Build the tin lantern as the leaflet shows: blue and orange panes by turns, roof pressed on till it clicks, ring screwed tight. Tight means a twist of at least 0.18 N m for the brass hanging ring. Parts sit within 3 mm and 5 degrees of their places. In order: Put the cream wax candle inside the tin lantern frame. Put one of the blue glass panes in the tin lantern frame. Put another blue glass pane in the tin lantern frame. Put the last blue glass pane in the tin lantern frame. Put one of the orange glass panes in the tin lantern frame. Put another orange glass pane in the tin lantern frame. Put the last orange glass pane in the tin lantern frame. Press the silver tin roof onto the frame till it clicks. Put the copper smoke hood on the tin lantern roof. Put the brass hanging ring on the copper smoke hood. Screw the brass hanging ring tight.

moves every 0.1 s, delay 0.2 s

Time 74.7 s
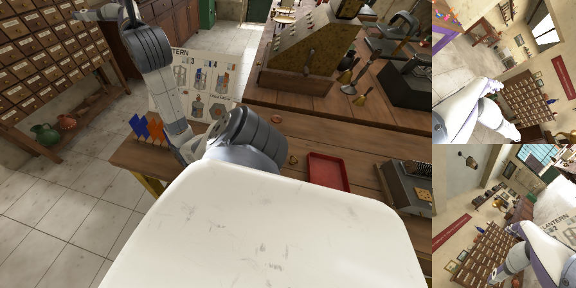C553 R428528373405494530531495595096t515488623i521606624m504606625r487607622l472604602e473616330 L371564249472493596595483526096t515512623i521394624m504394625r487393622l472396602e439627165 E427553

hold
R500498500 L500499500
R500494500e500494500 L500494500e500494500
R500488500e501488499 L500488500e500488500
R500482500e501482499 L500482500e501481500
R501478500e499478500 L500478500e499478500
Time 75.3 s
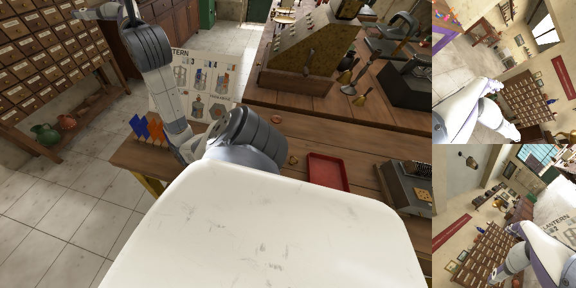C553 R428528373405494530531495595096t515488623i521606624m504606625r487607622l472604602e473616330 L371564249472493596595483526096t515512623i521394624m504394625r487393622l472396602e439626165 E427553

R500473500e496473503 L500472500e496476502
R500473500e496473503 L500473500e496476502
R499476500e498476502 L500475500e498477501
R500478500e500478501 L500478500e500478500
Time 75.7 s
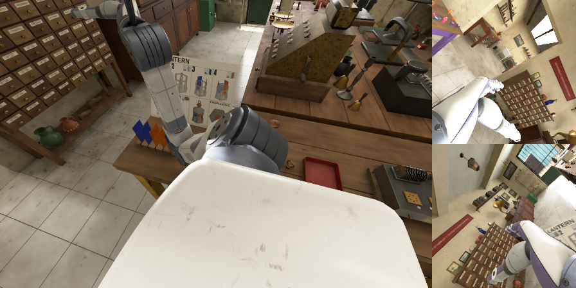C553 R428526374405494530531495595096t515488623i521606624m504606625r487607622l472604602e472614331 L371563249472493596595483526096t515512623i521394624m504394625r487393622l472396602e438626165 E427553

R500478500e501479500 L500478500e501478500
R500478500e501478499 L500478500e501478500
R500477500e500478499 L500477500e501477500
R500477500e500477500 L500477500e500477500
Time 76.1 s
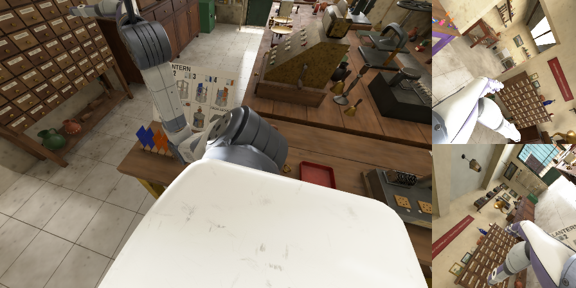C553 R428526374405494530531495595096t515488623i521606624m504606625r487607622l472604602e472614331 L371563249472493596595483526096t515512623i521394624m504394625r487393622l472396602e438626165 E427553

R500477500e500477500 L500477500e500477500
R500478500e500478500 L500478500e500478500
R500478500e500478500 L500478500e500478500
R500478500e500478500 L500479500e500478499
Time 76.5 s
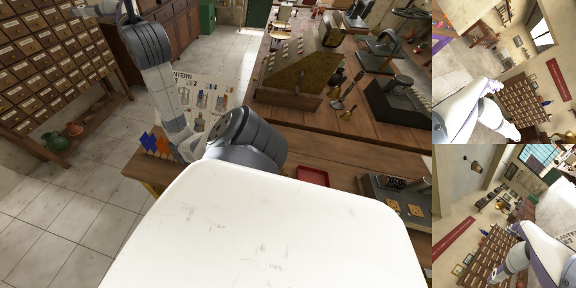C553 R428526374405494530531495595096t515488623i521606624m504606625r487607622l472604602e472615331 L371563249472493596595483526096t515512623i521394624m504394625r487393622l472396602e438627165 E427553

R500478500e500478500 L500478500e500478500
R500479500e501479500 L500479500e501478500
R500479500e501479499 L500479500e501478500
R500479500e501479499 L500479500e501478499
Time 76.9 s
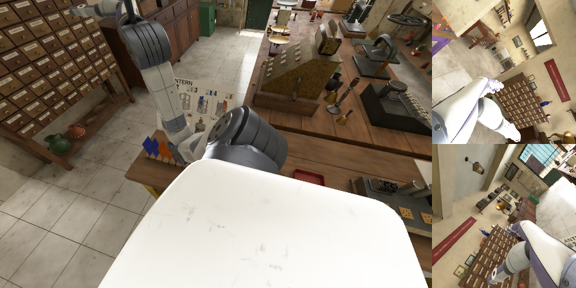C553 R428526374405494530531495595096t515488623i521606624m504606625r487607622l472604602e472614331 L371563249472493596595483526096t515512623i521394624m504394625r487393622l472396602e438626165 E427553

R500482500e503481497 L500481500e503479499
R500486500e505486496 L500486500e505482498
R500492500e504492497 L500493500e504490498
hold
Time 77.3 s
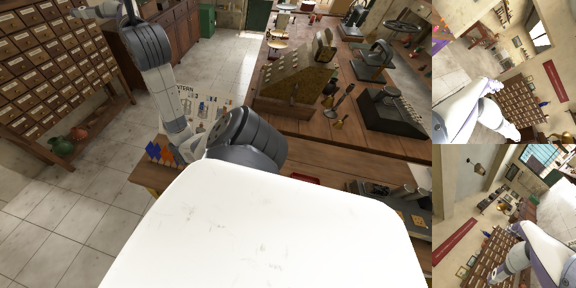C553 R428527374405494530531495595096t515488623i521606624m504606625r487607622l472604602e473616331 L371563249472493596595483526096t515512623i521394624m504394625r487393622l472396602e438627165 E427553

R500500500
hold
hold
hold
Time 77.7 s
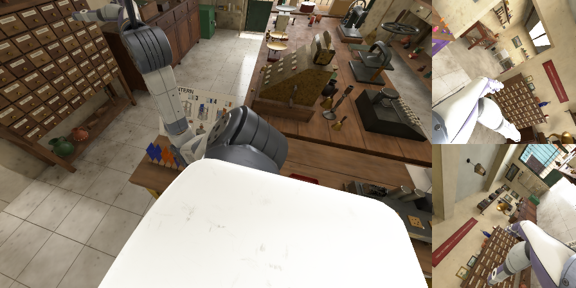C553 R428528373405494530531495595096t515488623i521606624m504606625r487607622l472604602e474616330 L371565249472493596595483526096t515512623i521394624m504394625r487393622l472396602e439627165 E427553

hold
B500500496
B501500490
B503500482
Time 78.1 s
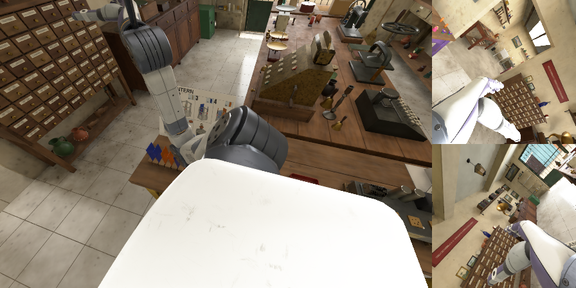C553 R428528374405494530531495595096t515488623i521606624m504606625r487607622l472604602e474616330 L371564249472493596595483526096t515512623i521394624m504394625r487393622l472396602e439627165 E427553

B504500475
B504500469
B505500463
B506501456
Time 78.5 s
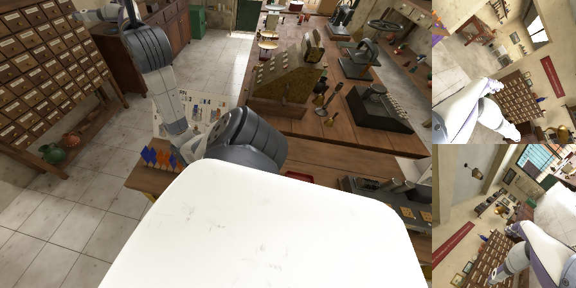C553 R428528373405494530531495595096t515488623i521606624m504606625r487607622l472604602e473616330 L371565249472493596595483526096t515512623i521394624m504394625r487393622l472396602e440627164 E427553

B508501450
B509501445
B510502439
B510502435
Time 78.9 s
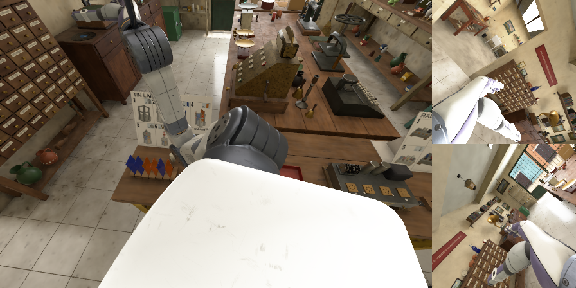C553 R428528374405494530531495595096t515488623i521606624m504606625r487607622l472604602e472616330 L371564249472493596595484526096t515512623i521394624m504394625r487393622l472396602e441627163 E427553

B511503430
B512504425
B513505423
B513506420
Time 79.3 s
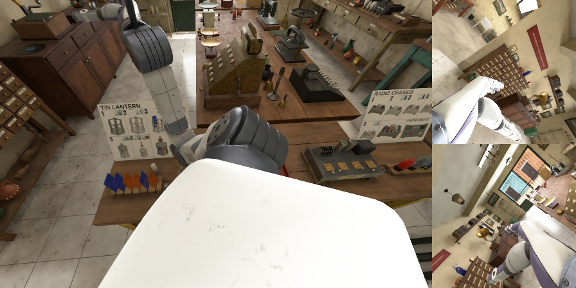C553 R428528374405494530531495595096t515488623i521606624m504606625r487607622l472604602e474616330 L371564249472493596595484526096t515512623i521394624m504394625r487393622l472396602e439627165 E427553

B513507417
B513508414
B513509415
B513509415
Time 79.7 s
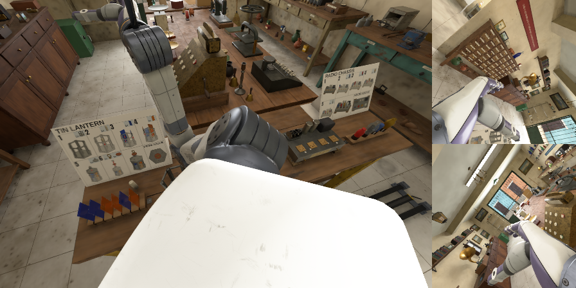C553 R428528373405494530531495595096t515488623i521606624m504606625r487607622l472604602e474616330 L371565249472493596595483526096t515512623i521394624m504394625r487393622l472396602e439627165 E427553

B512510413
B510512415
L501499499 B510512415
B510512417
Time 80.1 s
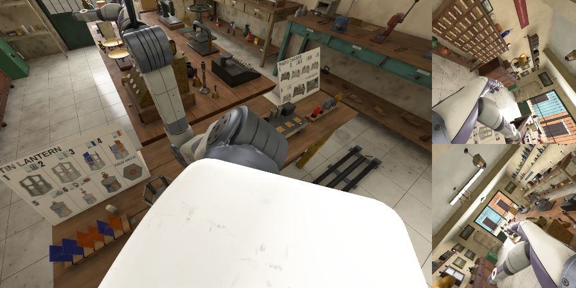C553 R428528373405494530530495595096t515488623i521606624m504606625r487607622l472604602e474616330 L371565249472493596595483526096t515512623i521394624m504394625r487393622l472396602e440627164 E427553

B508512420
B506512422
B505511427
B505510431
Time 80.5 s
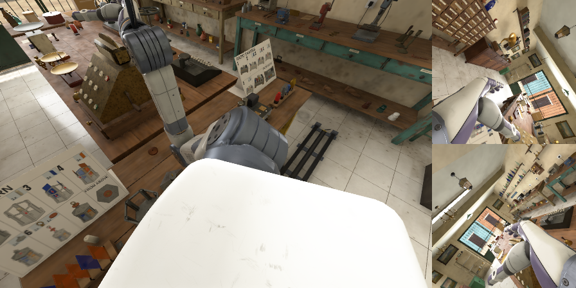C553 R428528373405494530530495595096t515488623i521606624m504606625r487607622l472604602e474616330 L371564249472493596595483526096t515512623i521394624m504394625r487393622l472396602e439627165 E427553

B504510435
B503509439
B502508444
B501507451
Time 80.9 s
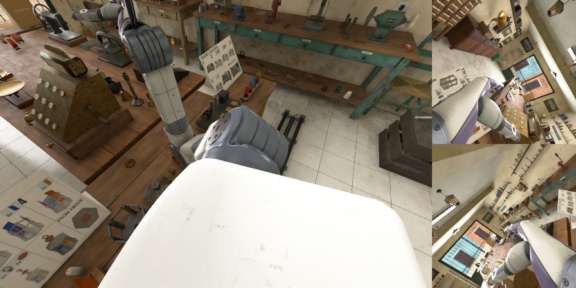C553 R428528373405494530531495595096t515488623i521606624m504606625r487607622l472604602e474616330 L371564249472493596595483526096t515512623i521394624m504394625r487393622l472396602e439627165 E427553

B501507457
B501506462
B501504469
B500503476
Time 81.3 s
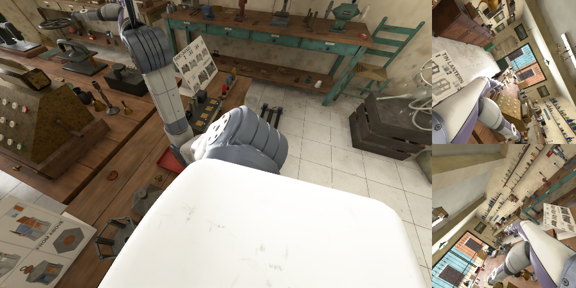C553 R428528373405494530531495595096t515488623i521606624m504606625r487607622l472604602e472616330 L371564249472493596595484526096t515512623i521394624m504394625r487393622l472396602e440627164 E427553

B500502483
B500501490
hold
hold
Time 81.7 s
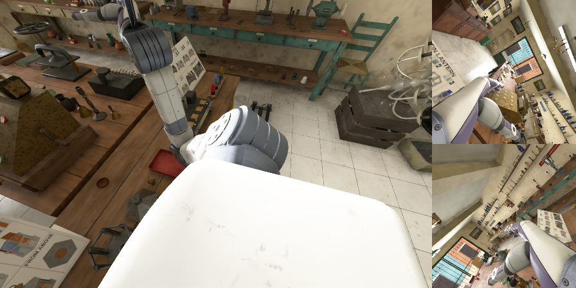C553 R428528373405494530531495595096t515488623i521606624m504606625r487607622l472604602e474616330 L371564249472493596595483526096t515512623i521394624m504394625r487393622l472396602e439627165 E427553

hold
hold
hold
hold
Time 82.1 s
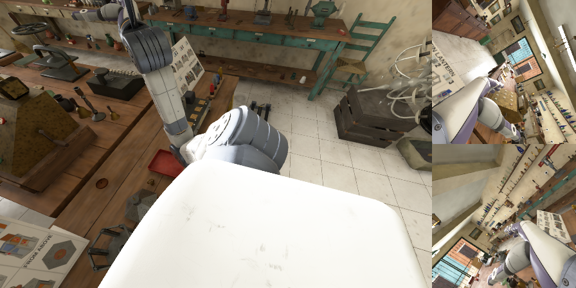C553 R428528374405494530531495595096t515488623i521606624m504606625r487607622l472604602e474616330 L371564249472493596595483526096t515512623i521394624m504394625r487393622l472396602e439627165 E427553

E503500
E520501
E547502
E581503
E612504
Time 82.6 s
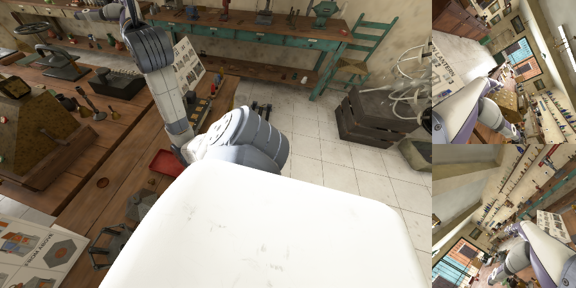C553 R434528376406494534535495594096t515488623i521606624m504606625r487607622l472604602e478616331 L372564254476493597596483523096t515512623i521394624m504394625r487393622l472396602e436626167 E429553

E636505
E651506
E654506
E645506
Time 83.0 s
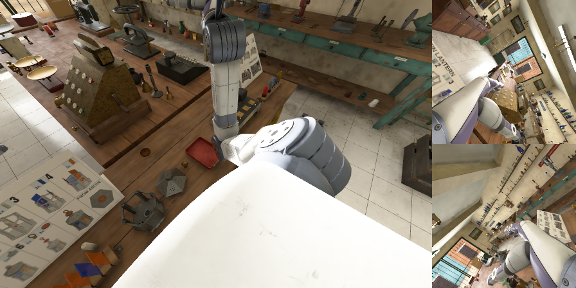C554 R506528390432494573573495568096t515488623i521606624m504606625r487607622l472604602e525616330 L396564309522493597596483477096t515512623i521394624m504394625r487393622l472396602e414626202 E456554

E624505
E595504
E559502
hold
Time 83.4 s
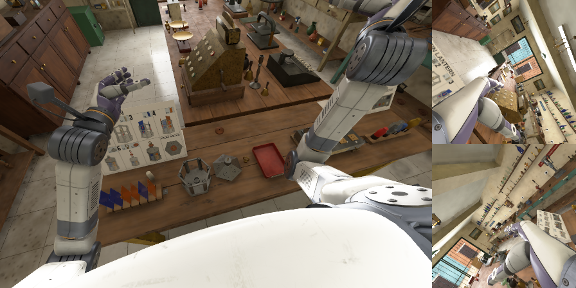C556 R594527358485494599599495514096t515488623i521606624m504606625r487607622l472604602e576615298 L458564354574493567566483426096t515512623i521394624m504394625r487393622l472396602e412626256 E490556

hold
hold
hold
hold
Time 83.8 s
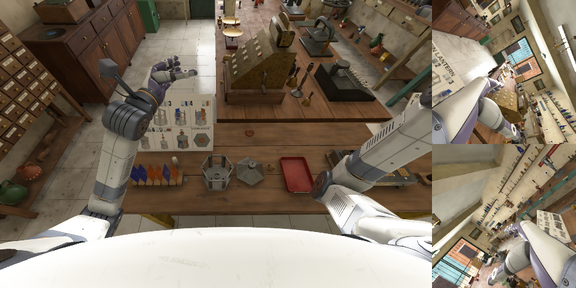C556 R612527343500494600600495500096t515488623i521606624m504606625r487607622l472604602e584615286 L476563359583493556554483417096t515512623i521394624m504394625r487393622l472396602e416626269 E499556

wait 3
Li501500500m501500500r500516501l500505502
Li502500500r500543492l502529507
Li502500500m502500500r502561465l506557491
Lr503546448l507557463
Ll504530455
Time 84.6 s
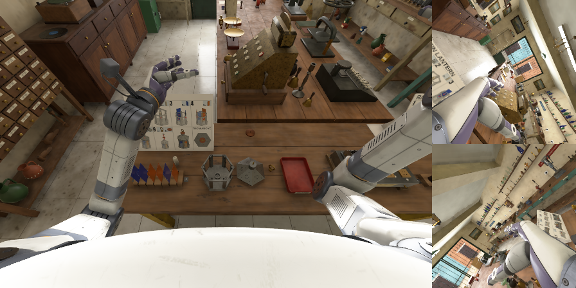C556 R612527342500494600600495499096t515488623i521606624m504606625r487607622l472604602e585615286 L477563359583493555554483417096t515512623i523395624m505394625r487428618l473417609e416626269 E499556

Lr501503482l500506469
Ll500500491
Lr500499496l501500496
hold
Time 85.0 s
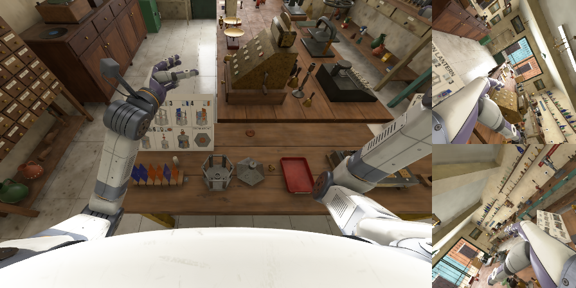C556 R612527342500494600600495499096t515488623i521606624m504606625r487607622l472604602e585615286 L477563359583493555554483417096t515512623i523394624m506394625r490461570l478461562e416626269 E499556

Ri501500500m501500500r500484501l500495502 Lr500500498
Ri502500500r500456492l502471507 Lr500500499
Ri502500500m502500500r502439465l506443491
Rr503455448l507443463
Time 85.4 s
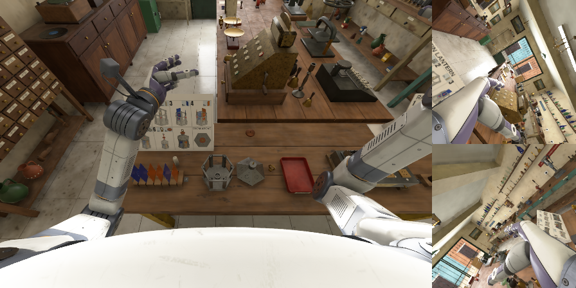C556 R612527342500494600600495499096t515488623i522605624m505606625r487595623l472600604e585615286 L477563359583493555554483417096t515512623i523394624m506394625r490460566l479461560e416626269 E499556

Rl504470455
Rl500494469
Rl500500491
Rt500503501i500496501m500496500r500501496l501500496 Lt500497501i500504501m500504500
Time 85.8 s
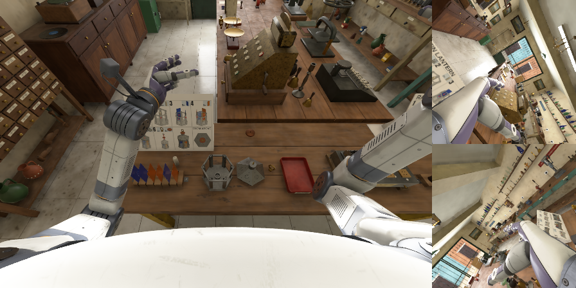C556 R612527342500494600600495499096t515488623i523606624m506606625r490540571l478538567e585615286 L477563359583493555554483417096t515512623i523394624m506394625r490460566l479461560e416626269 E499556

R498504502500499498500t500512501i500485501m500488500 L499503500501501501500t500488501i500515501m500512500
R495510503500496496500m500488500l500501498 L497507499501503503500m500512500
R489520507499492491500t500512500i501489500m500488500r500500499 L494516498503506508500t500488500i501511500m500512500
R484530510499488486500t500511500i501489500m500488500 L491523497505509512500t500489500i501511500m500512500
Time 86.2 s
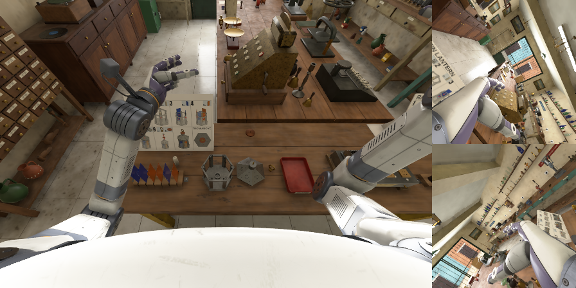C556 R612528343499494600600493500085t515496625i523594626m506598625r490540567l479539560e584617283 L476564359584493555553485417085t515504625i523406626m506402625r490460566l479461560e414625268 E499556

R479539513499485481500t500513500i500489500m500488500e504529434 L488532496507514517500t500487500i500511500m500512500
R476545514499482479500t500504500i499500500m500499500e512522424 L486537495509517521500t500487500i500511500m500512500
R475548516499480477500t501515499i499495500m500494499r500500498l500500498e523511423 L485540494510519524500t500489500i500505500m500507500
R475549517499480477500t499500500i500499500m500499500r499500500l501500500e533497430 L486539495510519524500t500497500i500505500m500505500
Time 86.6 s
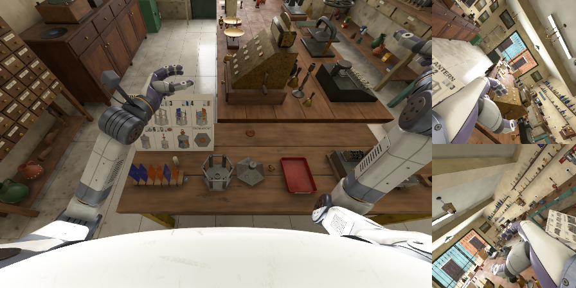C556 R606539346484497599596477514060t515509624i524582626m506584625r490540566l478539560e584625268 L474573358590503544544497410059t515491624i524418626m506416625r490460566l479461560e400621263 E499556

R479541514500483480500t500514499i500490499m500491499r500500499l501500499 L488532497508516520500t500498500m500504500
R483534512500486484500t500498500i501500499m500498500r500500501l500500501 L490526498507513517500t500496499i500504499m500503499
R486527510500488487500i500501500 L493521498505511514500t500499500i500501500m500501500
R486525510499489488500 L493518498505510513500t500494499i500503499m500503499l500499499
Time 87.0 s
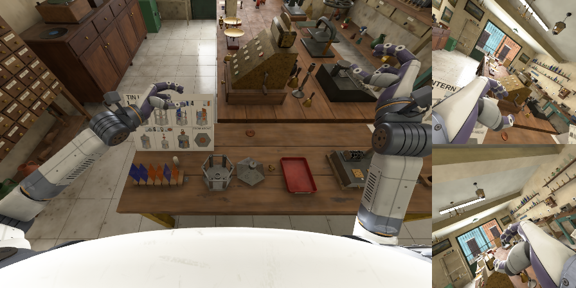C556 R595558353460507591578450538048t515517624i523578625m506580625r490540566l479539559e595626241 L469589355593527524519519404043t515483624i524425626m506424625r490460566l479461560e374597261 E499556

R488522508499491489500t500497500 L494516498504509511500t500500501i500499500m500500501l500499500
R489519506499492491500 L495513498504508510500t500501500m500499500
R490517505499493492500 L495513499503507509500
R491517505499493492500 L496512498503507509500t500501500
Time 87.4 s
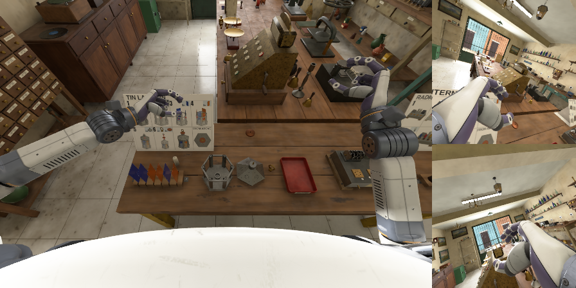C556 R588569356448516584561437549050t515515624i523579625m506579625r490540566l478539560e609616232 L466597354589543512499529404037t515479624i524427625m506426625r490460566l479461559e365572267 E499556

R491517505499493492500 L496513498503506509500
R488521503500491490500 L496516497504508511500e503475513
R482531501500487484500 L494523496506513516500e507471519
R476542496499483480500e523472501 L493529496508517521500e510466523
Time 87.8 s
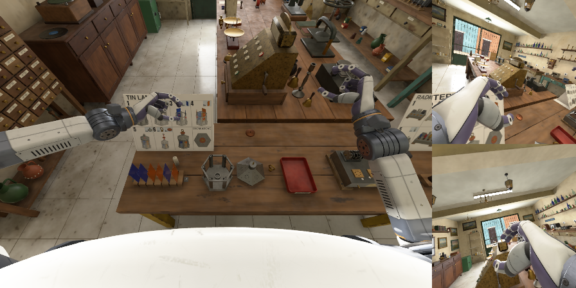C556 R584576358442523578548432555050t515514624i523579625m506579625r490540566l478539560e617608231 L464603353584554507487533406040t515481624i524426625m506425625r490460566l479460560e365559273 E499556

R474545490498481478500e535448506 L492533495509519524500e514467525
R468553482497478474500 L491535495510519525500e515470524
R470553477498478473500 L490536494510519525500e518474525
R473545476499480476500 L490537494510519525500
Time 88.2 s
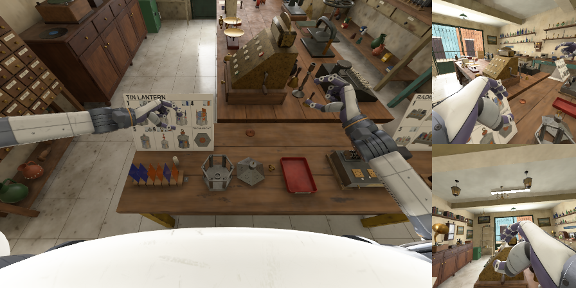C556 R574592355435541564515424563050t515514624i523579625m506579625r490540566l478539560e630590233 L460615351566575497457535417040t515481624i524426625m506425625r490460566l479460560e370547282 E499556

R473543476498479476500 L490537493510519524500
R472543476498479476500 L490539493510519525500
R473543476498480476500 L490542492509519525500
R473544475498480476500 L490542493509519524500
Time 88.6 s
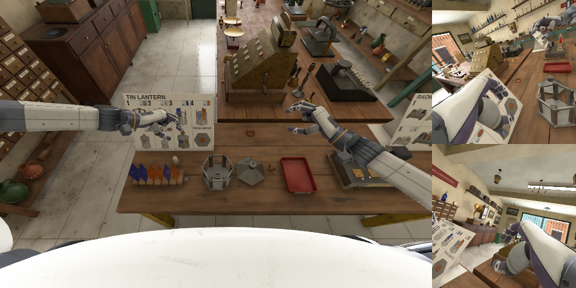C556 R564609346436561547477426563050t515514624i523579625m506579625r490540566l478539560e635578238 L455628349541591496430528434040t515481624i524426625m506425625r490460566l479460560e376541289 E499556

R474542476499481478500 L491539493509517521500
R475538478499483480500 L492536493507514517500
R479530482499486484500 L494530494505509512500
R486521488499490488500 L496522497503505507500
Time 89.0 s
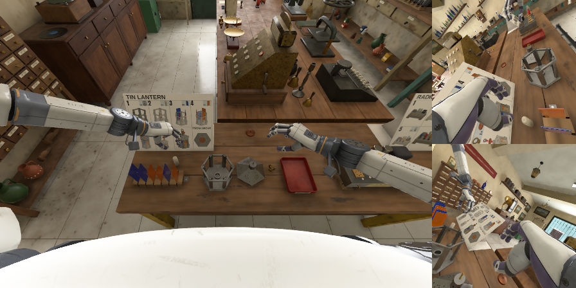C556 R553629335451582528436443551050t515514624i523579625m506579625r490540566l478539560e636572250 L450646345506600503409507460040t515481624i524426625m506425625r490460566l479460560e385541299 E499556

R492513492499494493500 L498515498
R496507496 L500509499
R498503498500499499500
R499501499
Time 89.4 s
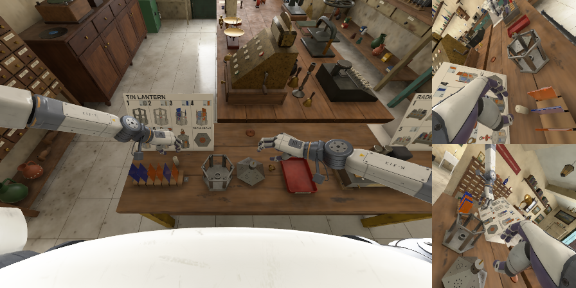C556 R548637330460589522422454544050t515514624i523579625m506579625r490540566l478539560e635572255 L448655344498600506406500466040t515481624i524426625m506425625r490460566l479460560e387544301 E499556

hold
hold
L500507501
L500516502
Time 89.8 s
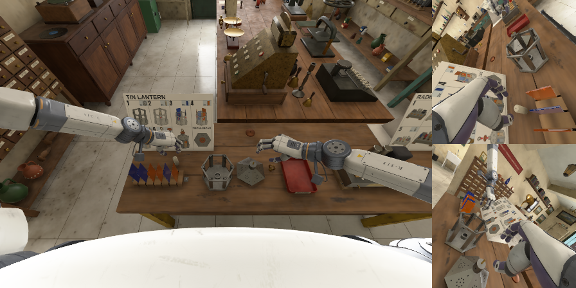C556 R548638330460589522422455543050t515514624i523579625m506579625r490540566l478539560e635572255 L448655344498600506406500466040t515481624i524426625m506425625r490460566l479460560e387544301 E499556

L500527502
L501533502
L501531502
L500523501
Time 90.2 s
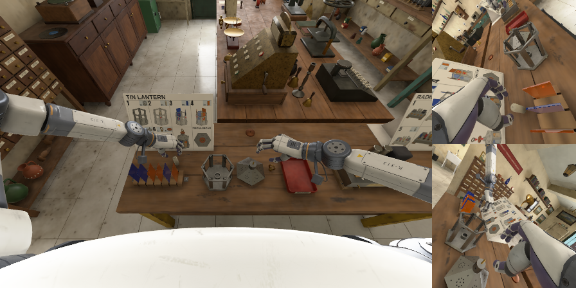C556 R548638330460589522422455543050t515514624i523579625m506579625r490540566l478539560e635572255 L448665345498600506406500466040t515481624i524426625m506425625r490460566l479460560e388553302 E499556

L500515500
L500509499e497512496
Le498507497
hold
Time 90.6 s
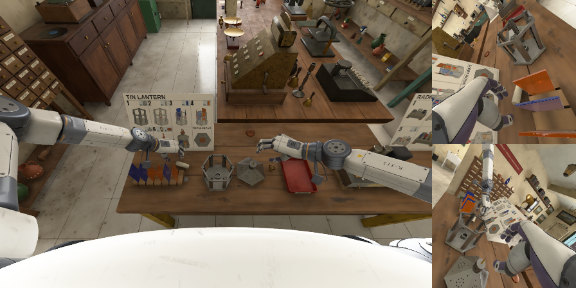C556 R548638330460589522422455543050t515514624i523579625m506579625r490540566l478539560e635572255 L448672345498600506406500466040t515481624i524426625m506425625r490460566l479460560e388560302 E499556

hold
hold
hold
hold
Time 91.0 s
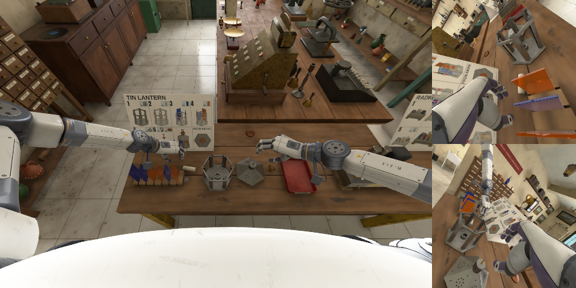C556 R548638330460589522422455543050t515514624i523579625m506579625r490540566l478539560e635572255 L448673345498600506406500466040t515481624i524426625m506425625r490460566l479460560e388562302 E499556

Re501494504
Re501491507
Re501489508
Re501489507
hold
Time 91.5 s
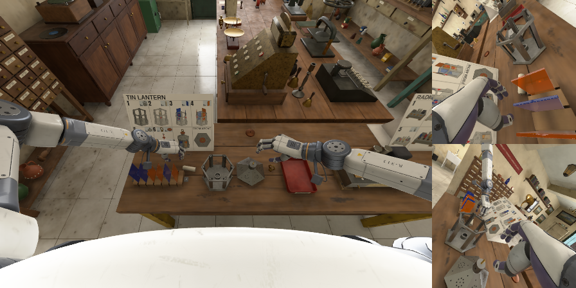C556 R548638330460589522422455543050t515514624i523579625m506579625r490540566l478539560e635570256 L448672345498600506406500466040t515481624i524426625m506425625r490460566l479460560e388561302 E499556

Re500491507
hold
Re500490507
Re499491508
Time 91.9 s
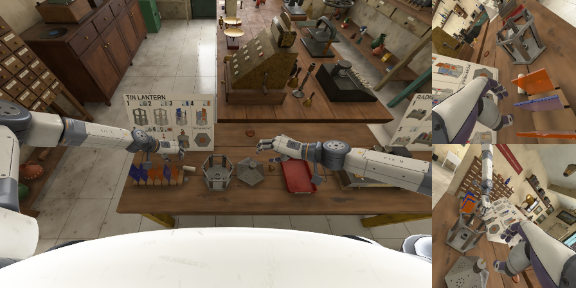C556 R548638330460589522422454543050t515514624i523579625m506579625r490540566l478539560e635566260 L448672345498600506406500466040t515481624i524426625m506425625r490460566l479460560e388561302 E499556

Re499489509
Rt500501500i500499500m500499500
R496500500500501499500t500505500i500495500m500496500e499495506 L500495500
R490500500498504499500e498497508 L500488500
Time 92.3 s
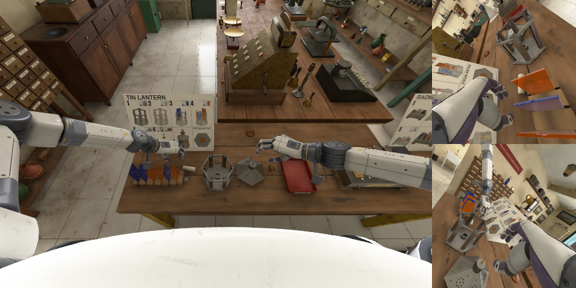C556 R548638330460589522422455543050t515514624i523579625m506579625r490540566l478539560e635563262 L448672345498600506406500466040t515481624i524426625m506425625r490460566l479460560e388561302 E499556

R479499502497508498500t500504500i500495500m500496500 L500474500
R467500503494513496500t500501500i500499500m500500501 L499459501
R454501503492518494500t500511498i500495499m500495499r500500498l501500499 L497447500500501500500
R447500504491522493500t499500500i500499500m500499500r500500499l501500500e477533536 L493443498e488454486
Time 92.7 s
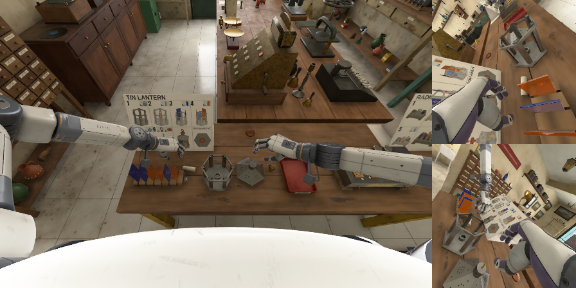C556 R540638331465591522426459553040t515519624i523573625m506575625r490540566l478539560e633564267 L448663345498600507406500466040t515481624i524426625m506425625r490460566l479460560e387552302 E499556

R442499505491525493500t501510498i500494499m500494498r500500499l500500499e466538547 L482447495500502500500e477465474
R441498506491526493500t500497501i500501501m500500501r500500501l500500501e452538556 L468454491499503500500e468477461
R440498506491526493500i500502500e439537559 L458461488499504500500e463491452
R440499506490526492500e427534558 L453465487499504500500e462504445
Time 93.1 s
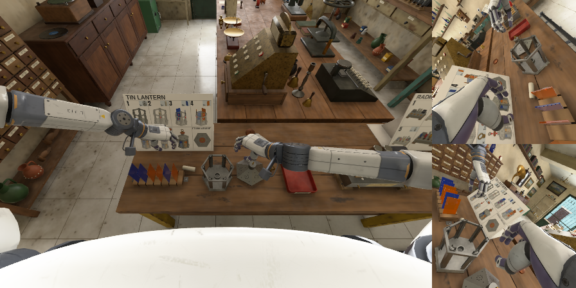C556 R519639332480596518444474579029t515526623i523569625m506570624r490540565l479539559e620577284 L441642344498600507405500468040t515481624i524426625m506425625r490460566l479460560e378537292 E499556

R441499506490526492500e417530552 L456471489500504500500e467512448
R441499506490526492500e411525544 L463477490500503500500e475516457
R442500507491526493500e407519534 L475485493e485514471
R441500507491526493500e406514524 L486491496499501500500e492509483
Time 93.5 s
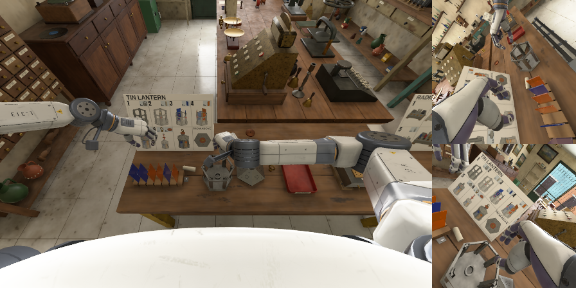C556 R497639334495600508473491596036t515522624i523572625m506572626r490540566l479539560e591590305 L425630339499600507404501473040t515481624i524426625m506425625r490460566l479460560e365541272 E499556

R445505506491523493500e412511513 L494496499e497505494
R450513505491521494500e421509503
R461523504494516495500
R474530503496511497500
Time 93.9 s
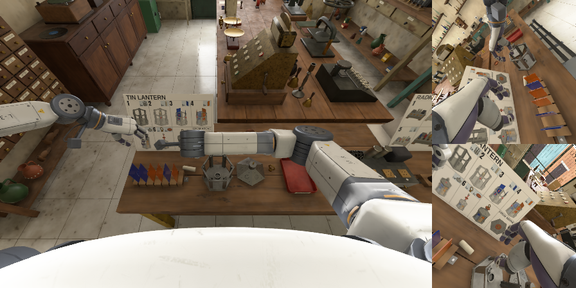C556 R475641336505600494505505600036t515522624i523572625m506572626r490540566l479539560e556594311 L421627338499600507403500474040t515481624i524426625m506425625r490460566l479460560e363543267 E499556

R486536502498506498500
R494539501
R498539501501501500500
R499539500
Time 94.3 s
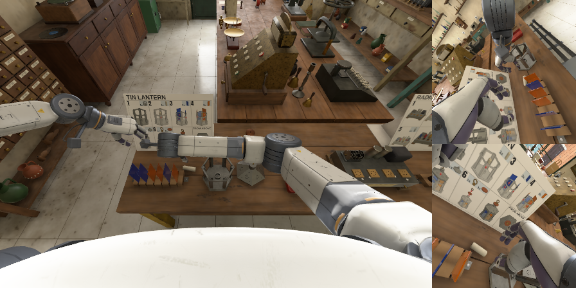C556 R468654337508599489516509598036t515522624i523572625m506572626r490540566l479539560e543599307 L421627338499600507403500474040t515481624i524426625m506425625r490460566l479460560e363543268 E499556

R500537500
R500533500
R500524500
R500514499
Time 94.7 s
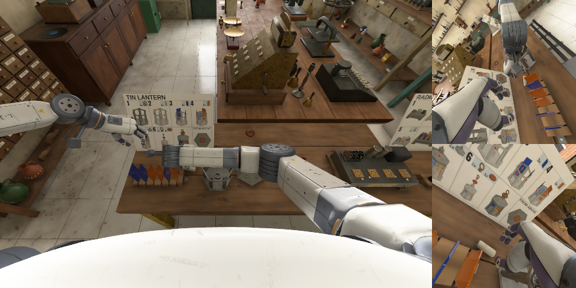C556 R468669337507599490517509598036t515522624i523572625m506572626r490540566l479539560e541605303 L421627338499600507403500474040t515481624i524426625m506425625r490460566l479460560e363543268 E499556

R500506500
hold
hold
R500501500
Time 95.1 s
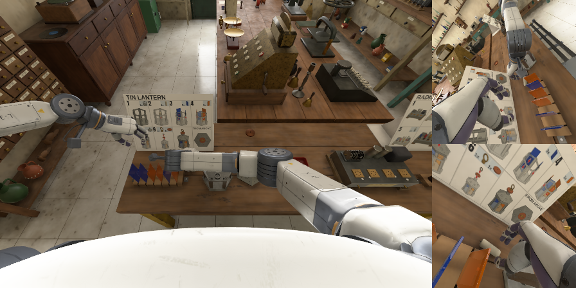C556 R468673337507599490517509598036t515522624i523572625m506572626r490540566l479539560e541606302 L421627338499600507403500474040t515481624i524426625m506425625r490460566l479460560e363543268 E499556

R500506500
R500511500
R499517499499500500500
R499519500
R499517500
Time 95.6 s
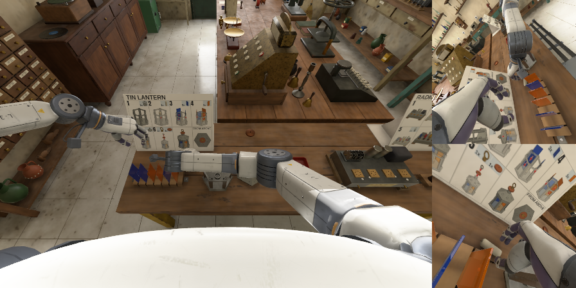C556 R468676337507599490517509598036t515522624i523572625m506572626r490540566l479539560e540608300 L421627338499600507403500474040t515481624i524426625m506425625r490460566l479460560e363543268 E499556

R500513500
R500509500
R500506500
hold
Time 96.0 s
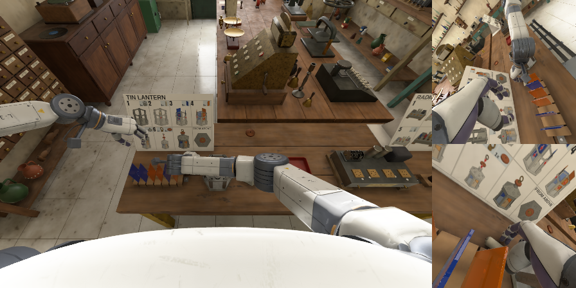C556 R467682337507599489517509598036t515522624i523572625m506572626r490540566l479539560e538609298 L421627338499600507403500474040t515481624i524426625m506425625r490460566l479460560e363543268 E499556

hold
hold
Rt500505500i500496500m500494500
hold
Rt500505500i500496500m500494499
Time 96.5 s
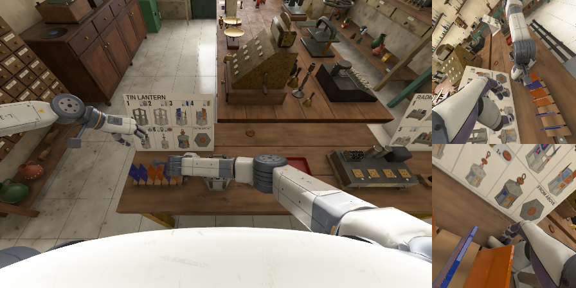C556 R467683337507599489517509598035t515522624i523572625m506572626r490540566l479539560e538609298 L421627338499600507403500474040t515481624i524426625m506425625r490460566l479460560e363543268 E499556

Rt500504500i500496500m500494499
Rt500504500i500496500m500495500
Rt500504500i500496500m500496500
Rt500499500i500496500m500501500
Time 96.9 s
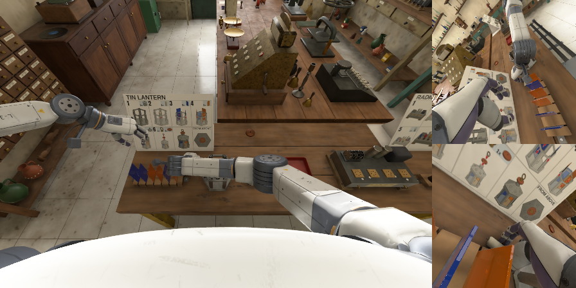C556 R467683337507599489517509598022t515528624i523566625m506563625r490540566l479539560e538609298 L421627338499600507403500474040t515481624i524426625m506425625r490460566l479460560e363543268 E499556

Ri500496501
Rt500502499i500501500m500499499
Rt501510498i500499499m500495499r500500499l500500499
Rt501516496i499496498m500493498r500500497l501500497
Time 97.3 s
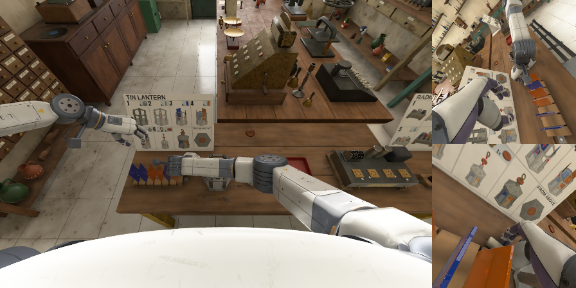C556 R467683337507599489517509598021t515527625i524563626m506564625r490540566l479539560e538609298 L421627338499600507403500474040t515481624i524426625m506425625r490460566l479460560e363543268 E499556

Rt501518495i499492497m500491497
Rt501516495r500500497l501500497
Rr500500497l501500497
Rt501516495r500500497
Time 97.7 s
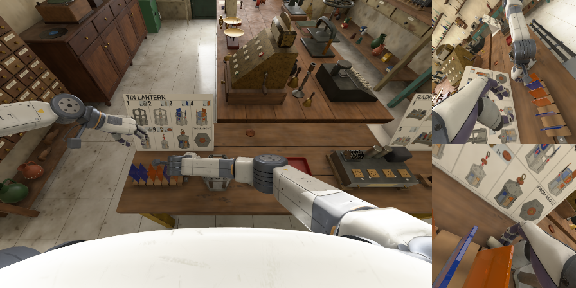C556 R467683337507599489517509598017t515531624i523563625m507562625r490540563l479539557e538609298 L421627338499600507403500474040t515481624i524426625m506425625r490460566l479460560e363543268 E499556

Rr500500497l500500498
R500498500
R500494500i499493498r500501497l500500498
R500488500
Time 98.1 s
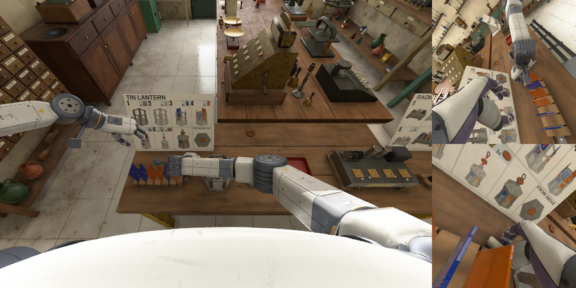C556 R467683337507599489517509598017t515531624i523563625m507562625r490540560l479539554e538609298 L421627338499600507403500474040t515481624i524426625m506425625r490460566l479460560e363543268 E499556

R500482500
R500473501r499501499l500501499e506491510
R500461501e507486514
R500449501e509484516
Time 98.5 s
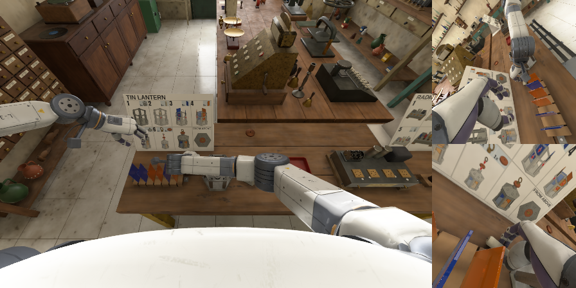C556 R467678337507599489517509598017t515531624i524563625m507562625r490541557l479539552e540608300 L421627338499600507403500474040t515481624i524426625m506425625r490460566l479460560e363543268 E499556

R500443499500500501500m499491496r500501499l500501499e509483515
R504444499500500505500e516485514
R508448498501500511500e529490511
R513461497502499518500 L504499499
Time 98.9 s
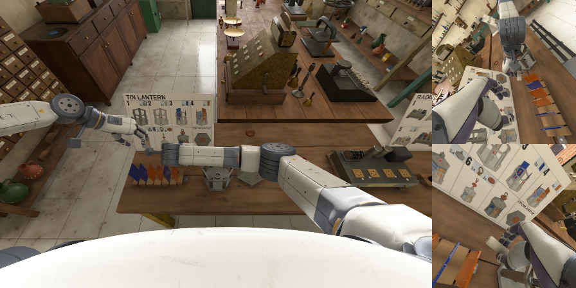C556 R467660337506599490517509598017t515531624i524563625m507562625r490542557l478540552e543603305 L421627338499600507403500474040t515481624i524426625m506425625r490460566l479460560e363543267 E499556

R516476496503499523500 L510497498500501501500e500504501
R517489495503499526500 L522494497e501506504
R517494494503499527500 L535491494500502500500e502507507
R517495494504499527500 L545488493e505502513
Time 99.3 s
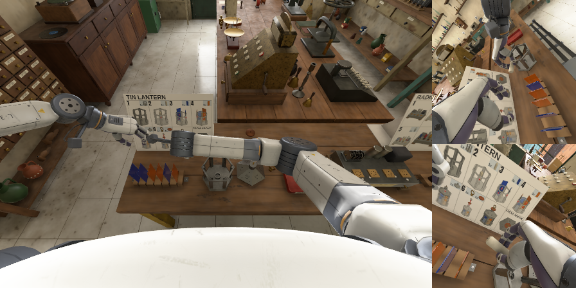C556 R471644336480598493513509599017t515531624i523563625m506562625r490542556l478541551e564603305 L423626337498600507403500475040t515481624i524426625m506425625r490460566l479460560e363544268 E499556

R517495495504499528500 L551486492500502500500
R516495495504499528500 L553485492500503500500
R516496496503499528500 L554485492500503500500
R516496495503499527500 L554486492500502499500
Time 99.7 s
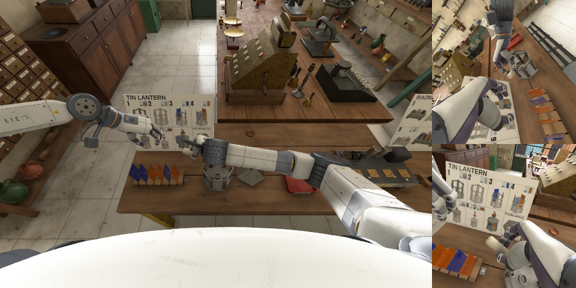C556 R476641334446584498508508599017t515531624i523563625m506562625r490542556l478541551e585609293 L442622335498600507403500477040t515481624i524426625m506425625r490460566l479460560e367543276 E499556

R515497495504499528500e536509460 L554486491500502499500
R514496495504499528500e529510458 L552487491500502500500e529478534
R515497495504499528500 L551487492500503500500e533477534
R515496495504499527500 L546491494
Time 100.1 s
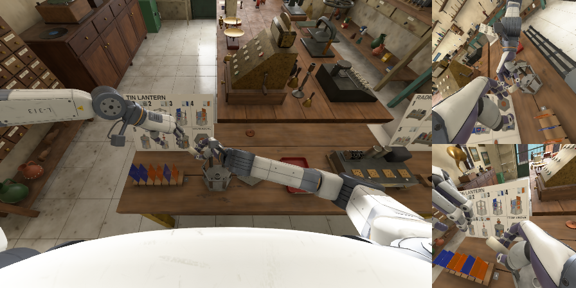C556 R481638332419558501504505600017t515531624i523563625m506562625r490542556l478541551e599612277 L463616331499600507402500481040t515481624i524426625m506425625r490460566l479460560e376536289 E499556

R514497495504499527500 L537498495
R512498495503499524500 L529503498e527489521
R509499496502499519500 L527506497500501499500e541468521
R506498498502499513500 L520506500e549451516
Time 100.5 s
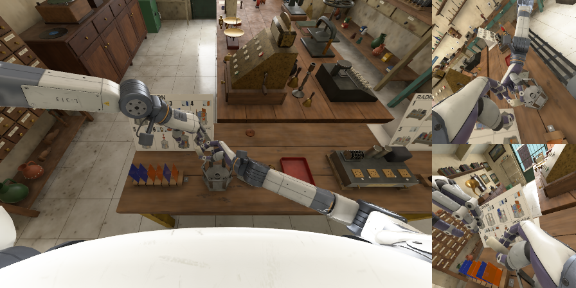C556 R486635330403525501501501600017t515531624i523563625m506562625r490542556l478541551e601620258 L480613329498600507401500483040t515481624i524426625m506425625r490460566l479460560e388529299 E499556

R504499499501500507500 L511504502501500500500e541461509
L505502502e520481503
R500500500500501501500 Le507495501
L498500500
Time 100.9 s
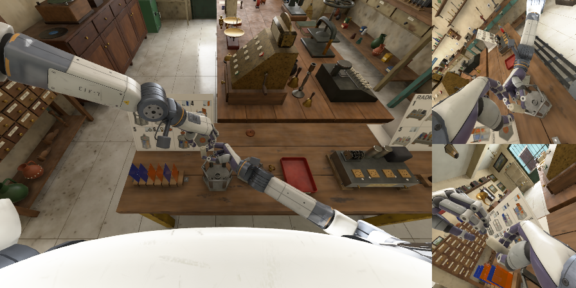C556 R489634329400510500500499600017t515531624i523563625m506562625r490542556l478541551e599622252 L487615329499600507401500484040t515481624i524426625m506425625r490460566l479460560e402516304 E499556

hold
hold
hold
hold
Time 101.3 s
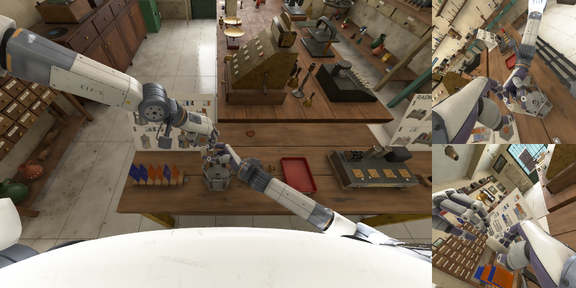C556 R489634329400509501501499600017t515531624i523563625m506562625r490542556l478541551e599623251 L487615329499600507401500483040t515481624i524426625m506425625r490460566l479460560e404515304 E499556

hold
R499500500 L500501500499502500500t500497500i500501500m500501500
L500503501499506501500t501492499i500503500m500503500r500500499l500500499
L500506502497511502500t500497500i500501500m500501500r500499500l500501500
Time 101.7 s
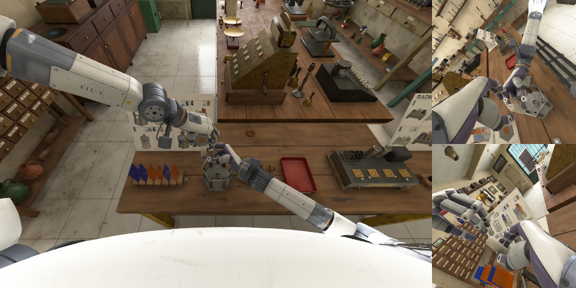C556 R489634329400509501501499600017t515531624i523563625m506562625r490542556l478541551e598623251 L487615329499600507401500484040t515481624i524426625m506425625r490460566l479460560e402516304 E499556

L500508502497516502500t500492498i499504499m500504499r500499498l500500498
L500510501496516501500t499503500i500499500m500501500r500500501l500500501
L500512500497513500500i500499501m500500501l500500501
L500514500
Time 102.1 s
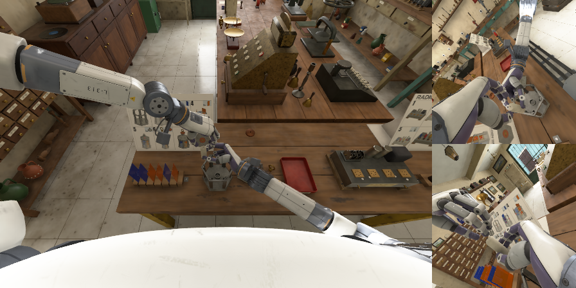C556 R489634329400509501501499600017t515531624i523563625m506562625r490542556l478541551e598623251 L487618329498600504400498500029t515473623i523429625m506429624r490459565l479461559e397531306 E499556

L500514499500503500500
L500512500
L500508500500500500500
hold
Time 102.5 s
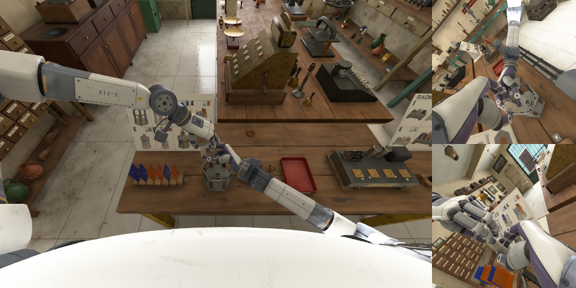C556 R489634329400509501501499600017t515531624i523563625m506562625r490542556l478541551e598623251 L487623329498600502400498509035t515478624i524428626m506428626r490460566l478461560e397537308 E499556

hold
hold
L500501500t500495501i500507500m500507500
L500502500t500489501i500513500m500513500
Lt500488500i500507499
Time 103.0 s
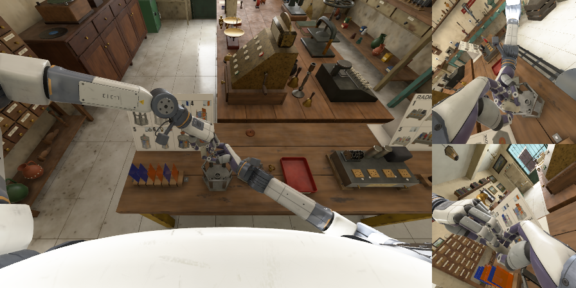C556 R489634329400509501501499600017t515531624i523563625m506562625r490542556l478541551e598623251 L487624329498600502400498509035t514478624i524428626m506428626r490460566l478461560e397537308 E499556

Lt500494499i500506499
Lt501495498i500504499m500503498
Lt502485495i499509498m500508496r500500497l501500498
Lt503475491i498512496m499512494l501500497
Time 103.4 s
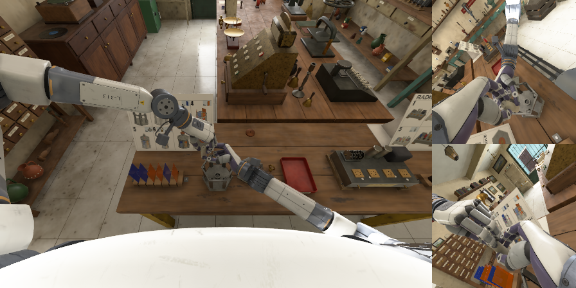C556 R489634329400509501501499600017t515531624i523563625m506562625r490542556l478541551e598623251 L487625329498600502400498509016t515470625i524438625m506438626r490460566l478461560e397538308 E499556

Lt503471489i497514495m499514494r500500497
Lt502479493i498511497m500510496r500500497l501500497
Rt500508498i500497499m500495498 Lt502482494i498510497m500508497r500500497
Rt501500500i500500501m500499500 Lt502484495i499509497m500507497r500500497l500500498
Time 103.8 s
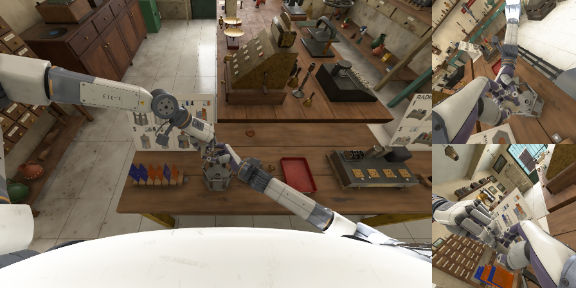C556 R489634329400509501501499600017t515531624i523563625m506562625r490542556l478541551e598623251 L487625329498600502400498509013t515468624i524439625m505440625r490460563l479461557e397538308 E499556

Rt500498500i500502500m500502500 Lt502486496i499508497m500506497r500500497l500500498
Rt500496500i500504500m500504500 Lt502488496i499507497l500500498
Rt500490500i500511500m500512500r500499502l500499501 Lt501489497i498506498m500505498r500499497l500499498
Rt500486500i500514500m500516500r500497503l501498503 Ll500499498
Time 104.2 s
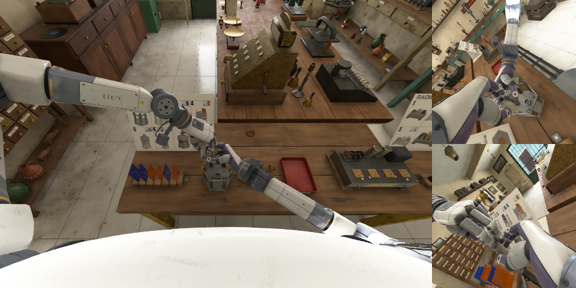C556 R489634329400509501501499600021t516528624i524564625m506563625r490542556l478541551e598623251 L487625329498600502400498509014t515468624i525439625m506440625r491460559l479461554e397538308 E499556

Rm500512500r500499506l501499505 Lt501487496i498507498m500506498
Ri500505500r500500504 Lm500506497r499499499l500499499
Rm500501500r500499503l500500502
Rr500500502l500500502 Lr499498499l500499499
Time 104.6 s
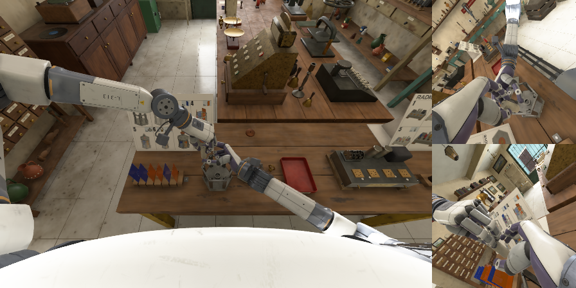C556 R489634329400509501501499600049t515515624i524578625m506579625r490540561l479539555e598623251 L487625329498600502400498509014t515469624i524439625m506440625r491459557l479460552e397538308 E499556

Rr500500502
Rr500500502l500500502 Lt502485495
R503500500r500500502l500500502 Li499508497
R507499500r500500502 Lm500507497
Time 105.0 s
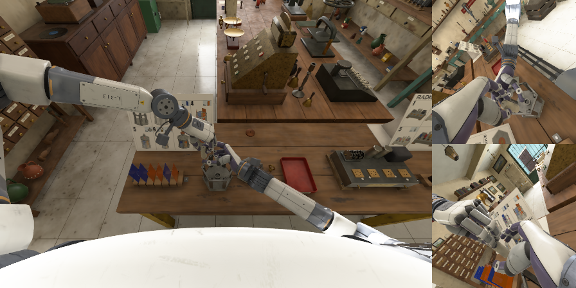C556 R489634329400509501501499600051t516514624i524579625m506579625r490540564l478539558e598623251 L487625329498600502400498509014t515468624i524439625m506439625r490457556l478458551e397538308 E499556

R513499500
R517498499500502500500 Lt502484495i498509497
R522498499501506499500 Lm499508497
R527497498502510497500
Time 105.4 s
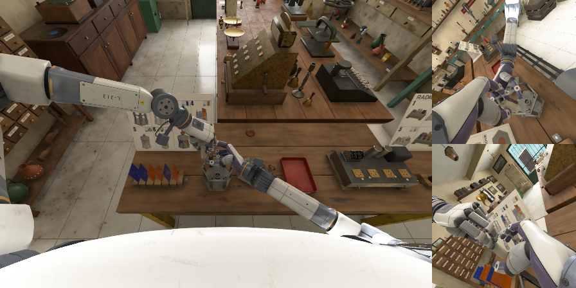C556 R493634329400509502502499600051t516514624i524579625m506579625r490540566l478539559e601621250 L487625329498600502400498509014t515468624i524439625m507439625r490457556l478458551e397538308 E499556

R530497498504508491500
R527497499506502482500
R523497501508495475500 L504501500
R521498502509493471500 L509504499501501500500
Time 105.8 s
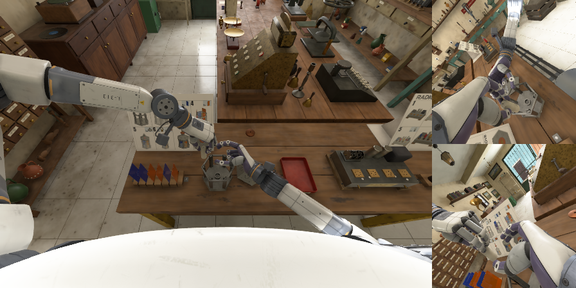C556 R504633329403521512510493599051t516514624i524579625m506579625r490540566l478539559e608618243 L487625329498600502400498509014t515468624i524439625m506440625r490457556l478458551e397538309 E499556

R522499502509492471500 L515507497501503499500
R521499501509492471500 L521509495502505499500
R521498500509492471500 L524511494502505499500
R520498499509493470500 L524514494502504499500
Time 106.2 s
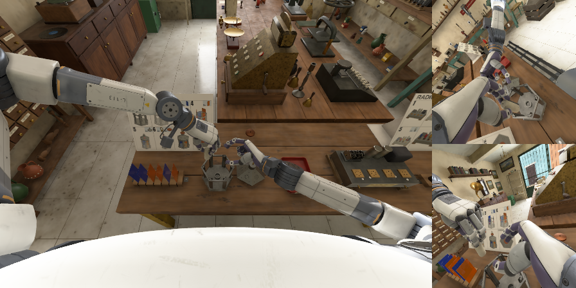C556 R513634329418556507495480598051t516514624i524579625m506579625r490540566l478539559e622598258 L492627328499600503401498513014t515468624i524439625m506440625r490457556l478458551e402539311 E499556

R520499499509493471500 L518521495502503499500
R520500500509492471500e509464521 L512528497
R523503500510489474500 L505533499501501499500
R527507501513484480500 L501535500
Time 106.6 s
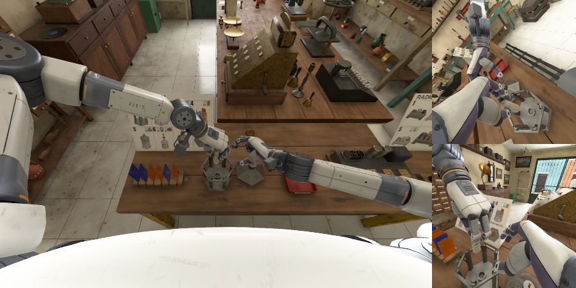C556 R522635329445583509476473593051t516514624i524579625m506579625r490540566l478539559e628583267 L500635326500600506401499517014t515468624i524439625m506440625r490457556l478458551e410542315 E499556

R531511502515479486500 L499533499
R535514503516475490500 L500529499
R535514503515475493500 L501524500
R533514503514476494500 L500519500
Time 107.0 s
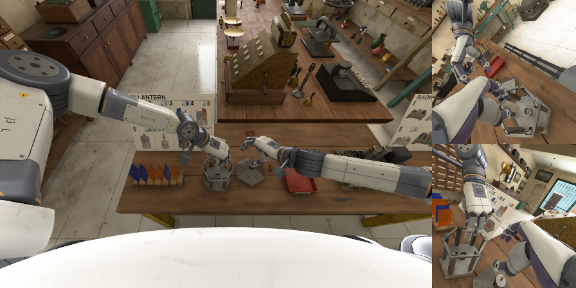C556 R535639330462591515446465577051t516514624i524579625m506579625r490540566l478539559e632572266 L501648326501600506402500517014t515468624i524439625m506440625r490457556l478458551e413551317 E499556

R527512502512479495500 L500514501
R520509502509484496500 L499509500
R513507501506490498500 L500505500
R508504500503494499500
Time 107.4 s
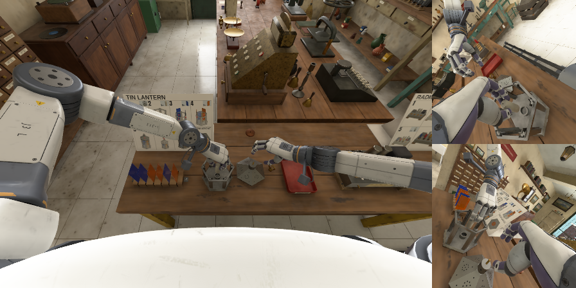C556 R546643331464591520425459551051t516514624i524579625m506579625r490540566l478539559e634565265 L501655326501600506402499517014t515468624i524439625m506440625r490457556l478458551e414556317 E499556

hold
R501500500
R500500501500500500500
hold
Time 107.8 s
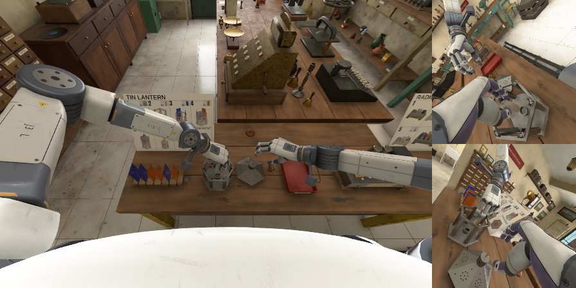C556 R548645331463591521422458546051t516514624i524579625m506579625r490540566l478539559e634565266 L501655326501600506402499517014t515468624i524439625m506440625r490457556l478458551e414556317 E499556

hold
hold
L500505501
L499512501499500499500
L499518501498500498500
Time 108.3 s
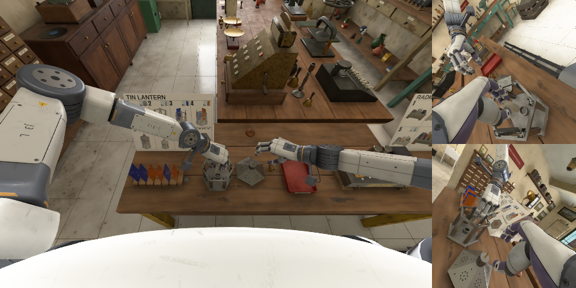C556 R548644331463591521422458546051t516514624i524579625m506579625r490540566l478539559e634565266 L501655326501600506402499517014t515468624i524439625m506440625r490457556l478458551e414556317 E499556

L498520502
L499519501
L500516500
L501513500
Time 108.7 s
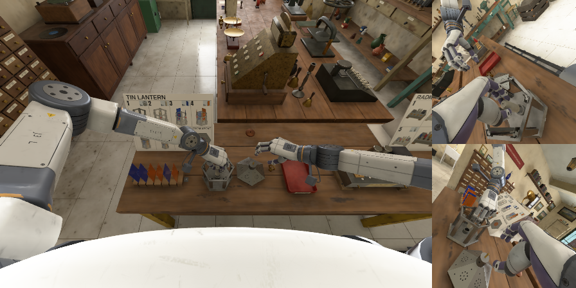C556 R548644331463591521422458546051t516514624i524579625m506579625r490540566l478539559e634565265 L500663326502600504402502517014t515468624i524439625m506440625r490457556l478458551e413565316 E499556

L501510500
L500509500
L500508500
L500507500
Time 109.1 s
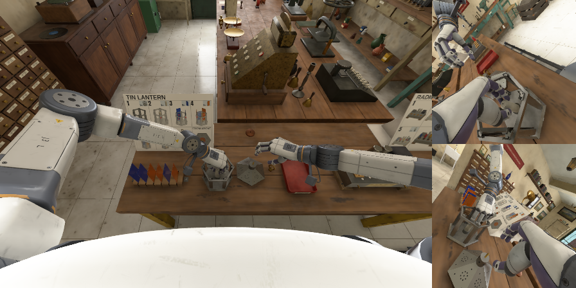C556 R548644331463591521422458546051t516514624i524579625m506579625r490540566l478539559e634565266 L500668326502600504402501517014t515468624i524439625m506440625r490457556l478458551e414569315 E499556

L500505501
hold
hold
hold
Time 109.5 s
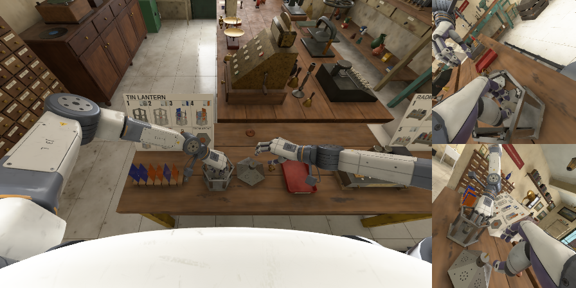C556 R548644331463591521422458546051t516514624i524579625m506579625r490540566l478539559e634565266 L500670327502600505402501517014t515468624i524439625m506440625r490457556l478458551e414571315 E499556

Lt500492498i499505499m500504499
Lt501500500i500501500m500501500
Lt500502500i500498500m500498500
Lt500504500i500496500m500496500
Lt500506500i500492500m500491500r500501502l500501501
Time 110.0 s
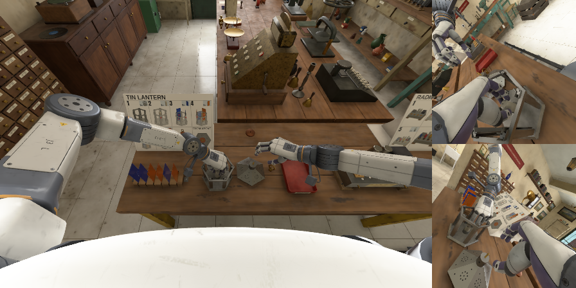C556 R548644331463591521422458546051t516514624i524579625m506579625r490540566l478539559e634565266 L500670327502600505402502517017t515470624i524438626m506439626r490457556l478458551e414571315 E499556

Lr501503503l501503503
Lt500503500m500496500r500502506l501502505
Li500499500r500501504
Lr500500503l500500502
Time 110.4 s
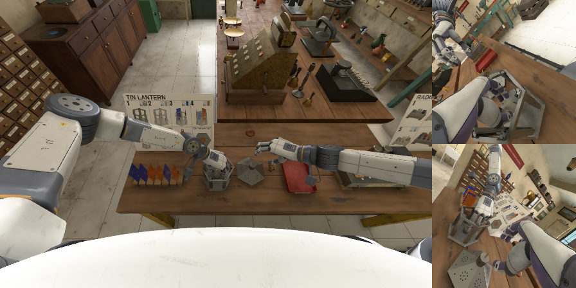C556 R548644331463591521422458546051t516514624i524579625m506579625r490540566l478539559e634565266 L500670327502600505402501517030t515476624i524431626m506431626r490460558l479461553e414571315 E499556

L500499500m501500500r500500502l500500502
L500495500r500500502
L500488500r500500502l500500502
L500476500r500500502
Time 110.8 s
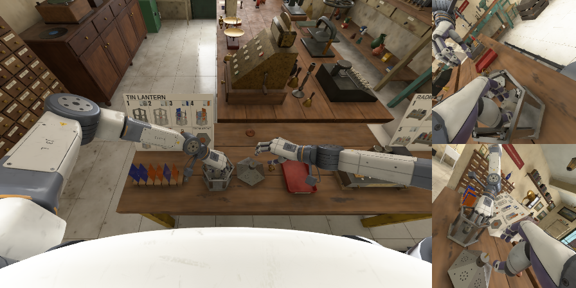C556 R548644331463591521422458546051t516514624i524579625m506579625r490540566l478539559e634565266 L500669326502600504402501517031t515476624i524430626m506430626r490460563l478461557e414570315 E499556

L500461500r500500502l501500502
L496451499
L488447498
L475455496
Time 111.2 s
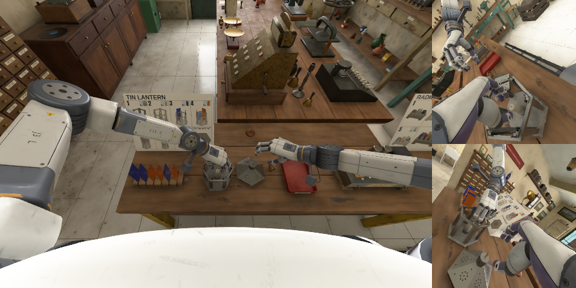C556 R548644331463591521422458546051t516514624i524579625m506579625r490540566l478539559e634565265 L500655326502600505402502517031t515476624i524430626m507431626r490460566l479461559e412558316 E499556

L461465494e454483477
L455476493e451491472
L459483493e459496473
L472489495e472497480
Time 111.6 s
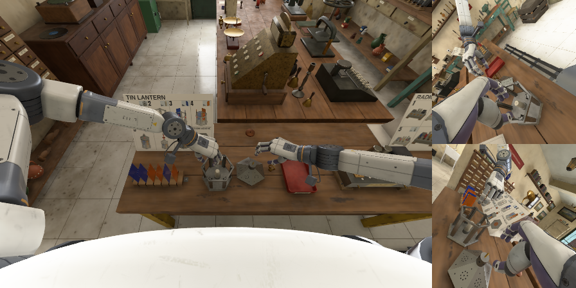C556 R548645331463591521422458546051t516514624i524579625m506579625r490540566l478539559e634565266 L487640325503600505401502517031t515476624i524430626m507431626r490460566l479461559e396549309 E499556

L485494497499500500500e486497489
L494497499e494498495
Le499499499
hold
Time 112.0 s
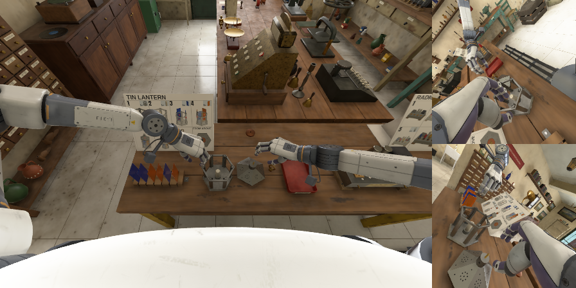C556 R548645331463591521422458546051t516514624i524579625m506579625r490540566l478539559e634565266 L478637323503600505402502517031t515476624i524430626m507431626r490460566l479461559e388548303 E499556

hold
hold
hold
L502500500500500499500
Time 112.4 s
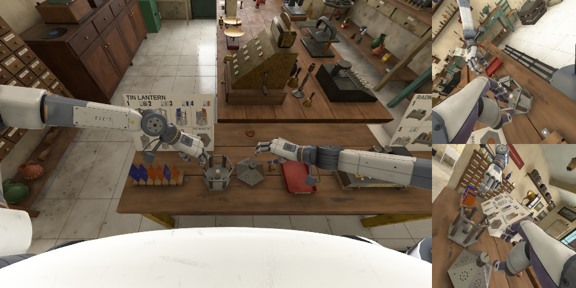C556 R548645331463591521422458546051t516514624i524579625m506579625r490540566l478539559e634565266 L478637323503600504402502517031t515476624i524430626m507431626r490460566l479461559e388548303 E499556

L505498500500501497500
L509496500501501495500
L514493499501501492500e498507498
L518491499501500489500e499509499
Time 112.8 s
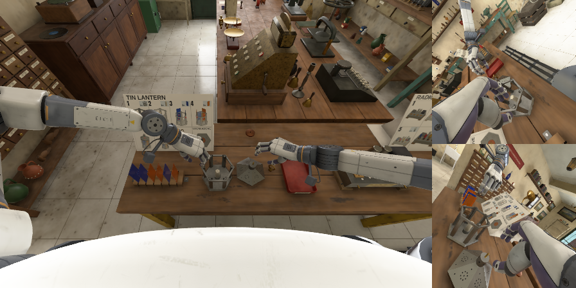C556 R548645331463591521422458546051t516514624i524579625m506579625r490540566l478539559e634565266 L480636323506600505402505518031t515476624i524430626m507431626r490460566l479461559e388550303 E499556

L522488501502500486500e496511497
L524484503504499484500e495517495
L525481505505497482500e493519493
L524479509505496481500e494521493
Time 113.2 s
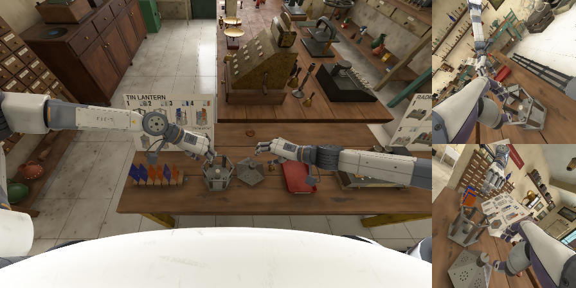C556 R548644331463591521422458546051t516514624i524579625m506579625r490540566l478539559e634565266 L489631323524597508404522519031t515476624i524430626m507431626r490460566l479461559e387554302 E499556

L523476513507494480500e494521492
L519475518508491481500e493523490
L514474523509488482500e492526487
L507476527509485484500e491527485
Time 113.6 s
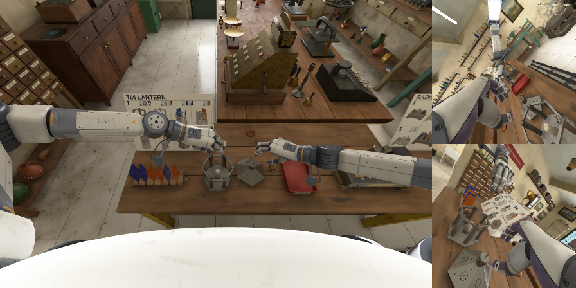C556 R548644331463591521422458546051t516514624i524579625m506579625r490540566l478539559e634565266 L498623328544588517411542515031t515476624i524430626m507431626r490460566l479461559e385560300 E499556

L499478531510483486500e491528483
L490483533509481490500
L482489535508479494500
L474495534506478498500e491525478
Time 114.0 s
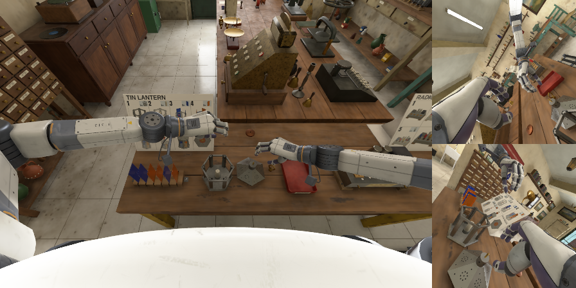C556 R548645331463591521422458546051t516514624i524579625m506579625r490540566l478539559e634565266 L500612341555573540420559502031t515476624i524430626m507431626r490460566l479461559e381571293 E499556

L467503531504478502500e491526476
L459511527502478507500e491527473
L454519521499481511500e490523472
L454522511497485513500e491518473
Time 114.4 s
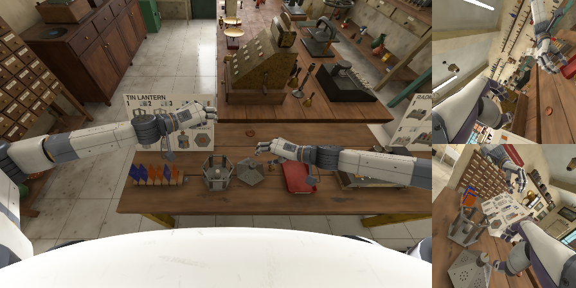C556 R548645331463591521422458546051t516514624i524579625m506579625r490540566l478539559e634565265 L489612353542571557422560484031t515476624i524430626m507431626r490460566l479461559e378577287 E499556

L454526503494489515500e491516473
L456528495492493516500e492513474
L459529488490497516500e492510475
L463527482489501515500e493508476
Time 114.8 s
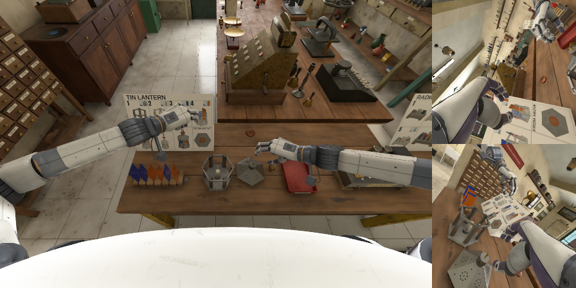C556 R548644331463591521422458546051t516514624i524579625m506579625r490540566l478539559e634565266 L468623357515581557416541464031t515476624i524430626m507431626r490460566l479461559e374586274 E499556

L467524476489504514500e493507476
L471521473489508513500e493505477
L475517470489511511500e494503479
L479513470490512508500e494501480
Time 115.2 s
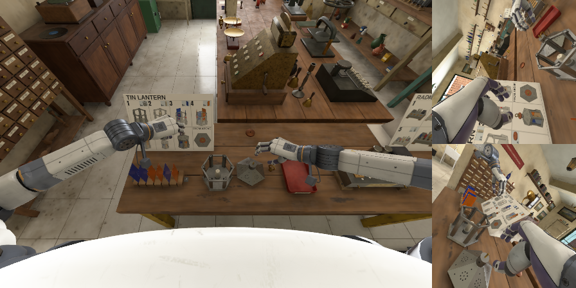C556 R548645331463591521422458546051t516514624i524579625m506579625r490540566l478539559e634565266 L454633348500590544409518464031t515476624i524430626m507431626r490460566l479461559e371589264 E499556

L483510471492513506500e494500482
L486507473493513504500e495499485
L489503474493513502500e496499487
L492501476494513501500e497499488
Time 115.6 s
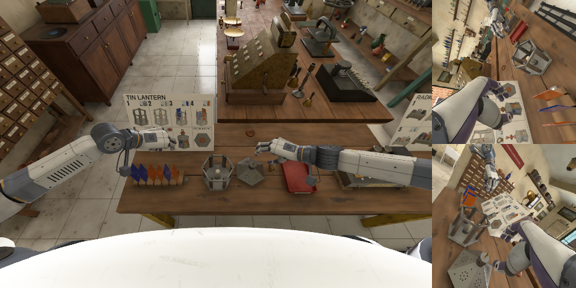C556 R548644331463591521422458546051t516514624i524579625m506579625r490540566l478539559e634565266 L446638335499594534402506479031t515476624i524430626m507431626r490460566l479461559e368589257 E499556

L494500480496512500500e497499490
L495500484497510500500e498499492
L496499487498508500500e498499494
L498499491498505500500e499499496
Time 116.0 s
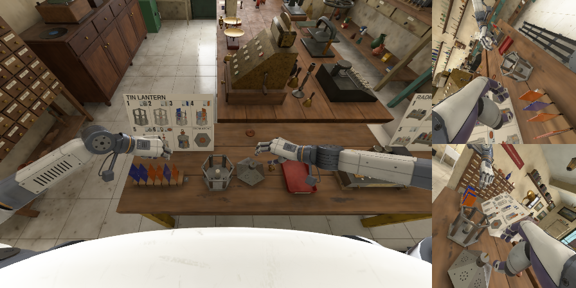C556 R548644331463591521422458546051t516514624i524579625m506579625r490540566l478539559e634565266 L444638327503596528400505495031t515476624i524430626m507431626r490460566l479461559e367588252 E499556

L499499494499503499500e499499497
hold
hold
hold
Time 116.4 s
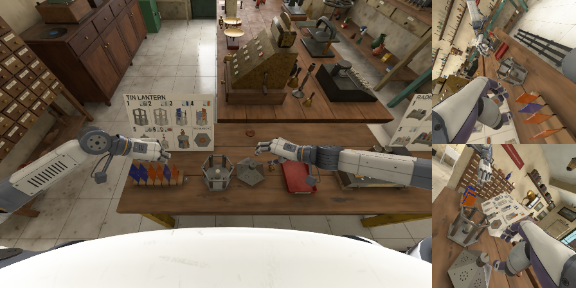C556 R548645331463591521422458546051t516514624i524579625m506579625r490540566l478539559e634565266 L443637324505596526400506500031t515476624i524430626m507431626r490460566l479461559e366588251 E499556

L500507500t500495500i499506500m500506500
L500515499499500501500
L500528498t500495500i500506500m500506500
L500537498t500496500i500504500m500504500
L500538498t501497499i500502499m500502499
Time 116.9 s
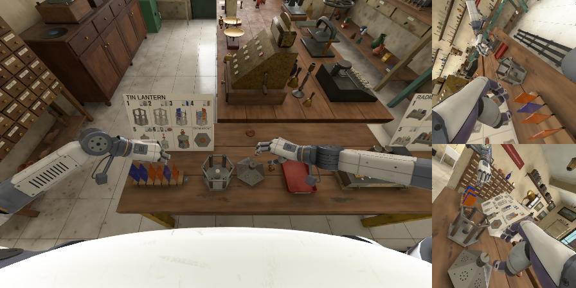C556 R548644331463591521422458546051t516514624i524579625m506579625r490540566l478539559e634565266 L443641324505597526400505500021t515472624i523436626m507436626r490460566l479461559e367590250 E499556

L500529499t501488497i499507498m499507497r500500498l500500498
L500519499t500497499i500502499m500502499r499500500l500499500
L500510500t501492498i500504499m500504499r500500498l500499499
L500504500t499505502i501497501m500496502r500500501l500500501
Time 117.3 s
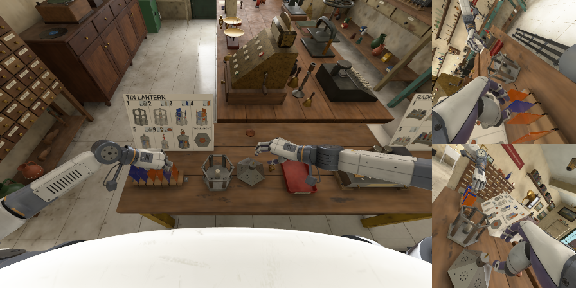C556 R548644331463591521422458546051t516514624i524579625m506579625r490540566l478539559e634565266 L443654323505597525400505500011t515466623i523440625m506440624r490460565l479461559e370594249 E499556

hold
hold
Lm500499500
hold
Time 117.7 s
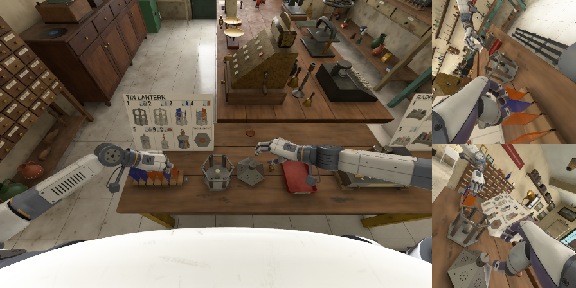C556 R548644331463591521422458546051t516514624i524579625m506579625r490540566l478539559e634565266 L443656323505597525400505500012t515467624i524440625m506439625r490460566l479461559e370595249 E499556

hold
Lt500494500i500504500m500505500
hold
Lt500494500i500505500m500505500
Lt500495500i500505500m500505500
Lt500495500i500505500m500505500
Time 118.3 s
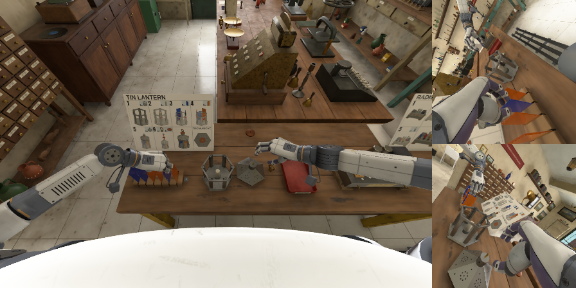C556 R548645331463591521422458546051t516514624i524579625m506579625r490540566l478539559e634565266 L443656323505597525400505500006t515464625i524442625m506442625r490460566l479461559e370595249 E499556

Lt500498500m500503500
Lt501490496i498503498m500503497r500500499l500500499
Lt502482493i498506497m499506496r500500497l500500497
Lt503477490i497509496m499509495l501500497
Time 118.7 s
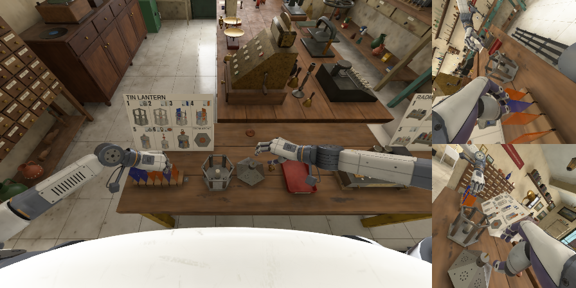C556 R548644331463591521422458546051t516514624i524579625m506579625r490540566l478539559e634565266 L443656323505597526400505500000t515461625i525446626m506446626r490460566l479461559e370595249 E499556

Lt503479491m499510495r500500497
L500496500i498510496r500500497l501499498
L500490500i498511496l501499498
L500478500r500500497l500500498
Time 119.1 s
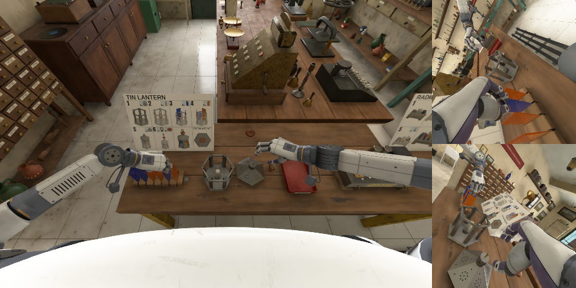C556 R548645331463591521422458546051t516514624i524579625m506579625r490540566l478539559e634565266 L443656323505597525400505500000t515458624i523446625m506446625r490460562l479461556e370595249 E499556

L500466500l500500498
L500454501r500499497l500500498
L501445501
L502442500500501500500l500499498
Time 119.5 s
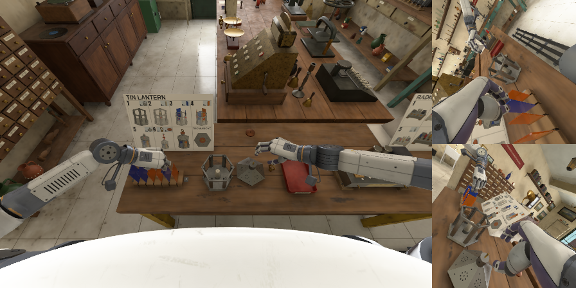C556 R548644331463591521422458546051t516514624i524579625m506579625r490540566l478539559e634565266 L443646323505597526400505500000t514459624i524446625m506446625r490460559l479460553e367590250 E499556

L504444499500503500500
L511456498500509499500r500499499
L522473496500518498500
L530490495501526498500
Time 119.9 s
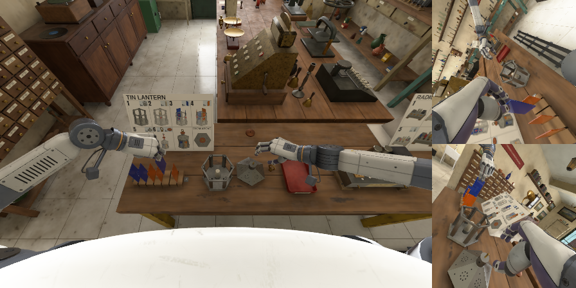C556 R548645331463591521422458546051t516514624i524579625m506579625r490540566l478539559e634565266 L444624323505596526400505503000t514459624i524446625m506446625r490459557l478459551e365584254 E499556

L534497494501529498500r499499499l500499500
L534500494502530498500
L534500494502530498500
L533500494502530498500
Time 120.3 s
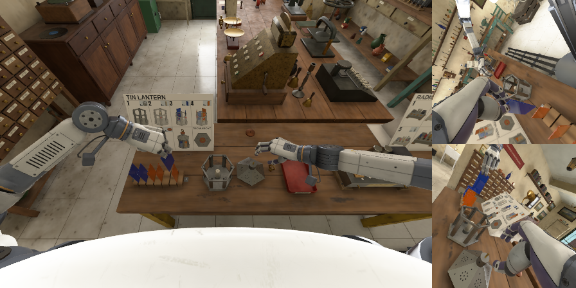C556 R548645331463591521422458546051t516514624i524579625m506579625r490540566l478539559e634565266 L454619321515596524405507532000t514459624i524446625m506446625r490458556l478459551e371590263 E499556

L533500494501529499500
L533500494501529499500
R500500500 L533500495502529498500
L533500495502530498500
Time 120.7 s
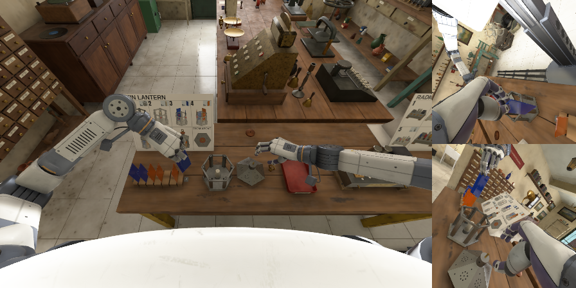C556 R548644331463591521422458546051t516514624i524579625m506579625r490540566l478539559e634565266 L470619318527595517430507571000t514459624i524446625m506446625r490458556l478458551e387599281 E499556

L533500494502529498500
L534500494501529498500
L535500494501529498500t502480492r500499500e539492533
L532501495502526499500e531483532
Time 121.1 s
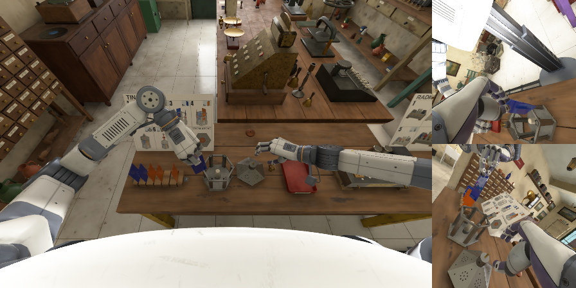C556 R548644331463591521422458546051t516514624i524579625m506579625r490540566l478539559e634565266 L482619315534594508460507591000t514459624i524446625m506446625r490458556l478458551e398601290 E499556

L525504496502520499500e522481525
L516508497501513499500e514489515
L508511498500506499500e508497506
L503511499500502500500
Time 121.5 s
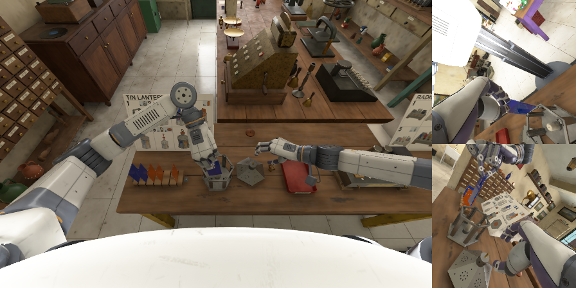C556 R548645331463591521422458546051t516514624i524579625m506579625r490540566l478539559e634565265 L495621313537593496497505600000t514459624i524446625m506446625r490457556l478458551e412595303 E499556

L500509500
L500506500
hold
hold
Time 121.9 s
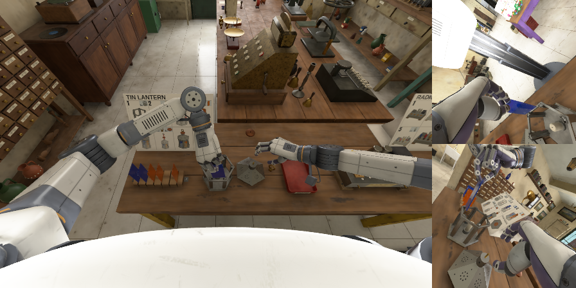C556 R548644331463591521422458546051t516514624i524579625m506579625r490540566l478539559e634565266 L497625312537593495501505600000t514459624i524446625m506446625r490457556l478458551e413596304 E499556

hold
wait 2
L500500501499500501500
L500500502498500501500
L500500502
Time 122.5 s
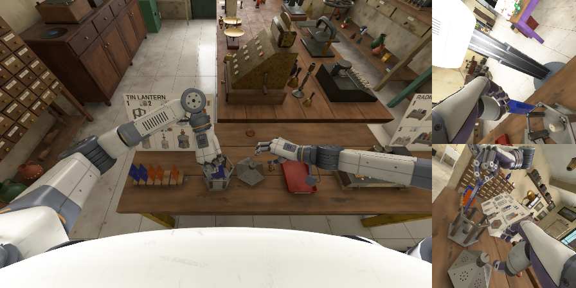C556 R548644331463591521422458546051t516514624i524579625m506579625r490540566l478539559e634565266 L497625312536593495500506600000t514459624i524446625m506446625r490457556l478458551e414596304 E499556

L500501501
L500502500
L500503500
L500504500
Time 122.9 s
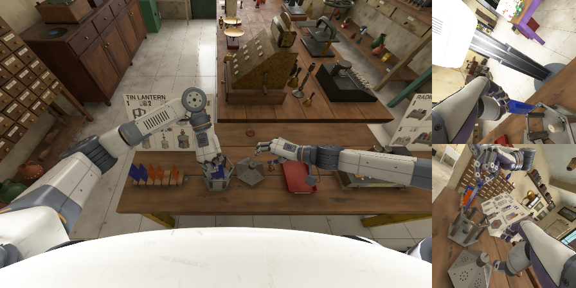C556 R548644331463591521422458546051t516514624i524579625m506579625r490540566l478539559e634565265 L496625313536593493500507600000t514459624i524446625m506446625r490457556l478458551e414596304 E499556

L500505500
L499505499
L498505500500500501500
L499505500500500502500
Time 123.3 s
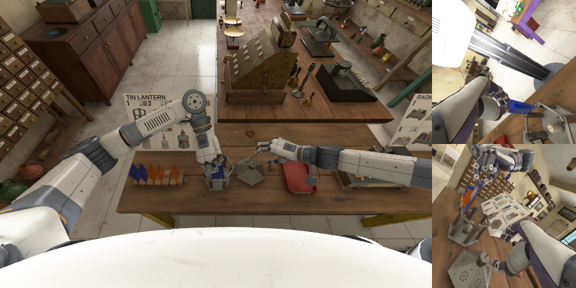C556 R548644331463591521422458546051t516514624i524579625m506579625r490540566l478539559e634565265 L496627313536593493500507600000t514459624i524446625m506446625r490457556l478458551e414596303 E499556

L501506500500500503500
L503505500
L503504500500500502500
hold
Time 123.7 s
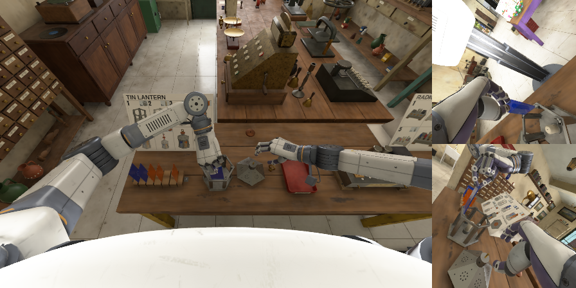C556 R548644331463591521422458546051t516514624i524579625m506579625r490540566l478539559e634565266 L496629313533594493500507600000t514459624i524446625m506446625r490457556l478458551e415597303 E499556

hold
hold
L503505500500500503500
L506511500500500506500
L509519500500500507500
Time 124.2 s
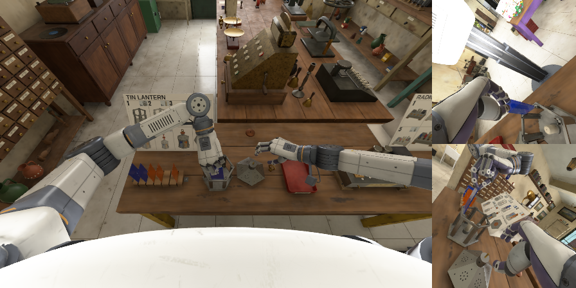C556 R548644331463591521422458546051t516514624i524579625m506579625r490540566l478539559e634565266 L497630313532595493500507600000t514459624i524446625m506446625r490457556l478458551e416597304 E499556

L508525500500500506500
L505535500500500504500
L501542500
L500540500
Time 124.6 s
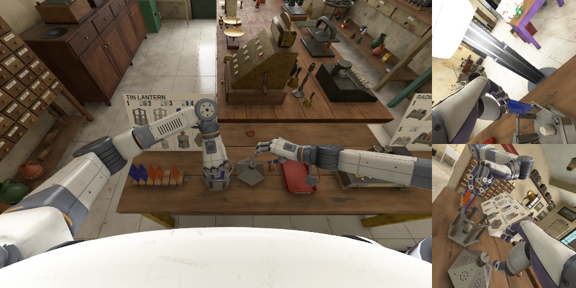C556 R548644331463591521422458546051t516514624i524579625m506579625r490540566l478539559e634565265 L499639313523597493500507600000t514459624i524446625m506446625r490457556l478458551e421599304 E499556

L500531500
L500519500
L500511500
hold
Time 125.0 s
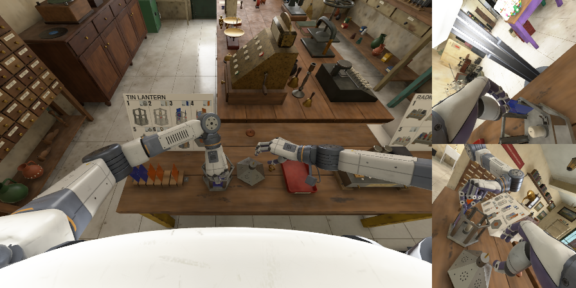C556 R548644331463591521422458546051t516514624i524579625m506579625r490540566l478539559e634565265 L500653313523597493500507600000t514459624i524446625m506446625r490457556l478458551e424604301 E499556

hold
hold
hold
Lt501490496i499505498m500505498
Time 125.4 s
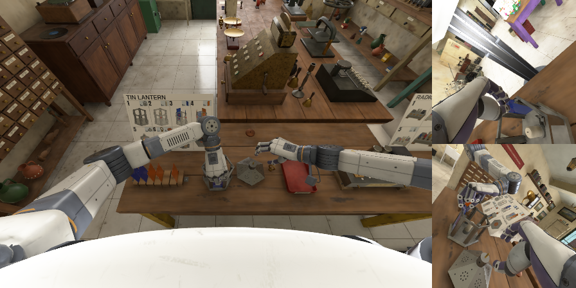C556 R548644331463591521422458546051t516514624i524579625m506579625r490540566l478539559e634565266 L500654313523597493500507600000t514459624i523447625m506446625r490457556l478458551e424604302 E499556

Lt500501500i500501500m500501500
Lt500502500i500498500m500498500
Lt500503500i500495500m500496500
Lt500507500i501491500m500492500r500501502l500501501
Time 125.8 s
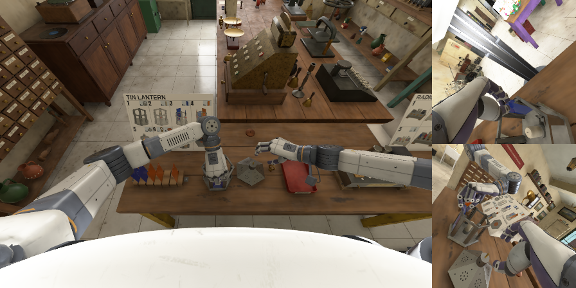C556 R548644331463591521422458546051t516514624i524579625m506579625r490540566l478539559e634565266 L500654313523597493500507600000t514461625i523447625m506446626r490457556l478458551e424604302 E499556

Lt501507500i500490501m500495500r500500504l500500503
Lt501504500i501490501r500501504l500501504
Li500498500
Li500502500r500503504l501503504
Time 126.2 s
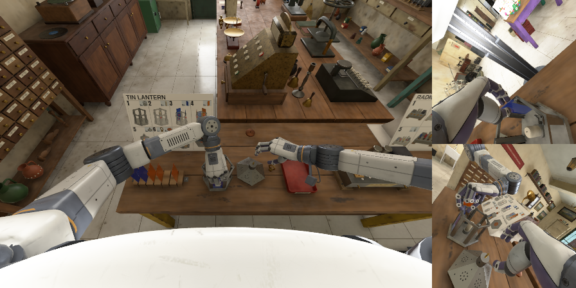C556 R548644331463591521422458546051t516514624i524579625m506579625r490540566l478539559e634565265 L500655313523597493500507600015t514468625i524438625m506439625r490458559l478459553e424604301 E499556

L500499500r500502504l501502503
L500495500r500501504l501501503
L500488500
L496481501500498500500l500500501
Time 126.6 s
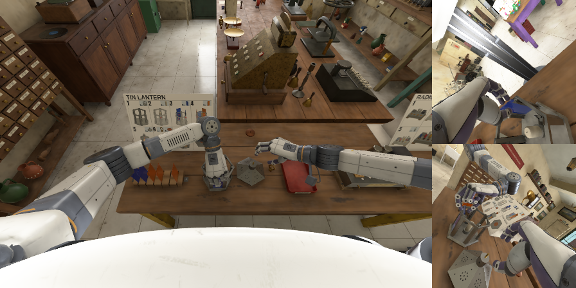C556 R548644331463591521422458546051t516514624i524579625m506579625r490540566l478539559e634565266 L500655313523597493500507600015t515468625i524438625m506439625r490460564l478461558e423604301 E499556

L490476501500495500500r500500501l500500501
L476478502500488500500e468491495
L460488504501480500500
L448497505501474500500
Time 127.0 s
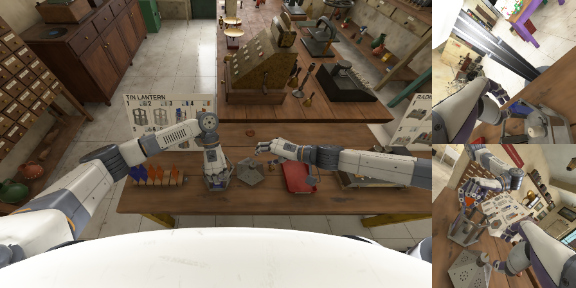C556 R548644331463591521422458546051t516514624i524579625m506579625r490540566l478539559e634565265 L497647313523597495495507600014t515468625i524439625m506439625r490460566l478461559e417601301 E499556

L445501505500472500500
L446501505500472500500
L449501505500472499500
L450501505501472499500
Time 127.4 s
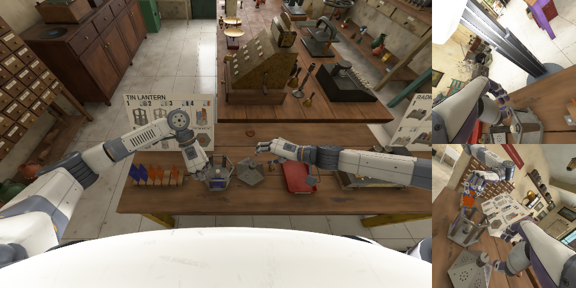C556 R548644331463591521422458546051t516514624i524579625m506579625r490540566l478539559e634565266 L477645316523597504461506592014t515468625i524439625m506439625r490460566l478461560e394599288 E499556

L450501505501472500500
L449501505501471500500
L450501505500471500500
L450501506500472500500e468471461
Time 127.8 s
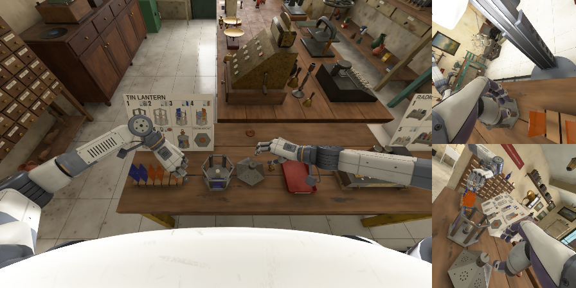C556 R548645331463591521422458546051t516514624i524579625m506579625r490540566l478539559e634565265 L460646318521597512432505573014t515468625i524439625m506439625r490460566l478461560e380595275 E499556

L449501506501472500500e472467463
L449501506501472500500
L448501506501472500500
L450505505501474500500
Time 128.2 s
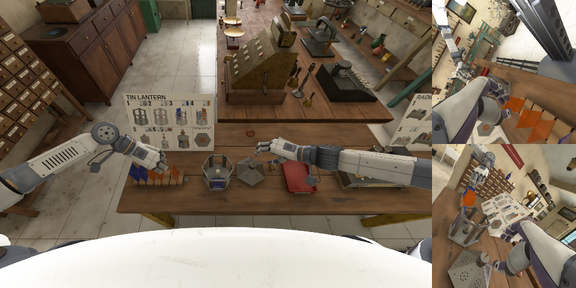C556 R548645331463591521422458546051t516514624i524579625m506579625r490540566l478539559e634565265 L436646321513597521407505537014t515468625i524439625m506439625r490460566l478461560e364581256 E499556

L458510505501478500500
L471517503501485500500
L486523502
L496523500
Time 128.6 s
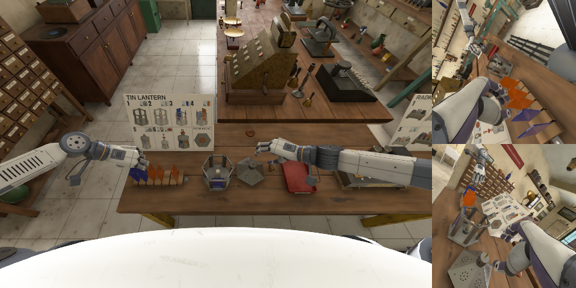C556 R548645331463591521422458546051t516514624i524579625m506579625r490540566l478539559e634565266 L418649323506597525400505504014t515468625i524439625m506439625r490460566l478461560e360572247 E499556

L501516500
L501507500
L500502500
hold
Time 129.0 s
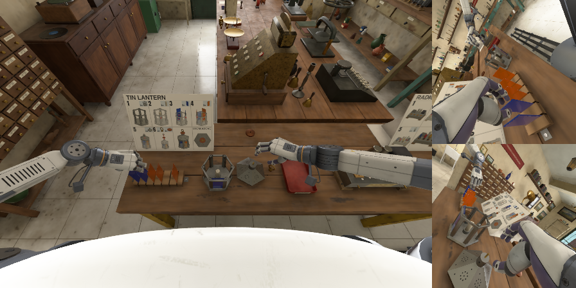C556 R548645331463591521422458546051t516514624i524579625m506579625r490540566l478539559e634565265 L416656323505597526400505501014t515468625i524439625m506439625r490460566l478461560e361575247 E499556

hold
Lt500494500i500505500m500505500
hold
L500500500t500494500i500505500m500505500
Lt500495500i500505500m500505500
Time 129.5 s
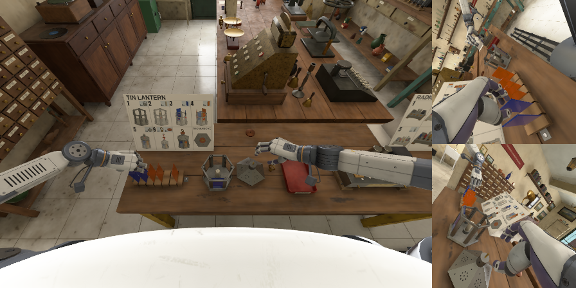C556 R548645331463591521422458546051t516514624i524579625m506579625r490540566l478539559e634565266 L416656323505597526400505501012t515467625i524440626m506440625r490460566l478461560e361575247 E499556

Lt500495500i500505500m500505500
Lt500498499i500502499m500501499
Lt501490496i499503498m500503497r500499499l501499499
Lt502482493i498507497m500507496r500500497l501500497
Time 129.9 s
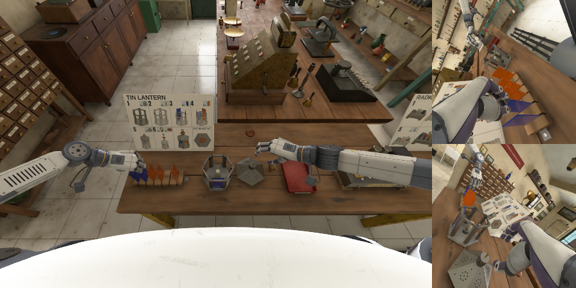C556 R548645331463591521422458546051t516514624i524579625m506579625r490540566l478539559e634565266 L416656323505597526400505501000t515461625i524446626m506446626r490460566l478461560e361575247 E499556

Lt502479491i498510496m499509495r500500497l501500497
Lr500500497l501500497
L500497500m499510495r500500497l501499497
L500491500i497510496r500500497
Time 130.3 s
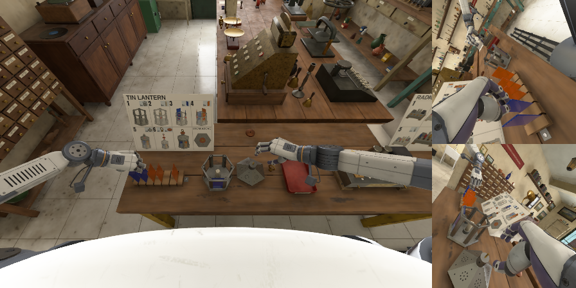C556 R548645331463591521422458546051t516514624i524579625m506579625r490540566l478539559e634565266 L416656323505597526400505501000t515459624i524446625m506446625r490460563l479461557e361575247 E499556

L500480500r500500497l500500498
L500467500r500499497l500500498
L500456500
L500448500
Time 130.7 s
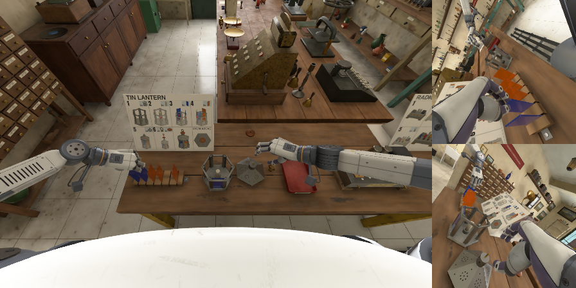C556 R548645331463591521422458546051t516514624i524579625m506579625r490540566l478539559e634565265 L416651323505597526400505501000t515459624i523446625m506446625r490460559l479460554e360571246 E499556

L502445500r500499498l500499499
L505444501500499500500
L517454502500497500500
L534470503500495500500r499499499l500499499
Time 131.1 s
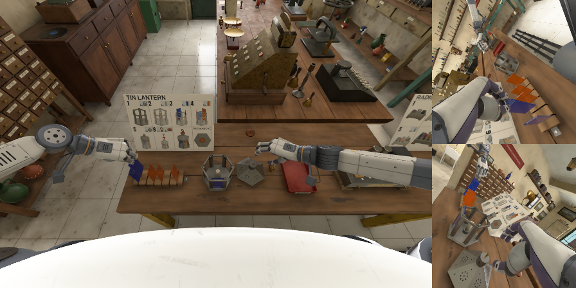C556 R548645331463591521422458546051t516514624i524579625m506579625r490540566l478539559e634565266 L416631323505596526400505501000t515459624i523446625m506446625r490459557l479460552e358560244 E499556

L549487503501493500500
L556495504502492500500
L558499504502491500500e511534528
L559500504502491500500
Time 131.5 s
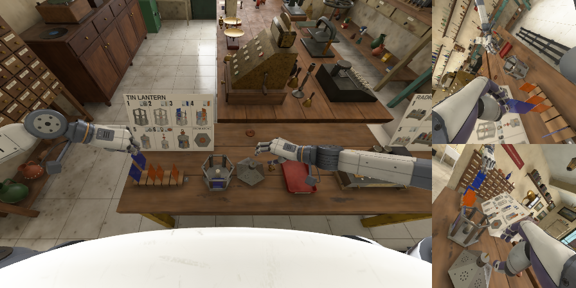C556 R548645331463591521422458546051t516514624i524579625m506579625r490540566l478539559e634565266 L430620324502596527400504494000t515459624i523446625m506446625r490458556l478458551e359566248 E499556

L559500504502491500500
L558500504503491500500
L559500504503490501500
L558499504502490501500
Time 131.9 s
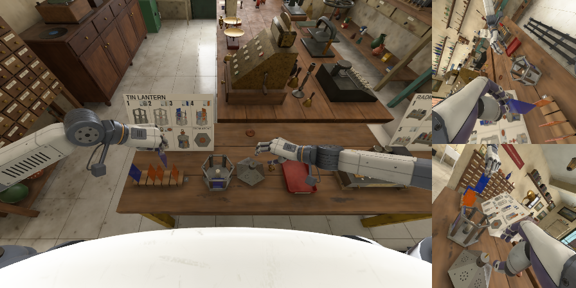C556 R548644331463591521422458546051t516514624i524579625m506579625r490540566l478539559e634565266 L454620326498596529402504482000t515459624i523446625m506446625r490458556l478458551e367582263 E499556

L559499504502491500500
L559500505503491500500
L558500504503491501500
L559500504502491501500
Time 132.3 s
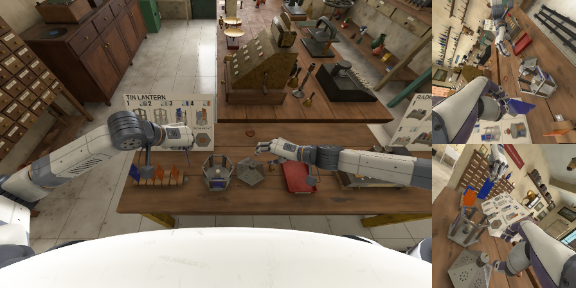C556 R548645331463591521422458546051t516514624i524579625m506579625r490540566l478539559e634565266 L474620327494595531404504471000t515459624i523446625m506446625r490458556l478458551e381595276 E499556

L558500504502491501500
L558500504502491501500
L550502503502493501500
L539504502502495500500
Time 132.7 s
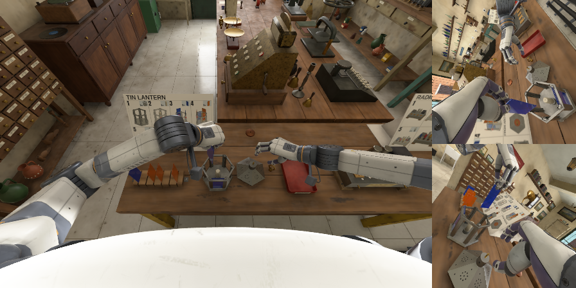C556 R548645331463591521422458546051t516514624i524579625m506579625r490540566l478539559e634565266 L500620329488594533409504458000t515459624i523446625m506446625r490458556l478458551e412608293 E499556

L523508501502497500500
L511511500501498500500
L504512500
L502509500
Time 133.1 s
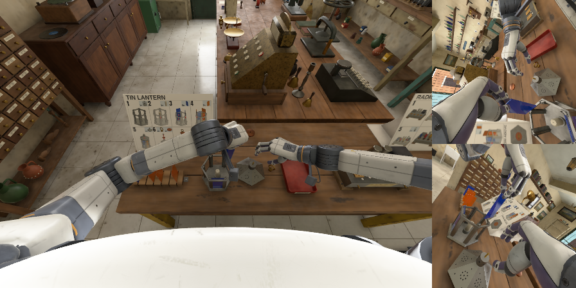C556 R548645331463591521422458546051t516514624i524579625m506579625r490540566l478539559e634565266 L513622330485593534413504452000t515459624i523446625m506446625r490458556l478458551e424611295 E499556

L501506500
hold
hold
hold
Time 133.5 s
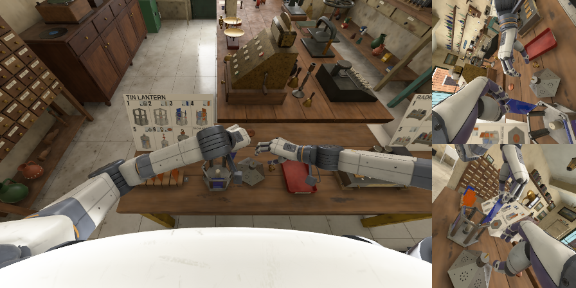C556 R548645331463591521422458546051t516514624i524579625m506579625r490540566l478539559e634565266 L514625330485593534413504451000t515459624i523446625m506446625r490458556l478458551e424612294 E499556

hold
hold
L499499499500502498500
L498498499501503497500
L498499499
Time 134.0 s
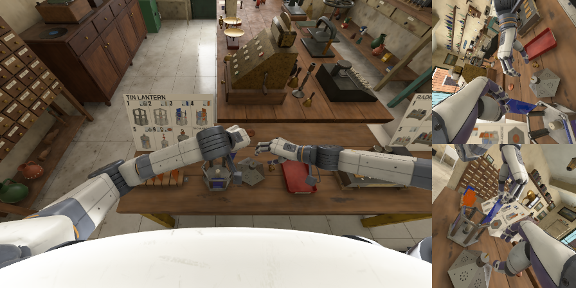C556 R548645331463591521422458546051t516514624i524579625m506579625r490540566l478539559e634565265 L514625330486593534412505452000t515459624i523446625m506446625r490458556l478458551e424612294 E499556

L499501499500501499500
L500502499i498511495r500499500
L501503500
L501504500
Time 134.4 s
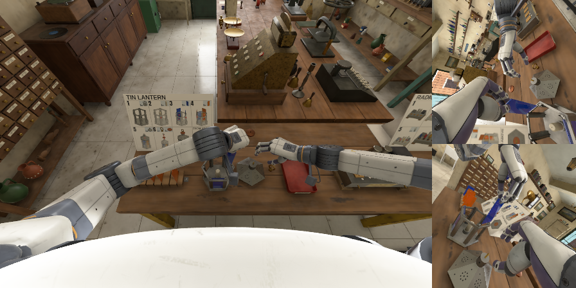C556 R548644331463591521422458546051t516514624i524579625m506579625r490540566l478539559e634565266 L514625330489593535411507454000t515459624i523446625m506446625r490458556l478458551e422612293 E499556

L500505500
L500505499
L501504498
L501505499499500500500
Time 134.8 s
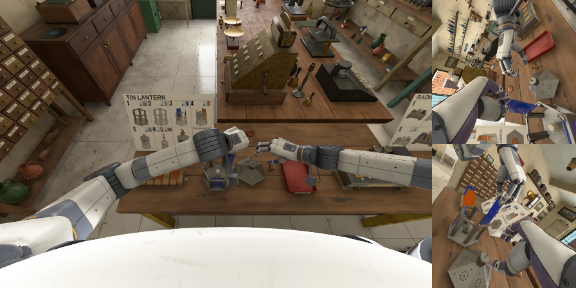C556 R548645331463591521422458546051t516514624i524579625m506579625r490540566l478539559e634565266 L514627330489593535411507454000t515459624i524447625m506446625r490457556l478458551e422613292 E499556

L499506501498500499500
L498506503498500499500
L498504503498500499500
hold
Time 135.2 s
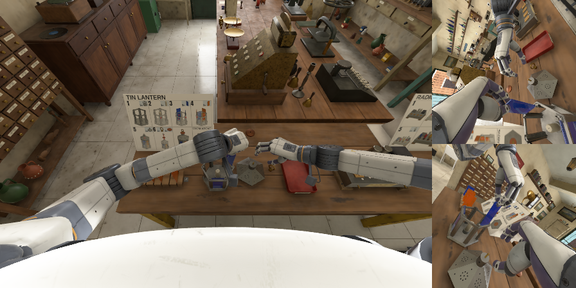C556 R548645331463591521422458546051t516514624i524579625m506579625r490540566l478539559e634565266 L514629330490594533411506454000t515459624i524446625m506446625r490457556l478458551e421613291 E499556

L500501500
hold
hold
hold
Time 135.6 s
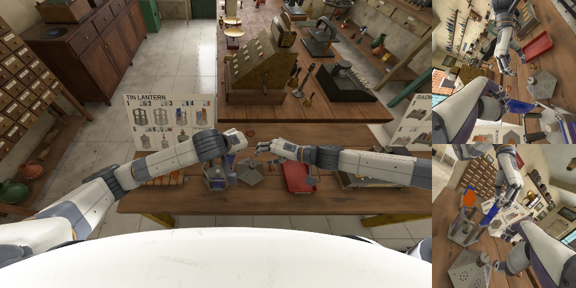C556 R548645331463591521422458546051t516514624i524579625m506579625r490540566l478539559e634565266 L514630330490594532411506454000t515459624i524446625m506446625r490457556l478458551e421613291 E499556

L498504503497500498500
L497510506495499497500
L496519507494498497500
L497527506495499498500
L499537503497500498500
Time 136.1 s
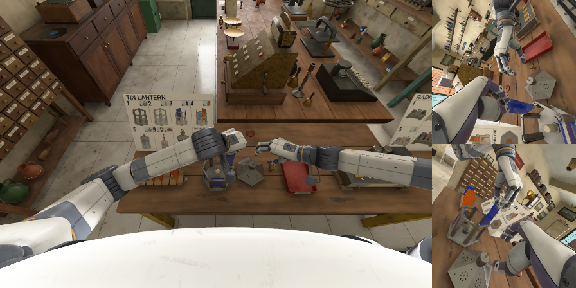C556 R548645331463591521422458546051t516514624i524579625m506579625r490540566l478539559e634565266 L513633331492596528412507453000t515459624i524447625m506446625r490457556l478458551e419614290 E499556

L500542501499500499500
L500539499
L500530500
L500519499
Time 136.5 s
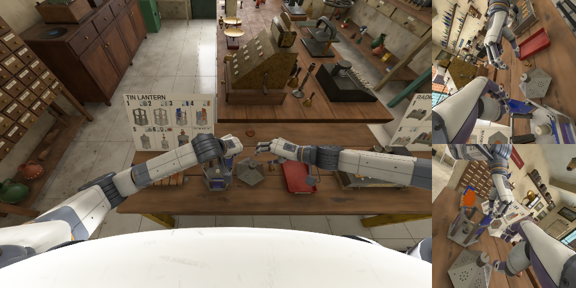C556 R548645331463591521422458546051t516514624i524579625m506579625r490540566l478539559e634565266 L513647332493597524413506452000t515459624i524447625m506446625r490457556l478458551e418618284 E499556

L500511500
hold
hold
hold
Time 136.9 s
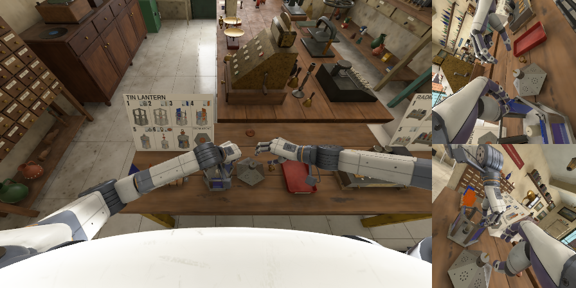C556 R548645331463591521422458546051t516514624i524579625m506579625r490540566l478539559e634565266 L513654332494597524413506452000t515459624i524447625m506446625r490457556l478458551e418619282 E499556

hold
Lt501490496i498505498m500505498
Lt500499500i500499500m500501500
Lt500502500i500498500m500498500
Lt500504500i501496500m500496500
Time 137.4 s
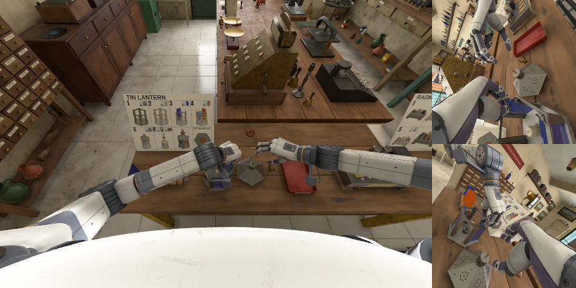C556 R548645331463591521422458546051t516514624i524579625m506579625r490540566l478539559e634565266 L513654332494597525413507452000t515460624i524447625m506446625r490457556l478458551e418619282 E499556

Lt500506500i501493501m500493500r500501502l500501501
Lt500506500i500491501r500500504l501503503
Lt500504500i500491501r500501504l501502505
Li500498500r500503504l500501503
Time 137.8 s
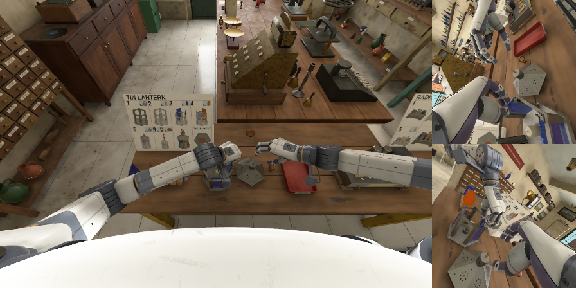C556 R548645331463591521422458546051t516514624i524579625m506579625r490540566l478539559e634565266 L513655332494597524413506452009t515465624i524442625m506441625r490458557l478459552e418619282 E499556

L500499500i500501500r500502504l500500502
Lr500501505l500500502
L500495500r500499503
L500489500r500500502l501500502
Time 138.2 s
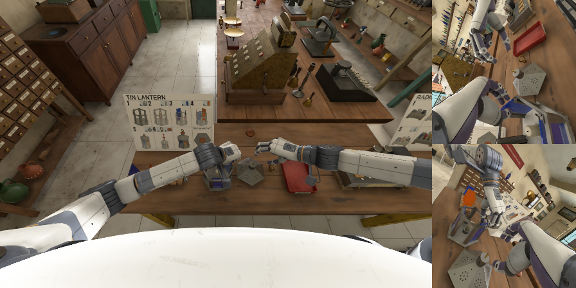C556 R548644331463591521422458546051t516514624i524579625m506579625r490540566l478539559e634565266 L513655332494597524413506452015t515468624i524438625m506439625r490460563l478461556e418619282 E499556

L495481500500501500500l501500502e493492508
L486475499500502500500
L471478498500504500500l500500501
L456488496500506500500l500500501
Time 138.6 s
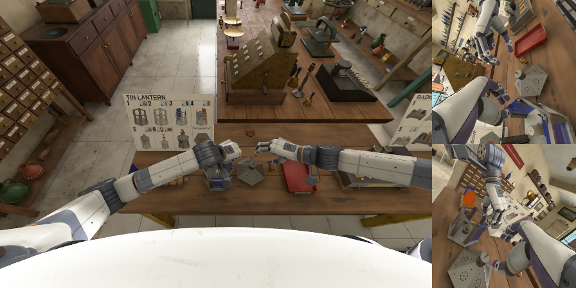C556 R548645331463591521422458546051t516514624i524579625m506579625r490540566l478539559e634565266 L512649332494597525412506453014t515468624i524438625m506439625r490460566l479461559e415617284 E499556

L445497495500507500500
L442501495500508500500
L441502495499508501500
L442501495499508501500
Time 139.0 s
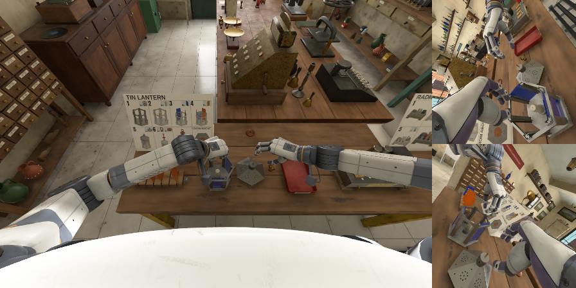C556 R548644331463591521422458546051t516514624i524579625m506579625r490540566l478539559e634565266 L494645331496597525409507460014t515468624i524438625m506439625r490460566l478461560e395609279 E499556

L442501495500508500500
L443501495500508500500
L442501495500508500500
L442501495500508500500
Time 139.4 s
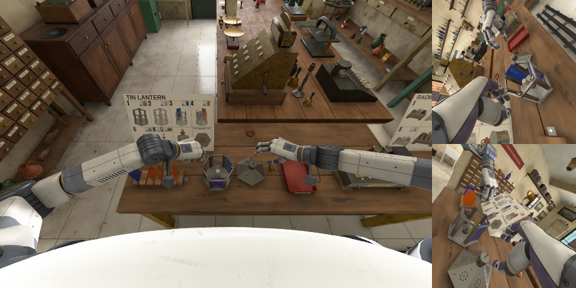C556 R548644331463591521422458546051t516514624i524579625m506579625r490540566l478539559e634565265 L474645329498597526405506469014t515468624i524438625m506439625r490460566l479461560e380598272 E499556

L441501495500508501500
L442501495499508501500
L442501495499508500500
L443501495500508500500
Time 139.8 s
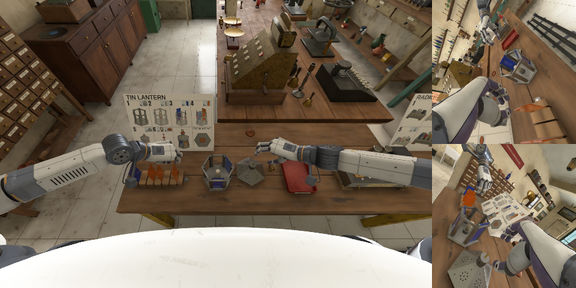C556 R548644331463591521422458546051t516514624i524579625m506579625r490540566l478539559e634565266 L448645327500596526402505481014t515468624i524438625m506439625r490460566l479461560e364577258 E499556

L443501495500508500500
L443501495500509500500
L446505495500508500500
L452510496500507501500
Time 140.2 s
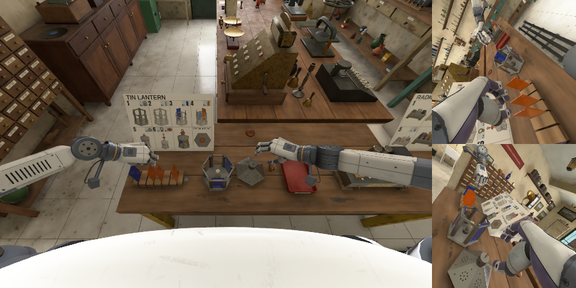C556 R548644331463591521422458546051t516514624i524579625m506579625r490540566l478539559e634565266 L425646325503597526400505492014t515468624i524438625m506439625r490460566l479461560e359567249 E499556

L466517497500505501500
L483523498
L496523499
L500516500
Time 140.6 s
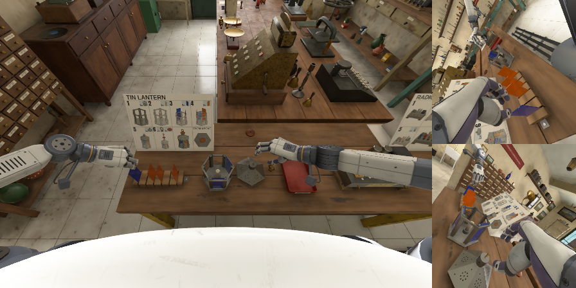C556 R548644331463591521422458546051t516514624i524579625m506579625r490540566l478539559e634565266 L408651324505596526400505500014t515468624i524438625m506439625r490460566l479461560e359567247 E499556

L501508500
hold
hold
hold
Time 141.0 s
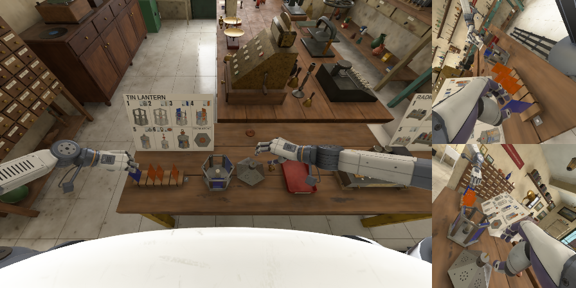C556 R548645331463591521422458546051t516514624i524579625m506579625r490540566l478539559e634565265 L407656323505597526400505501014t515468624i524438625m506439625r490460566l479461560e360569248 E499556

Lt500495500i500504500m501505500
hold
Lt500495500i500505500m500505500
Lt500496500i500505500m500505500
Lt500496500i500505500m500505500
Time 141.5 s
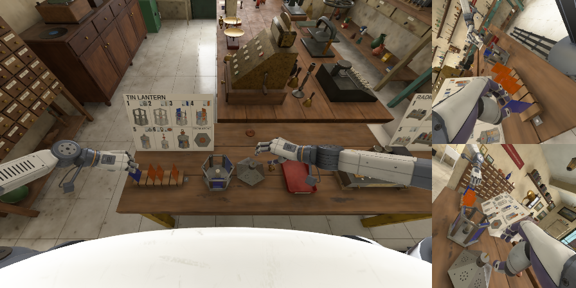C556 R548644331463591521422458546051t516514624i524579625m506579625r490540566l478539559e634565266 L408656323505597526400505501006t515464624i524442625m507443625r490460566l479461560e360569248 E499556

Lt500496500i500505500m500505500
L500497500t501496499i499501500m500502499
L500491500t502488495i498504498m499505497r500499498l500500498
L500479500t502480491i498508496m499508494r500500497l501500497
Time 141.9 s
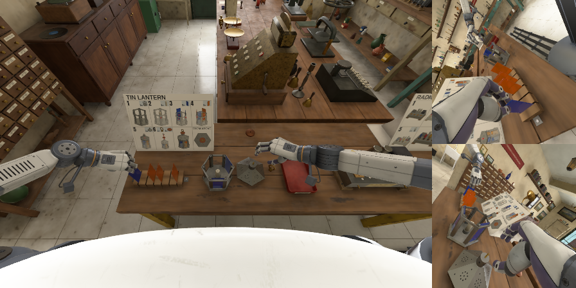C556 R548644331463591521422458546051t516514624i524579625m506579625r490540566l478539559e634565266 L408656323505597526400505501000t515462625i524447626m507447626r490460566l479461560e359569248 E499556

L500466500t502480491i498509495m499510494r500500497
L501454500t502480492i498510496r500500497l501499497
L500446501r500500497
L503443501500501499500r500500497l500499498
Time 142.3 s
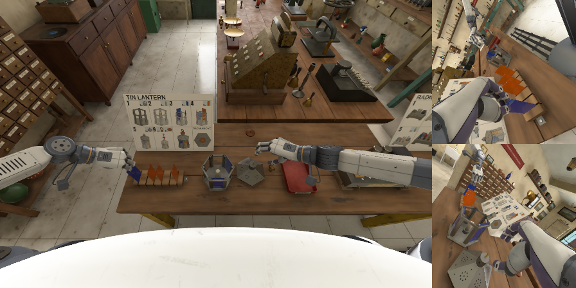C556 R548644331463591521422458546051t516514624i524579625m506579625r490540566l478539559e634565265 L408646323504597526400504501000t515460624i524447625m507447625r490460563l479461557e358562245 E499556

L507444501i497509496r500500497l500500498
L520456502500504500500
L537473503501507500500r500499497l500499498
L551490504502510499500
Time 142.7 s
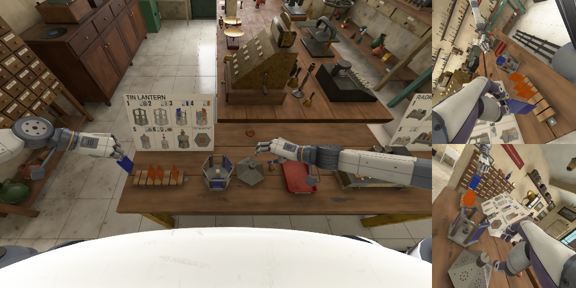C556 R548644331463591521422458546051t516514624i524579625m506579625r490540566l478539559e634565266 L410624324505596526400505502000t515460624i523447625m507447625r490460559l479460554e357555242 E499556

L558497505502511499500e506527529
L559500505502511499500r500499499l500499499
L559500505503511499500
L558500504503511499500
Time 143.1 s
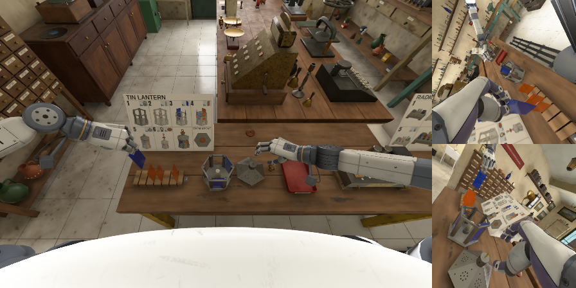C556 R548645331463591521422458546051t516514624i524579625m506579625r490540566l478539559e634565266 L430620325509596527401505515000t515459624i523447625m507447625r490459557l478459552e360565253 E499556

L559500504503512499500r499499499
L559500505503512499500
L558500505502511499500
L558500505502511499500
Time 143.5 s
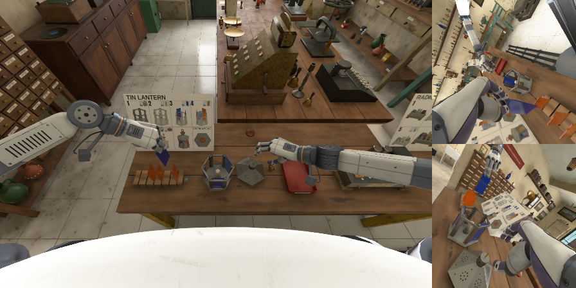C556 R548645331463591521422458546051t516514624i524579625m506579625r490540566l478539559e634565266 L454620327515595529405505531000t515459624i523447625m507447625r490458556l478458551e368578269 E499556

L559500504503511499500e536519543
L552502503503510499500
L540504503502508499500
L526508502501505500500
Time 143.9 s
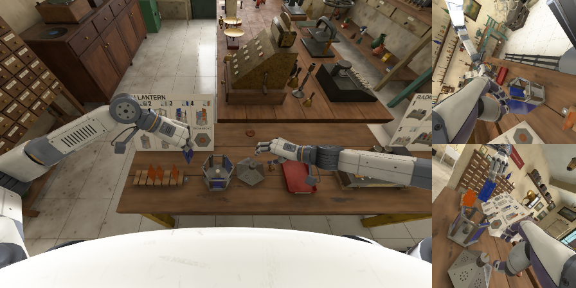C556 R548645331463591521422458546051t516514624i524579625m506579625r490540566l478539559e634565265 L477620329520593529411505545000t515459624i523447625m507447625r489458556l478458551e382586286 E499556

L513511501
L505511500501501500500
L501509499
L500506500
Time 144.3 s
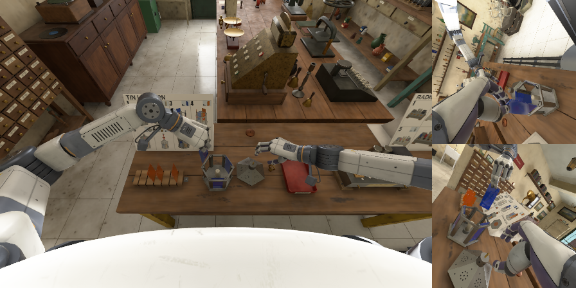C556 R548645331463591521422458546051t516514624i524579625m506579625r490540566l478539559e634565265 L486623329522593529414504551000t515459624i523447625m507447625r489458556l478458551e387589290 E499556

hold
Lt501481492i499509496m498510495r500499500
hold
hold
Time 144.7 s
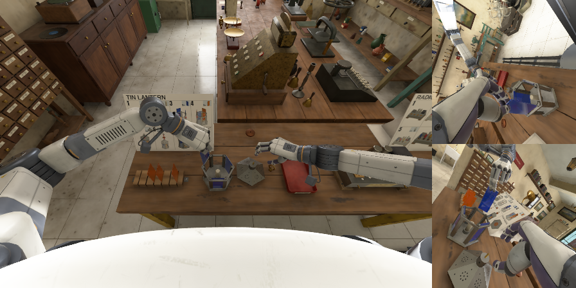C556 R548644331463591521422458546051t516514624i524579625m506579625r490540566l478539559e634565266 L487625330522593530414504551000t515459624i523447625m507447625r490458556l478458551e388590290 E499556

hold
L499498500500503498500
L499497501500505497500
hold
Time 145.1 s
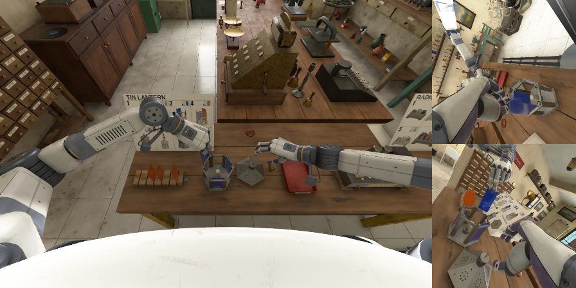C556 R548644331463591521422458546051t516514624i524579625m506579625r490540566l478539559e634565266 L487625329522593530414504551000t514459624i524447625m505447625r490457556l478458551e388590290 E499556

L500501500
L500503500
L500503500
L500504500
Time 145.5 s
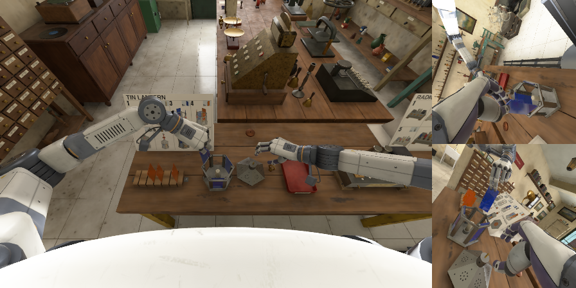C556 R548644331463591521422458546051t516514624i524579625m506579625r490540566l478539559e634565265 L487625330526592529417506555000t514459624i524447625m505447625r490457556l478458551e388590289 E499556

L500505500
L499505499499500500500
L499504498
L500505499499500501500
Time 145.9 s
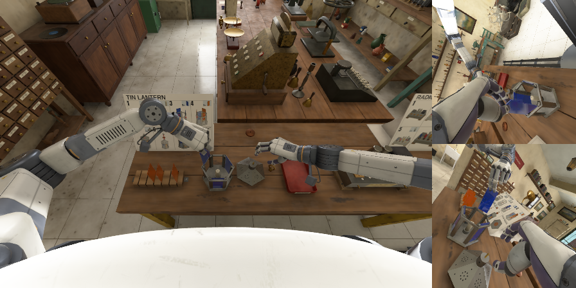C556 R548644331463591521422458546051t516514624i524579625m506579625r490540566l478539559e634565266 L486627330526592529417506555000t514459624i524447625m505447625r490457556l478458551e388591289 E499556

L501506501498500501500
L501506502498500501500
L501504502498500501500
hold
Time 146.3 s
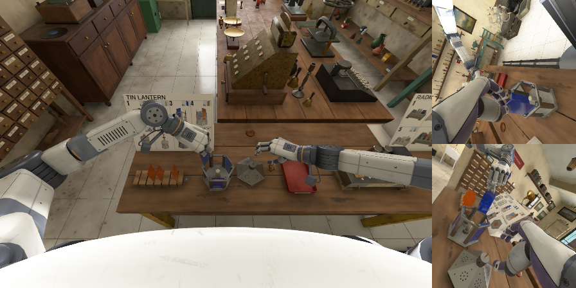C556 R548644331463591521422458546051t516514624i524579625m506579625r490540566l478539559e634565266 L486629330525593526417507555000t514459624i524447625m505447625r490457556l478458551e389592289 E499556

L500500501
L500500500
hold
hold
L502504503497500502500
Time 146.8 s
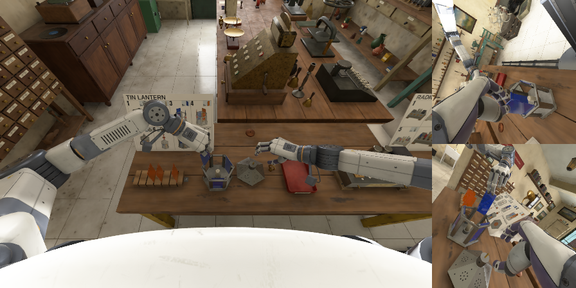C556 R548644331463591521422458546051t516514624i524579625m506579625r490540566l478539559e634565266 L487630330524594525416507555000t514459624i524447625m505447625r490457556l478458551e389592290 E499556

L503510506495500503500t500482493
L504518507494500504500
L503526507494500504500
L502537504
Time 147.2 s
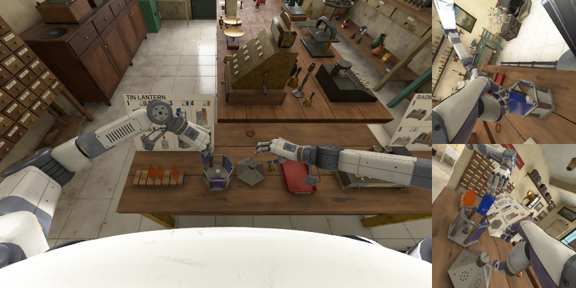C556 R548644331463591521422458546051t516514624i524579625m506579625r490540566l478539559e634565266 L487634332521596520416507554000t514460624i524447625m505447625r490457556l478458551e392593292 E499556

L501543502e508513496
L500540499
L499531500
L499520500
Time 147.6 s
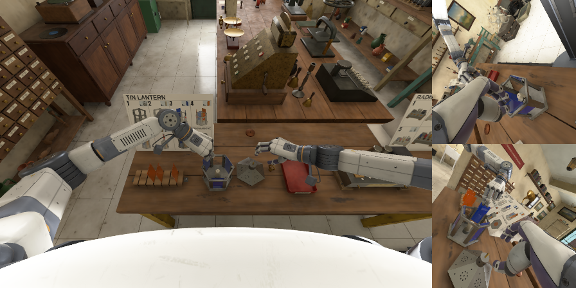C556 R548645331463591521422458546051t516514624i524579625m506579625r490540566l478539559e634565266 L488649333519597517416507554000t514460624i524447625m505447625r490457556l478458551e396598292 E499556

L500511501
L500504501
hold
L499500500
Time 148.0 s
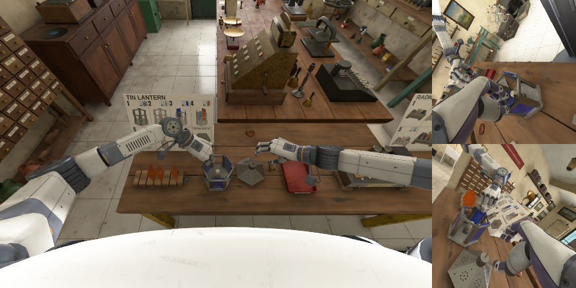C556 R548645331463591521422458546051t516514624i524579625m506579625r490540566l478539559e634565266 L488655333519597517416507554000t514460624i524447625m505447625r490457556l478458551e398600290 E499556

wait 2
Lt500490496i499505498m500505497
Lt500501500i500501500m500501500
Lt500502500i500498500m500498500
Lt500504500i500496500m500496500
Lt500506500i500494500m500493500r500501502l500501501
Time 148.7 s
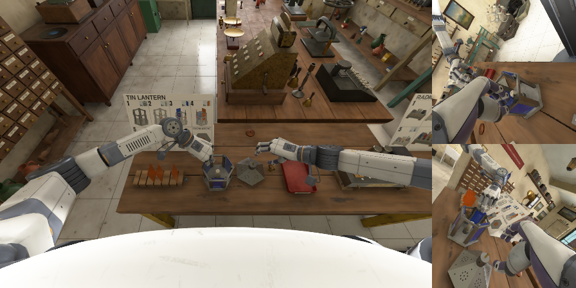C556 R548645331463591521422458546051t516514624i524579625m506579625r490540566l478539559e634565266 L488655333519597517416507554001t514461624i524445625m505446626r490457556l478458551e397600290 E499556

Lt501505500i500494500m501494500r500500504l501502505
Li499497500r500501504l500501503
Lm501499500l501502503
Lr500503504l501502503
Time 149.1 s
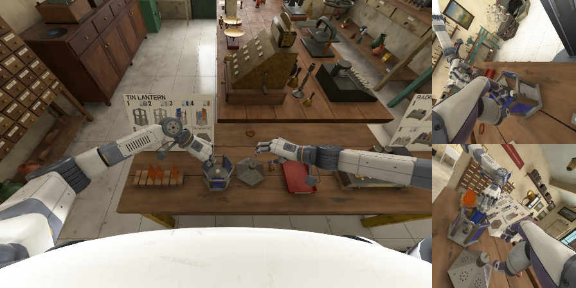C556 R548645331463591521422458546051t516514624i524579625m506579625r490540566l478539559e634565266 L488655333519597517416507554013t515467624i524439625m506439625r490458560l478460555e398600290 E499556

L500499500
L500495500r500501504
L500488500l500500501
L495481498500498500500l500500501
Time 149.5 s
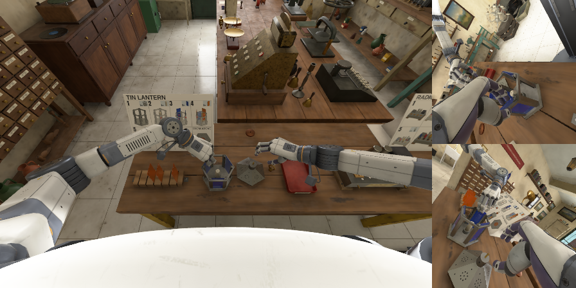C556 R548645331463591521422458546051t516514624i524579625m506579625r490540566l478539559e634565266 L488654333519597517416507554013t515467624i523439625m506439625r490460564l479462558e397600290 E499556

L487476496500494500500r500500501
L472480492500487500500l500499501
L457489488500481500500
L446499484500476501500
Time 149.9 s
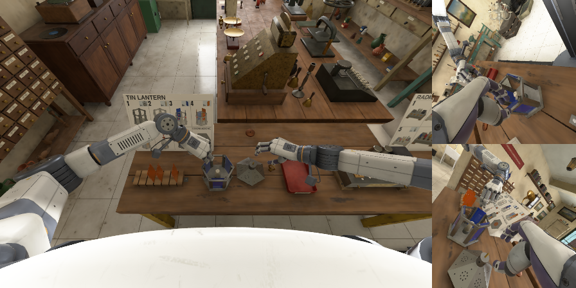C556 R548645331463591521422458546051t516514624i524579625m506579625r490540566l478539559e634565265 L483646331517597519412507547013t515467624i523439625m506439625r490460566l478462559e390596287 E499556

L443502484501474501500e452476450
L447506484501476501500e459473453
L454510486500479501500
L467518490500484500500
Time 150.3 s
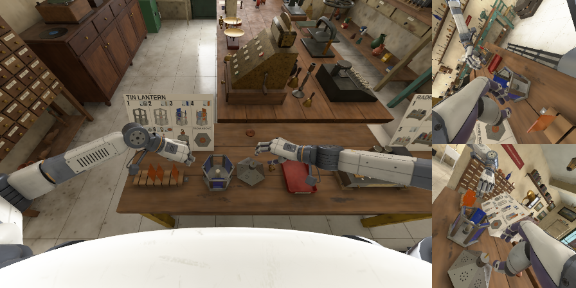C556 R548644331463591521422458546051t516514624i524579625m506579625r490540566l478539559e634565266 L461646326509597524401505515013t515467624i523439625m506439625r490460566l478461559e372588269 E499556

L483524496500492500500
L495524499
L500517501
L501508500
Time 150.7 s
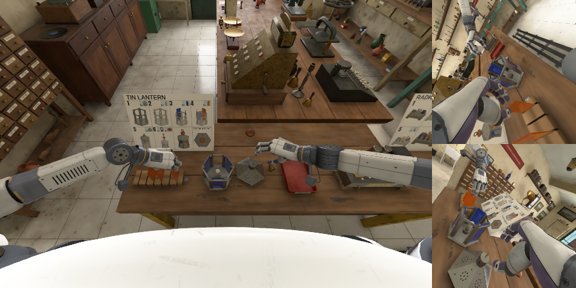C556 R548644331463591521422458546051t516514624i524579625m506579625r490540566l478539559e634565266 L452653323505597525400505501013t515467624i523439625m506439625r490460566l478461559e368585261 E499556

hold
hold
hold
hold
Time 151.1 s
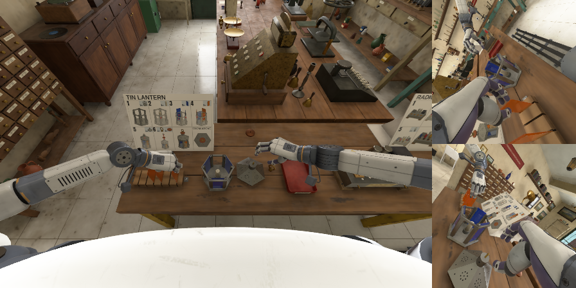C556 R548644331463591521422458546051t516514624i524579625m506579625r490540566l478539559e634565266 L452656323505597525400505501013t515467624i523439625m506439625r490460566l478461559e368587261 E499556

hold
Lt500497500i500504500m500505500
hold
Lt500497501i500504500m500505500
Lt500497501i500505500m500505500
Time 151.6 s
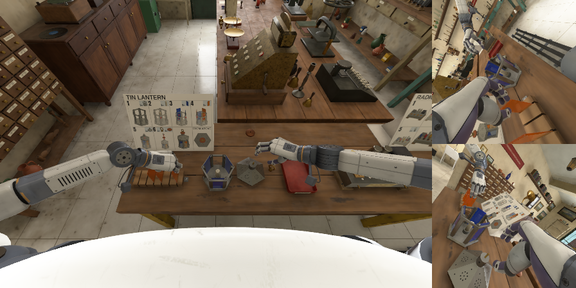C556 R548644331463591521422458546051t516514624i524579625m506579625r490540566l478539559e634565265 L452656323505597525400505501009t515466624i523441625m506441626r490460566l478461559e368586261 E499556

Lt500496500m500505500
Lt500494500i500505500m500505500
L500497500t500496499i500501500m500502499
L500490500t501488496i499504498m500505497r500499498l501500499
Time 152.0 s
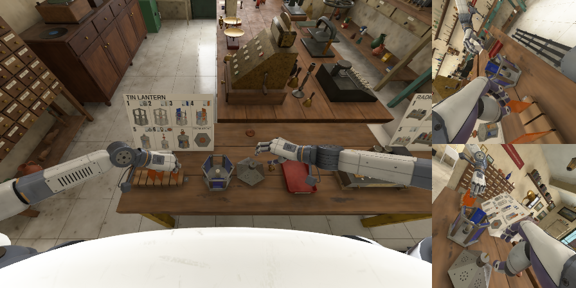C556 R548644331463591521422458546051t516514624i524579625m506579625r490540566l478539559e634565266 L452656323505597525400505501001t515462625i524446625m506447626r490460566l478461559e368586261 E499556

L500478501t502480491i498508496m499509494r500500497l501500497
L500465501t502479491i498510496m499510494r500500497
L500452501t502479491i498511496m499511494r500500497l501500497
L500444500r500500497
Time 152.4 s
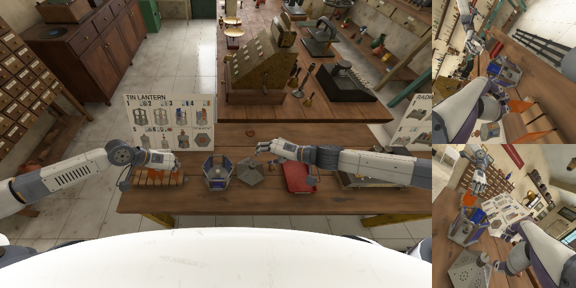C556 R548644331463591521422458546051t516514624i524579625m506579625r490540566l478539559e634565265 L452652323505597525400505501000t515460624i524447625m506447625r490460564l479461558e368585261 E499556

L504442500r500500497l501499498
L509444499500502500500r500500497l500500498
L523456498501506500500
L540476496502510499500r500499498l500500498
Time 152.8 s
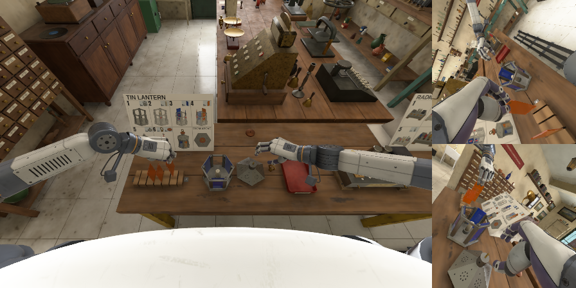C556 R548644331463591521422458546051t516514624i524579625m506579625r490540566l478539559e634565266 L453629323505597525400505501000t515460624i525448625m506448625r490460560l479460554e365576262 E499556

L554491494503514499500e526522540
L560498493503515499500e532524544
L561500493503516499500r500499499l500499499
L560501493503516499500
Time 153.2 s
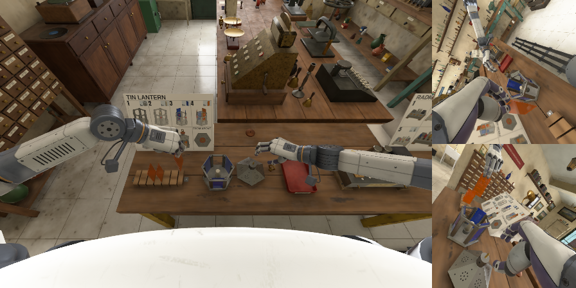C556 R548644331463591521422458546051t516514624i524579625m506579625r490540566l478539559e634565266 L469619321510596527401505516000t515460624i525448625m506448625r490459558l479460552e374583276 E499556

L560500493504516499500
L559500492504515499500i496510495r499499499l500499499
L553501493503513499500
L543504495502511499500
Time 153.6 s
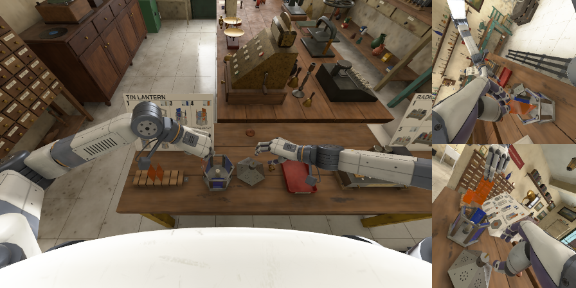C556 R548644331463591521422458546051t516514624i524579625m506579625r490540566l478539559e634565266 L494619318517594529407505538000t515460624i525448625m506448625r490459557l478459551e392591293 E499556

L529507497502508499500
L515511498
L505511498
L501509499500501499500
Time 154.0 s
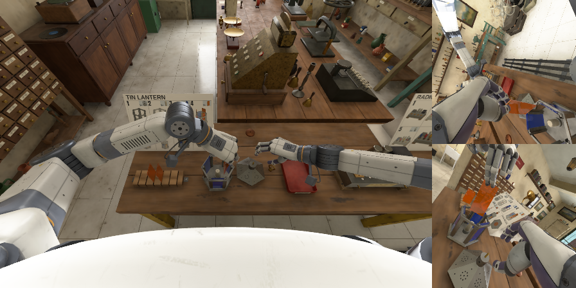C556 R548644331463591521422458546051t516514624i524579625m506579625r490540566l478539559e634565265 L509622316521593529414504550000t515460624i523447625m506448625r490458556l478459551e403595299 E499556

L500506500
hold
hold
hold
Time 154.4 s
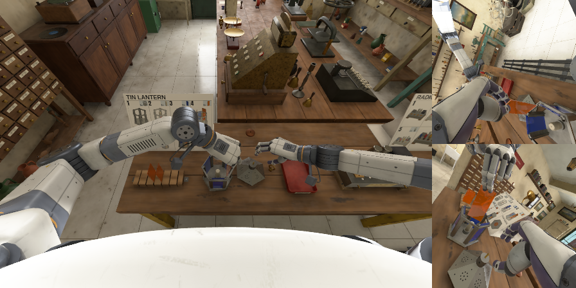C556 R548644331463591521422458546051t516514624i524579625m506579625r490540566l478539559e634565266 L511625316523593529414505551000t515460624i523447625m506448625r490458556l478459551e403596298 E499556

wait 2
L499500499501502500500
L499499499501504499500
L499500499
L500501500
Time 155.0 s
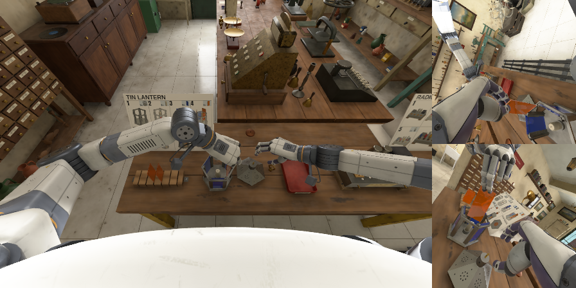C556 R548644331463591521422458546051t516514624i524579625m506579625r490540566l478539559e634565266 L510625316523593529415505553000t515460624i523447625m506448625r490458556l478459551e403596298 E499556

L500503499
L500503500
L500504500
L500505500
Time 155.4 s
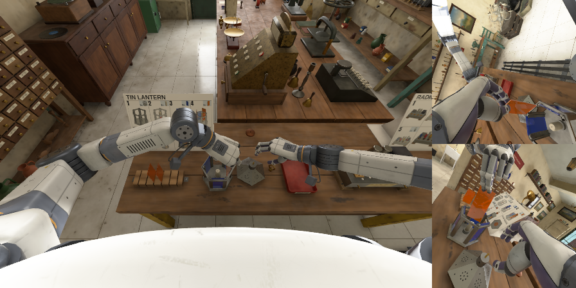C556 R548644331463591521422458546051t516514624i524579625m506579625r490540566l478539559e634565266 L510626316524593529416505554000t515460624i523447625m506448625r490458556l478459551e403596297 E499556

L499505498
L499504498
L500505499499500501500
L501506501498500501500
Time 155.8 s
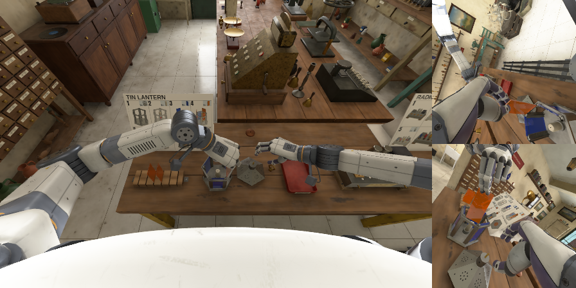C556 R548644331463591521422458546051t516514624i524579625m506579625r490540566l478539559e634565265 L510627315524593529416505554000t515460624i523447625m506448625r490458556l478459551e402597297 E499556

L501505503498500501500
L501504503498500501500
hold
hold
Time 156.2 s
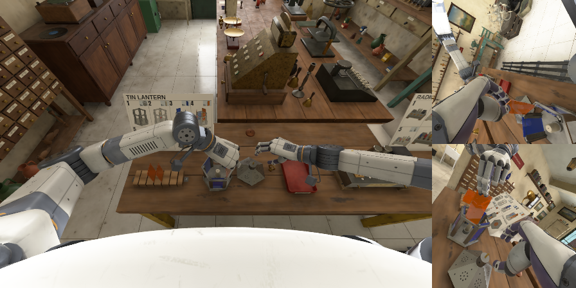C556 R548644331463591521422458546051t516514624i524579625m506579625r490540566l478539559e634565266 L510630316523593527416505554000t515460624i523447625m506448625r490458556l478459551e403597297 E499556

hold
L502505503498500502500
L504510506495501504500
L506518507494501504500
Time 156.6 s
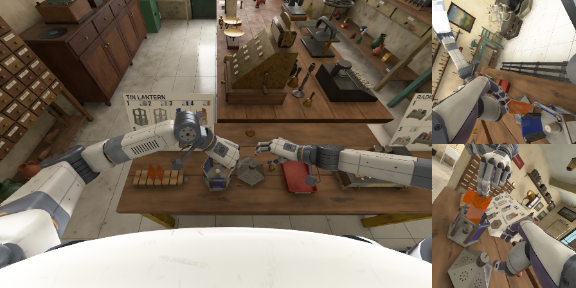C556 R548644331463591521422458546051t516514624i524579625m506579625r490540566l478539559e634565266 L510630316523594526416505554000t515460624i523447625m506448625r490458556l478459551e404598297 E499556

L505525506495501504500
L503537503
L501543501499500501500
L500539499
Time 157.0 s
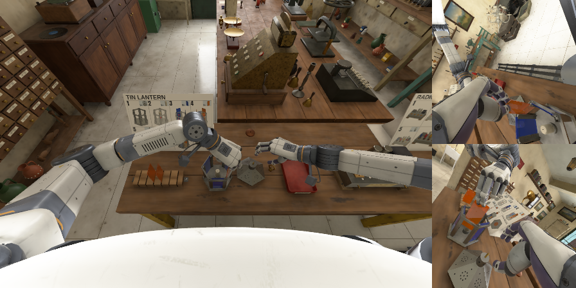C556 R548644331463591521422458546051t516514624i524579625m506579625r490540566l478539559e634565265 L512641318517597518416505555000t515460624i523447625m506448625r490458556l478459551e409600298 E499556

L500530499
L500519500
L500511500
L500504500
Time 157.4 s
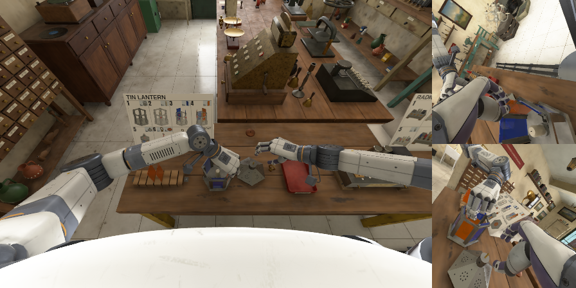C556 R548644331463591521422458546051t516514624i524579625m506579625r490540566l478539559e634565266 L512653318517597518416505555000t515460624i523447625m506448625r490458556l478459551e411604295 E499556

hold
L500502500
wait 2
Lt501489496i499505498m500505497
Lt500500501i500500501m500501500
Lt500502500i500498500m500498500
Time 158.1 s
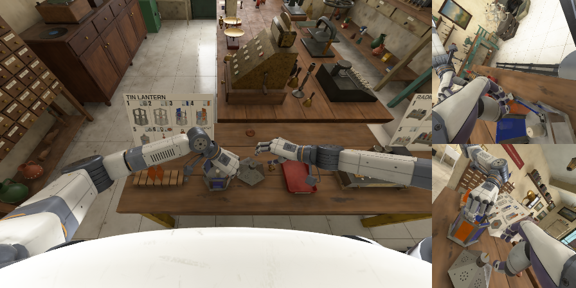C556 R548644331463591521422458546051t516514624i524579625m506579625r490540566l478539559e634565266 L512654318518597518416505555000t515460624i523447625m506448625r490458556l478459551e411605295 E499556

Lt500503499i500495500m500496500
Lt500505499i500490500m500491500r500501502l500501501
Lt501506499i501490500m500493500r501503503l501502505
Lt501503500i501493501r500501506l500501504
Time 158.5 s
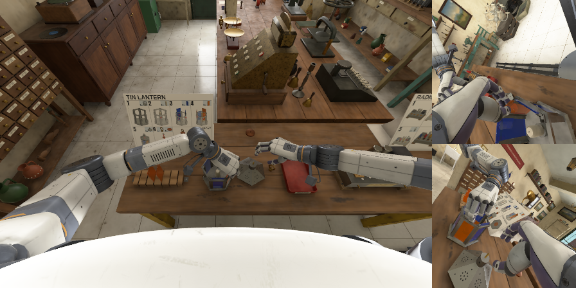C556 R548644331463591521422458546051t516514624i524579625m506579625r490540566l478539559e634565266 L512654318517597518416505555003t515464624i522446624m506445625r490458556l478459551e411605295 E499556

Lt500501500i501499500r500500504
L500499500r500501503l501501504
Li500501500r500500502l501501504
L500495500r500500502
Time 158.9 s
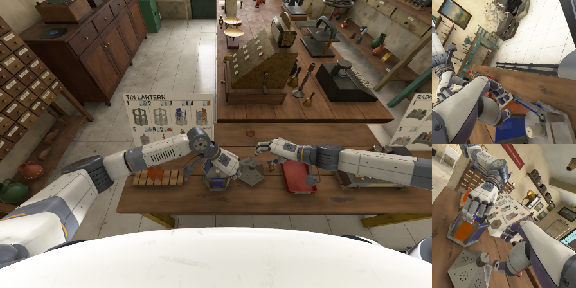C556 R548644331463591521422458546051t516514624i524579625m506579625r490540566l478539559e634565266 L512655318517597518416505555015t515468624i523438625m506439625r490460562l478460555e411605294 E499556

L500489500r500500502l500500502
L496482501500499500500r500500502
L488476501500498500500
L475478502500495500500e474486496
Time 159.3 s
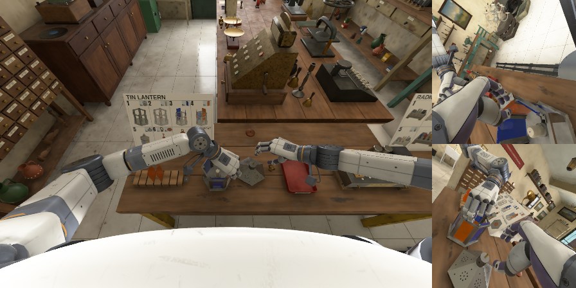C556 R548644331463591521422458546051t516514624i524579625m506579625r490540566l478539559e634565265 L512652318517597518416505555015t515468624i523438625m506439625r490460565l479461559e410604295 E499556

L460487502500492500500
L449497503500489500500
L445501503500488500500
L444502503500488500500
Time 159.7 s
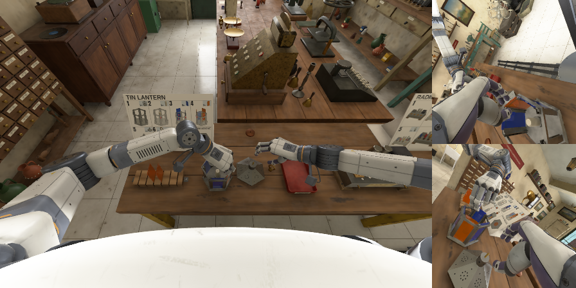C556 R548645331463591521422458546051t516514624i524579625m506579625r490540566l478539559e634565265 L500645319516597520412504547015t515468624i523438625m506439625r490460566l478461560e396599290 E499556

L445501503500488500500
L446502503500488500500
L446501504500488500500
L445501504500489500500
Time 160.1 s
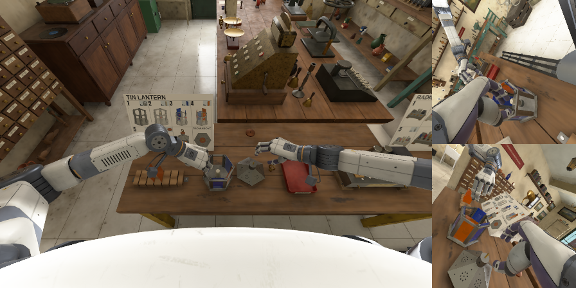C556 R548644331463591521422458546051t516514624i524579625m506579625r490540566l478539559e634565266 L481645321513597522406505534015t515468624i523438625m506439625r490460566l478461560e383595280 E499556

L445501503500489500500
L445502503500488500500
L445502504500488500500
L450506504500489500500
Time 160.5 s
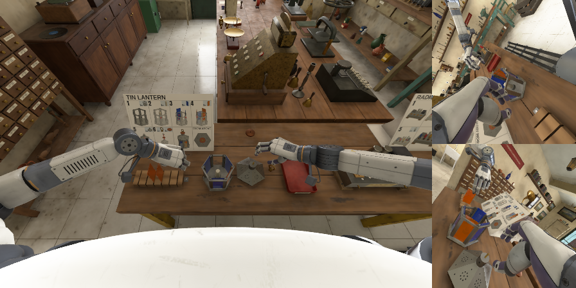C556 R548644331463591521422458546051t516514624i524579625m506579625r490540566l478539559e634565265 L459646322509597524402505519015t515468624i523438625m506439625r490460566l478461560e370586266 E499556

L458512503500491500500
L472519502500494500500
L486523501e500501498
L496521500
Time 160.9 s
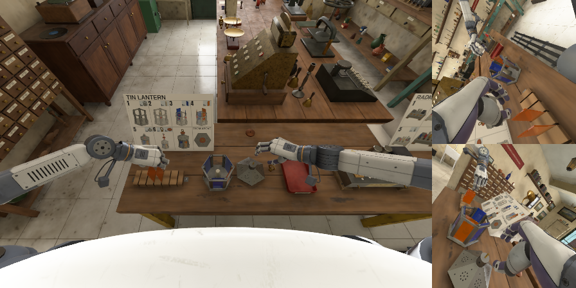C556 R548644331463591521422458546051t516514624i524579625m506579625r490540566l478539559e634565266 L438649324506597525400505502015t515468624i523438625m506439625r490460566l478461560e363577255 E499556

L500514500
L501507500
hold
hold
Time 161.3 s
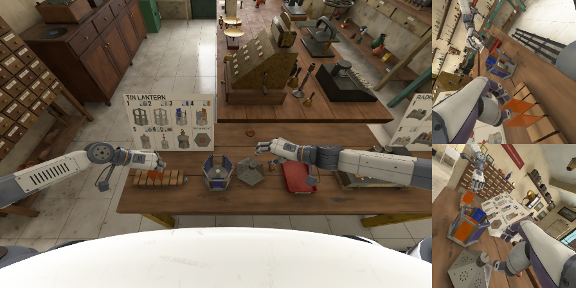C556 R548645331463591521422458546051t516514624i524579625m506579625r490540566l478539559e634565265 L435656324505597526400505501015t515468624i523438625m506439625r490460566l478461560e363579255 E499556

hold
Lt500496500i500504500m500504500
hold
Lt500496500i500504500m500505500
Lt500496500i500504500m500505500
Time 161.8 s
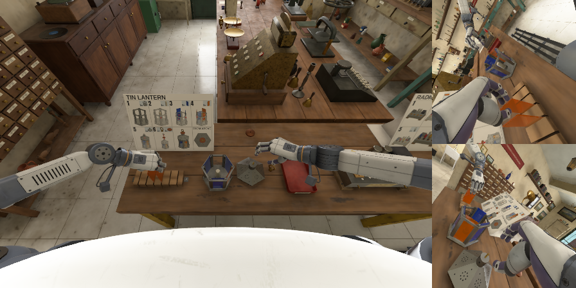C556 R548645331463591521422458546051t516514624i524579625m506579625r490540566l478539559e634565266 L435656324505597526400505501011t515466624i523440625m506441625r490460566l478461560e364579255 E499556

Li500504500m500505500
Lt500496500i500505500m500505500
Lt500501500i500505500m501500500
Lt501496499i500501500m500502499
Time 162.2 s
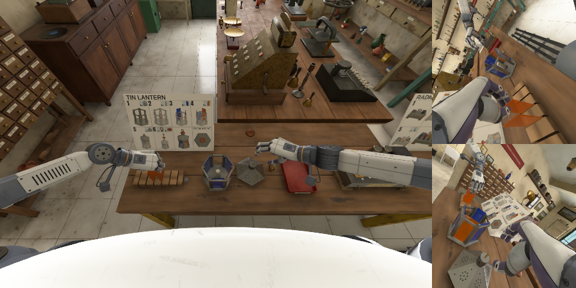C556 R548645331463591521422458546051t516514624i524579625m506579625r490540566l478539559e634565266 L435656324505597526400505501002t515463624i523445625m506446626r490460566l478461560e364579255 E499556

Lt501488496i499503498m499505497r500499498l500499498
Lt502480492i498506496m499509495r500500497l501500497
L500497500t502480492i498508496m499510495r500500497l501499497
L500490500i498509496r500500497l501499497
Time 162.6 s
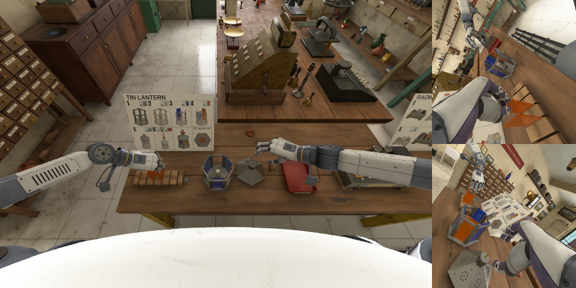C556 R548645331463591521422458546051t516514624i524579625m506579625r490540566l478539559e634565266 L435656324505597526400505501000t515461624i523447625m506447625r490460564l478461559e364579255 E499556

L500478500m499511495r500500497
L500465500r500500497l500500498
L501453500r500499497l500500498
L501445500
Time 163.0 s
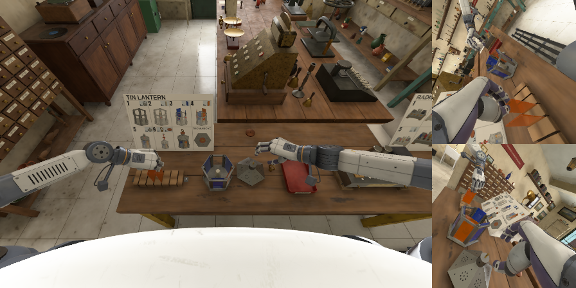C556 R548645331463591521422458546051t516514624i524579625m506579625r490540566l478539559e634565265 L435651324505597526400505501000t515460624i523447625m505448625r490460561l479460555e362575254 E499556

L502442501r500499498l500499498
L504444502499502500500
L513456504500509500500
L526474508501519499500t502481492r500499499l500499498
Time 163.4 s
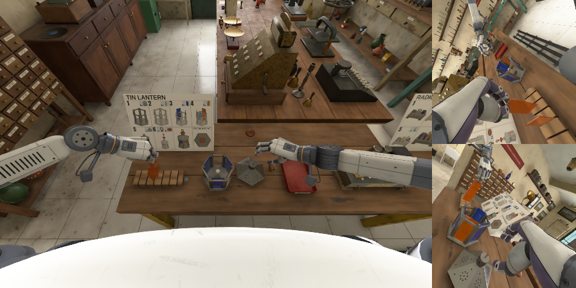C556 R548645331463591521422458546051t516514624i524579625m506579625r490540566l478539559e634565266 L436629324505596526400505501000t515460624i523447625m505448625r490459558l478459553e360567253 E499556

L536490511501526498500e519528543
L540498512501529498500e525529549
L540500512501530498500m500510494r499499499e529526550
L540500511502530498500
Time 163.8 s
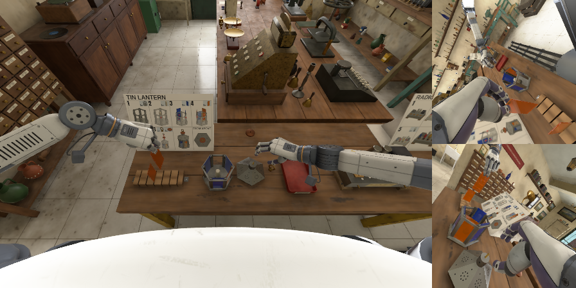C556 R548645331463591521422458546051t516514624i524579625m506579625r490540566l478539559e634565266 L447620327513596524404506527000t515460624i523447625m505448625r490458557l478458551e366575267 E499556

L538500511502529498500
L538500511502530498500
L538501511501530498500
L539501512502530498500
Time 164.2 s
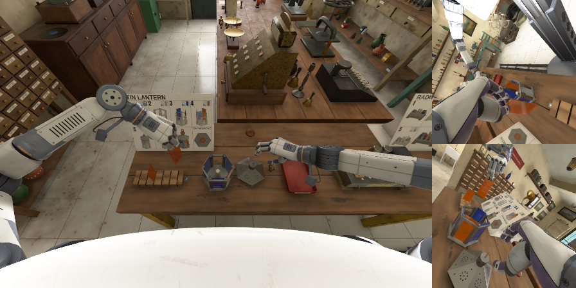C556 R548644331463591521422458546051t516514624i524579625m506579625r490540566l478539559e634565266 L461619330524595520420508560000t515460624i523447625m506448625r490457556l478458550e376582281 E499556

L539500512502529498500
L539500512502529499500
L540500511502529499500
L541500512502529498500e558491534
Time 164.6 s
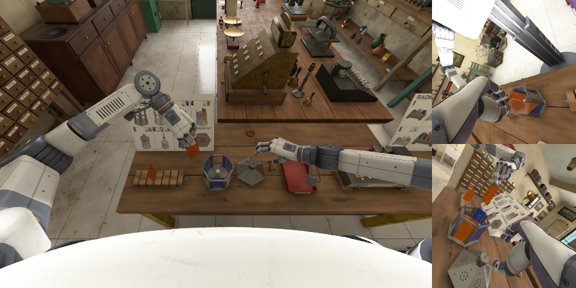C556 R548645331463591521422458546051t516514624i524579625m506579625r490540566l478539559e634565265 L478620335534594508456508589000t515460624i523447625m506448625r490457556l478458550e400586302 E499556

L536501511502525499500t501481493e552489527
L529504509502520499500e543491519
L519508505501513499500
L509511502501506500500
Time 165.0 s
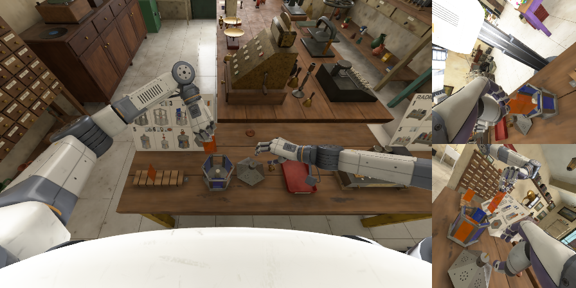C556 R548644331463591521422458546051t516514624i524579625m506579625r490540566l478539559e634565265 L494620339537593497492506599000t515460624i523447625m506448625r490457556l478458550e421583313 E499556

L503511501501502500500
L501510500
L500506501
L500503500500500500500
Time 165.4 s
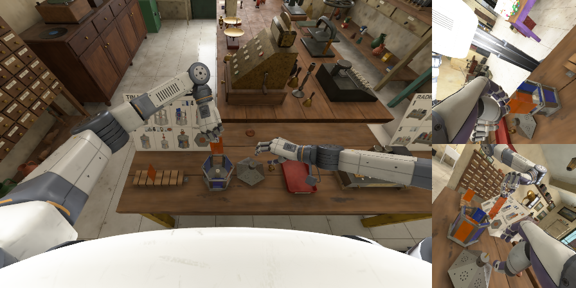C556 R548644331463591521422458546051t516514624i524579625m506579625r490540566l478539559e634564266 L498624340537593495501505600000t515460624i523447625m506448625r490457556l478458550e426583314 E499556

hold
hold
hold
Lt500481492
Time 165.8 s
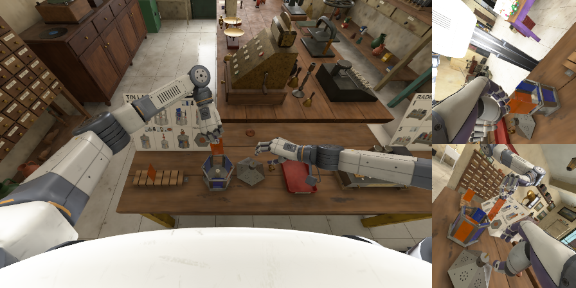C556 R548644331463591521422458546051t516514624i524579625m506579625r490540566l478539559e634564266 L498625340537593494501505600000t515460624i523447625m506448625r490457556l478458550e425584314 E499556

hold
hold
L499499500500505499500e501492503
L498498500501508499500e501487505
L499498500501507499500
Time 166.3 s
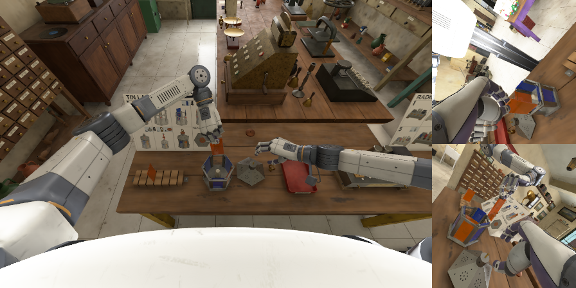C556 R548644331463591521422458546051t516514624i524579625m506579625r490540566l478539559e634564265 L498625340537593494502505600000t515460624i523447625m506448625r490457556l478458550e426583314 E499556

L500501500
L500502500
L499503500
L500504500
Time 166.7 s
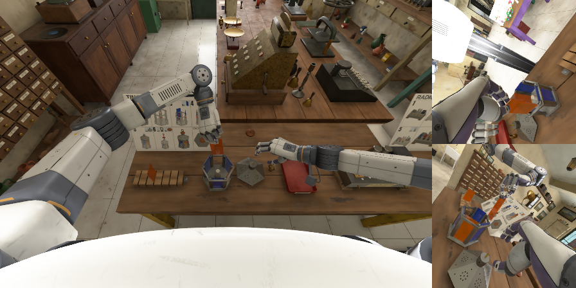C556 R548645331463591521422458546051t516514624i524579625m506579625r490540566l478539559e634565266 L497625340538592492510504599000t515460624i523447625m506448625r490457556l478458550e426581315 E499556

L500505500
L499505500
L498504500
L499505500500500501500
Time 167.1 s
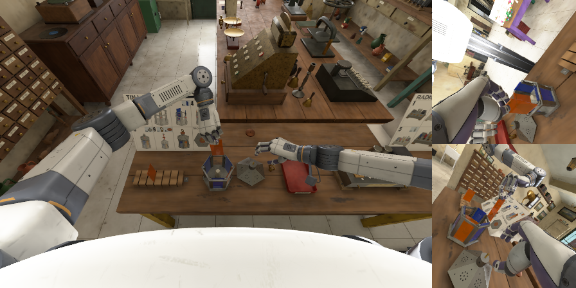C556 R548645331463591521422458546051t516514624i524579625m506579625r490540566l478539559e634565266 L497627340538592492509505599000t515460624i523447625m506448625r490457556l478458550e426582315 E499556

L501506500500500502500
L503506500500500503500e505496502
L503504500e503493503
hold
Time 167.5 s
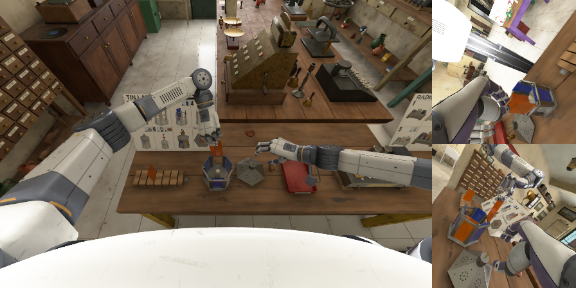C556 R548644331463591521422458546051t516514624i524579625m506579625r490540566l478539559e634565266 L497629340536593492509505599000t515460624i523447625m506448625r490457556l478458550e427582315 E499556

hold
L500500500
hold
hold
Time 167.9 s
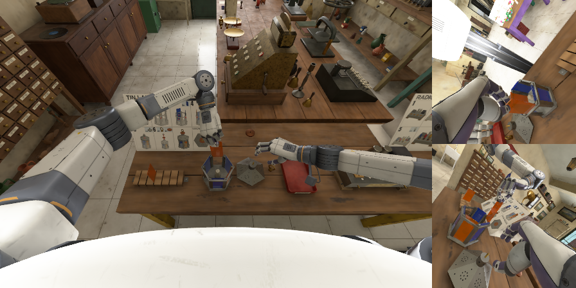C556 R548645331463591521422458546051t516514624i524579625m506579625r490540566l478539559e634565266 L498630340535593492509505599000t515460624i523447625m506448625r490457556l478458550e427581315 E499556

L503505499501500503500
L506510499501500506500
L508519499501500508500
L508527500501500507500
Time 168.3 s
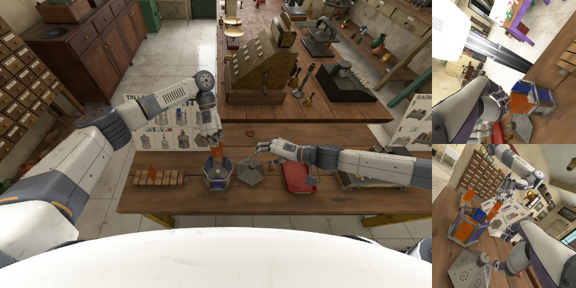C556 R548645331463591521422458546051t516514624i524579625m506579625r490540566l478539559e634565266 L498631340534594493509505599000t515460624i523447625m506448625r490457556l478458550e428581315 E499556

L505537500
L501543500
L499540500
L499530500
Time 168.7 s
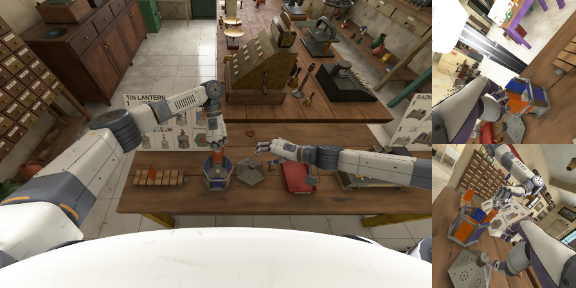C556 R548645331463591521422458546051t516514624i524579625m506579625r490540566l478539559e634565266 L500641340526596494509504600000t515460624i523447625m506448625r490457556l478458550e435584315 E499556

L500519500
L500511499
L500505500e501498501
L500501500
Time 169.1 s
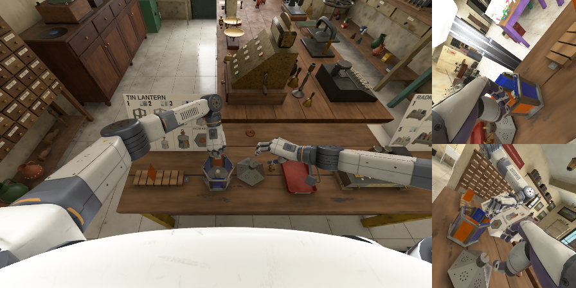C556 R548645331463591521422458546051t516514624i524579625m506579625r490540566l478539559e634565266 L500654340526596494509504600000t515460624i523447625m506448625r490457556l478458550e439589313 E499556

Li498508497
hold
hold
Lt500490496i499504498m500505497
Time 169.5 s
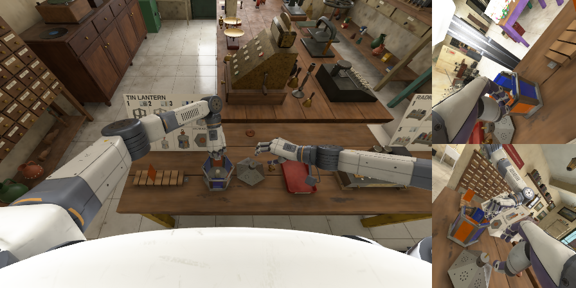C556 R548645331463591521422458546051t516514624i524579625m506579625r490540566l478539559e634565266 L500655340526596494509504600000t514460624i523447625m506448625r490457556l478458550e439589313 E499556

Lt500501500i501500500m500501500
Lt500502500i500498500m500498500
Lt500504500i500496500m500496500
Lt500506500i500493500m500491500r500501502l500501501
Lr501503503l501503503
Lt500503500m500496500r500502506l500502504
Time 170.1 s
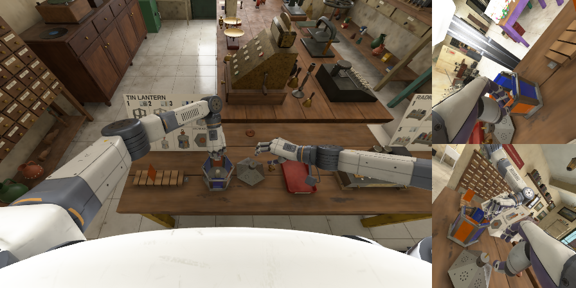C556 R548645331463591521422458546051t516514624i524579625m506579625r490540566l478539559e634565266 L500655340526596494509504600007t514465624i523442625m506443625r490458556l478458551e439589313 E499556

Lr500501504l501502504
Ll501500505
L500499500r500500502
L500495500r500500502l500500503
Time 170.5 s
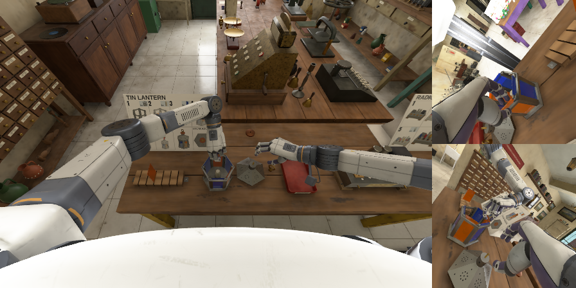C556 R548645331463591521422458546051t516514624i524579625m506579625r490540566l478539559e634565266 L500655340526596494509504600014t515468624i523439625m506439625r490460562l479461556e439589313 E499556

L500488500r500500502
L496481499500497500500r500500502
L490475498500493500500r500500502
L478478495499487500500
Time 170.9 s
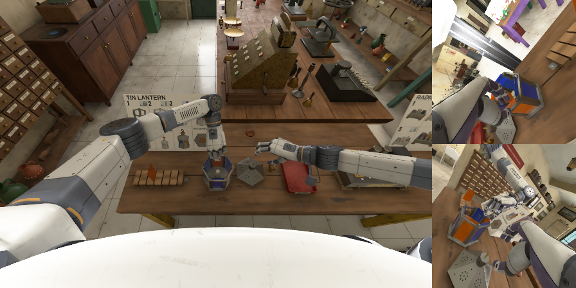C556 R548645331463591521422458546051t516514624i524579625m506579625r490540566l478539559e634565265 L500651340526596494508504600014t515468624i523439625m506439625r490460564l478461559e436587314 E499556

L464488492499479500500r500500501
L454498489499473500500e431505477
L452501488500471500500e430504471
L454501488500471500500e435501466
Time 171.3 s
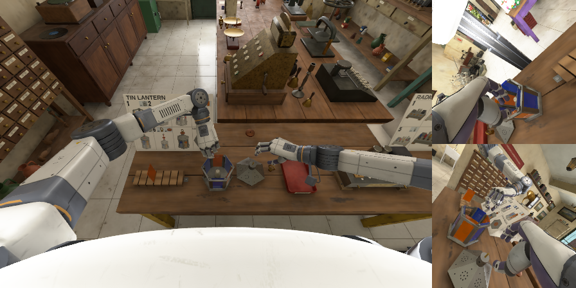C556 R548645331463591521422458546051t516514624i524579625m506579625r490540566l478539559e634565265 L487645337526597501481504598014t515468624i523439625m506439625r490460566l478461559e415588309 E499556

L456501488499470499500
L457500489499470499500
L457501489499471500500
L456501490500471500500
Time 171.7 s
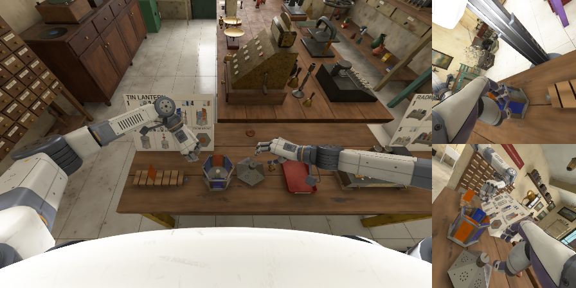C556 R548645331463591521422458546051t516514624i524579625m506579625r490540566l478539559e634565266 L469645333524597511444505582014t515468624i523439625m506439625r490460566l478461559e391588294 E499556

L457501490500471500500
L457501489500471500500e461482454
L457501489500471500500e465477455
L456501489500470499500
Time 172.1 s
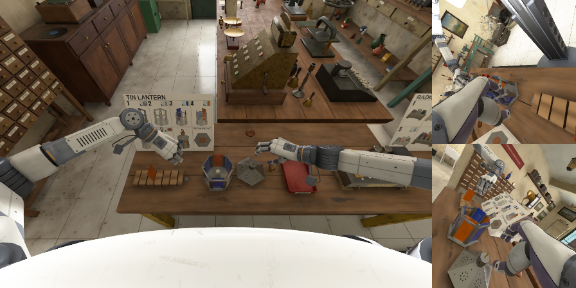C556 R548644331463591521422458546051t516514624i524579625m506579625r490540566l478539559e634565265 L452646329517597519416504553014t515468624i523439625m506439625r490460566l478461559e374583276 E499556

L454501489500470499500
L457504490500473500500
L461508491500477500500
L473516493500484500500
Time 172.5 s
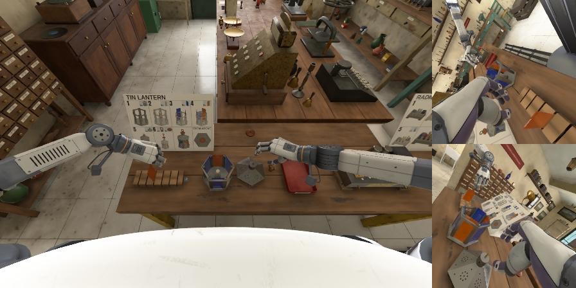C556 R548644331463591521422458546051t516514624i524579625m506579625r490540566l478539559e634565266 L434646325509597525401505516014t515468624i523439625m506439625r490460566l478461559e363573258 E499556

L486524497500492500500
L496524500
L501517501
L500508500
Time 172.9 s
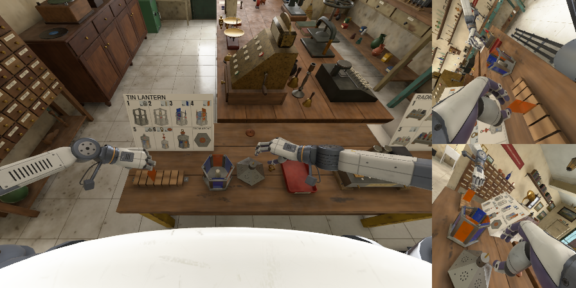C556 R548644331463591521422458546051t516514624i524579625m506579625r490540566l478539559e634565266 L426653324505597525400505501014t515468624i523439625m506439625r490460566l478461559e361571253 E499556

hold
hold
hold
hold
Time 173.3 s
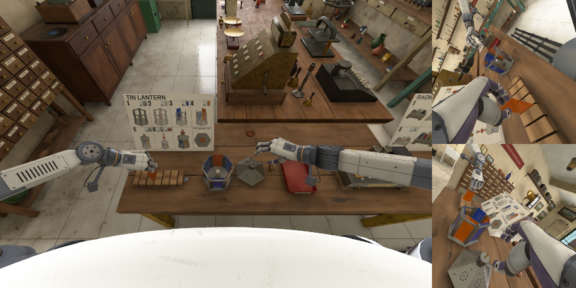C556 R548644331463591521422458546051t516514624i524579625m506579625r490540566l478539559e634565266 L426656324505597525400505501014t515468624i523439625m506439625r490460566l478461559e361573254 E499556

Lt500496500i500504500m500505500
hold
Lt500496500i500504500m500505500
Lt500496500i500504500m500505500
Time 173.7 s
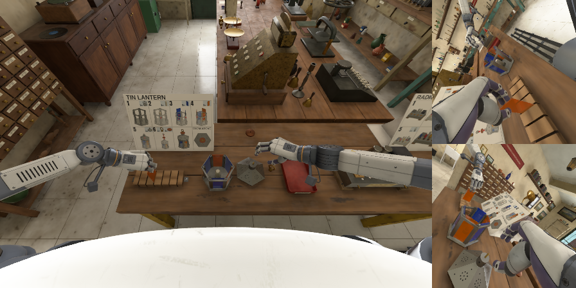C556 R548645331463591521422458546051t516514624i524579625m506579625r490540566l478539559e634565265 L426656324505597525400505501010t515466624i523441625m506441625r490460566l478461559e361573254 E499556

Li500504500m500505500
Lt500496500i500505500m500504500
Lt500501500i500505500m500500499
Lt501493498i499502499m500504498r500500499
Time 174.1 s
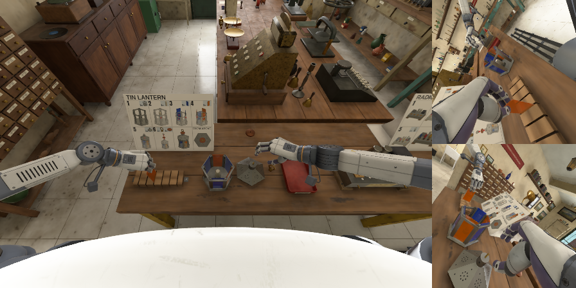C556 R548644331463591521422458546051t516514624i524579625m506579625r490540566l478539559e634565266 L426656324505597525400505501001t515462625i524446625m506447626r490460566l478461559e361573254 E499556

Lt502484494i498505497m500507496r500500497l501499498
Lt503478491i498507496m499510495
L500499500r500500497l501500497
L500494500i498509496m499510495r500500497l500500498
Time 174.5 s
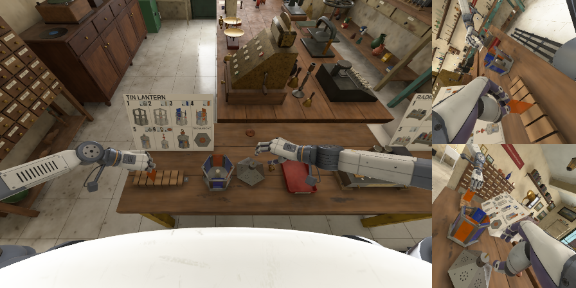C556 R548645331463591521422458546051t516514624i524579625m506579625r490540566l478539559e634565266 L426656324505597525400505501000t515460624i523447625m506448625r490460563l479460557e361573254 E499556

L500486500t502481492l500500498
L501473500r500500497l500500498
L501462500
L500451500r500499497l500499498
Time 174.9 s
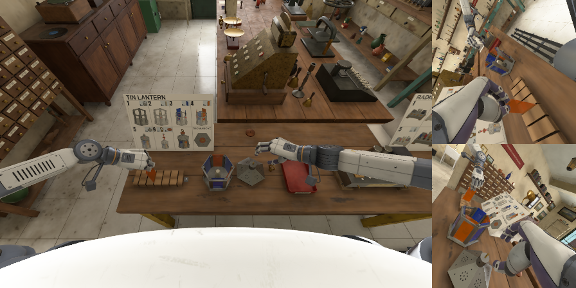C556 R548644331463591521422458546051t516514624i524579625m506579625r490540566l478539559e634565265 L426651324505597525400505501000t515460624i523447625m506448625r490460560l479460555e361570253 E499556

L500445501
L503443500500499500500
L509447499500498500500r500499498l500499498
L526463497501494500500
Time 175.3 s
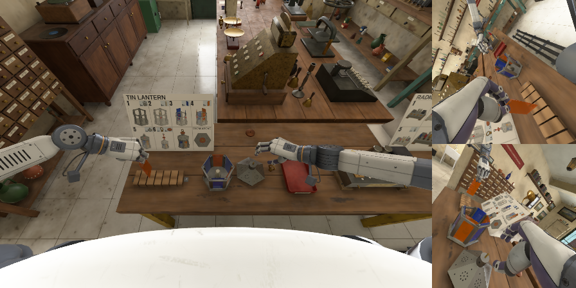C556 R548644331463591521422458546051t516514624i524579625m506579625r490540566l478539559e634565266 L427630324505596526400505501000t515460624i523447625m506448625r490459558l478459553e358562249 E499556

L543479496502490501500
L555492494502488501500r499498499e505515521
L558498494503487501500e509521530
L559500493503486500500
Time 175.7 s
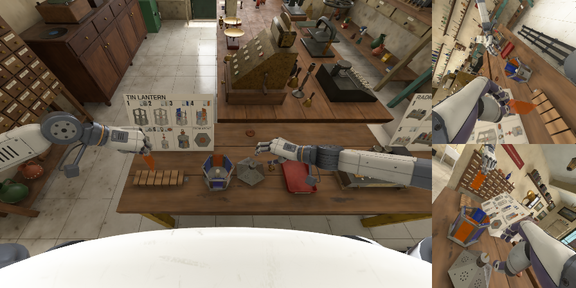C556 R548644331463591521422458546051t516514624i524579625m506579625r490540566l478539559e634565266 L441620322500596528401503489000t515460624i523447625m506448625r490458556l478458551e359563252 E499556

L560500493503486500500
L558500494503486500500
L559500494504486501500
L558500494504485501500
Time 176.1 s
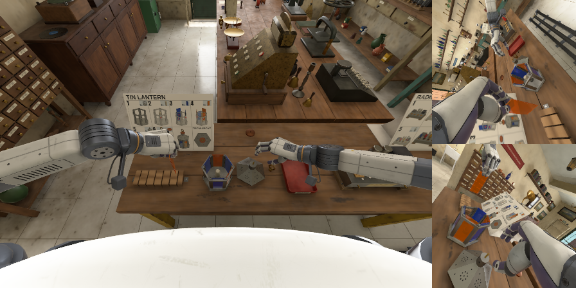C556 R548644331463591521422458546051t516514624i524579625m506579625r490540566l478539559e634565266 L464620319494595531404503472000t515460624i523447625m506448625r490457556l478458551e368577269 E499556

L557500494504486501500
L547502495503489500500
L532505496502492500500
L517510497501495500500
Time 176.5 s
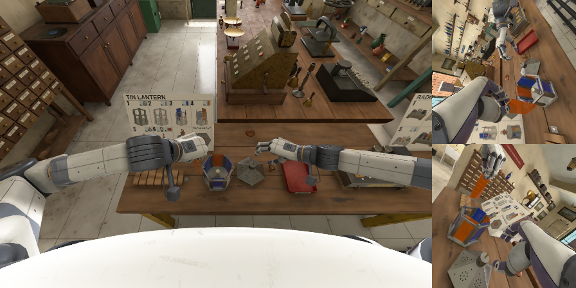C556 R548644331463591521422458546051t516514624i524579625m506579625r490540566l478539559e634564265 L486620317487593534411504455000t515460624i523447625m506448625r490457556l478458551e390596287 E499556

L508512498
L502511500
L500508500
hold
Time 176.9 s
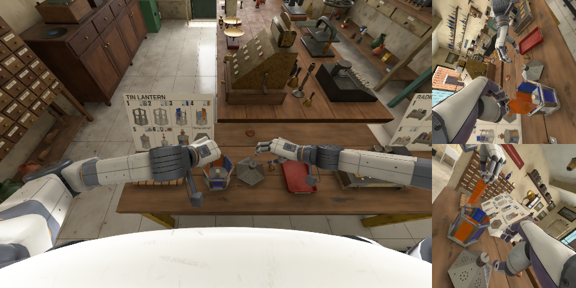C556 R548644331463591521422458546051t516514624i524579625m506579625r490540566l478539559e634565266 L491624316486593534413505451000t515460624i523447625m506448625r490457556l478458551e396601289 E499556

hold
hold
L500500500t501481492i499508497m499510495
hold
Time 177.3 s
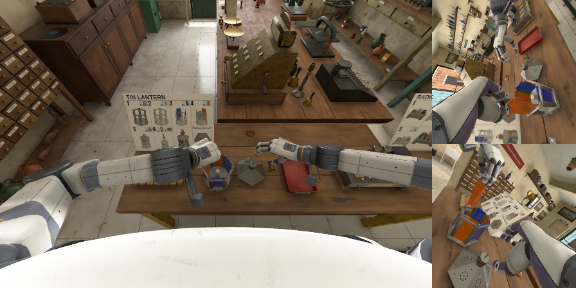C556 R548644331463591521422458546051t516514624i524579625m506579625r490540566l478539559e634565266 L490625316486593534413505451000t515460624i523447625m506448625r490457556l478458551e396601288 E499556

hold
L500499500502504501500
L500499499504507501500
L500499499503506501500
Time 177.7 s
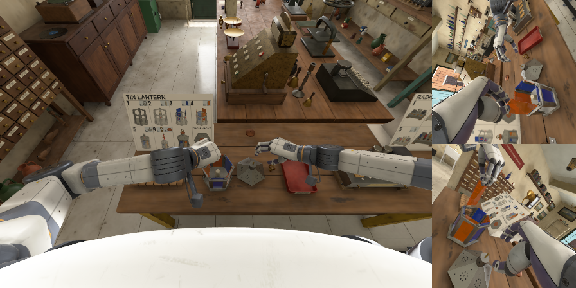C556 R548644331463591521422458546051t516514624i524579625m506579625r490540566l478539559e634565265 L491625316486593535412505453000t515460624i523447625m506448625r490457556l478458551e395601288 E499556

L500500499501503500500
L500501500
L500502500
L500503500
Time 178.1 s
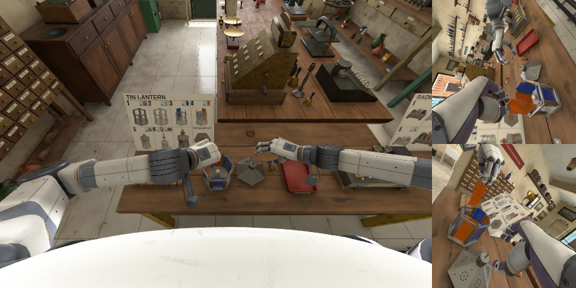C556 R548644331463591521422458546051t516514624i524579625m506579625r490540566l478539559e634565266 L491625316488592538410505458000t515460624i523447625m506448625r490457556l478458551e394600287 E499556

L500503500
L500504500
L500505500
L501505499
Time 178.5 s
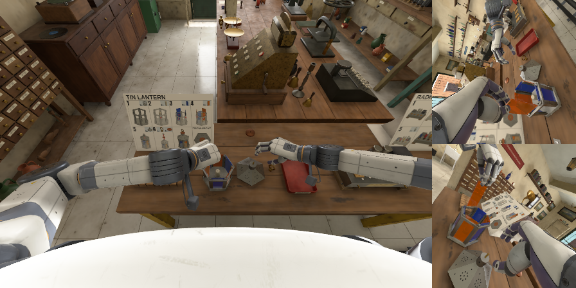C556 R548644331463591521422458546051t516514624i524579625m506579625r490540566l478539559e634565266 L491626316488592538410505458000t515460624i523447625m506448625r490457556l478458551e394601287 E499556

L501504498
L501505499499500499500
L499506501498500499500
L498506503498500499500
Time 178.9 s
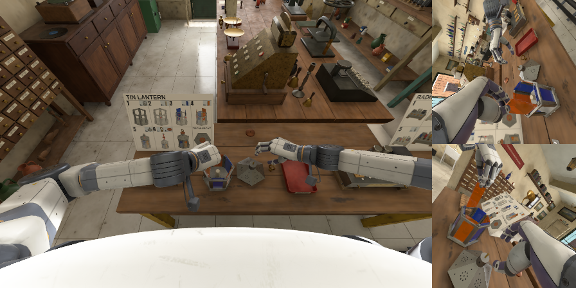C556 R548644331463591521422458546051t516514624i524579625m506579625r490540566l478539559e634565266 L491628316488592538410506458000t515460624i523447625m506448625r490457556l478458551e394602286 E499556

L498504503498500499500
hold
hold
hold
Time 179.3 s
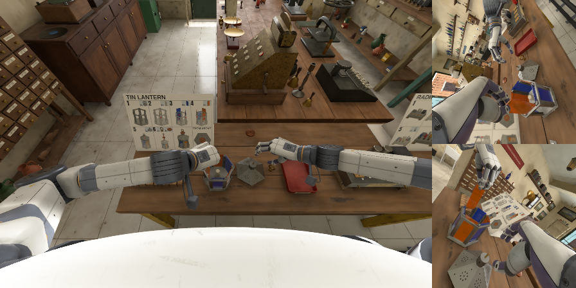C556 R548644331463591521422458546051t516514624i524579625m506579625r490540566l478539559e634565265 L490630317489593535410506457000t515460624i523447625m506448625r490457556l478458551e393601285 E499556

L499505502497500499500
L497510505495501497500
L496519507494501497500e490495494
L496527506494501497500
L498537504496500498500
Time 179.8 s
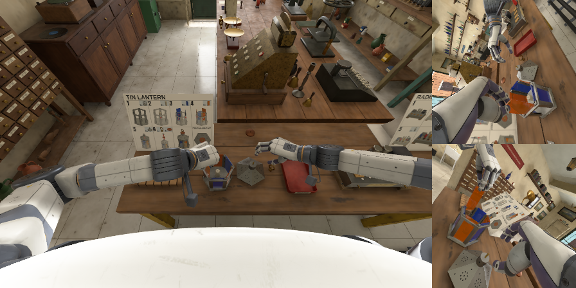C556 R548644331463591521422458546051t516514624i524579625m506579625r490540566l478539559e634565266 L490632318492595531410506458000t515460624i523447625m506448625r490457556l478458551e390600283 E499556

L499543501
L500540499
L501531499
L500519500
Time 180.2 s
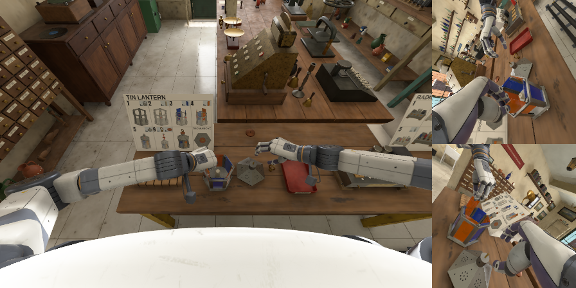C556 R548645331463591521422458546051t516514624i524579625m506579625r490540566l478539559e634565265 L489646319493596527410506458000t515460624i523447625m506448625r490457556l478458551e389603280 E499556

L500510500
L500504500
hold
hold
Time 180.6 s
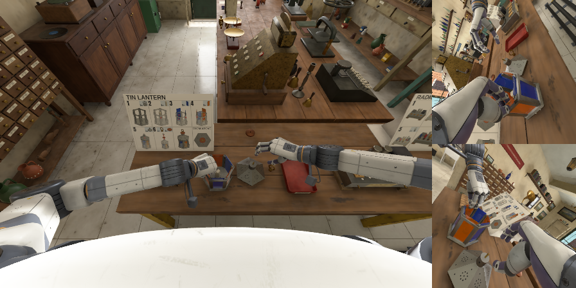C556 R548644331463591521422458546051t516514624i524579625m506579625r490540566l478539559e634565266 L489655319494596527410506458000t515460624i523447625m506448625r490457556l478458551e390606276 E499556

R498501500501501498500 Lt500490497i499504499m500505498
R496503501502501495500 Lt500501500i500501500m500501500
R490505502503502490500 L500500500t500502500i500498500m500498500
R487507503505503485500 L500499500t500504500i500496500m500496500
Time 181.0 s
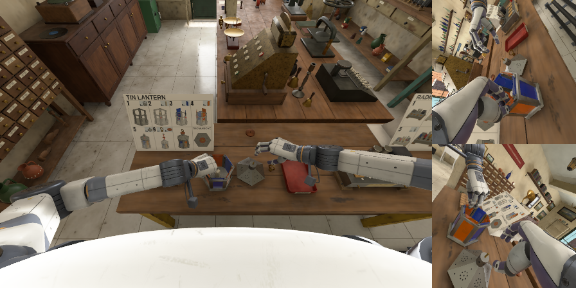C556 R548645331466591522421460546051t516514624i524579625m506579625r490540566l478539559e634565266 L489655319494596527410506458000t514461624i523447625m506448626r490457556l478458551e390606276 E499556

R483508503506505483500 L500492501t500505500i500493500m500491500r500501502l500501501
R484510503506505482500e487500528 L498484501500500499500t500505500i500494500r501504503l501503503
R488512502504504486500 L490473504500500496500t501502500r500501505l501502505
R493513501503502492500 L479467508499501491500r500501504l501501503
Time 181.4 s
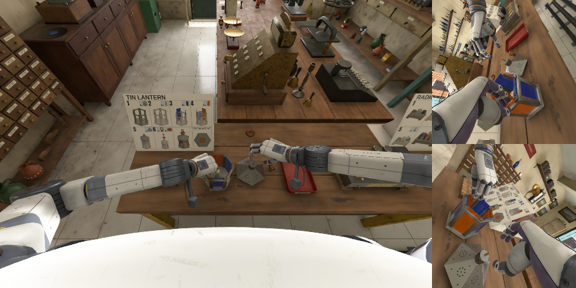C556 R543648332485594529417472548051t516514624i524579625m506579625r490540566l478539559e632565271 L490653319494596527410506458010t514466624i523441625m506441625r490458557l478459552e390606277 E499556

R497511500501501497500 L465469513498502485500r500499505l500500502
R499507500 L455475516498502480500l500500502
L459483514498502482500t500501500r500499503
L471488511499501487500r500500502l501500502e475463487
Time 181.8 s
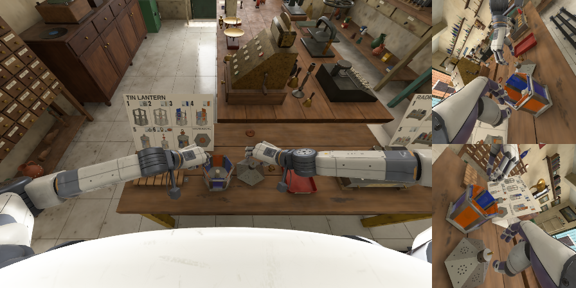C556 R541653333495595532416479550051t516514624i524579625m506579625r490540566l478539559e628567278 L480642322508596525410518459013t515467624i523439625m506438626r490459563l478461556e380596274 E499556

L481493508499501490500e485471495
L483494508499500492500r500501501l500500502e488473497
L483494506499501492500r500501501e490471499
L482494506499501492500l500500501e492471501
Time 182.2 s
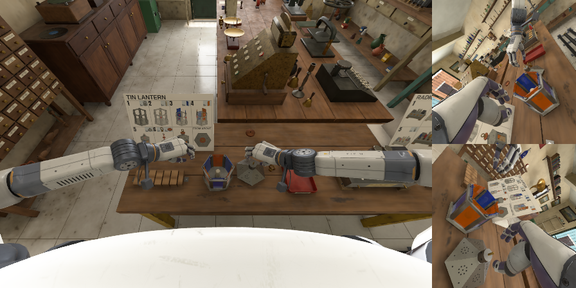C556 R541653333495595532416479550051t516514624i524579625m506579625r490540566l478539559e628567278 L469636327527593523415535460014t515468624i523439625m506438626r490459565l479461559e367577267 E499556

L483494506500500493500e494480498
L487495506500500495500e496493494
L491496504499500495500e497504489
L491497504499500495500
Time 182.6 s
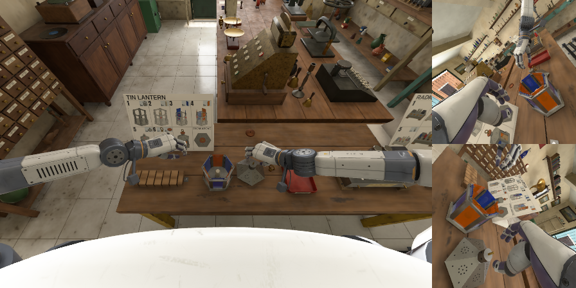C556 R541653333495595532416479550051t516514624i524579625m506579625r490540566l478539559e628567278 L463634329536591523418542461014t515468624i523439625m506438626r490460566l479461559e364569266 E499556

L490497503500501496500
L490497503500501496500
L492496503500500496500
L494497503500500497500
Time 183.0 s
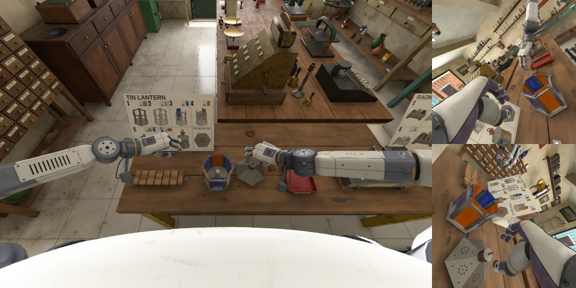C556 R541653333495595532416479550051t516514624i524579625m506579625r490540566l478539559e628568278 L459632331541588522421547461014t515468624i523439625m506438626r490460566l479461559e363573261 E499556

hold
L499500500500500499500
hold
hold
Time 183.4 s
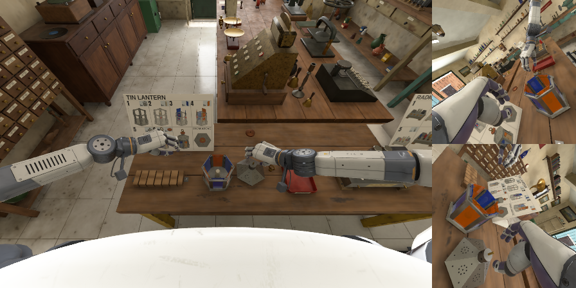C556 R541653333495595532416479550051t516514624i524579625m506579625r490540566l478539559e628568278 L458632332544587522422549461014t515468624i523439625m506438626r490460566l479461559e363575259 E499556

R500501500
R501507500500500499500
R501515500
R501524500
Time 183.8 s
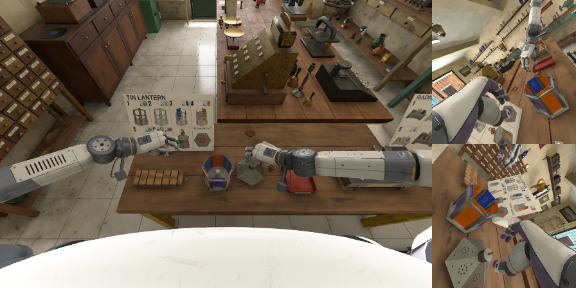C556 R541654333496595532416479550051t516514624i524579625m506579625r490540566l478539559e628568278 L458632331544587522422549461014t515468624i523439625m506438626r490460566l479461559e363575258 E499556

R500530499
R501528499
R500520500
R501513501
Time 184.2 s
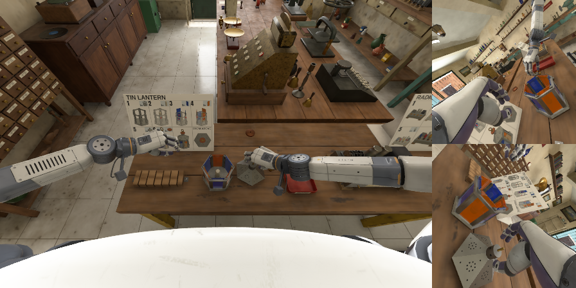C556 R541664333496595532416480550051t516514624i524579625m506579625r490540566l478539559e626576278 L458632331544587522422549461014t515468624i523439625m506438626r490460566l479461559e363575258 E499556

R500508500
hold
hold
hold
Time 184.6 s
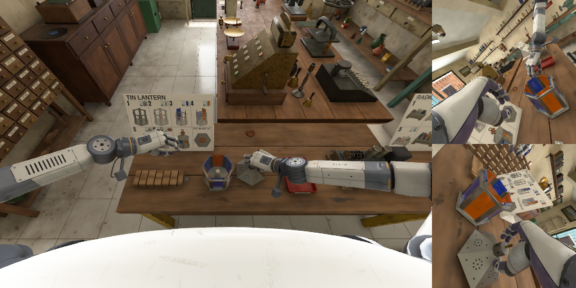C556 R542668333496595532416480550051t516514624i524579625m506579625r490540566l478539559e625579277 L458632331544587522422549461014t515468624i523439625m506438626r490460566l479461559e363575258 E499556

Rt499512500i500488500m500488500
hold
Rt500512500i500488500m500488500
Rt500504500m500498500
Rt501504499i500497499m500497499
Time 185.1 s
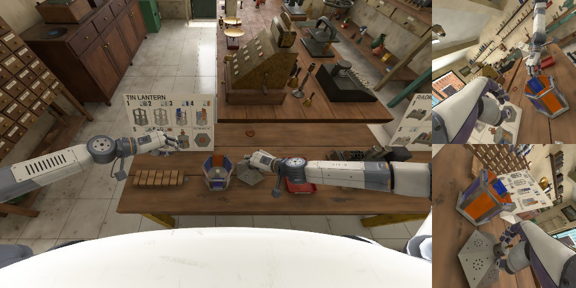C556 R542668333496595532416480550030t515524625i524568625m506569626r490540566l478539559e625579277 L458632331544587522422549461014t515468624i523439625m506438626r490460566l479461559e363575258 E499556

Rt502520494i498491497m499490496r500501498l501500498
Rt503532488i498485495m499484493r500500497
Rt504532487i498484495m499484493r500500497l501500497
R500496500t504532487i498482494m500482493r500500497
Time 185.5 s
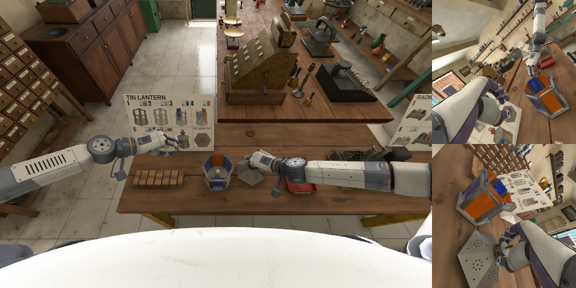C556 R542668333496595532416480550025t515527624i524566625m506567625r490540564l479539558e625579277 L458632331544587522422549461014t515468624i523439625m506438626r490460566l479461559e363575258 E499556

R499490500t503531488r500500497l501500498
R498479501501501500500t503529489i497483495m500483494r500500497l500500498
R497468502501503500500t503526491i497486496m499486495r500500497l500500498
R496457503500505500500t502522493i497489497m499489496l500500498e505472506
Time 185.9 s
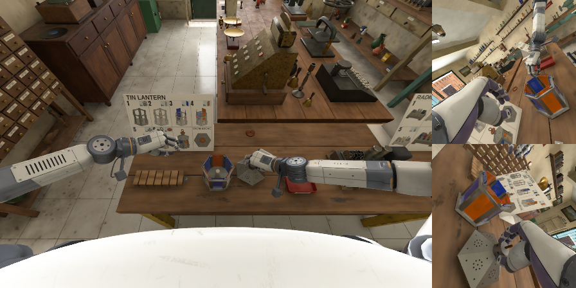C556 R541664333496595532416480550024t515527624i525565625m507566625r490540561l479539555e625576278 L458632331544587522422549461014t515468624i523439625m506438626r490460566l479461559e363575258 E499556

R494448504500507500500t501518495i498491497m499491496r500501497l500501498e505467507
R493444504500508500500t501514496i499492498m500492497l500501498
R493441504500509500500t501513497i499493498m500493498
R492441504499509500500t501513497m500494498r499501499l500501499
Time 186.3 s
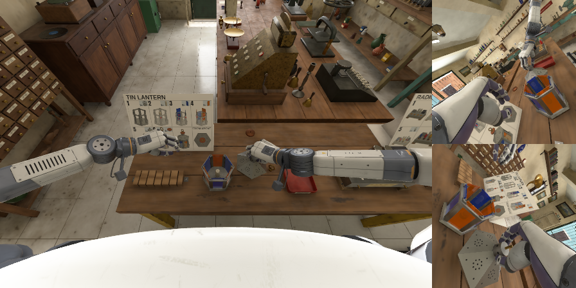C556 R539645334499594533420479557025t515526624i524565625m506566625r490541557l479540552e628565279 L458632331544587522422549461014t515468624i523439625m506438626r490460566l479461559e363575258 E499556

R490442505499509499500t501518495i499492498m500492497
R480451504500510499500t501520494i499491497m500491496r500501499l500501499e489481521
R463466503500510500500t502522493m500490496r500502499e472490541
R449482498500510500500t502523493i498489497m500489496e457502555 L500500501
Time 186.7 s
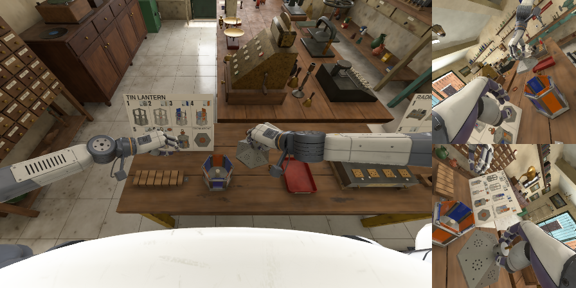C556 R536625336503595532427480566026t515525624i524565625m506566625r490541557l478541551e628557280 L457632331544587522422549461014t515468624i523439625m506438626r490460566l479461559e363575258 E499556

R443493491500509500500t502525492i498488497m500488496e447512557
R443499482500509500500t502526492e439517554
R446500476500509500500t502525492e434519548
R455507476501509500500t502523493i498489497m499489496e436523537
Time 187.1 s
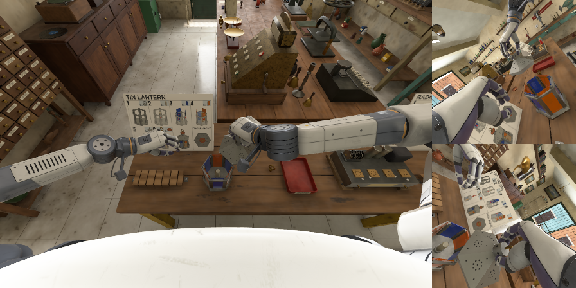C556 R517618334507595531437480575025t515526624i524565625m507566625r490543556l478542551e614557299 L458632331544587522422549461014t515468624i523439625m506438626r490460566l479461559e363575258 E499556

R469520482501509500500t502521494i498490497m499490496e449527523
R483530490500507499500t501519495i498491498m499491497
R494528496500505499500t501517496i499492498
R499521499t501516496m500492497
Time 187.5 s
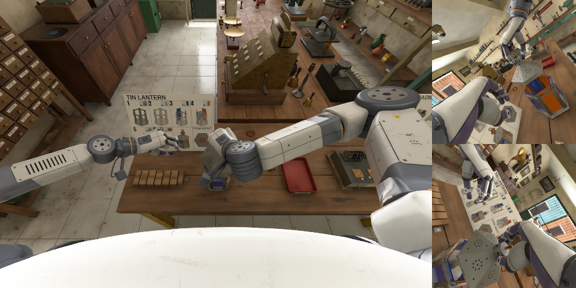C556 R501625326512595530447480582025t515526624i524565626m506566625r490543556l478542551e588568315 L458631332544587522422549461014t515468624i523439625m506438626r490460566l479461559e363575259 E499556

R501517500t501516496i499493498
R500513500t501515497m500493498
R500510500t501514497i499494498m500494498
R500506500t501513497
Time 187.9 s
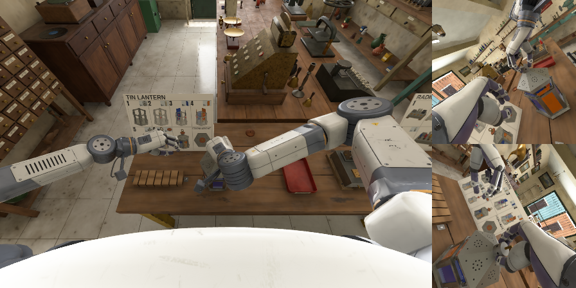C556 R500632326513594530449480584026t515525625i524565626m506566626r490543556l478542551e585573314 L458631331544587522422549461014t515468624i523439625m506438626r490460566l479461559e363575259 E499556

hold
hold
hold
hold
hold
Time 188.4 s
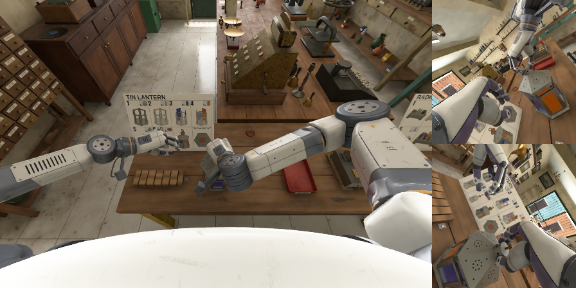C556 R500634326513594530449480583026t515525625i524565625m506566626r490543556l478542551e585575314 L458631331544587522422549461014t515468624i523439625m506438626r490460566l479461559e363575258 E499556

R500500501498501500500t501514496
R499501502496502500500
R499505502496502500500
R500509501t501519495i498492498m500492497e498501500
R500509500t501521494i498490497m500490496
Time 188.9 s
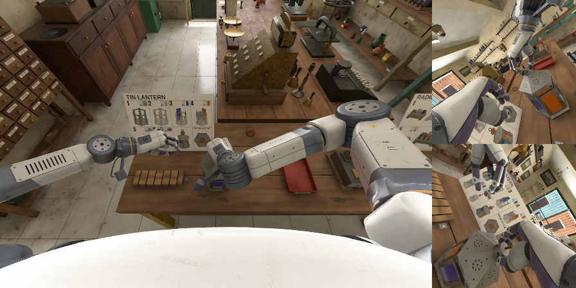C556 R500635326513596527450483585026t515525624i524565625m506566626r490543556l478542551e585575314 L458631331544587522422549461014t515468624i523439625m506438626r490460566l479461559e363575258 E499556

R500507500t502522494
R500506499
R500506500
R500505500t502520494
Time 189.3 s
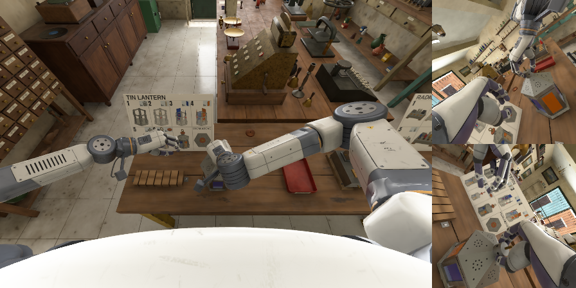C556 R500638326513596526450484585025t515525624i524565625m506566625r490543556l478542551e585576314 L458632332544587522422549461014t515468624i523439625m506438626r490460566l479461559e363575259 E499556

R500506500
hold
hold
Rt503524493i499489497m500489496
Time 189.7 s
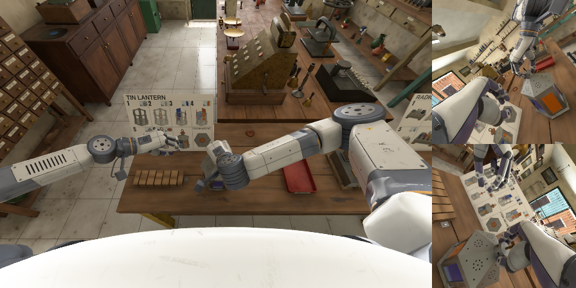C556 R500639326513596527451483585025t514525624i524564625m507566625r490543556l478542551e585577314 L458632332544587522422549461014t515468624i523439625m506438626r490460566l479461559e363575259 E499556

Rt503525492
Ri498489497
Rm499489496
hold
Rt501512497i499494498m500494498 Lt500512500i500487500m500488500
R500504500t501500500i501500500m501500500 L500500500t500523500i500478500m500478500
R500503500t500498500i501502500m501502500 Li500480500m500480500
R500501500t501496500i500504500m500504500
R500499500t501491500i500512500m500511500r500499502l500499501
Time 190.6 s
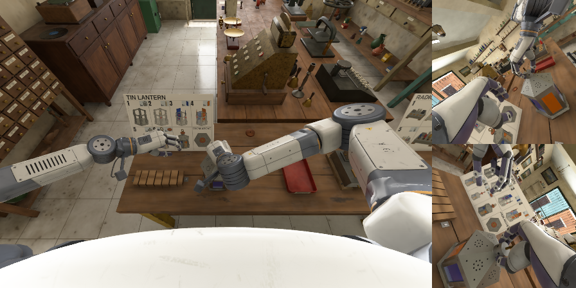C556 R500639326513596526451483585027t514524624i524565625m507567625r490543556l478542551e585577314 L458631331544587522422549461047t515484624i523422626m506422626r490460566l479461559e363575259 E499556

R500497500t501482500i500519500m500518500r500497503l501497503
R500493499t500488500i500515500m500514500r500499505l501498505
R500488500t500494500r500499504
R501480502l500500502e502485504
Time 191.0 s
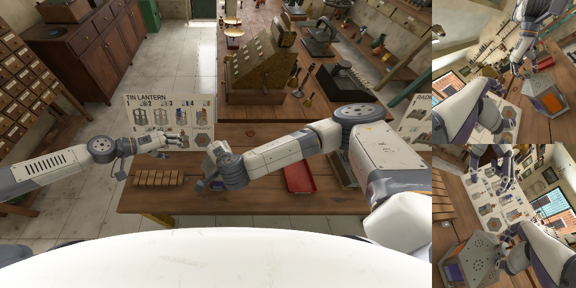C556 R500639326513596526450484585056t515511624i524581626m507582626r490541558l478539553e585576314 L458631331544587522422549461060t515491624i523416625m506415626r490460566l479461559e363575258 E499556

R503472505r500500502l500500503
R510478514498502501500r500500502
R519496527497504502500r500500502l500500503
R526515537496505502500r500500502 L501500500
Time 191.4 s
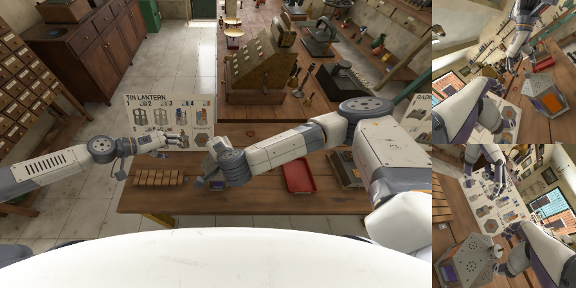C556 R501630327513596526450483585063t515508624i524585625m507586625r490541562l478539557e588570314 L458631331544587522422549461060t515491624i523416625m506415626r490460566l479461559e363575258 E499556

R529524541496505503500r500500502e526499486
R530526543496506503500l501500501e523500487
R530526543496506503500r500499501e518500489
R529526542496506503500e514503490
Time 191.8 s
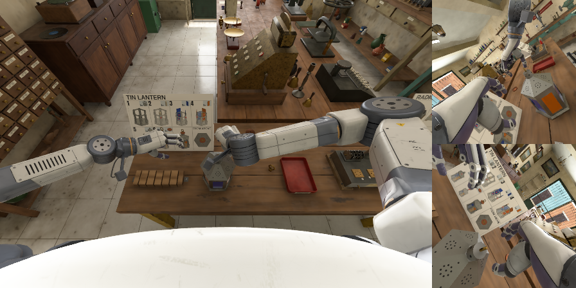C556 R511636341511597520457487589063t515508624i524585625m507586625r490541565l478539559e598569309 L458631331544587522422549461060t515491624i523416625m506415626r490460566l479461559e363575258 E499556

R529526542497506503500e510504492
R530526542497506504500e505505495
R529526541497506503500
R529526542496506503500
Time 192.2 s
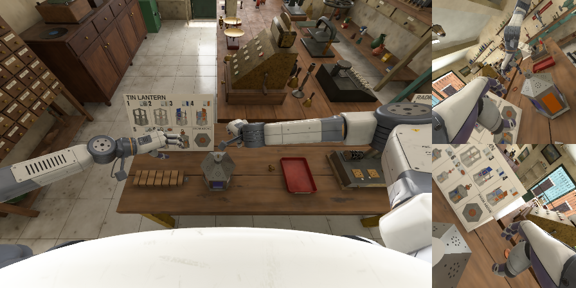C556 R523646358509599513465491593063t515508624i524585625m507586625r490540566l479539560e602571306 L458632331544587522422549461060t515491624i523416625m506415626r490460566l479461559e363575259 E499556

R528526542496506503500
R529526542496506503500
R529526541497506503500e487504507
R528525540497505503500
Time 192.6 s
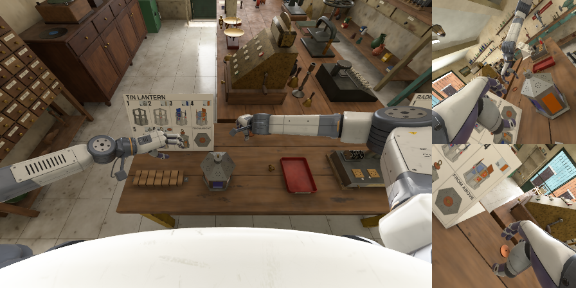C556 R534657375506600507473495596063t515508624i524585625m507586625r490540566l479539560e600573307 L458631331544587522422549461060t515491624i523416625m506415626r490460566l479461559e363575259 E499556

R527524540497505503500
R523523533497505503500
R516521522
R507516510
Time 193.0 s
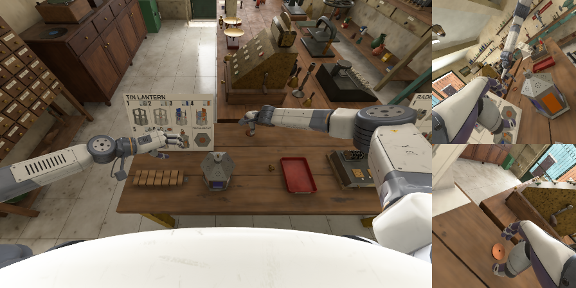C556 R545667390501600501481499598063t515508624i524585625m507586625r490540566l479539560e592575311 L458631331544587522422549461060t515491624i523416625m506415626r490460566l479461559e363575258 E499556

R503511503
R501506501
R500503500500501500500
hold
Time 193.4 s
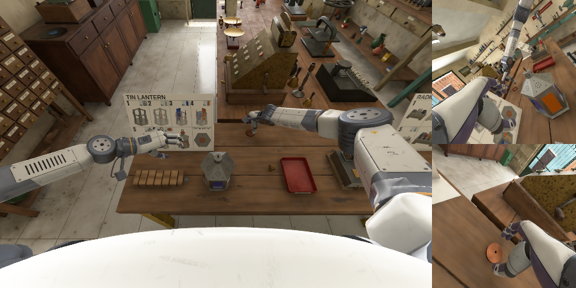C556 R548672394500600501482500598063t515508624i524585625m507586625r490540566l479539560e588579311 L458631331544587522422549461060t515491624i523416625m506415626r490460566l479461559e363575259 E499556

hold
R501505501
R503511503
R503519503
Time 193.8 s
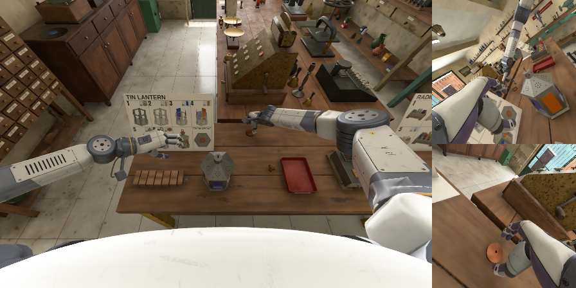C556 R548673394500600500483500599063t515508624i524585625m507586625r490540566l479539560e588579311 L458631331544587522422549461060t515491624i523416625m506415626r490460566l479461559e363575258 E499556

R503523503
R502522501
R501516501
R500510501
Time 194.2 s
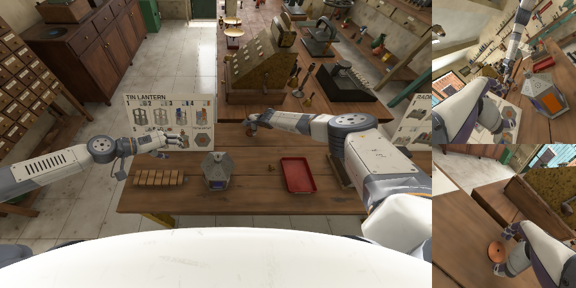C556 R549680395500600500483500599063t515508624i524585625m507586625r490540566l479539560e584583311 L458631331544587522422549461060t515491624i523416625m506415626r490460566l479461559e363575259 E499556

R500506501
R500503500
hold
Rt501500500
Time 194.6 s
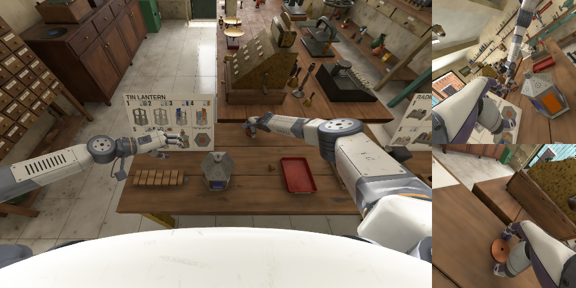C556 R550684396500600501483499599063t514508624i524585625m507585625r490540566l479539560e580587311 L458631331544587522422549461060t515491624i523416625m506415626r490460566l479461559e363575259 E499556

Rm499500500
hold
Rt501505500i500495500m500495500
R500501499
R500500499i500495500
R500500500t500505500i500495500m500495500
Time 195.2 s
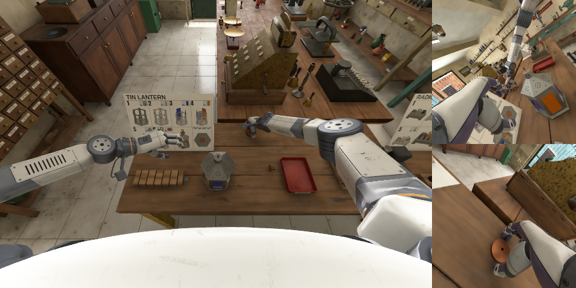C556 R550684396500600501483499599062t514508624i524584625m506585625r490540566l479539560e580587311 L458631331544587522422549461060t515491624i523416625m506415626r490460566l479461559e363575259 E499556

Rt500505500i500495500m500495500e498497502
Ri500495500m500495500
Rt500499500i500495500m499500500
Rt500503500i499499500m500499500l500500499
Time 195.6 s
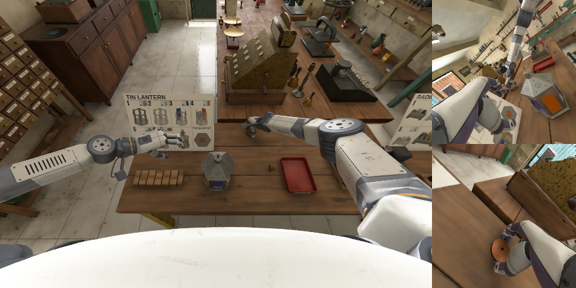C556 R550684396500600500483500599050t515513624i524577625m506578625r490540566l479539560e580586311 L458631331544587522422549461060t515491624i523416625m506415626r490460566l479461559e363575258 E499556

Rt500506500m500498500r500501498l500500498
Rt501508500i499499500r500500497l500500497
Rm500497499r500500497
Rt501506499i500497499r500500497l500500497
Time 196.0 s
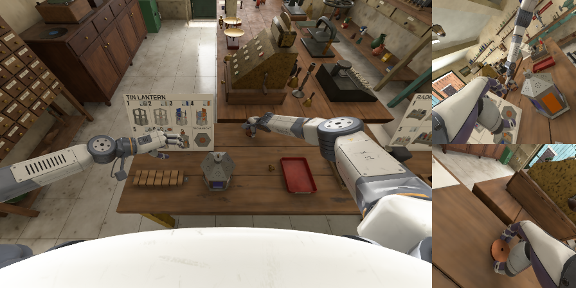C556 R550684396500600500483500599049t515513625i523577626m506577626r490540564l479539558e580586311 L458631331544587522422549461060t515491624i523416625m506415626r490460566l479461559e363575259 E499556

Rt500505499
Rr500501498l500501498
R500499500
R500495500
R499490499
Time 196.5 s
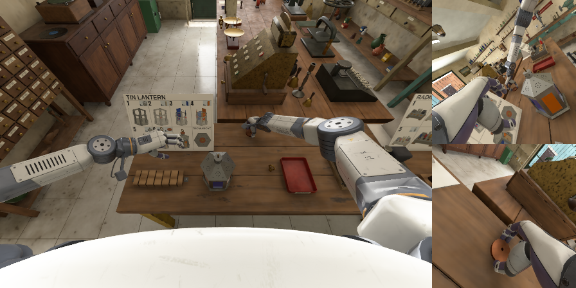C556 R550684396500600500483500599048t515514624i524577625m506577625r490541560l478540555e580586311 L458631331544587522422549461060t515491624i523416625m506415626r490460566l479461559e363575258 E499556

R498484497500499500500
R495475493500498500500
R492462489500498501500
R489453484500497501500
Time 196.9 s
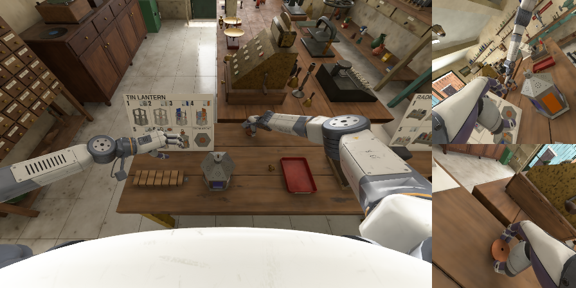C556 R549681395501600500483500598048t515514624i524577625m506577625r490541560l478540554e583584311 L458631331544587522422549461060t515491624i523416625m506415626r490460566l479461559e363575258 E499556

R486450479500496500500e530467495
R482453474499496500500e525469495
R478458469499496500500e521475494
R474465463499496500500e518482493
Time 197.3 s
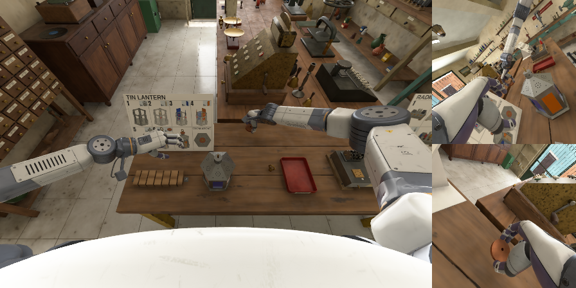C556 R544661388500600501478499598048t515514624i524577625m506577625r490541560l478540554e597570309 L458631331544587522422549461060t515491624i523416625m506415626r490460566l479461559e363575259 E499556

R471470459499496500500e515486493
R470474457499496500500e509490496
R469476456499496500500e506493497
R470477457499496500500e503493499
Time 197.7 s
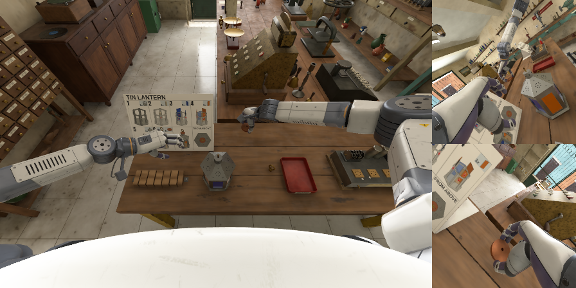C556 R534647374500600501473499596048t515514624i524577625m506577625r490541560l478540554e604564306 L458631331544587522422549461060t515491624i523416625m506415626r490460566l479461559e363575258 E499556

R469478456499496500500e499492502
R469478456499496500500
R469477457499496500500
R469476457500496500500
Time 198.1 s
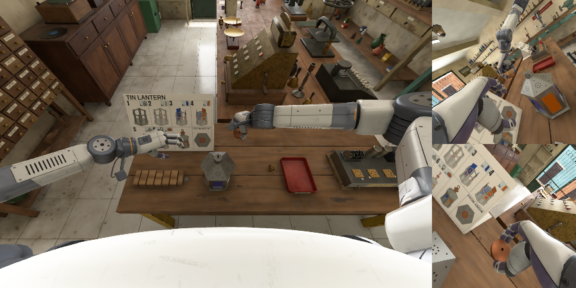C556 R522638356500600501468499595048t515514624i524577625m506577625r490541560l478540554e604562307 L458631331544587522422549461060t515491624i523416625m506415626r490460566l479461559e363575258 E499556

R469476457500496500500e486495510
R470478458499496500500e482494512
R471478459499496500500e477491514
R476484466e479496512
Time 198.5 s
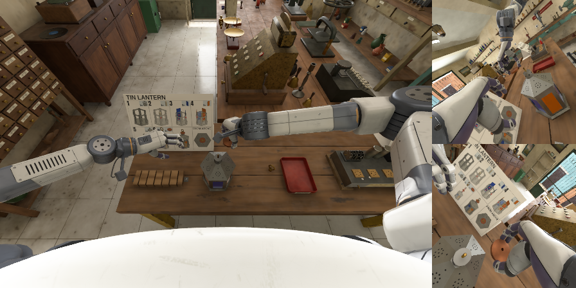C556 R509628339500600501463499593048t515514624i524577625m506577625r490541560l478540554e599560310 L458631331544587522422549461060t515491624i523416625m506415626r490460566l479461559e363575259 E499556

R484496477500498499500
R492504488
R497507495499499500500
R499505499
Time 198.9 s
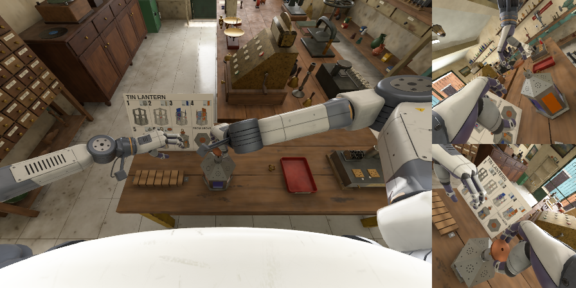C556 R501624327500600501460499592048t515514624i524577625m506577625r490541560l478540554e593560314 L458631331544587522422549461060t515491624i523416625m506415626r490460566l479461559e363575259 E499556

hold
hold
R500500500
hold
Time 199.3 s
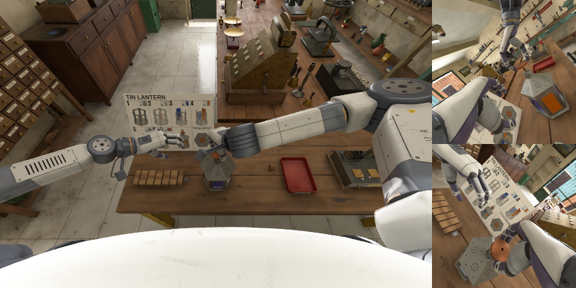C556 R500625326500600500459500591048t515514624i524577625m506577625r490541560l478540554e592561314 L458631331544587522422549461060t515491624i523416625m506415626r490460566l479461559e363575259 E499556

hold
R501501500
R501502500
R500503500
R500503500
R500503500
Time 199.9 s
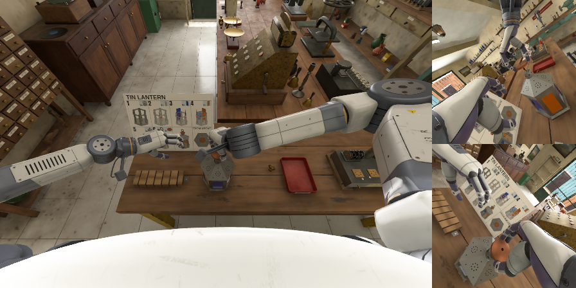C556 R501626327500600500459500591048t515514624i524577625m506577625r490541560l478540554e592561314 L458631331544587522422549461060t515491624i523416625m506415626r490460566l479461559e363575258 E499556

R501504500
R501504500
R500505500
R500504500
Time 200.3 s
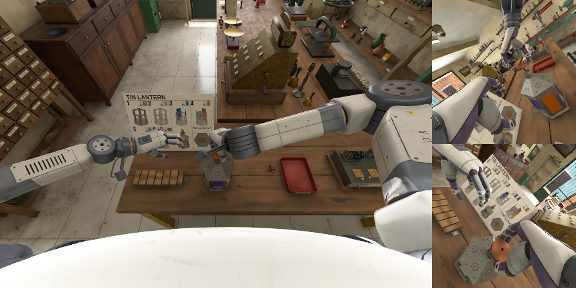C556 R501627326500600500459500591048t515514624i524577625m506577625r490541560l478540554e593562314 L458631331544587522422549461060t515491624i523416625m506415626r490460566l479461559e363575258 E499556

R500504500
R500502500
hold
hold
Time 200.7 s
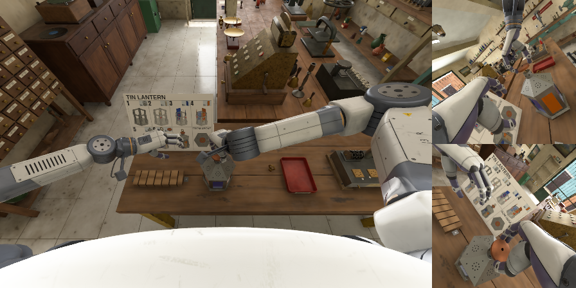C556 R501629326500600500459500591048t515514624i524577625m506577625r490541560l478540554e593563313 L458631331544587522422549461060t515491624i523416625m506415626r490460566l479461559e363575258 E499556

R500503500
R500507500
R500510500
R500509500
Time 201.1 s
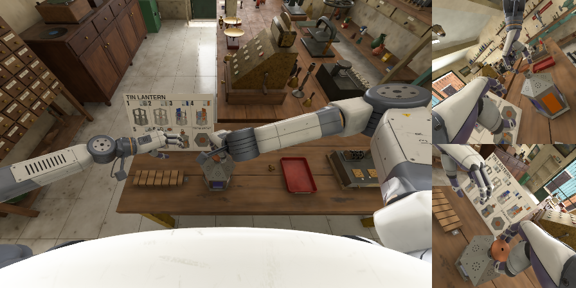C556 R501630327500600500459500591048t515514624i524577625m506577625r490541560l478540554e592563313 L458631331544587522422549461060t515491624i523416625m506415626r490460566l479461559e363575259 E499556

R500507500
R500504500
R500502500
hold
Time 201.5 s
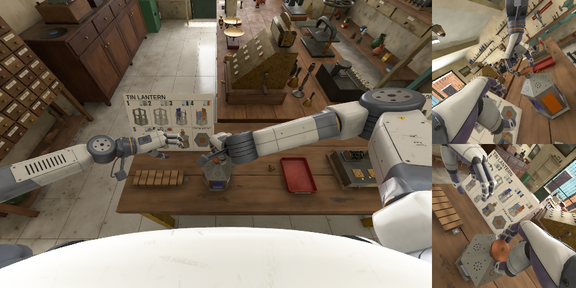C556 R501633327500600500459500591048t515514624i524577625m506577625r490541560l478540554e592566313 L458631331544587522422549461060t515491624i523416625m506415626r490460566l479461559e363575258 E499556

hold
Rt500503500i500499500m500499500
Rt501500500i500499500m500499500
Rt500498500i500502500m500502500
Rt500496500i500504500m500504500
Rt500497500
Rt500499500i500503500m500503500r500500501l500500501
Rt500501500r500500502l500500502
Rr500499504
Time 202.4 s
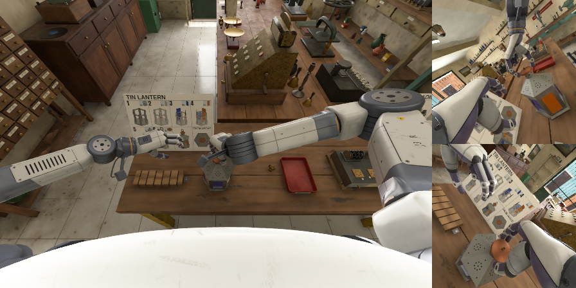C556 R501633327500600500459500591055t515510624i524580625m506580625r490541560l478540554e592566313 L458631331544587522422549461060t515491624i523416625m506415626r490460566l479461559e363575258 E499556

Rr500499504l500500502
Rr500500502
R500499500i500501500r500500502l500500502
hold
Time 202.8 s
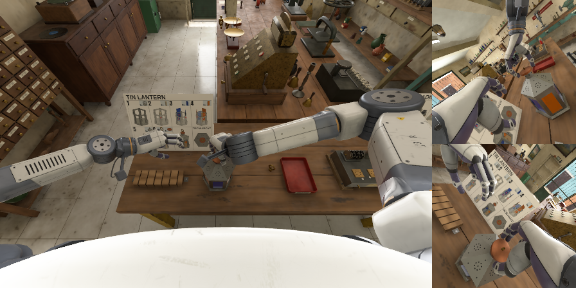C556 R501633327500600500459500591056t515511624i524582625m506582625r490540565l478540557e592566313 L458631331544587522422549461060t515491624i523416625m506415626r490460566l479461559e363575259 E499556

R500495500e499492502
R500489500l501499501e500489502
R505484501500502500500
R515484502500505500500
R528492504500510500500
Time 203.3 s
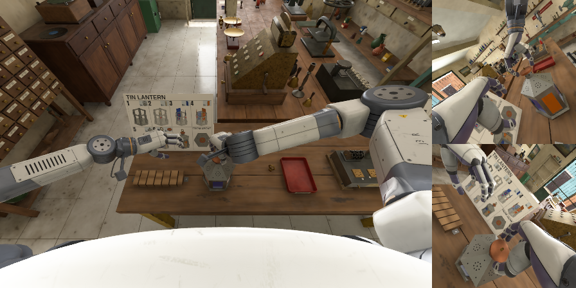C556 R501631326500600500459500591056t515511624i524582625m506582625r490540566l479539559e593563313 L458631331544587522422549461060t515491624i523416625m506415626r490460566l479461559e363575258 E499556

R542505506500515500500
R550515508500518500500e534506477
R553518509500519500500e532505475
R553519508500520500500e530505474
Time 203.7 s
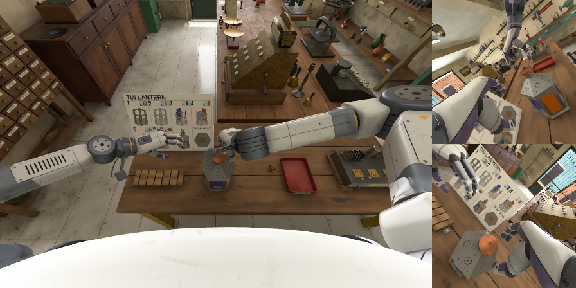C556 R513629328500600500474500597056t515511624i524582625m506582625r490540566l479539559e604563307 L458631331544587522422549461060t515491624i523416625m506415626r490460566l479461559e363575259 E499556

R552519508500520500500e528504474
R553519508500520499500
R552518509500520499500
R553519508500520500500
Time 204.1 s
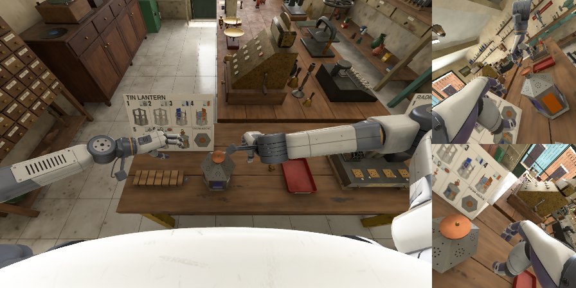C556 R534637332500600500501500600056t515511624i524582625m506582625r490540566l479539559e616565296 L458631331544587522422549461060t515491624i523416625m506415626r490460566l479461559e363575258 E499556

R553519508500520500500e521501474
R551522508500520500500e514501480
R545527508500520499500
R534535505500520499500
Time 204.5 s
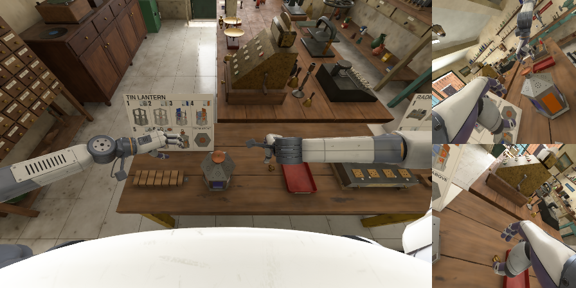C556 R556644335500600500529500596056t515511624i524582625m506582625r490540566l479539559e623566286 L458631331544587522422549461060t515491624i523416625m506415626r490460566l479461559e363575259 E499556

R519541503500519500500
R506540501500514500500
R500532501500509500500e486517511
R499521500
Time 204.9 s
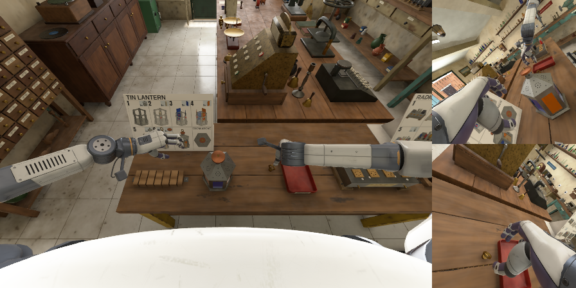C556 R567659337500600500553500585056t515511624i524582625m506582625r490540566l479539559e621573286 L458631331544587522422549461060t515491624i523416625m506415626r490460566l479461559e363575259 E499556

R500512500
R500507499
hold
hold
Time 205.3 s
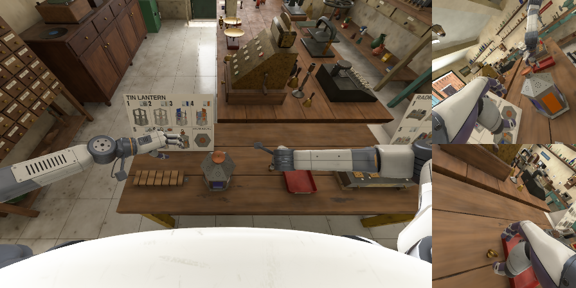C556 R568667337500600500558500582056t515511624i524582625m506582625r490540566l479539559e619576288 L458632331544587522422549461060t515491624i523416625m506415626r490460566l479461559e363575258 E499556

hold
R500507500t500512500i500488500m500489500
R501516499500501499500t500510499i500495500m500496499r500500499
R501527499t500503500i500497500m500497500r499500500
R501533499t500502500i500496500m500496500
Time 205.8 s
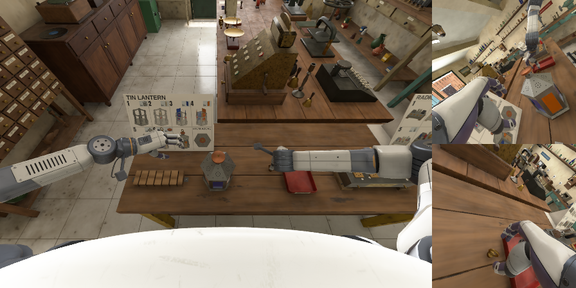C556 R567669337500600500557500582044t515517624i524576625m506576625r490540566l479539559e618578288 L458632331544587522422549461060t515491624i523416625m506415626r490460566l479461559e363575259 E499556

R501531500t500502501m500496501e490514504
R500524500m500495500
R500515500t500505499i500498499
R500509499t501519495i499491498m500490497r500501498l500500498
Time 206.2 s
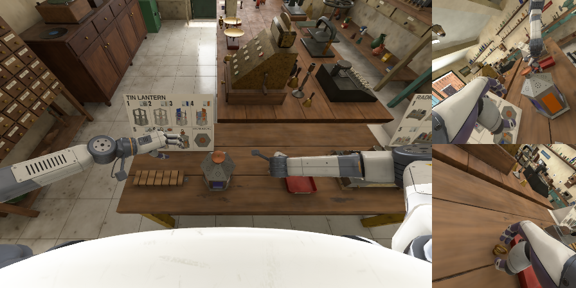C556 R568680336501600500558500581037t515520624i524572625m506573625r490540566l479539559e615583289 L458632331544587522422549461060t515491624i523416625m506415626r490460566l479461559e363575258 E499556

R500504500t500506499i500498500m500497499r500501500l501500500
Rt501511497i499495499m500494498r500501498l500500498
Rt499490503i500504502m500505502r500500501l500500501
Ri500504501
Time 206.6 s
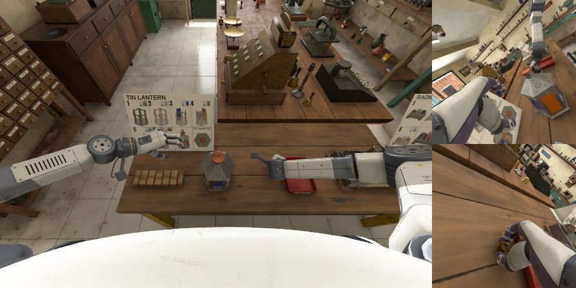C556 R568684336501600500558500581019t515532622i523566624m506566624r490540565l479539559e613585290 L458631331544587522422549461060t515491624i523416625m506415626r490460566l479461559e363575259 E499556

hold
Rt500505500i500495500m500495500
Ri500496500m500495500
Rt500507500i500495500m500495500
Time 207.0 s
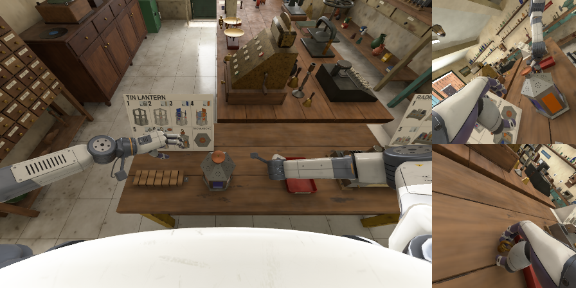C556 R568684336501600500558500581030t515525625i523570625m506570625r490540566l478539559e613585290 L458632331544587522422549461060t515491624i523416625m506415626r490460566l479461559e363575259 E499556

Rt500504500i500495500m500495500
Rt500504500m500495500
Rt500505500i500495500m500495500
Rt500500499i500495500m500499500
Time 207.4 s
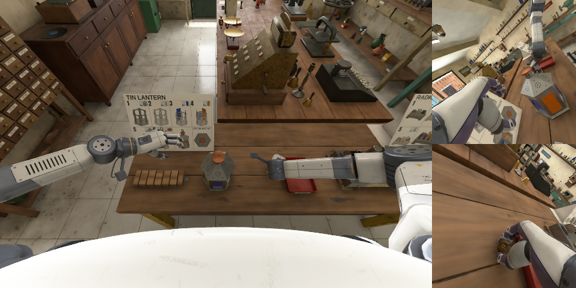C556 R568684336501600500558500581016t515532625i523563625m506562626r490540566l478539559e613585290 L458632331544587522422549461060t515491624i523416625m506415626r490460566l479461559e363575259 E499556

Rt500504498i500498499m500498498
Rt501509497i499497498m500496498r500500497l501500498
Ri500499499m500497499
Rt501508498i500498499r500500497l501500497
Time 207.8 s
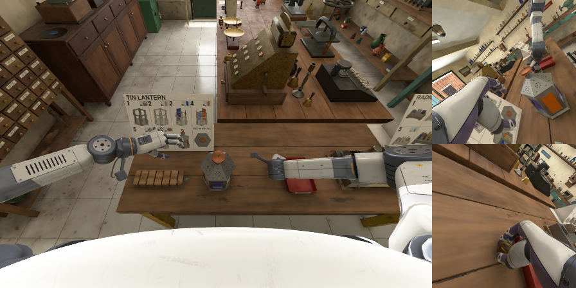C556 R568684336501600500558500581013t515532624i524560625m506560625r490540566l478539559e613585290 L458632331544587522422549461060t515491624i523416625m506415626r490460566l479461559e363575258 E499556

Ri499497499r500500497
Ri499496499l501500498
Rm500496498r500500497l500501498
hold
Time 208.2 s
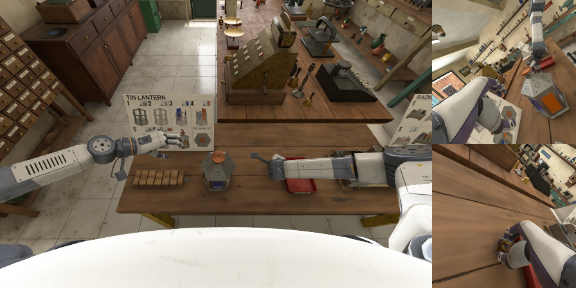C556 R568684336501600500558500581012t515534624i524561625m506560625r490540562l479539556e613585290 L458632331544587522422549461060t515491624i523416625m506415626r490460566l479461559e363575259 E499556

Rr500501497l500501498
Rl500501498
Rt500508498r500501498l500501498
R500498500r500501498l500501498
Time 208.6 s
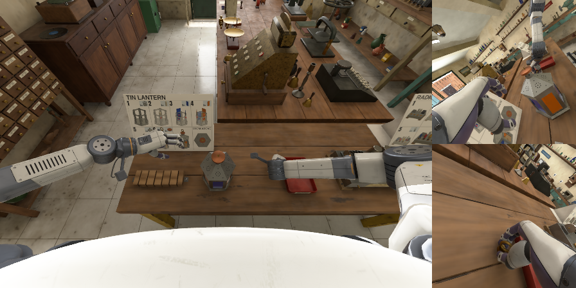C556 R568684336501600500558500581012t515534624i524561625m507560625r490541559l478540553e613585290 L458632331544587522422549461060t515491624i523416625m506415626r490460566l479461559e363575259 E499556

R500494500
R499487500500498500500
R497479500500495500500r500501499
R494468499500491500500e512480498
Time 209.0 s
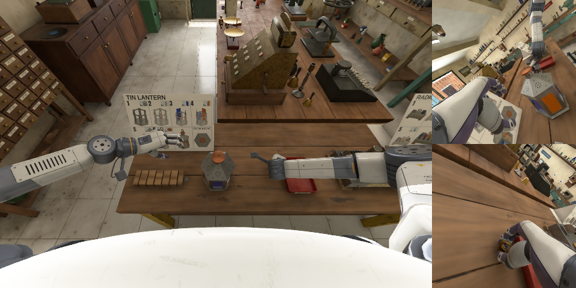C556 R568682336501600500557500582012t515534624i524561625m507560625r490542556l478542551e614584289 L458632331544587522422549461060t515491624i523416625m506415626r490460566l479461559e363575258 E499556

R490456499500487500500e515473497
R487448498500484500500e517470494
R485446498500483500500e516470493
R480448497500483501500
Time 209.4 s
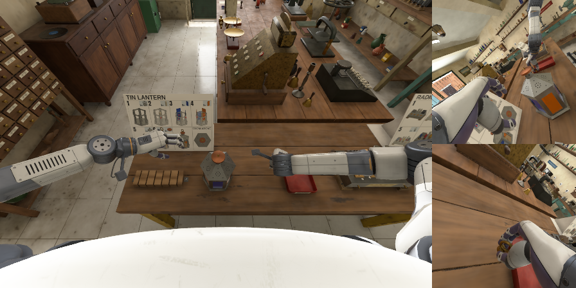C556 R564666336501600500543499590012t515534624i524561625m507560625r490542556l478542551e620575288 L458631331544587522422549461060t515491624i523416625m506415626r490460566l479461559e363575258 E499556

R473450496500482501500
R464456495499481500500
R458463494499481500500e490486516
R452470493499482500500e484490523
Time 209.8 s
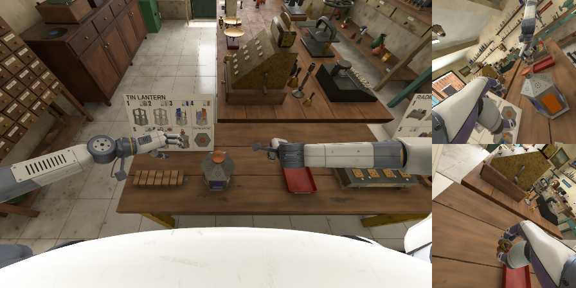C556 R554646334500600500520499598012t515534624i524561625m507560625r490542556l478542551e623566287 L458631331544587522422549461060t515491624i523416625m506415626r490460566l479461559e363575259 E499556

R449475492500482500500e478493527
R448479492500483500500e473496529
R447480492500483500500e471495530
R447480493500483500500e468493530
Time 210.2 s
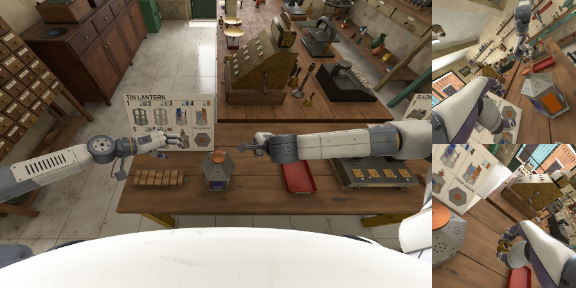C556 R534635331501600500495500600012t515534624i524561625m507560625r490542556l478542551e615563297 L458631331544587522422549461060t515491624i523416625m506415626r490460566l479461559e363575258 E499556

R447480492500483500500e465492529
R448479492500484501500e464492526
R450480492499484501500e464491523
R459487494499487500500
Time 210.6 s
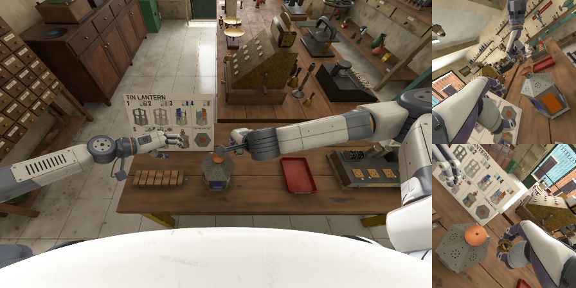C556 R513627328501600500472500596012t515534624i524561625m507560625r490542556l478542551e601560309 L458631331544587522422549461060t515491624i523416625m506415626r490460566l479461559e363575258 E499556

R474498496500492500500
R487505498500496501500
R496506500
R500504500
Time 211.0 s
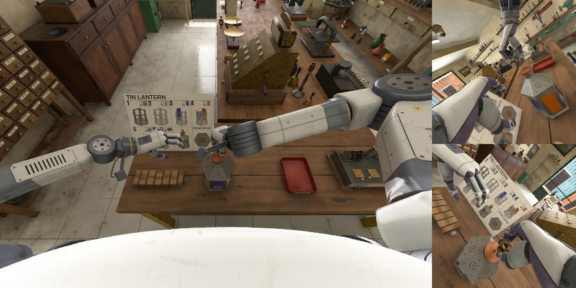C556 R501624327501600500460500592012t515534624i524561625m507560625r490542556l478542551e593558314 L458631331544587522422549461060t515491624i523416625m506415626r490460566l479461559e363575259 E499556

hold
R500501500
hold
hold
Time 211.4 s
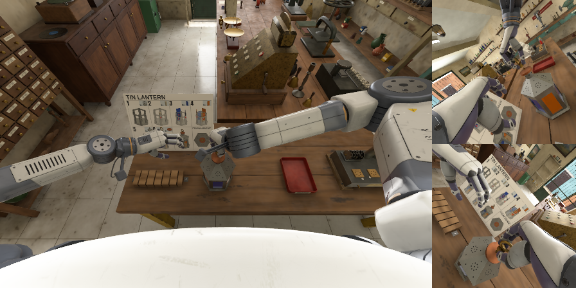C556 R501626327500600500460500592012t515534624i524561625m507560625r490542556l478542551e592560314 L458631331544587522422549461060t515491624i523416625m506415626r490460566l479461559e363575259 E499556

hold
R500501499
R501503498
R501504498
R501503499
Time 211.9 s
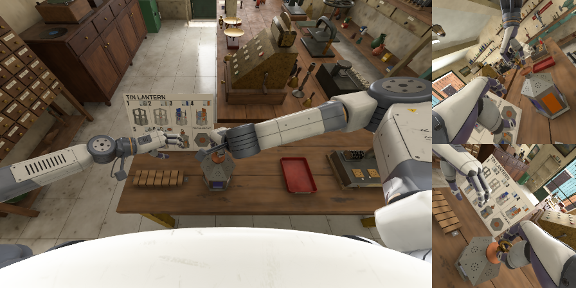C556 R501627326500600500460500592012t515534624i524561625m507560625r490542556l478542551e592560314 L458631331544587522422549461060t515491624i523416625m506415626r490460566l479461559e363575258 E499556

hold
R500501500
hold
hold
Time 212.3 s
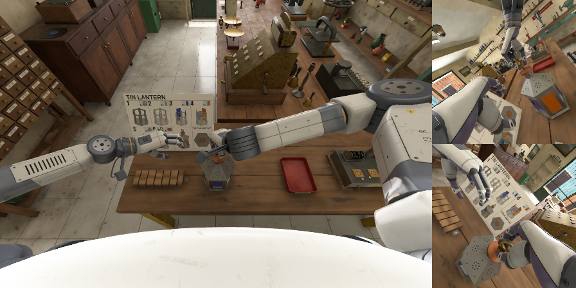C556 R501627326500600500460500592012t515534624i524561625m507560625r490542556l478542551e592561314 L458631331544587522422549461060t515491624i523416625m506415626r490460566l479461559e363575258 E499556

hold
R500501500
R500503500
R500504500
R500504500
hold
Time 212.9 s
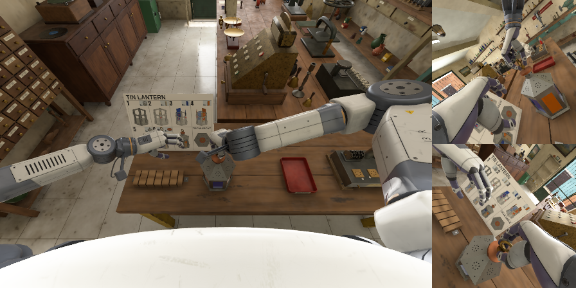C556 R501628326500600500460500592012t515534624i524561625m507560625r490542556l478542551e592562314 L458631331544587522422549461060t515491624i523416625m506415626r490460566l479461559e363575259 E499556

hold
hold
R500501500t499507498i499496499m500497500
R500502500500501500500
R500502500500506500500
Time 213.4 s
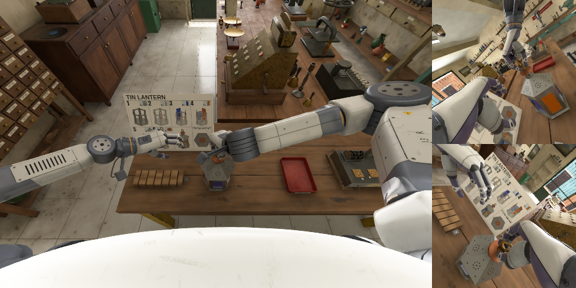C556 R501629326500600500460500592012t515534624i524561625m507560625r490542556l478542551e592562314 L458631331544587522422549461060t515491624i523416625m506415626r490460566l479461559e363575259 E499556

R500502500500513500500
R500502500500521499500e481507508
R500502500500526499500
R500502500500529500500
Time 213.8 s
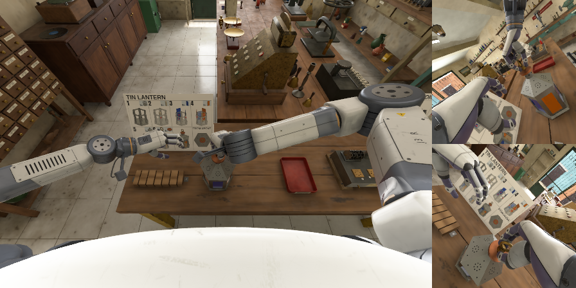C556 R501629326500600500475500597012t514534624i523561625m507560626r490542556l478542551e588564315 L458631331544587522422549461060t515491624i523416625m506415626r490460566l479461559e363575259 E499556

R500502500500529500500
R500502500500525500500t503508498m499496498
R500502500500520499500e481509504
R501501500500511499500
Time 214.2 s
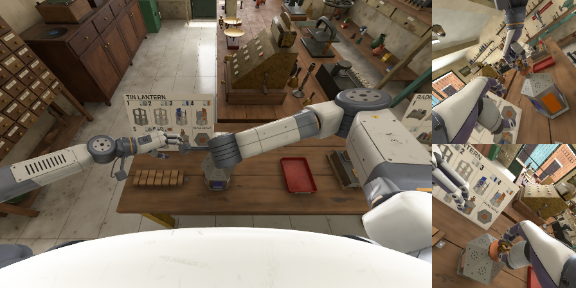C556 R501629326500600500511500599012t513534624i523560625m507561626r490542556l478542551e579570318 L458631331544587522422549461060t515491624i523416625m506415626r490460566l479461559e363575259 E499556

R501501500500505499500
hold
hold
Rt502506499i500497499m500497499 L505502497
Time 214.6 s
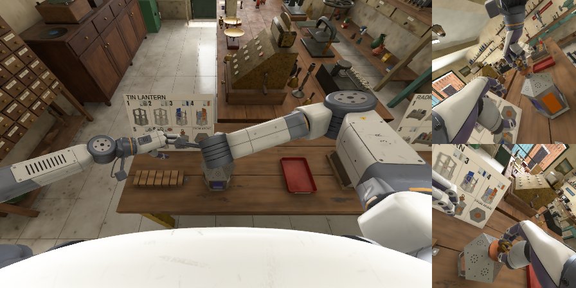C556 R501630326500600501521499598012t514534624i523560625m506560626r490542556l478542551e576571318 L458631331544587522422549461060t515491624i523416625m506415626r490460566l479461559e363575259 E499556

Rt501502500i500499500m500499500 L511505492500500499500
Rt500499500i500501500m500501500 L522510484501499497500
Rt500497500i500503500m500503500 L531515478502499496500
R500500500t500495500i500505500m500505500 L537518473503498496500
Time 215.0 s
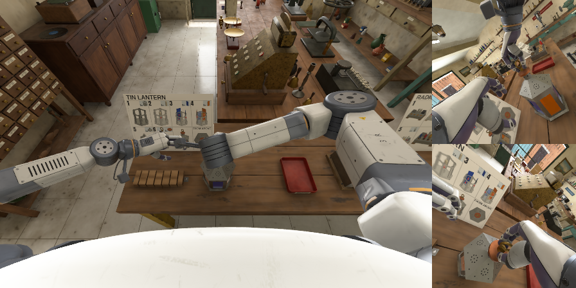C556 R501630326501600500522499598014t514533625i524561625m506561626r490542556l478542551e576571318 L462633328545586523423551460060t515491624i523416625m506415626r490460566l479461559e364577259 E499556

R500498500t501490500i500511500m500510500r500500503l500498504 L538518473503498496500
R500492500t501492500i500508500r500499504l500499503 L532515477502499496500
R500484500r500498507l501498506 L524511482502499496500
R499470500r500499504l501499504e499477505 L514507489
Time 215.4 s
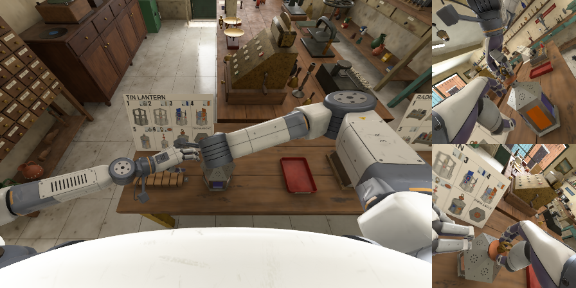C556 R501629326501600500522500598032t514524625i524571625m506570626r490542559l478540554e576571318 L476640318550583527427556461060t515491624i523416625m506415626r490460566l479461559e367586260 E499556

R499459500r500500503l500500503e497456508 L508504494
R499458500r500500502l500500502e497446508
R500467500e498455505
R500479500r500500502e498470501
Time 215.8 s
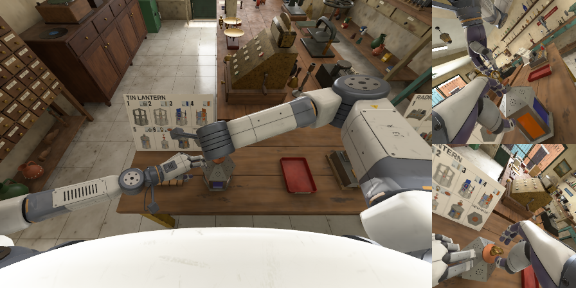C556 R501617326500600501521499598035t515522624i524571625m506572626r490541563l478539558e575563320 L481642315551581528429558461060t515491624i523416625m506415626r490460566l479461559e369590258 E499556

R500488500r500500502l501500501e498480500 L500500499
R500496500e498489500
hold
hold
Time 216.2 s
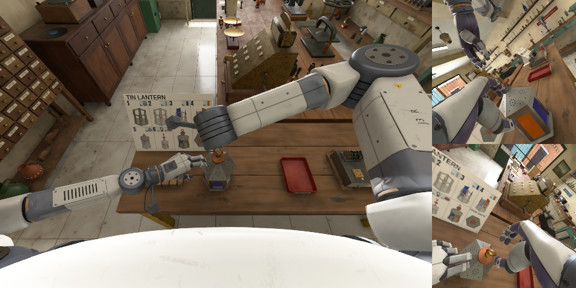C556 R501609326501600500522499598035t515522624i524571625m506572626r490541566l479539559e574547321 L481642315551581528429558461060t515491624i523416625m506415626r490460566l479461559e369590259 E499556

R500500500
hold
Rt500499500i500502500
Rt500492501i500510502m500505500r499500503l500499501
Rt500480502i499520502m500517502r499501525l501498514
Rt501472500i498528499m499523502r496526550l499509537
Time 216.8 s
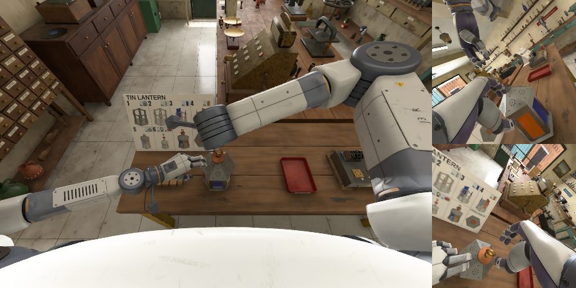C556 R501609326501600500522500598039t514520625i524575626m506573626r490541567l479539560e574547321 L481642315551581528429558461060t515491624i523416625m506415626r490460566l479461559e369590259 E499556

Rt501475497i497520498m498523500r497555549l493540545
Ri498513497m498518498r499556527l492566524
Rr501539504l492553503
Rr501518498l499526493
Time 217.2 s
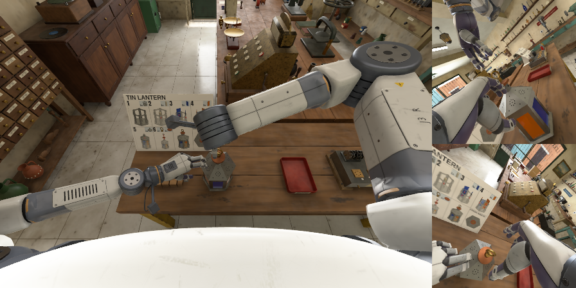C556 R501609326501600500522500598094t515492624i521602625m505599627r486579622l475563607e574547321 L481642315551581528429558461060t515491624i523416625m506415626r490460566l479461559e369590259 E499556

Rm500502499l501507497
R500500500500499500500t500511501i500485501m500489499r500490499l502493504 L500502501
R500500500500496500500r500489500l501492504 L501506501
R501500500500491500500t500514501i500488500m500488500r500489500l500492504 L502509501
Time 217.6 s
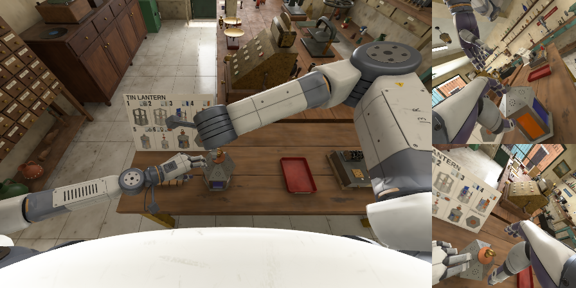C556 R501609326501600500521500598096t515491624i521601625m504603625r488603622l472602604e575547321 L481642315551581528429558461060t515491624i523416625m506415626r490460566l479461559e369590259 E499556

R502501500500484500500t500512500i500489500m500488500r500489500l500493503 L503511501
R502502500500477500500t500512500i500488500m500488500r500489500l500489503 L503512502
R503502499499469500500t500512500i500488500m500488500r500489500l500489502 L503512502
R503502499499464500500t500511500i500488500m500488500r500488500l500488500e540495485 L503511501
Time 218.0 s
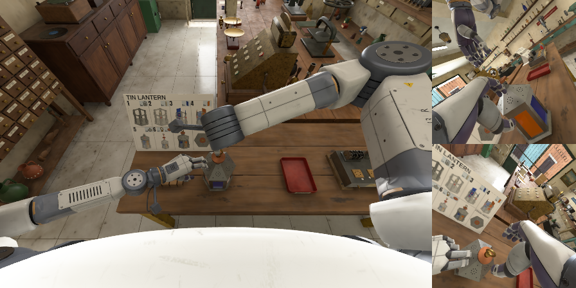C556 R501609326501600500501500600061t515508625i521582625m504586625r488586622l472589609e581546319 L482646316551581528429558461060t515491624i523416625m506415626r490460566l479461559e372595257 E499556

R503502499500461501500t500510500i500488500m500488500r500488500l500490499 L503511501
R503502500500459501500t500509500i500493500m500488500r500488500l500490500e541494479 L502510501
R504502499500458501500t500510500i500494500m500495500r500494500l500495500 L501508501
R503502500500458501500t500503500i500497500m500495500r500495500l500495500 L501506501500500499500
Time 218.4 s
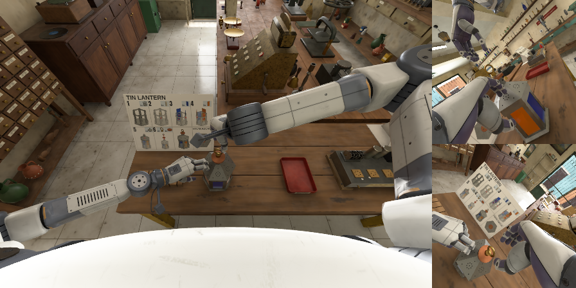C556 R502610326501600500451500587034t515521625i521568625m504570625r488571622l472574609e595545313 L483650316551581528429558461060t515491624i523416625m506415626r490460566l479461559e374599255 E499556

R503501500499458500500t500504500l500495500e520487486 L501505501
R503502500499460500500t500506498i500496499e510481491
R502502501499463501500t500503500i500499500 Le502499502
R502503502500466501500i500501500 L501504501m501501500
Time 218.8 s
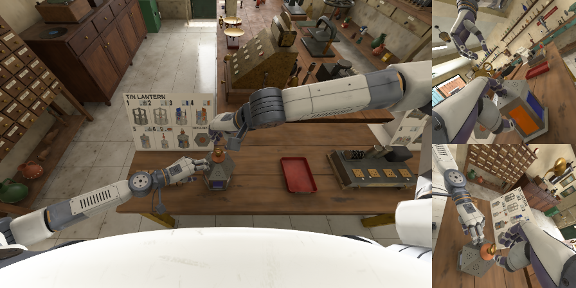C556 R503611325502600500411501546022t515528624i521565625m504566625r488566622l472568609e604540307 L483652317552580528429559461061t515491624i523416625m506415625r490460566l479461559e376603251 E499556

R501503503500466501500e499511502
R500504501500465501500e500532504
R501505500499463500500e496537507
R501505500499461500500e487530510 Lm501501501
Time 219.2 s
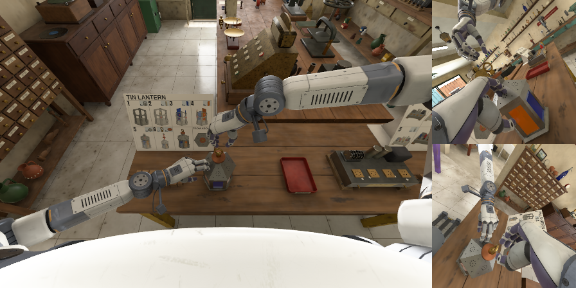C556 R504612326501600500400501501022t515529625i521565625m504565625r488566622l472567609e604543307 L483652317553580529430560461060t515491624i524416625m506415625r490460566l479461559e376602252 E499556

R500504501500458500500e479521514
R500505501500458500500e475516515
R500505501500458500500e471511516 Li500499500
R500505501500458500500 Li500499500
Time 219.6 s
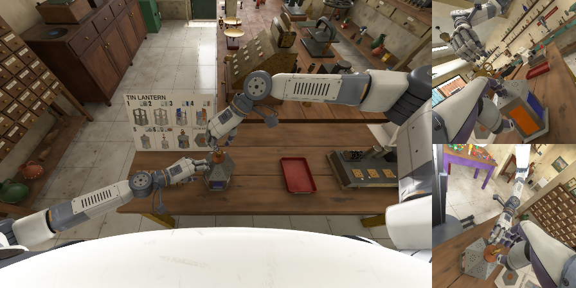C556 R504614325501600500415501448022t515529625i521566625m504565625r488566622l472567609e597553312 L483652317553580529430560461060t515491624i524416625m507416625r490460566l479461559e376603252 E499556

R500505501500461500500
R501504501499466500500
R501507501500474500500 Li500499500
R501511501500483500500e483502506
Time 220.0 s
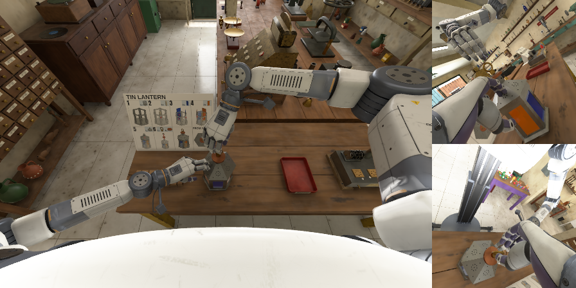C556 R504615325500600500448500414022t515529625i521566625m504565625r488566622l472567609e588556317 L483652317552580529430560461060t515491624i524416625m507416625r490460566l479461559e376602252 E499556

R501517501500491499500 Lm500501501
R501520501
R501519500500499500500
R501513501
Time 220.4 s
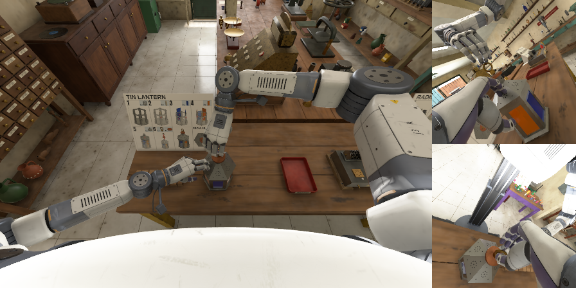C556 R504620326500600500468500405022t515529625i521566625m504565625r488566622l472567609e581558319 L483652317552580529430560461060t515491624i524416625m507416625r490460566l479461559e376602252 E499556

R500507501
hold
hold
Lm500500501
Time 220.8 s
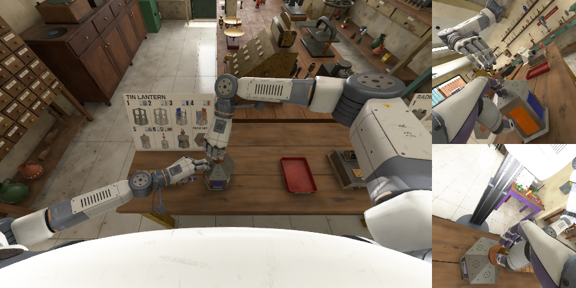C556 R504625326500600500468500405022t515529625i521566625m504565625r488566622l472567609e580561319 L483651317552580529430560461060t515491624i524415625m507416625r490460566l479461559e376602252 E499556

hold
Lm500500502
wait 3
R502501502
hold
hold
Lm500499500
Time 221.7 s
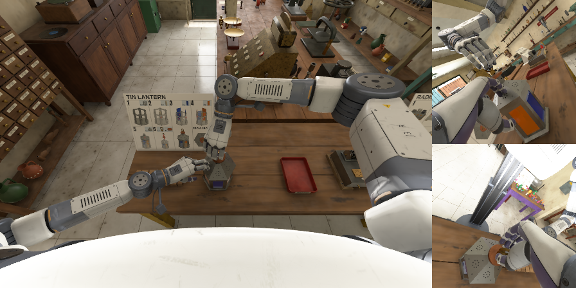C556 R504624326500600500468500405022t515529625i521566625m504565625r488566622l472567609e580561319 L483651317553580529430560461060t515491624i524415625m506416626r490460566l479461559e376602252 E499556

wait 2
Rt500506500i500495500m500495500r500494500l500495500
hold
R501500501t500506500i500495500m500495500r500494500l500494500
R501500501500502500500t500504499i500498500m500499500
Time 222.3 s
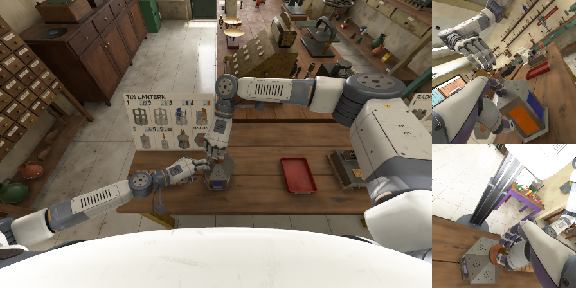C556 R504625326500600500468500405014t515533625i521562625m504562625r488562622l472564609e580561319 L483652317552580529430560461061t515491624i524415625m506416625r490460566l479461559e376602252 E499556

R500500500500511500500t501513496i500493498m500496499
R499500498500523500500t500504498i500498499m500499499 Li500501500
R499501497500536500500t500509497i500496499m500498499r500495499l500496500e529497489
R498500496500545500500t501512495i500495498m500497499
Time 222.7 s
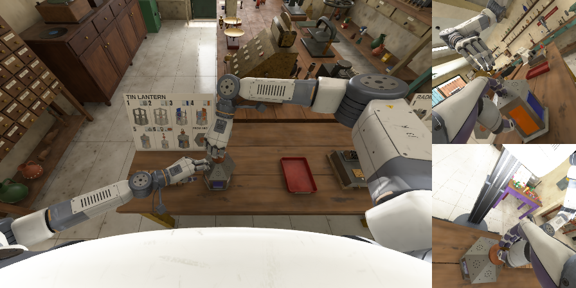C556 R504625325501600500454500411004t516539623i521557624m504558625r488559622l472560609e584561318 L483652317553580529430560461061t515491624i524415625m506415625r490460566l479461559e376602252 E499556

R497500496500551500500t501515495i500494498r500497499
R495500497501552501500t501513495i499493497r500497499e533486484
R495499498501546501500t501511497e522479489
R495499499500539501500t501508497i499494498r500499500e513474494
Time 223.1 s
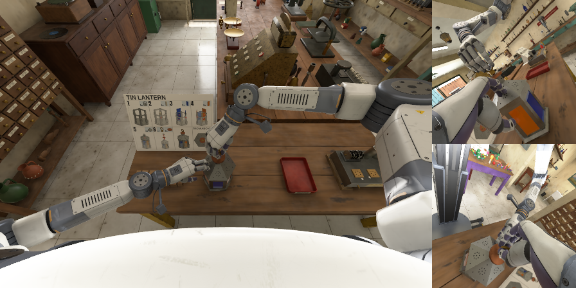C556 R503625324502600500414501450000t516542622i521557624m504555624r488556622l472556609e594560313 L483652317552580529430560461060t515491624i524416625m506416625r490460566l479461559e376603252 E499556

R496500501500535501500t500506498i500495499m500501500e506475497 Lm500499501
R496500501500533501500t500503499i500497500m500501501e499473500 Lm500499502
R496500501500531500500t500501500i500498500m500502501e498485501
R496500501500531500500t499500500i500499499
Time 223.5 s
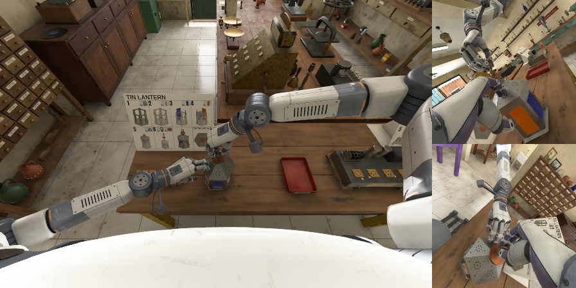C556 R501625324501600500400501501000t516541623i521557625m504556624r487555622l472556609e600551310 L483652317553580529430560461060t515491624i524416625m506416625r490460566l479461559e376603252 E499556

R496501502500535500500t500499500
R496500504500540500500m500501501
R496500505500545500500t501500500i500502501
R496501506501550500500t501502499i500501501m500501500e478531511
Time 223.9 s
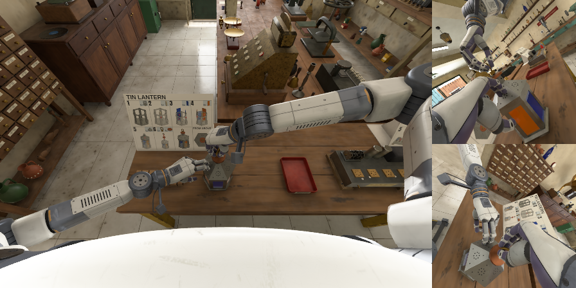C556 R499625324501600500414501551004t515538624i521556624m504557625r487556622l472556609e600553311 L483652317553580529430560461060t515491624i524416625m506416626r490460566l479461559e376602252 E499556

R497501507501552500500e466526515
R498501508501553500500i500499500m500499500l501499500e457522517
R499501507501550500500t500504499i500498499m500499500 Lm501498500
R500500506501542499500t501506498i500498499
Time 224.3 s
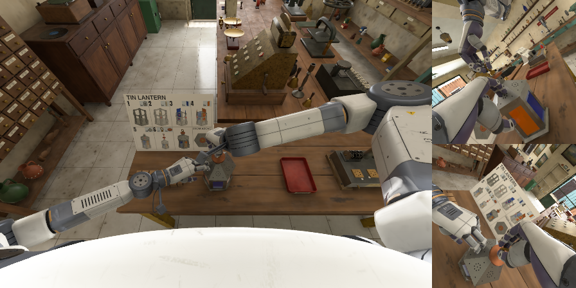C556 R498625326500600500458500591006t515537624i521558625m504558625r487556622l472556609e593562314 L483652317552580529430560461060t515491624i524416625m506416626r490460566l479461559e376603252 E499556

R501500505500530499500t501506499
R501500503500516499500
R502501502
Rt501503499
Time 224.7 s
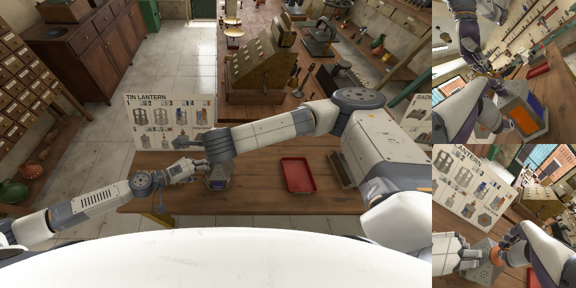C556 R498625327499600501507499600003t515538624i521556624m504557625r488555622l473555609e579569318 L483652317552580529430560461061t515491624i524416625m507415625r490460566l479461559e376602252 E499556

R501501502499500499500t501502500i500500501
R501501501t500501500i500501501 Li500499500m500499501
Rt500501500
Rt500501500
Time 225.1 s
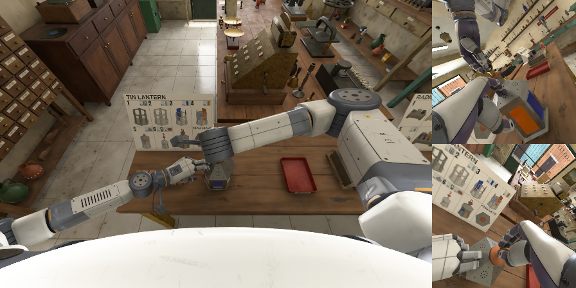C556 R498625327500600500509500600004t515538624i521557625m504557625r488555622l473555609e577570319 L483652317552580529430560461061t515491624i524416625m506415625r490460566l479461559e376602252 E499556

R501500501500498500500t500499500i500502500m500502500r500502500l499502500
R501498500500494500500t500494500i500505500m500505500r500506500l499507500 Lm500500501
R500494499500487500500t500491500i500507500m500507500r500509500l500506500e510489499
R500490497500480500500t500492500i500506500m500506500r500508500l500507500e518483498 Lm500500502
R501488496500469500500r500505500l500507500e531479494
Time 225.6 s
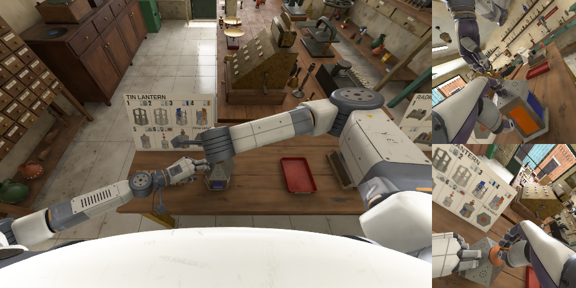C556 R498624327501600500501500600014t515533624i521562625m504562625r488561621l472561609e579568318 L483652317552580529430560461061t515491624i524415625m506415625r490460566l479461559e376602252 E499556

R503490496499458500500e540479487
R504492496499450500500e544476483
R505494496499447501500e543477480
R505497496499450501500e532474484
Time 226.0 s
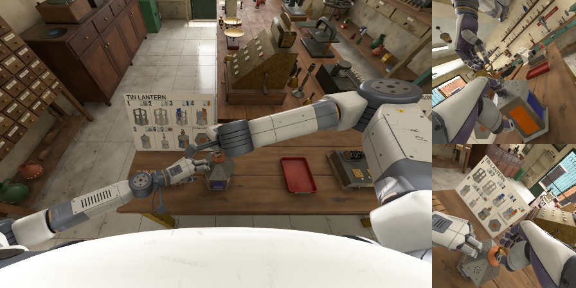C556 R498620325501600500450501587022t515529624i521565625m504565625r488566621l472568609e592560314 L483652317553580529430560461061t515491624i524415625m506416626r490460566l479461559e376603252 E499556

R505499498499454501500e521469488
R504500499499458501500e508471494
R504499501500462501500e502476497 Lm501499500
R505500501500465501500e500486499
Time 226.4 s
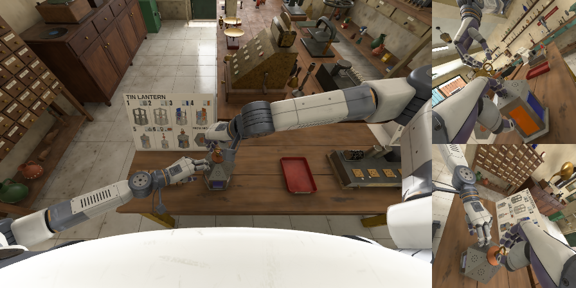C556 R500619323502600500408501539022t515529624i521565625m504565625r488566621l472568609e601548310 L483651317553580529430560461061t515491624i524415625m506416626r490460566l479461559e376602252 E499556

R505500501499467501500e500507500
R504500502499464501500e502532500
R504500501499460500500e497545502
R505501502500456500500e486536507
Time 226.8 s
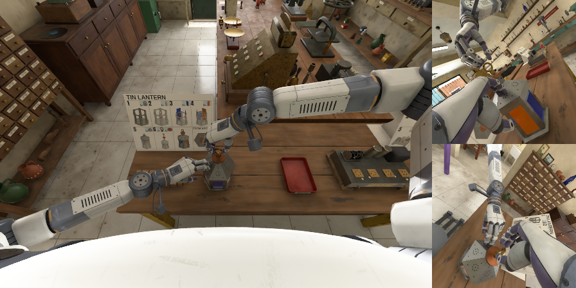C556 R501619323501600500400501499022t515529624i521565625m504565625r488566621l472568609e602546309 L483652317552580529430560461061t515491624i524415625m507415625r490460566l479461559e376603252 E499556

R505501503500451500500e475520513 Li500501500
R505503504500449500500e466512517 Lm500499501
R504505504499451500500e464507517
R503508504499459500500e465505515
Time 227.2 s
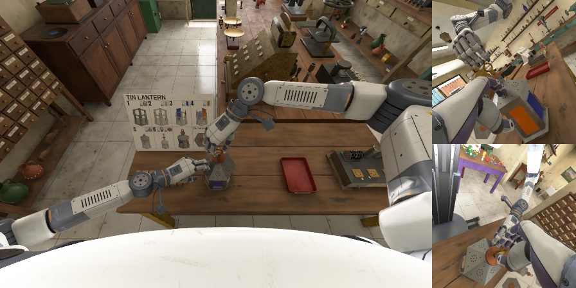C556 R503619324500600501425501434022t515529624i521565625m504565625r488566621l472568609e594561314 L483652317552580529430560461061t515491624i524415625m507416625r490460566l479461559e376603252 E499556

R503512504500469499500
R502513503501480499500
R502512502
R501508501 Lm500500502
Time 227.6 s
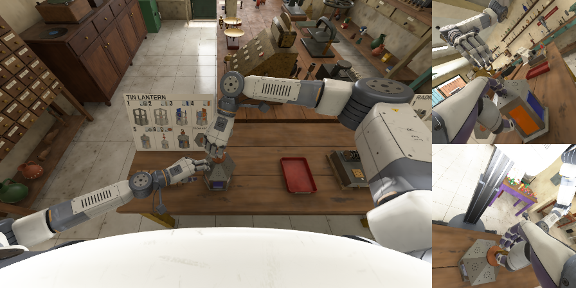C556 R504623325500600500461500408022t515529624i521565625m504565625r488566621l472568609e583563318 L483652317552580529430560461061t515491624i524416625m506415625r490460566l479461559e376603252 E499556

R501505501500500500500
hold
hold
hold
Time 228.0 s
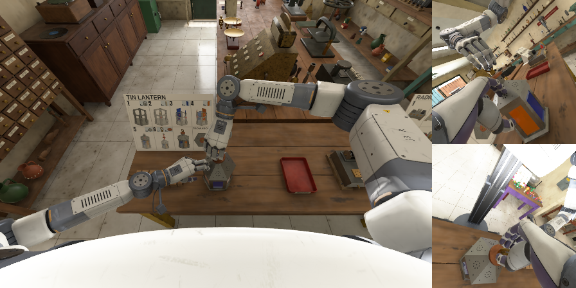C556 R504625325500600500464500407022t515529624i521565625m504565625r488566621l472568609e582564318 L483652317553580529430560461060t515491624i524416625m506416626r490460566l479461559e376603252 E499556

Rt500505500i500496500m500496500r500495500l500494500
R501500500 Lm500499501
Rt500505500i500495500m500496500r500495500l501494500
R500500500500502500500t500504500i500496500m500496500r500496500
R500500500500511500500t501508498i500496499m500498500
R499500499500522500500t502520492i500491496m500496498r500496500l500497500 Lm500499500
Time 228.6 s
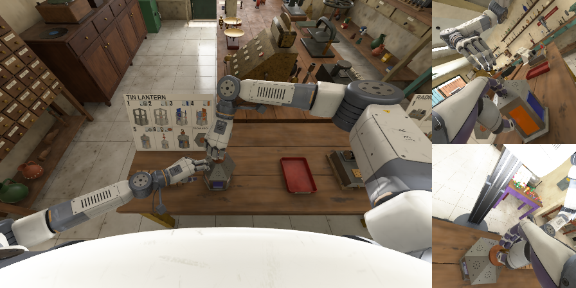C556 R504625325500600500463500407012t515534624i521560625m504561625r488560622l472561609e582564318 L483652317553580529430560461060t515491624i524416625m506416626r490460566l479461559e376603252 E499556

R499501497500536500500t502522491i499491496m500496498e530498488
R497500496500545500500t501513495i500496499m500498499
R496499496500550501500t501514494i499492497m500499499
R495499497500550501500e532488484 Li500499500
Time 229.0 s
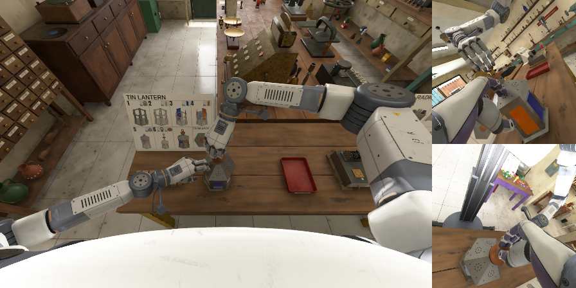C556 R504625324501600500433501426000t516541622i521556624m504556623r487556622l473558609e592564314 L483652317553580529430560461060t515491624i524416625m506416625r490460566l479461559e376603252 E499556

R494499498500546501500t502514495i499490497m500498500r500498500l500498500
R494499499500542501500t502512495r500497499
R494499500500538501500t502511496i500491497e511493494
R495499501500538500500t501509497i500493497l500498500e506501496
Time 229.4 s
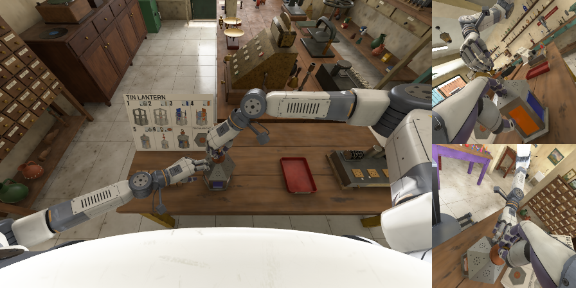C556 R501625323501600500402501482000t515542622i520556624m504555623r487555622l472557609e602559309 L483652317552580529430560461060t515491624i524416625m506416625r490460566l479461559e376603252 E499556

R496500502500538500500t501505499i500495499m500501501l500499500
R496500503500541500500t501502499i500498499m500502501 Lm501499501
R496500504501545500500t501500500m500502501r501500500 Lm501499502
R496500505501548500500t501499501i500499500m500502501
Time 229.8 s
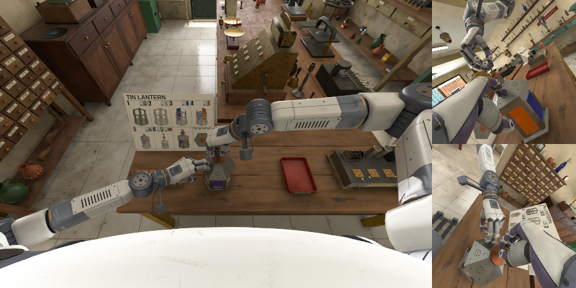C556 R500625323501600500406501534000t515541623i521556625m504555624r487554621l472555609e603562308 L483652317552580529430560461060t515491624i524416625m506415625r490460566l479461559e376602252 E499556

R496500506501551500500t501499501m500502501
R497500507500552500500r499500500e461527514
R498501507500552500500t500502499m500499500l500499500e454523515 L501504500m500499501
R499501506501548499500i500501500m500499500e455520514
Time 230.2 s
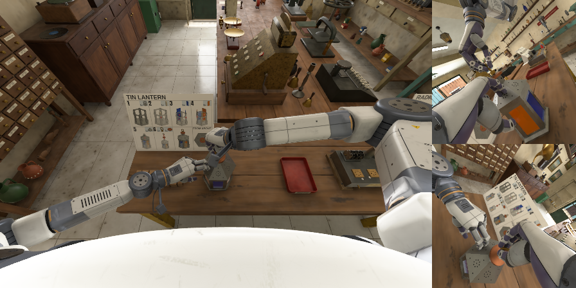C556 R498625325500600500446500584004t515537624i521555625m504557625r488556622l472555609e593573311 L483652317552580529430560461060t515491624i524416625m507416626r490460566l479461559e376602252 E499556

R500501505501539499500e461517509
R501501504500526499500t500501500e473511505
R502501502
hold
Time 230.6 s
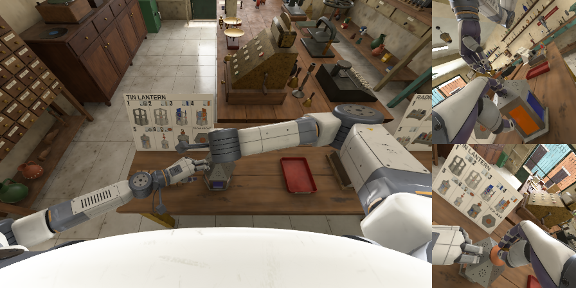C556 R497625327499600501502499600004t515537624i521556625m504557625r487556622l472554609e579580315 L483652317552580529430560461061t515491624i524416625m506415626r490460566l479461559e376603252 E499556

R502501501500501499500
R501501501
hold
Rm500501500
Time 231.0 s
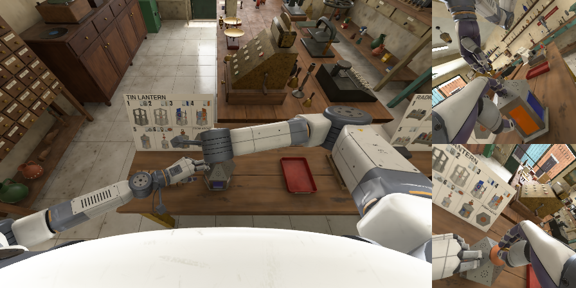C556 R497625327500600500509500600005t515537624i521556625m504557625r487556622l472554609e578580315 L483652317552580529430560461061t515491624i524416625m506415626r490460566l479461559e376603252 E499556

R501499501500497500500t500499500i500502500m500503500r501501500l500503500
R502497500500492500500t500494500i500506500m500506500r500505500l500507500
R502493499500484500500t500492500i500509500m500507500r500507500l500511500
R502490498499477500500m500506500r500508500l500509500
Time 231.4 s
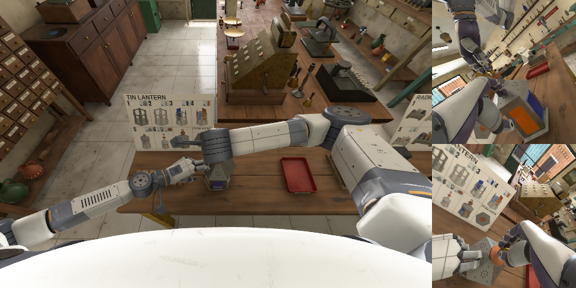C556 R498625327500600501507499600007t515536624i521557625m504559625r487557622l472556609e579579315 L483652317552580529430560461061t515491624i524416625m506415626r490460566l479461559e376603252 E499556

R502489497499465500500l500507500 Lm500500501
R502490496499454500500e543474489 Lm500500501
R504493495500447500500e547473484 Lm500501500
R505495495500445501500e540472483 Lm501500500
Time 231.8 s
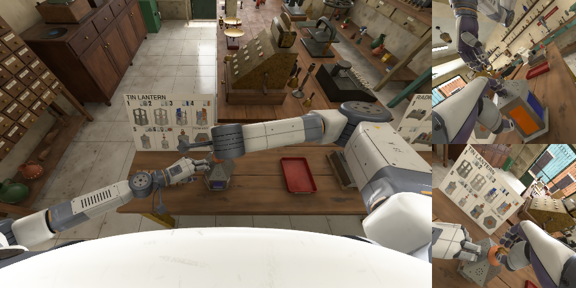C556 R498621326501600500477500597021t515529624i521565625m504565625r487565622l472566609e587575314 L483652317553580529430560461061t515491624i524416625m506415626r490460566l479461559e376603252 E499556

R505497497499448501500e530468487 Lm501500500
R505498499499454501500 Lm500500501
R505499500499457501500
R505501500499459501500
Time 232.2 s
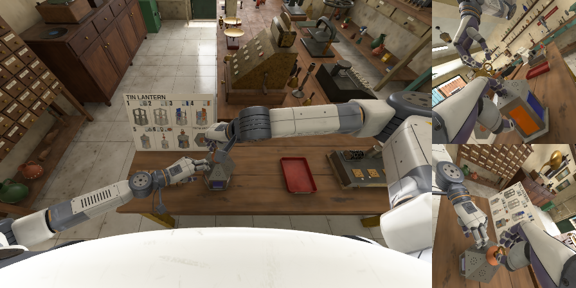C556 R499619324502600500414501551022t515529624i521565625m504566625r487566622l472568609e603560308 L483652317552580529430560461060t515491624i524416625m506416625r490460566l479461559e376603252 E499556

R505500501499461501500
R504500501499460501500e492512504
R505500502500455500500e488527505
R506501502499450500500
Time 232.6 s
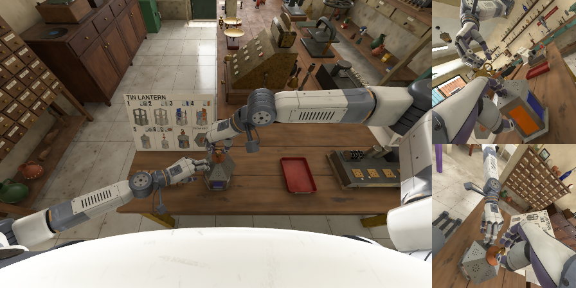C556 R501619324501600500400501499022t515529624i521565625m504566625r487566622l472568609e603558308 L483652317552580529430560461061t515491624i524415625m506416625r490460566l479461559e376603252 E499556

R506501503499446500500
R504502505499445500500
R503505505500448500500
R503507505500454500500e462500516
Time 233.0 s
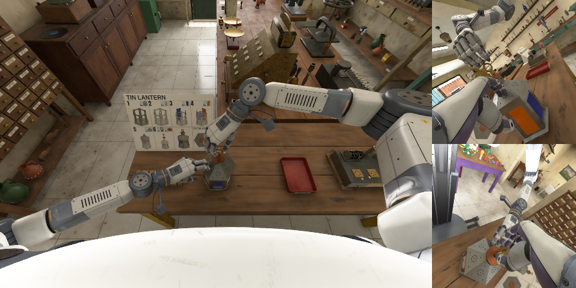C556 R503619324500600500424500435022t515529624i521565625m504566625r487566622l472568609e592566313 L483652317552580529430560461060t515491624i524415625m506416625r490460566l479461559e376603252 E499556

R503510504500464499500
R502512504500476499500
R502513502500487499500
R501510501
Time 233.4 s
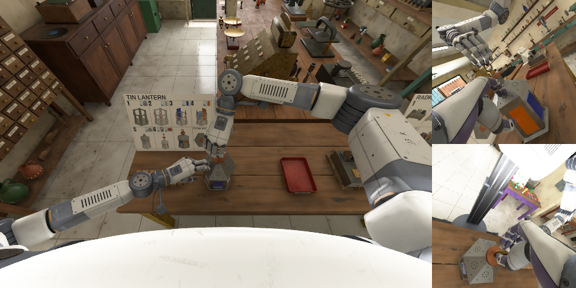C556 R504622326500600500472500404022t515529624i521565625m504566625r487566622l472568609e580567318 L483652317552580529430560461061t515491624i524415625m506415625r490460566l479461559e376603252 E499556

R501506501
hold
hold
Rt500501500r500498500l500498500
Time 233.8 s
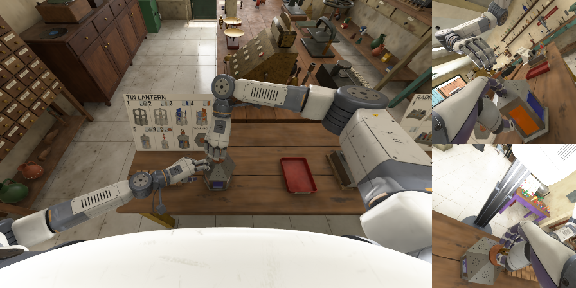C556 R504625326500600500479500402022t515529624i521565625m504566625r487566622l472568609e578568318 L483652317552580529430560461061t515491624i524415625m506416625r490460566l479461559e376603252 E499556

Rt500505500i500497500m500496500r500494500l500495500
Rl500495500
Rt500505500i500497500m500496500r500495500l500495500
R501500500500502500500t500503500i500496500m500496500
R501500499500512500500m500496500
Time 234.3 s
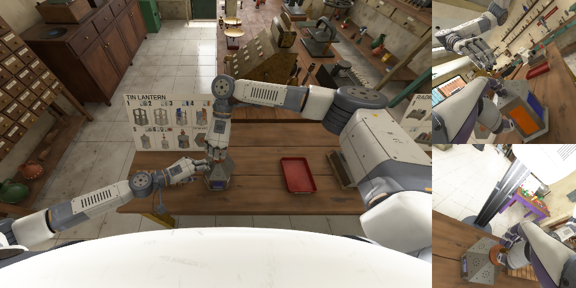C556 R504625326500600500479500402016t515533624i521563625m504563625r487561622l472564609e578568319 L483652317552580529430560461061t515491624i524415625m506416625r490460566l479461559e376603252 E499556

R500500498500524500500t500499500i500496500
R499501497500538500500t501510497i500497499m500499499r500497499l500498500e532501488
R498501496500548500500t502520492i500493497m500498498r500496498
R497500497501553501500t503523491i499493497m500497498r501496498
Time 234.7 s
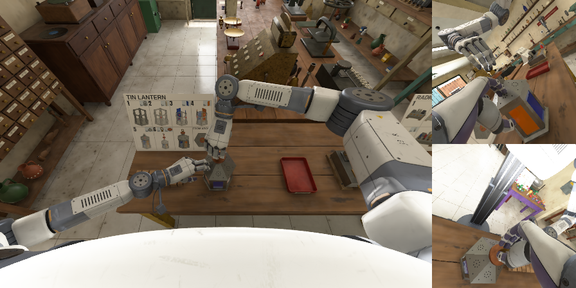C556 R504625325501600500458500409010t515533625i521558625m504558625r487559622l472561609e585569316 L483652317553580529430560461061t515491624i524415625m506415625r490460566l479461559e376603252 E499556

R495500496501553501500t502516494e538495481
R494499497500550501500i499491497m500498500l500499500e531490484
R494499499500548501500l500498500
R494499500500545501500t501512496m500498500
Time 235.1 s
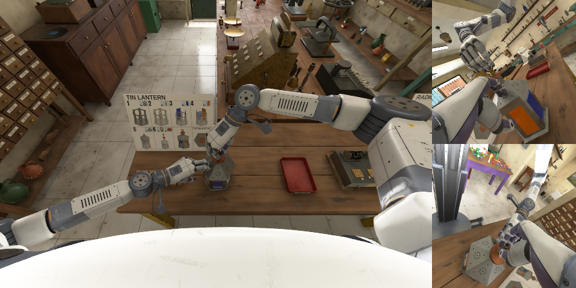C556 R502626324501600501409502458000t516543622i520558624m504556623r488556620l472559609e599567309 L483652317552580529430560461060t515491624i524415625m506416625r490460566l479461559e376603252 E499556

R495499501500543501500t501510497i500494498r500501500e510504492 Lm501500500
R495499502500542500500t500506498i500496499m500500501l500499500e505514494
R495500503500544500500t500503499i500498500m500501501r499502501e497518498 Lm501500501
R495500504501546500500t500499500i500499500m500502501
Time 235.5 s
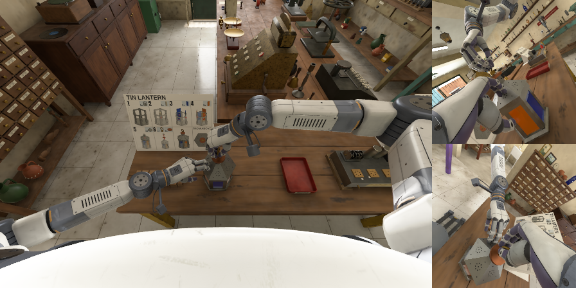C556 R501625323501600500401501511000t515543623i521557624m504555624r488556620l472557609e604566306 L483652317552580529430560461061t515491624i524415625m506416625r490460566l479461559e376603252 E499556

R495500505501549500500t500498501i500500499r500501501
R495500506501552500500t500498501i500501500
R496501507500555500500m500501500
R498501508500555500500i500502501m500501500e451526514
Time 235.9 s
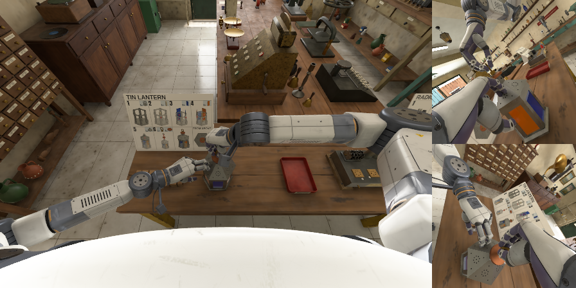C556 R499625324501600500425501566003t515539624i521557624m504557625r487558622l472556609e601574306 L483652317552580529430560461061t515491624i524415625m506415625r490460566l479461559e376602252 E499556

R499501507500549499500e453519513
R500501506501538498500t500502499
R501501504500524498500t501502499m500501500
R502502502500511499500t501502499
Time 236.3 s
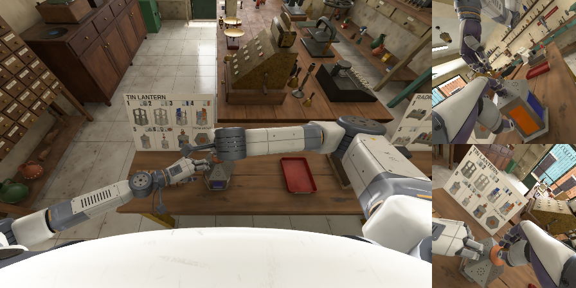C556 R498625327499600500494500600008t514536625i521559625m504558625r488558622l472556609e581586312 L483652317552580529430560461061t515491624i524415625m507415625r490460566l479461559e376602252 E499556

hold
Rt501504499
Rt501507498i500498499m500499500r500499500
Rt501508498i500497499m500498500
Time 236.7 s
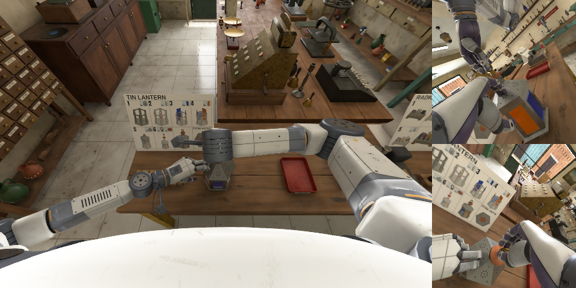C556 R498625327499600500509500600009t515536625i521559625m504559625r488558622l472556609e578587312 L483652317552580529430560461061t515491624i524415625m507415625r490460566l479461559e376603252 E499556

hold
R501499501500498499500t500503499i500501500m500501500r500501500l500502500 Lm500501500
R500498500500494499500t500496500i500504501m500504500r500504500l500506500
R500494499500487500500t500491501i500507501m500507501r500507500l499510500
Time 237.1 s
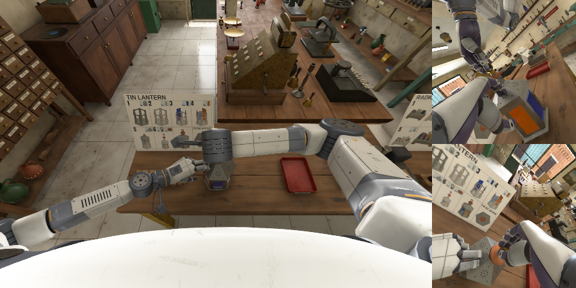C556 R498625327500600500509500600003t515539624i521557624m504557625r488557622l472556609e578587312 L483652317552580529430560461061t515491624i524415625m507415625r490460566l479461559e376603252 E499556

R501490498499479500500t500490501i500507501m500507501r500507500l500507500 Lm500501501
R502488497499466500500i500504500m500504500l501506500
R502489496499454500500e544473492
R504492495500446501500e549471486
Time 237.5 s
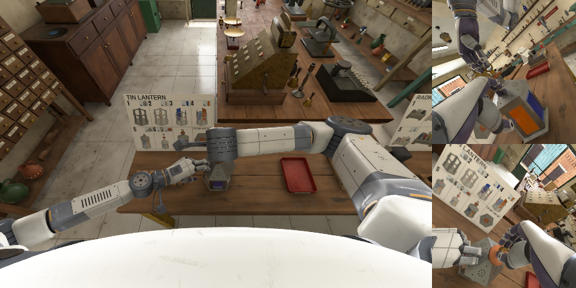C556 R498622326501600500487500599020t515530625i521565626m504565626r488565622l472566609e585583311 L483652317552580529430560461061t515491624i524415625m506415625r490460566l479461559e376603252 E499556

R505494495499442501500e546470484
R506497495499444501500e536468487 Lm500501501
R505498498499450501500e522471493
R505500499499455501500e512478497
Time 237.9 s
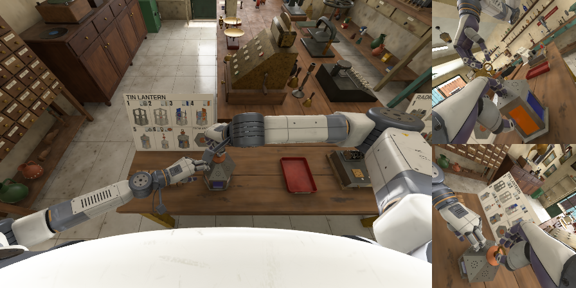C556 R499619324502600500424501564022t515528625i521565625m504565625r488566622l473568609e602570307 L483652317552580529430560461060t515491624i524415625m506416625r490460566l479461559e376603252 E499556

R505500501499457501500
R505500501499457501500
R505500501499456501500
R505501502499453501500e482502512
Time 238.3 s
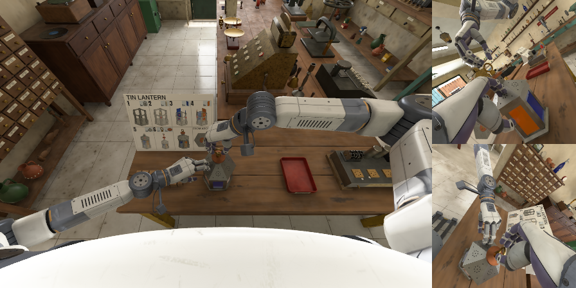C556 R501619323501600501400501507022t515528625i521565625m504565625r488566622l473568609e604564307 L483652317552580529430560461060t515491624i524415625m506416625r490460566l479461559e376603252 E499556

R505501503499450500500e474503516
R505501504499445500500e464503520
R505501505499442500500e457504521
R504504506500443500500e454502520
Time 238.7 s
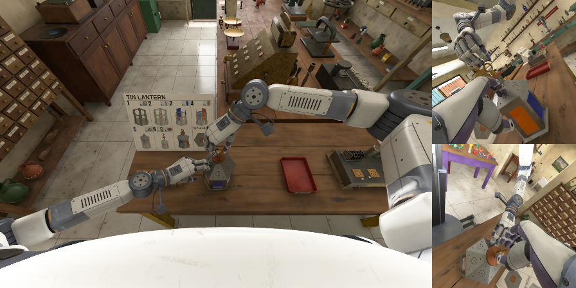C556 R503619324501600500416501445022t515528625i521565625m504565625r488566622l473568609e595565312 L483652317552580529430560461060t515491624i524415625m506416625r490460566l479461559e376602252 E499556

R503507506500449499500e455501517
R502510504500460499500e464501512
R501512504500472499500e474503507 Lm500500501
R502513502500485499500e484503504
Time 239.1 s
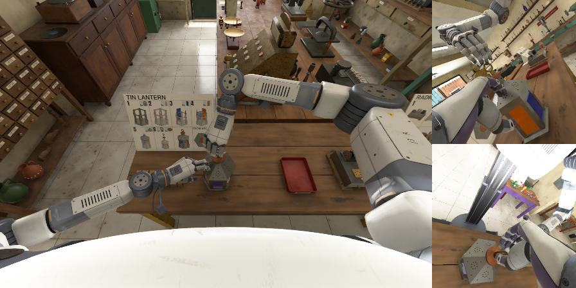C556 R504621326500600500475500403022t515528625i521565625m504565625r488566622l473568609e579566319 L483652317552580529430560461061t515491624i524415625m506416625r490460566l479461559e376603252 E499556

R502511501500494499500
R501507501
hold
hold
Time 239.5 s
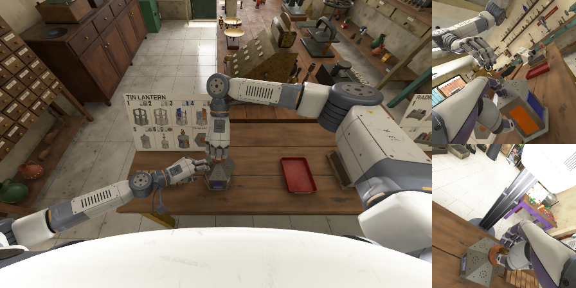C556 R505624326500600500494500400022t515528625i521565625m504565625r488566622l473568609e575567320 L483652317552580529430560461061t515491624i524415625m506415625r490460566l479461559e376603252 E499556

hold
Rt500507500i500496500m500495500r500495500l500495500
hold
Ri500495500m500495500r500494500l500494500
R501500501500502500500i500499500m501500500l500496500
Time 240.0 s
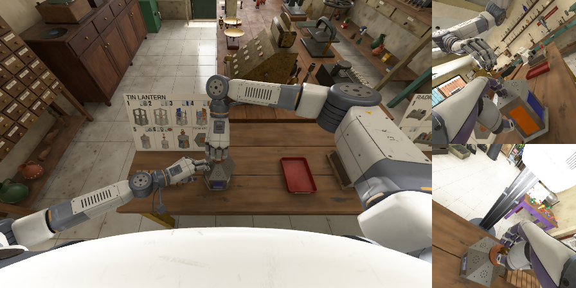C556 R504625326501600500494500400016t515532625i521563625m504563625r488563622l473565610e575567320 L483652317552580529430560461061t515491624i524415625m506416625r490460566l479461559e376603252 E499556

R500500500500511500500t500508497i500497499m500498499
R500500498500522500500t500501500i500497500m500498500
R500500496500534500500t500506498i500497499r500497500l500498500 Lm501501500
R499500495500544501500t501512496i500495498m500498499r500496500l500497500e538503486
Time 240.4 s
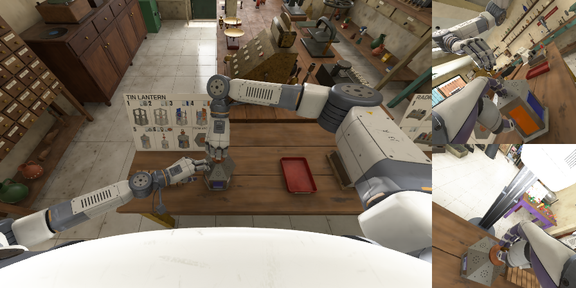C556 R504625326501600500484500401007t515538624i521559625m504559625r488559622l473560609e578568319 L483652317553580529430560461061t515491624i524415625m506415625r490460566l479461559e376603252 E499556

R498501495500550501500t500499500i500500501m500499500r500500499l500501500e542500483
R497500495500551501500l500502500
R496500496500551500500i500501501 Lm500500501
R495500497500551500500t500498501
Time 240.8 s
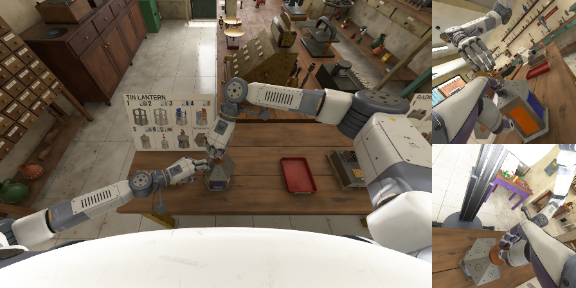C556 R503625324501600500431501427005t515538624i521557625m504557625r488558622l472559609e593568312 L483652317552580529430560461060t515491624i524416625m507416625r490460566l479461559e376603252 E499556

R495500499501548501500
R495500500501546501500t501501500
R496500500501544501500
R496500501500543501500t501502499 Lm500501501
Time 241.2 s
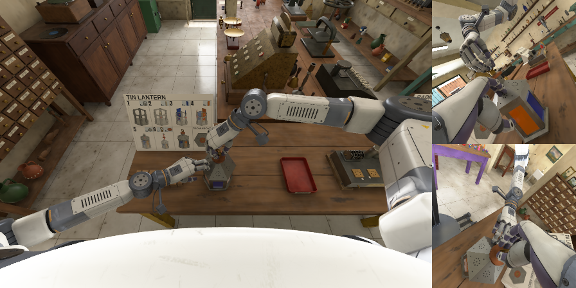C556 R502625323501600500401501486010t514533625i521558626m504557625r488560622l472561610e603566307 L483652317552580529430560461061t515491624i524415625m506415625r490460566l479461559e376603252 E499556

R495500502500543501500t501502499r499498500
R495501503500546500500t500502499r499497500
R495500504501550500500t500502500
R496500506501552500500t500502500r501497499
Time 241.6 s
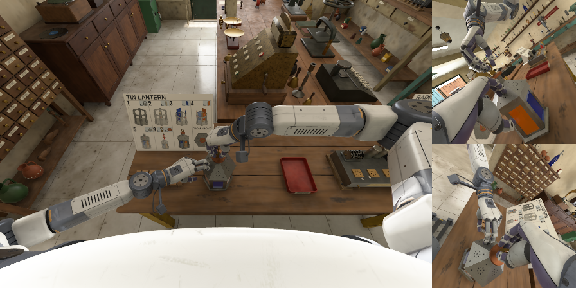C556 R500625324501600500410501544009t515534624i521558626m504557625r487560622l472561610e603570306 L483652317552580529430560461061t515491624i524415625m506416625r490460566l479461559e376603252 E499556

R497500506501552500500t500502500r501497499
R498500506500551500500r501497499
R499500506500548500500t500503499
R500501505500541499500e459517509
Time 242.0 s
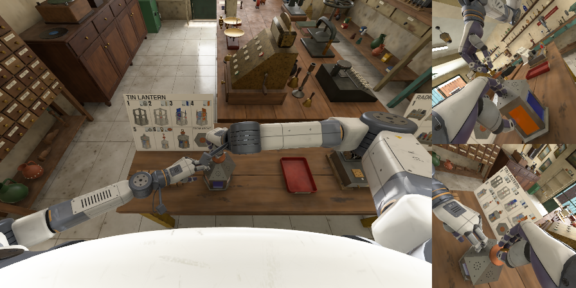C556 R498625325500600500459500591008t515535625i521558626m504557625r487559622l472561610e590582310 L483652317552580529430560461061t515491624i524415625m506416625r490460566l479461559e376602252 E499556

R500501504500529498500
R500500502500515498500
hold
hold
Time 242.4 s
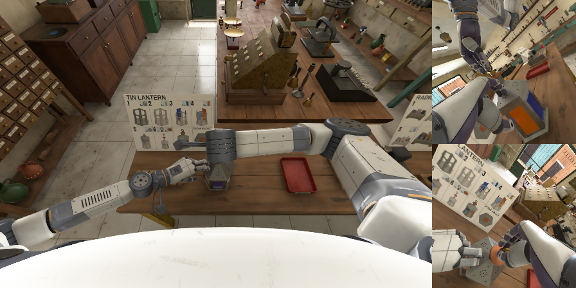C556 R498625327500600500508500600007t515536624i521558626m504557625r488558622l472561610e578587312 L483652317552580529430560461061t515491624i524415625m506415625r490460566l479461559e376603252 E499556

R501499500500496500500t500499499i500503500m500504500r500501499l500503500
R501497500500491500500t499493499i500507500m500508500r501503499l500507500
R501493499500483500500t499492500i500507500r501505499
R501490498500475500500r500507500
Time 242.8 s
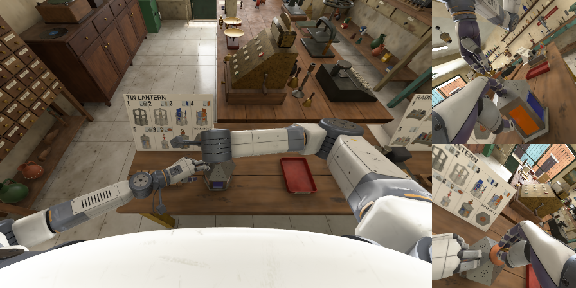C556 R498625327500600500506500600010t515535624i521560626m504560625r488559621l472562610e579586312 L483652317552580529430560461061t515491624i524415625m506416625r490460566l479461559e376603252 E499556

R502489496500462500500t500498501r499505501e537477495
R503490495499450500500
R504492495499444500500t501500500
R505494495499441501500e542468485
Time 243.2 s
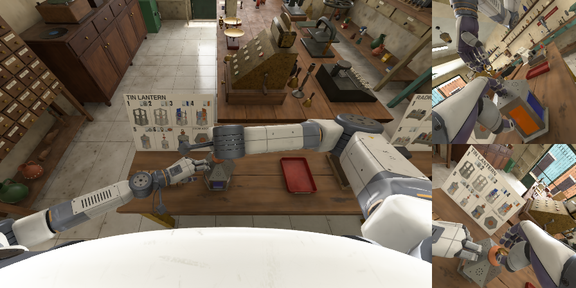C556 R498621326501600500466500594023t514528624i521565626m504565625r488566621l472568610e592578310 L483652317553580529430560461061t515491624i524415625m506416625r490460566l479461559e376603252 E499556

R505497497499446501500e531467490
R505499499499452501500e519466496
R505500500499455501500e508463502
R505500501499458501500e500472505
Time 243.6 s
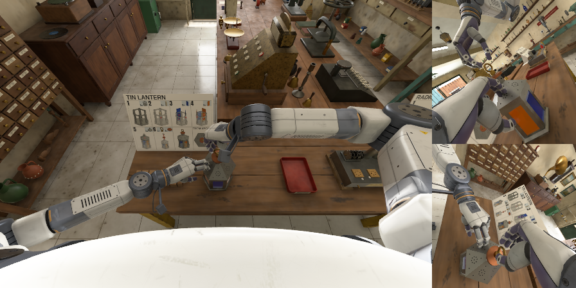C556 R499619323502600500410501544023t515528624i521565626m504565625r487566622l472568610e604566306 L483652317552580529430560461060t515491624i524415625m506416625r490460566l479461559e376603252 E499556

R505500502499460501500 Lm500500501
R505500501499459501500
R506500502499454500500
R506501503500447500500
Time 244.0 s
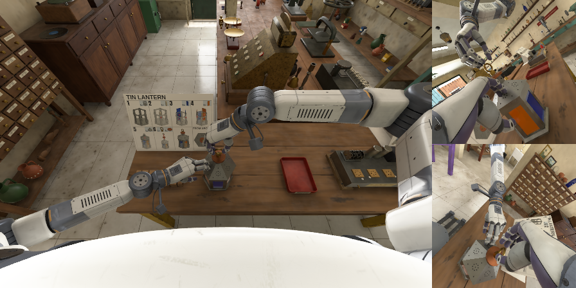C556 R501619323501600500401501489023t515528624i521565626m504565625r487566622l472568610e602560309 L483652317552580529430560461061t515491624i524415625m506415625r490460566l479461559e376602252 E499556

R505501505499443500500e461508520
R504502506499439500500e453504522
R503503506499442500500e452500520
R503506506500446499500e452501517
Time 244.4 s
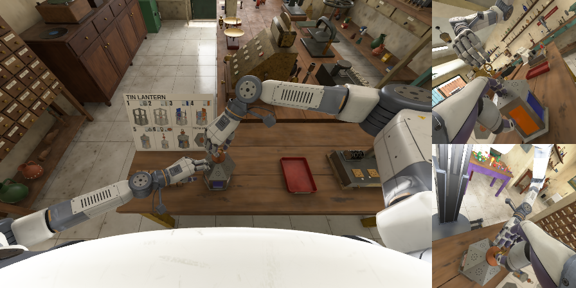C556 R503619324500600501426501432023t515528624i521565626m504565625r487566622l472568610e593563313 L483652317552580529430560461060t515491624i524415625m506416625r490460566l479461559e376602252 E499556

R502509506500457499500e463500511
R502513504500469499500e472502507
R502513503500483499500
R501511502
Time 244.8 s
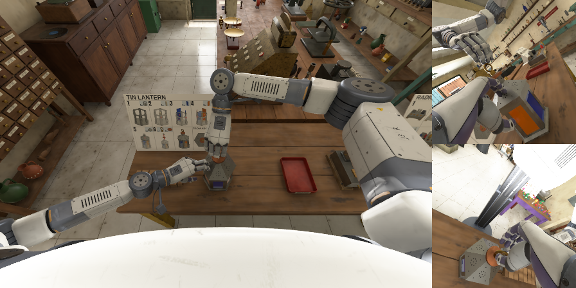C556 R504622326499600500494500400023t515528624i521565626m504565625r487566622l472568610e574564320 L483652317552580529430560461061t515491624i524415625m506415625r490460566l479461559e376603252 E499556

R501507501
Lm501501500
hold
hold
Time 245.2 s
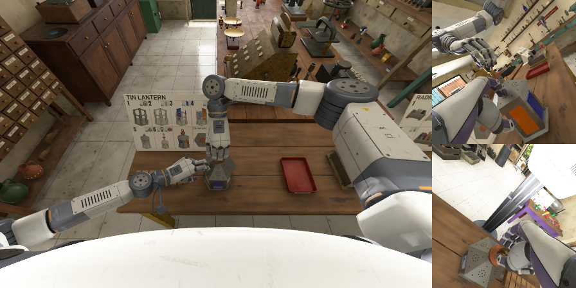C556 R504625327500600500504500400023t515528624i521565626m504565625r487566622l472568610e572565321 L483652317552580529430560461061t515491624i524415625m506416625r490460566l479461559e376603252 E499556

hold
Rt500505500i500494500m500495500r500495500l500494500 Lm500501501
hold
R500501501i500494500m500495500r500495500l500494500
R500501501500502500500t500504500m500496500r500496500
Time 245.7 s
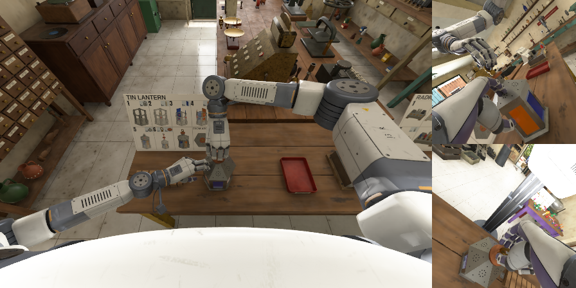C556 R504625327500600500504500400017t515531624i521562626m504563625r487563622l472564610e572565321 L483652317552580529430560461061t515491624i524415625m507415625r490460566l479461559e376603252 E499556

R500501499500511500500t500504499i500497499m500499500
R500500498500522500500t501513496i499492497m500497499
R500500496500536500500t500503499i500498499m500499499e531503491
R499500495500546500500t501509497i500496499m500497499r500494500l500494500e540501487
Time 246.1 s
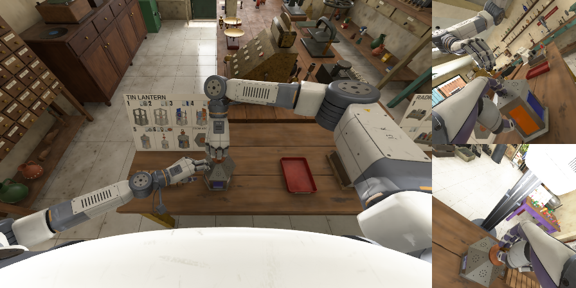C556 R504625326501600500490500401006t515536623i521555624m504558625r487558622l472560610e576566320 L483652317552580529430560461061t515491624i524415625m507415625r490460566l479461559e376603252 E499556

R498500494500552500500t501513495i500494498m500497499e546500483
R497500495500552501500r501497499e544500481 Lm499501501
R496500496500553501500t501511496i499493497r501497499e540497481
R496500497500552501500t501509497i499493498e535493482
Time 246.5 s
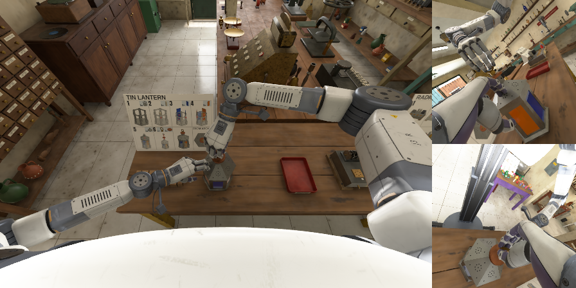C556 R503625325501600500437501422001t515539623i521555624m504555624r487555622l472555610e587566316 L483652317552580529430560461060t515491624i524415625m506416625r490460566l479461559e376603252 E499556

R495499498501548501500t501508498i500494498r500498499
R495499499501543501500t502507498i500495498
R495500499500541501500t501503499i500497499m500501501e513495492
R496500500500541501500t501500500i500499500m500502501r500499500e509503493
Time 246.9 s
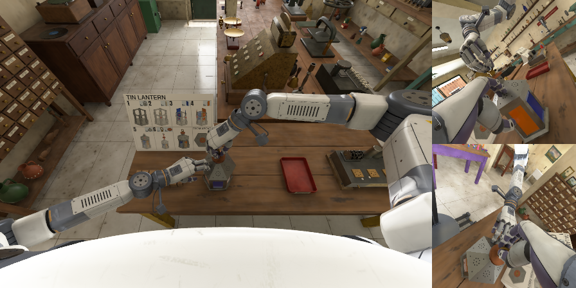C556 R501625324501600500401501486001t515539623i521554625m504554624r487555622l472554610e602563308 L483652317552580529430560461060t515491624i524415625m506416625r490460566l479461559e376603252 E499556

R496500500500541500500t501499500e503510496 Lm501500500
R496500502500542500500i500499500e497519498
R495500503501545500500t501500501l500499500e489525502
R496500504501548500500r500497499e480528506 Lm500501501
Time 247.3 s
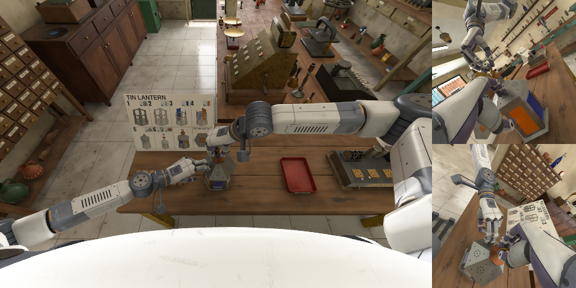C556 R500625323501600500406501534004t515537623i521555625m504556625r487556623l472554610e604564307 L483652317552580529430560461061t515491624i524415625m506415625r490460566l479461559e376603252 E499556

R496500505501552500500t500501500e469528511
R497501506501553500500m500499500l500499500e460527514
R498501506501553500500e453525514
R499500506501548499500e454522512
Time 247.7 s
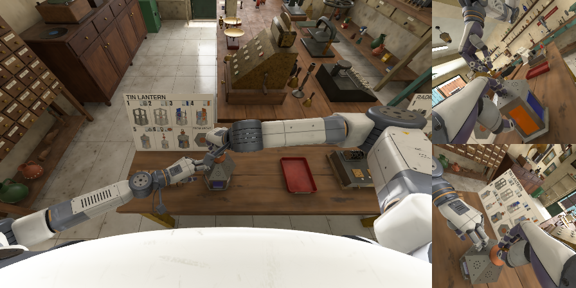C556 R498625325500600500455500589004t515536624i521554625m504556625r487556623l472553610e593577310 L483652317552580529430560461061t515491624i524415625m506415625r490460566l479461559e376602252 E499556

R500500505500539499500e460518508
R501500503500525499500t500501500e472512504
R501501501500512499500
hold
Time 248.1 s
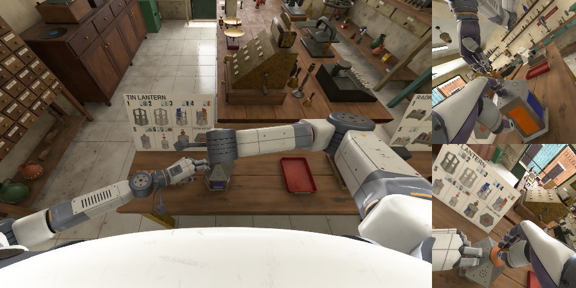C556 R498625327499600500506500600004t515536624i521554625m504555625r487556623l472553610e579584313 L483652317552580529430560461061t515491624i524415625m506415625r490460566l479461559e376603252 E499556

Rm500501501
hold
Rt500501500i500501500
R501499500500496500500t500498500i500503501m500502500r501501499l500504500 Lm501501501
R501497499500491500500t500494500i500508501m500506500r500503499l500509500
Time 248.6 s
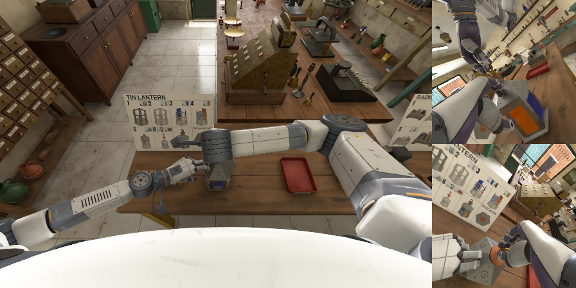C556 R498625327500600500509500600005t515536624i521554625m504556625r487556623l472553610e578584313 L483652317552580529430560461061t515491624i524415625m506415625r490460566l479461559e376603252 E499556

R501492499500484500500t500493500i500510500m500508500r500509499l500512500
R501489498499476500500t500494500r500509500l500508500 Lm500501501
R502488497499463500500l500507500e535477494
R503490495500453500500e544471490
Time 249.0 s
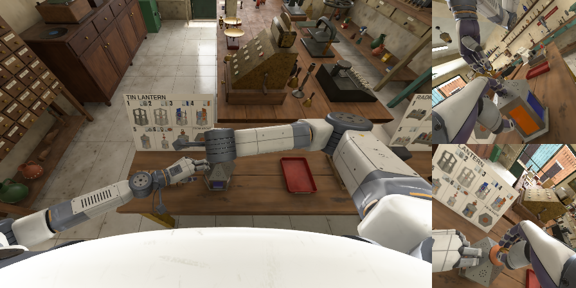C556 R498624327500600500498500600016t515531624i521562626m504562625r487560622l472561610e581582313 L483652317552580529430560461061t515491624i524415625m507416625r490460566l479461559e376603252 E499556

R505493495500446500500m500501500e547471485
R505495495499444500500e541474484
R505497497499447501500e530470488
R505499499499453501500e520472493
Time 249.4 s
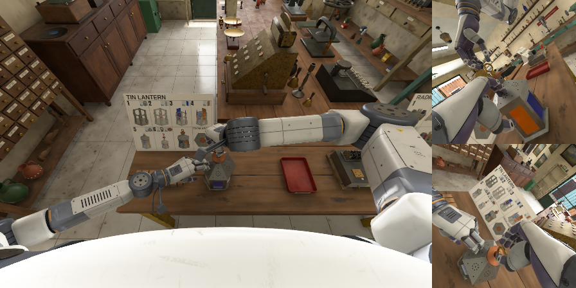C556 R499620324502600500434501575022t515528624i521565625m504565626r487566622l472568610e600570308 L483652317552580529430560461060t515491624i524415625m506416625r490460566l479461559e376602252 E499556

R505500500499456501500e509477498
R505500501499458501500
R505499501499458501500
R505500502499456501500e489515505
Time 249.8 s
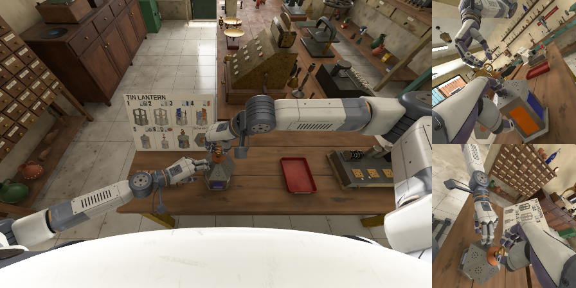C556 R501619323502600500402502519023t515528624i521565625m504566626r487566622l472568610e604561307 L483652317552580529430560461060t515491624i524415625m506416626r490460566l479461559e376603252 E499556

R505501502499451501500e481521509
R506501503499447500500
R505501504500444500500
R504503505500444500500
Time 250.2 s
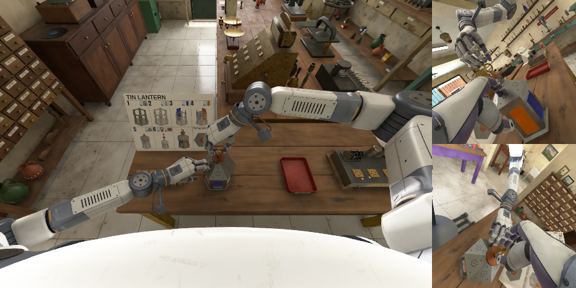C556 R502619324501600500409501458023t515528624i521565625m504566626r487566622l472568610e598566310 L483652317552580529430560461060t515491624i524415625m506416625r490460566l479461559e376602252 E499556

R503505506499448500500
R503508505499457499500e462499515
R503512504500468499500
R502513503501480499500 Lm500501500
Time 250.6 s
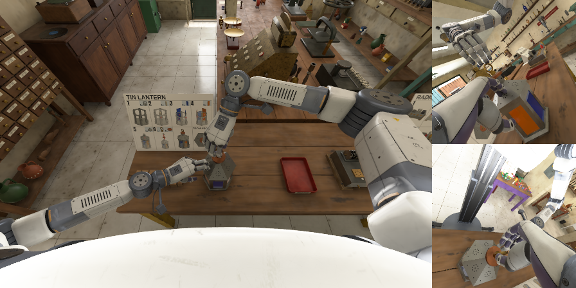C556 R504620325499600500453500411023t515528624i521565625m504566626r487566622l472568610e586568316 L483652317552580529430560461061t515491624i524415625m506416626r490460566l479461559e376602252 E499556

R502512502
R501508501 Lm500501500
hold
hold
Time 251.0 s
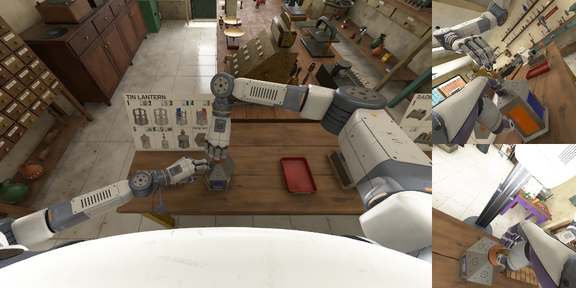C556 R505625326500600500483500401023t515528624i521565625m504566626r487566622l472568610e578569318 L483652317552580529430560461061t515491624i524415625m506415625r490460566l479461559e376602252 E499556

hold
Rt500505500i500496500m500494500r500495500l501494500
Lm500501501
Rt500505500i500495500m500494500r500494500l500494500
R500501501500502500500t500504500i500495500
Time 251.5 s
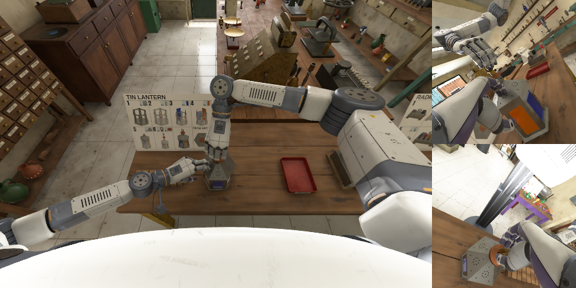C556 R504625326500600500483500401018t515531624i521563625m504562626r487563622l472565610e577569318 L483652317552580529430560461061t515491624i524415625m506415625r490460566l479461559e376602252 E499556

R500501500500511500500t500508498i500496499m500497499
R500501498500523500500t500502500i500498500m500499500
R499500496500538500500t500507498i500497499m500497499r500494500l500494500e532502488
R498500495500548500500t501511496i499495498m500497498r500497499e540499484
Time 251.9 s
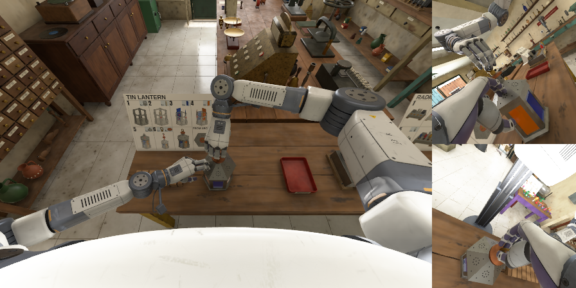C556 R504625326501600500474501403007t515536624i521558625m504557625r487559622l472561610e581570317 L483652317552580529430560461061t515491624i524415625m506415625r490460566l479461559e376602252 E499556

R497500495500554501500r501497499e543500480
R496500496500555501500t501507498m500498500r501497499e541498479
R495500497500552501500r500498499e533495482
R495500498500549501500t501508498i500495499m500499500e525492486
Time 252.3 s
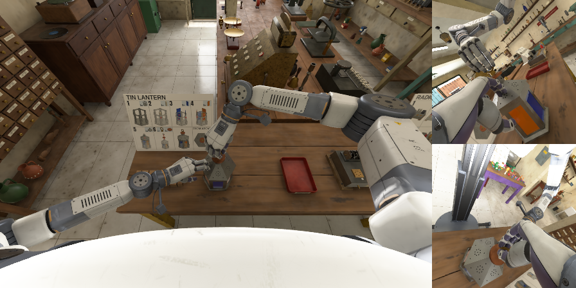C556 R503626324501600500420501439001t515539623i520556624m504554623r488556622l472555610e596570310 L483652317552580529430560461061t515491624i524415625m506416625r490460566l479461559e376603252 E499556

R495500499500545501500t501506498i500496499l500499500e519497488
R495500500500543501500t500504499i500498500r501500500e511503491
R495500501501543500500t500501500i500499500m500501501e505510494
R495500502501544500500t500499500m500502501
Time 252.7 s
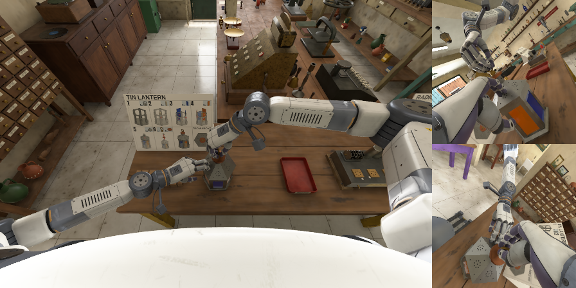C556 R501626323501600500400501501000t515539623i521556624m504553624r487556621l472554610e604569305 L483652317552580529430560461061t515491624i524415625m506416625r490460566l479461559e376603252 E499556

R495500503501546500500t501499500i501500500r499500500
R495500504501550500500t501499500
R496500506501553500500i500501500
R496500507501555500500
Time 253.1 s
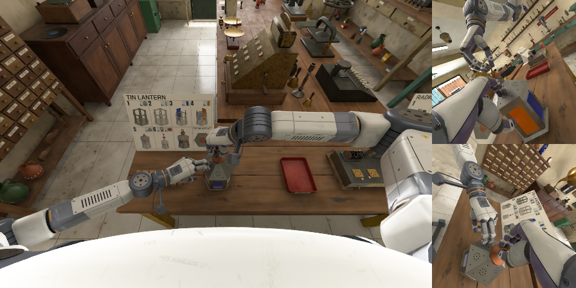C556 R499626324501600499419501558004t515537624i521556625m504555625r487558622l472554610e601576305 L483652317552580529430560461061t515491624i524415625m506416625r490460566l479461559e376603252 E499556

R498500507501555500500e451525514
R499501506501549499500t500501500
R500500506501540499500
R500500504500525499500
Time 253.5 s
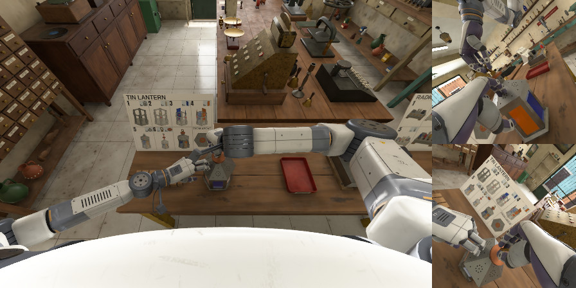C556 R498625326499600500480500598005t515536624i521557625m504555625r487558622l472554610e584587310 L483652317552580529430560461061t515491624i524415625m506416625r490460566l479461559e376602252 E499556

Lm500501501
R501501501500503499500
hold
R500501500500500499500
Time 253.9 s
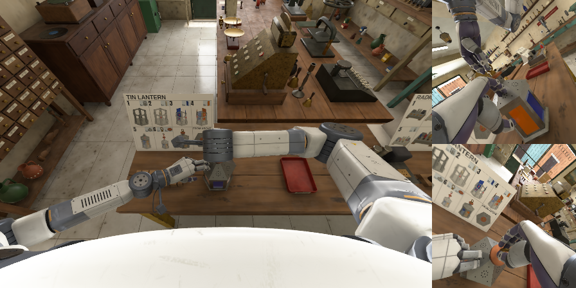C556 R498625327499600500509500600006t515535624i521557625m504555625r487558622l472554610e578590311 L483652317552580529430560461061t515491624i524415625m506415625r490460566l479461559e376602252 E499556

Rt500501500
R501500501500499499500
R501499500500496500500t500498500i500503501m500503501r501501500l500504500
R501497499500491500500t500495500i500507501m500508501r500505499l500507500
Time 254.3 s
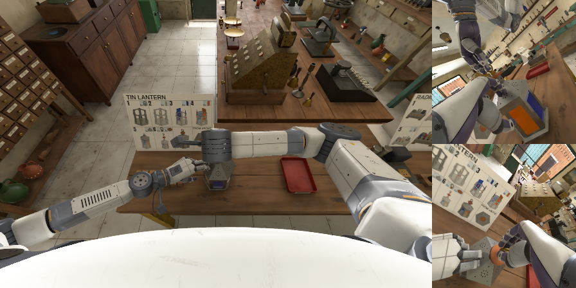C556 R498625327500600500509500600006t515535624i521557625m504555625r487558622l472554610e577590311 L483652317552580529430560461061t515491624i524415625m506415625r490460566l479461559e376602252 E499556

R500492499500483500500t500494500i500508501m500509501r500507500l499512500
R501489498500473500500t500495500i500505500m500507500r500506500l499510500e526482499
R502488497499460500500l501507500e539475495
R503491495499450500500e548472490
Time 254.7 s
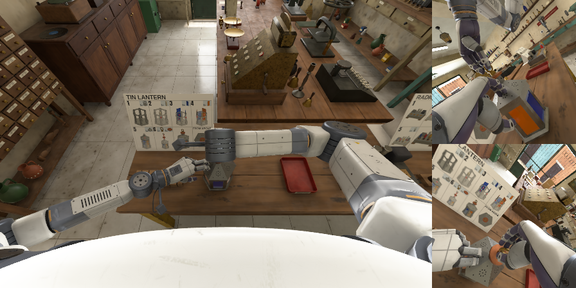C556 R498623326501600500492500600019t515530625i521564626m504563626r487564622l471563610e583586311 L483652317552580529430560461061t515491624i524415625m506415625r490460566l479461559e376602252 E499556

R504493495499443501500e549471485
R505496495499442501500e542466487
R506497497499446501500e530467491
R506498499499451501500e517473496 Lm501501500
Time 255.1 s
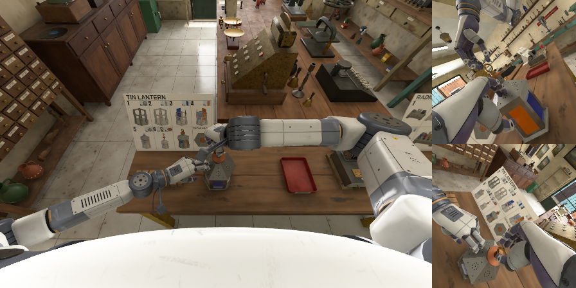C556 R498620324502600500431501572022t515529624i521565626m504566625r487566622l473568610e600574307 L483652317552580529430560461061t515491624i524415625m506416625r490460566l479461559e376603252 E499556

R505499500499454501500
R505500501499455501500
R505500501499455501500
R506500502499452501500 Lm500501501
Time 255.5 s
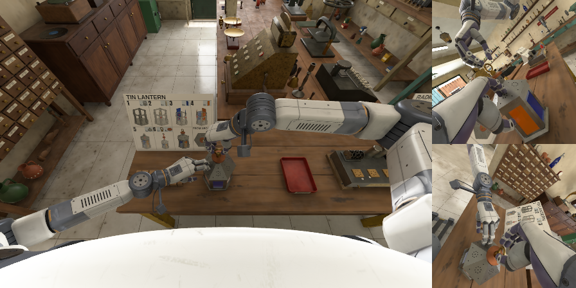C556 R500619323502600500402502521022t515528624i521565626m504566625r487566622l473568610e605567306 L483652317552580529430560461061t515491624i524415625m507415625r490460566l479461559e376602252 E499556

R506501502499448501500
R505501504499444500500
R505501505500442500500e457502522
R504503506500443500500e455498521
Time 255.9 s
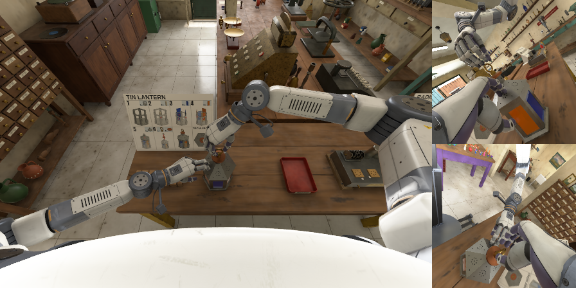C556 R503619324500600500414500448022t515528624i521565626m504566625r487566622l473568610e595568311 L483652317552580529430560461061t515491624i524415625m506416625r490460566l479461559e376602252 E499556

R503506506500448499500e455493519
R502509505500458499500e463494514
R502512504500469499500e472497509
R502513503500482499500
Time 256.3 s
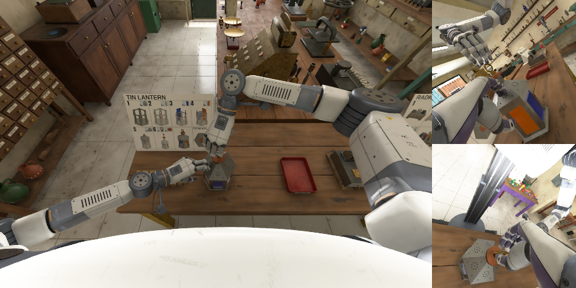C556 R504621326500600500472500404022t515528624i521565626m504566625r487566622l473568610e579567318 L483652317552580529430560461061t515491624i524415625m506415625r490460566l479461559e376603252 E499556

R501511502500492499500
R501508501
hold
hold
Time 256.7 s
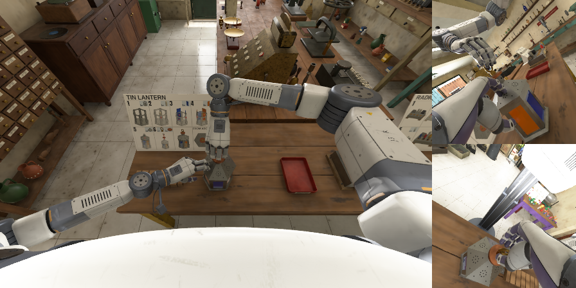C556 R504625326500600500494500400022t515528624i521565626m504566625r487566622l473568610e575568319 L483652317552580529430560461061t515491624i524415625m506415625r490460566l479461559e376603252 E499556

hold
R500500500t500506500i500494500m500495500r500495500l500494500
hold
Rt500506500i500494500m500495500r500494500l500494499
R501500500500502500500t500504499i500497499m500499499 Lm500501501
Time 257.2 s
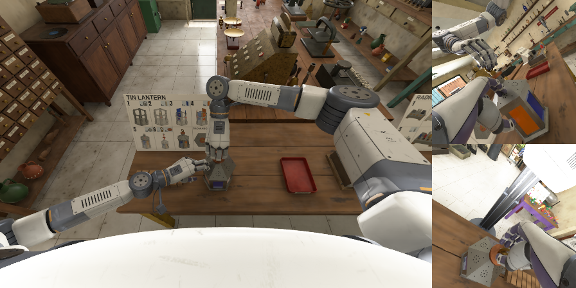C556 R504626326500600500494500400016t515531625i521562626m504563626r487563622l473565610e574568319 L483652317552580529430560461061t515491624i524415625m506415625r490460566l479461559e376603252 E499556

R500500499500511500500t501513496i500493498m500496499
R500500498500522500500t502520492i499489496m500494498r500494500l500495500
R500500496500535500500e530503490
R499500495500545500500t501512496i500494498m500498499l500496500e539502486
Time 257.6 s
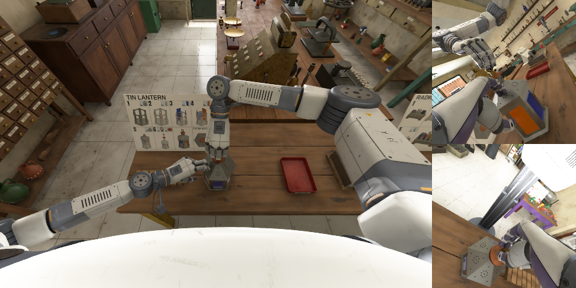C556 R504626326501600500485500401004t515538623i521555624m504558625r487558622l473560609e578569318 L483652317553580529430560461061t515491624i524415625m507415625r490460566l479461559e376603252 E499556

R497500495500550501500t501504499i500497499m500502501e542501483
R496500496500551501500t501503499r501498499e541500481
R496499497500551501500t500501500i500498500m500502501e537497481
R495500498500550501500t500501500i500499500e531494483
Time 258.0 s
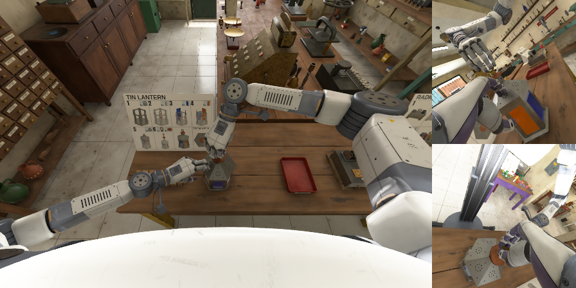C556 R504626325501600500438501421000t515540623i521555625m504555624r487554622l472556609e589569314 L483652317552580529430560461060t515491624i524415625m506416625r490460566l479461559e376602252 E499556

R495500499501548501500t500499500m500501500r500499500
R496500499501546500500l500498500
R496500500500544500500e512504491 Lm500501500
R496501501500543501500
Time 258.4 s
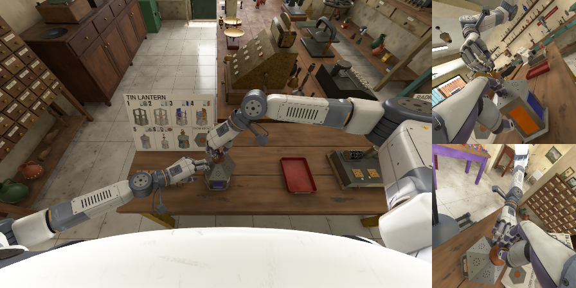C556 R501626323501600501401501486004t515537624i521555625m504557625r488555623l472555609e603566307 L483652317552580529430560461061t515491624i524415625m506416625r490460566l479461559e376603252 E499556

R496501502500544500500t500503500r500497498
R496501503500546500500t500504499m500499500r500496498
R496501504500549500500i500498499r500496498
R496500505501551500500t501502500i500499500r501498499 Lm500501501
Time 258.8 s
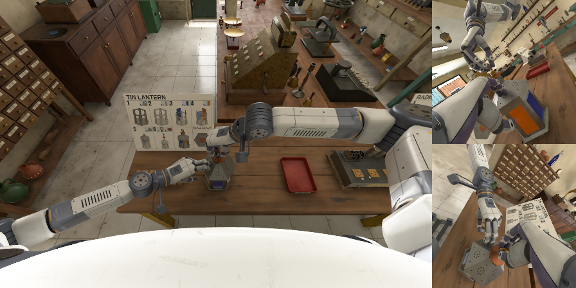C556 R500625323501600500411501545004t515538624i521555625m504558624r487556623l472553609e603573305 L483652317552580529430560461061t515491624i524415625m506416625r490460566l479461559e376602252 E499556

R497500506501552500500t501500500
R498500506501552499500m500501500e455524514
R499500506500549499500i500500499e453521513
R500500505500540499500t499500500m500501501r500498499e459517509
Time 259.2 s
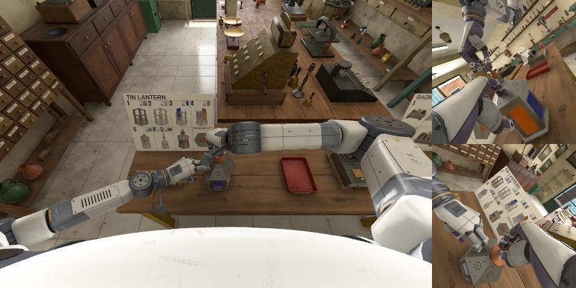C556 R498625325500600500451500587004t515538624i521555625m504557624r487556622l472553609e594581307 L483652317552580529430560461061t515491624i524415625m506416625r490460566l479461559e376602252 E499556

R501501504500528498500i500501500
R501501502500515498500t500502499i500500501
Rt501502500
hold
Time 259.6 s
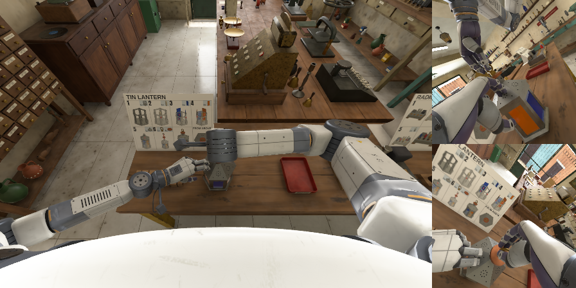C556 R498625327499600500507500600006t515536624i521556625m504558625r487556622l472553609e578589311 L483652317552580529430560461061t515491624i524415625m506415625r490460566l479461559e376602252 E499556

Rt500501500
Rm500499500
R501499500500498500500t500499500i500501500m500501500r500500499l500502501
R501498500500494500500t500495500i500506500m500504500r500505500l499508501
R501494499500486500500t500492500i500509500m500507500l500509500
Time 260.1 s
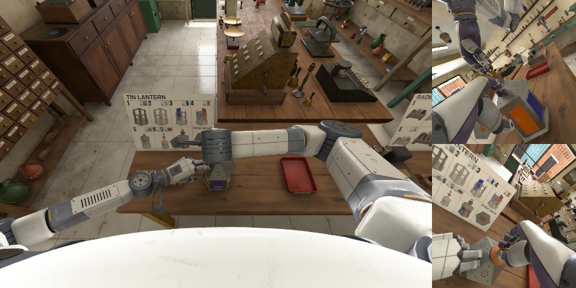C556 R498625327500600500509500600005t515537624i521556626m504558625r487556622l472553609e578589311 L483652317552580529430560461061t515491624i524415625m506415625r490460566l479461559e376602252 E499556

R501490498500478500500t500493500i500508500m500506500r500508500l500510500
R501488497500467500500l501507500e532478497 Lm500502501
R502489496499456500500t500498500l500505500
R504492495499447500500
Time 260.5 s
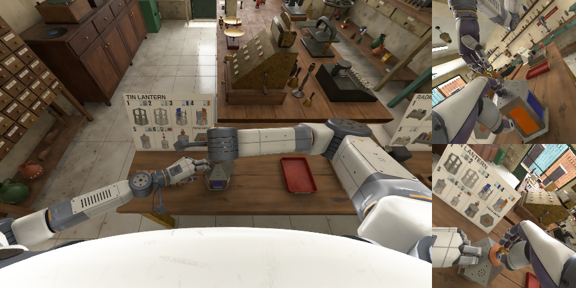C556 R498622326501600500486500599020t515530624i521565625m504565625r487563622l472565610e585584311 L483652317552580529430560461061t515491624i524415625m506415625r490460566l479461559e376602252 E499556

R505495495499444501500r500501500
R505497496499445501500e536466489
R505499498499450501500e524468494
R505499500499453501500e513474498 Lm501501500
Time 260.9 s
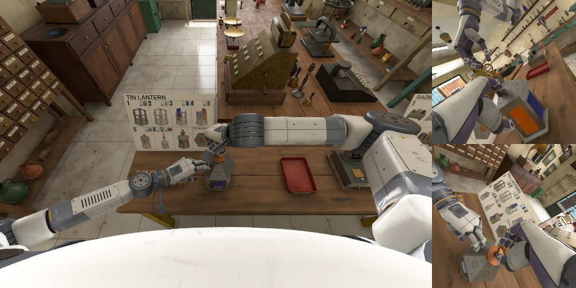C556 R499620324502600500425501566022t515529624i521565626m504565625r487566622l472568609e601572306 L483652317552580529430560461060t515491624i524415625m506416626r490460566l479461559e376603252 E499556

R505500501499455501500
R505499501499456501500
R506500501499454501500
R506500502499451501500 Lm500501501
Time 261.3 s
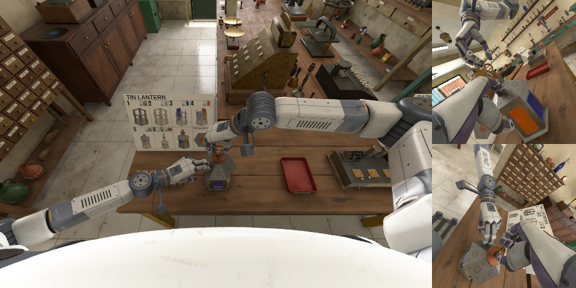C556 R501620323502600500401502514022t515528624i521565626m504565625r487566622l472568609e605565306 L483652317552580529430560461061t515491624i524415625m507416625r490460566l479461559e376603252 E499556

R505501503499448500500
R504501504499446500500
R504503505499445500500e460502520
R504505505500448500500e458499519
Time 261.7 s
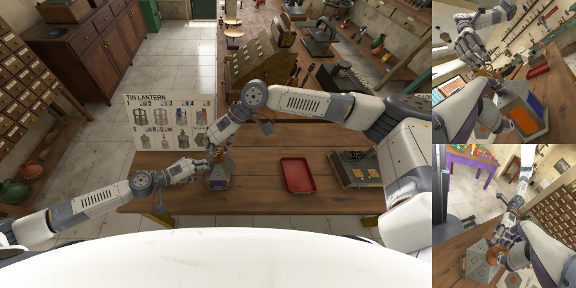C556 R503619324501600500418501443022t515528624i521565626m504565625r487566622l472568609e594568312 L483652317552580529430560461061t515491624i524415625m506416625r490460566l479461559e376603252 E499556

R503508505500455499500e461496516
R502511504500467499500e470497511
R502513503500479499500e479499507
R501512502500490499500
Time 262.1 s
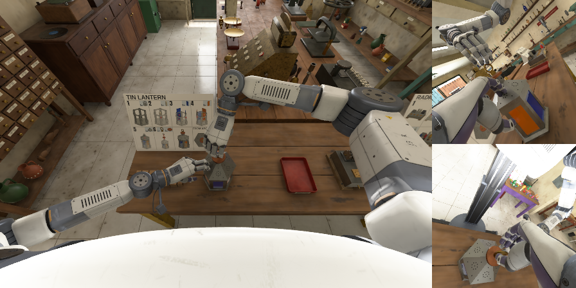C556 R504622325500600500471500404022t515528624i521565626m504565625r487566622l472568609e580567318 L483652317552580529430560461061t515491624i524415625m506415625r490460566l479461559e376603252 E499556

R501509501
hold
hold
hold
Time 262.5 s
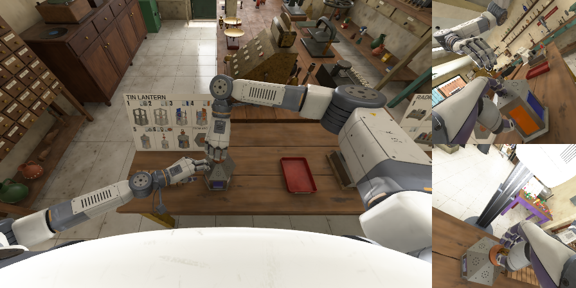C556 R504626326501600500484500401022t515528624i521565626m504565625r487566622l472568609e577568319 L483652317552580529430560461061t515491624i524415625m506416625r490460566l479461559e376603252 E499556

Rt500504500i500495500m500495500r500494500l500494500
hold
Rt500504500i500494500m500495500r500494500l501494500
R501500501500502500500t500504500i500496500m500496500
R500500499500512500500
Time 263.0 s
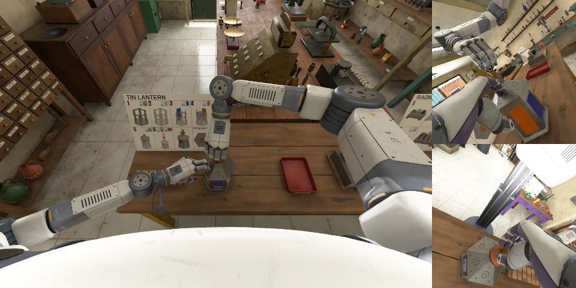C556 R504626326501600500484500401014t515532624i521561626m504561626r487561622l472563610e577568319 L483652317552580529430560461061t515491624i524415625m506416625r490460566l479461559e376603252 E499556

R500501498500524501500t500506498i500496498m500497499
R499501496500538501500t500499500i500499500m500500499e533502488
R498501495500548500500t500502500i500501500m500501500e540500484
R497500495500554500500t500503499i499500500m500499500r500498499l500494500e542498481
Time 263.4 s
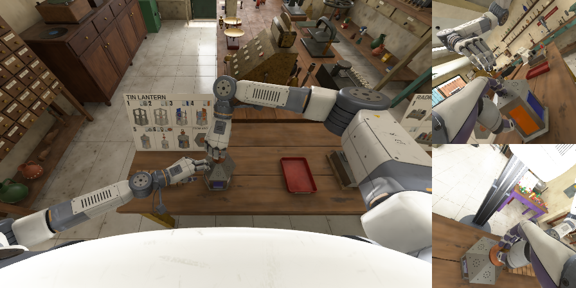C556 R504626325500600500462500407007t515535624i521556625m504557625r487559622l473561610e585569316 L483652317553580529430560461061t515491624i524415625m507415625r490460566l479461559e376603252 E499556

R496500496500555500500t501510497i500496498m500497499e540497480
R496500498500552501500t502515495i500493498m500496499r500497499e533494482 Lm500501500
R495500499501549501500t501512496i500495498e525491486
R494499499501546501500l500499500e518495489
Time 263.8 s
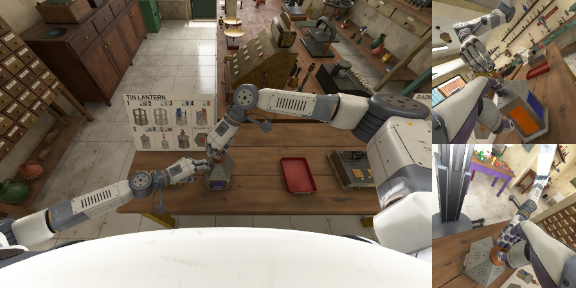C556 R503626324502600500411501455003t515537623i521555624m504555624r487558621l473555610e599567309 L483652317552580529430560461060t515491624i524415625m506416625r490460566l479461559e376603252 E499556

R494499500501543501500t500506498i499495498e513502491
R495500501500543501500t500504499i500497499e504510494 Lm500501501
R495500502500543500500t500502499i500498500 Li500501500
R495500503500545500500t500501500i500499500m500501500
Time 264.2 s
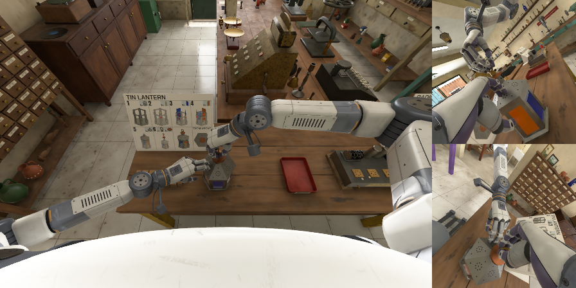C556 R501626323501600500400501509000t515539623i521555624m504554624r487557621l473554610e604567306 L483652317552580529430560461061t515491624i524415625m506416625r490460566l479461559e376603252 E499556

R495500505501548500500t501500500r501499500
R496500506501553500500i499500500m500501501l500499500
R497500507501555500500t500500501
R498500507501556500500t499500500i500501500e452527514
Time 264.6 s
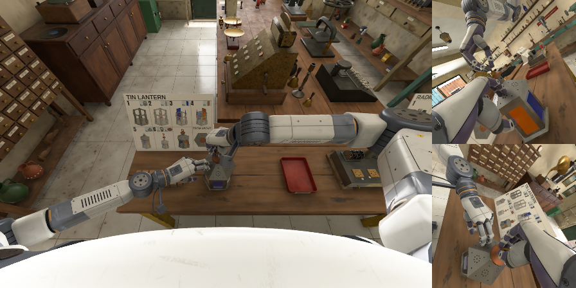C556 R499626324501600499423501564002t515538623i521555624m504554624r487558622l473554610e601574306 L483652317552580529430560461060t515491624i524416625m506415625r490460566l479461559e376602252 E499556

R499500506501550500500e452521512
R500500505500540499500e459517508
R501501504500527499500t500501500i500501501e471512504
R501501502m500501500
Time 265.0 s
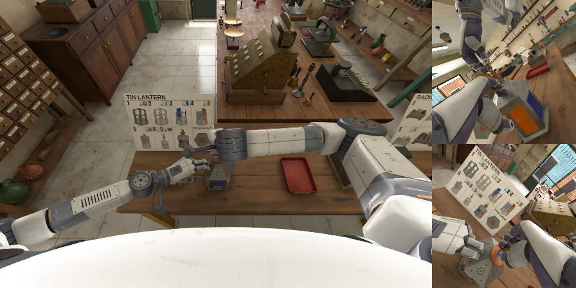C556 R498626326499600500492499600006t515535624i521556624m504555625r488559622l473553610e582587311 L483652317552580529430560461060t515491624i524416625m506415625r490460566l479461559e376603252 E499556

hold
Rt501501500
hold
Rr500499499
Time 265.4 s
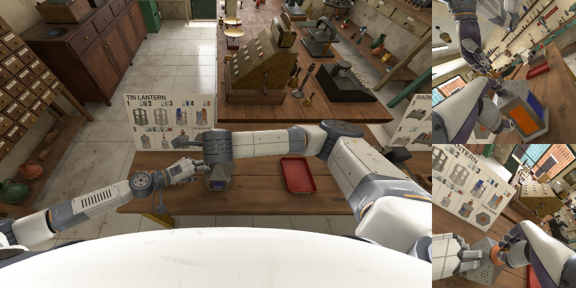C556 R498626327500600501509499600007t515534625i521556625m504556625r488559622l473553610e578588311 L483652317552580529430560461060t515491624i524416625m506415625r490460566l479461559e376603252 E499556

R501499500500497499500t500499500i500502500m500503500r500501499l499504500
R500497500500491499500t500496500i500506500m500507500r500505500l500508500
R500493499499483500500t500494500i500508500m500509500r500505500l499512500
R501490497499473500500r500505500l499510500
R502488496499460500500l500507500e539475495 Lm500502501
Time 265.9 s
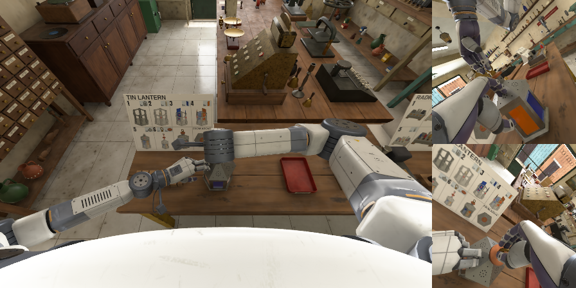C556 R498624327501600500497500600016t515531625i521562625m504562625r488563622l472561610e581586312 L483652317552580529430560461060t515491624i524416625m506415625r490460566l479461559e376603252 E499556

R503490495500449500500e548472489
R505492495499442501500e551470484
R505495495499442501500e541464487
R505497497499448501500e528452495
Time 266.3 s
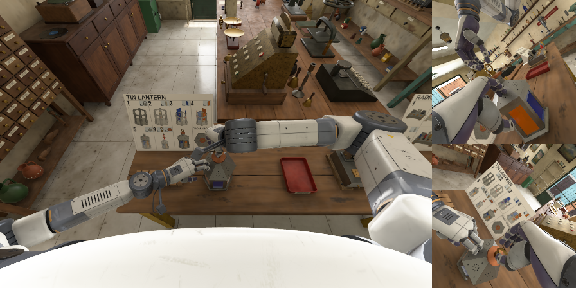C556 R498620324502600500438501578022t515528625i521565625m504566625r488566622l472568610e597576308 L483652317552580529430560461060t515491624i524416625m506416625r490460566l479461559e376603252 E499556

R504498499499457501500e514446502
R504499500499462501500e503449505
R505499501499463501500e499468504
R505499502499462501500e496487504 Lm501501500
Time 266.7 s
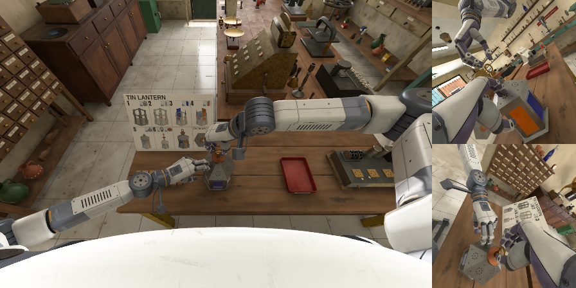C556 R500620323502600500403502525022t515528625i521565625m504566625r488566622l472568610e604557308 L483652317553580529430560461060t515491624i524416625m506416626r490460566l479461559e376603252 E499556

R505500502499462501500e493501505
R505499502499459501500e487510508
R505500502499452500500e477515513
R505499503500446500500e468514517
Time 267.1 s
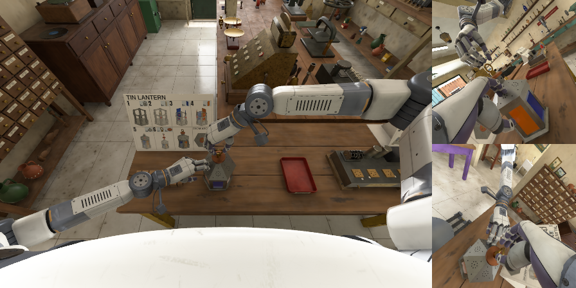C556 R502619323501600500404501473022t515528625i521565625m504566625r488566622l472568610e601555310 L483652317552580529430560461060t515491624i524416625m507416625r490460566l479461559e376603252 E499556

R505499505500441500500e459509520
R504499506499440500500e452504521
R503499506499442499500e450500519
R502499506500449499500e454499515 Lm500501501
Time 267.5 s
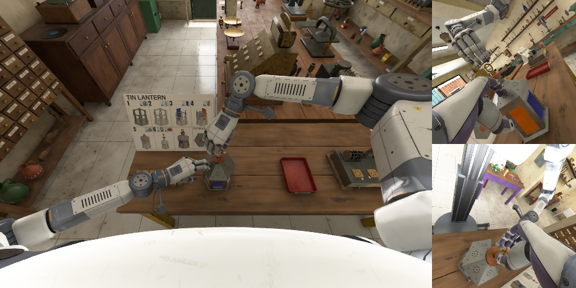C556 R504619325499600500451500413022t515528625i521565625m504566625r488566622l472568610e586559317 L483652317552580529430560461060t515491624i524416625m507416625r490460566l479461559e376603252 E499556

R501500505500462499500e465496510
R501500504500475499500e476498506 Lm499501501
R502500503501487499500e488498503
hold
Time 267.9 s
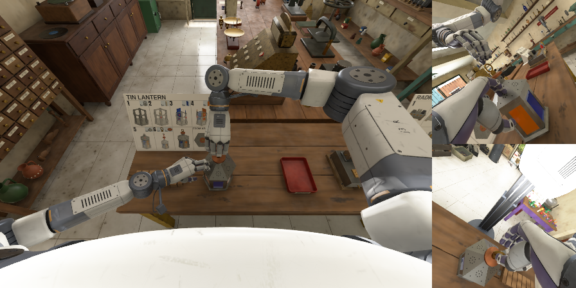C556 R504618326499600499501499400022t515528625i521565625m504566625r488566622l472568610e575558321 L483652317552580529430560461060t515491624i524416625m507415625r490460566l479461559e376603252 E499556

hold
hold
Rt500504500i500497500m500498500r500498500l500497500
Rt500507500i500495500m500495500r500495500l500494500
Ri500495500r500495500l500494500
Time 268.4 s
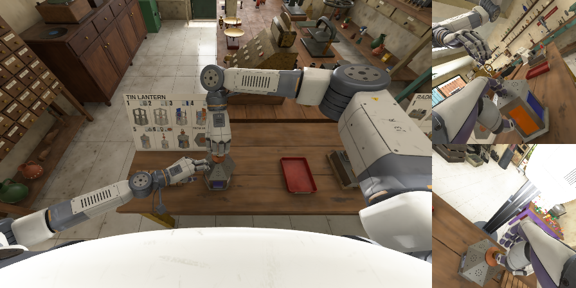C556 R505618327500600500508500400022t515529625i521565625m504566625r488566622l472568610e572558322 L483652317552580529430560461060t515491624i524416625m506415625r490460566l479461559e376602252 E499556

Rt500506500i500494500m500495500r500495500l501494500 Lm501502500
Rm500495500r500495500
Rt500502499i500498499m500499500
Rt500501500i500499500m500498500
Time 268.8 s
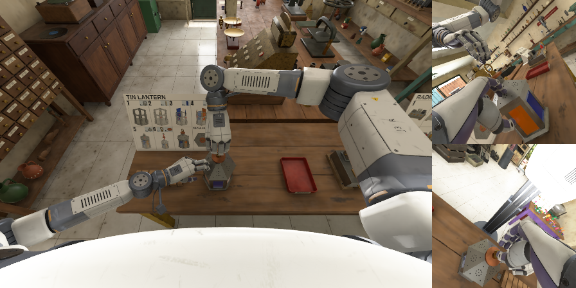C556 R505618327500600500508500400008t515536625i521558626m504559625r488559622l472560610e572558322 L483652317552580529430560461060t515491624i524416625m506415625r490460566l479461559e376602252 E499556

R500502501500499500500
R500504501500496500500m500498500
R501508501500496500500
R501511501500497500500
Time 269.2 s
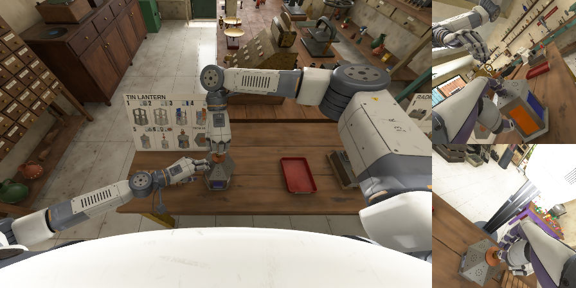C556 R504618327500600500509500400004t515538625i521556626m504557625r488556622l473559610e571558322 L483652317552580529430560461060t515491624i524416625m507416625r490460566l479461559e376602252 E499556

R501514501 Lm500502501
R500515501
R501513501
R500509501
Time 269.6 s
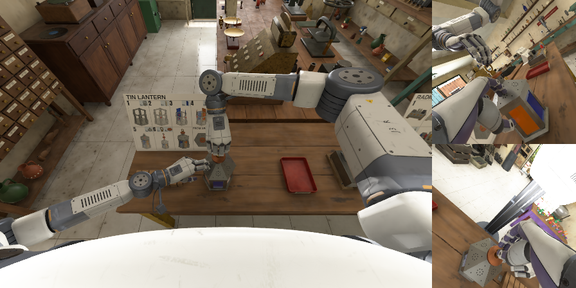C556 R505622327500600500513500401004t515538625i521556626m504557625r488556622l473559610e570560322 L483652317552580529430560461060t515491624i524416625m506416625r490460566l479461559e376602252 E499556

R500505500500506500500
R500502498500516500500t499500499e511500498
R501500498500523500500
R501500498500525500500
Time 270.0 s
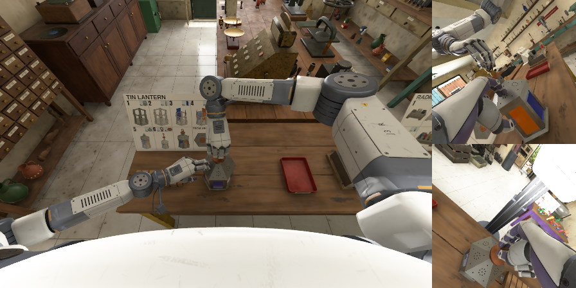C556 R505626327500600500508500400004t515537625i521556626m504556625r488557622l473559610e572562321 L483652317552580529430560461060t515491624i524416625m506416625r490460566l479461559e376602252 E499556

R500500498500525500500
R499500498500525501500r500498499
R499500498500525501500t501503499e522499493
R499500498500525501500t501504499r500497499
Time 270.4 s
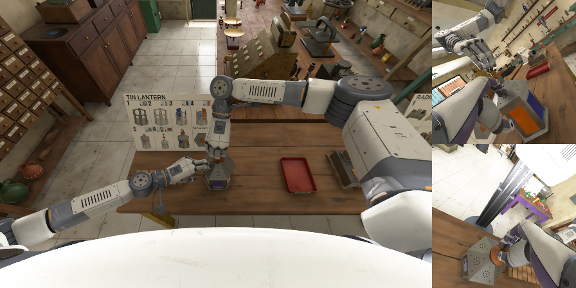C556 R504626326501600500474501403006t514535624i521556626m504556625r488558622l473559610e580563319 L483652317552580529430560461060t515491624i524416625m506416625r490460566l479461559e376602252 E499556

R499500498500525500500r500496498
R499500499500525500500t501505499
R499500499500522500500
R499500500500518501500t501506499r500495498 Lm500501500
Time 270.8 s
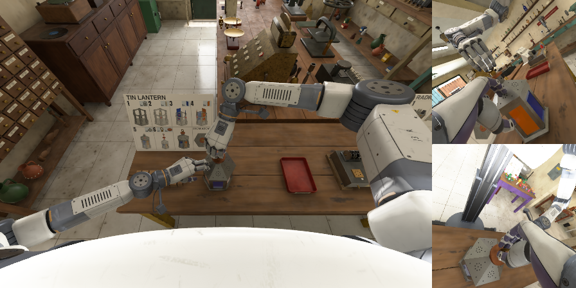C556 R504626325501600500446501416007t514535624i521556626m504556625r487559622l473559610e586563316 L483652317552580529430560461060t515491624i524416625m506416625r490460566l479461559e376603252 E499556

R499500500500515501500t501507499r500494498e512496495
R499500500500515500500t502507499
R499501500500515500500t502508498r501493498 Lm500501501
R499501500500515500500r501492498
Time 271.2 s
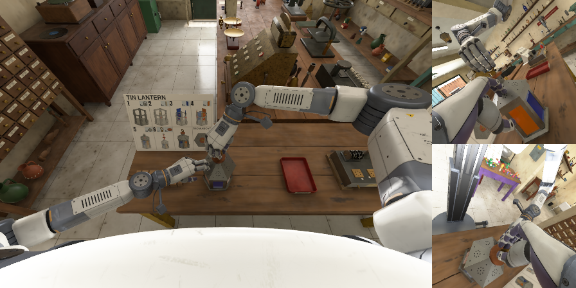C556 R503626324500600500425500434007t514535625i521556626m504556625r486559622l473559610e593562313 L483652317552580529430560461060t515491624i524416625m506416625r490460566l479461559e376603252 E499556

R499501500500514500500t502509498
R499501500500514500500t502510497r502491497
R499501500500514501500
R499501500500515501500t502511497r502490496
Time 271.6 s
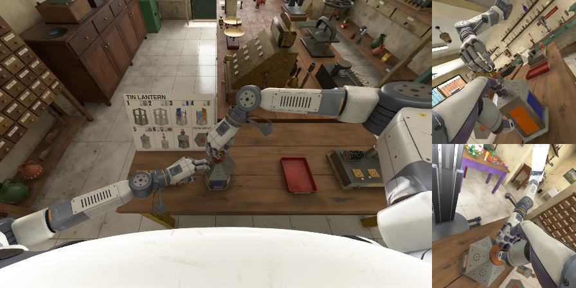C556 R503626324501600500413501450007t514534625i521556626m504556625r486560623l473559610e597561312 L483652317552580529430560461060t515491624i524416625m506415625r490460566l479461559e376602252 E499556

R499501500500515500500t503512496r501489496e506493497
R499501500500515500500t503513496r501489495
R499501501500515500500t503514496r501488495
R499501501500515500500
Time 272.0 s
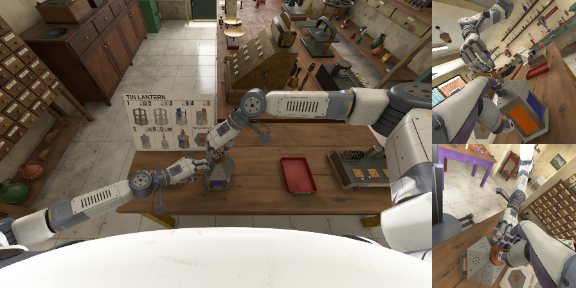C556 R502626324500600500405501468008t514534625i521556626m504556625r488560623l473559610e600559310 L483652317552580529430560461060t515491624i524416625m506415625r490460566l479461559e376602252 E499556

R499500501500515500500t503516495r501487494
R499500501500515500500t504517495r501486494
R500500501500511501500t504518495r501485494
Rt504519494r501484493
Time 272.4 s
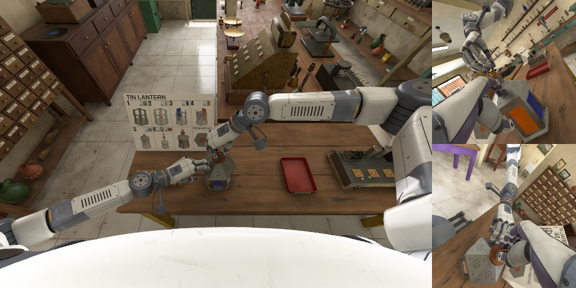C556 R502626323501600500401501485009t514533625i521556626m504556625r488560623l473559610e601558309 L483652317552580529430560461060t515491624i524416625m506415625r490460566l479461559e376602252 E499556

R500501501t504520494 Lm501502500
Rt505520493r502483493
Rt505521493
Rt505522492r503483492
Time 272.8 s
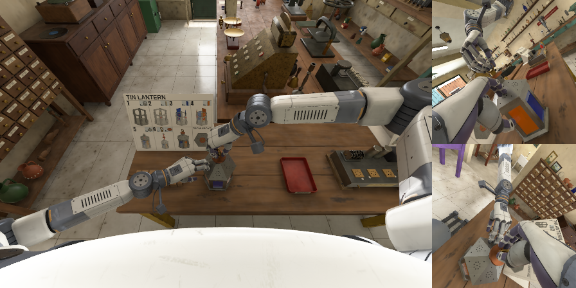C556 R501626323500600501400500494009t514533625i521556626m504556625r486560622l473559610e602557309 L483652317552580529430560461060t515491624i524416625m506415625r490460566l479461559e376602252 E499556

Rt505522492r503482492
Rt504523492 Lm501502500
R500500500t504524492r502481492 Li500499500
R500500500499501500500t504515493i500508500m500508500r501488493l500506500 Lt500508500i500491500m501494500
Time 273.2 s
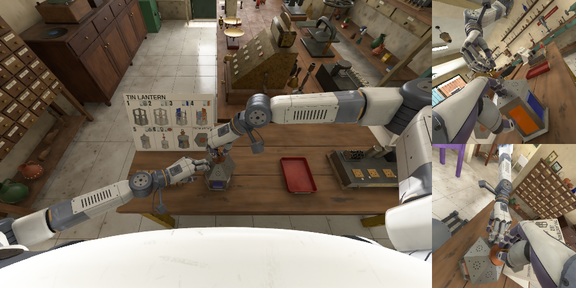C556 R501626323500600501400500493008t515534625i521556626m504556625r488560622l473559610e602557309 L483652317552580529430560461060t515491624i524416625m506415625r490460566l479461559e376602252 E499556

R500500500499499500500t504502495i500520500m500520500r500502495l498518500e499497501 Lt500510501i500487500m500490501
R501501500500496500500t503490496i500526500m500525500r499513497l499520501 Lt500508500i500486499m500488500
R501499500500492500500t503486498m500518500r499516499l499518500 Li500489499
R501500500500490500500t501484500m500510500r500517502l501511499 Li500498500
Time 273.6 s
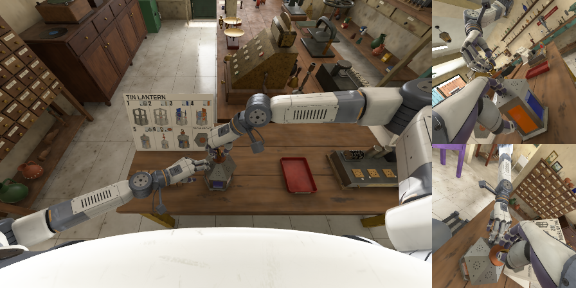C556 R502626323500600500400500492024t516531623i521570626m504570625r488560619l472571610e602557309 L483652317552580528430559461075t515500625i524408626m507410625r490460566l479461559e376602252 E499556

R501500501500488500500t498485502r500513502l501506499 Li500503500m500495500
R502500501500488500500t497490502r500510502 Li500505500
R502500501500490500500 Li500503500
R502500501500493500500 Lm499496501
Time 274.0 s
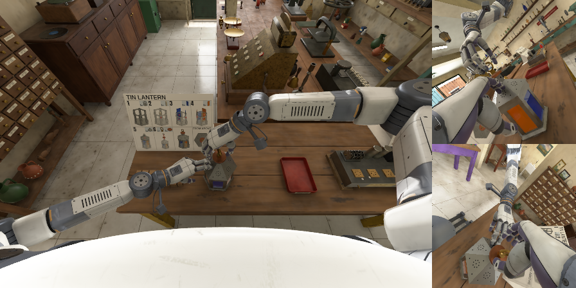C556 R502626323500600500403500477057t517513623i521584626m504584625r487581621l472586610e601558310 L483653317552581528429559461081t515501624i524404625m507406625r490460566l479461559e376602252 E499556

R501499500500496500500
R501497500
R500490501
R501481502500501500500 L501499501
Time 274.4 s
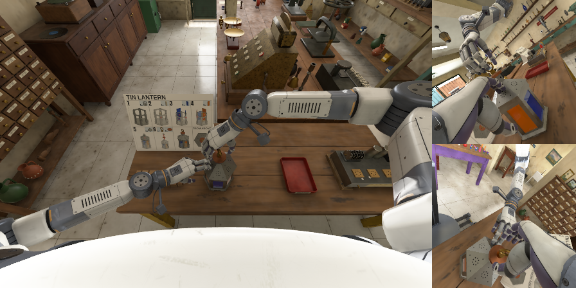C556 R502625323500600500405500469060t516510624i521584626m504585625r487585621l472587609e600559310 L483653317552581528429559461080t515501624i523406625m506405625r490460566l479461559e376602252 E499556

R504471502501504500500e509482496 L499494501
R509469503503509501500e516478491 L497488500
R515475505506518503500e526479483 L491481499m500502499
R521485506507525504500e533484475 L483480498m500503499
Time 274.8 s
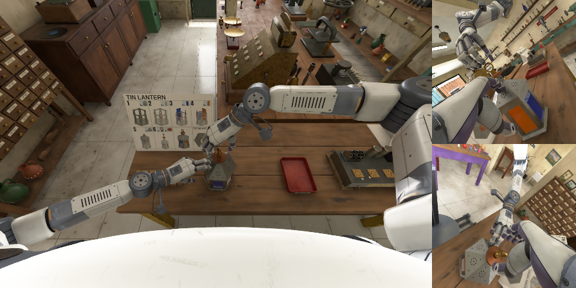C556 R503617324500600501404500472060t516510624i521584626m504585625r487585621l472587609e603553308 L483651316552581528429559461082t515501624i523406625m506402626r490460566l479461559e374600253 E499556

R523489507508528505500e534487472 L469485499
R523490507508528505500 L461492499m500502500
R522490508509527505500 L461495500
R519492507508525505500 L470498500
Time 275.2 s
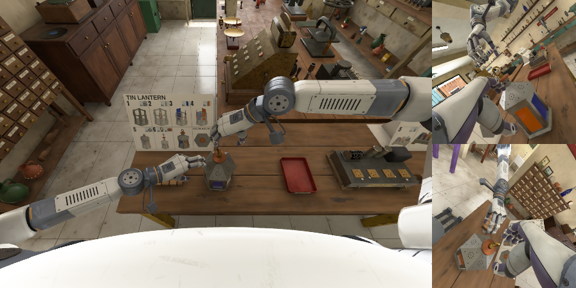C556 R511611327497599512400496505060t516510624i521584626m504585625r487585621l472587609e615548298 L474645316552581528429559461080t515501624i523406625m506405625r490460566l479461559e369594246 E499556

R516493506506521504500 L481500501
R512495505504515503500 L491501501
R507497504503509501500
R503499502 L499500500
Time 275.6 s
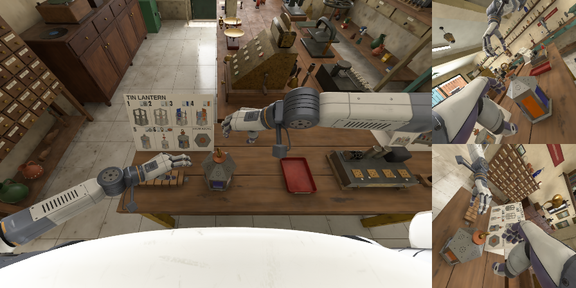C556 R518607330496597523407488536060t516510624i521584626m504585625r487585621l472587609e622550290 L463644316552581528429559461080t515501624i523406625m506406625r490460566l479461559e368593239 E499556

R501500501500502500500
hold
R500501500500500500500
hold
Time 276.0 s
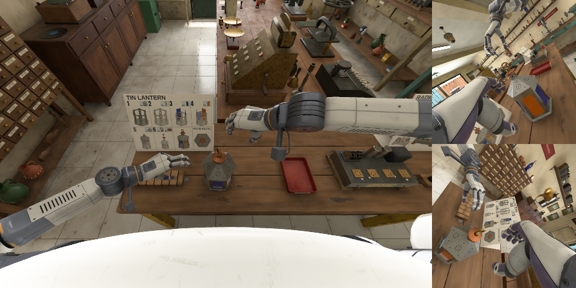C556 R520607331497597525410486541060t516510624i521584626m504585625r487585621l472587609e623551289 L463644316552581528429559461080t515501624i523406625m506406625r490460566l479461559e368593239 E499556

hold
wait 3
R500499499
R499499499
hold
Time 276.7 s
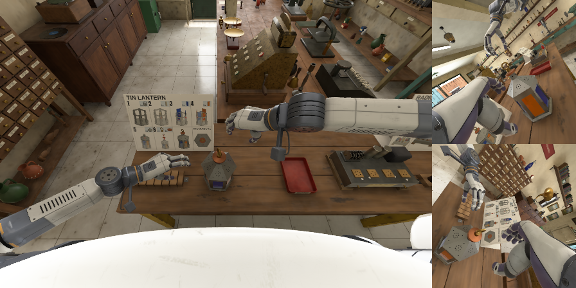C556 R520607331497597525410486541060t516510624i521584626m504585625r487585621l472587609e623551289 L463644316552581528429559461080t515501624i523406625m506406625r490460566l479461559e368593239 E499556

hold
hold
hold
hold
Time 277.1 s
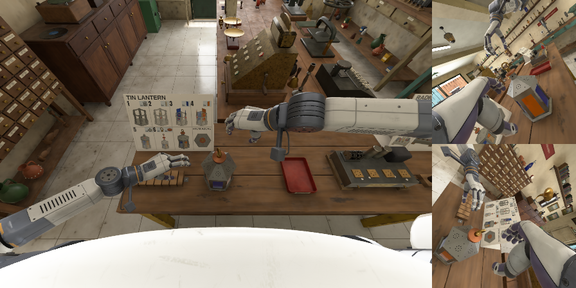C556 R519607330497597525410486541060t516510624i521584626m504585625r487585621l472587609e623551289 L463644316552581528429559461080t515501624i523406625m506406625r490460566l479461559e368593239 E499556

hold
hold
hold
hold
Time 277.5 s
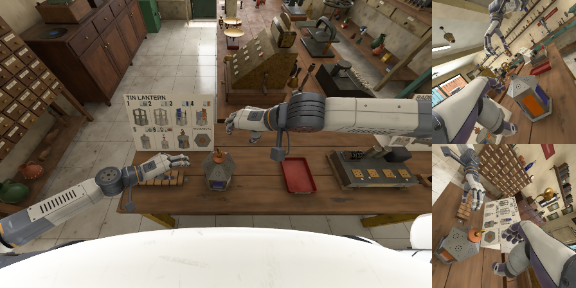C556 R519607330497597525410486541060t516510624i521584626m504585625r487585621l472587609e623551289 L463644316552581528429559461080t515501624i523406625m506406625r490460566l479461559e368593239 E499556

hold
hold
hold
hold
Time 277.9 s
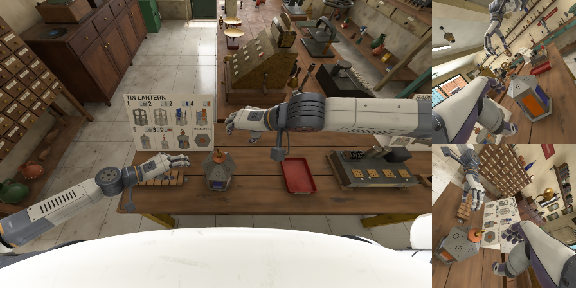C556 R519607330497597525410486541060t516510624i521584626m504585625r487585621l472587609e623551289 L463644316552581528429559461080t515501624i523406625m506406625r490460566l479461559e368593239 E499556

done
